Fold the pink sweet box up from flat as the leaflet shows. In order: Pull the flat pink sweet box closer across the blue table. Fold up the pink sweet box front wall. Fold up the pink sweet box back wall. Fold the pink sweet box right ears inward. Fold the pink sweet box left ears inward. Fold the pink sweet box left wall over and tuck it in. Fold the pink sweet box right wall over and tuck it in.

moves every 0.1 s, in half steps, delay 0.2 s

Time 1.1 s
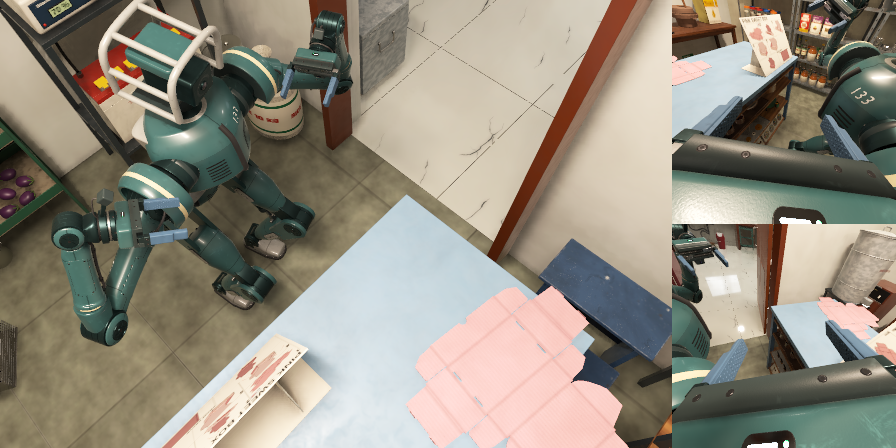C562 R404739383591531528538463415110e345791341 L465755471467529410408512538110e484810542

hold
R500496500 L500496500
R500482500e500484500 L500482500e500484500
R500466500e502468500 L500466500e498466500
R500456500e500454500 L500454500e500454500
R500448500e496446498 L500448500e506448502
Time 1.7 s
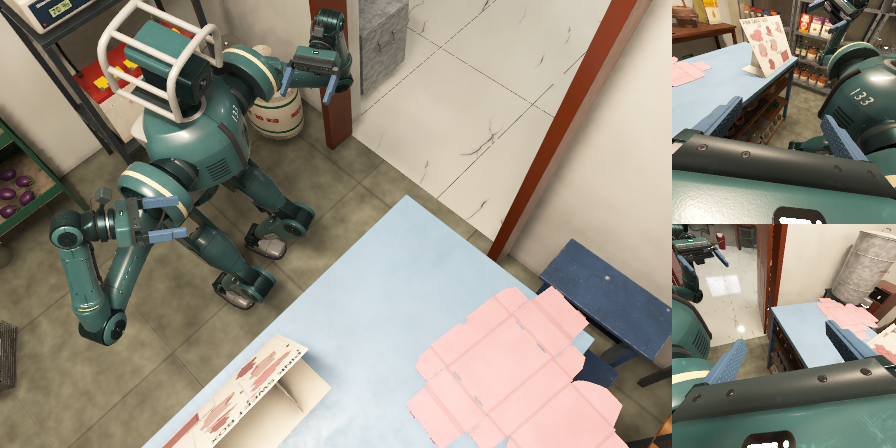C562 R404736383591531528538463415110e345790341 L465752471467529410408512538110e484808542

R500450500e494448498 L500450500e506450502
R500458500e498458500 L500458500e500458500
R500460500e502460500 L500460500e498460500
R500458500e502458500 L500458500e500458500
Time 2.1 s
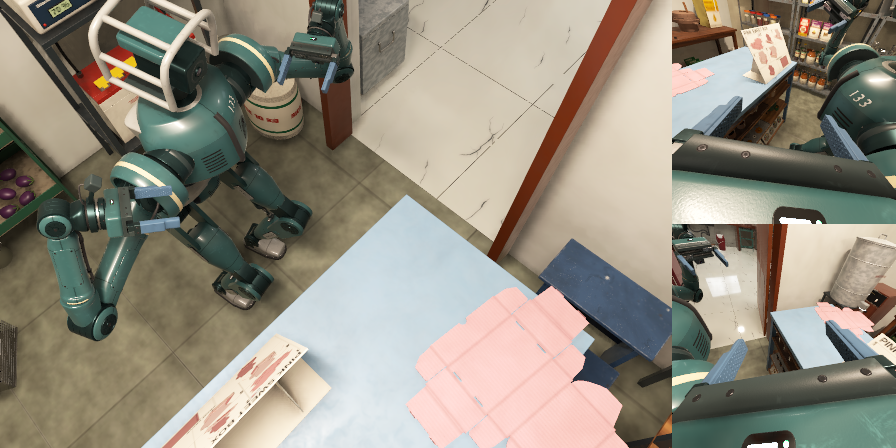C562 R404725383591531528538463415110e344779341 L465741472467529410408512538110e485797543

R500460500e500462500 L500462500e498462500
R500470500e506472502 L500472500e492472498
L500486500e492488496
R500498500
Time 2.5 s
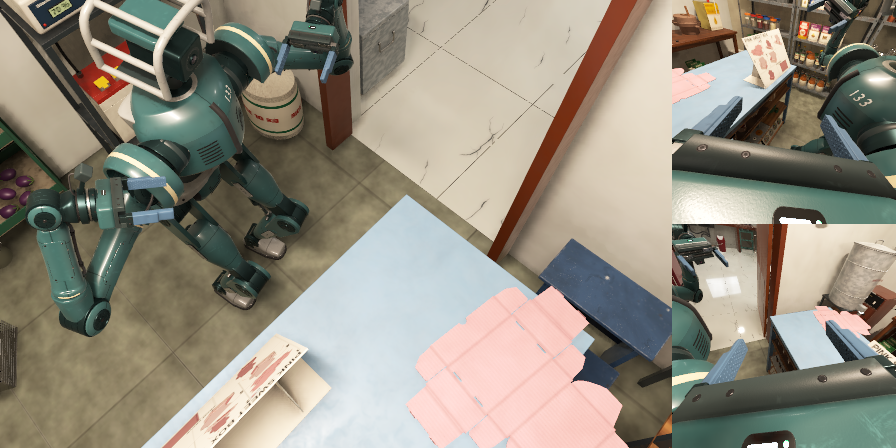C562 R404717383591531528538463415110e345770341 L465733471467529410408512538110e485788543

hold
hold
hold
hold
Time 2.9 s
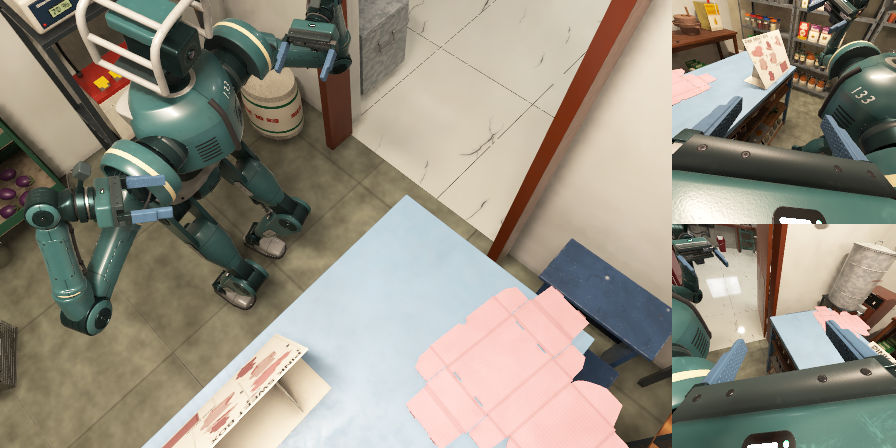C562 R404716383591531528538463415110e346768341 L465732472467529410408512538110e484787542

B501502498
B502505493
B504509488
B507513483
B509518478
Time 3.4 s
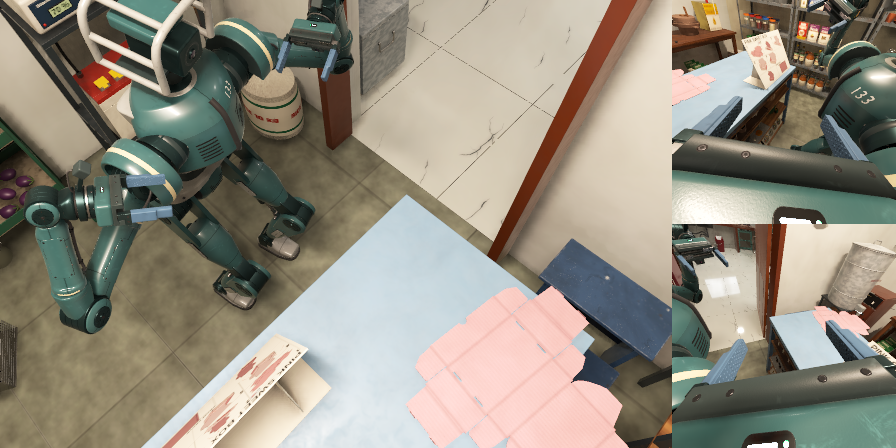C562 R404716384591531526537463415110e345768342 L466732471466529411409512539110e485787542

B511521473
B512524469
B513527466
B515529462
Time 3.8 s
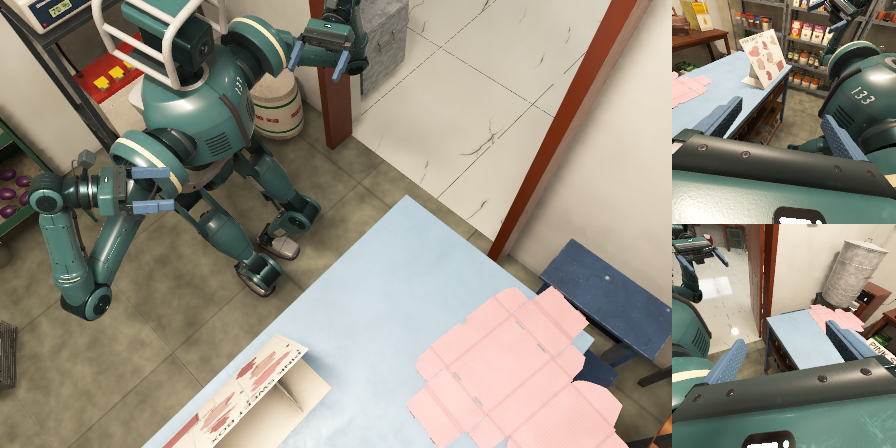C562 R405716389593531519530463412110e344768352 L475732471458529414412512546110e501787539

B517531459
B518534456
B518536454
B519536453
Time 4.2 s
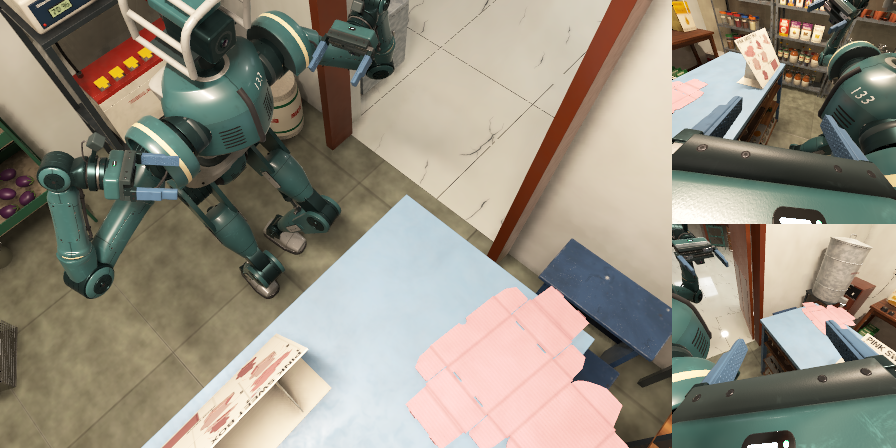C562 R408716395595531507518463409110e343768367 L487732468448529420419512557110e522787533

B520537452
B520537452
B520537452
B519536452
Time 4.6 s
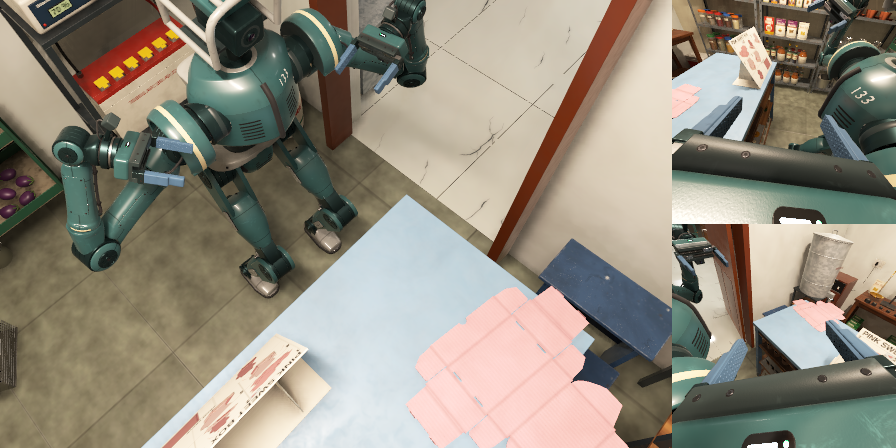C562 R413716403595531493505463407110e344768384 L502732463437529428428512568110e545787522

B519536453
B518534456
B517532458
B515530460
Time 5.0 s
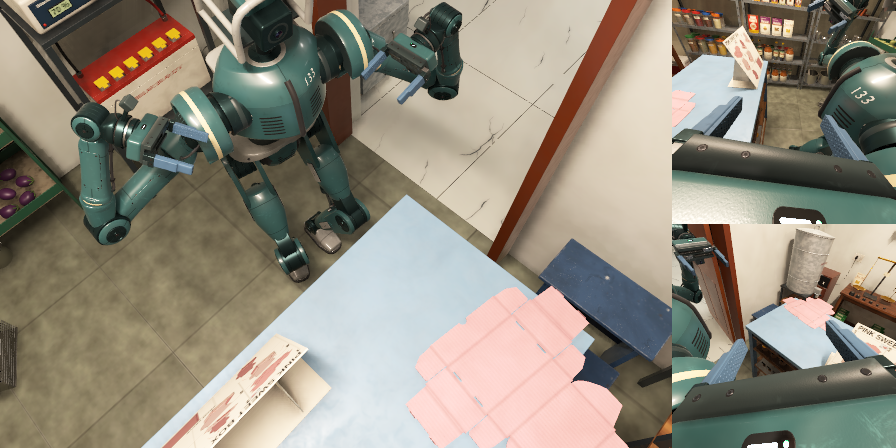C562 R419716409593531480492463407110e348768400 L515732456427529438438512578110e566787509

B514528464
B513525468
B511522472
B509518477
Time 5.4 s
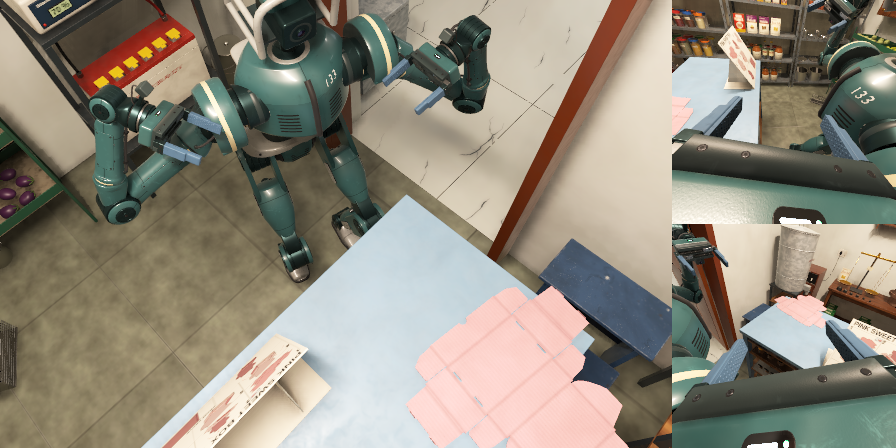C562 R424716413590531469482463409110e352768413 L525732450421529446447512584110e581787496

B507514481
B505511486
B503507491
hold
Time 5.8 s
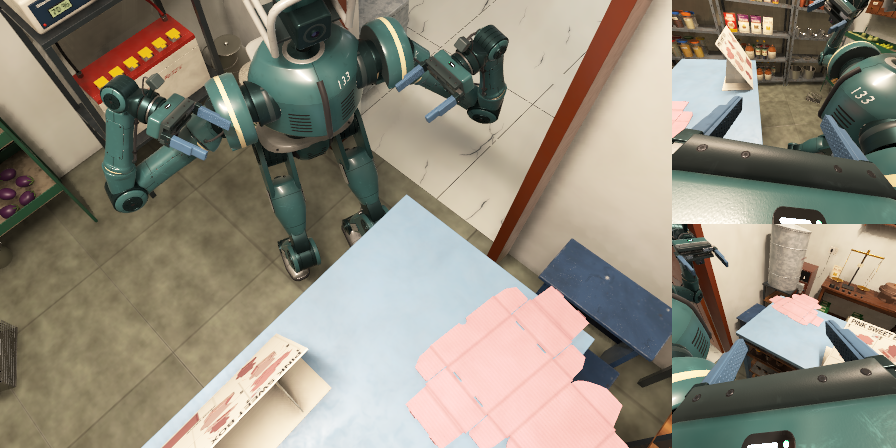C562 R427716415588531464476463410110e355768419 L529732446418529451452512587110e589787489

hold
hold
hold
hold
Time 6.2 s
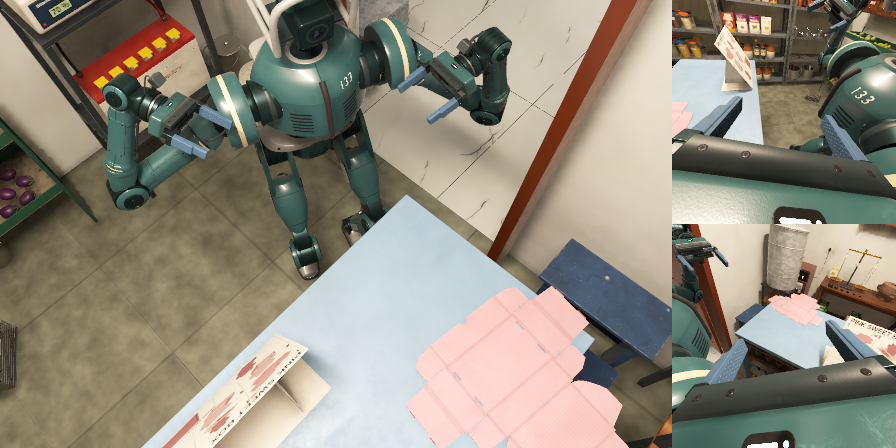C562 R427716416588531463476463410110e355768420 L530732445418529452453512587110e590787488

R498518468502500504460 L514508471505488510460
R496534436506500508460 L531516442509478522460
R500544424509498510460 L540522430509474526460
R502544428509498510460 L542524429509474524460
R504548432507500510460 L542524433511472523460
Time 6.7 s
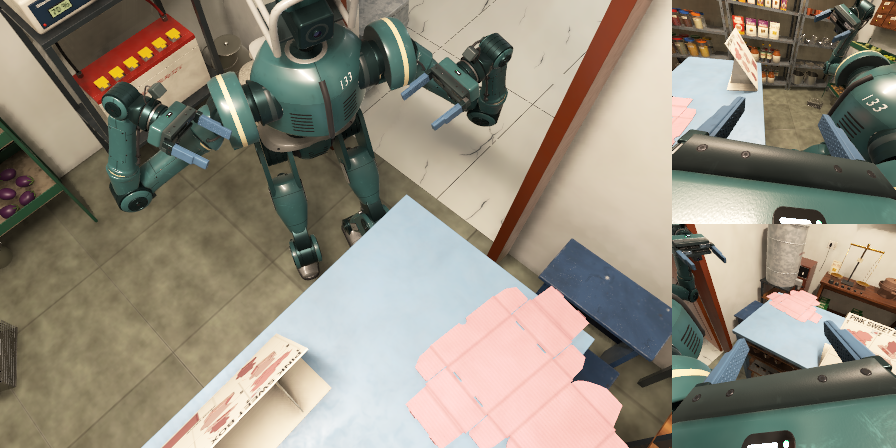C562 R426721407587535465477465409097e357773420 L534734437420523444443503582094e586793490

R510552435507500510461 L546526433511472523463
R519556443509500510500 L550528435509472526500e472530508
R527560452509500510500 L552530437509474526500e472530504
R536564462507500510500 L553532439511474523500e476524503
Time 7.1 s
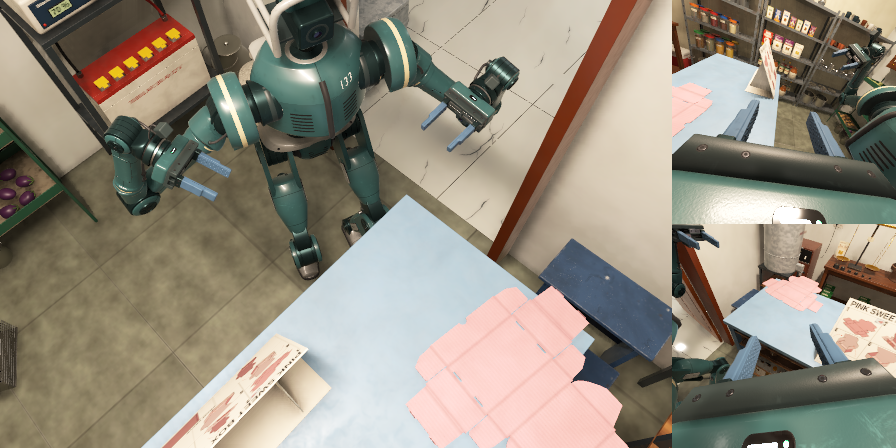C562 R428730394585542468481468407065e358777421 L542739425428516432430488571063e582798493

R542566468506500508500 L556534437511472523500
R542564472506500508500 L559536439509472524500
R543566474504500508500 L561540440509472526500
R545566473504500506500 L561540444511472525500
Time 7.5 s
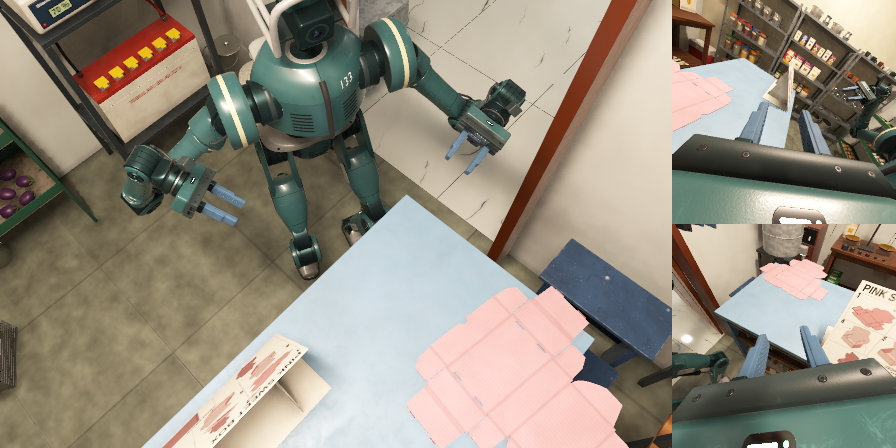C562 R436745384582550472483473405044e359781423 L556746409442509419422466552044e576804494

R545566473506500506500 L563542448511472523500
R543566474506498508500 L565544450509472524500
R543566476506498508500 L565548450509472524500e481514487
R543566478506500508500 L565550452511474523500e481514483
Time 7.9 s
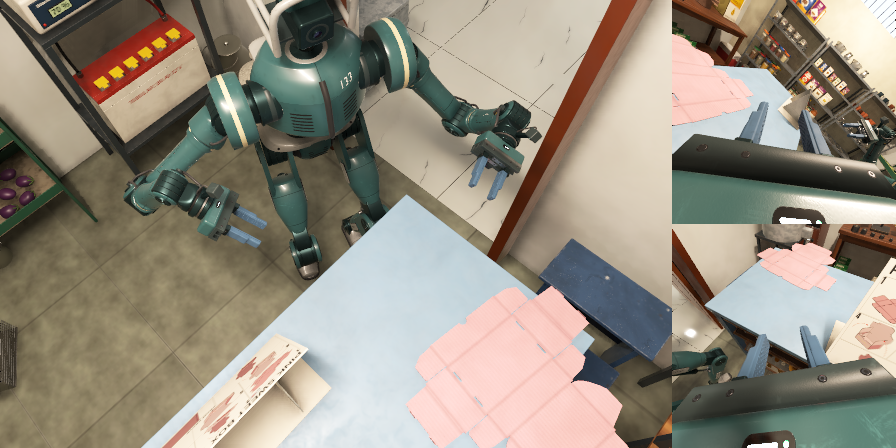C562 R446759378579555475485477404044e359782423 L569756397459506409421448532044e572807494

R543566484507500510500 L566550454511474523500
R546562499509500512500 L566554456509472526500
R551560513509500512500 L568556460509472526500
R555558521511500511500 L568560464509474524500
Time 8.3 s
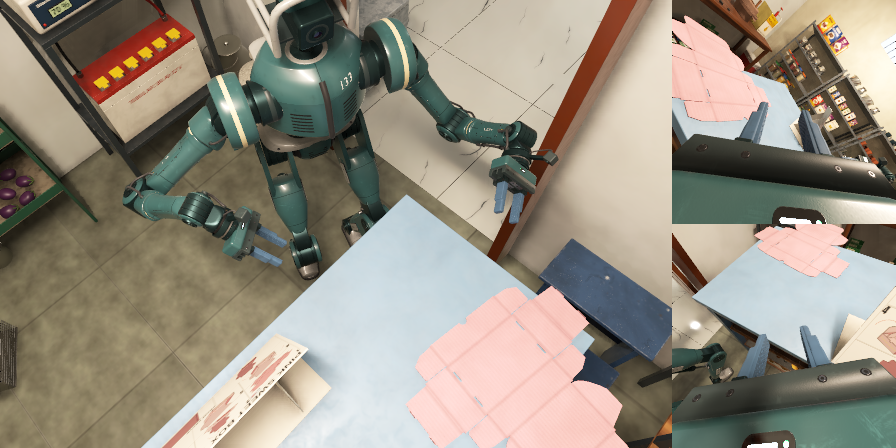C562 R456774374576562479488481403044e361780419 L583767386476508403427432512044e568810490

R558556525511498511500 L568560466509472524500
R559554519513498515500 L564564468509472526500
R559550511517498519500 L564564470511472525500
R558544501517498519500 L565566472511474523500e484500469
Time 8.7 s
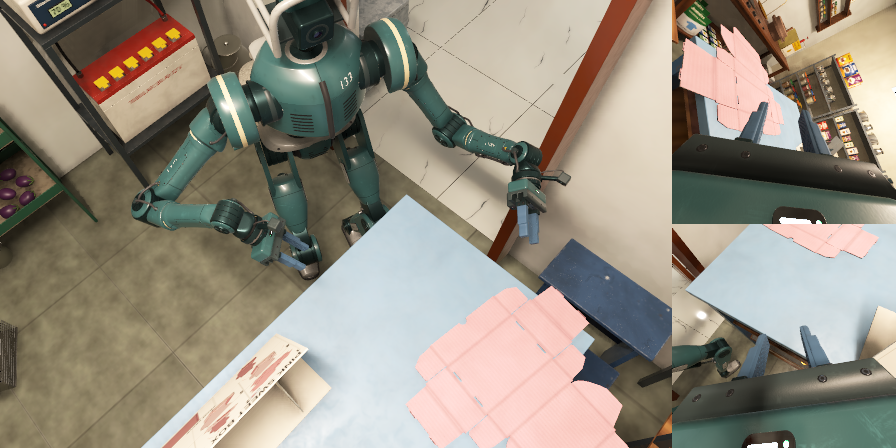C562 R467785378571569484490487401044e367784414 L596778379492511401439421496044e566811487

R554536497517496519500 L559564477509476522500
R534520498511498513500 L535542486507484514500
R510506499
R498500500 L500498500500498500500
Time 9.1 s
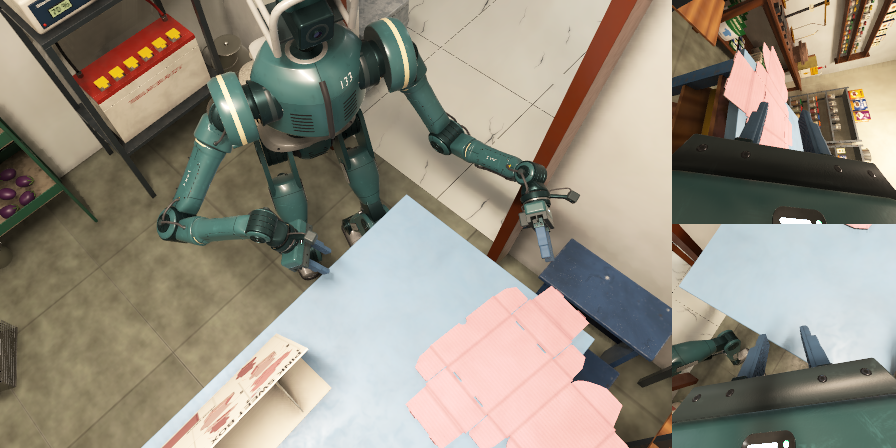C562 R479795379560580495494499400044e384788403 L610792373508519402457412479044e563811481

hold
hold
hold
L500518502491500511500
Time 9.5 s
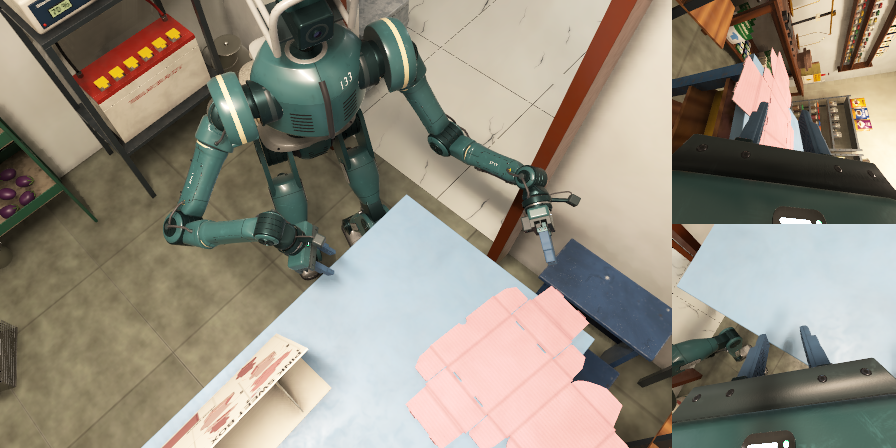C562 R481795379558581496493500400044e386788402 L611794372511520403459412477044e563811480

L502540502481498523500
L504550502480496527500
L506548502479496525500
L506550502482496527500
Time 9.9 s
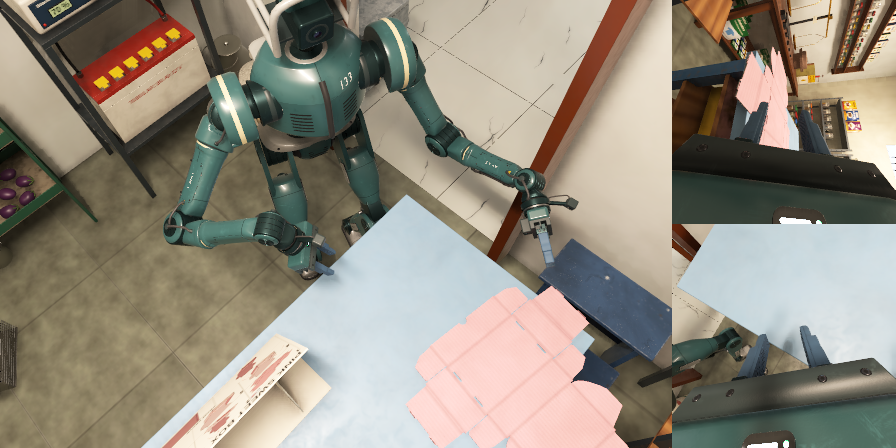C562 R481795379559581496493500400044e386788402 L612800373510513401469406485044e558813481

L506552498484498529500
L505548488488498527500
L507540478491498525500
L504526470497500516500
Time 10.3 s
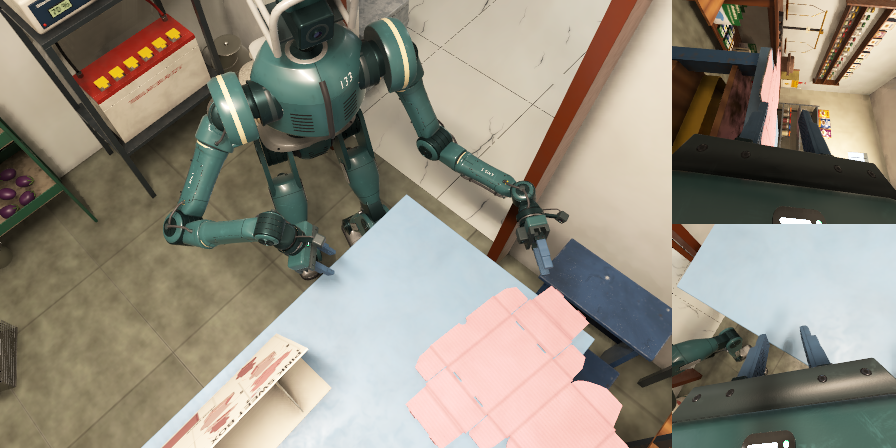C562 R481795379559581496493500400044e386788402 L613811372510502401490401497044e554814478

L504514464498500508500
L504506464
L504502468
L504502470
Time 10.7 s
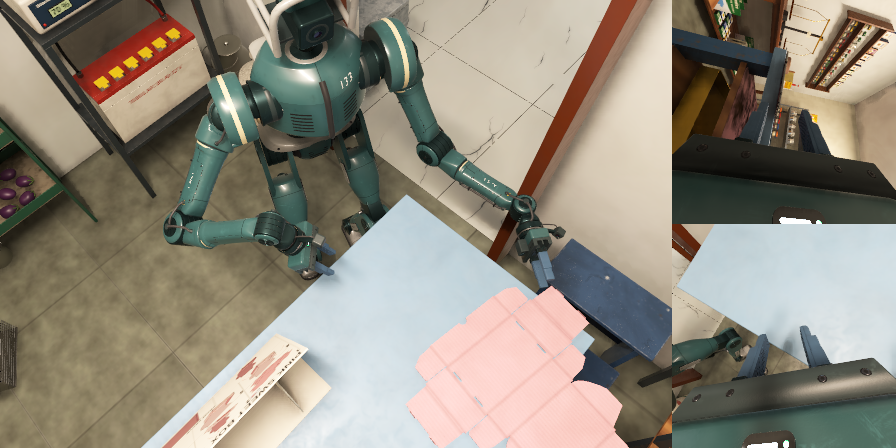C562 R481795379559581496493500400044e386788402 L614816365510500401500400500044e555811471

L504502472
L503500482
hold
hold
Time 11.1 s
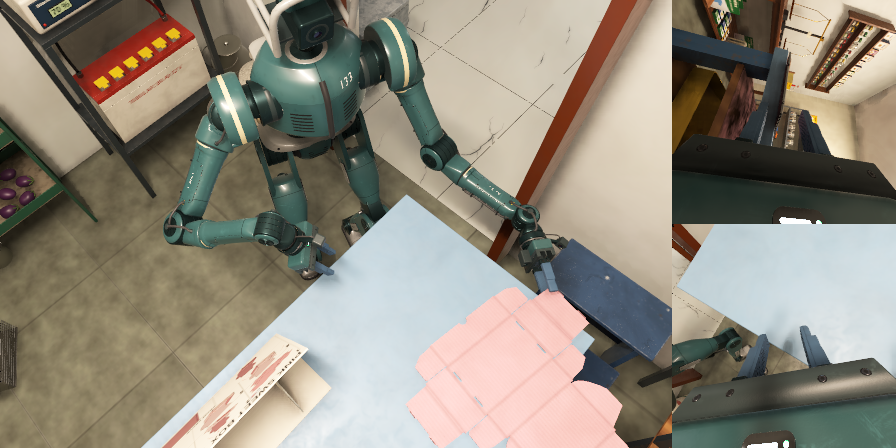C562 R481795379559581496493500400044e386788402 L614816359510500401500400500044e556807466

hold
L500500500500500500460
L500500500500500500460
L500500500500500500460
L500500500500500500467
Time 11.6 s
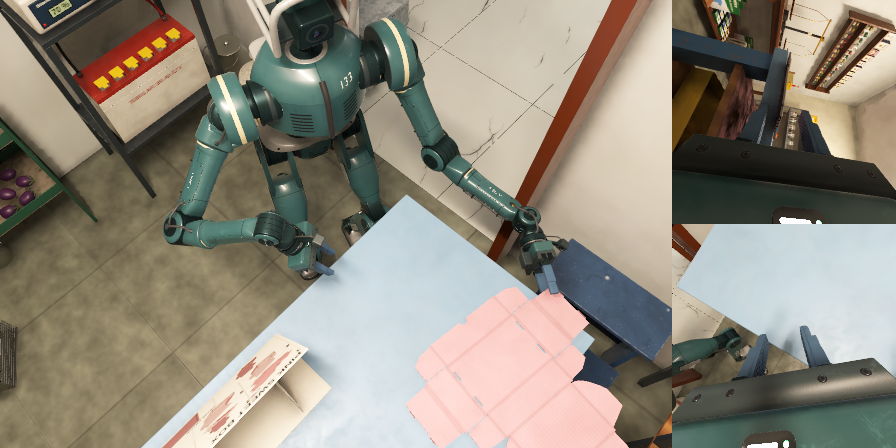C562 R481795379559581496493500400044e386788402 L614816359510500401500400500037e556807466

hold
hold
hold
hold
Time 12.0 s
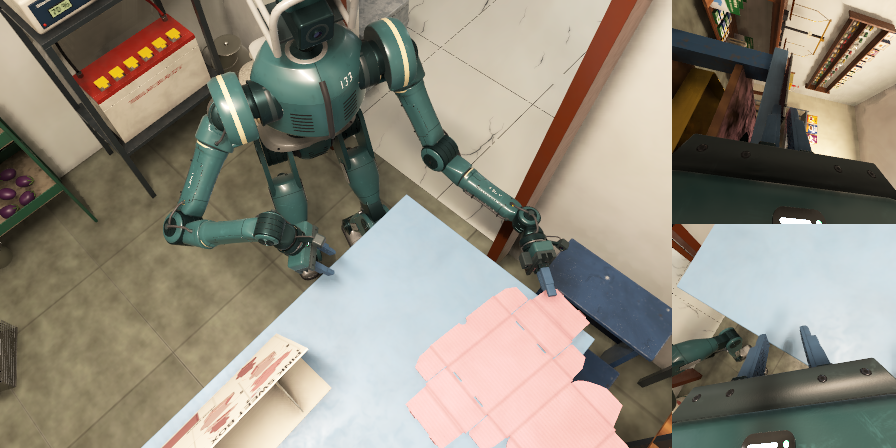C562 R481795379559581496493500400044e386788402 L614816359510500401500400500003e556807466

hold
hold
L491500511
L479500521500502500500
L466500534500504500500e472532536
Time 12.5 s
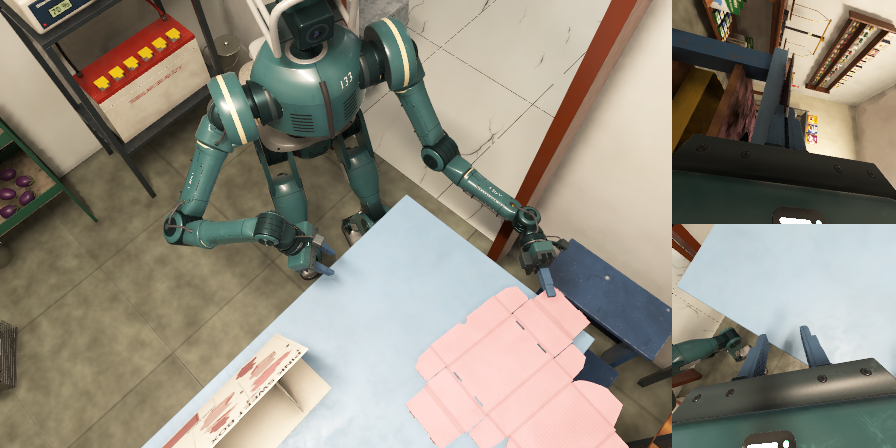C562 R481795379559581496493500400044e386788402 L614816359511500401500400500002e556808467

L456500545500506500500e465536546
L451500549500506500500
L449500549500506500500
L449500551498506500500
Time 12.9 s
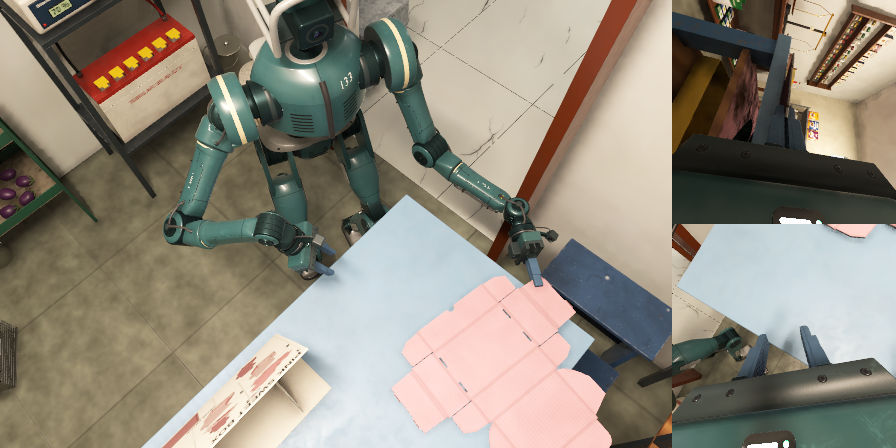C562 R481795379559581496494500400044e386789402 L607816367508501400500400499002e551814473

L447500553498506500500
L447500553500506500500
L445500553500506500500e457518553
L445500553498508500500
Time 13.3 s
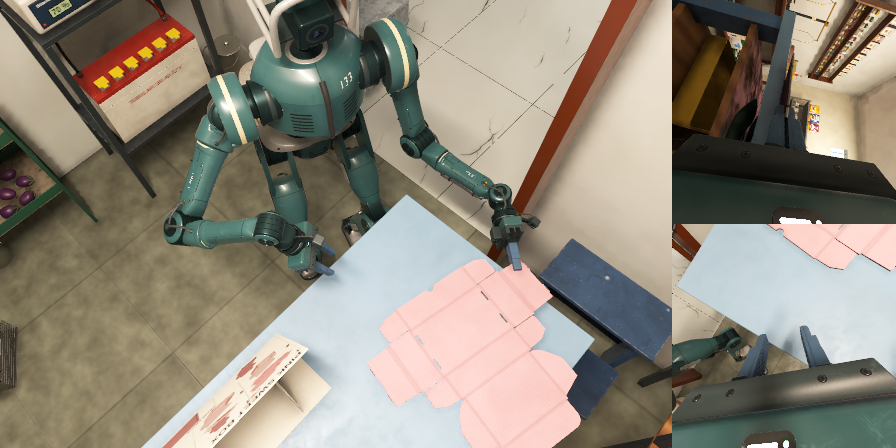C562 R481795379559581496494500400044e386788402 L595816379504501400500400499002e543820486

L445500555498506500500
L443500555500506500500
L443500555500506500500
L445500553498508500500
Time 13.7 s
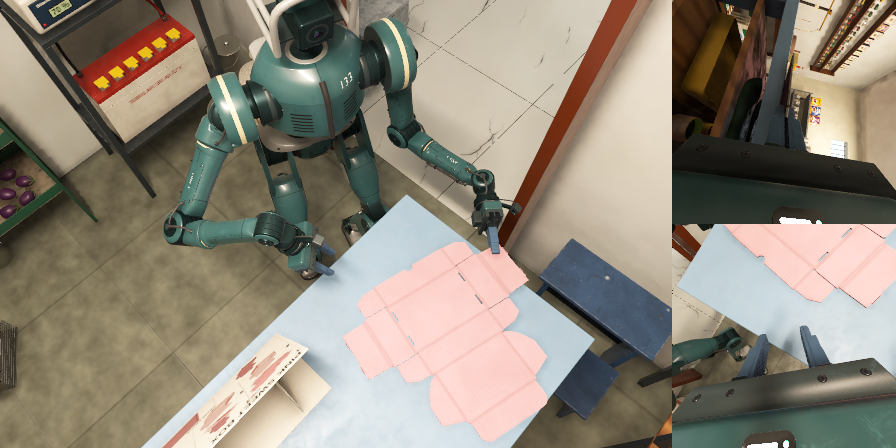C562 R481795379559581496494500400044e386789402 L584816391500500400500400500002e534824498

L445500555498508500500e455496551
L447500553500506500500e453494549
L449500551500504502500e455490549
L451502547500506502500e459488546
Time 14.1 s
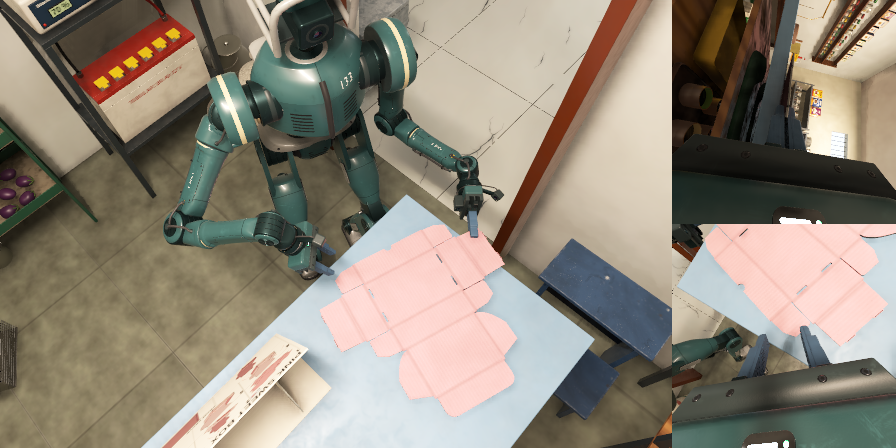C562 R481795379559581496494500400044e386788402 L572816403496500400500400500002e525824511

L453502547500506500500e465486546
L456500545500506500500e481482559
L458500540e487478559
L464502534500504500500
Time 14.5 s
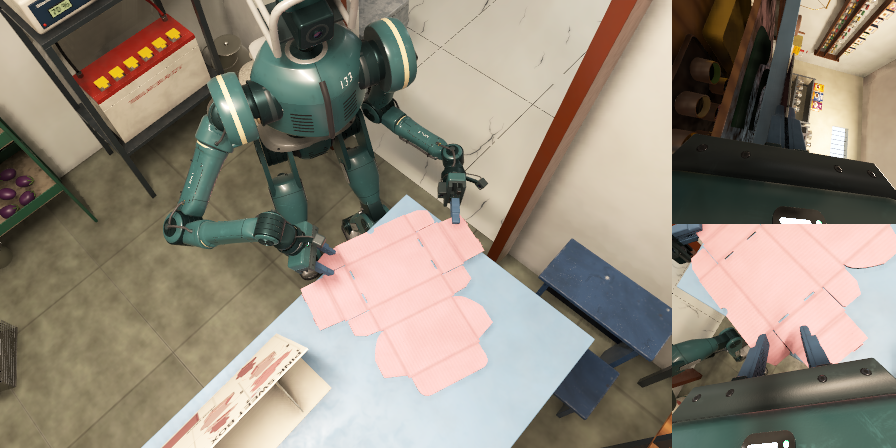C562 R481795379559581496494500400044e386789402 L560816415492501400500400499002e515820525

L473500526
L485500515
hold
L500500500498502500500
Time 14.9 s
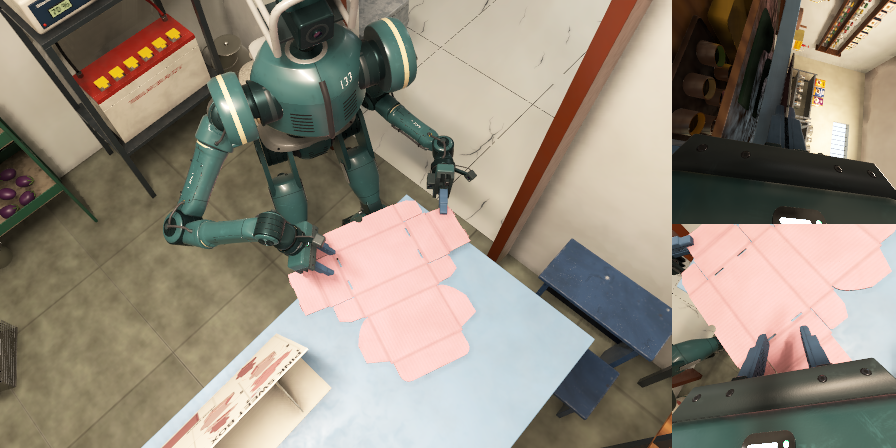C562 R481795379559581496493500400044e386788402 L554816421491501400500400499002e511817532

hold
hold
L500500500500500500540
L500500500500500500540
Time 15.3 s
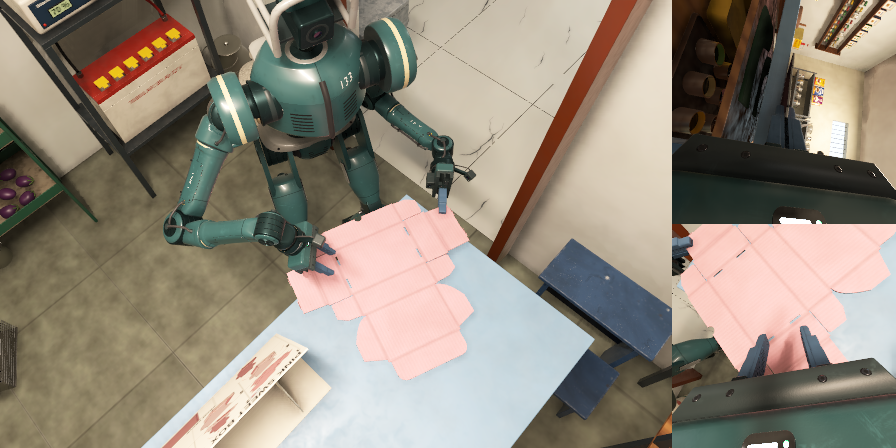C562 R481795379559581496493500400044e386788402 L554816421490500401500400500002e511817532

L500500500500500500540
L500500500500500500540
L500500500500500500540
L500500500500500500537
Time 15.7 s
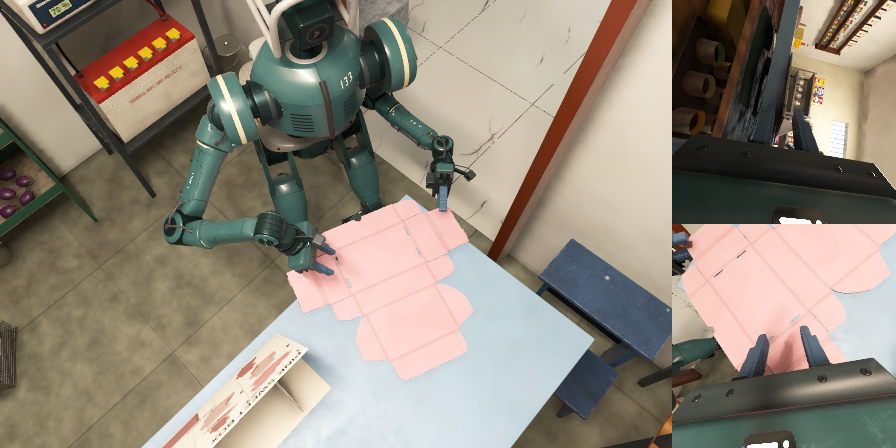C562 R481795379559581496493500400044e386788402 L554816421490500401500400500033e511817532

hold
hold
hold
hold
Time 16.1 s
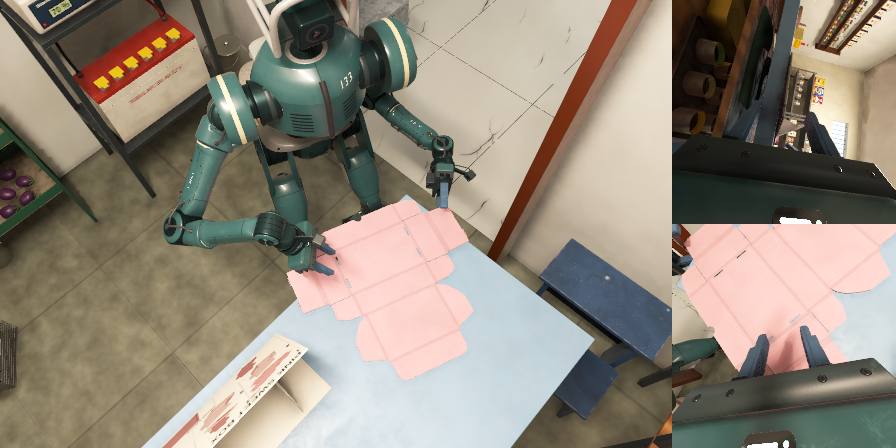C562 R481795379559581496493500400044e386788402 L554816421490500401500400500069e511817532

R500500502 L500500502
R505500512498496496500 L500500508
R507500522496492492500 L501500518
R507500526496490492500 L504498538
R509500526496490492500 L507492556
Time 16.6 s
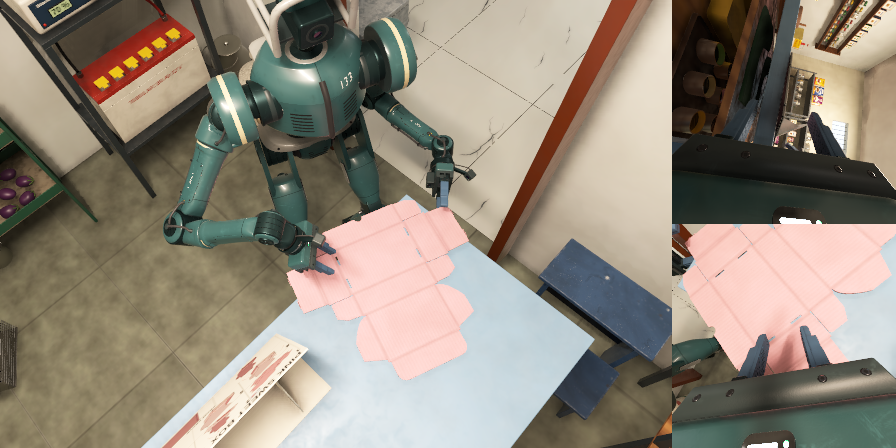C562 R481795380559580496495499400044e386789402 L554816422490500401500400500070e511816532

R509500526494490492500 L509476552502502494500
R507500526494492492500 L508460536503506484500
R509500524495492490500 L509448516503510476500
R509502524496490492500 L510444501504512468500
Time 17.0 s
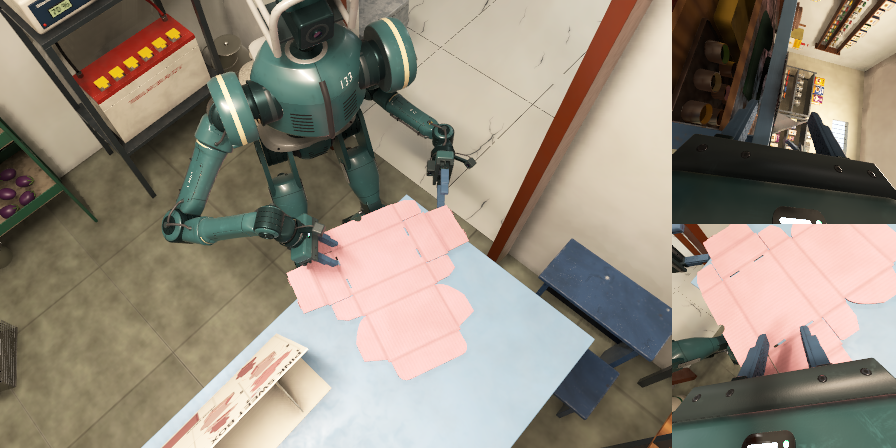C562 R483795386565576497502494400044e384791405 L556812432489501401497400499070e511812541

R509502524494490492500 L510446495504514466500
R509502524494490492500 L508452498504516466500e564504500
R507500524494490492500 L506464498502518468500e564502496
R507500524493492490500 L502476496502522470500e570498496
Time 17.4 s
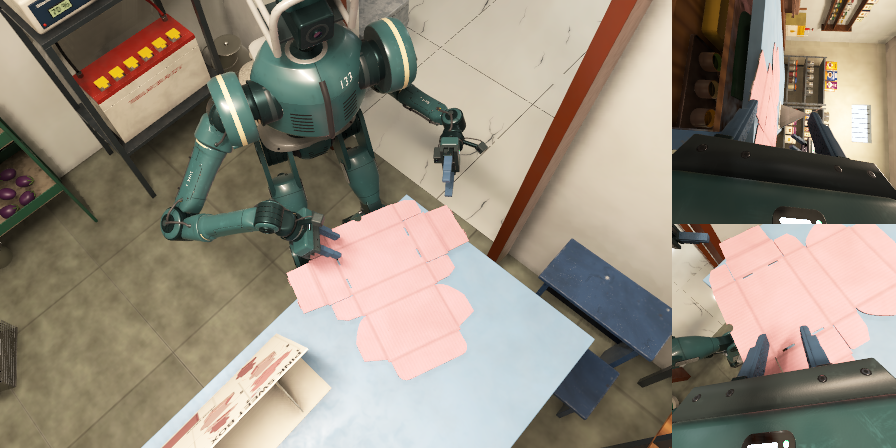C562 R485796391570572499509490401044e382793408 L558801433480509402473404497070e525812543

R507502524493492490500 L500484494505526474500e574496492
R507502522494492492500 L498488492505526476500e575494486
R507502522494490492500 L497490490505528476500
R507504522494490492500 L495492488505530476500
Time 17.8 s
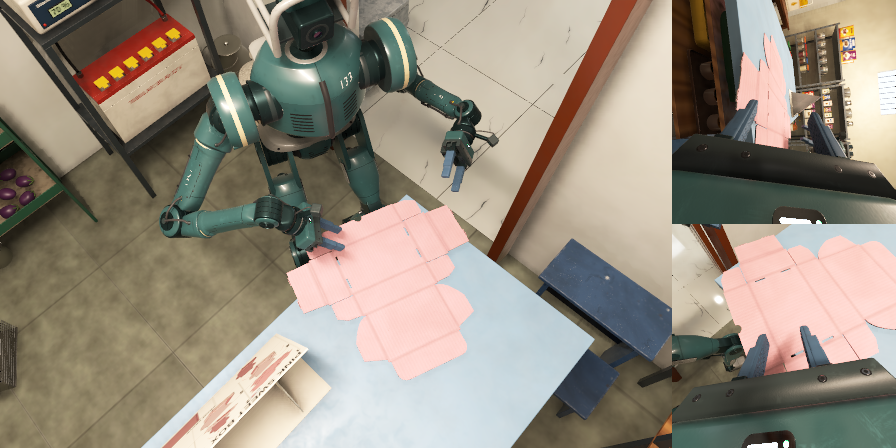C562 R486796396574567500514485402044e380794410 L558796433468516407454411501070e537811542

R507502522494492492500 L493492486505530478500
R507502522494492492500 L493494482505530480500
R505504520494492492500 L491494480505532480500
R505504520493492490500 L491494480505532480500
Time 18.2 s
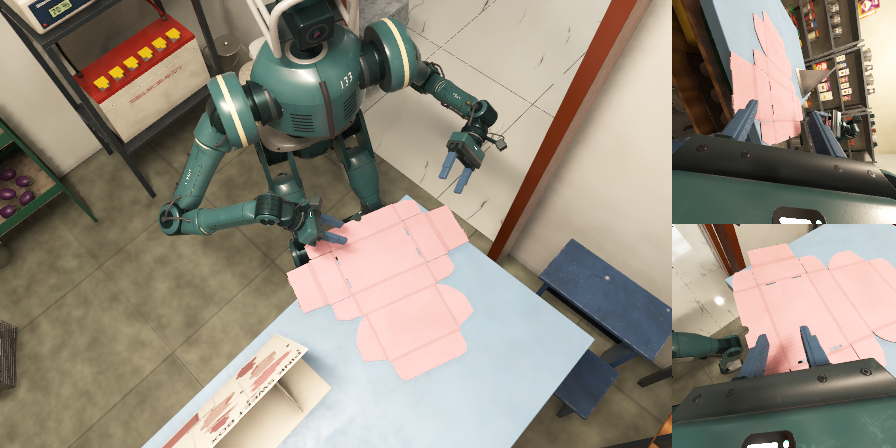C562 R488796401578563501519478404044e379796414 L557794429450527418439421511070e558808536

R505504520493492490500 L491494478507530480500
R507504520494492492500 L489494477507530482500
R507504518494492492500 L489494475505532482500
R505504518492492492500 L489496475505532482500
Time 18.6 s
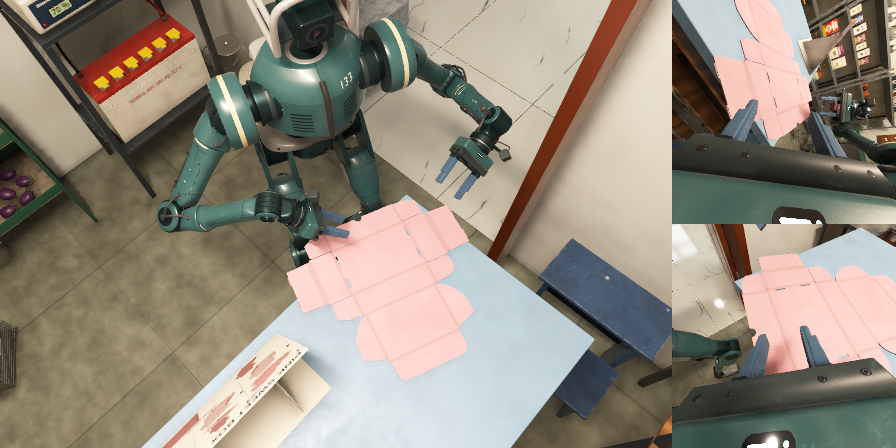C562 R489797405582557503523471407044e377797417 L554793425437539433432431523070e574802525

R503504518492492492500 L486496473505530482500
R505504518493492490500 L484496471505530480500
R505506516493492490500 L484496469505530480500e527480416
R503506514492492492500 L484496467505532480500
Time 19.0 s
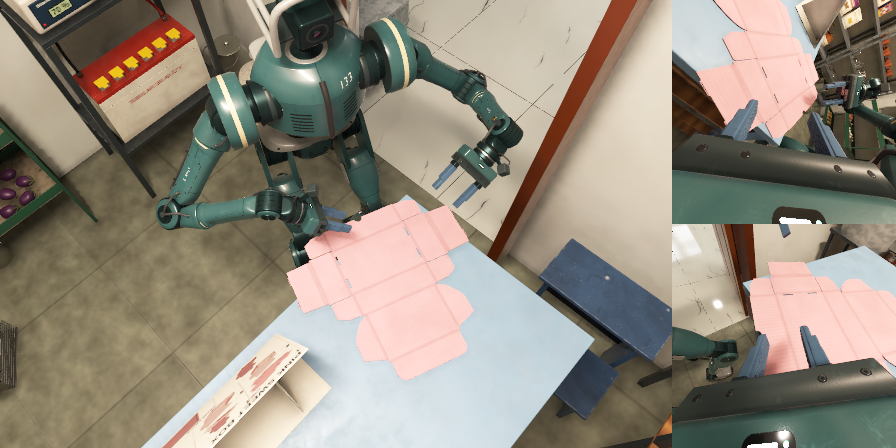C562 R491798409585553505527465410044e375798420 L551792419429551451430439538070e584796511

R503506514492492492500 L482498465503532480500
R503508514492494492500 L482498463503530478500
R503508514494494492500 L480498461501528478500
R503506512493492490500 L478500457499528478500
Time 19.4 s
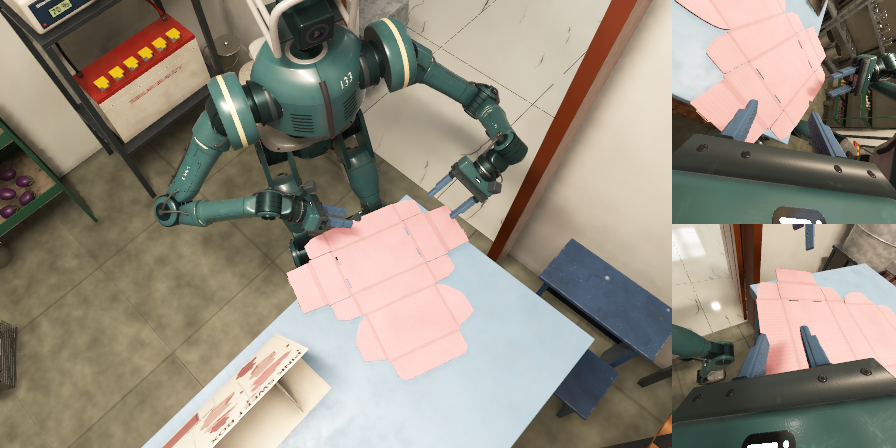C562 R491799412587548506529458414044e374798422 L548792412428562468432448551070e587793496

R503508512491492490500 L471504456497528476500
R503510510492494492500 L465506454493528474500e488474429
R501510510492494492500e493502514 L459512452487526477500e491472440
R501508510492494492500e493502514 L451520451483524477500
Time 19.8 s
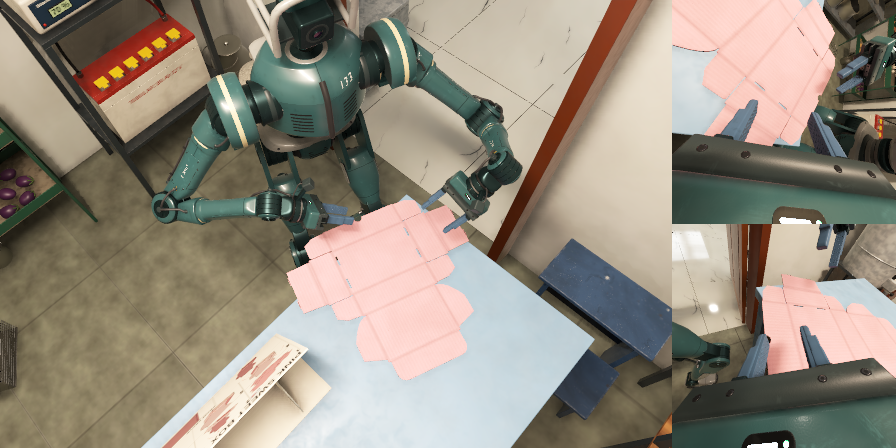C562 R492801415590542509531450419044e371798426 L541792402436575485438461568070e585787473

R501508510491494490500 L443528451483524477500
R500510508491492490500 L439532449481524477500
R498512506492492492500 L439538449479522479500
R498512506492494492500 L441544455481522481500
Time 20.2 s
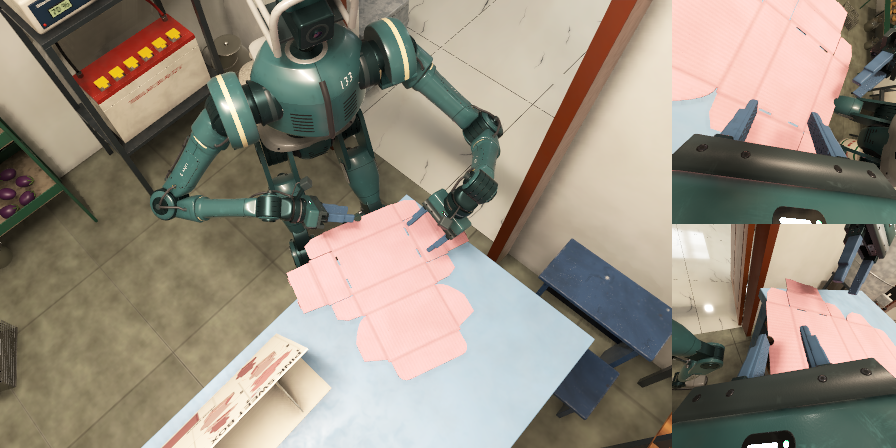C562 R492802417592537510531444423044e370798428 L532796393446583487446478581070e581784464

R500512506492494492500 L454550467485516485500
R500514504492494492500 L473550478489510491500
R498522504492496492500 L489546491
R498532504492496492500 L496540498
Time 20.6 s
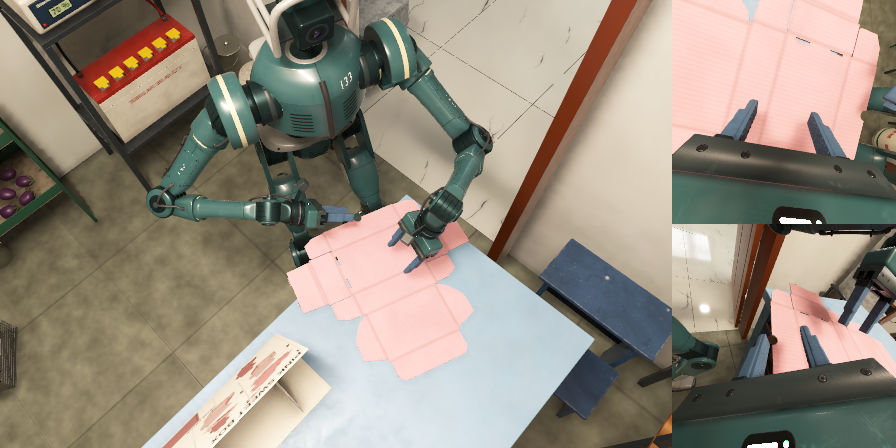C562 R492805418594532513531436429044e368797429 L518807383456588482459498591070e573786456

R498536502492496492500 L500538502
R498534500494498494500 L502534500
R498522502496500496500 L502520500
L500514500
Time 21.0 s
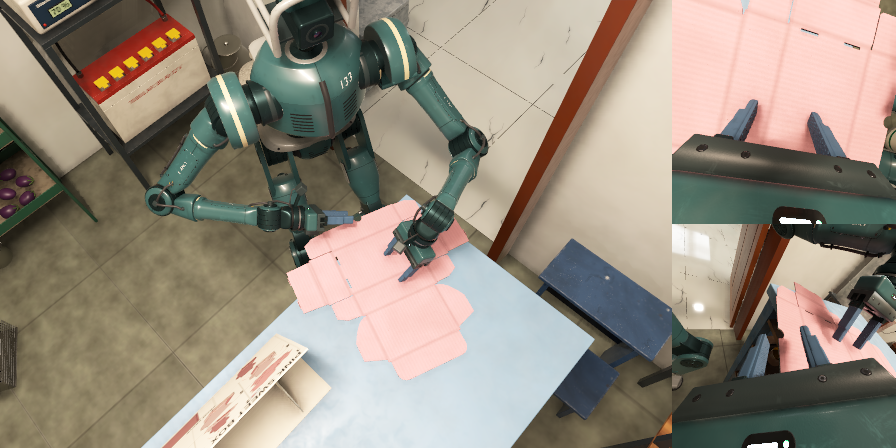C562 R492812419595527513529430434044e367797432 L517815382457588481460500592070e572789458

hold
hold
hold
hold
R500500496
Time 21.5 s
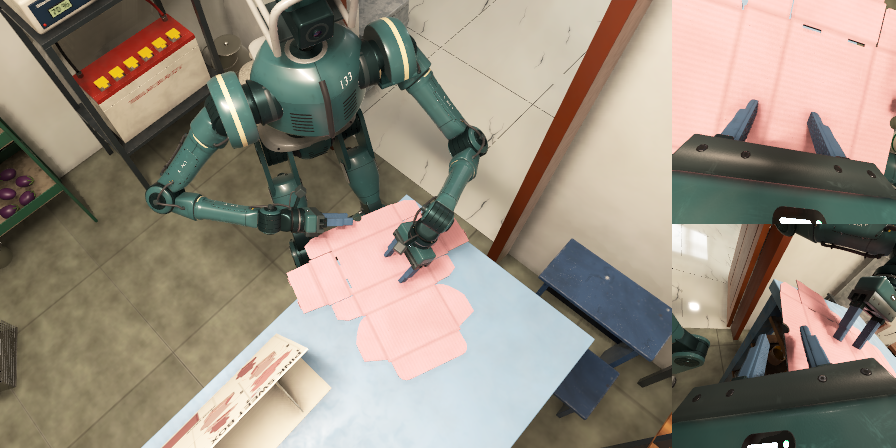C562 R492814419596526513528429435044e367798432 L518815382456588481460500592070e572789458

hold
hold
hold
R511502477 L500516502
R520502459502500502500 L500518502
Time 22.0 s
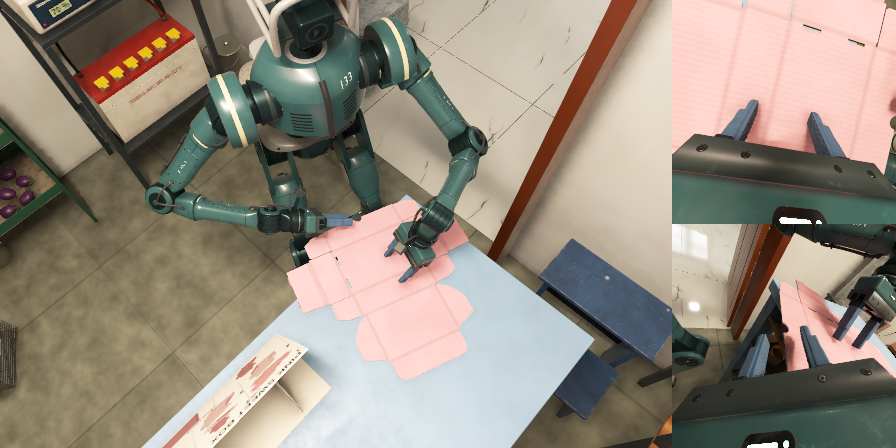C562 R492814419596526513528429435044e367798432 L518815382456588481460500592070e572789458

R520492461506502506500
R515480475513502509500 L494518504
R513470485517504513500
R511464487519506517500
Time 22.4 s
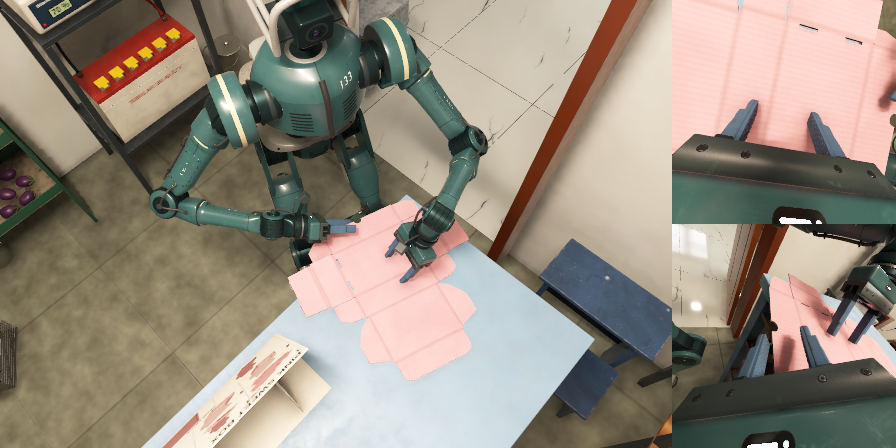C562 R495812413594530513530434431045e370799428 L518815382457588480459501591070e572789458

R511464481521508521500
R513468475523510523500
R516472471523510525500
R518476467523510525500
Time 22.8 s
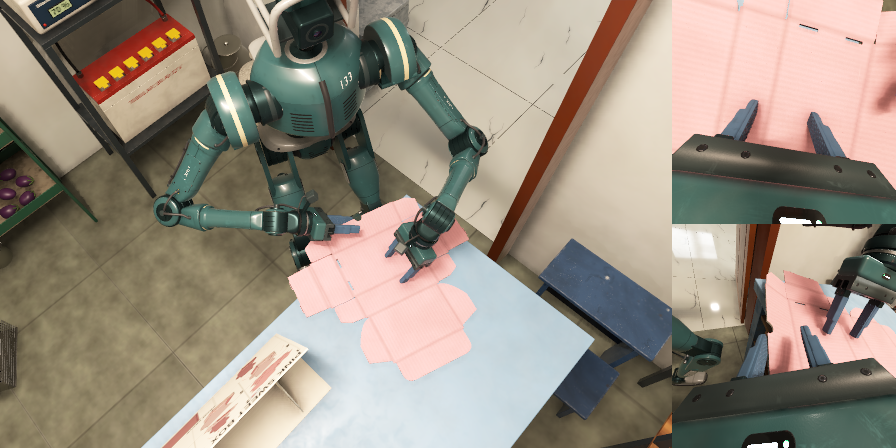C562 R496806410589543515537452420046e376798420 L518815382457588480459501591070e572789458

R518486463525510525500
R518494463526508527500
R518498461526506527500
R518500461525504525500
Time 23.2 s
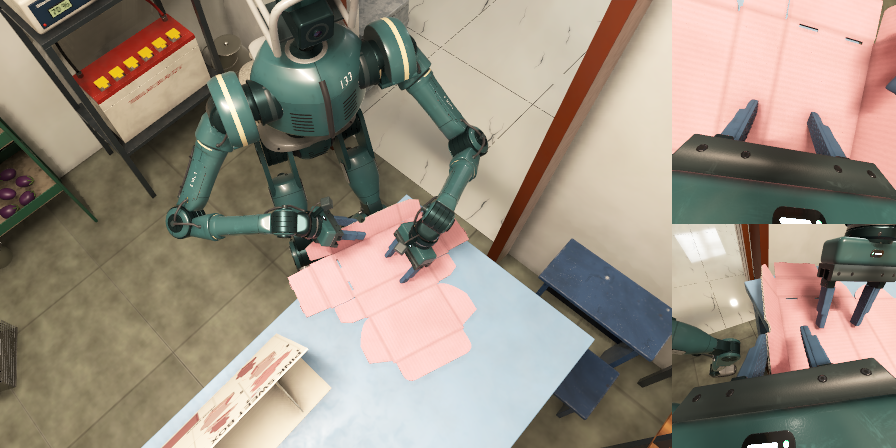C562 R499802405581555519539472412045e383798412 L518815382457588480459501591070e572789458

R516504463525504525500
R516508463525504525500
R514514465523502523500
R512518469521502521500
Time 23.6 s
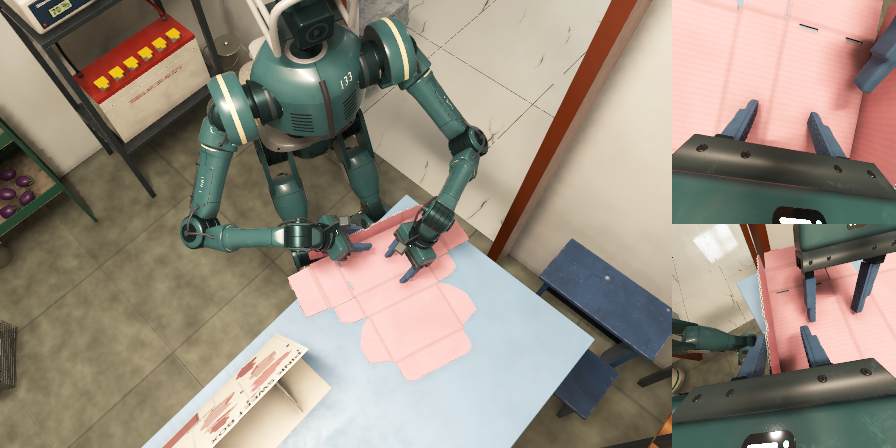C562 R503803397568566531541501409045e398794401 L518815382457588480459501591070e572789458

R511518473517502515500
R509518477513500509500
R507518480510500507500
R505518482510502507500
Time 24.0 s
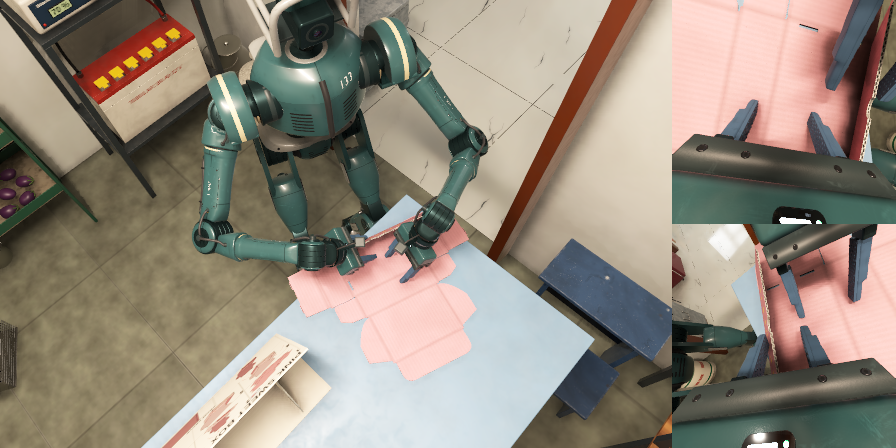C562 R505806393560569541540518410045e406792397 L518815382457588480459501591070e572789458

R503520484508502506500
R503520486506500504500
R501518488
R500516492496502500500
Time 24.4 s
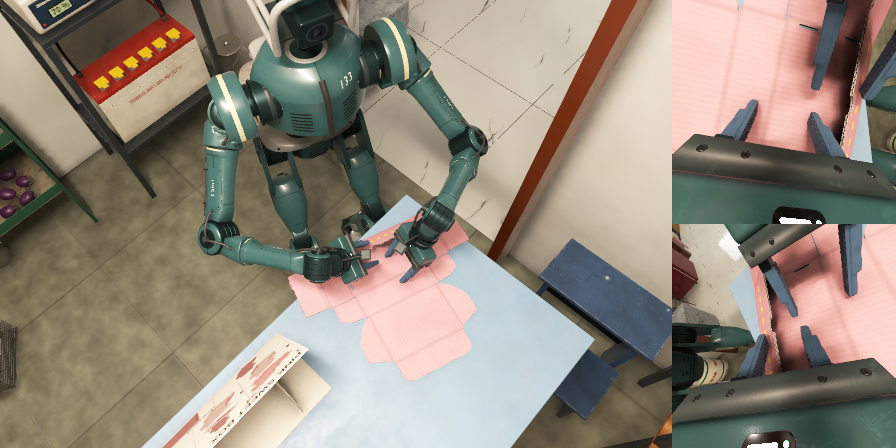C562 R506808391558568546540526412046e408792397 L518815382457588480459501591070e572789458

R492510506482502495500
R483506523467502490500
R478504535463500486500
R478500539463500484500
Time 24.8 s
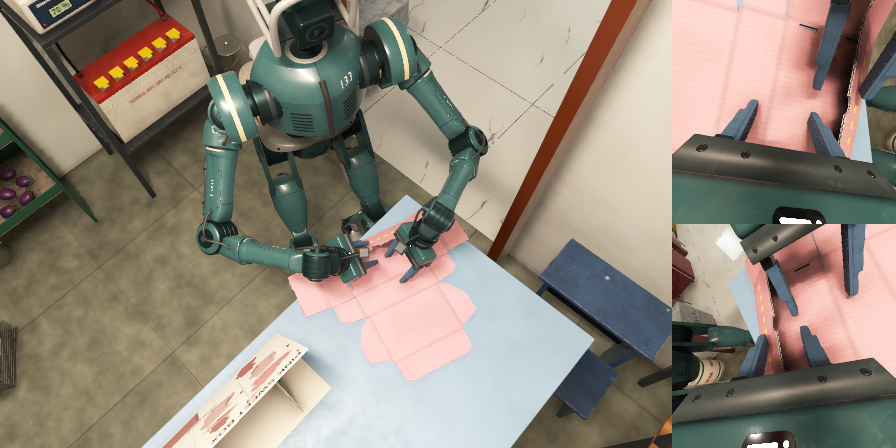C562 R504808393561569539540516410044e404793398 L518815382457588480459501591070e572789458

R478498539463500484500
R478496537463500486500
R478492537465498486500
R480492537469498486500
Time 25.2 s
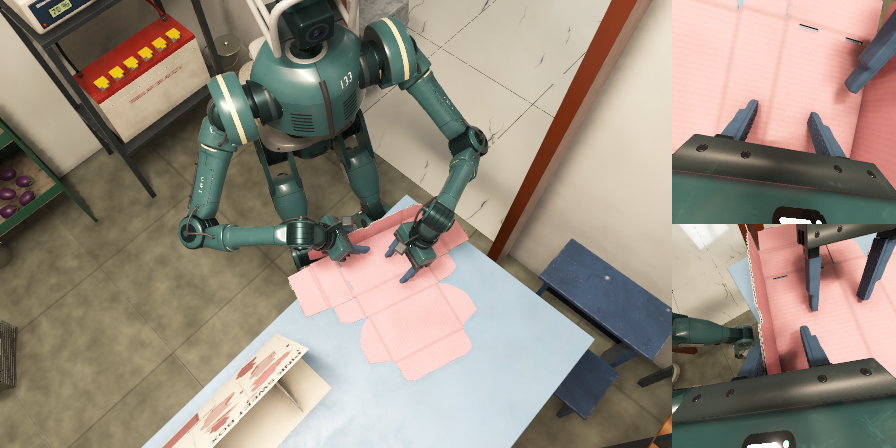C562 R500808400568570521540489409044e394794402 L518815382457588480459501591070e572789458

R489494525481498491500
R496498508494500496500
hold
hold
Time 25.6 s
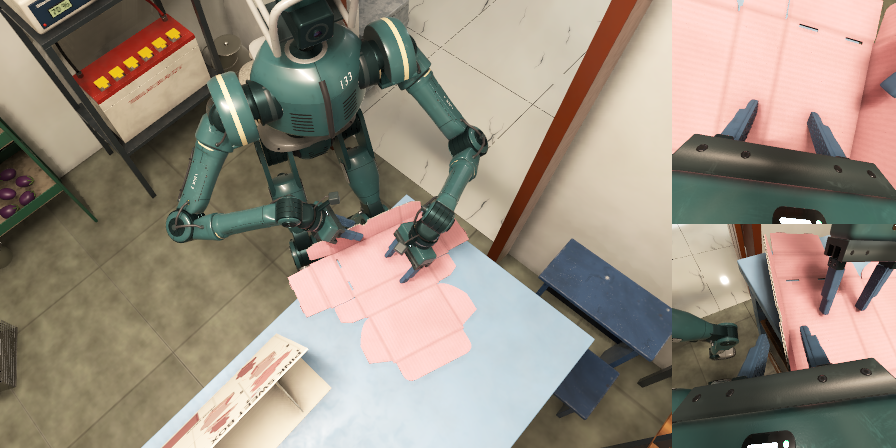C562 R497806406573567508538469413044e385795408 L518815382457588480459501591070e572789458

R502502498500498500460 L510496505500502506490
R502502496498496500460 L526476505497502514500
R502500498498496498460 L538456500493500516500
R500500500498498498467 L538450500491500517500
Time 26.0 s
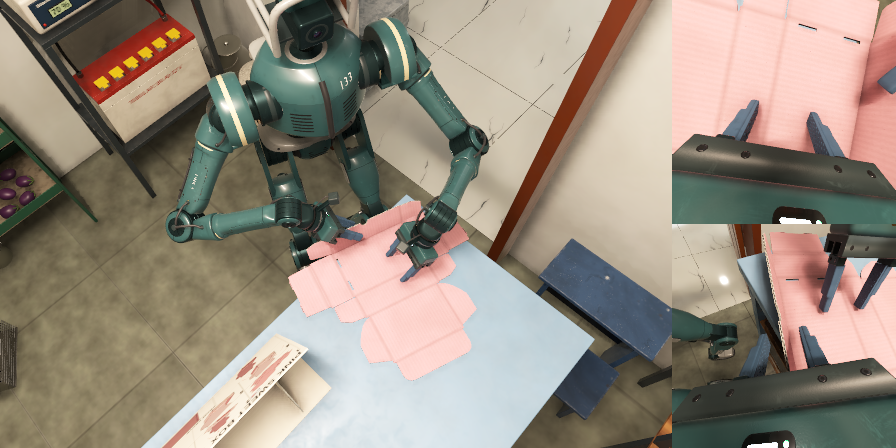C562 R497807406573567509539469413033e385795407 L521813382452586480460500592060e574789460

R498502498496498498500 L538448500491500519500
L538452502495500518500e513496515
R500498500 L540466506507500522500
L545480509518498527500
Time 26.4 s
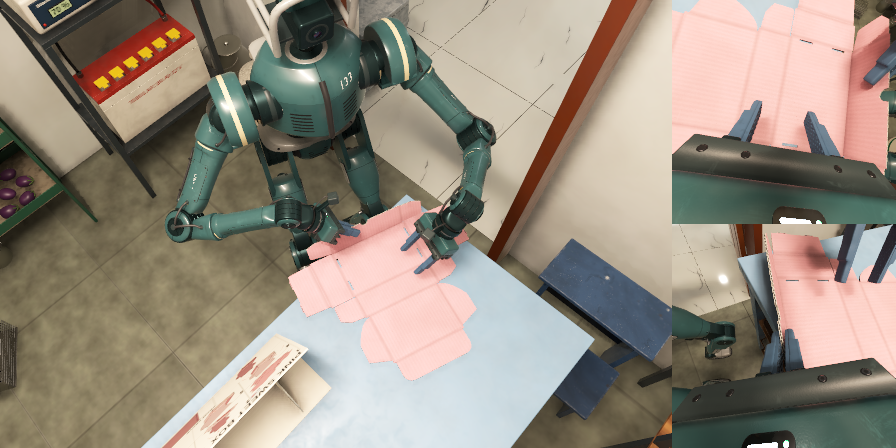C562 R497806406574566509540466415003e385794408 L529802382442577475460499592060e579787464

R500494502502498502500 L547484511522496529500
R498488504504498502500 L547486511524496529500
R498484504504500502500 L543488512524496529500
R496484504504500502500 L543488512524496529500
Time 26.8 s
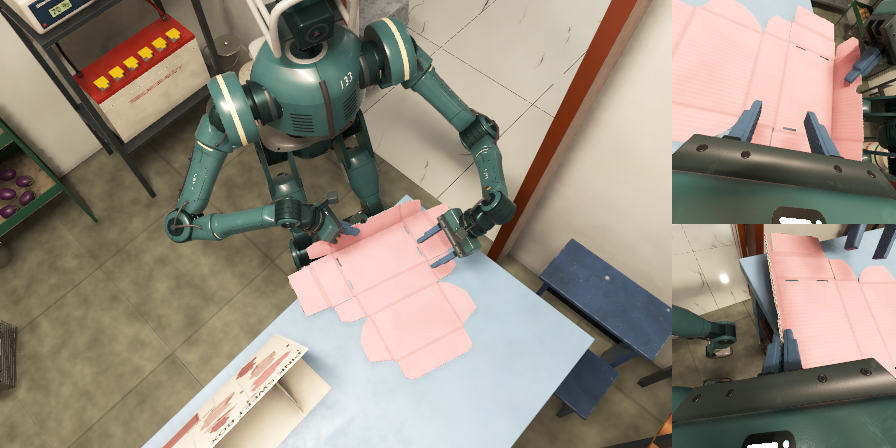C562 R496805406574567510541468415003e385794407 L539799384427567485460477589060e580786464

R496480506506500502500 L543488510526496527500
R496476506506500502500 L541488510526494527500
R496474508506500502500 L537488510525494525500
R496474508508500502500 L535488512527494522500e508480492
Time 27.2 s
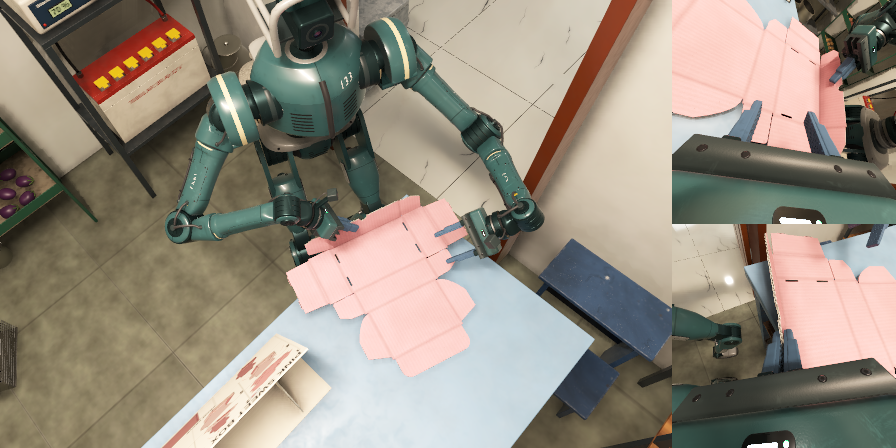C562 R496801407573568512542471414003e386793406 L547796386416554493464455582060e580784463

R496472506510500499500 L529490510529492522500e508482494
R496470504510500499500 L527492511529492520500e508482496
R494468504508500500500 L519492511531492516500e508482496
R494468506510500499500 L513494509533492514500e504488498
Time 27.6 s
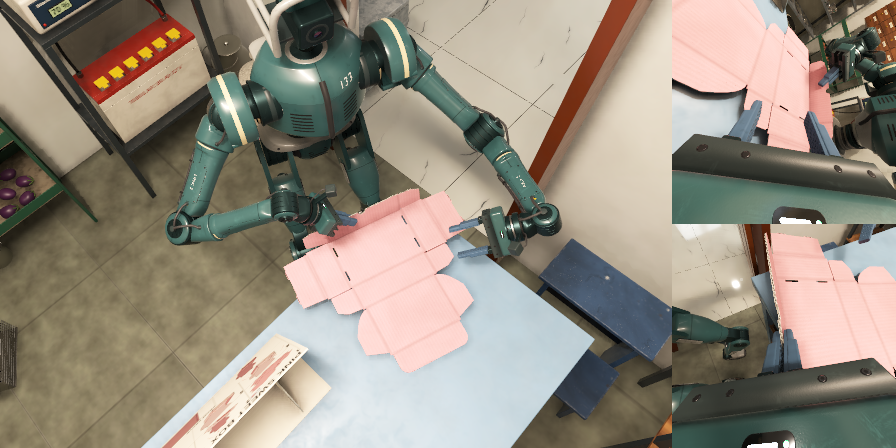C562 R495795409572567517542478412003e387790403 L555794389408538499471431566060e582779461

R492468504510500499500 L509496510535492514500
R492470502510500499500 L506496508535490512500
R492470500510500499500 L506496508533490512500
R492470500510500499500 L506496508533490512500
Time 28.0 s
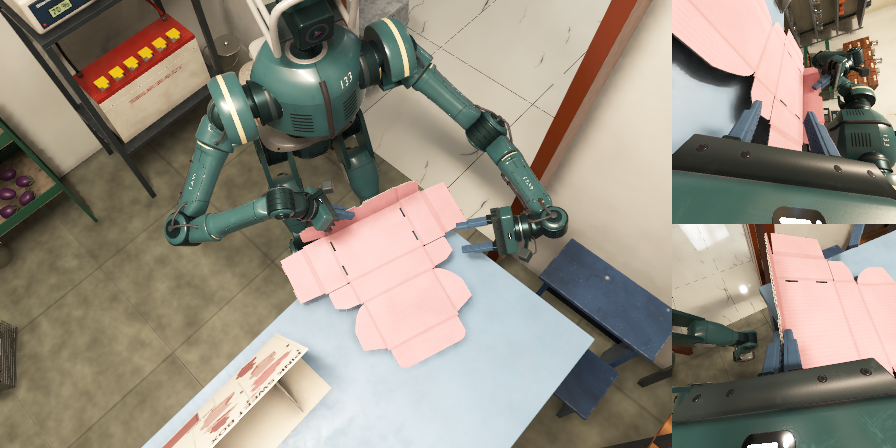C562 R493788410572566522542484411003e387788401 L557792391404529501475414544060e582778460

R490472501510500497500 L504496506533490512500
R490472501510500497500 L504498506533490512500
R490474499510500497500 L504498506533488512500
R492476498510500497500 L504498506533488512500
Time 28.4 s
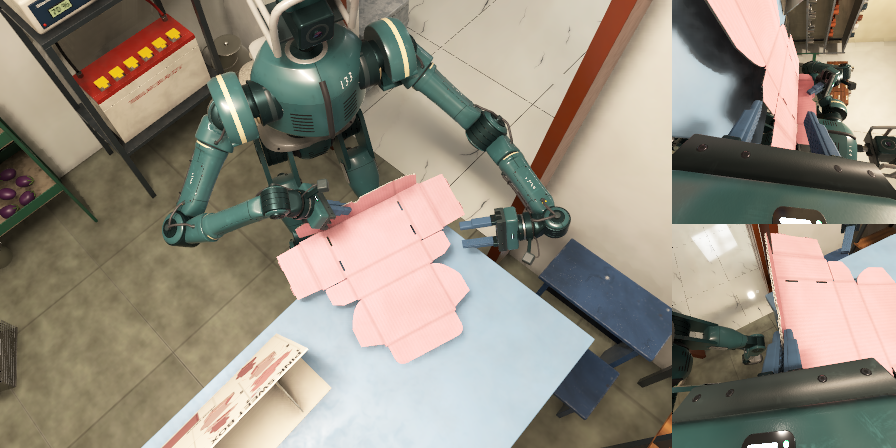C562 R491781410573563527542490410003e386786400 L558792392402520500480404519060e583779461

R492480498508500498500 L502498504533488512500
R492482498506498498500 L502498504533488512500
R492484498506498498500 L502498504533486512500
R494488498504500498500 L502498502533486512500
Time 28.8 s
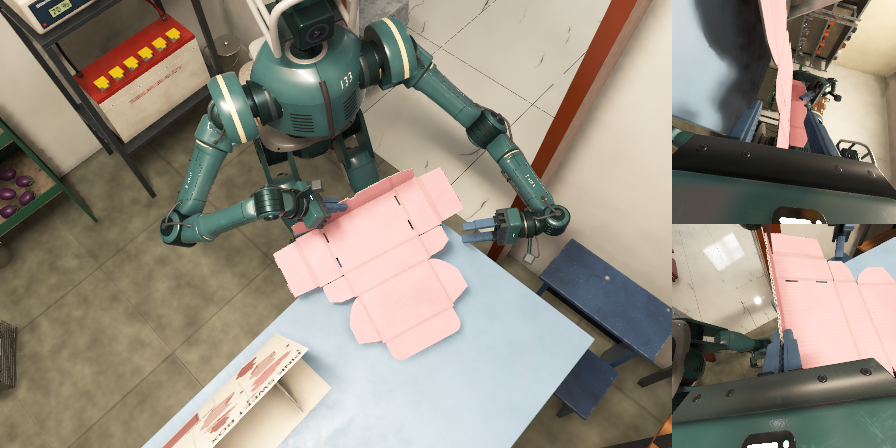C562 R489777410573561531542495410003e386785400 L559791393401513495487401496060e583781464

R496492498504500500500 L500500502533486512500
R498496498 L496502500529488510500
L476504493518492507500
L451504487
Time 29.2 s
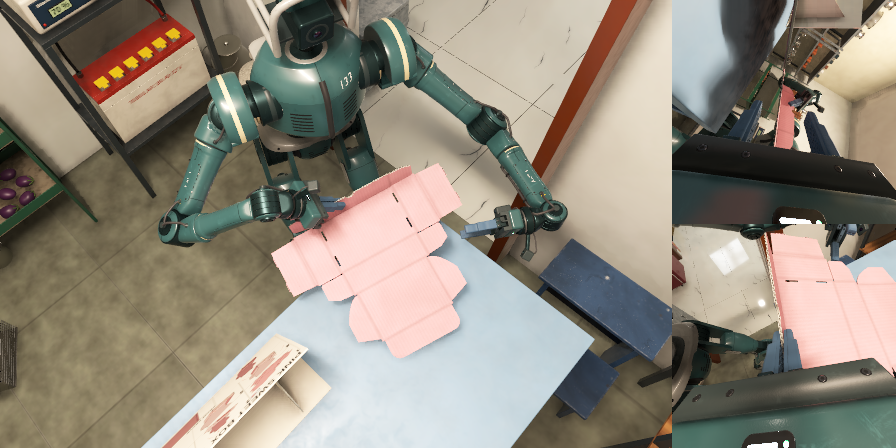C562 R488775409574559533543497410003e385784399 L559791394401506487499405468060e585784471

L439506485
L439508485
L439506483
L439506483
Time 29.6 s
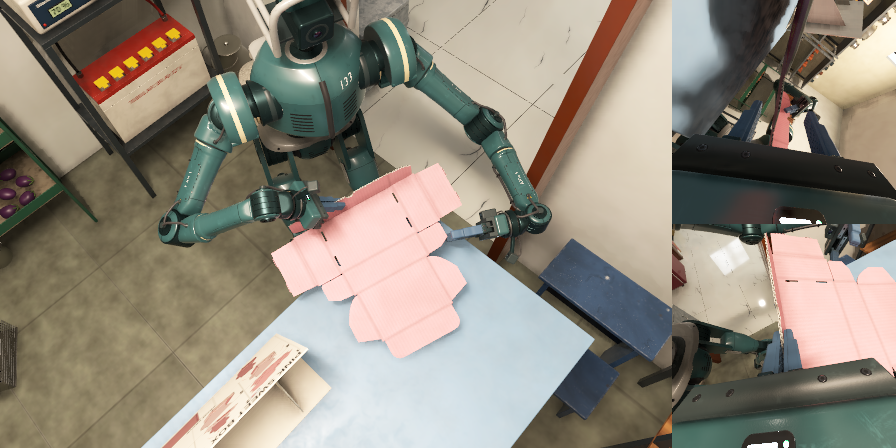C562 R488775409573559533543497410003e385784399 L547792391401505485500406465060e583788472

L439506485
L443506487
L465504492
hold
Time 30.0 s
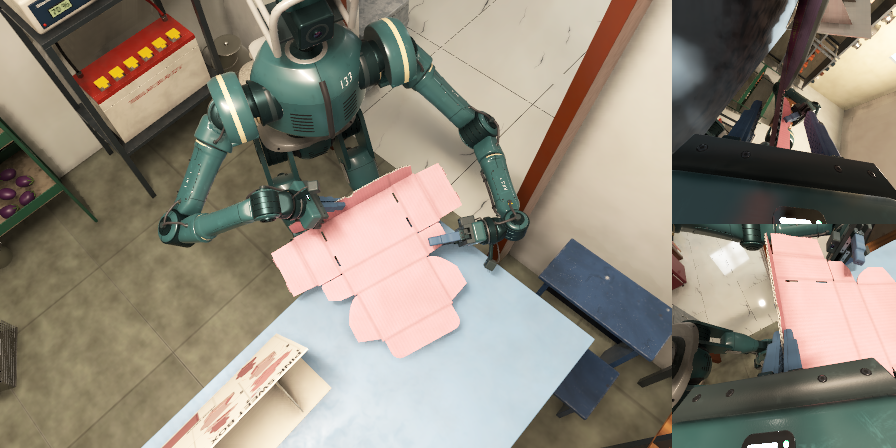C562 R488775409573559533543497410003e385784399 L534793388401505485500406466060e580791471

L500500500
L500500500
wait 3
R498500502
hold
hold
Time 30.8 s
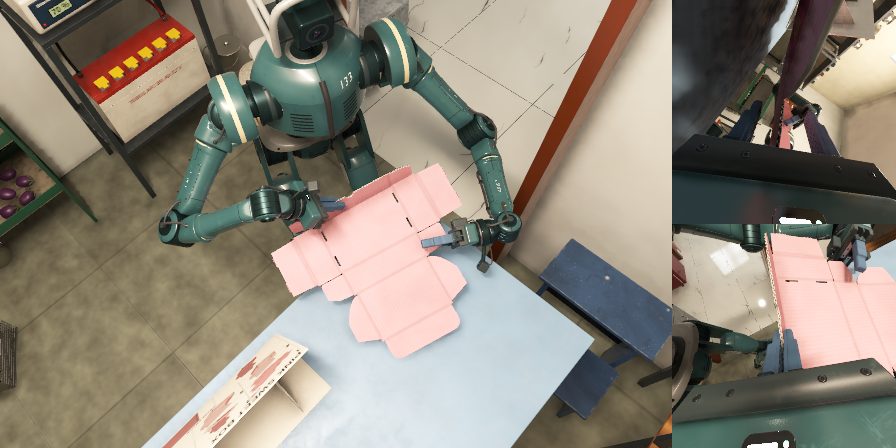C562 R488775410573559533543497410003e385784400 L533793387401505485500406466060e580791471

hold
L500500500500500500460
L500500500500500500460
L500500500500500500460
L500500500500500500460
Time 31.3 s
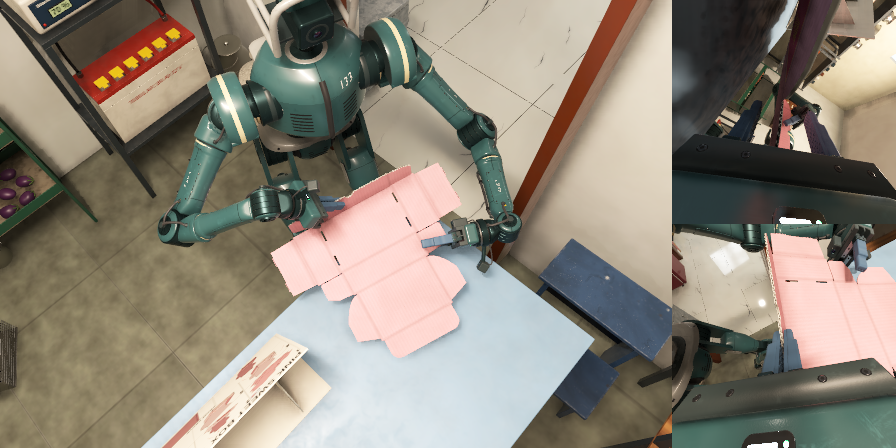C562 R488775410573559533543497410003e385784400 L533793387401505485500406466056e580791471

L500500500500500500462
hold
hold
hold
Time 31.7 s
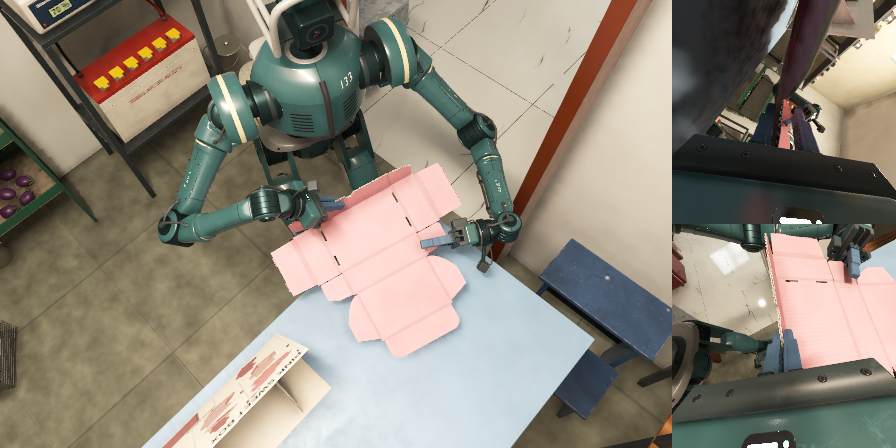C562 R488775410573559533543497410003e385784400 L533793387401505485500406466020e580791471

hold
R500500500
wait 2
R490490497500500500540 L506508498486504493500
R480478493500500500540 L514516497471506488500
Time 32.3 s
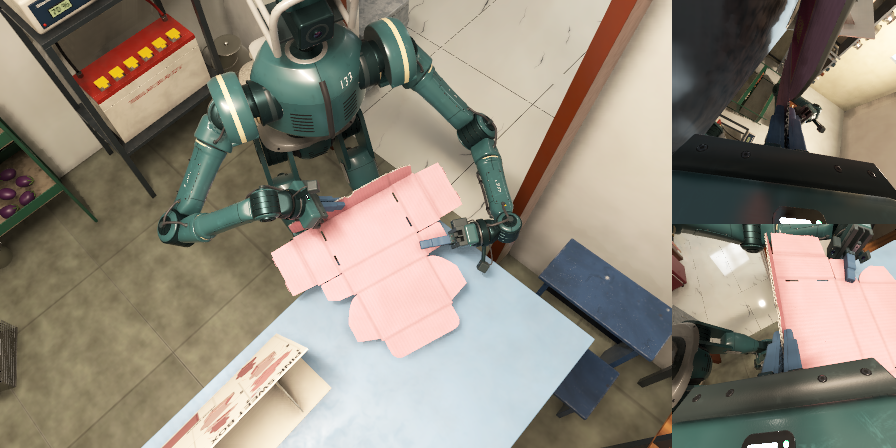C562 R488775410574559533543497410003e385784400 L533794387401505485500406466003e580791471

R469476492500500500540 L522518495465506484500
R471480488500500500540 L516516495465506484500
R473488482500500502540 L512512495465506484500
R475496475500502502540 L510508493465506484500
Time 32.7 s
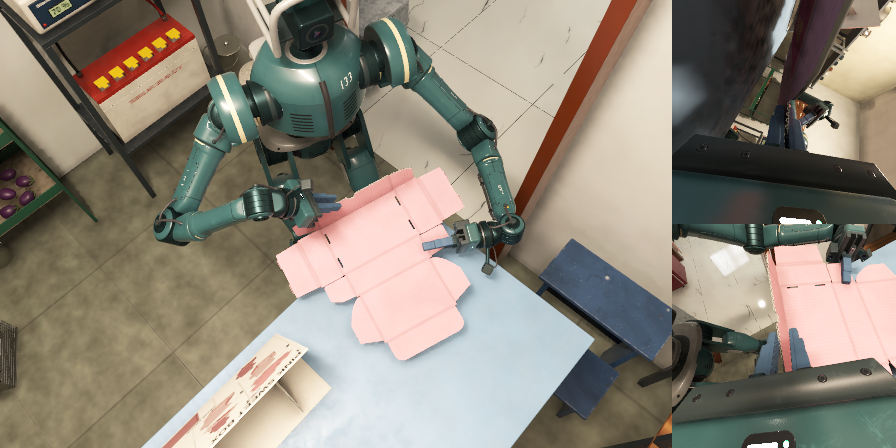C562 R484771408574559533543497410021e382782400 L535796387401510487492402482003e579791469

R475500475500504502540 L510504491465506486500
R474504473500506502540e481498513 L507502490467506486500
R476506473500508504540 L507500488467506486500
R476508473500508506540 L507500488465506486500
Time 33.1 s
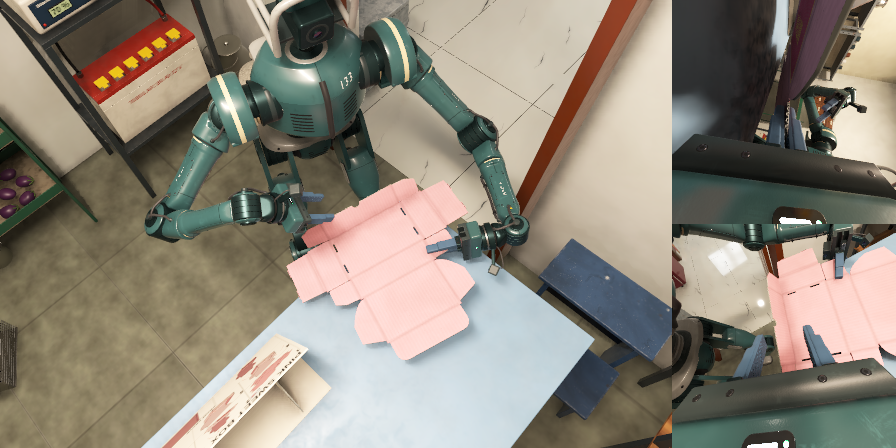C562 R478770404574559532541497409057e377780402 L537798385402518488480402510003e579789466

R478508473500510506535 L505502490465506486500
R481512475498512506500 L505504490465506486500
R483514479498512506500 L506504492465504486500
R485512481498510506500 L506508494465504484500
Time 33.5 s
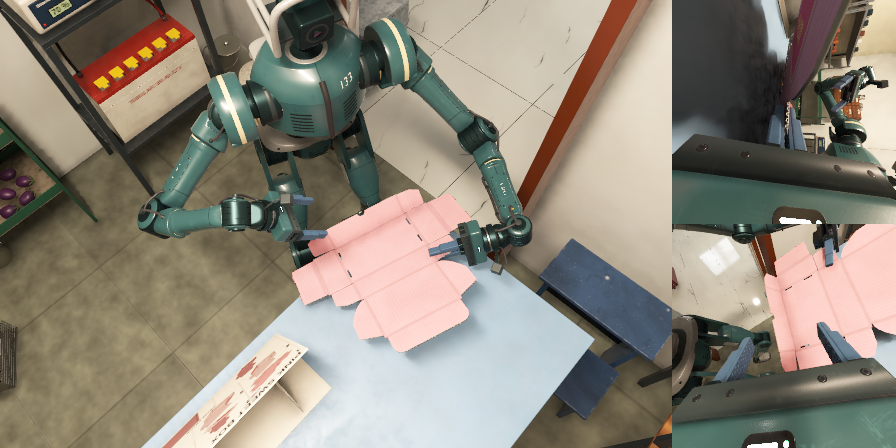C562 R473772397574562526534499406097e372778405 L539799383404526487471412538003e579787464

R487514479500510506500 L506510496463504484500
R487516479500512506500 L504514498463506482500
R487516483498512506500 L504514500463506484500
R487518483498512506500 L502514502463506484500
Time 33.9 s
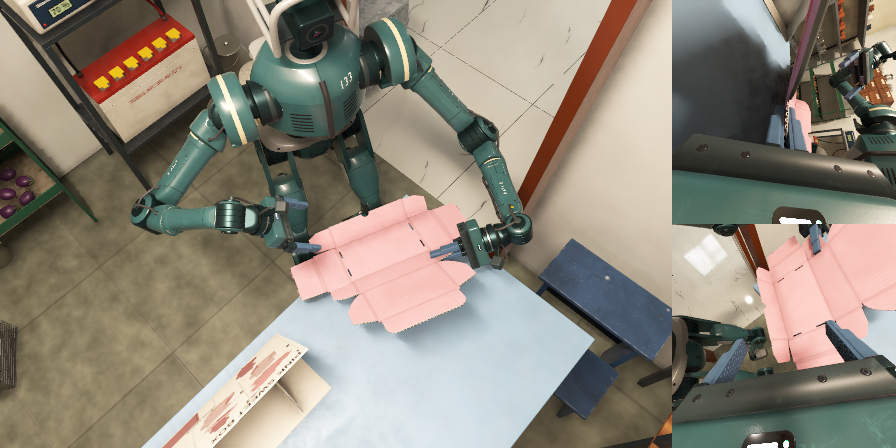C562 R469775393573566520526500404110e368776407 L540800381406530482465429561003e579788465

R487520483500512506500 L502514502463504484500
R489520483500510506500 L500516502463502486500
R489520483498510506500 L500518506461502488500
R489522483498512506500 L500518506461502486500
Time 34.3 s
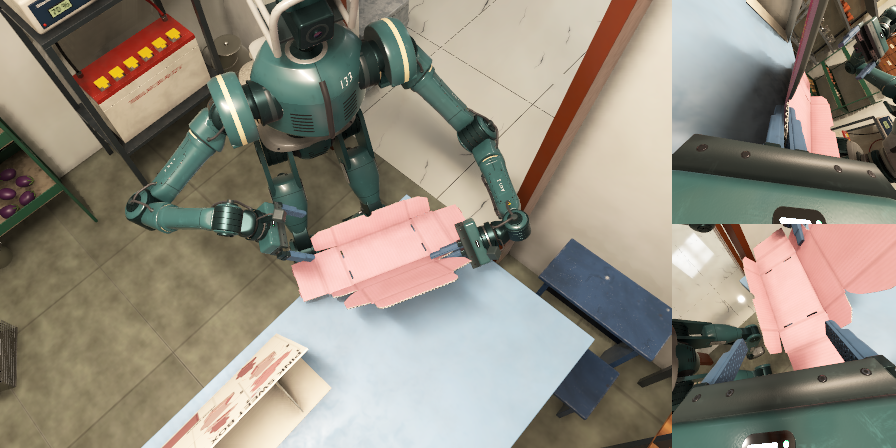C562 R467779389571569513517500402110e366775409 L540803382409533476462451579003e579791469

R489522485498512506500 L500518508463502484500
R491524484500512506500 L498520508465502484500
R491524484500512506500 L496524508467502482500
R491524484498510506500 L494524508469502478500
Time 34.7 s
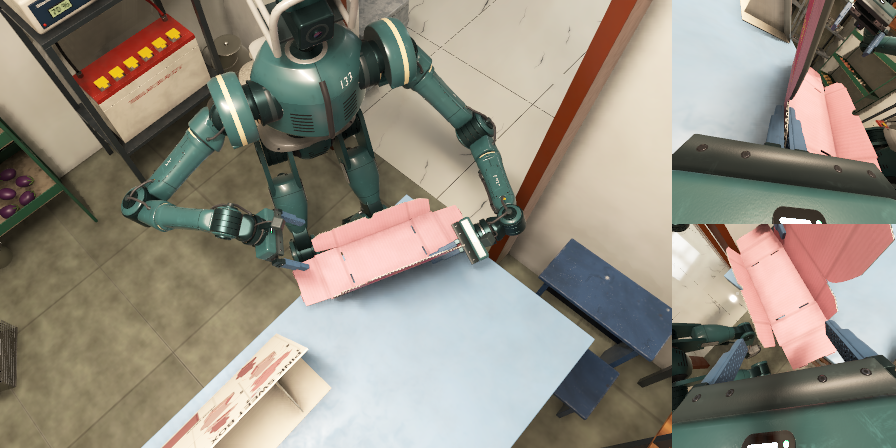C562 R464783385569572506509500400110e364774411 L540806383411533468460479589003e579795476

R493514490500506504500 L496516506481502483500
R498506496500502502500
hold
hold
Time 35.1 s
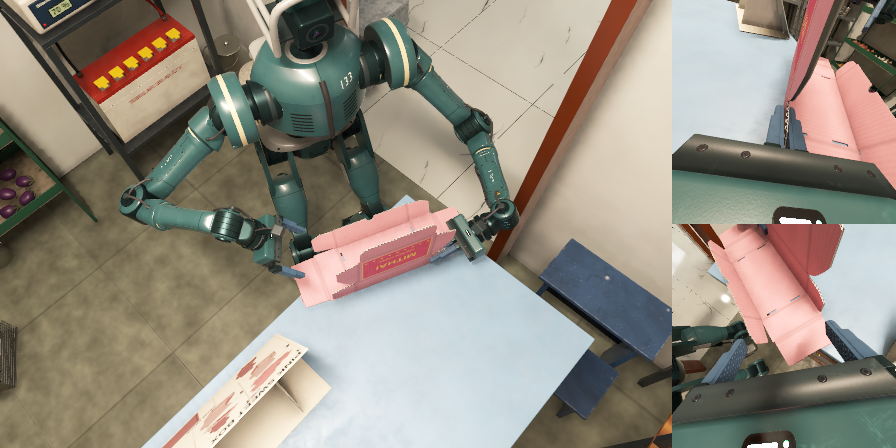C562 R463787383567574502503501400110e363773412 L539809385413534463461500592003e579797479

R507534520499504490500
R514570539499510480500
R514582539499510480500
R511576525499506484500
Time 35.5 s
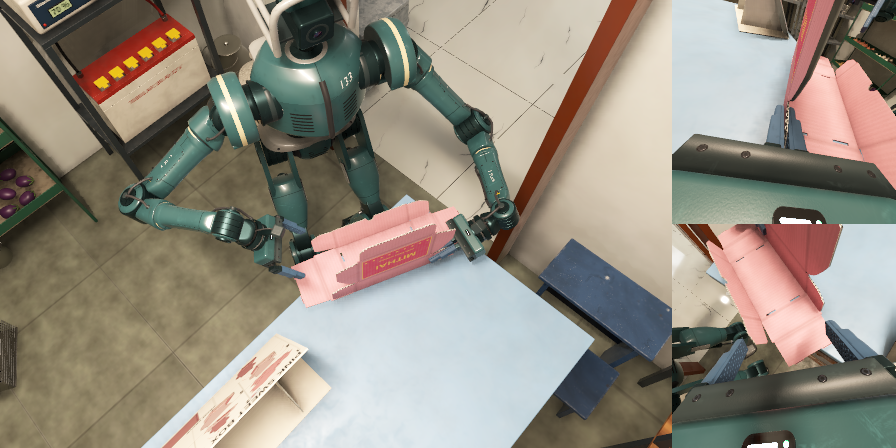C562 R464790384569573501502500400110e361774414 L539809385413534463461500592003e579797479

R512564507
R516550491
R520526473
R522508459 L500508498
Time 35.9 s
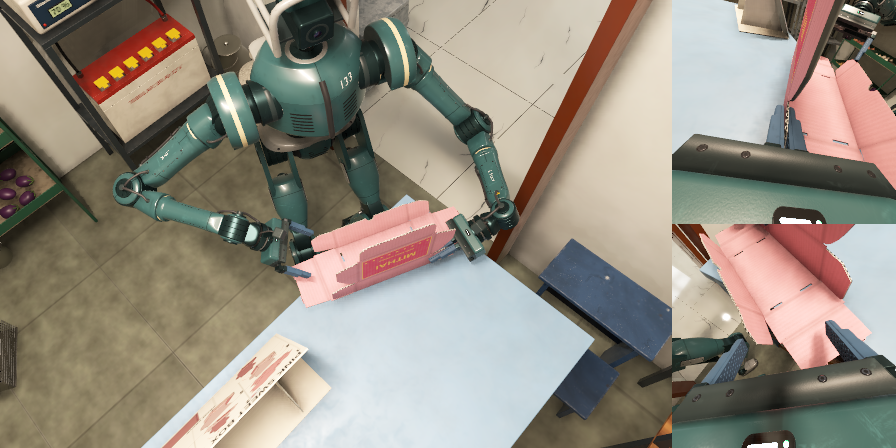C562 R467808389577564497496500400110e358779423 L539809385413534463461500592003e579797479

R523502455
R523500455
R528500456
R532502460500500500500
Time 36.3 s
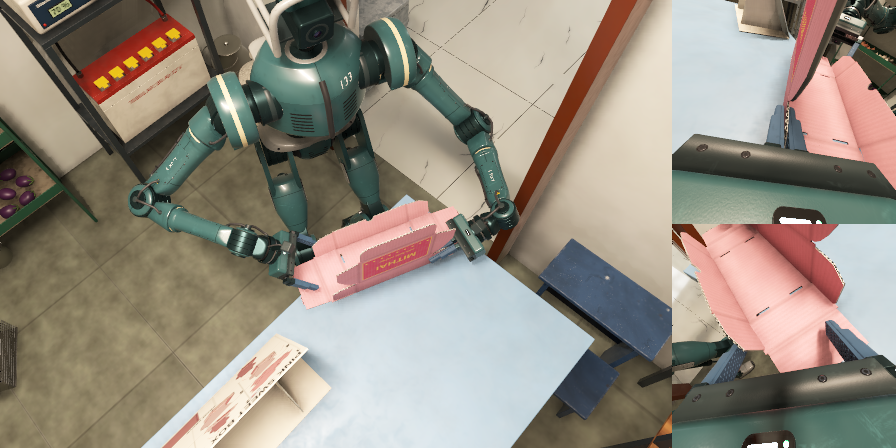C562 R472810381577564497497500400110e366786418 L539809385413534463461500592003e579797479

R532502470500488500500
R529502482500476500500
R522500495500470500500
R514500501500468500500
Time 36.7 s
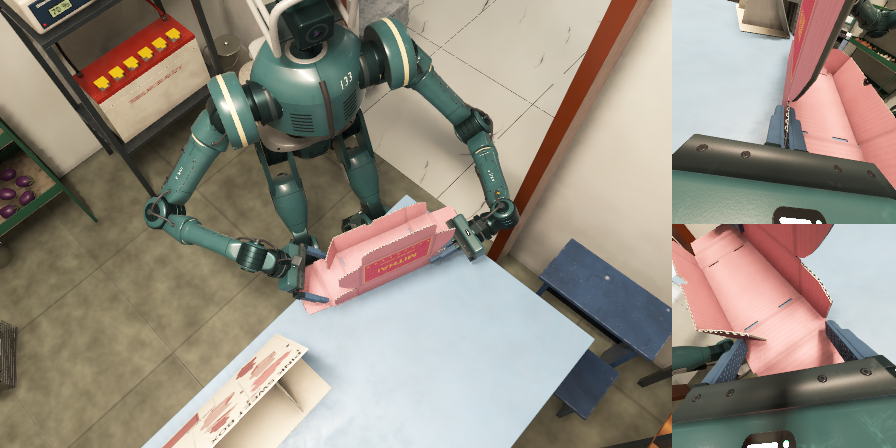C562 R479810373577564503503500400110e375790411 L540809385414534463460500592003e579797479

R515500511500464500500
R517498517502464498500
R519498519502474496500
R517500517502484496500
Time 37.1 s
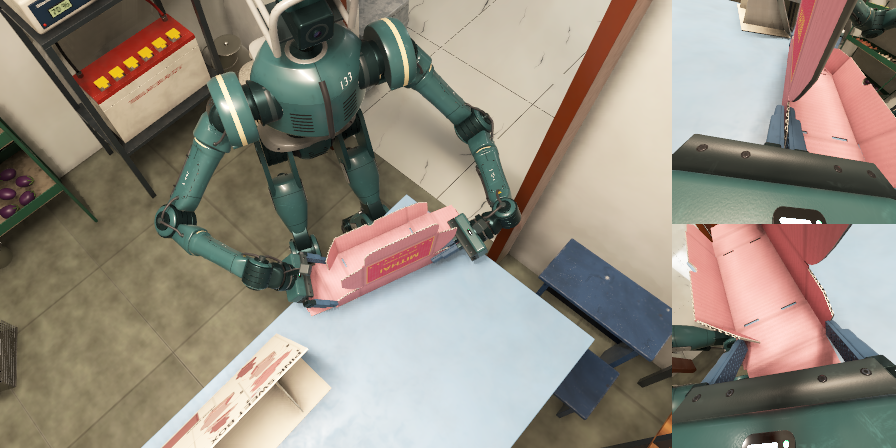C562 R480810372574565517522500403110e380790407 L541809385414534462460500592003e580797480

hold
hold
hold
hold
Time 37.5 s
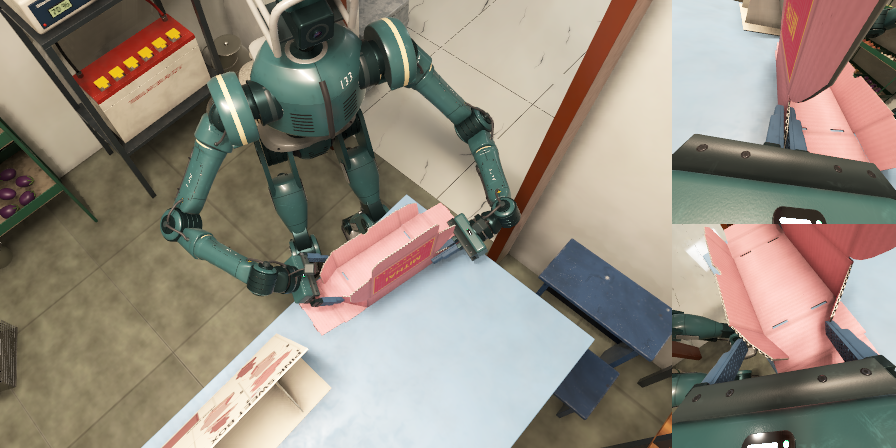C562 R482810374572564525532500405109e383791405 L541809384415535461459500591004e580797480

R503500510500498500460
R499500520500498500460
R499500524500498500460
R501500522500498498468
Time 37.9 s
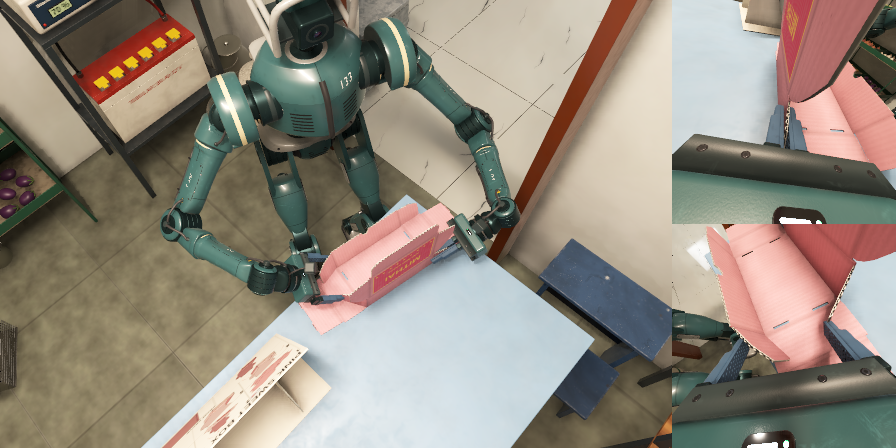C562 R482810376572564525533500406096e382791406 L540809384415535462459500591003e580797480

R509502520
R515500517
R527500516
R539500518500500500500
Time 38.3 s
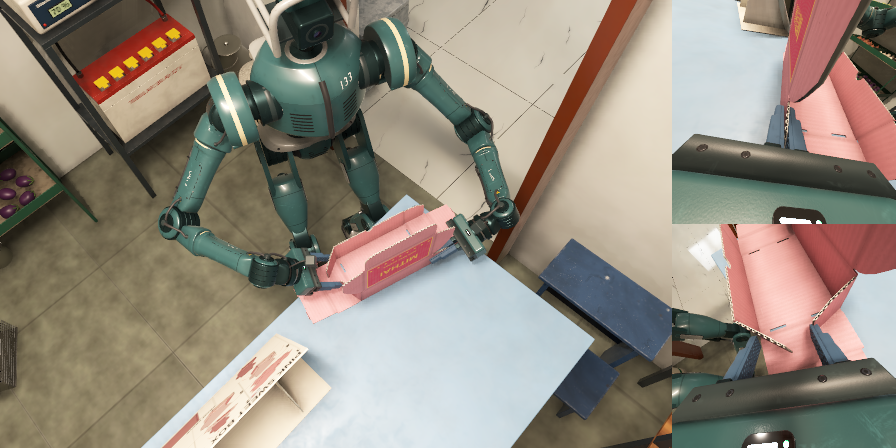C562 R483810380572564526534500406064e382791407 L540809384414535462460500592003e580797479

R545500517
R549500517
R553500515
R557500515
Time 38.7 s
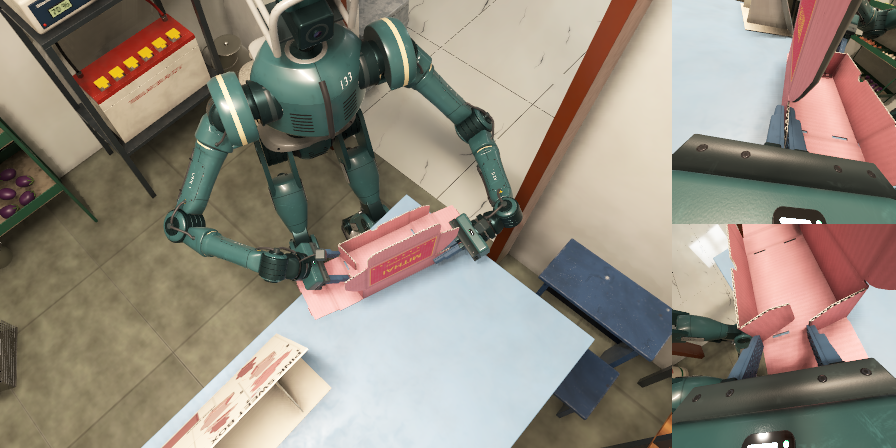C562 R488810384571565527536500407061e385792406 L543809384415535461458501591003e580796480

R561500515
R563500512
R550500505 L456504503502506504500
R540500500
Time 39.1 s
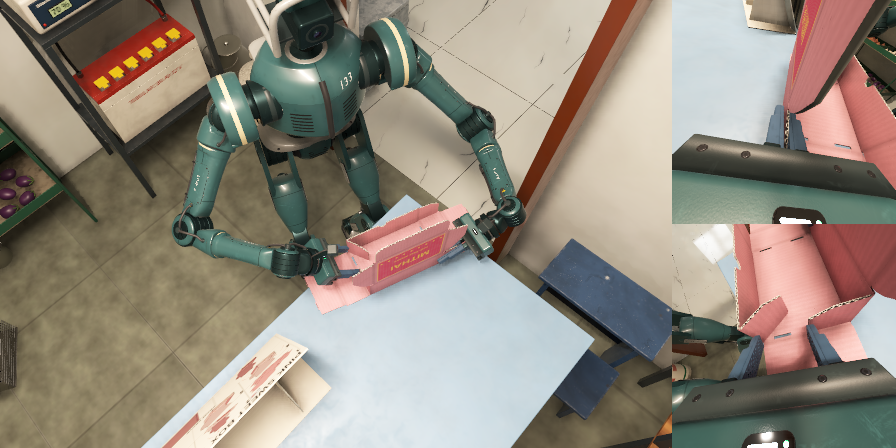C562 R494810387569566530539502408061e391794403 L545809384416537461458501591003e581796480

R496500496500502500500 L498500500500500500500
L502500498
hold
hold
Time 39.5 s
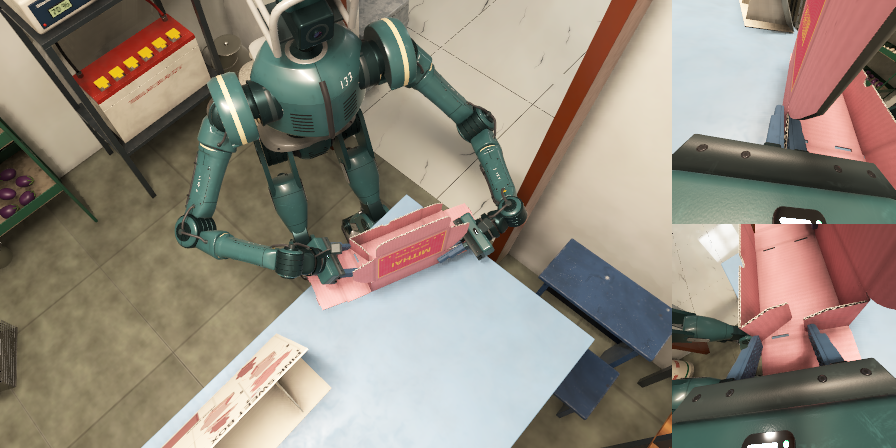C562 R494809387567567532541502409064e392793402 L546809384416538461459502591003e581795480

hold
hold
hold
R495500488498502496500 L486500495
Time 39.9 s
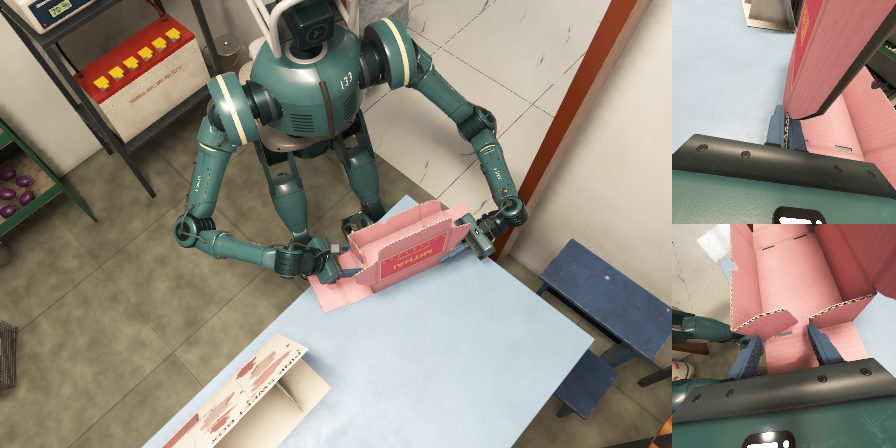C562 R494810388568566531540502408064e392793403 L546809384416538461459502591003e581795480

R487498477498504492500 L477502491
R484498471 L471504492502500500500
R486498471498504496500 L470506494502502498500
R490498467 L468508494
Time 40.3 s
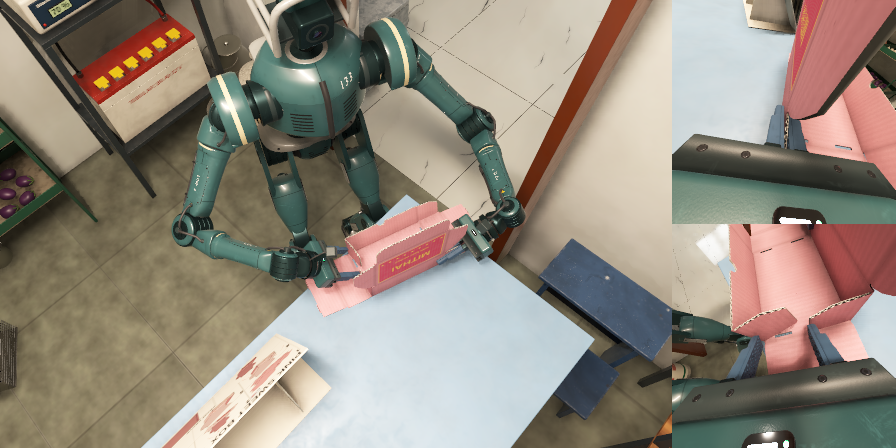C562 R492809384570564530539501408064e389793404 L543809383417538460457502590003e580796479

R494498466 L468512496504504496500
R501498478 L472512500506506496500
R505498490 L478512505
hold
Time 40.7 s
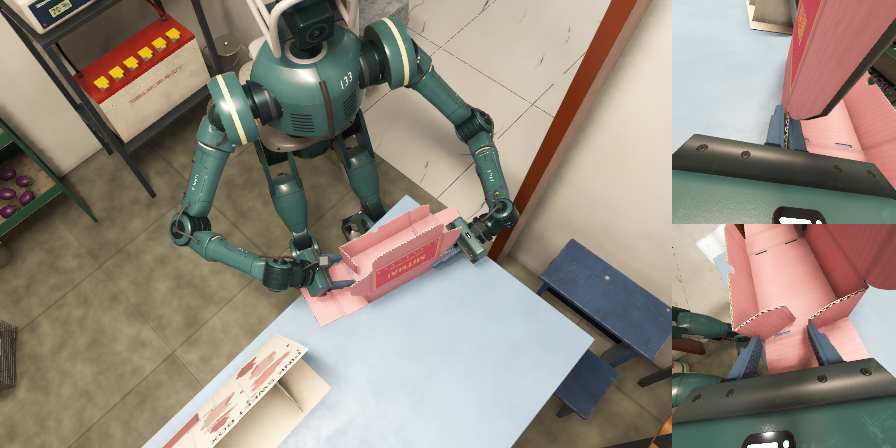C562 R489809379570565531540500408063e389792403 L541809381418538458455503589003e580796479

hold
hold
R502500494
R494500492
R489500491
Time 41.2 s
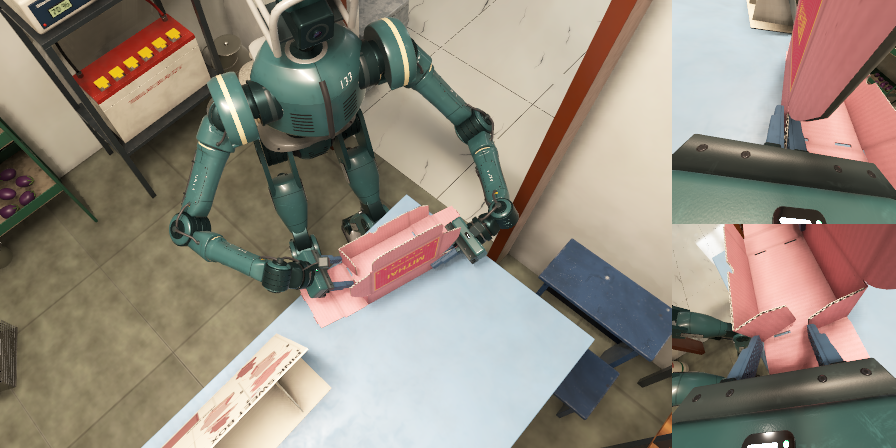C562 R489809379570565530540500408063e389792403 L540809381418539458455503589003e580796479

R489500487500504498500
R493500482
R499498480
R507498480
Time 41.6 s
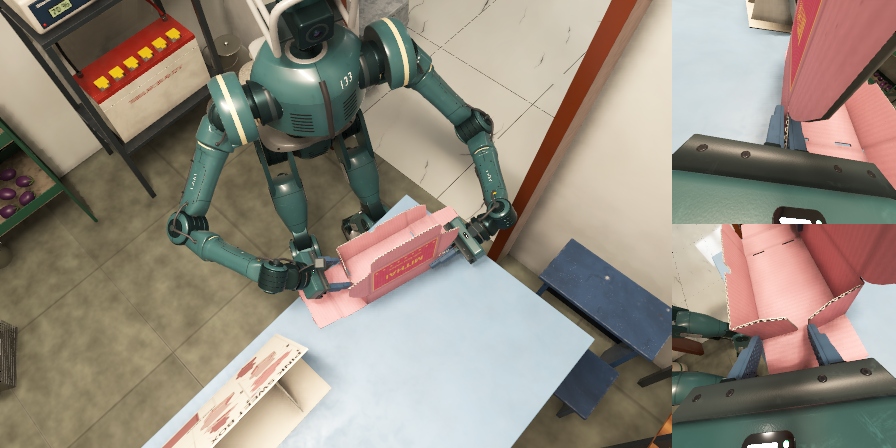C562 R486809377571564530539500408063e387791403 L539809381418539458456502590003e580796478

R511498481
R509500487
hold
hold
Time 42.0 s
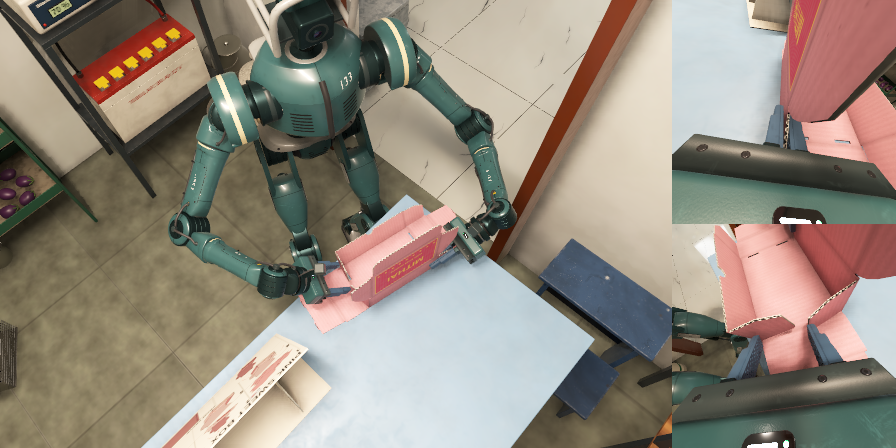C562 R487809374571564529538500408063e389791402 L539809381418539458455502589004e580796478

R492500500500504498500
R478500507500508498500
R466500508498518500500
R462498502498526500500
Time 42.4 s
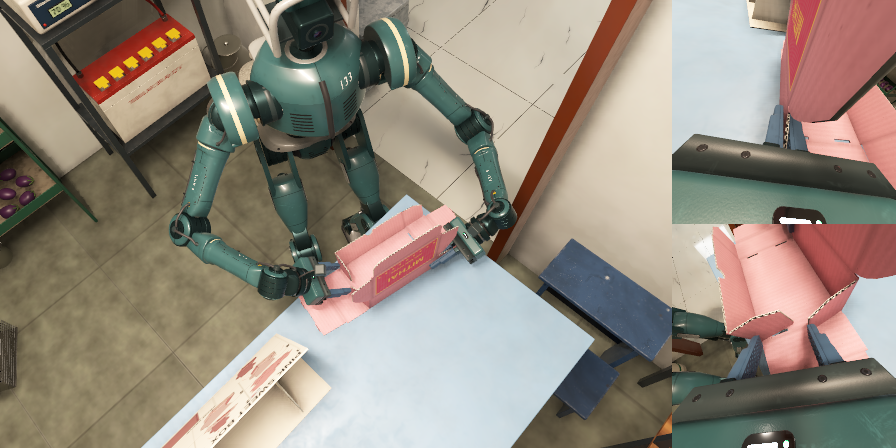C562 R487809374571564529538500407064e388791403 L539809381418539458455502590004e580796478

R462498500500530500500
R466498498500532500500
R472490496500534500500
R478484497500532500500
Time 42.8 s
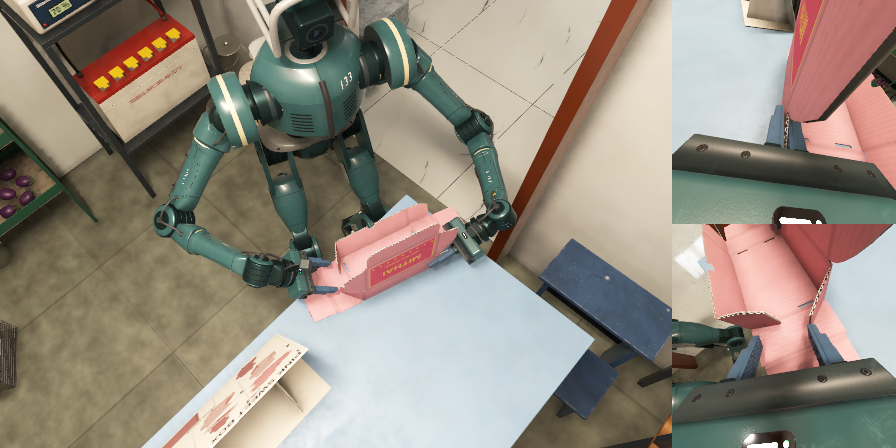C562 R478809375576564514518499402064e374788411 L538809381417540461458502591003e580796478

R488488497500518500500
hold
hold
hold
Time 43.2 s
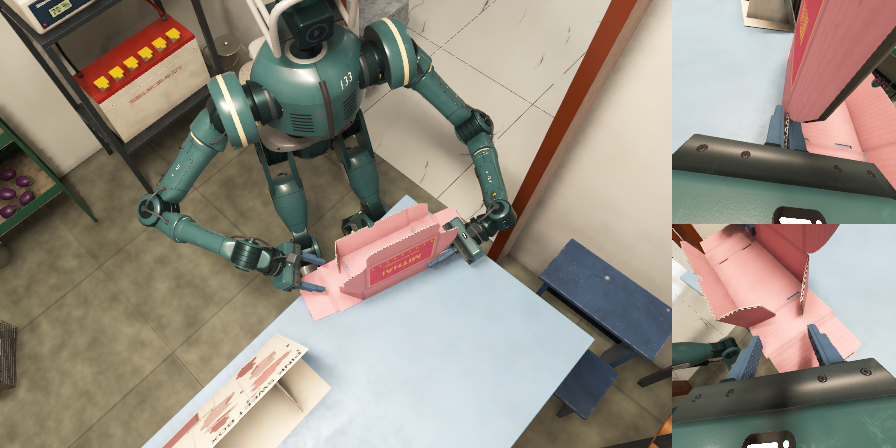C562 R474807375577564500500499400064e369785414 L538809382417540461458502591003e579796478

R505506488502486500500
R513512477502472500500
R519512477502464500500
R521510483500464502500
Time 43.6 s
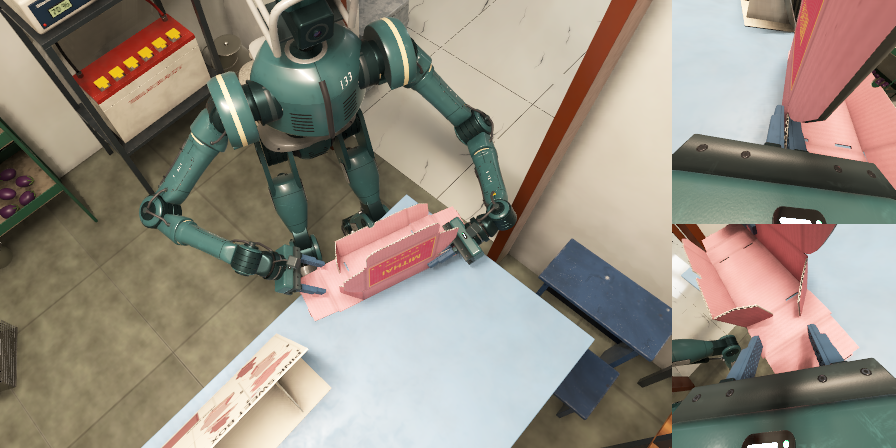C562 R476808372577564508511500401064e373787411 L538809382417540461458502591003e580796478

R525506489500464502500
R530502494500466500500
R530500504500476500500
R531500514500486500500
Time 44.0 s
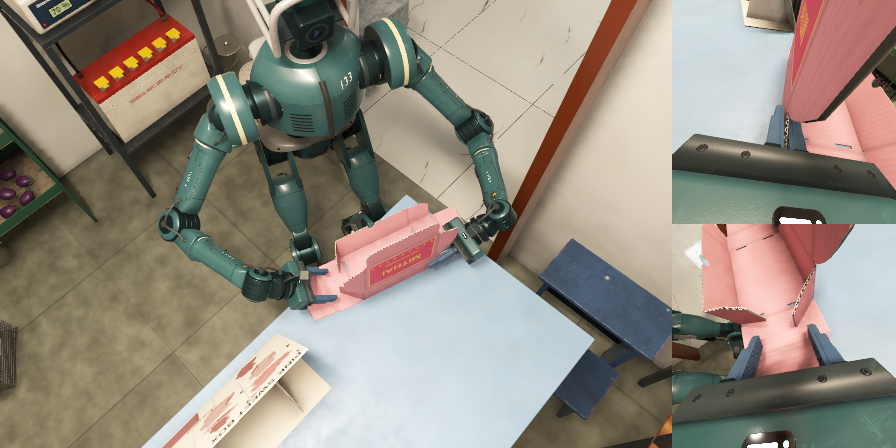C562 R481809370571564529537500407064e386789402 L538809381417540461458502591003e580796478

R529502516
R527502514500498500500
R531500518
R535500520
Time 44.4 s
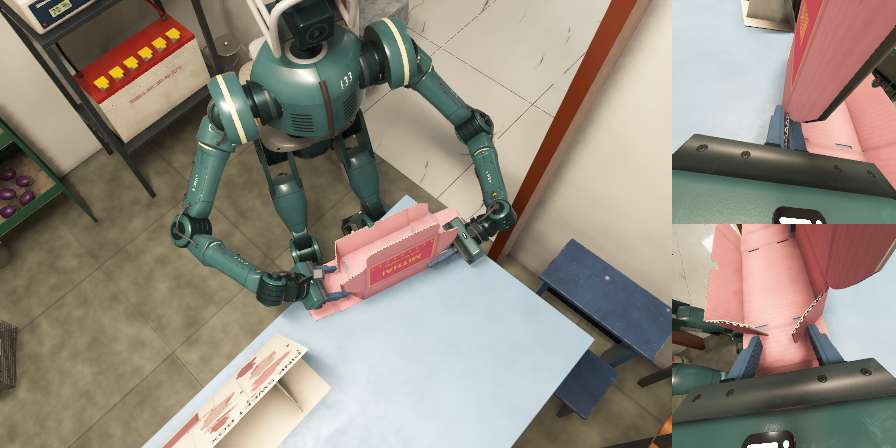C562 R486809373569564533543500410064e390790401 L538809382417540461458502591003e580796477

R535500520
R535500520
R537500520
R537500520
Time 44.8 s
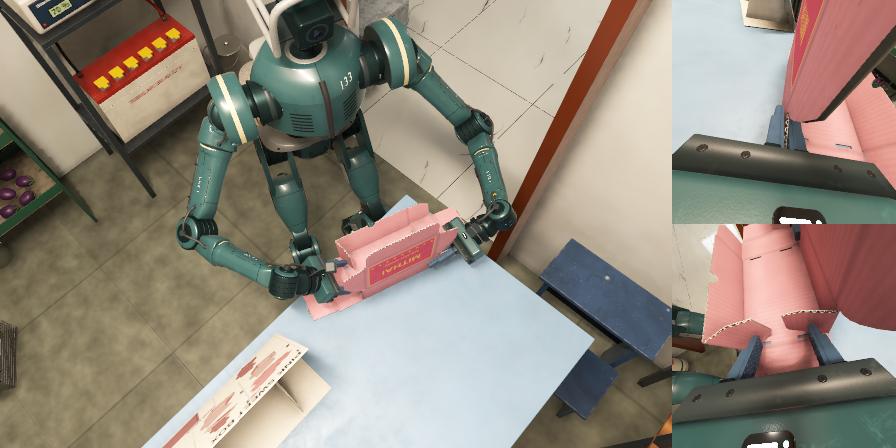C562 R494809377569564533543500410064e395792400 L538809382417540461459502591003e579796477

R535500518
R533502516
R521500509
hold
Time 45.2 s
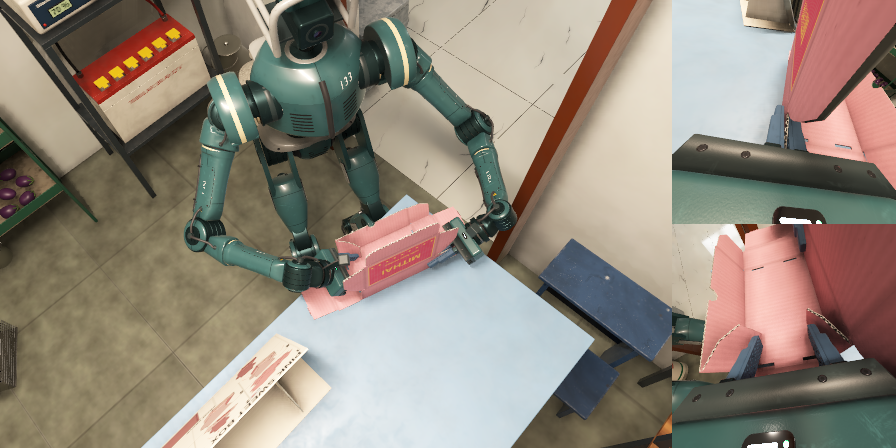C562 R501809381569564534543500410064e399793399 L538809382417540461459502591003e579796477

hold
hold
hold
hold
R502502498
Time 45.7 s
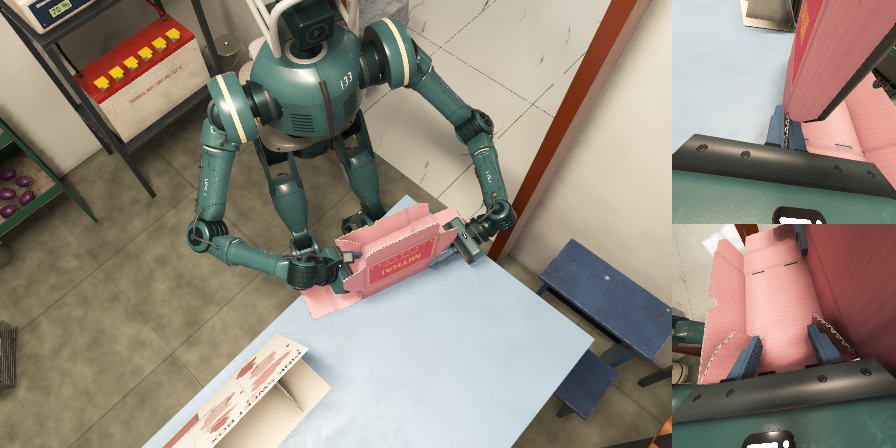C562 R503809382569564534544500410064e401793399 L538809382417540461459502591003e579796477

hold
hold
hold
R459498480500500500490e474498507
R424492464500502502490
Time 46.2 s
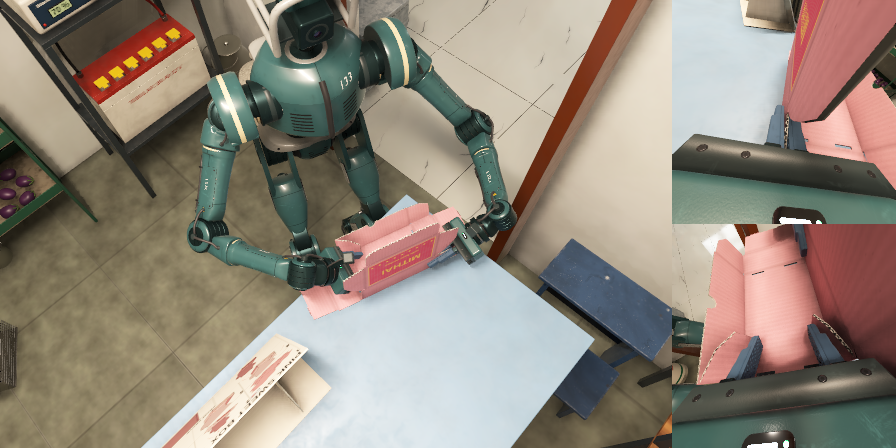C562 R503809382569564534543500410064e401793399 L538809382417540461459502591003e579796477

R432478468498514504493
R461464478498528508500
R479462487499534510500
R489466491498536508500
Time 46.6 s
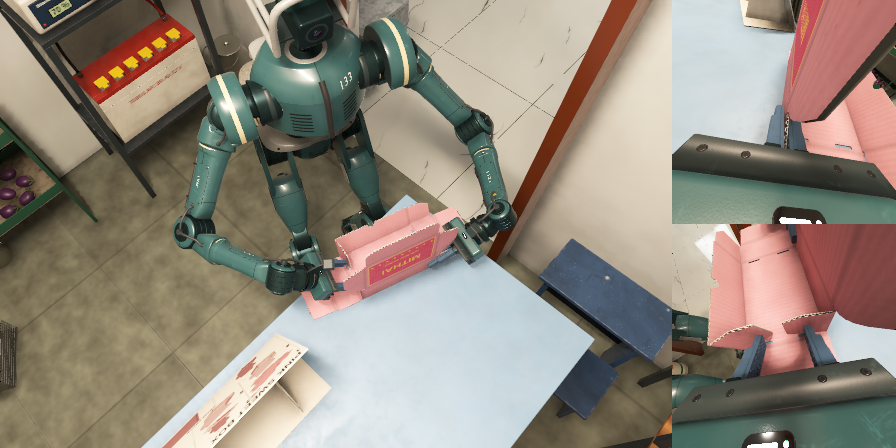C562 R490804375570566525533501406054e390790401 L538809382417540461459502591003e579796477

R494472494496536508500
R496476496498536508500
R498484496498536508500
R500492498498536506500
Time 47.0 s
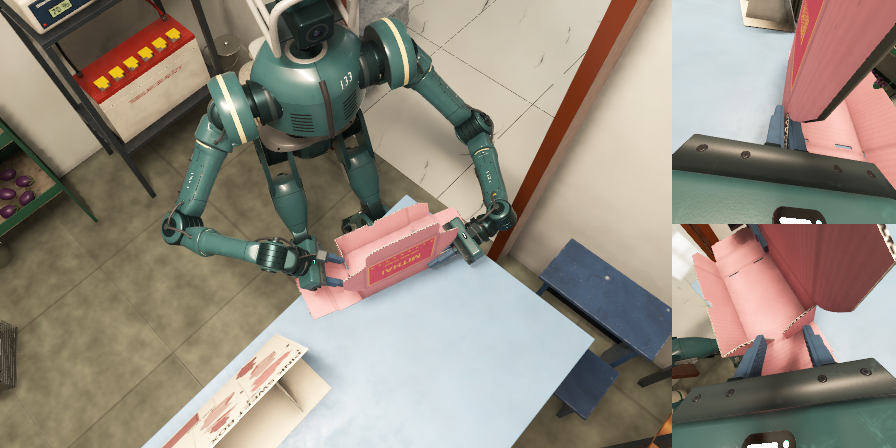C562 R488798374570571507510500401052e386787401 L538809382417540461459502591003e579796477

R502496500500536506500
R506500500502536506500
R508502500502536504500
R508502500500536504500
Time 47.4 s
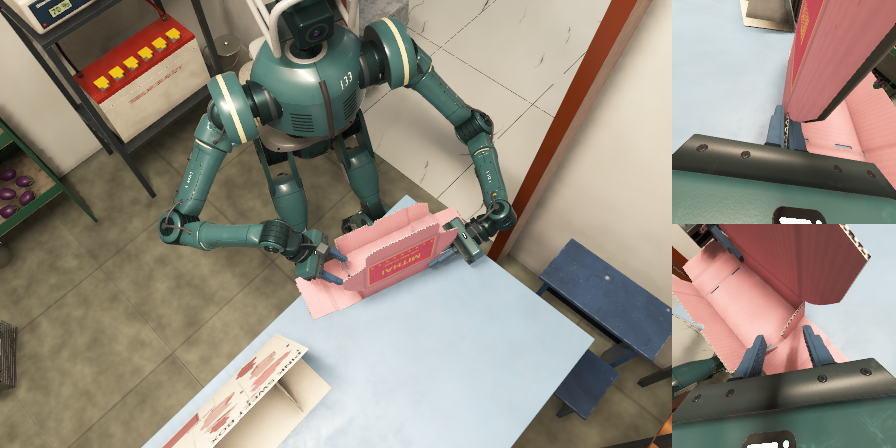C562 R488797374565575486479500402052e386786400 L538809382417540461459502591003e579796477

R510502501500536504500
R512502499502536504500
R512502499502536502500
R510504499502536502500
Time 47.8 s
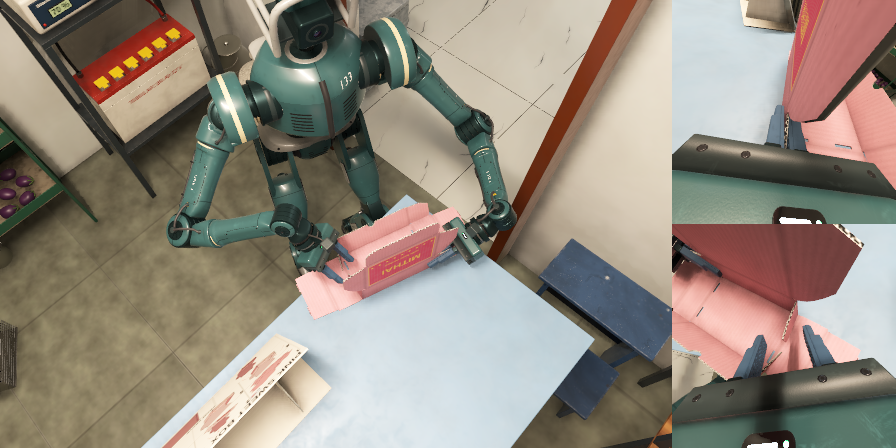C562 R490797374557577470453500412052e391788399 L538809382417540461459502591003e579796477

R510506499502538502500
R510506497500536502500
R510510497498536502500
R508516498498536500500e538508496
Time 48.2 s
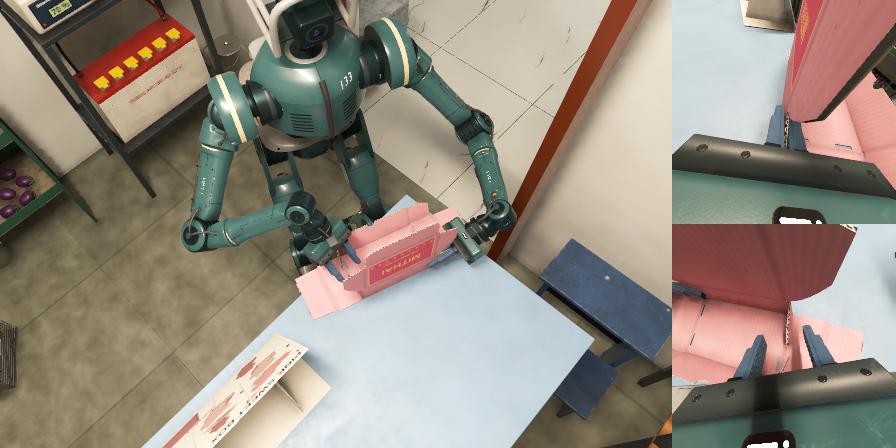C562 R492798374546578457431501428052e400791398 L538809382417540461459502591003e579796477

R508522498500536498500e527494488
R506528496500536498500e523484483
R506536498498528500500e515484487
R504542498498518500500e504490494
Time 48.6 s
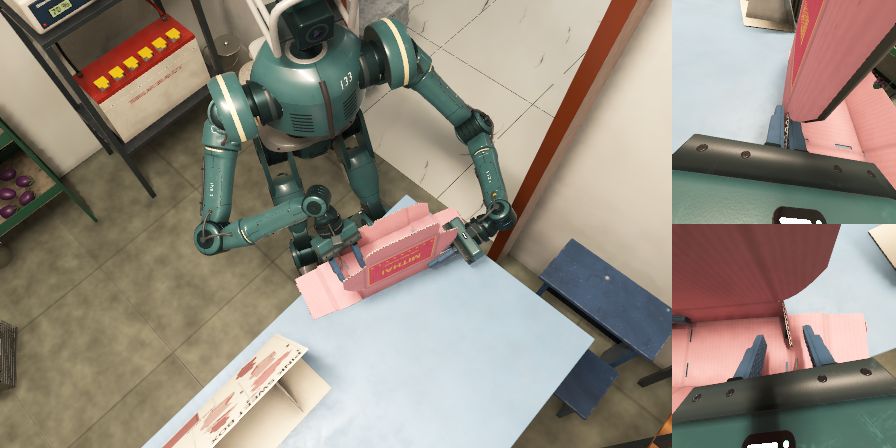C562 R494802373535577447415501447052e406792397 L538809382417540461459502591003e580796477

R502542498498508498500e492490494
R500536496e488488493
R502528494498498500500e490492497
R503530490
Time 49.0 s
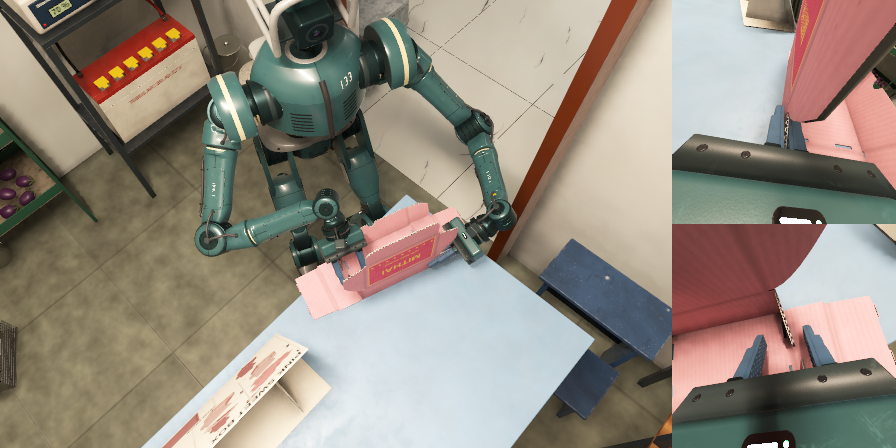C562 R495810373528576441410501457052e407788394 L538809382417540461459502591003e579796477

R507528480
R511528473
R511526473
R509524477494500496500
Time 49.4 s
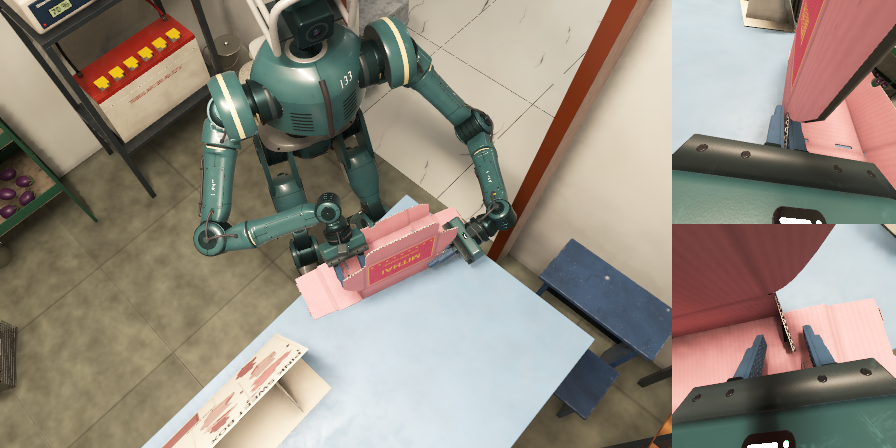C562 R496811370527578443410500457052e408787393 L538809382417540461459503591003e579796477

R505520484
R502518494
hold
hold
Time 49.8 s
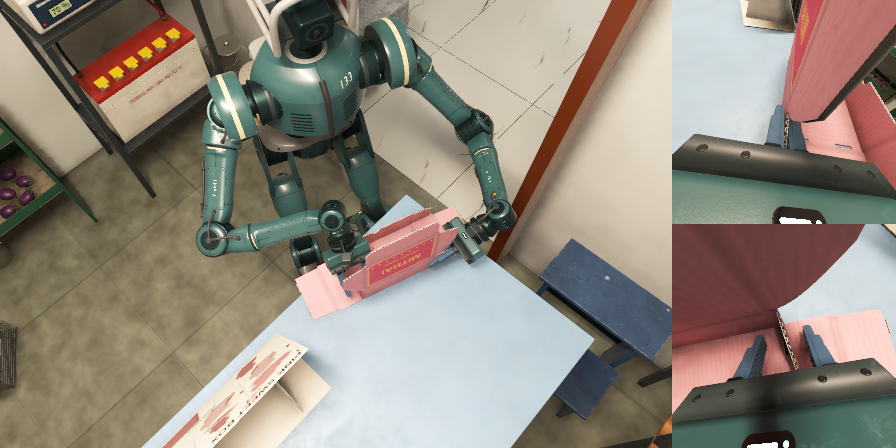C562 R498812367527578443410500457052e409786392 L538809382417540461459502591003e579796477

R500518498494500496460
R500518498494500496460
R500518498494498496460
R500518498494498498461
R498518498494500498500
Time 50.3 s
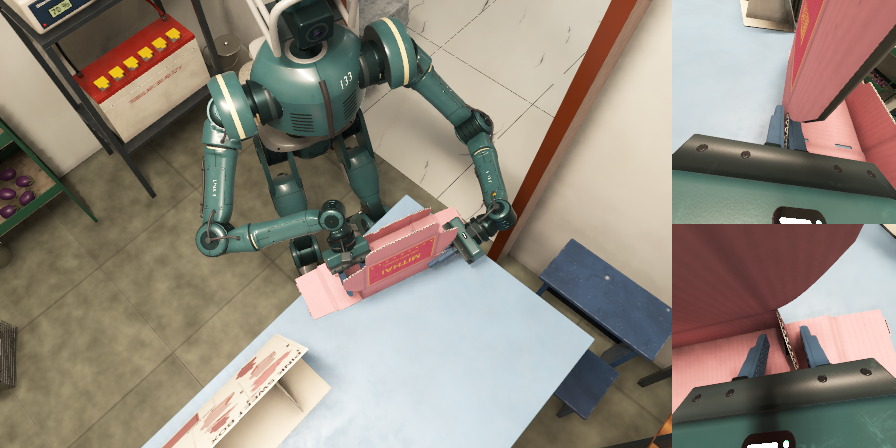C562 R498812367528577443410501457035e409787393 L538809382417540461459502591003e579796477

hold
hold
hold
hold
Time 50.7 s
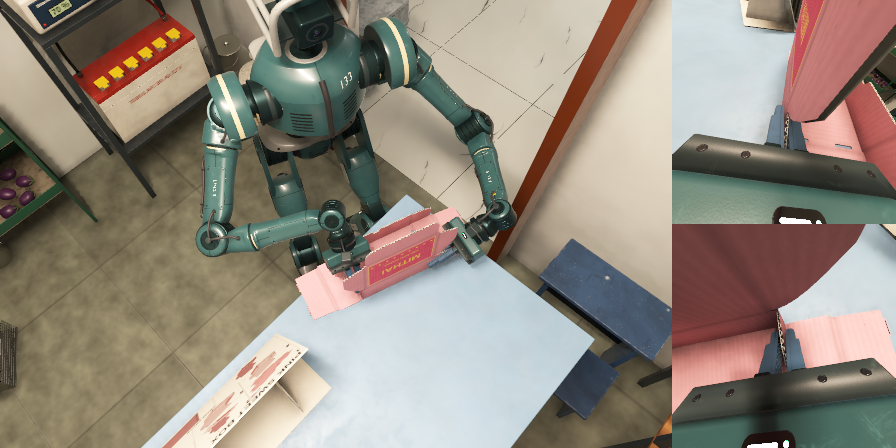C562 R498812367527578443410500457005e409786392 L538809382417540461459502591003e579796477

hold
L496506498502500500540
L496500498500498502540
R502516500496498500500 L502496500500498502540
R502512498496500504500 L514490505502500502540
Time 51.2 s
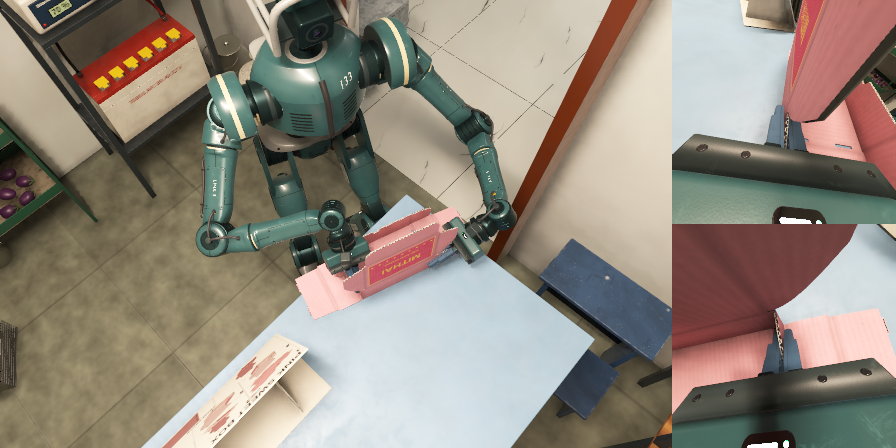C562 R497812367527578443409501458002e409787393 L538810382417540461458502591010e579796478

L541480514502500500540
R502512500496500504500 L565472522500500500540
L580464532500500502540
L584462537500500502540
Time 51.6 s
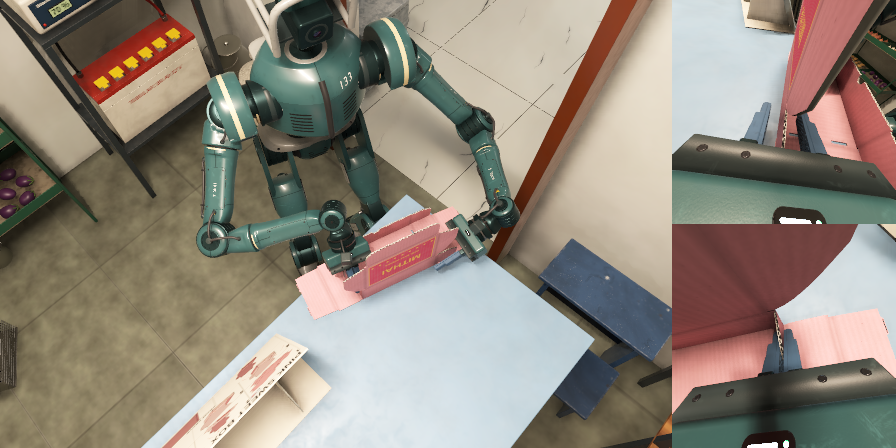C562 R497812367526578443409500458002e410786392 L544806384417540461458502591046e583793480

L577460550500498500540
L564460560502496496540
L542466570509490489533
L522470571515480485500
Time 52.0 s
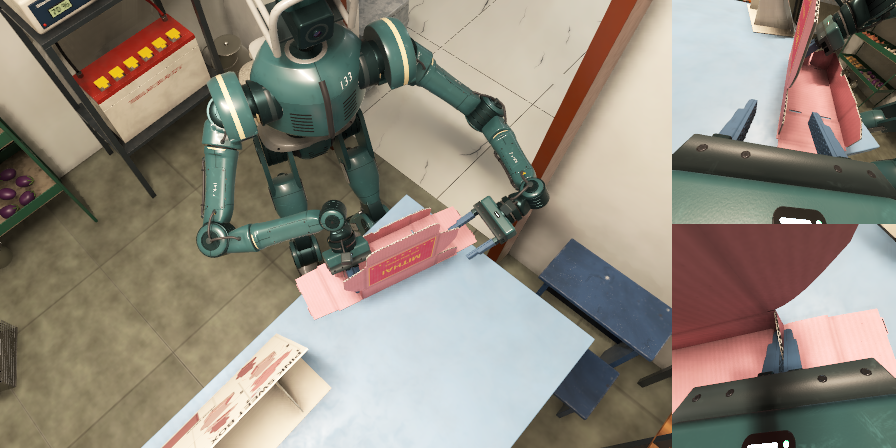C562 R497812367526578443409500458002e410786392 L561798393418540459457502590082e590787490

L502478562517476483500
L491484553517476481500e521450579
L483490545517476481500e516448567
L476494543517474481500e514440561
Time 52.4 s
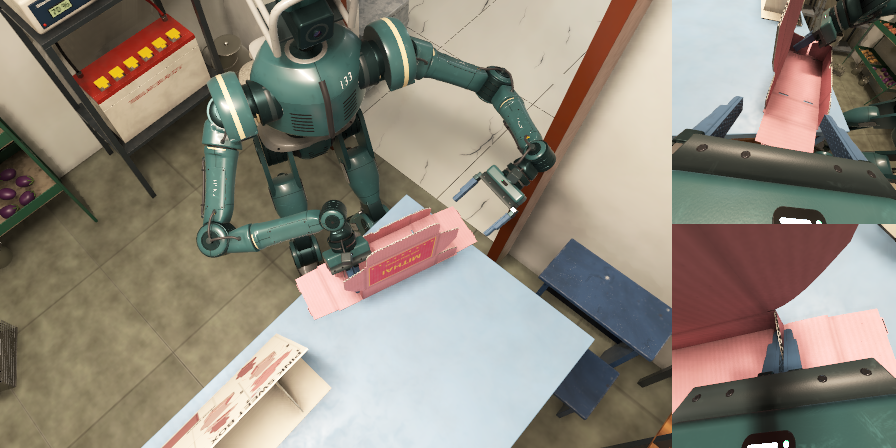C562 R497812367526578443409500458002e410786392 L565792408430554453444499583110e596777509

L470496544517476481500
L466496540515478483500
L477500523509486489500
hold
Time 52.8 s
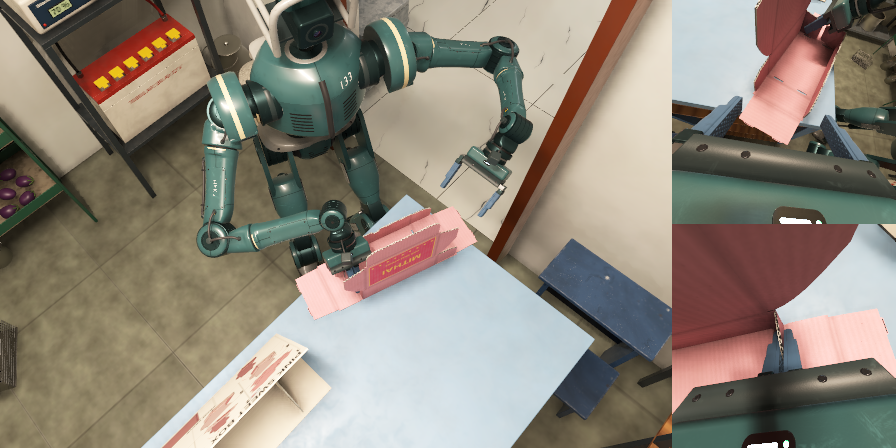C562 R497812367526578443409500458002e410786392 L559790418449569449429499570110e598763520

L502502500
hold
hold
hold
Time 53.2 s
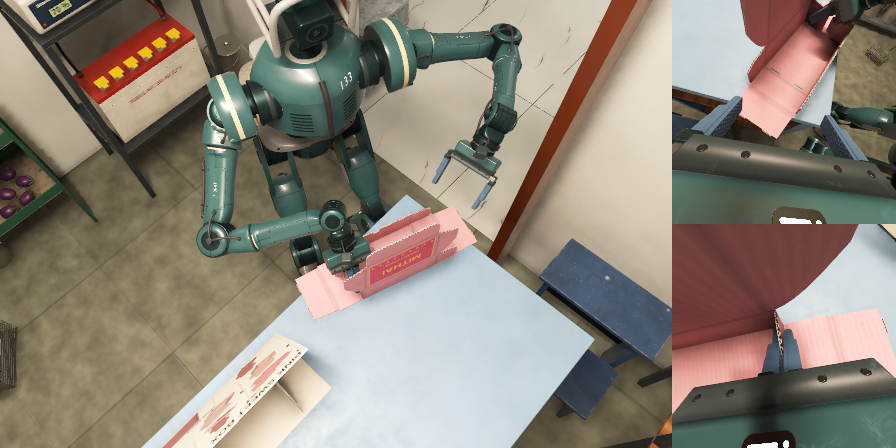C562 R497812367526578443409500458002e410786392 L557790420453572449426500567110e599761521

hold
L502502498
hold
L502502498
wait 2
L478538499494500506500
L456574499489500511500
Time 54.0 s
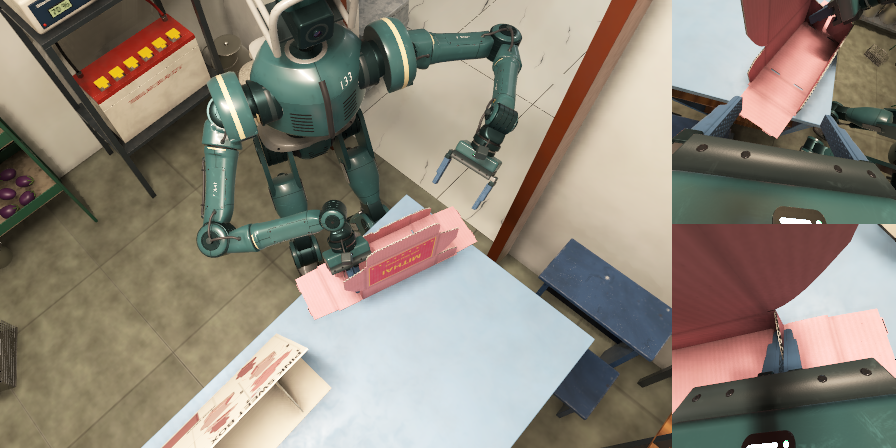C562 R497812367526578443409500458002e410786392 L557790420453572449426500567110e598762521

L458584494488500509500
L473574488492500504500
L489556479
L502536468
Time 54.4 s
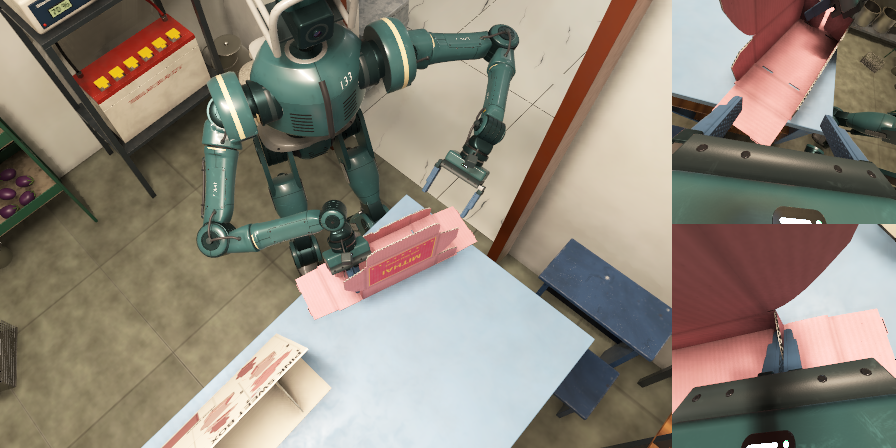C562 R497812367526578443409500458002e410786392 L550804419449565444426500567110e596769522

L512518459
L517506453
L515502447
L509500447500502502500
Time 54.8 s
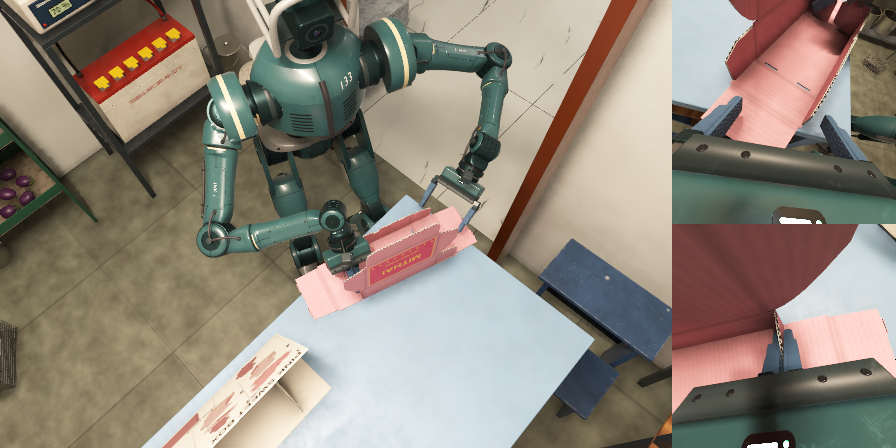C562 R497812367526578443409500458002e410786392 L550810413448564443426500567110e594777517

L497500454500510502500
L488500463500520500500
L487500475500530500500
L489500487500534500500
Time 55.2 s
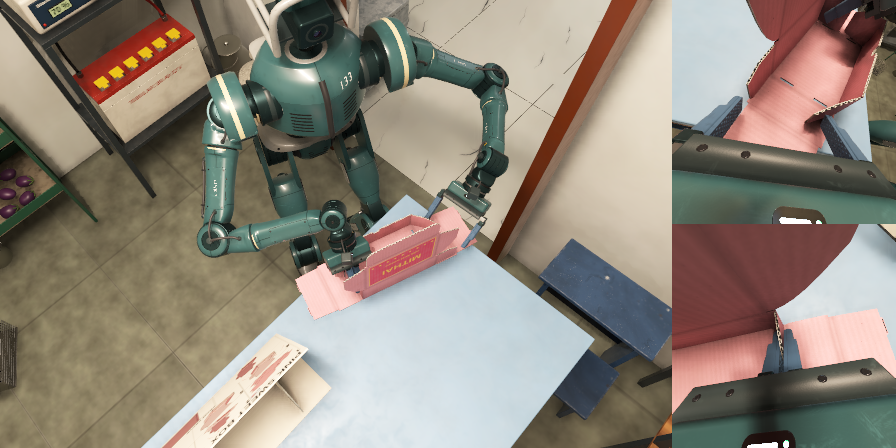C562 R497812367526578443409500458003e410786392 L551810402446564446429499570110e592785506

L490500497500536500500
L492500498500534500500
L496500498500520500500
L498502500
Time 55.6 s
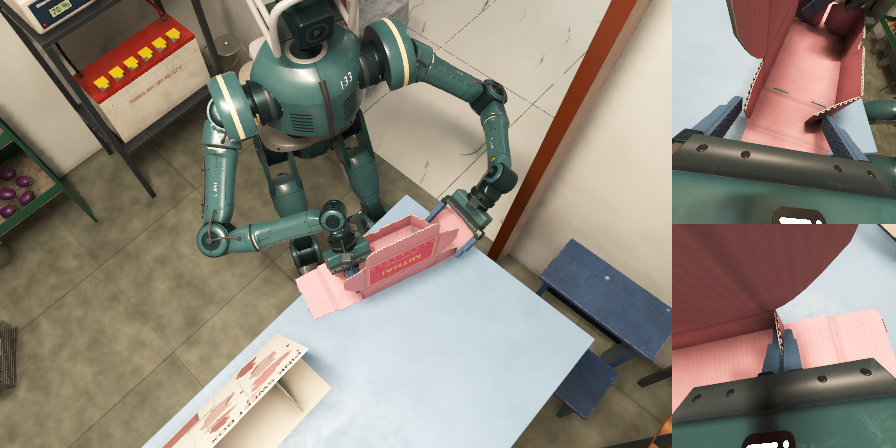C562 R497812367526578443409500458003e410786392 L548810399433564463452500588110e590788492

L500502500500500500500
hold
L500500500500500500460
L496500506500500500460
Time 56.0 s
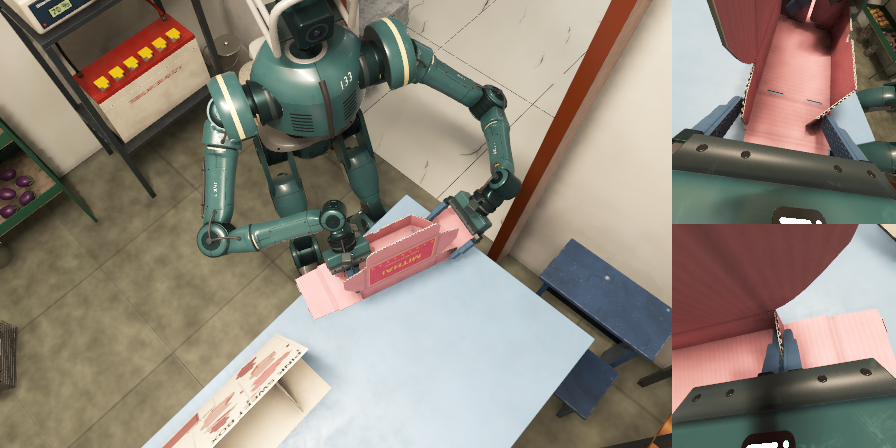C562 R497812367526578443409500458003e410786392 L548810399431564467457500590110e590788491

L493502512500500500460
L489502515
L485502513
L482502507
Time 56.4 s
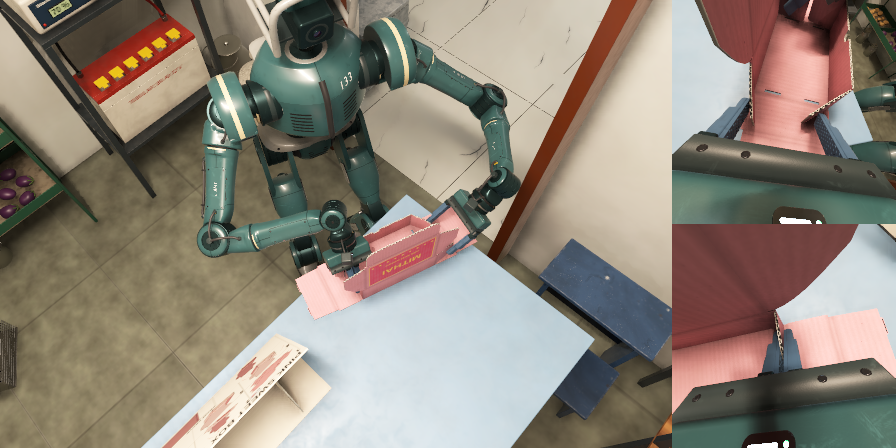C562 R497812367526578443409500458003e410786392 L547810401431564467457500590086e590788493

L478502501
L467502492
L461502484
L461500482
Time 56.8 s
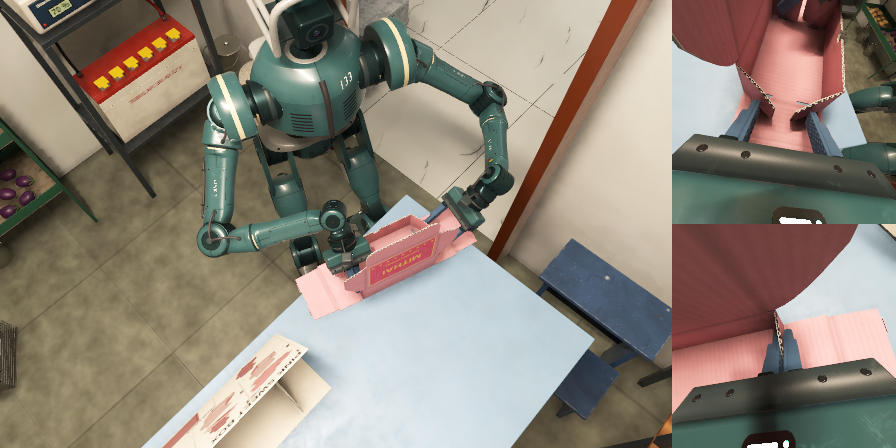C562 R498812367526578443409500458002e410786392 L542810403431564467457500590064e590788493

L461500482
L463500482
L461502482
L463502482
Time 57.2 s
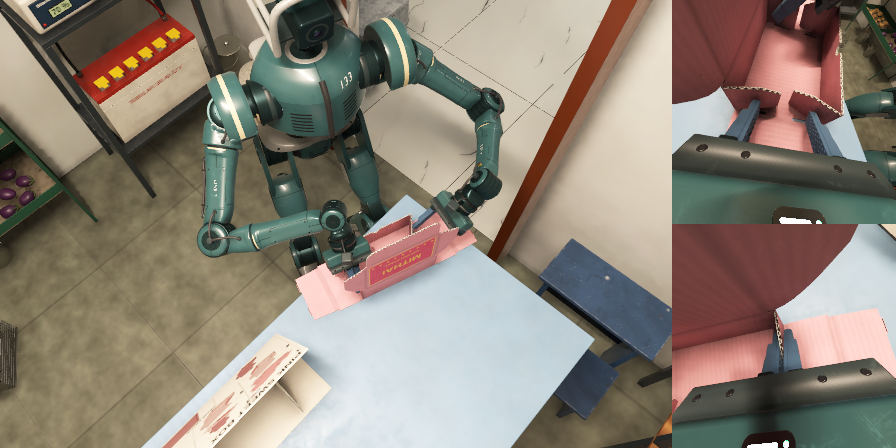C562 R498812367526578443409500458003e410786392 L534810399431564467457500590064e587790489

L467502484
L479500489
hold
hold
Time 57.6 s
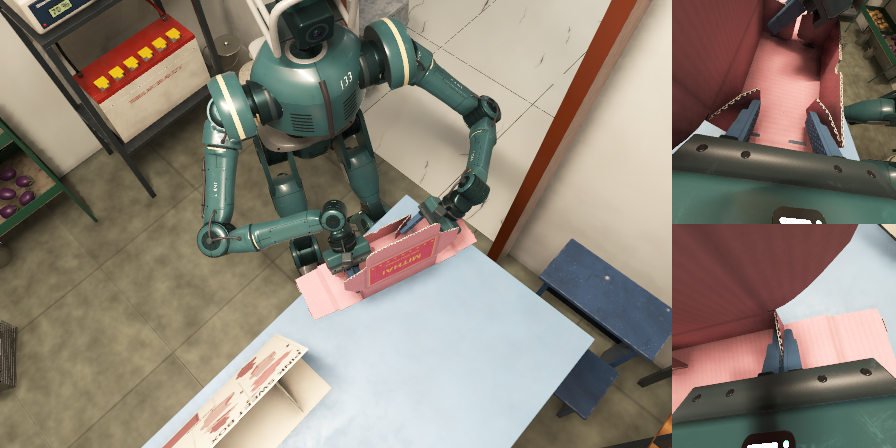C562 R498812367526578443409500458003e410786392 L527810396431564467457500590064e585792485

hold
hold
L512498507502484500492
L525494515504468498500
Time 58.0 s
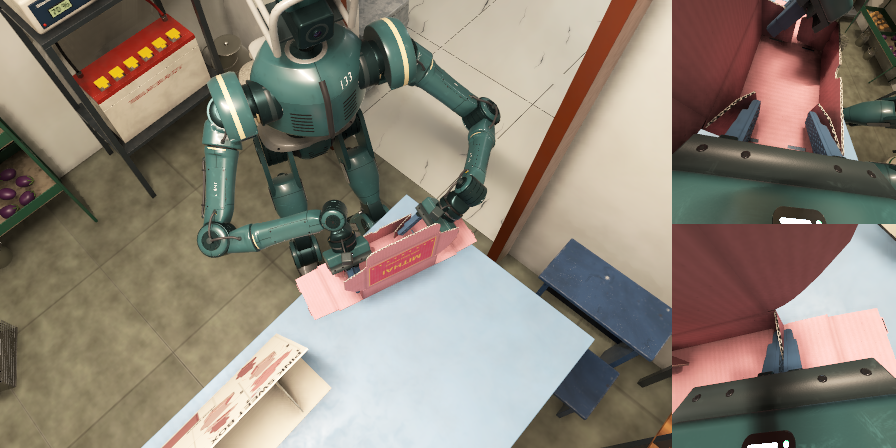C562 R498812367526578443409500458003e410786392 L526810396431564467457500590064e585792484

L539492520502462498500
L549492521500462500500
L568494530498466502500
L586494537496474502500
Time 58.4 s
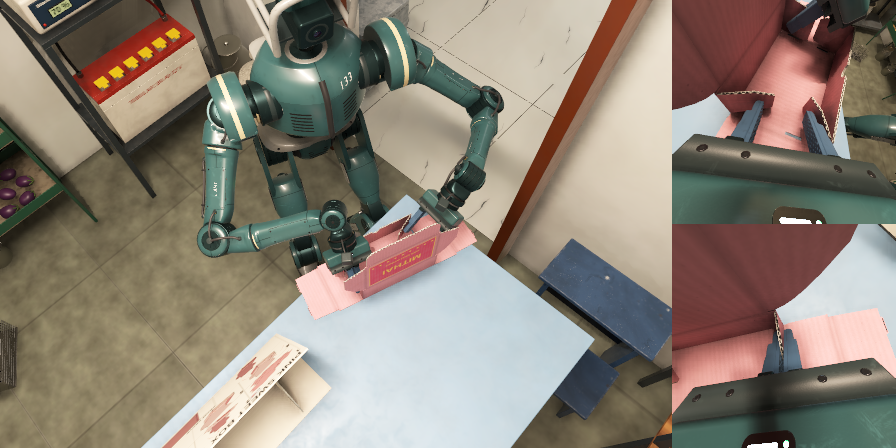C562 R498812367526578443409500458002e410786392 L533809399441565453438499578056e588790493

L598494540494486504500
L600494538492496506503
L600498536492500506500e506464562
L600504532492502506500e499478550
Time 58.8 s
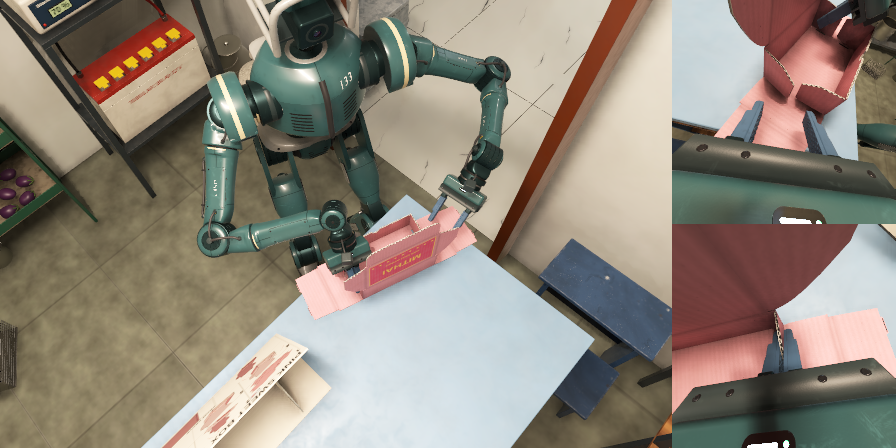C562 R498812367526578443409500458002e410786392 L554807408447561441426500567056e595778515

L594522529490502509500e494492534
L579542522492500508500e489514519
L539568508494500504500
L498582492
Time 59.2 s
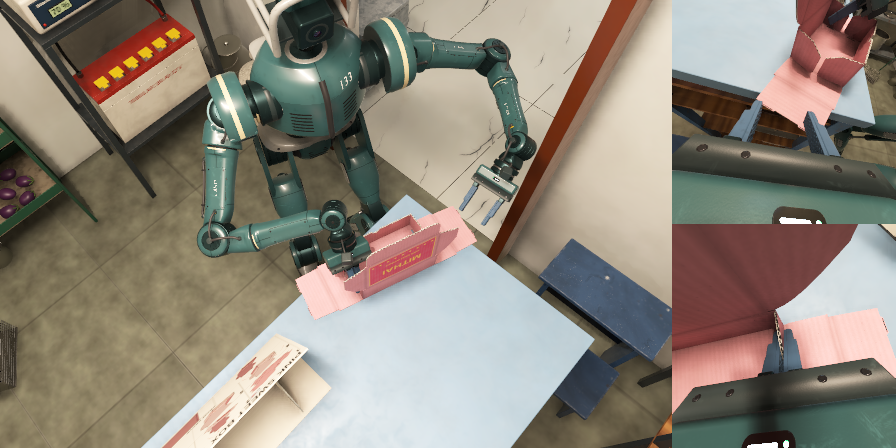C562 R498812367526578443409500458002e410786392 L573810414444555438426500567059e594775522

L463558480500500500500
L450520475
L465502482
hold
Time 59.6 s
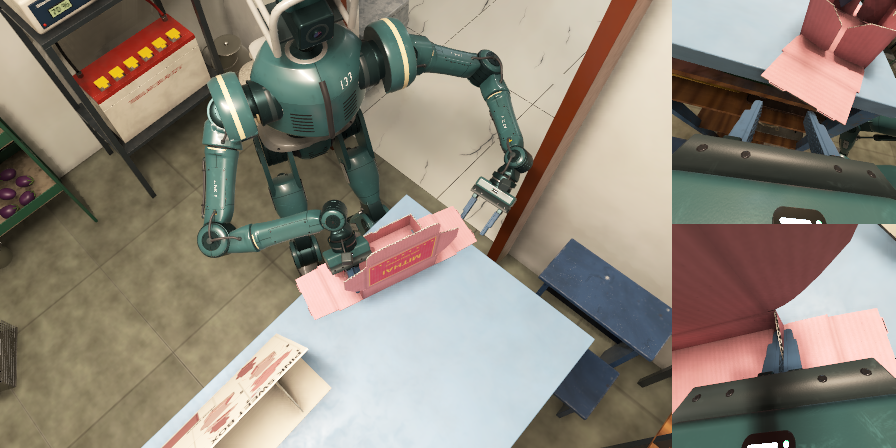C562 R498812367526578443409500458003e410787392 L569823412443553437426500568059e590785520

R502512500496498502500
L494502496
hold
L494498496
L498482498
L500464498
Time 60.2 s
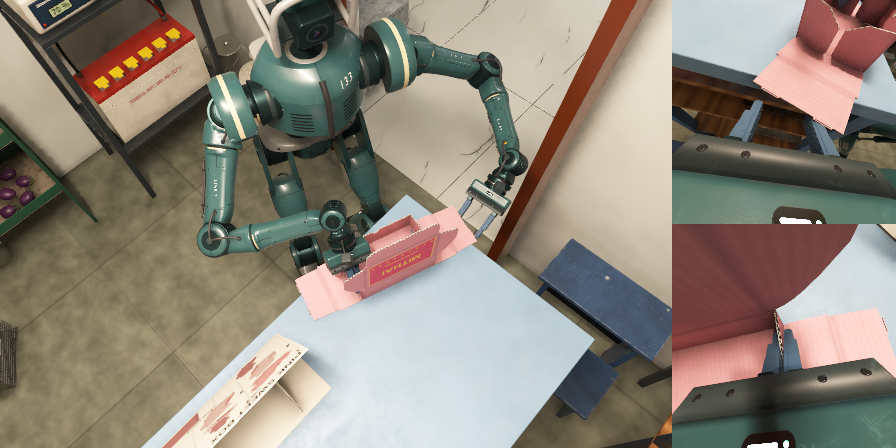C562 R497812367526578443409500459003e410787392 L568823411443553438427500568058e590785519

R502512500496498500500 L496454496
L490452493502498502500
L485458489510492507500
L483468489519486515500
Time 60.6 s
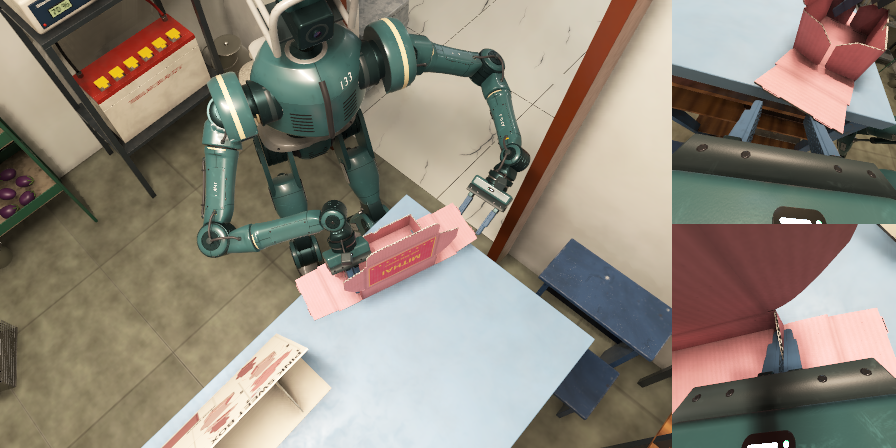C562 R497812367526578443409500459002e410787392 L568816411443553438426500568059e592782520

L483476491523484519500
L488480493525482521500
L492484494523480523500
L494488496523480523500
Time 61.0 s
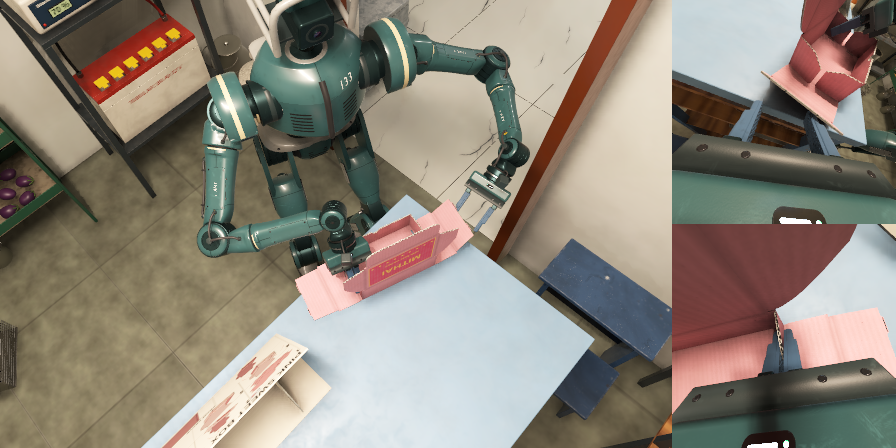C562 R497812366526578444409501459003e410787392 L564808409443556440421483559059e595777517

L492488496523480523500
L490488495523480523500
L486488495525482523500
R502514502496498502500 L484490495525482521500
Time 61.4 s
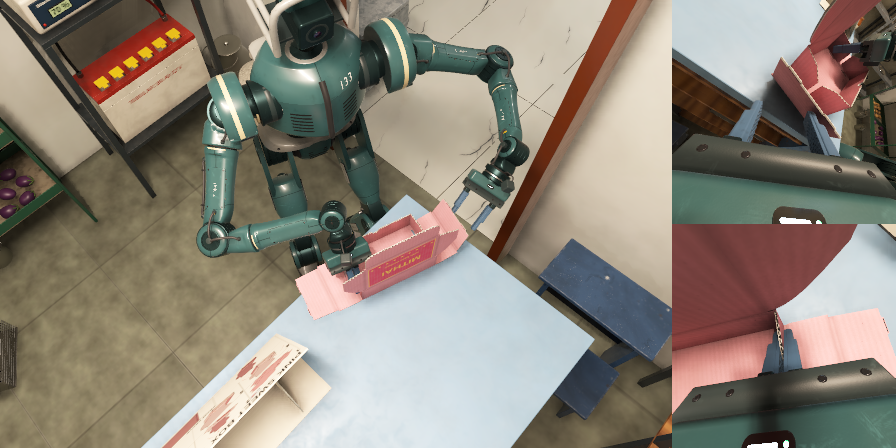C562 R497811366526578444409501459003e410787392 L562806409442557442419463545059e595776516

L484490495523480521500
L484492497523480521500
L482490495525480521500
L478492493525480521500
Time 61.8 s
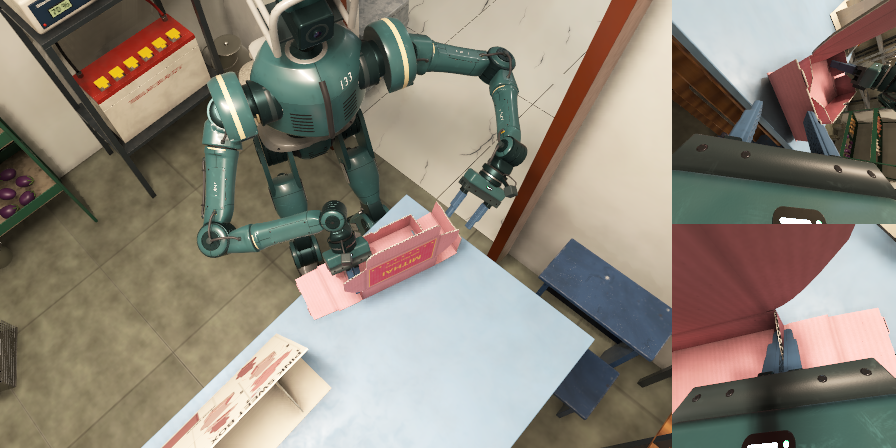C562 R497811366526578443409500459002e410787392 L559803408441559445422442522059e596775513

L477492491525482521500
L475494491525482521500
L471494488523478519500
L463496486521476517500
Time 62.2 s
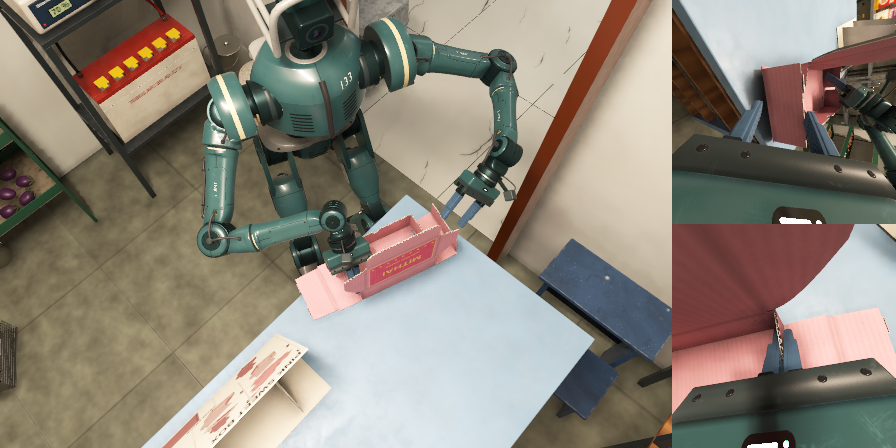C562 R497811366526578443409500459002e410787392 L555801407440560447429430501059e597775510

L455496485519476513500
L449498483515480509500
L451500477508486504500
L456506472502490496500
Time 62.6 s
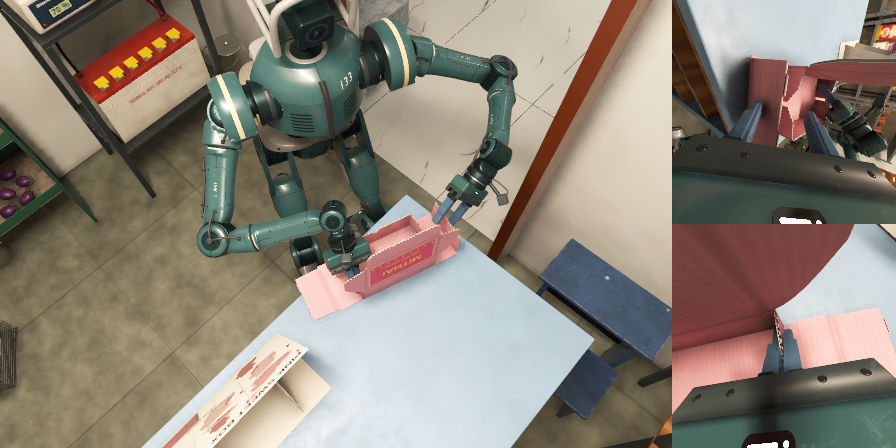C562 R497811366526578443409500459002e410787392 L546800404443562447440424476059e596777505

L466510468497490488500
L476512465497488480500
L486510471498488472500
L493510480498488468500
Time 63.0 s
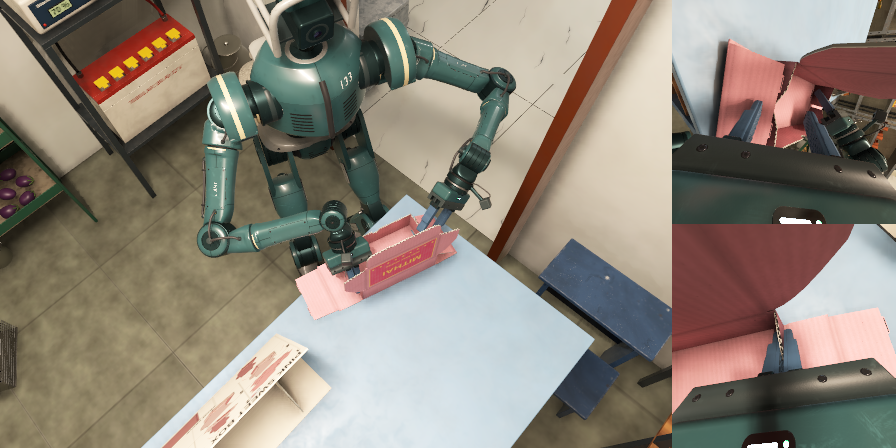C562 R497811366526578443409500459002e410787392 L537801398451566443438428470059e594781496

L495512486500488466500
L497514488500490466500
L499516488502492464500
L499518490504494464500
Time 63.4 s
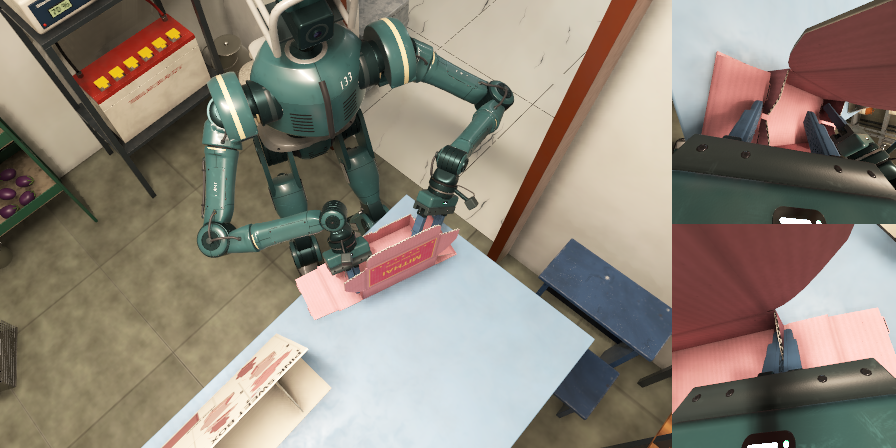C562 R497811366526578443409500459002e410787392 L535803394474574439425444464059e592783486

L500518492508496463500
L500516494510496465500
L502514494510498465500
L504514494510498465500
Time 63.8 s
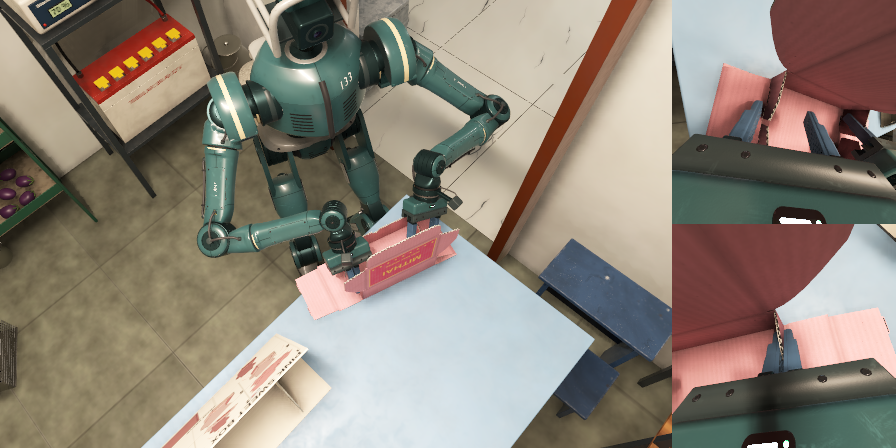C562 R497811366526578443409500459002e410787392 L535806393498580441415468459059e587784474

L504512494512500465500
L504510494512500467500e483480453
L504506496507500480500e492480470
hold
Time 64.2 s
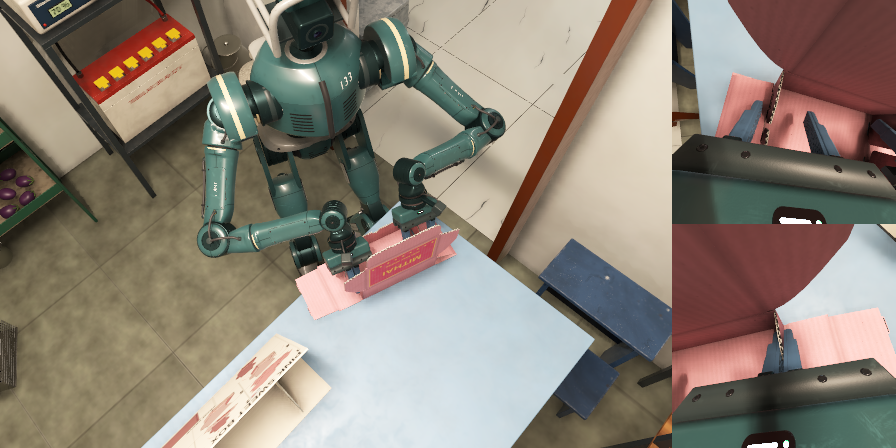C562 R497811366526578443409500459002e410786392 L535808392520582447410494457059e582782464

hold
hold
L494480506e506480492
L491456515502500502500e511458483
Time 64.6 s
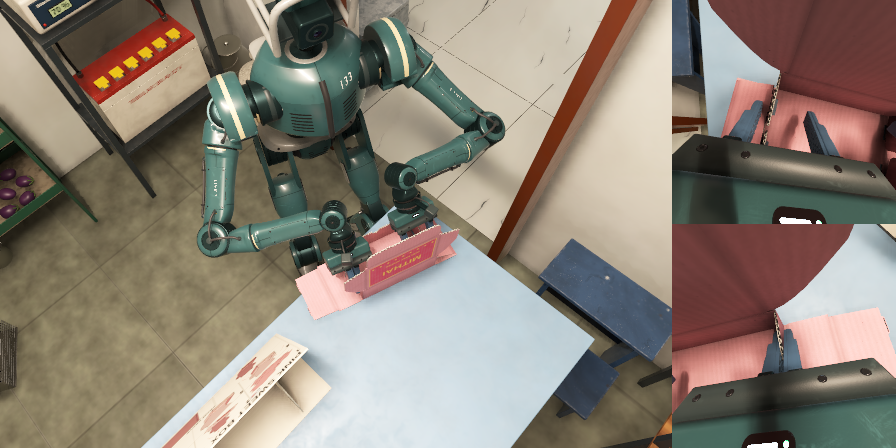C562 R497811366526578443409500459002e410786392 L536808391525582448410500457059e582781462

L499442520502500508500e524444495
L511440525503500514500e533446514
L522446529501500524500e540464542
L530456530502502534500
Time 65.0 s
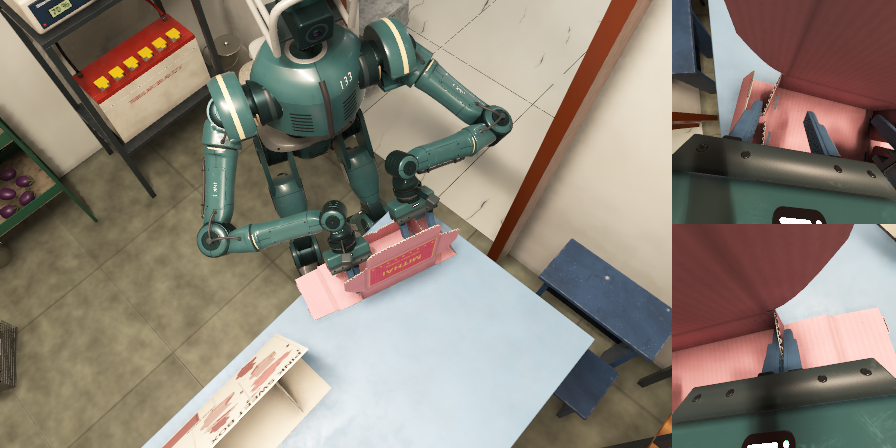C562 R497811366526578443409500459002e410786392 L536797396521584450410497457059e587770462

L536470532500502540500
L540480532496502540500e540502608
L544486532494504538500e533500614
L546490529492504537500
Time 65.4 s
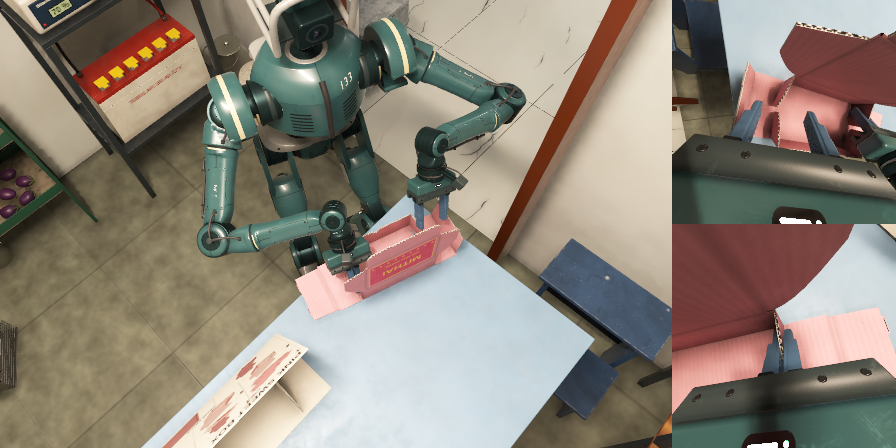C562 R497811366526578443409501459002e410787392 L543790403497586449414472458059e596768481

L548494527492504537500
L548498525492504537500
L548506525490506537500
L547514523490506537500
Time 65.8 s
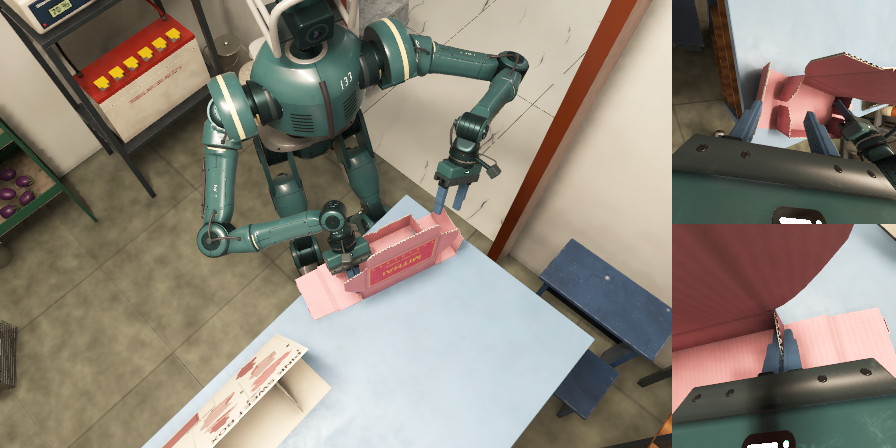C562 R497811366526578443409501459002e410787392 L553789410472579445424447463059e601763506

L549522521488504537500
L547526519488504535500
L531518510491502521500
L510506501
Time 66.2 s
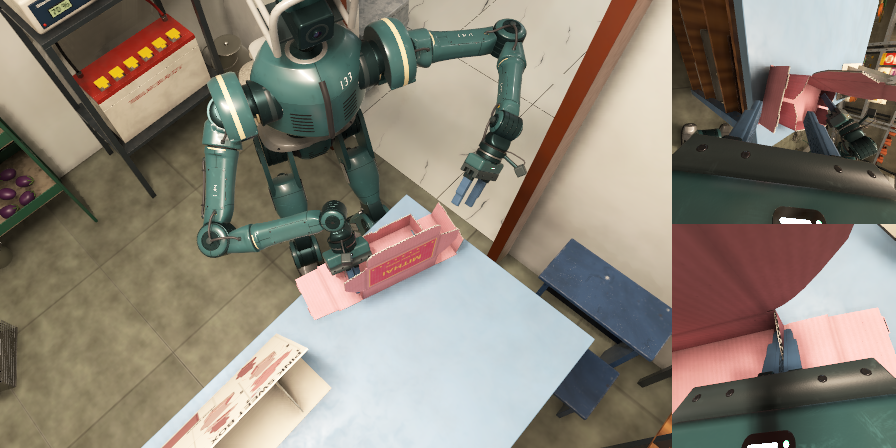C562 R497811366526578443409501459002e410787392 L564793415450564441440426471059e599754522

hold
hold
hold
hold
hold
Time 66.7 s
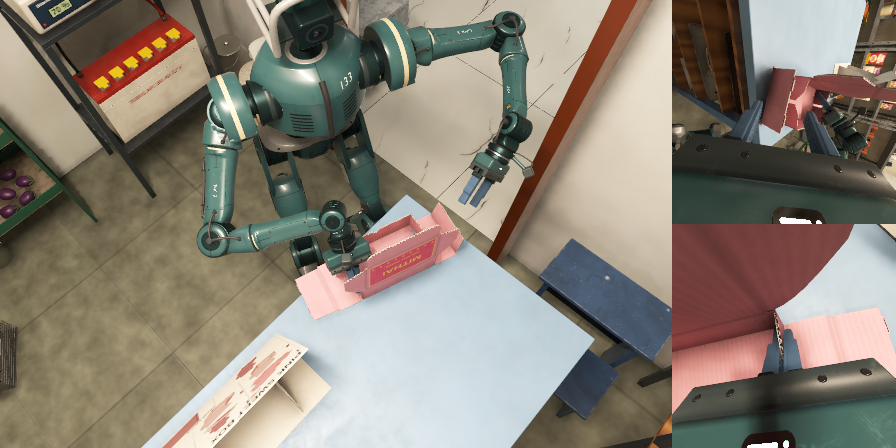C562 R497811366526578443409501459002e410787392 L565794415448561440442424472059e599754523

L498502500
hold
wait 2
R500512500498498498500 L508524498499502510460
R500512500500498496500 L512548499495504518460
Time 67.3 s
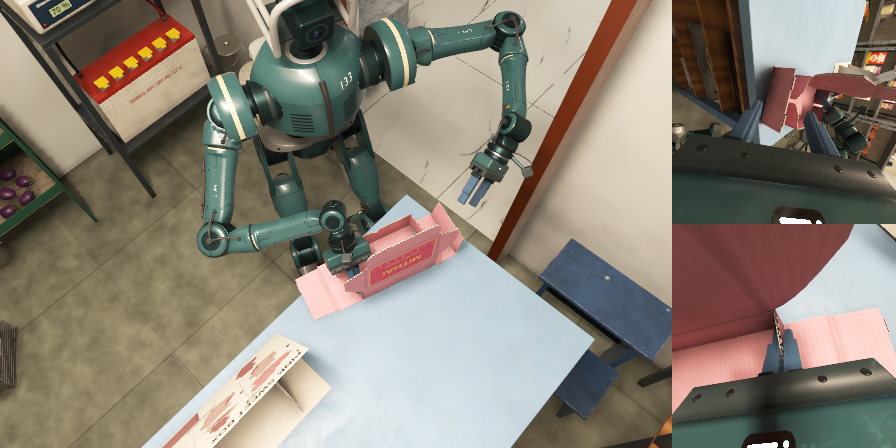C562 R497811366526578443409501459002e410787392 L564794415448561440442424472059e599754523

R498512500502498492500 L510558499491504523460
R498510500501498490500 L506552498491502521460
R498510500501498490500 L498546496491502521464
R498510500502500492500 L490542493491502521500
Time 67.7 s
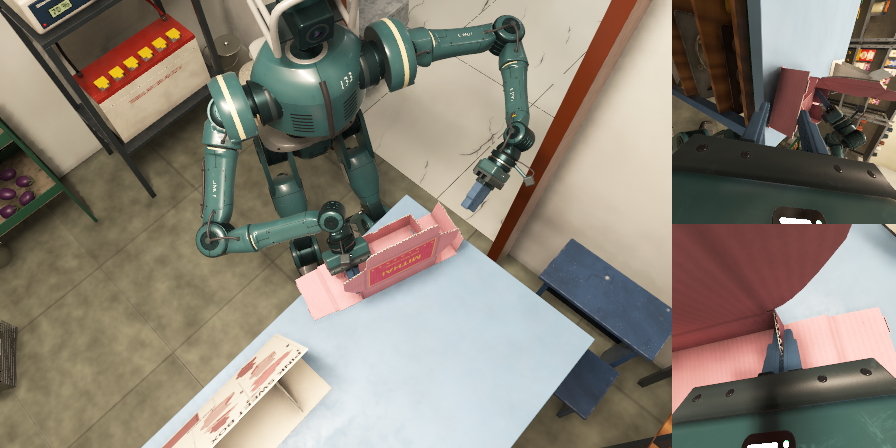C562 R497811366529578445409505458002e407787393 L566803415439551439452415477031e599759522

R498510500501500490500 L473536484491500521500
R498508500501500490500 L463530478491500519500
L473518484495500510500
hold
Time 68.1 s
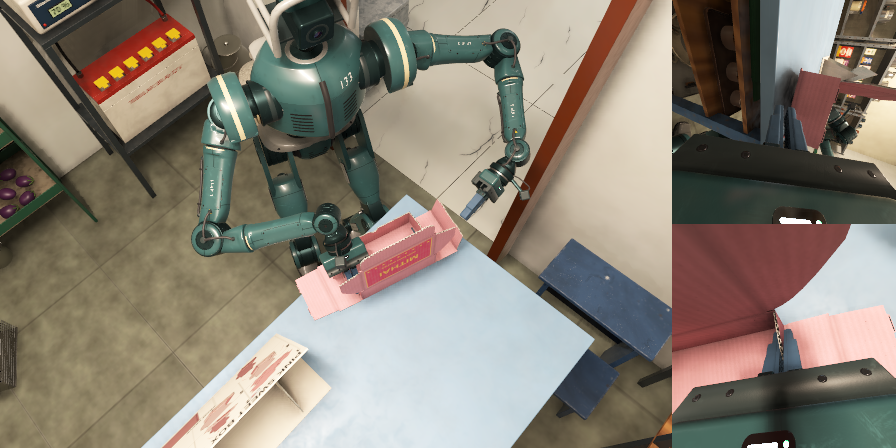C562 R497811366533578447410510459002e405787394 L563811413432538437465408482000e598767520

hold
L498500500500500500500
hold
L498500498
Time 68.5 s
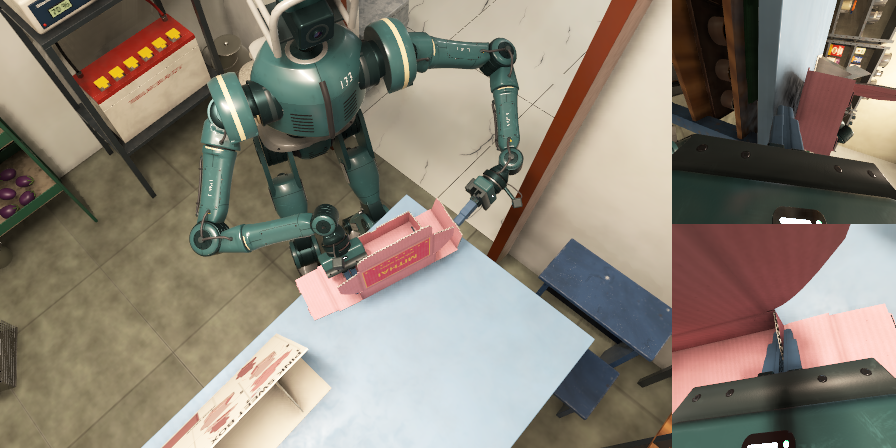C562 R497811366535578447410512459002e405788394 L560813411430533436469406485000e596772518

L484504493498500502500
L469506486498500504500
L465506482
L467502482
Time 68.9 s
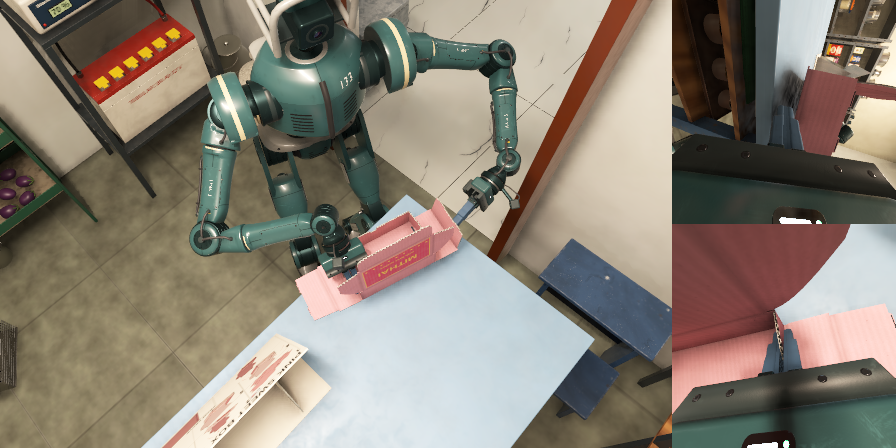C562 R497811366535578447410512459002e405788394 L556813410430532436471406486000e596774517

L469502484
L471500486
R500510502496500504500 L481496491502500498500
R502512502493500512500 L490490495502500496500
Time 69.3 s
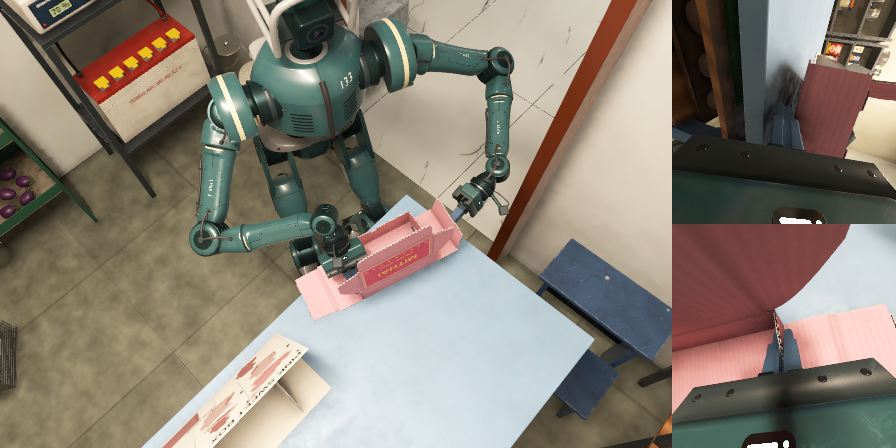C562 R497811366535578447410512459002e405788394 L550813406430531436471405486000e595777514

R502512502491498517500 L494486496502500494500
R502514502491498515500 L492484494502500494500
R502514502491498513500 L488482493502500496500
L483482491504500496500
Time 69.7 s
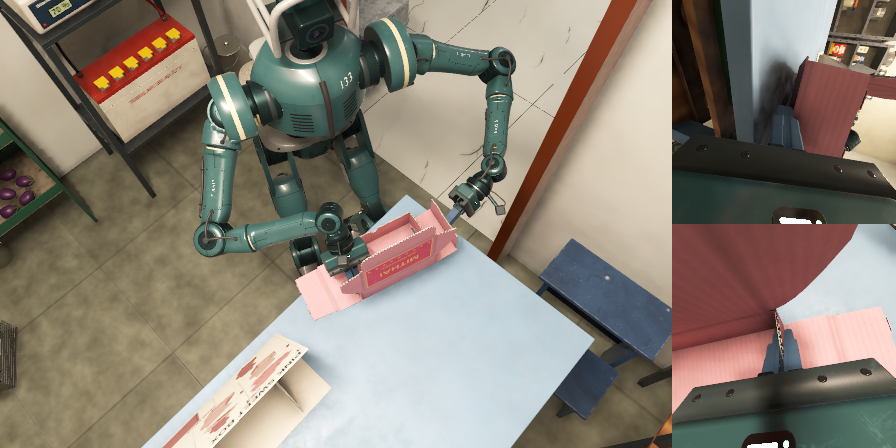C562 R497811366528578445409504458004e408787393 L548811406431535436467407484000e596774513

L479482489504500496500
L477484489
L484490493
hold
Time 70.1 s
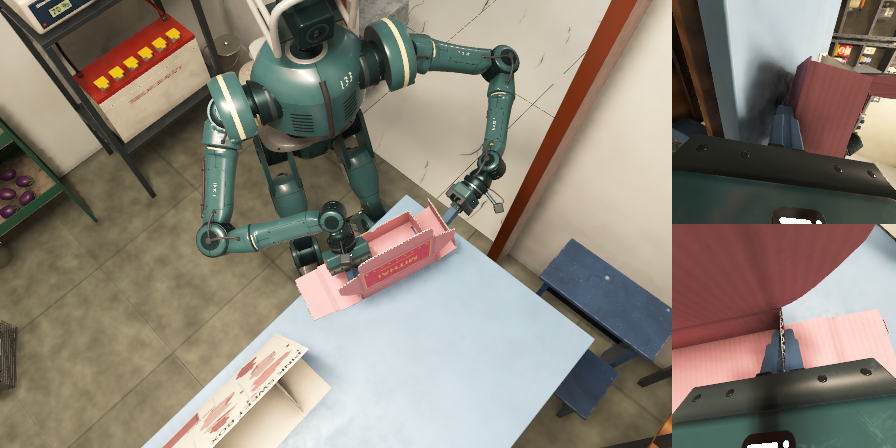C562 R498811366527578444409502459006e409787392 L546808405433539437464409482000e598772512

L492496494
hold
L492498494500500498500
L490502495505502488500
L488506495511502479500
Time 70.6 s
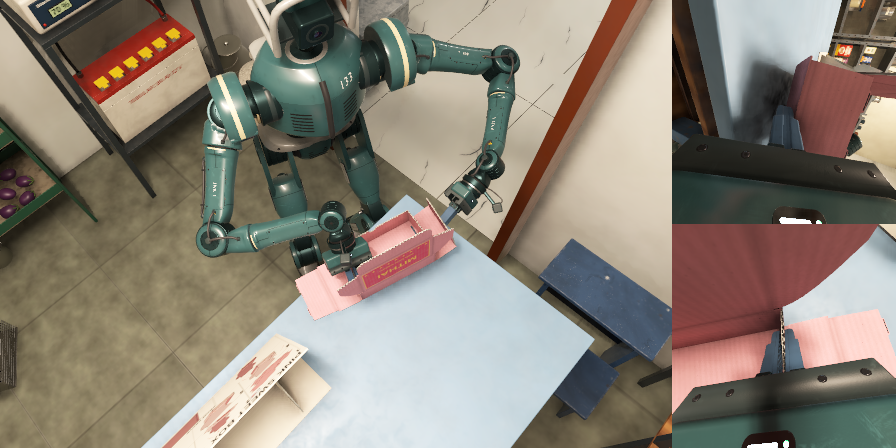C562 R497811366527578443409502459006e409787392 L545808404434540437463409481000e598771511

L488506495513500475500
L486506493513500475500
L486506493514502473500
L492504492514500473500
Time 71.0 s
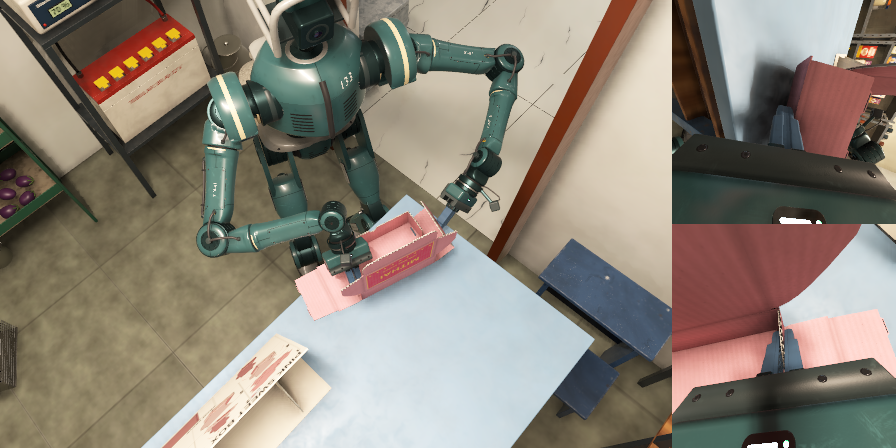C562 R497811366526578443409501459003e409787392 L544809404442557442447419474000e599768507

L492502494514500473500
L492502494513500475500
L494502496507500484500
L496502498504500494500
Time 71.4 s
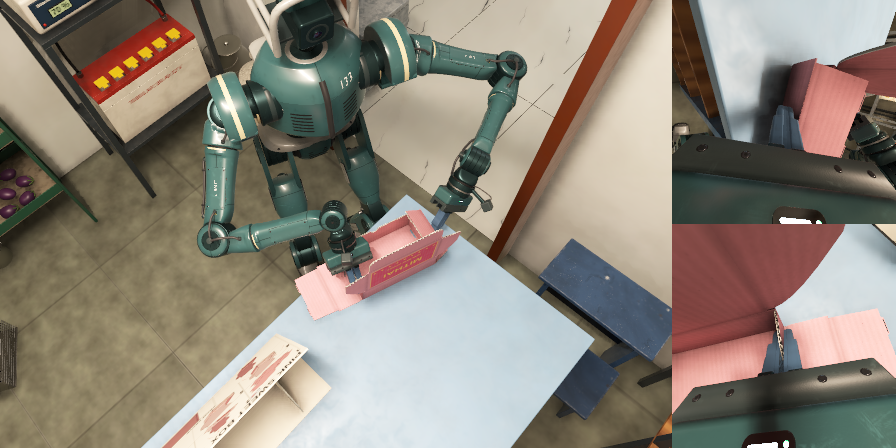C562 R497811366526578443409500459003e410787392 L542810403454571448433433468000e600767502

L498502498
hold
L498502498
L494500496498500504500
L490500495498500506500
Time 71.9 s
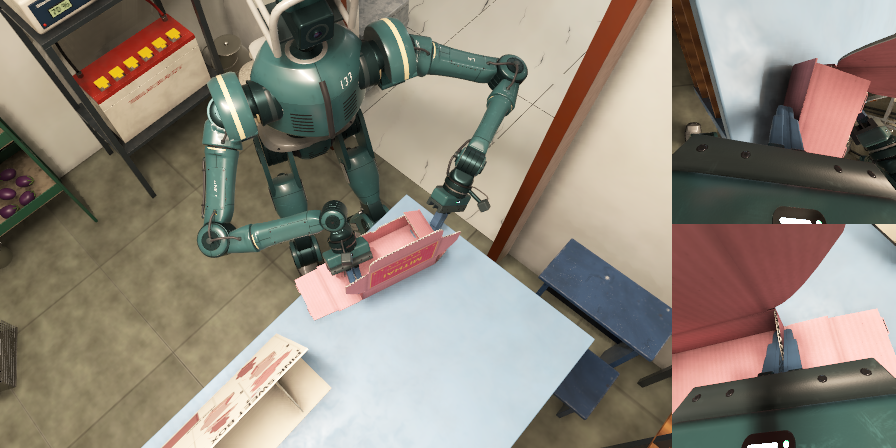C562 R497811366526578443409500459003e410787392 L542810403458575449430437466000e600768498

L490500495496500506500
L490500495496500506500
hold
L496502496
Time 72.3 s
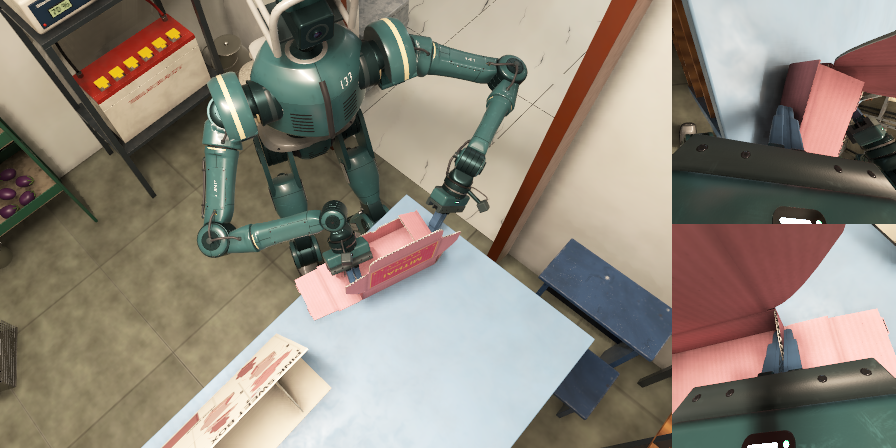C562 R497811366526578443409500459003e410787392 L541809402455573448432435467000e599768499

hold
L498502498
L504502502500500504540
L529500514495502514540
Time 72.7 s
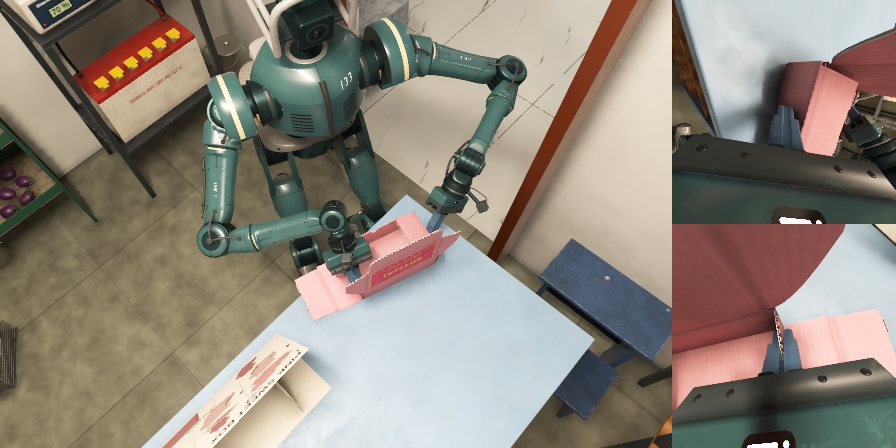C562 R497811366526578443409500459003e410787392 L540809402454572447433433468000e599768499

L556494527487502525540
L556490525484500531540
L537486514482498533536
L520480507482498535500
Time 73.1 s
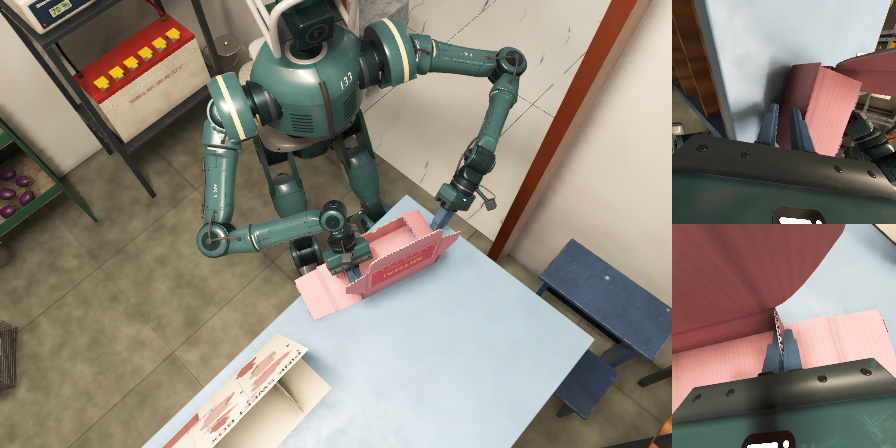C562 R497811366526578443409500459003e410787392 L546809405447564445440426471022e600766507

L512478505484500531500
L506486502491500519500
hold
L500500498
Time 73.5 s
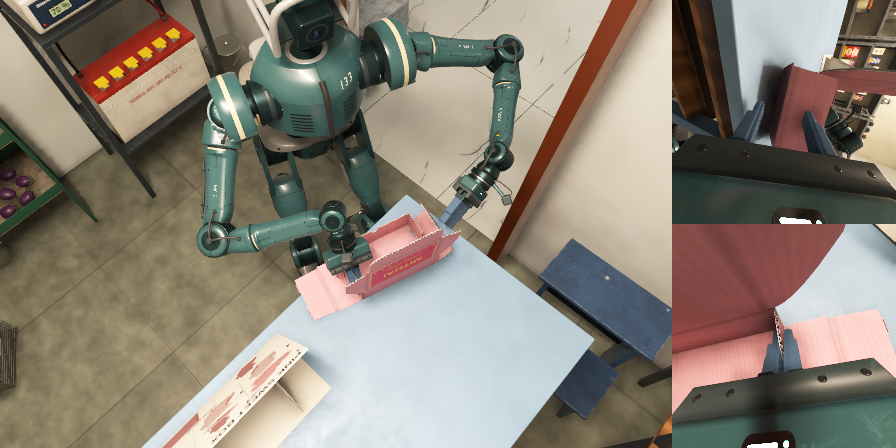C562 R497811366526578443409500459003e410787392 L552805408434542438461410481058e599765515

hold
L496502498498502502500
L481504491498502504500
L467504482498500506500
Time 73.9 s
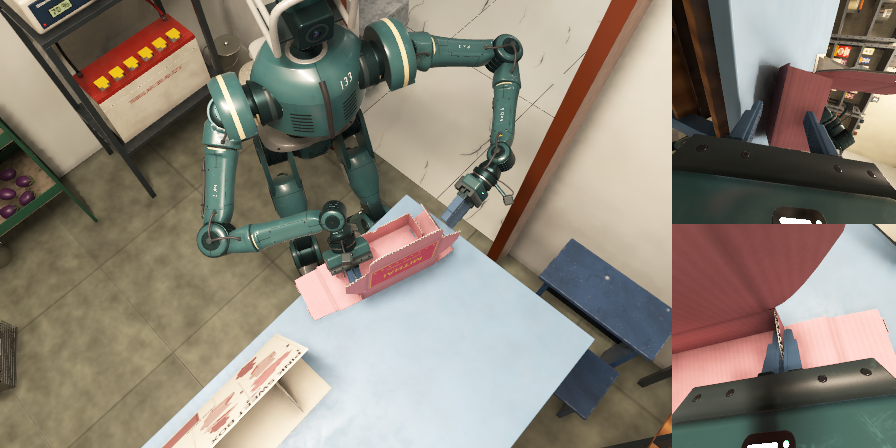C562 R497811366526578443409500459003e410787392 L552804408433539437463409482058e599766515

L461496478500500500500
L463490480504500492500
L467486484509500483500
L469484484515500475500
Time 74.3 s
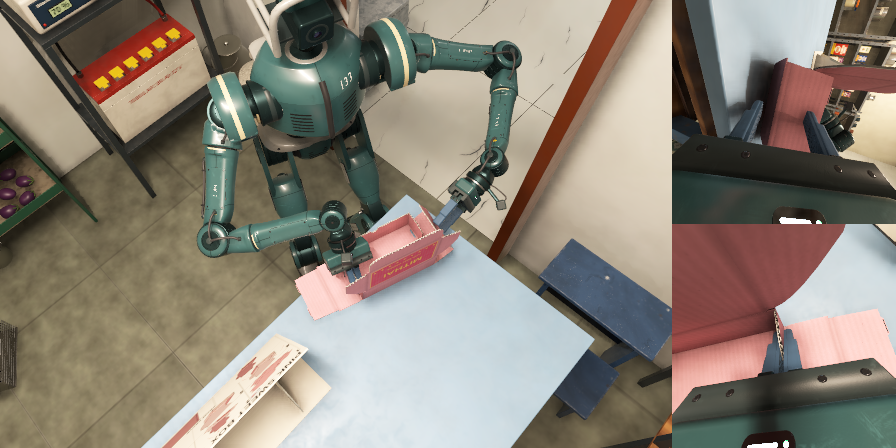C562 R497811366526578443409500459003e410787392 L546804405432537437465408483058e598769512

L475484483516500471500
L481490483516500469500e505480448
L483500477510494469500e501488446
L484506469502486468500
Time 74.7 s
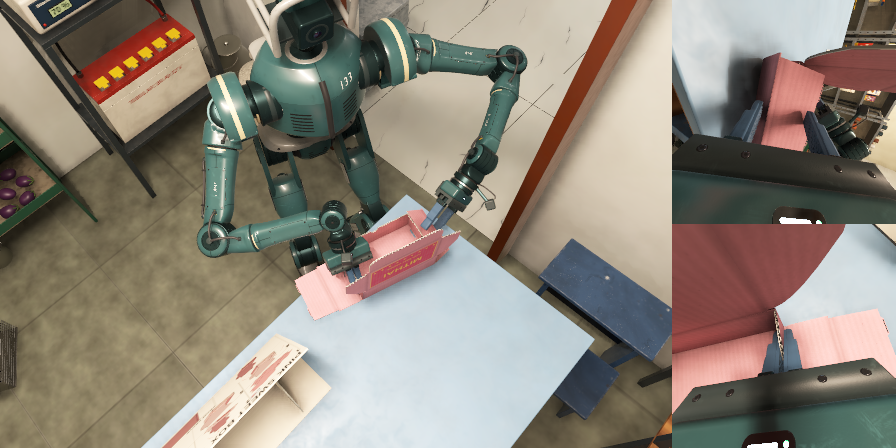C562 R497811366526578443409500459003e410787392 L539801401441557442447419474058e600764501

L486510473500486468500
L493510478500486468500
L497512484500488466500
L497514488502490466500
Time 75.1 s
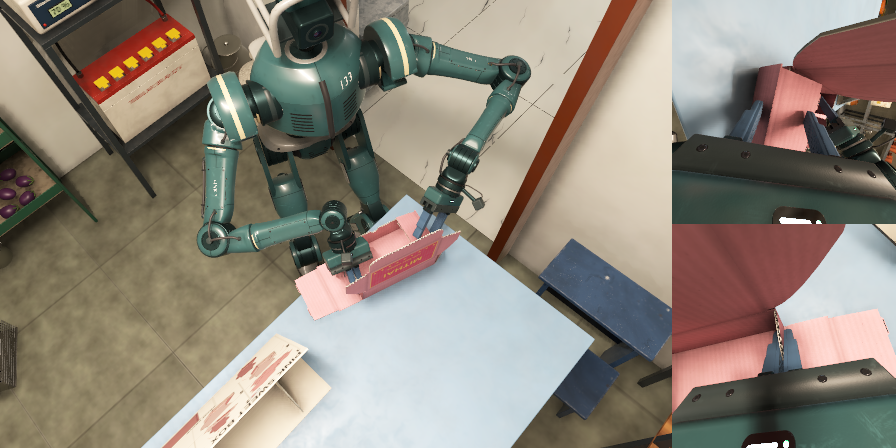C562 R497811366526578443409500459003e410786392 L536802396462570440431435467058e599765490

L497518490504492466500
L497520490504494464500
L498520492506496464500
L500520492510496465500e477500439
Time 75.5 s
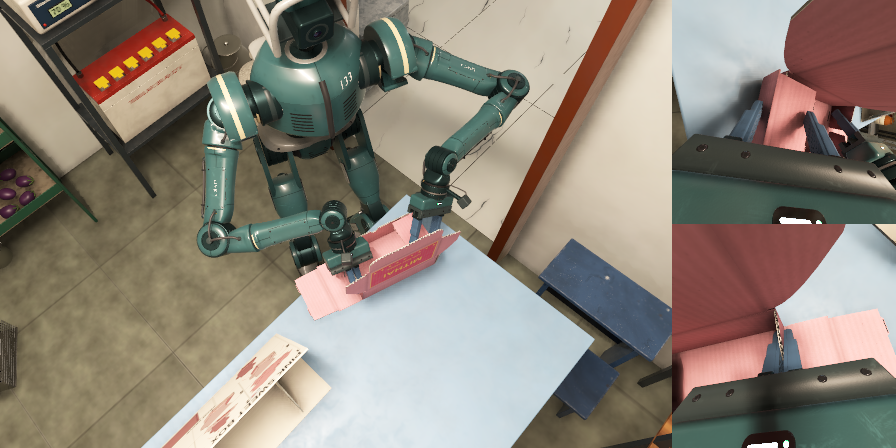C562 R497811366526578443409500459003e410786392 L535804394486578439419455462058e596767479

L502522492512498465500e475496439
L504522494514498463500e473494439
L506520498516498463500
L506516498514500467500
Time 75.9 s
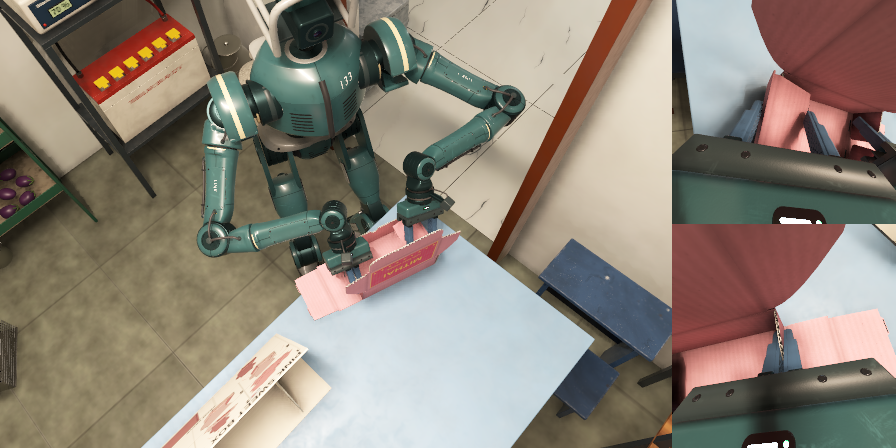C562 R497811366526578443409500459003e410786392 L535806392508581442412479458058e591766466

L504512500509500479500
L504508502506500492500
hold
L504506500
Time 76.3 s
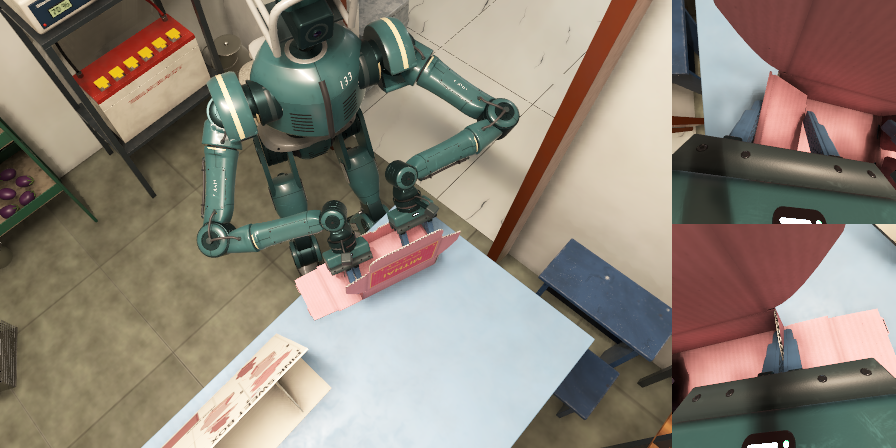C562 R497811366526578443409500459003e410786392 L535808391524581447410499457058e587765459

L506506500502500500460
L510510503502500500460
L514514505502500500490
L516514507502500500490
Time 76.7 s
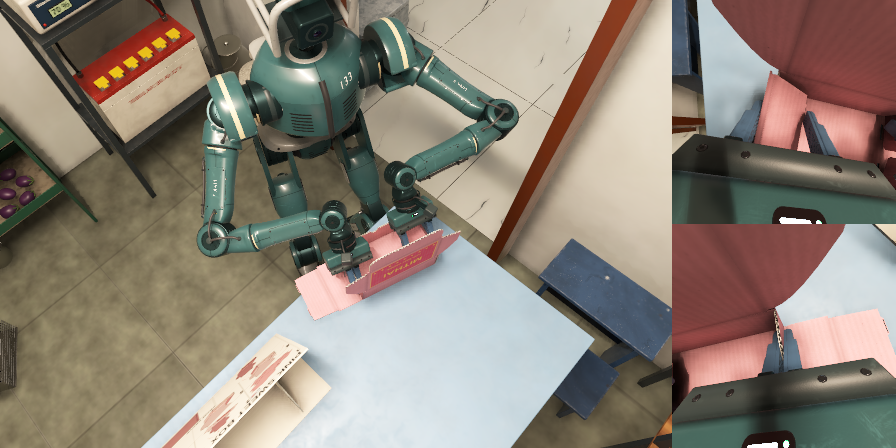C562 R497811366526578443409500459003e410786392 L536808391525582448410500457048e587765460

L516512507500500500460
L514506505500498500463
L514500505
L514498503
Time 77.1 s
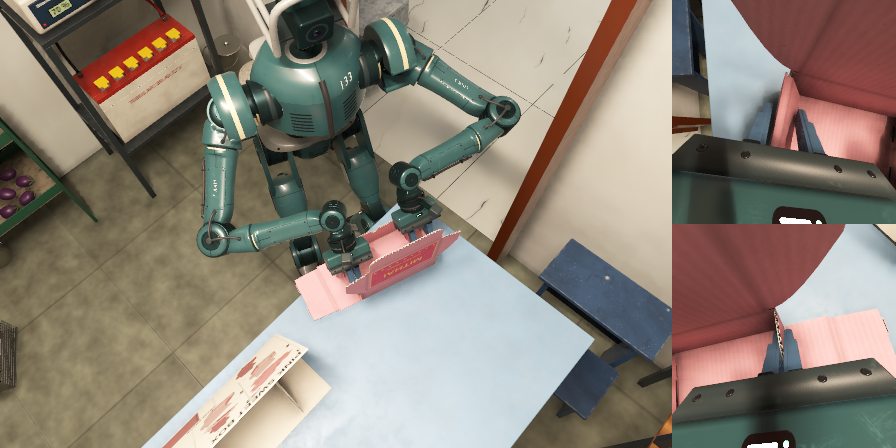C562 R498811366527578443409500458003e410786392 L538811393524582448410499457025e589766463

L512498503
L510498501504498496500
L506498500
hold
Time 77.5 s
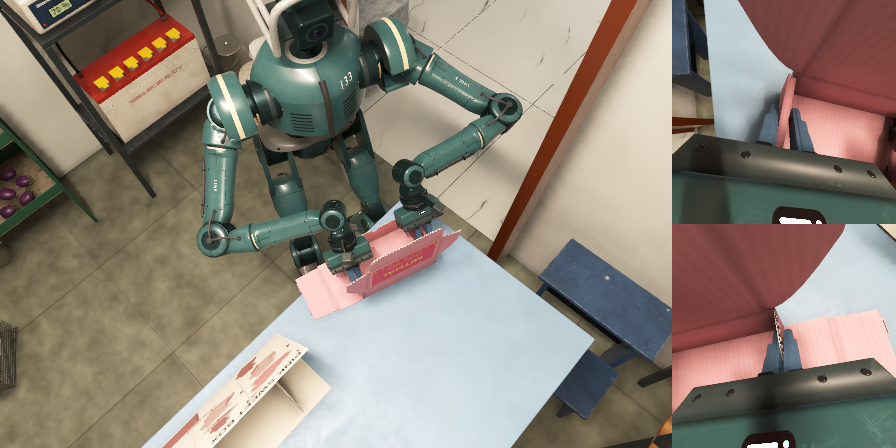C562 R498811366527578443409500458003e410786392 L540810394523582447410498457009e590765464

hold
hold
L504506496500498500507
L506512494
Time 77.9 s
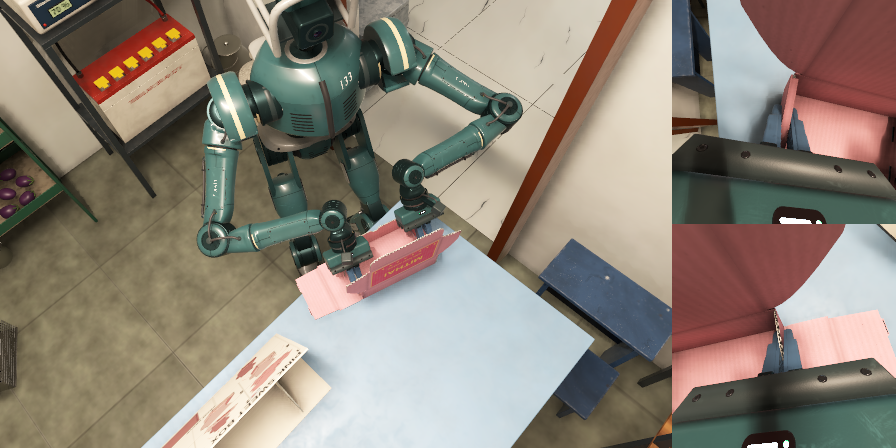C562 R498811366527578443409501458003e410786392 L540810393524582448409500458009e590765464

L506518492500498498500
L507522490500498498507
L507528490500496498500
L506526494
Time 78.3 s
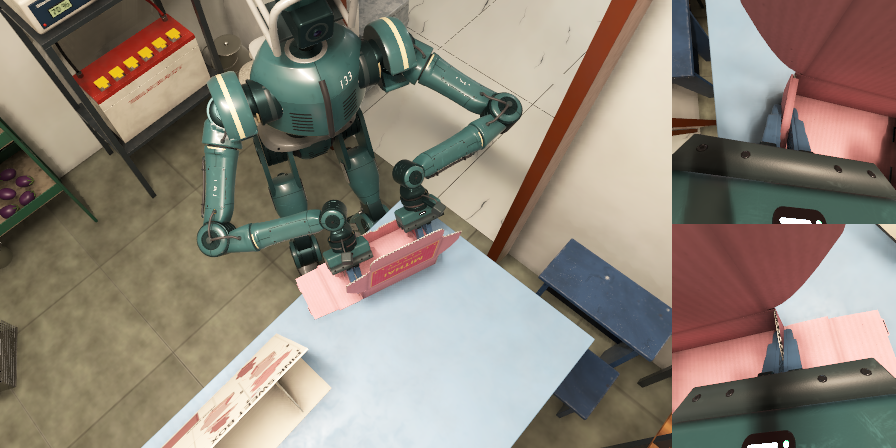C562 R498811366527578443409500458003e410786392 L540810393524582447409500458010e590765464

L506526494
L506526494
L506528494
L506530494
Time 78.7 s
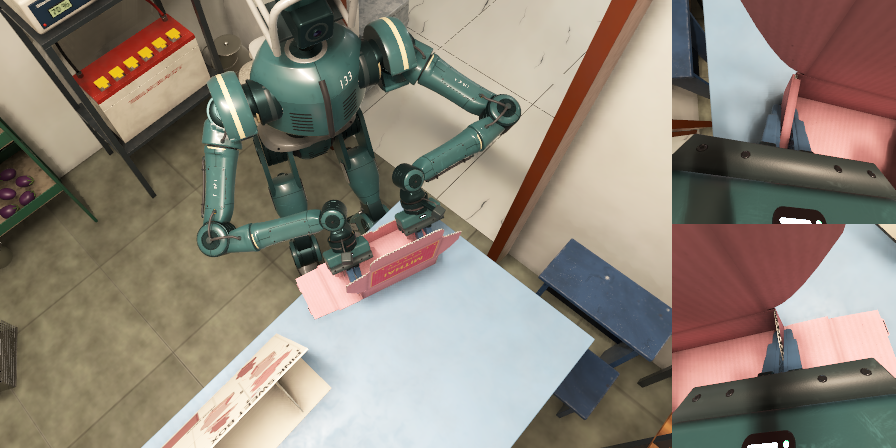C562 R498811366527578443409500458003e410786392 L540813392524581447410500457010e589767464

L506530494498498498500
hold
hold
R498512500498500502540 L506524494498498498490
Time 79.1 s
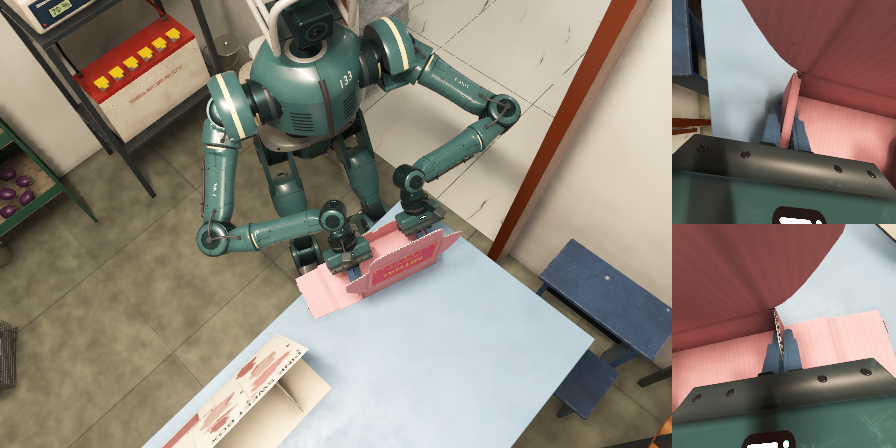C562 R498811366527578443409500458003e410786392 L540813392524582448410500457010e589767464

R500506500498500502540 L504520496
R500502498498500502540 L504516498500498500500
R502490502498500500540 L502512498
R497456518498500500540e501460478 L502510498
R488424535498498500534e494430464
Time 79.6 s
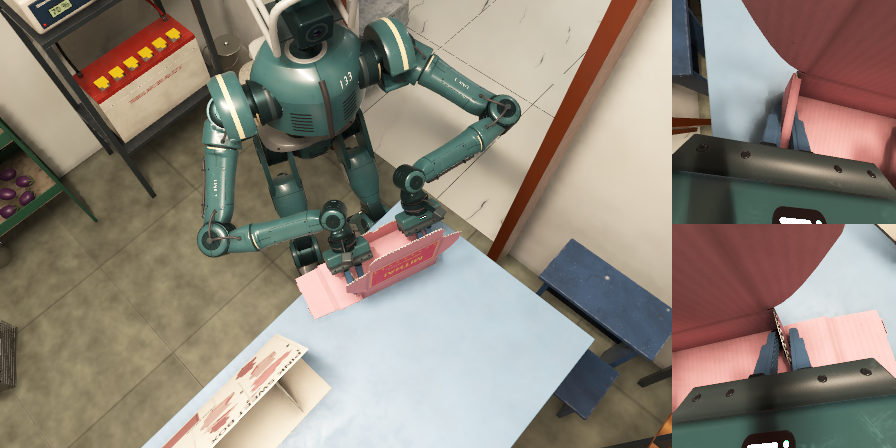C562 R497811366526578443409499458026e410786392 L540813392524582449410499457009e589767464

R472430534500488500500e469438476
R463456524502476500500e444464495
R467474512500468498500e428476506
R476488505500464498500
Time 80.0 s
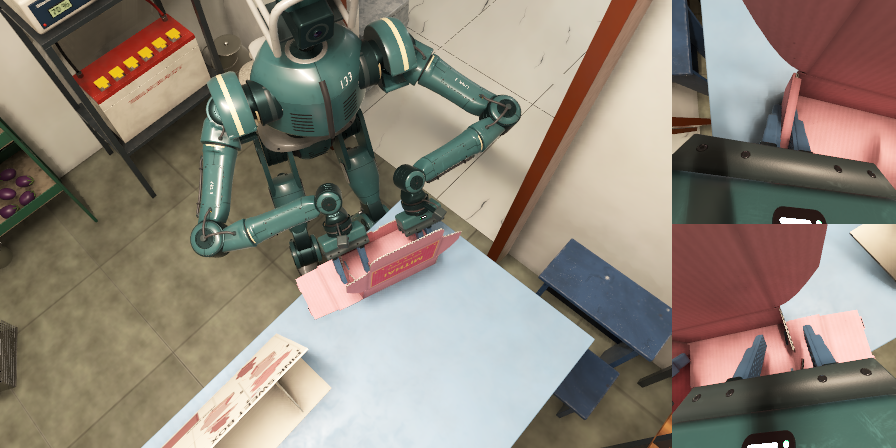C562 R494799372528577443411499455057e408776387 L540813392523583449410499457009e589767464

R482496501500462498500
R486498499500462498500
R488498497500462496500e443496525
R490500497500462496500e447496525
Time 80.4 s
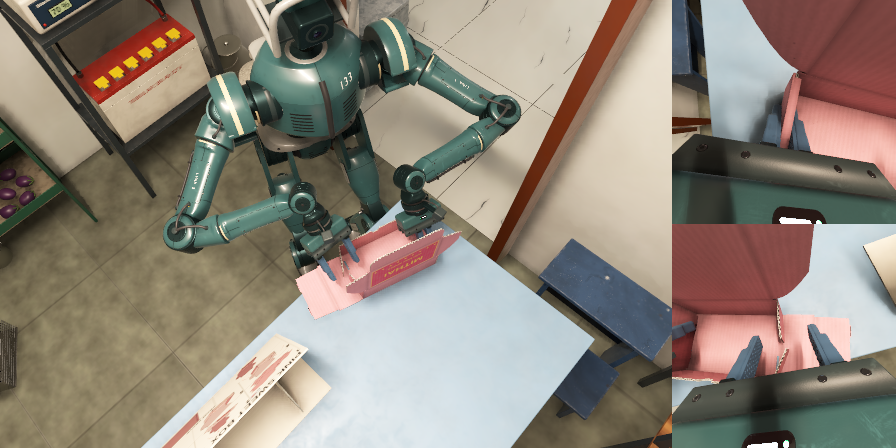C562 R488795374543576452425500433064e392772390 L540813392524583449410499457009e589767464

R490504497498464496500e451490523
R492506496498464496500
R494508496498462494500
R494510496498462494500
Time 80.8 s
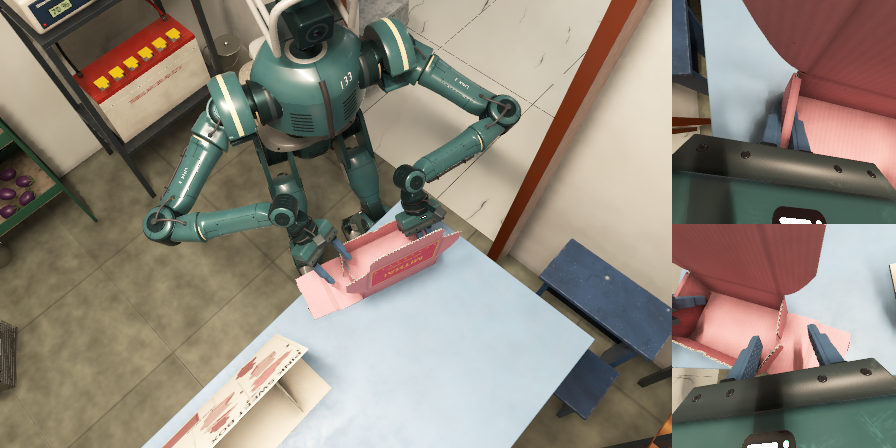C562 R486795374557575465447500415064e381770395 L540813392524583449410499457009e589767464

R494512498498462494500
R496514498498462494500
R496516496500464496500
R498518498500464496500
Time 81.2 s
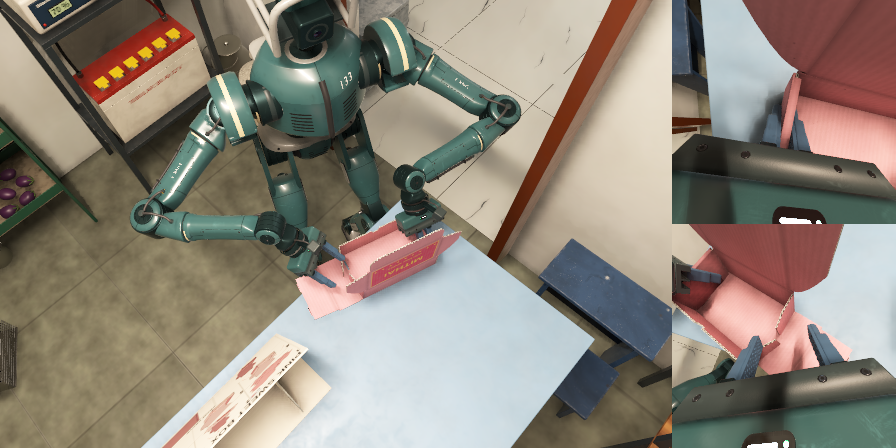C562 R485797374567572482473500404064e374768398 L540813392524583449410499457009e589767464

R500520500500462496500
R502520500500462496500
R502524500502462496500
R502528502502462496500
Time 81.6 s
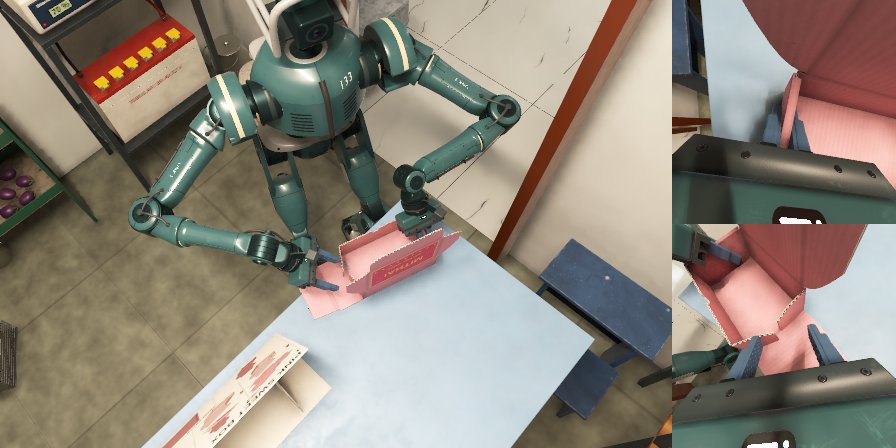C562 R484801373573569504504500400064e375769399 L540813392524583449410499457009e589767464

R504528502502462494500
R508526502500464494500
R518522507500472496500
R529514514500482498500
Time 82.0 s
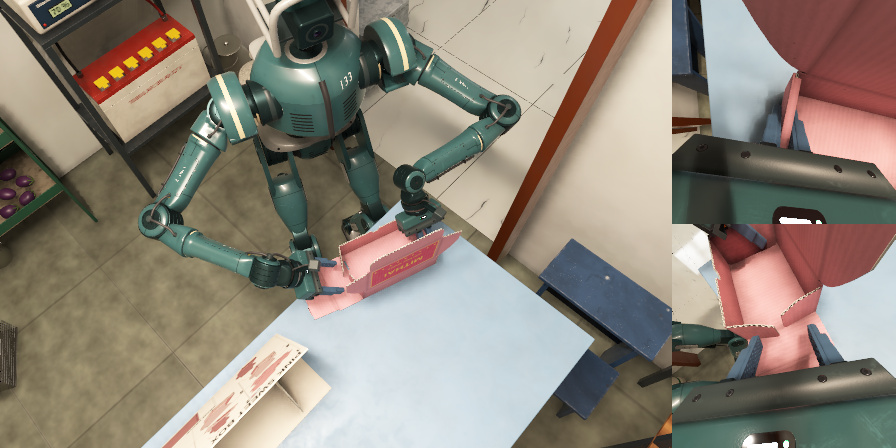C562 R485806374572565525532501405064e381774397 L540813392524583449410499457009e589767464

R539508518
R543504520500498500500
R545502521
R545500521
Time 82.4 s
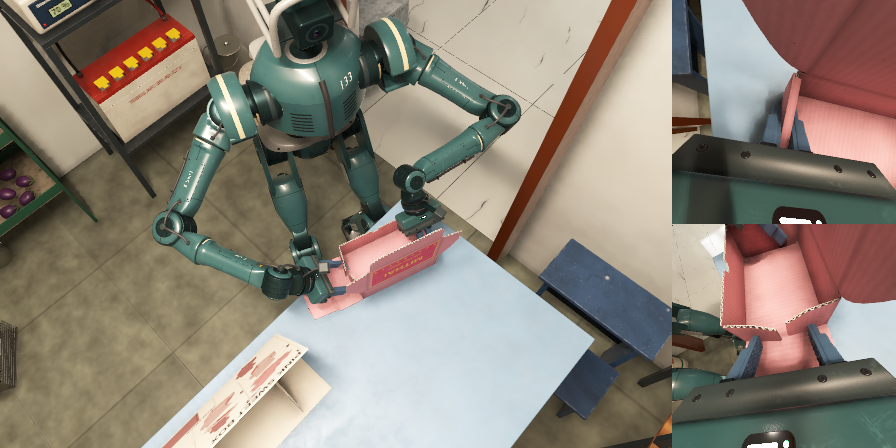C562 R492809377569564533543500410064e388777394 L540813392524583449410499457009e589767464

R547500521
R543500520
R527500512
R510500503
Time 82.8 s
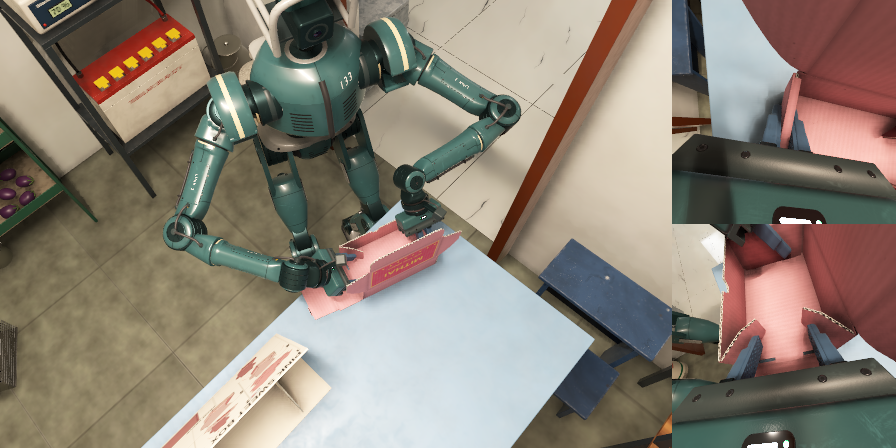C562 R501808382569564533543500410064e394779392 L540813392524583449410499457009e589767464

hold
hold
R500502500
R500502500500500500520
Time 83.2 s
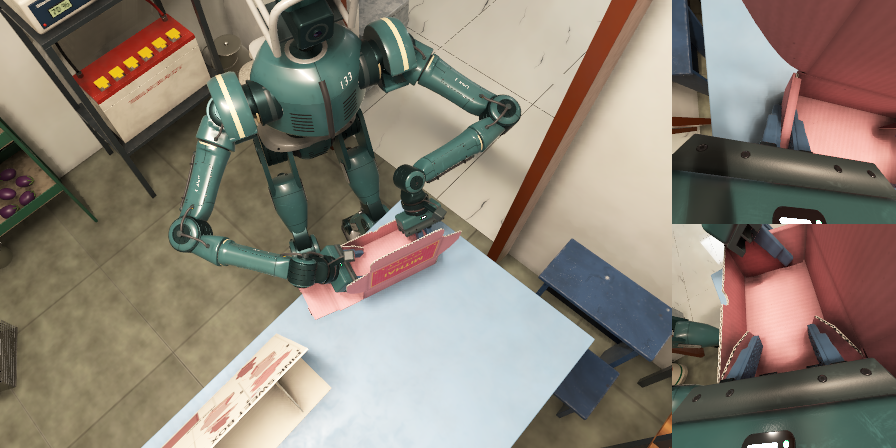C562 R503808383569564533543500410064e395779392 L540813392524583449410499457009e589767464

hold
hold
hold
hold
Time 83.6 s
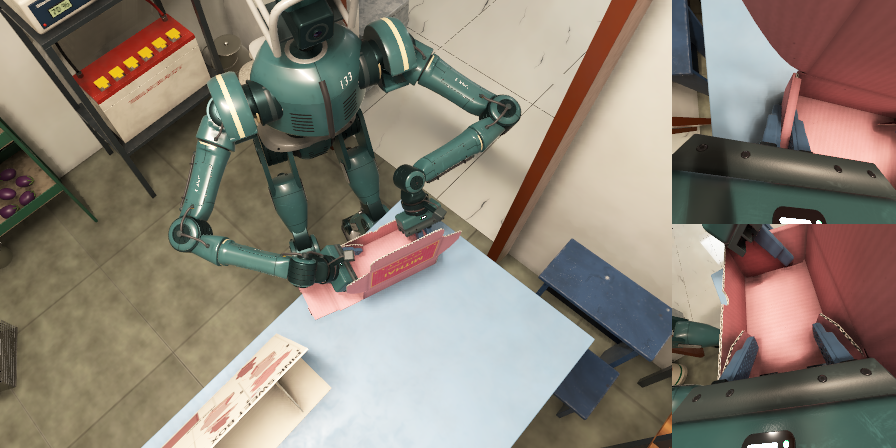C562 R503808383569564533543500410084e395779392 L540813392524583449410499457009e589767464

hold
R500500500
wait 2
R463498482500500500490
R428496466500502500490
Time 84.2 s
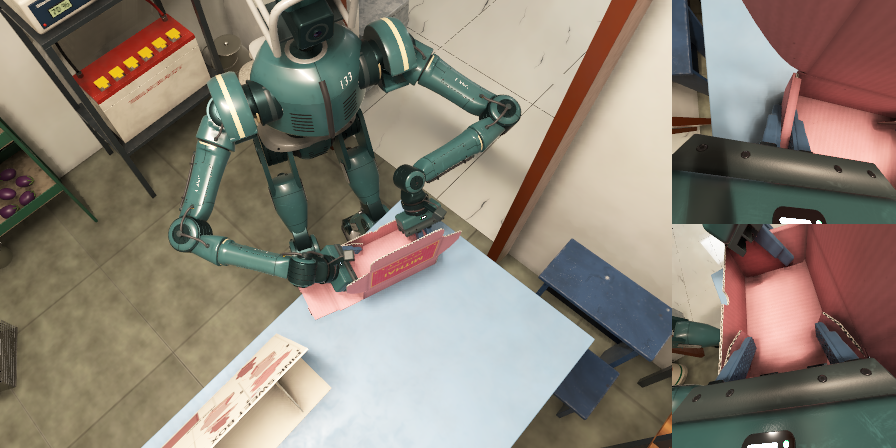C562 R503808383569564533543500410084e395779392 L540813392524583449410499457009e589767464

R424494464502512500490
R444492471502522498484
R465492478500528498500
R477494483500532498500
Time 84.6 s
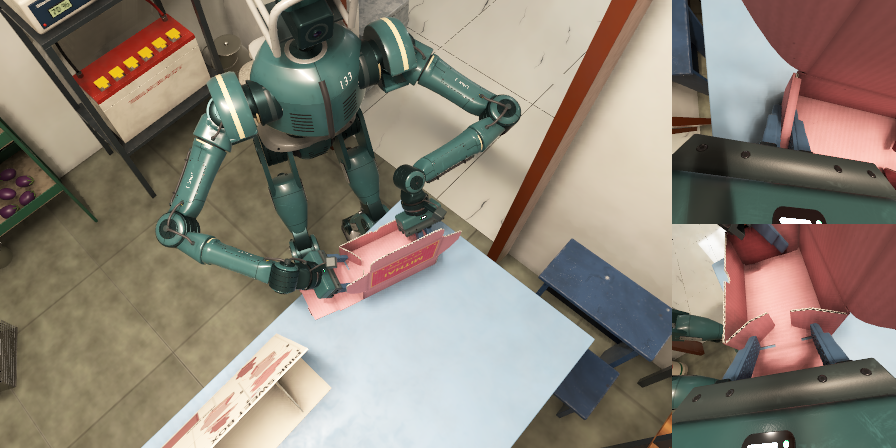C562 R490807377571564529537500407067e382776396 L540813392524583449410499457009e589767464

R477496485502534498500
R469496482502532496500
R448496471500522496500
R430500460500512494500
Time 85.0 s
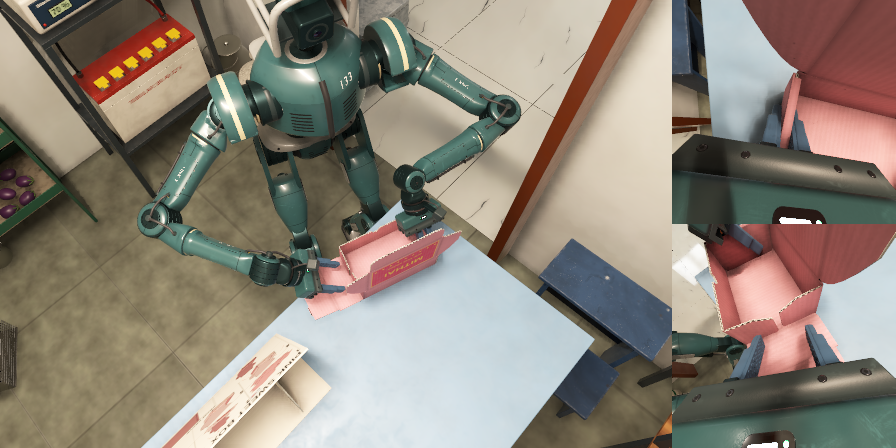C562 R484806373577562511514500401058e373773402 L540813392524583449410499457009e589767464

R419502453502504494500
R417504451502500494500
R419510451500500492500
R425516454499500490500
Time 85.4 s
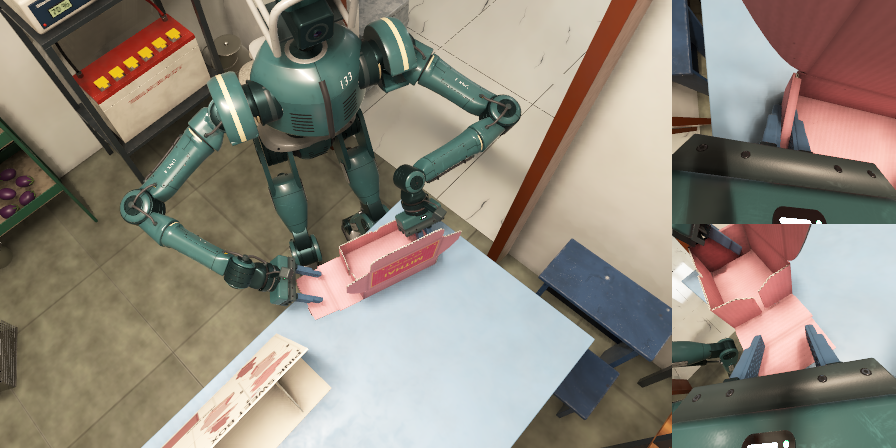C562 R469806365581559505506501400058e364769408 L540813392524583449410499457009e589767464

R452520469502498492500 L502510500496500504500
R483522485502500496500 L502508500493500512500
R508518500500500498500 L504508500491500515500
R521512509e506502494 L504506500491498515500
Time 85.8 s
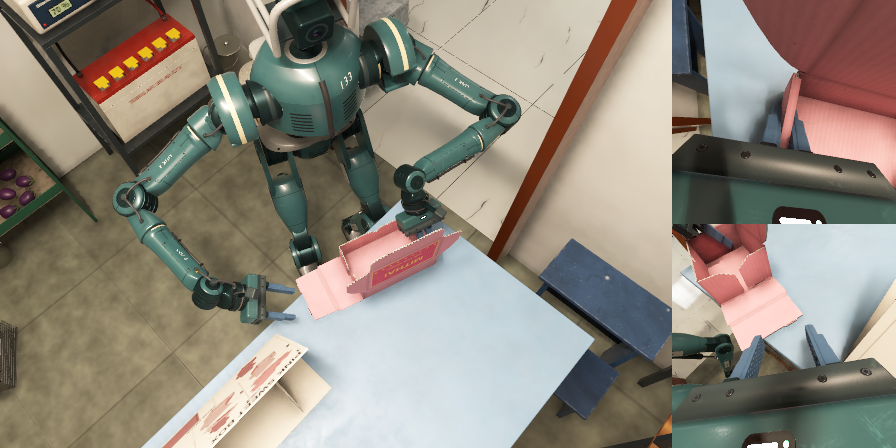C562 R456808357584554506506500400058e362769411 L540813392522583448410498457009e590767465

R543506520
R560500527
R543500520 L500506498498500500500
hold
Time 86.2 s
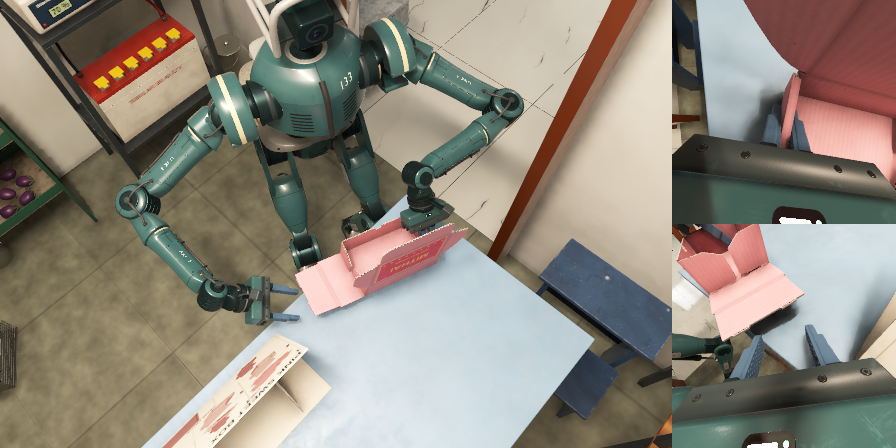C562 R461811358585553505506500400058e363770410 L541813392515582445411487457009e592768470

hold
hold
hold
R510488501510506501500 L494508498500500496500
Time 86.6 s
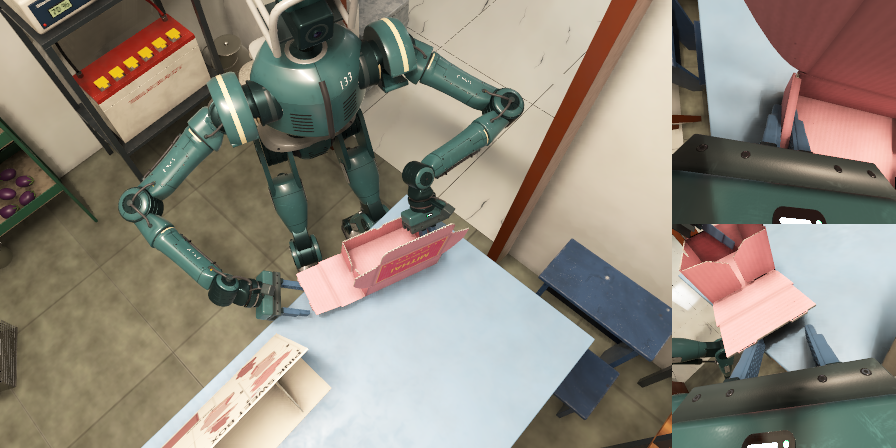C562 R465811361585553506507500400057e364771409 L541813393515582445410488457009e592767470

R512474501522514503500 L494510496503500488500
R512476503528518504500 L492510496507500484500e484494465
R510486503530518506500 L492512496505502486500e482498469
R510490505533518508500 L494512498503502490500e489504483
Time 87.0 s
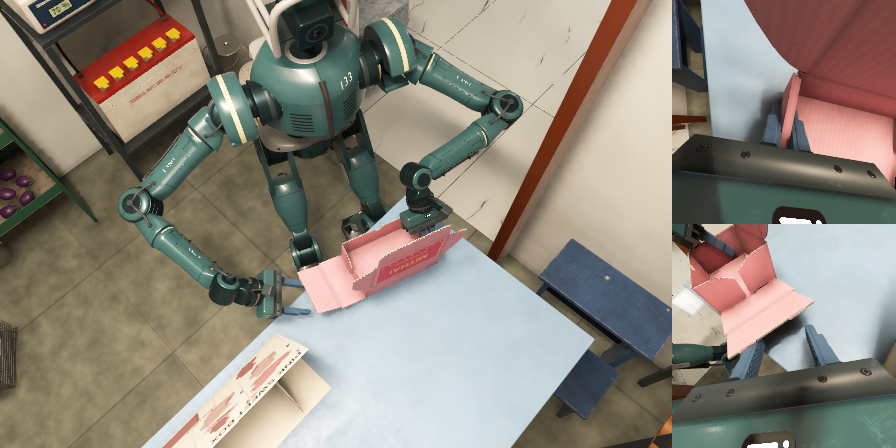C562 R467807361584554507501511401058e365769408 L541813392521583448410495456009e590766465

R512490507533520508500
R512490507532520506500
R515490509532520506500
R519490509532520506500
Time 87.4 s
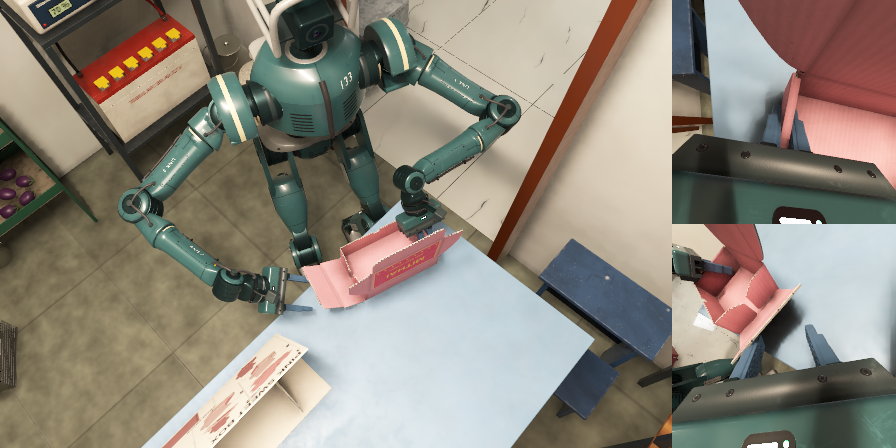C562 R469805363582557509486534407058e366768406 L541813392525583450410501456009e589766463

R519490509530518504500
R510494505518512503500
R504498502
hold
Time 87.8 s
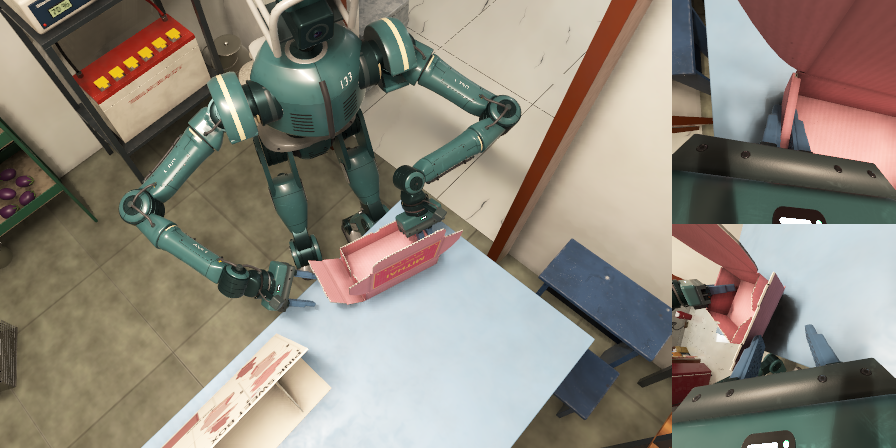C562 R472802365581558511473553419058e367767404 L541813392525583450410501456009e589766463

hold
R510496503514508503500
R519490509526516505500
R523488511530520506500
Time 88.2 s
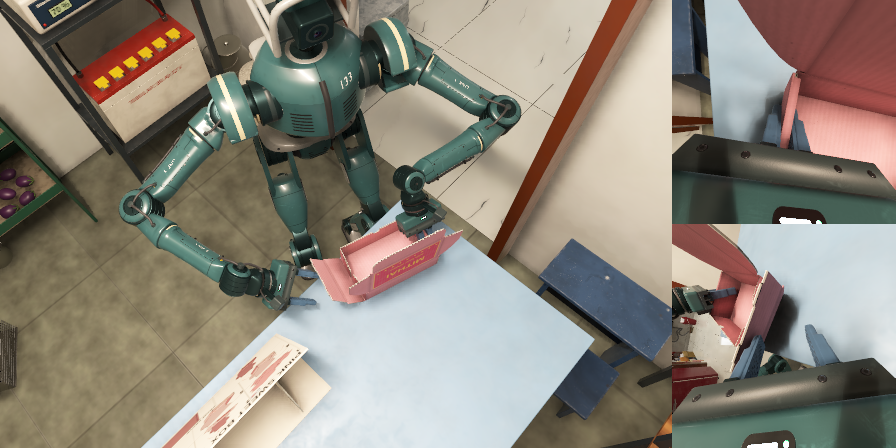C562 R472802365581558511472553420058e367767404 L541813392525583450410501456009e589766463

R523490511530520506500
R523492511530520506500
R523494511530520506500
R527494514528522506500
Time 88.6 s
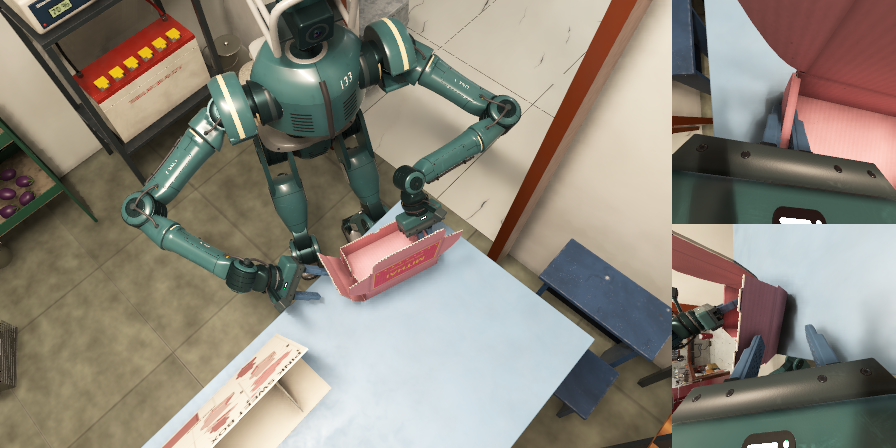C562 R477800368579559513459569440058e370766401 L541813392525583450410501456009e589766463

R531494518526524507500
R537494524522524507500e515488485
R546496527516522507500
R547500523506514504500
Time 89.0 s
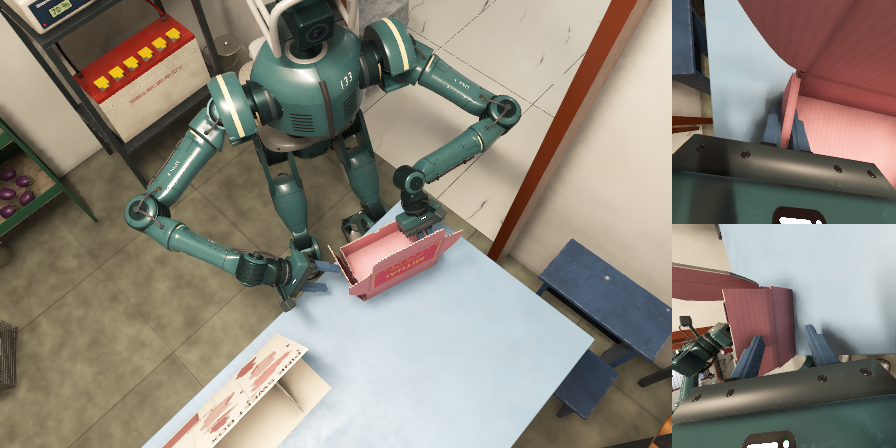C562 R483798372578561513447576464058e373765399 L541813392525583450410501456009e589766463

R545504515498508502500
R544506505490510505500
R544508499483512511500
R534510496477512515500
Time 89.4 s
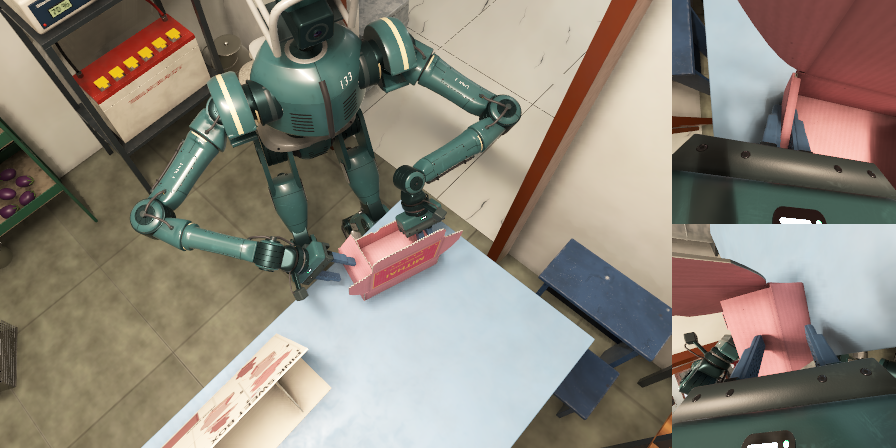C562 R492798376577563506441575472057e379765395 L541813392525583450410501456009e589766463

R522510493473512520500
R514514493473512524500
R512516493473512524500
R512518495473510524500e547496479
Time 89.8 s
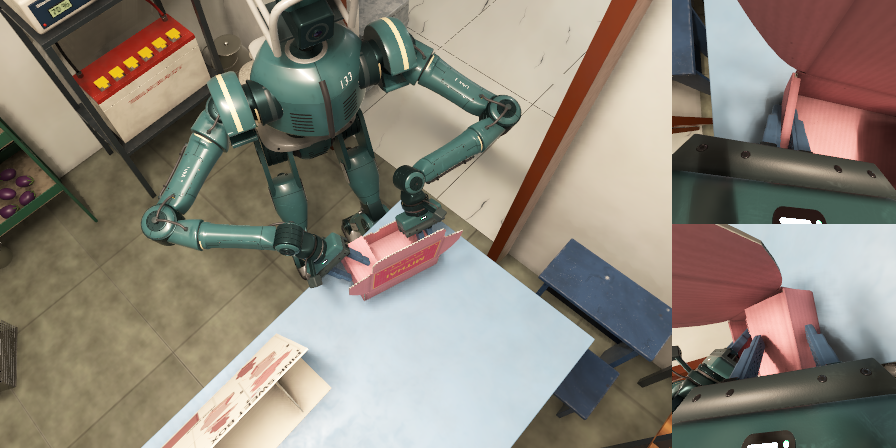C562 R498800376568572487429561465058e387764390 L541813392525583450410501456009e589766463

R512520495475506525500e553494479
R510520495478504527500e557496481
R510520495480502529500e559492481
R508520496480500529500
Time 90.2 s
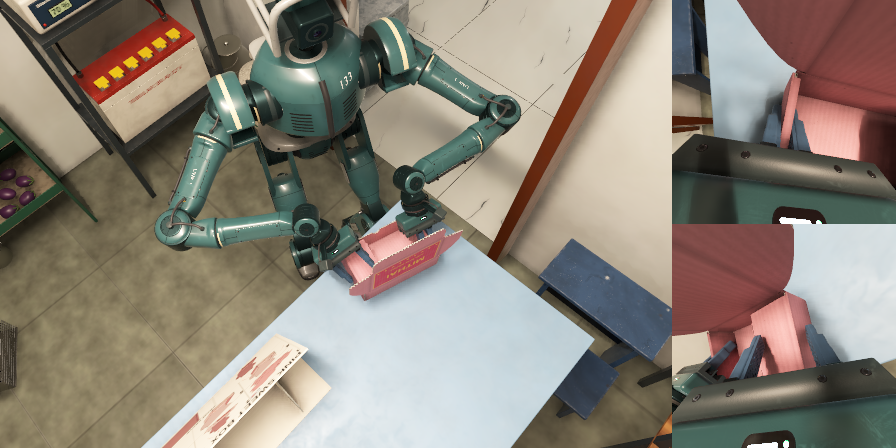C562 R500803375553579468417539460058e397762385 L541813392525583450410501456009e589766463

R506518494480500529500
R504516494480500531500
R502514494482500529500
R500508494489500519500
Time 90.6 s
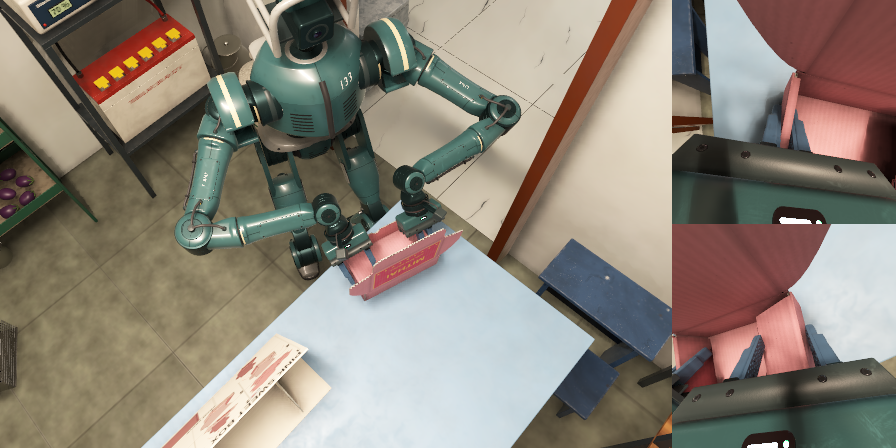C562 R501806374534582454411513457058e410760382 L541813392525583450410501456009e589766463

hold
hold
hold
R494508494500500500460
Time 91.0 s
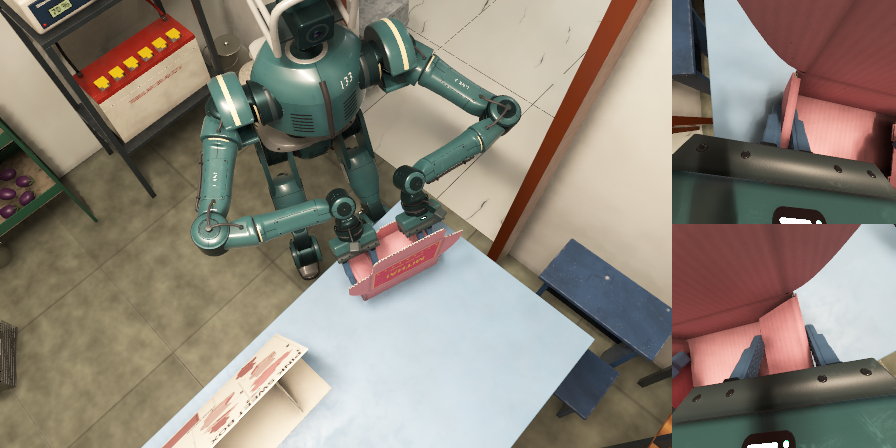C562 R501807373525582448410500457058e414759382 L541813392525583450410501456009e589766463

R488512493500500500460
R483514491502500502460
R486514493502500502490
R490508493500500500490
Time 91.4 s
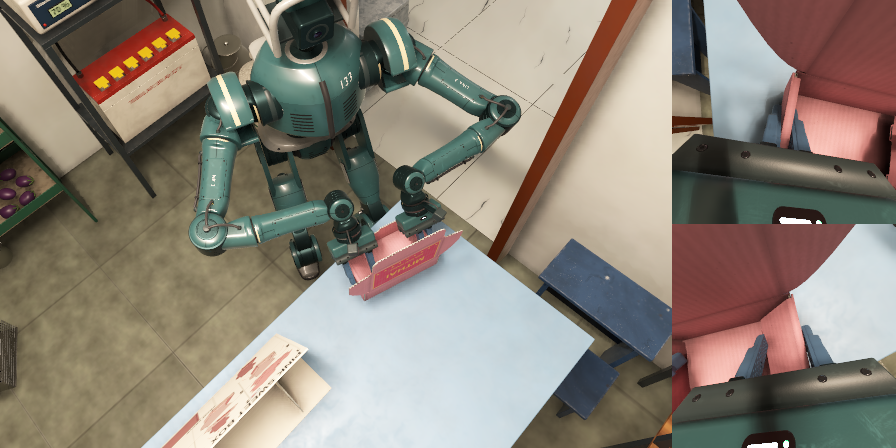C562 R500807372526582448410501457045e413760382 L541813392525583450410501456009e589766463

R492502494500500500490
R492496494500502500468
R496494496
R498494496
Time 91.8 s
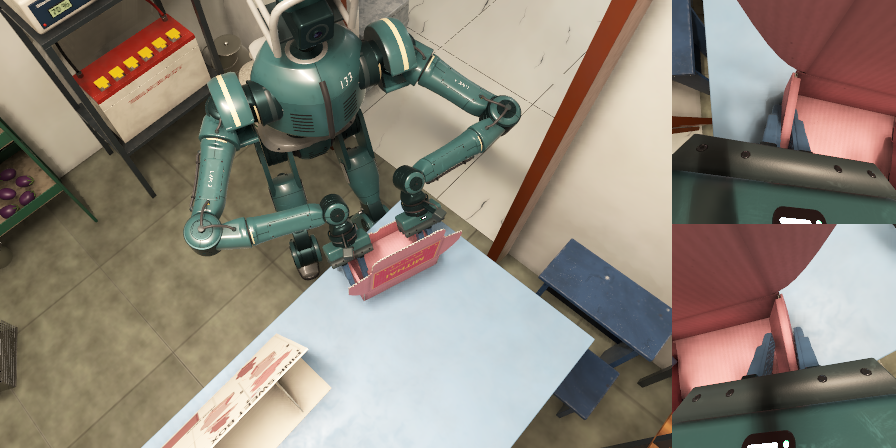C562 R498809371526582449410501456024e409760382 L540813392525583450410500457009e589766463

hold
hold
R506498502
hold
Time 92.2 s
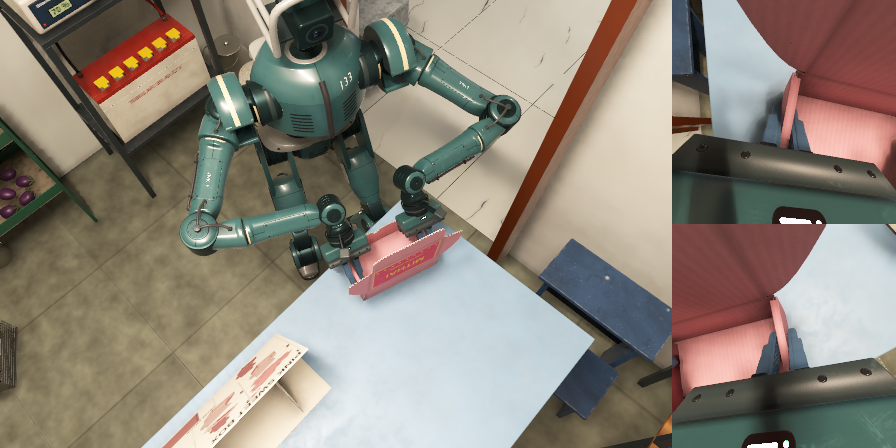C562 R496808371526582449410502456009e408760382 L541813392525583450410500457009e589766463

hold
R506504498498502500507 L498514500500500496507
R506512496 L500516500498500496500
R506516494 L500518500
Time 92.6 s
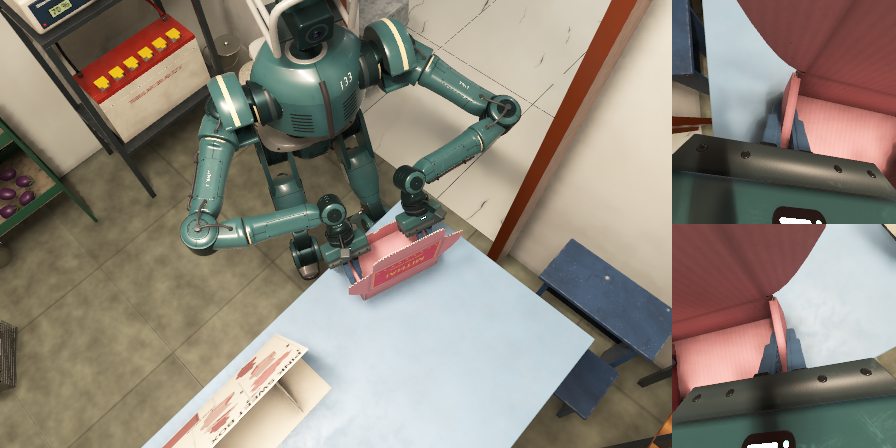C562 R496808371525582449410500456009e409760382 L541813392525583449410500457009e589766463

R504522492498500500507
R503526490 L502520498496500498500
R503530490 L502522498
R502526492 L504524500
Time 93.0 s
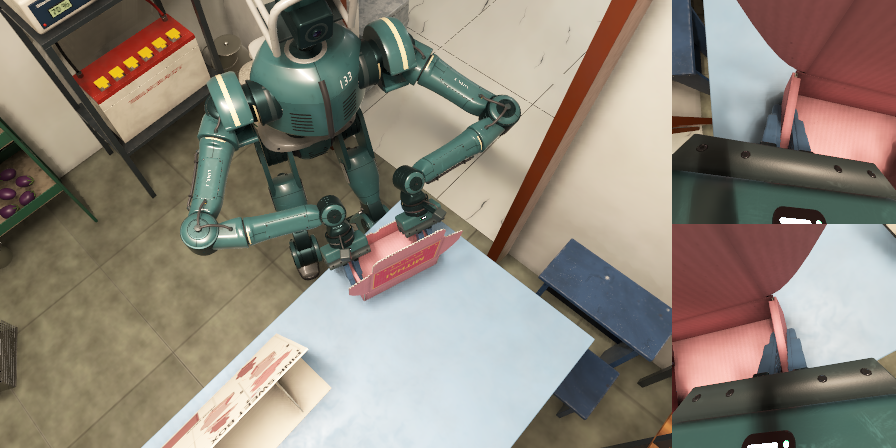C562 R497810370527581448411501455010e408761383 L541813392525583450410501456009e589766463

R502526494 L504526500
R502528492500504500500 L506528498496500496500
R502530492
R502530492
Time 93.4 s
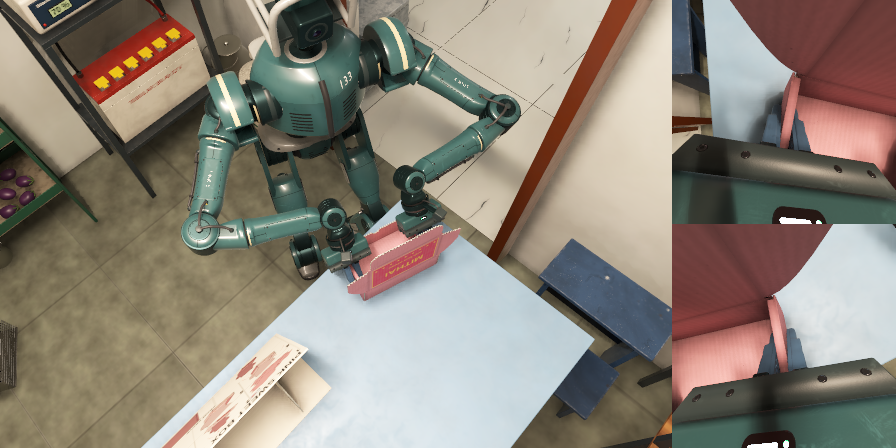C562 R497811369527581448411501455010e408762383 L541813392525583449410500456009e589767463

L506530498496500496500
hold
hold
R502520492496502500534 L504522498496500498535
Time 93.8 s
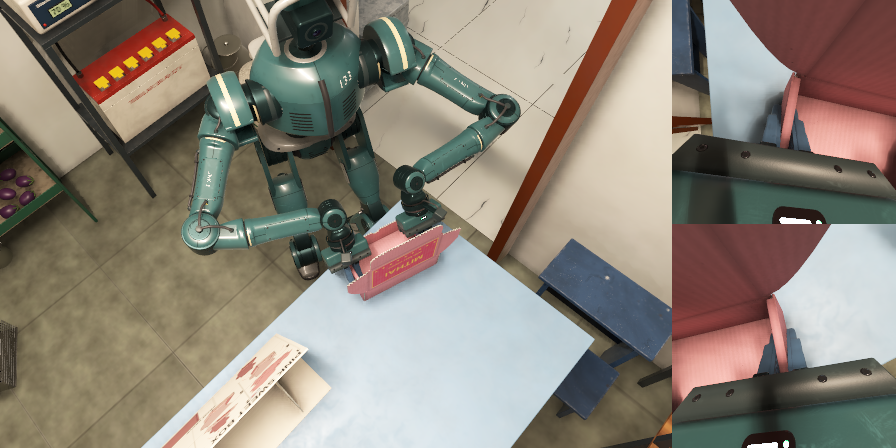C562 R497812370526582449410501455010e409762383 L541813392524583449410500456009e589767464

R502514494498502500500 L504516498498500498500
R502506496498502498500e500498500 L502508498498500498500
R502492500498500496500e498492500 L500492500498500498500
R496456508496502498500e498474496 L495456510496500496500
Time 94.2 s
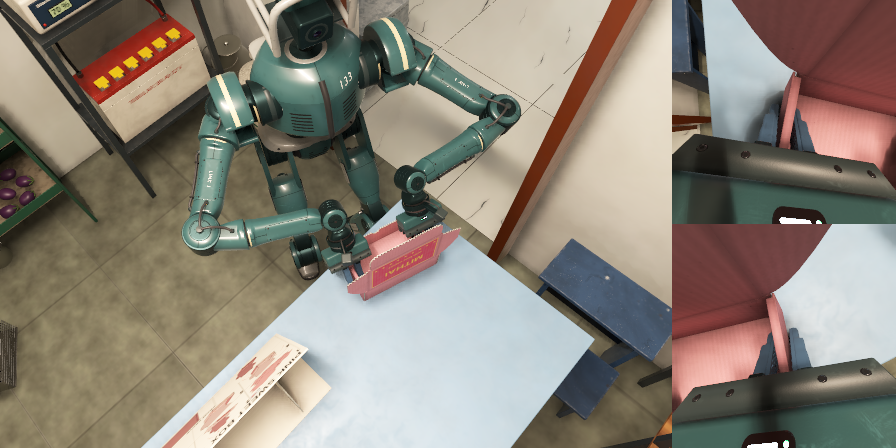C562 R497812370525583450410501456026e409761383 L541814392524584451410500456025e589767464

R489420517496502500500 L489420525494502496500
R475412521500494502500 L496416536498510500500
R465430518504482502500 L508430540504518504500
R462456508504472502500 L518454533504528502500
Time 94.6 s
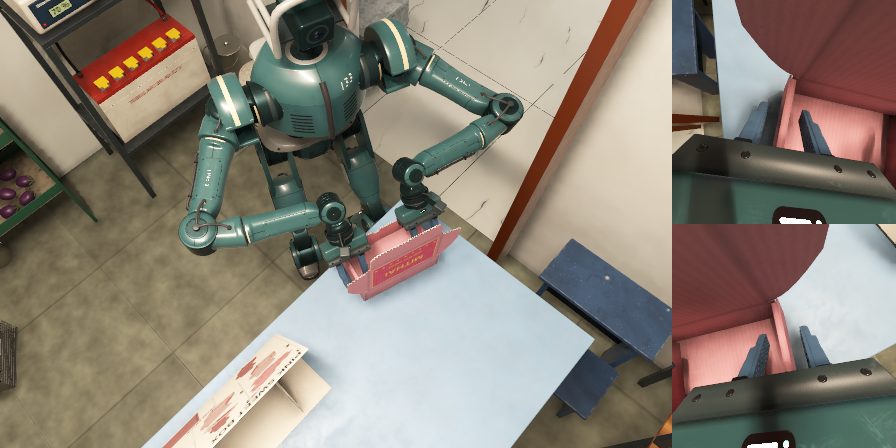C562 R495801372526582449410501455044e406754382 L540802396524583449410500457044e592761465

R466474498502466502500 L521474525502534502500
R468484494502464500500 L525484523500536502500
R465486492500462500500 L527486524500538500500
R459486490500464500500 L530484526500538500500
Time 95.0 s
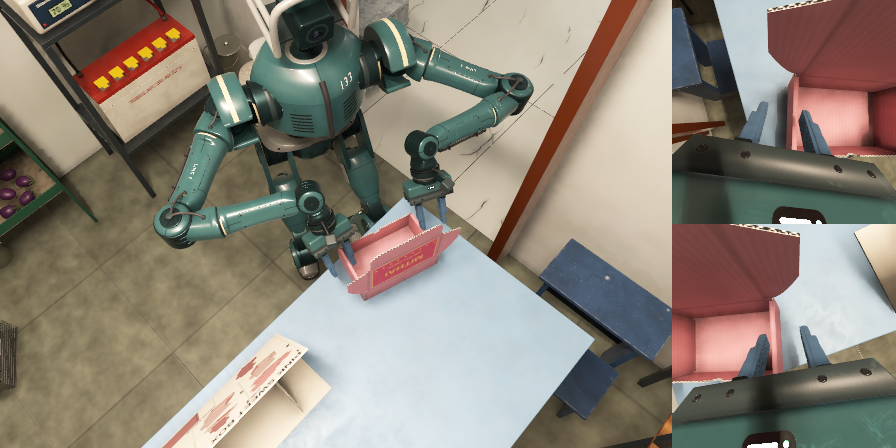C562 R487792373534584458422500437044e391750386 L544793403512584447402500478044e599756479

R455484489500464498500 L534484528498536500500
R453484487500462498500 L540484530496536500500
R449486485498462498500 L542486532496538502500
R449488483498464496500 L546486529496538502500
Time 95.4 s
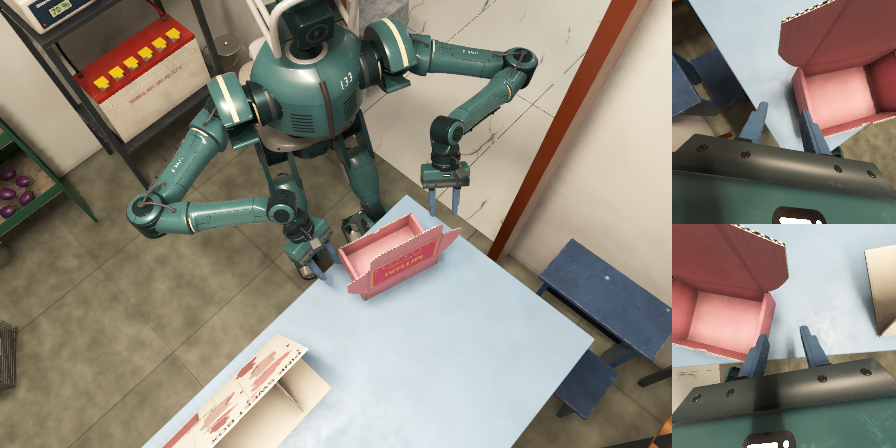C562 R478788371546583469443501418044e376749394 L551790409497583445400500506044e602752499

R449490483498466496500 L546488527496534500500
R469494490498478498500 L527494516496520500500
R490500495 L510500505498508500500
L502502500
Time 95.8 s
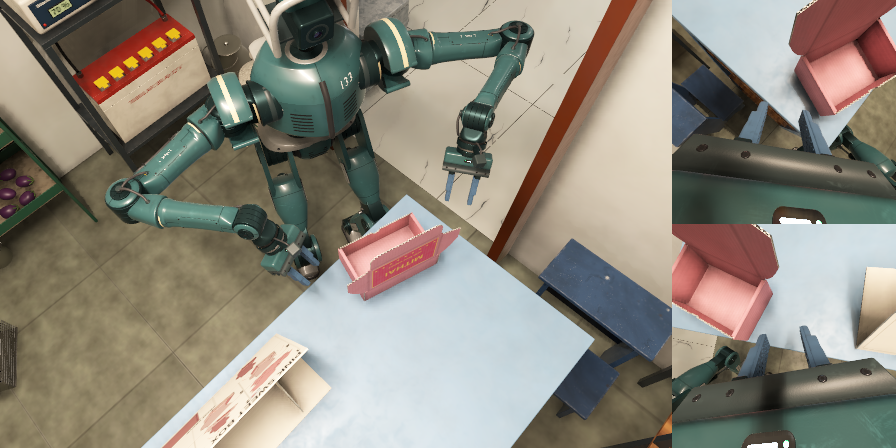C562 R467785368554582480465500406044e366749402 L560787415482582445405500531044e601749514

hold
hold
hold
R500502502
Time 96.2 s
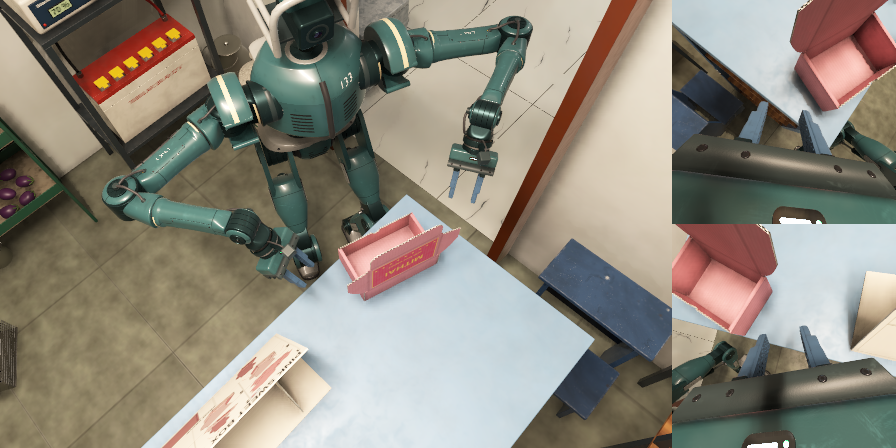C562 R467785367554582481467500406044e366749402 L561787415481582445406500533044e601749514

hold
hold
hold
hold
hold
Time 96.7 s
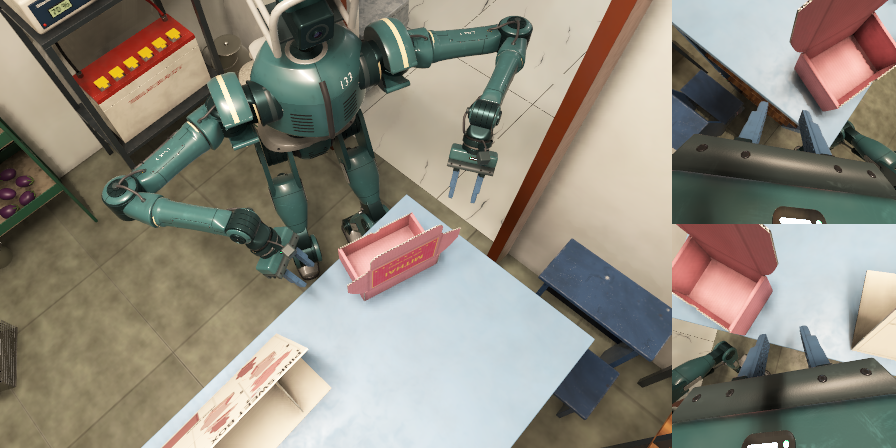C562 R467786368554582481467500406044e366749402 L561787415481582445405500533044e601749514

hold
hold
hold
hold
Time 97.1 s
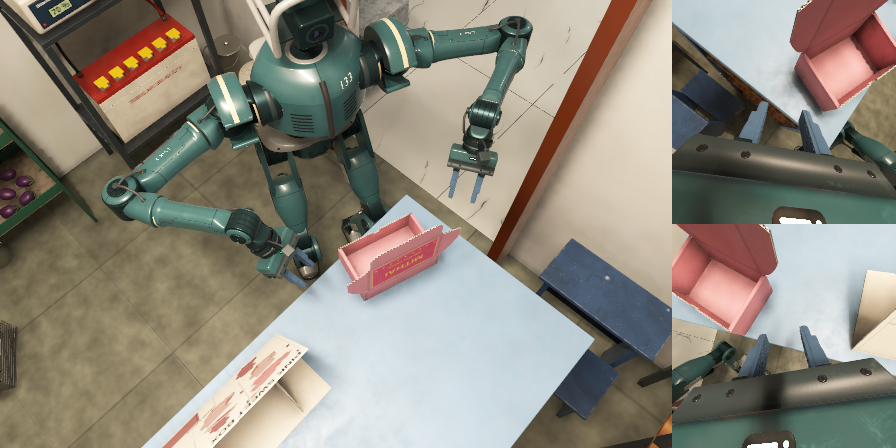C562 R467786368554582481467500406044e366749402 L561787415481582445405500533044e601749514

hold
hold
hold
hold
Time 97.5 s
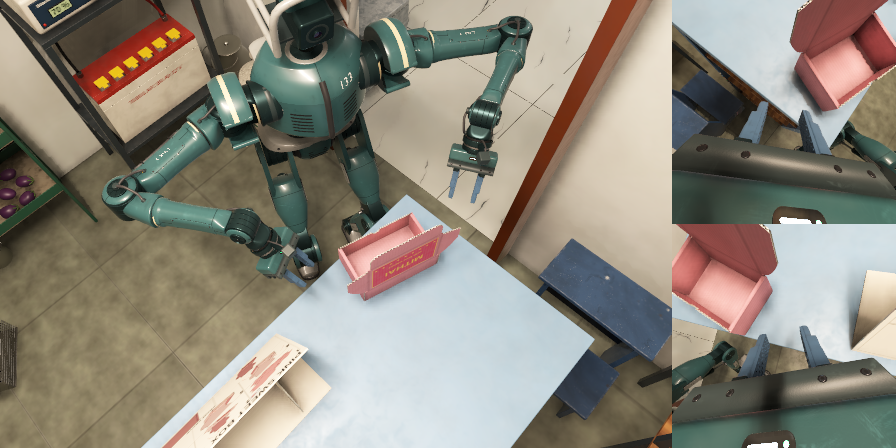C562 R467786368554582481467500406044e366749402 L561787415481582445405500533044e601749514

done
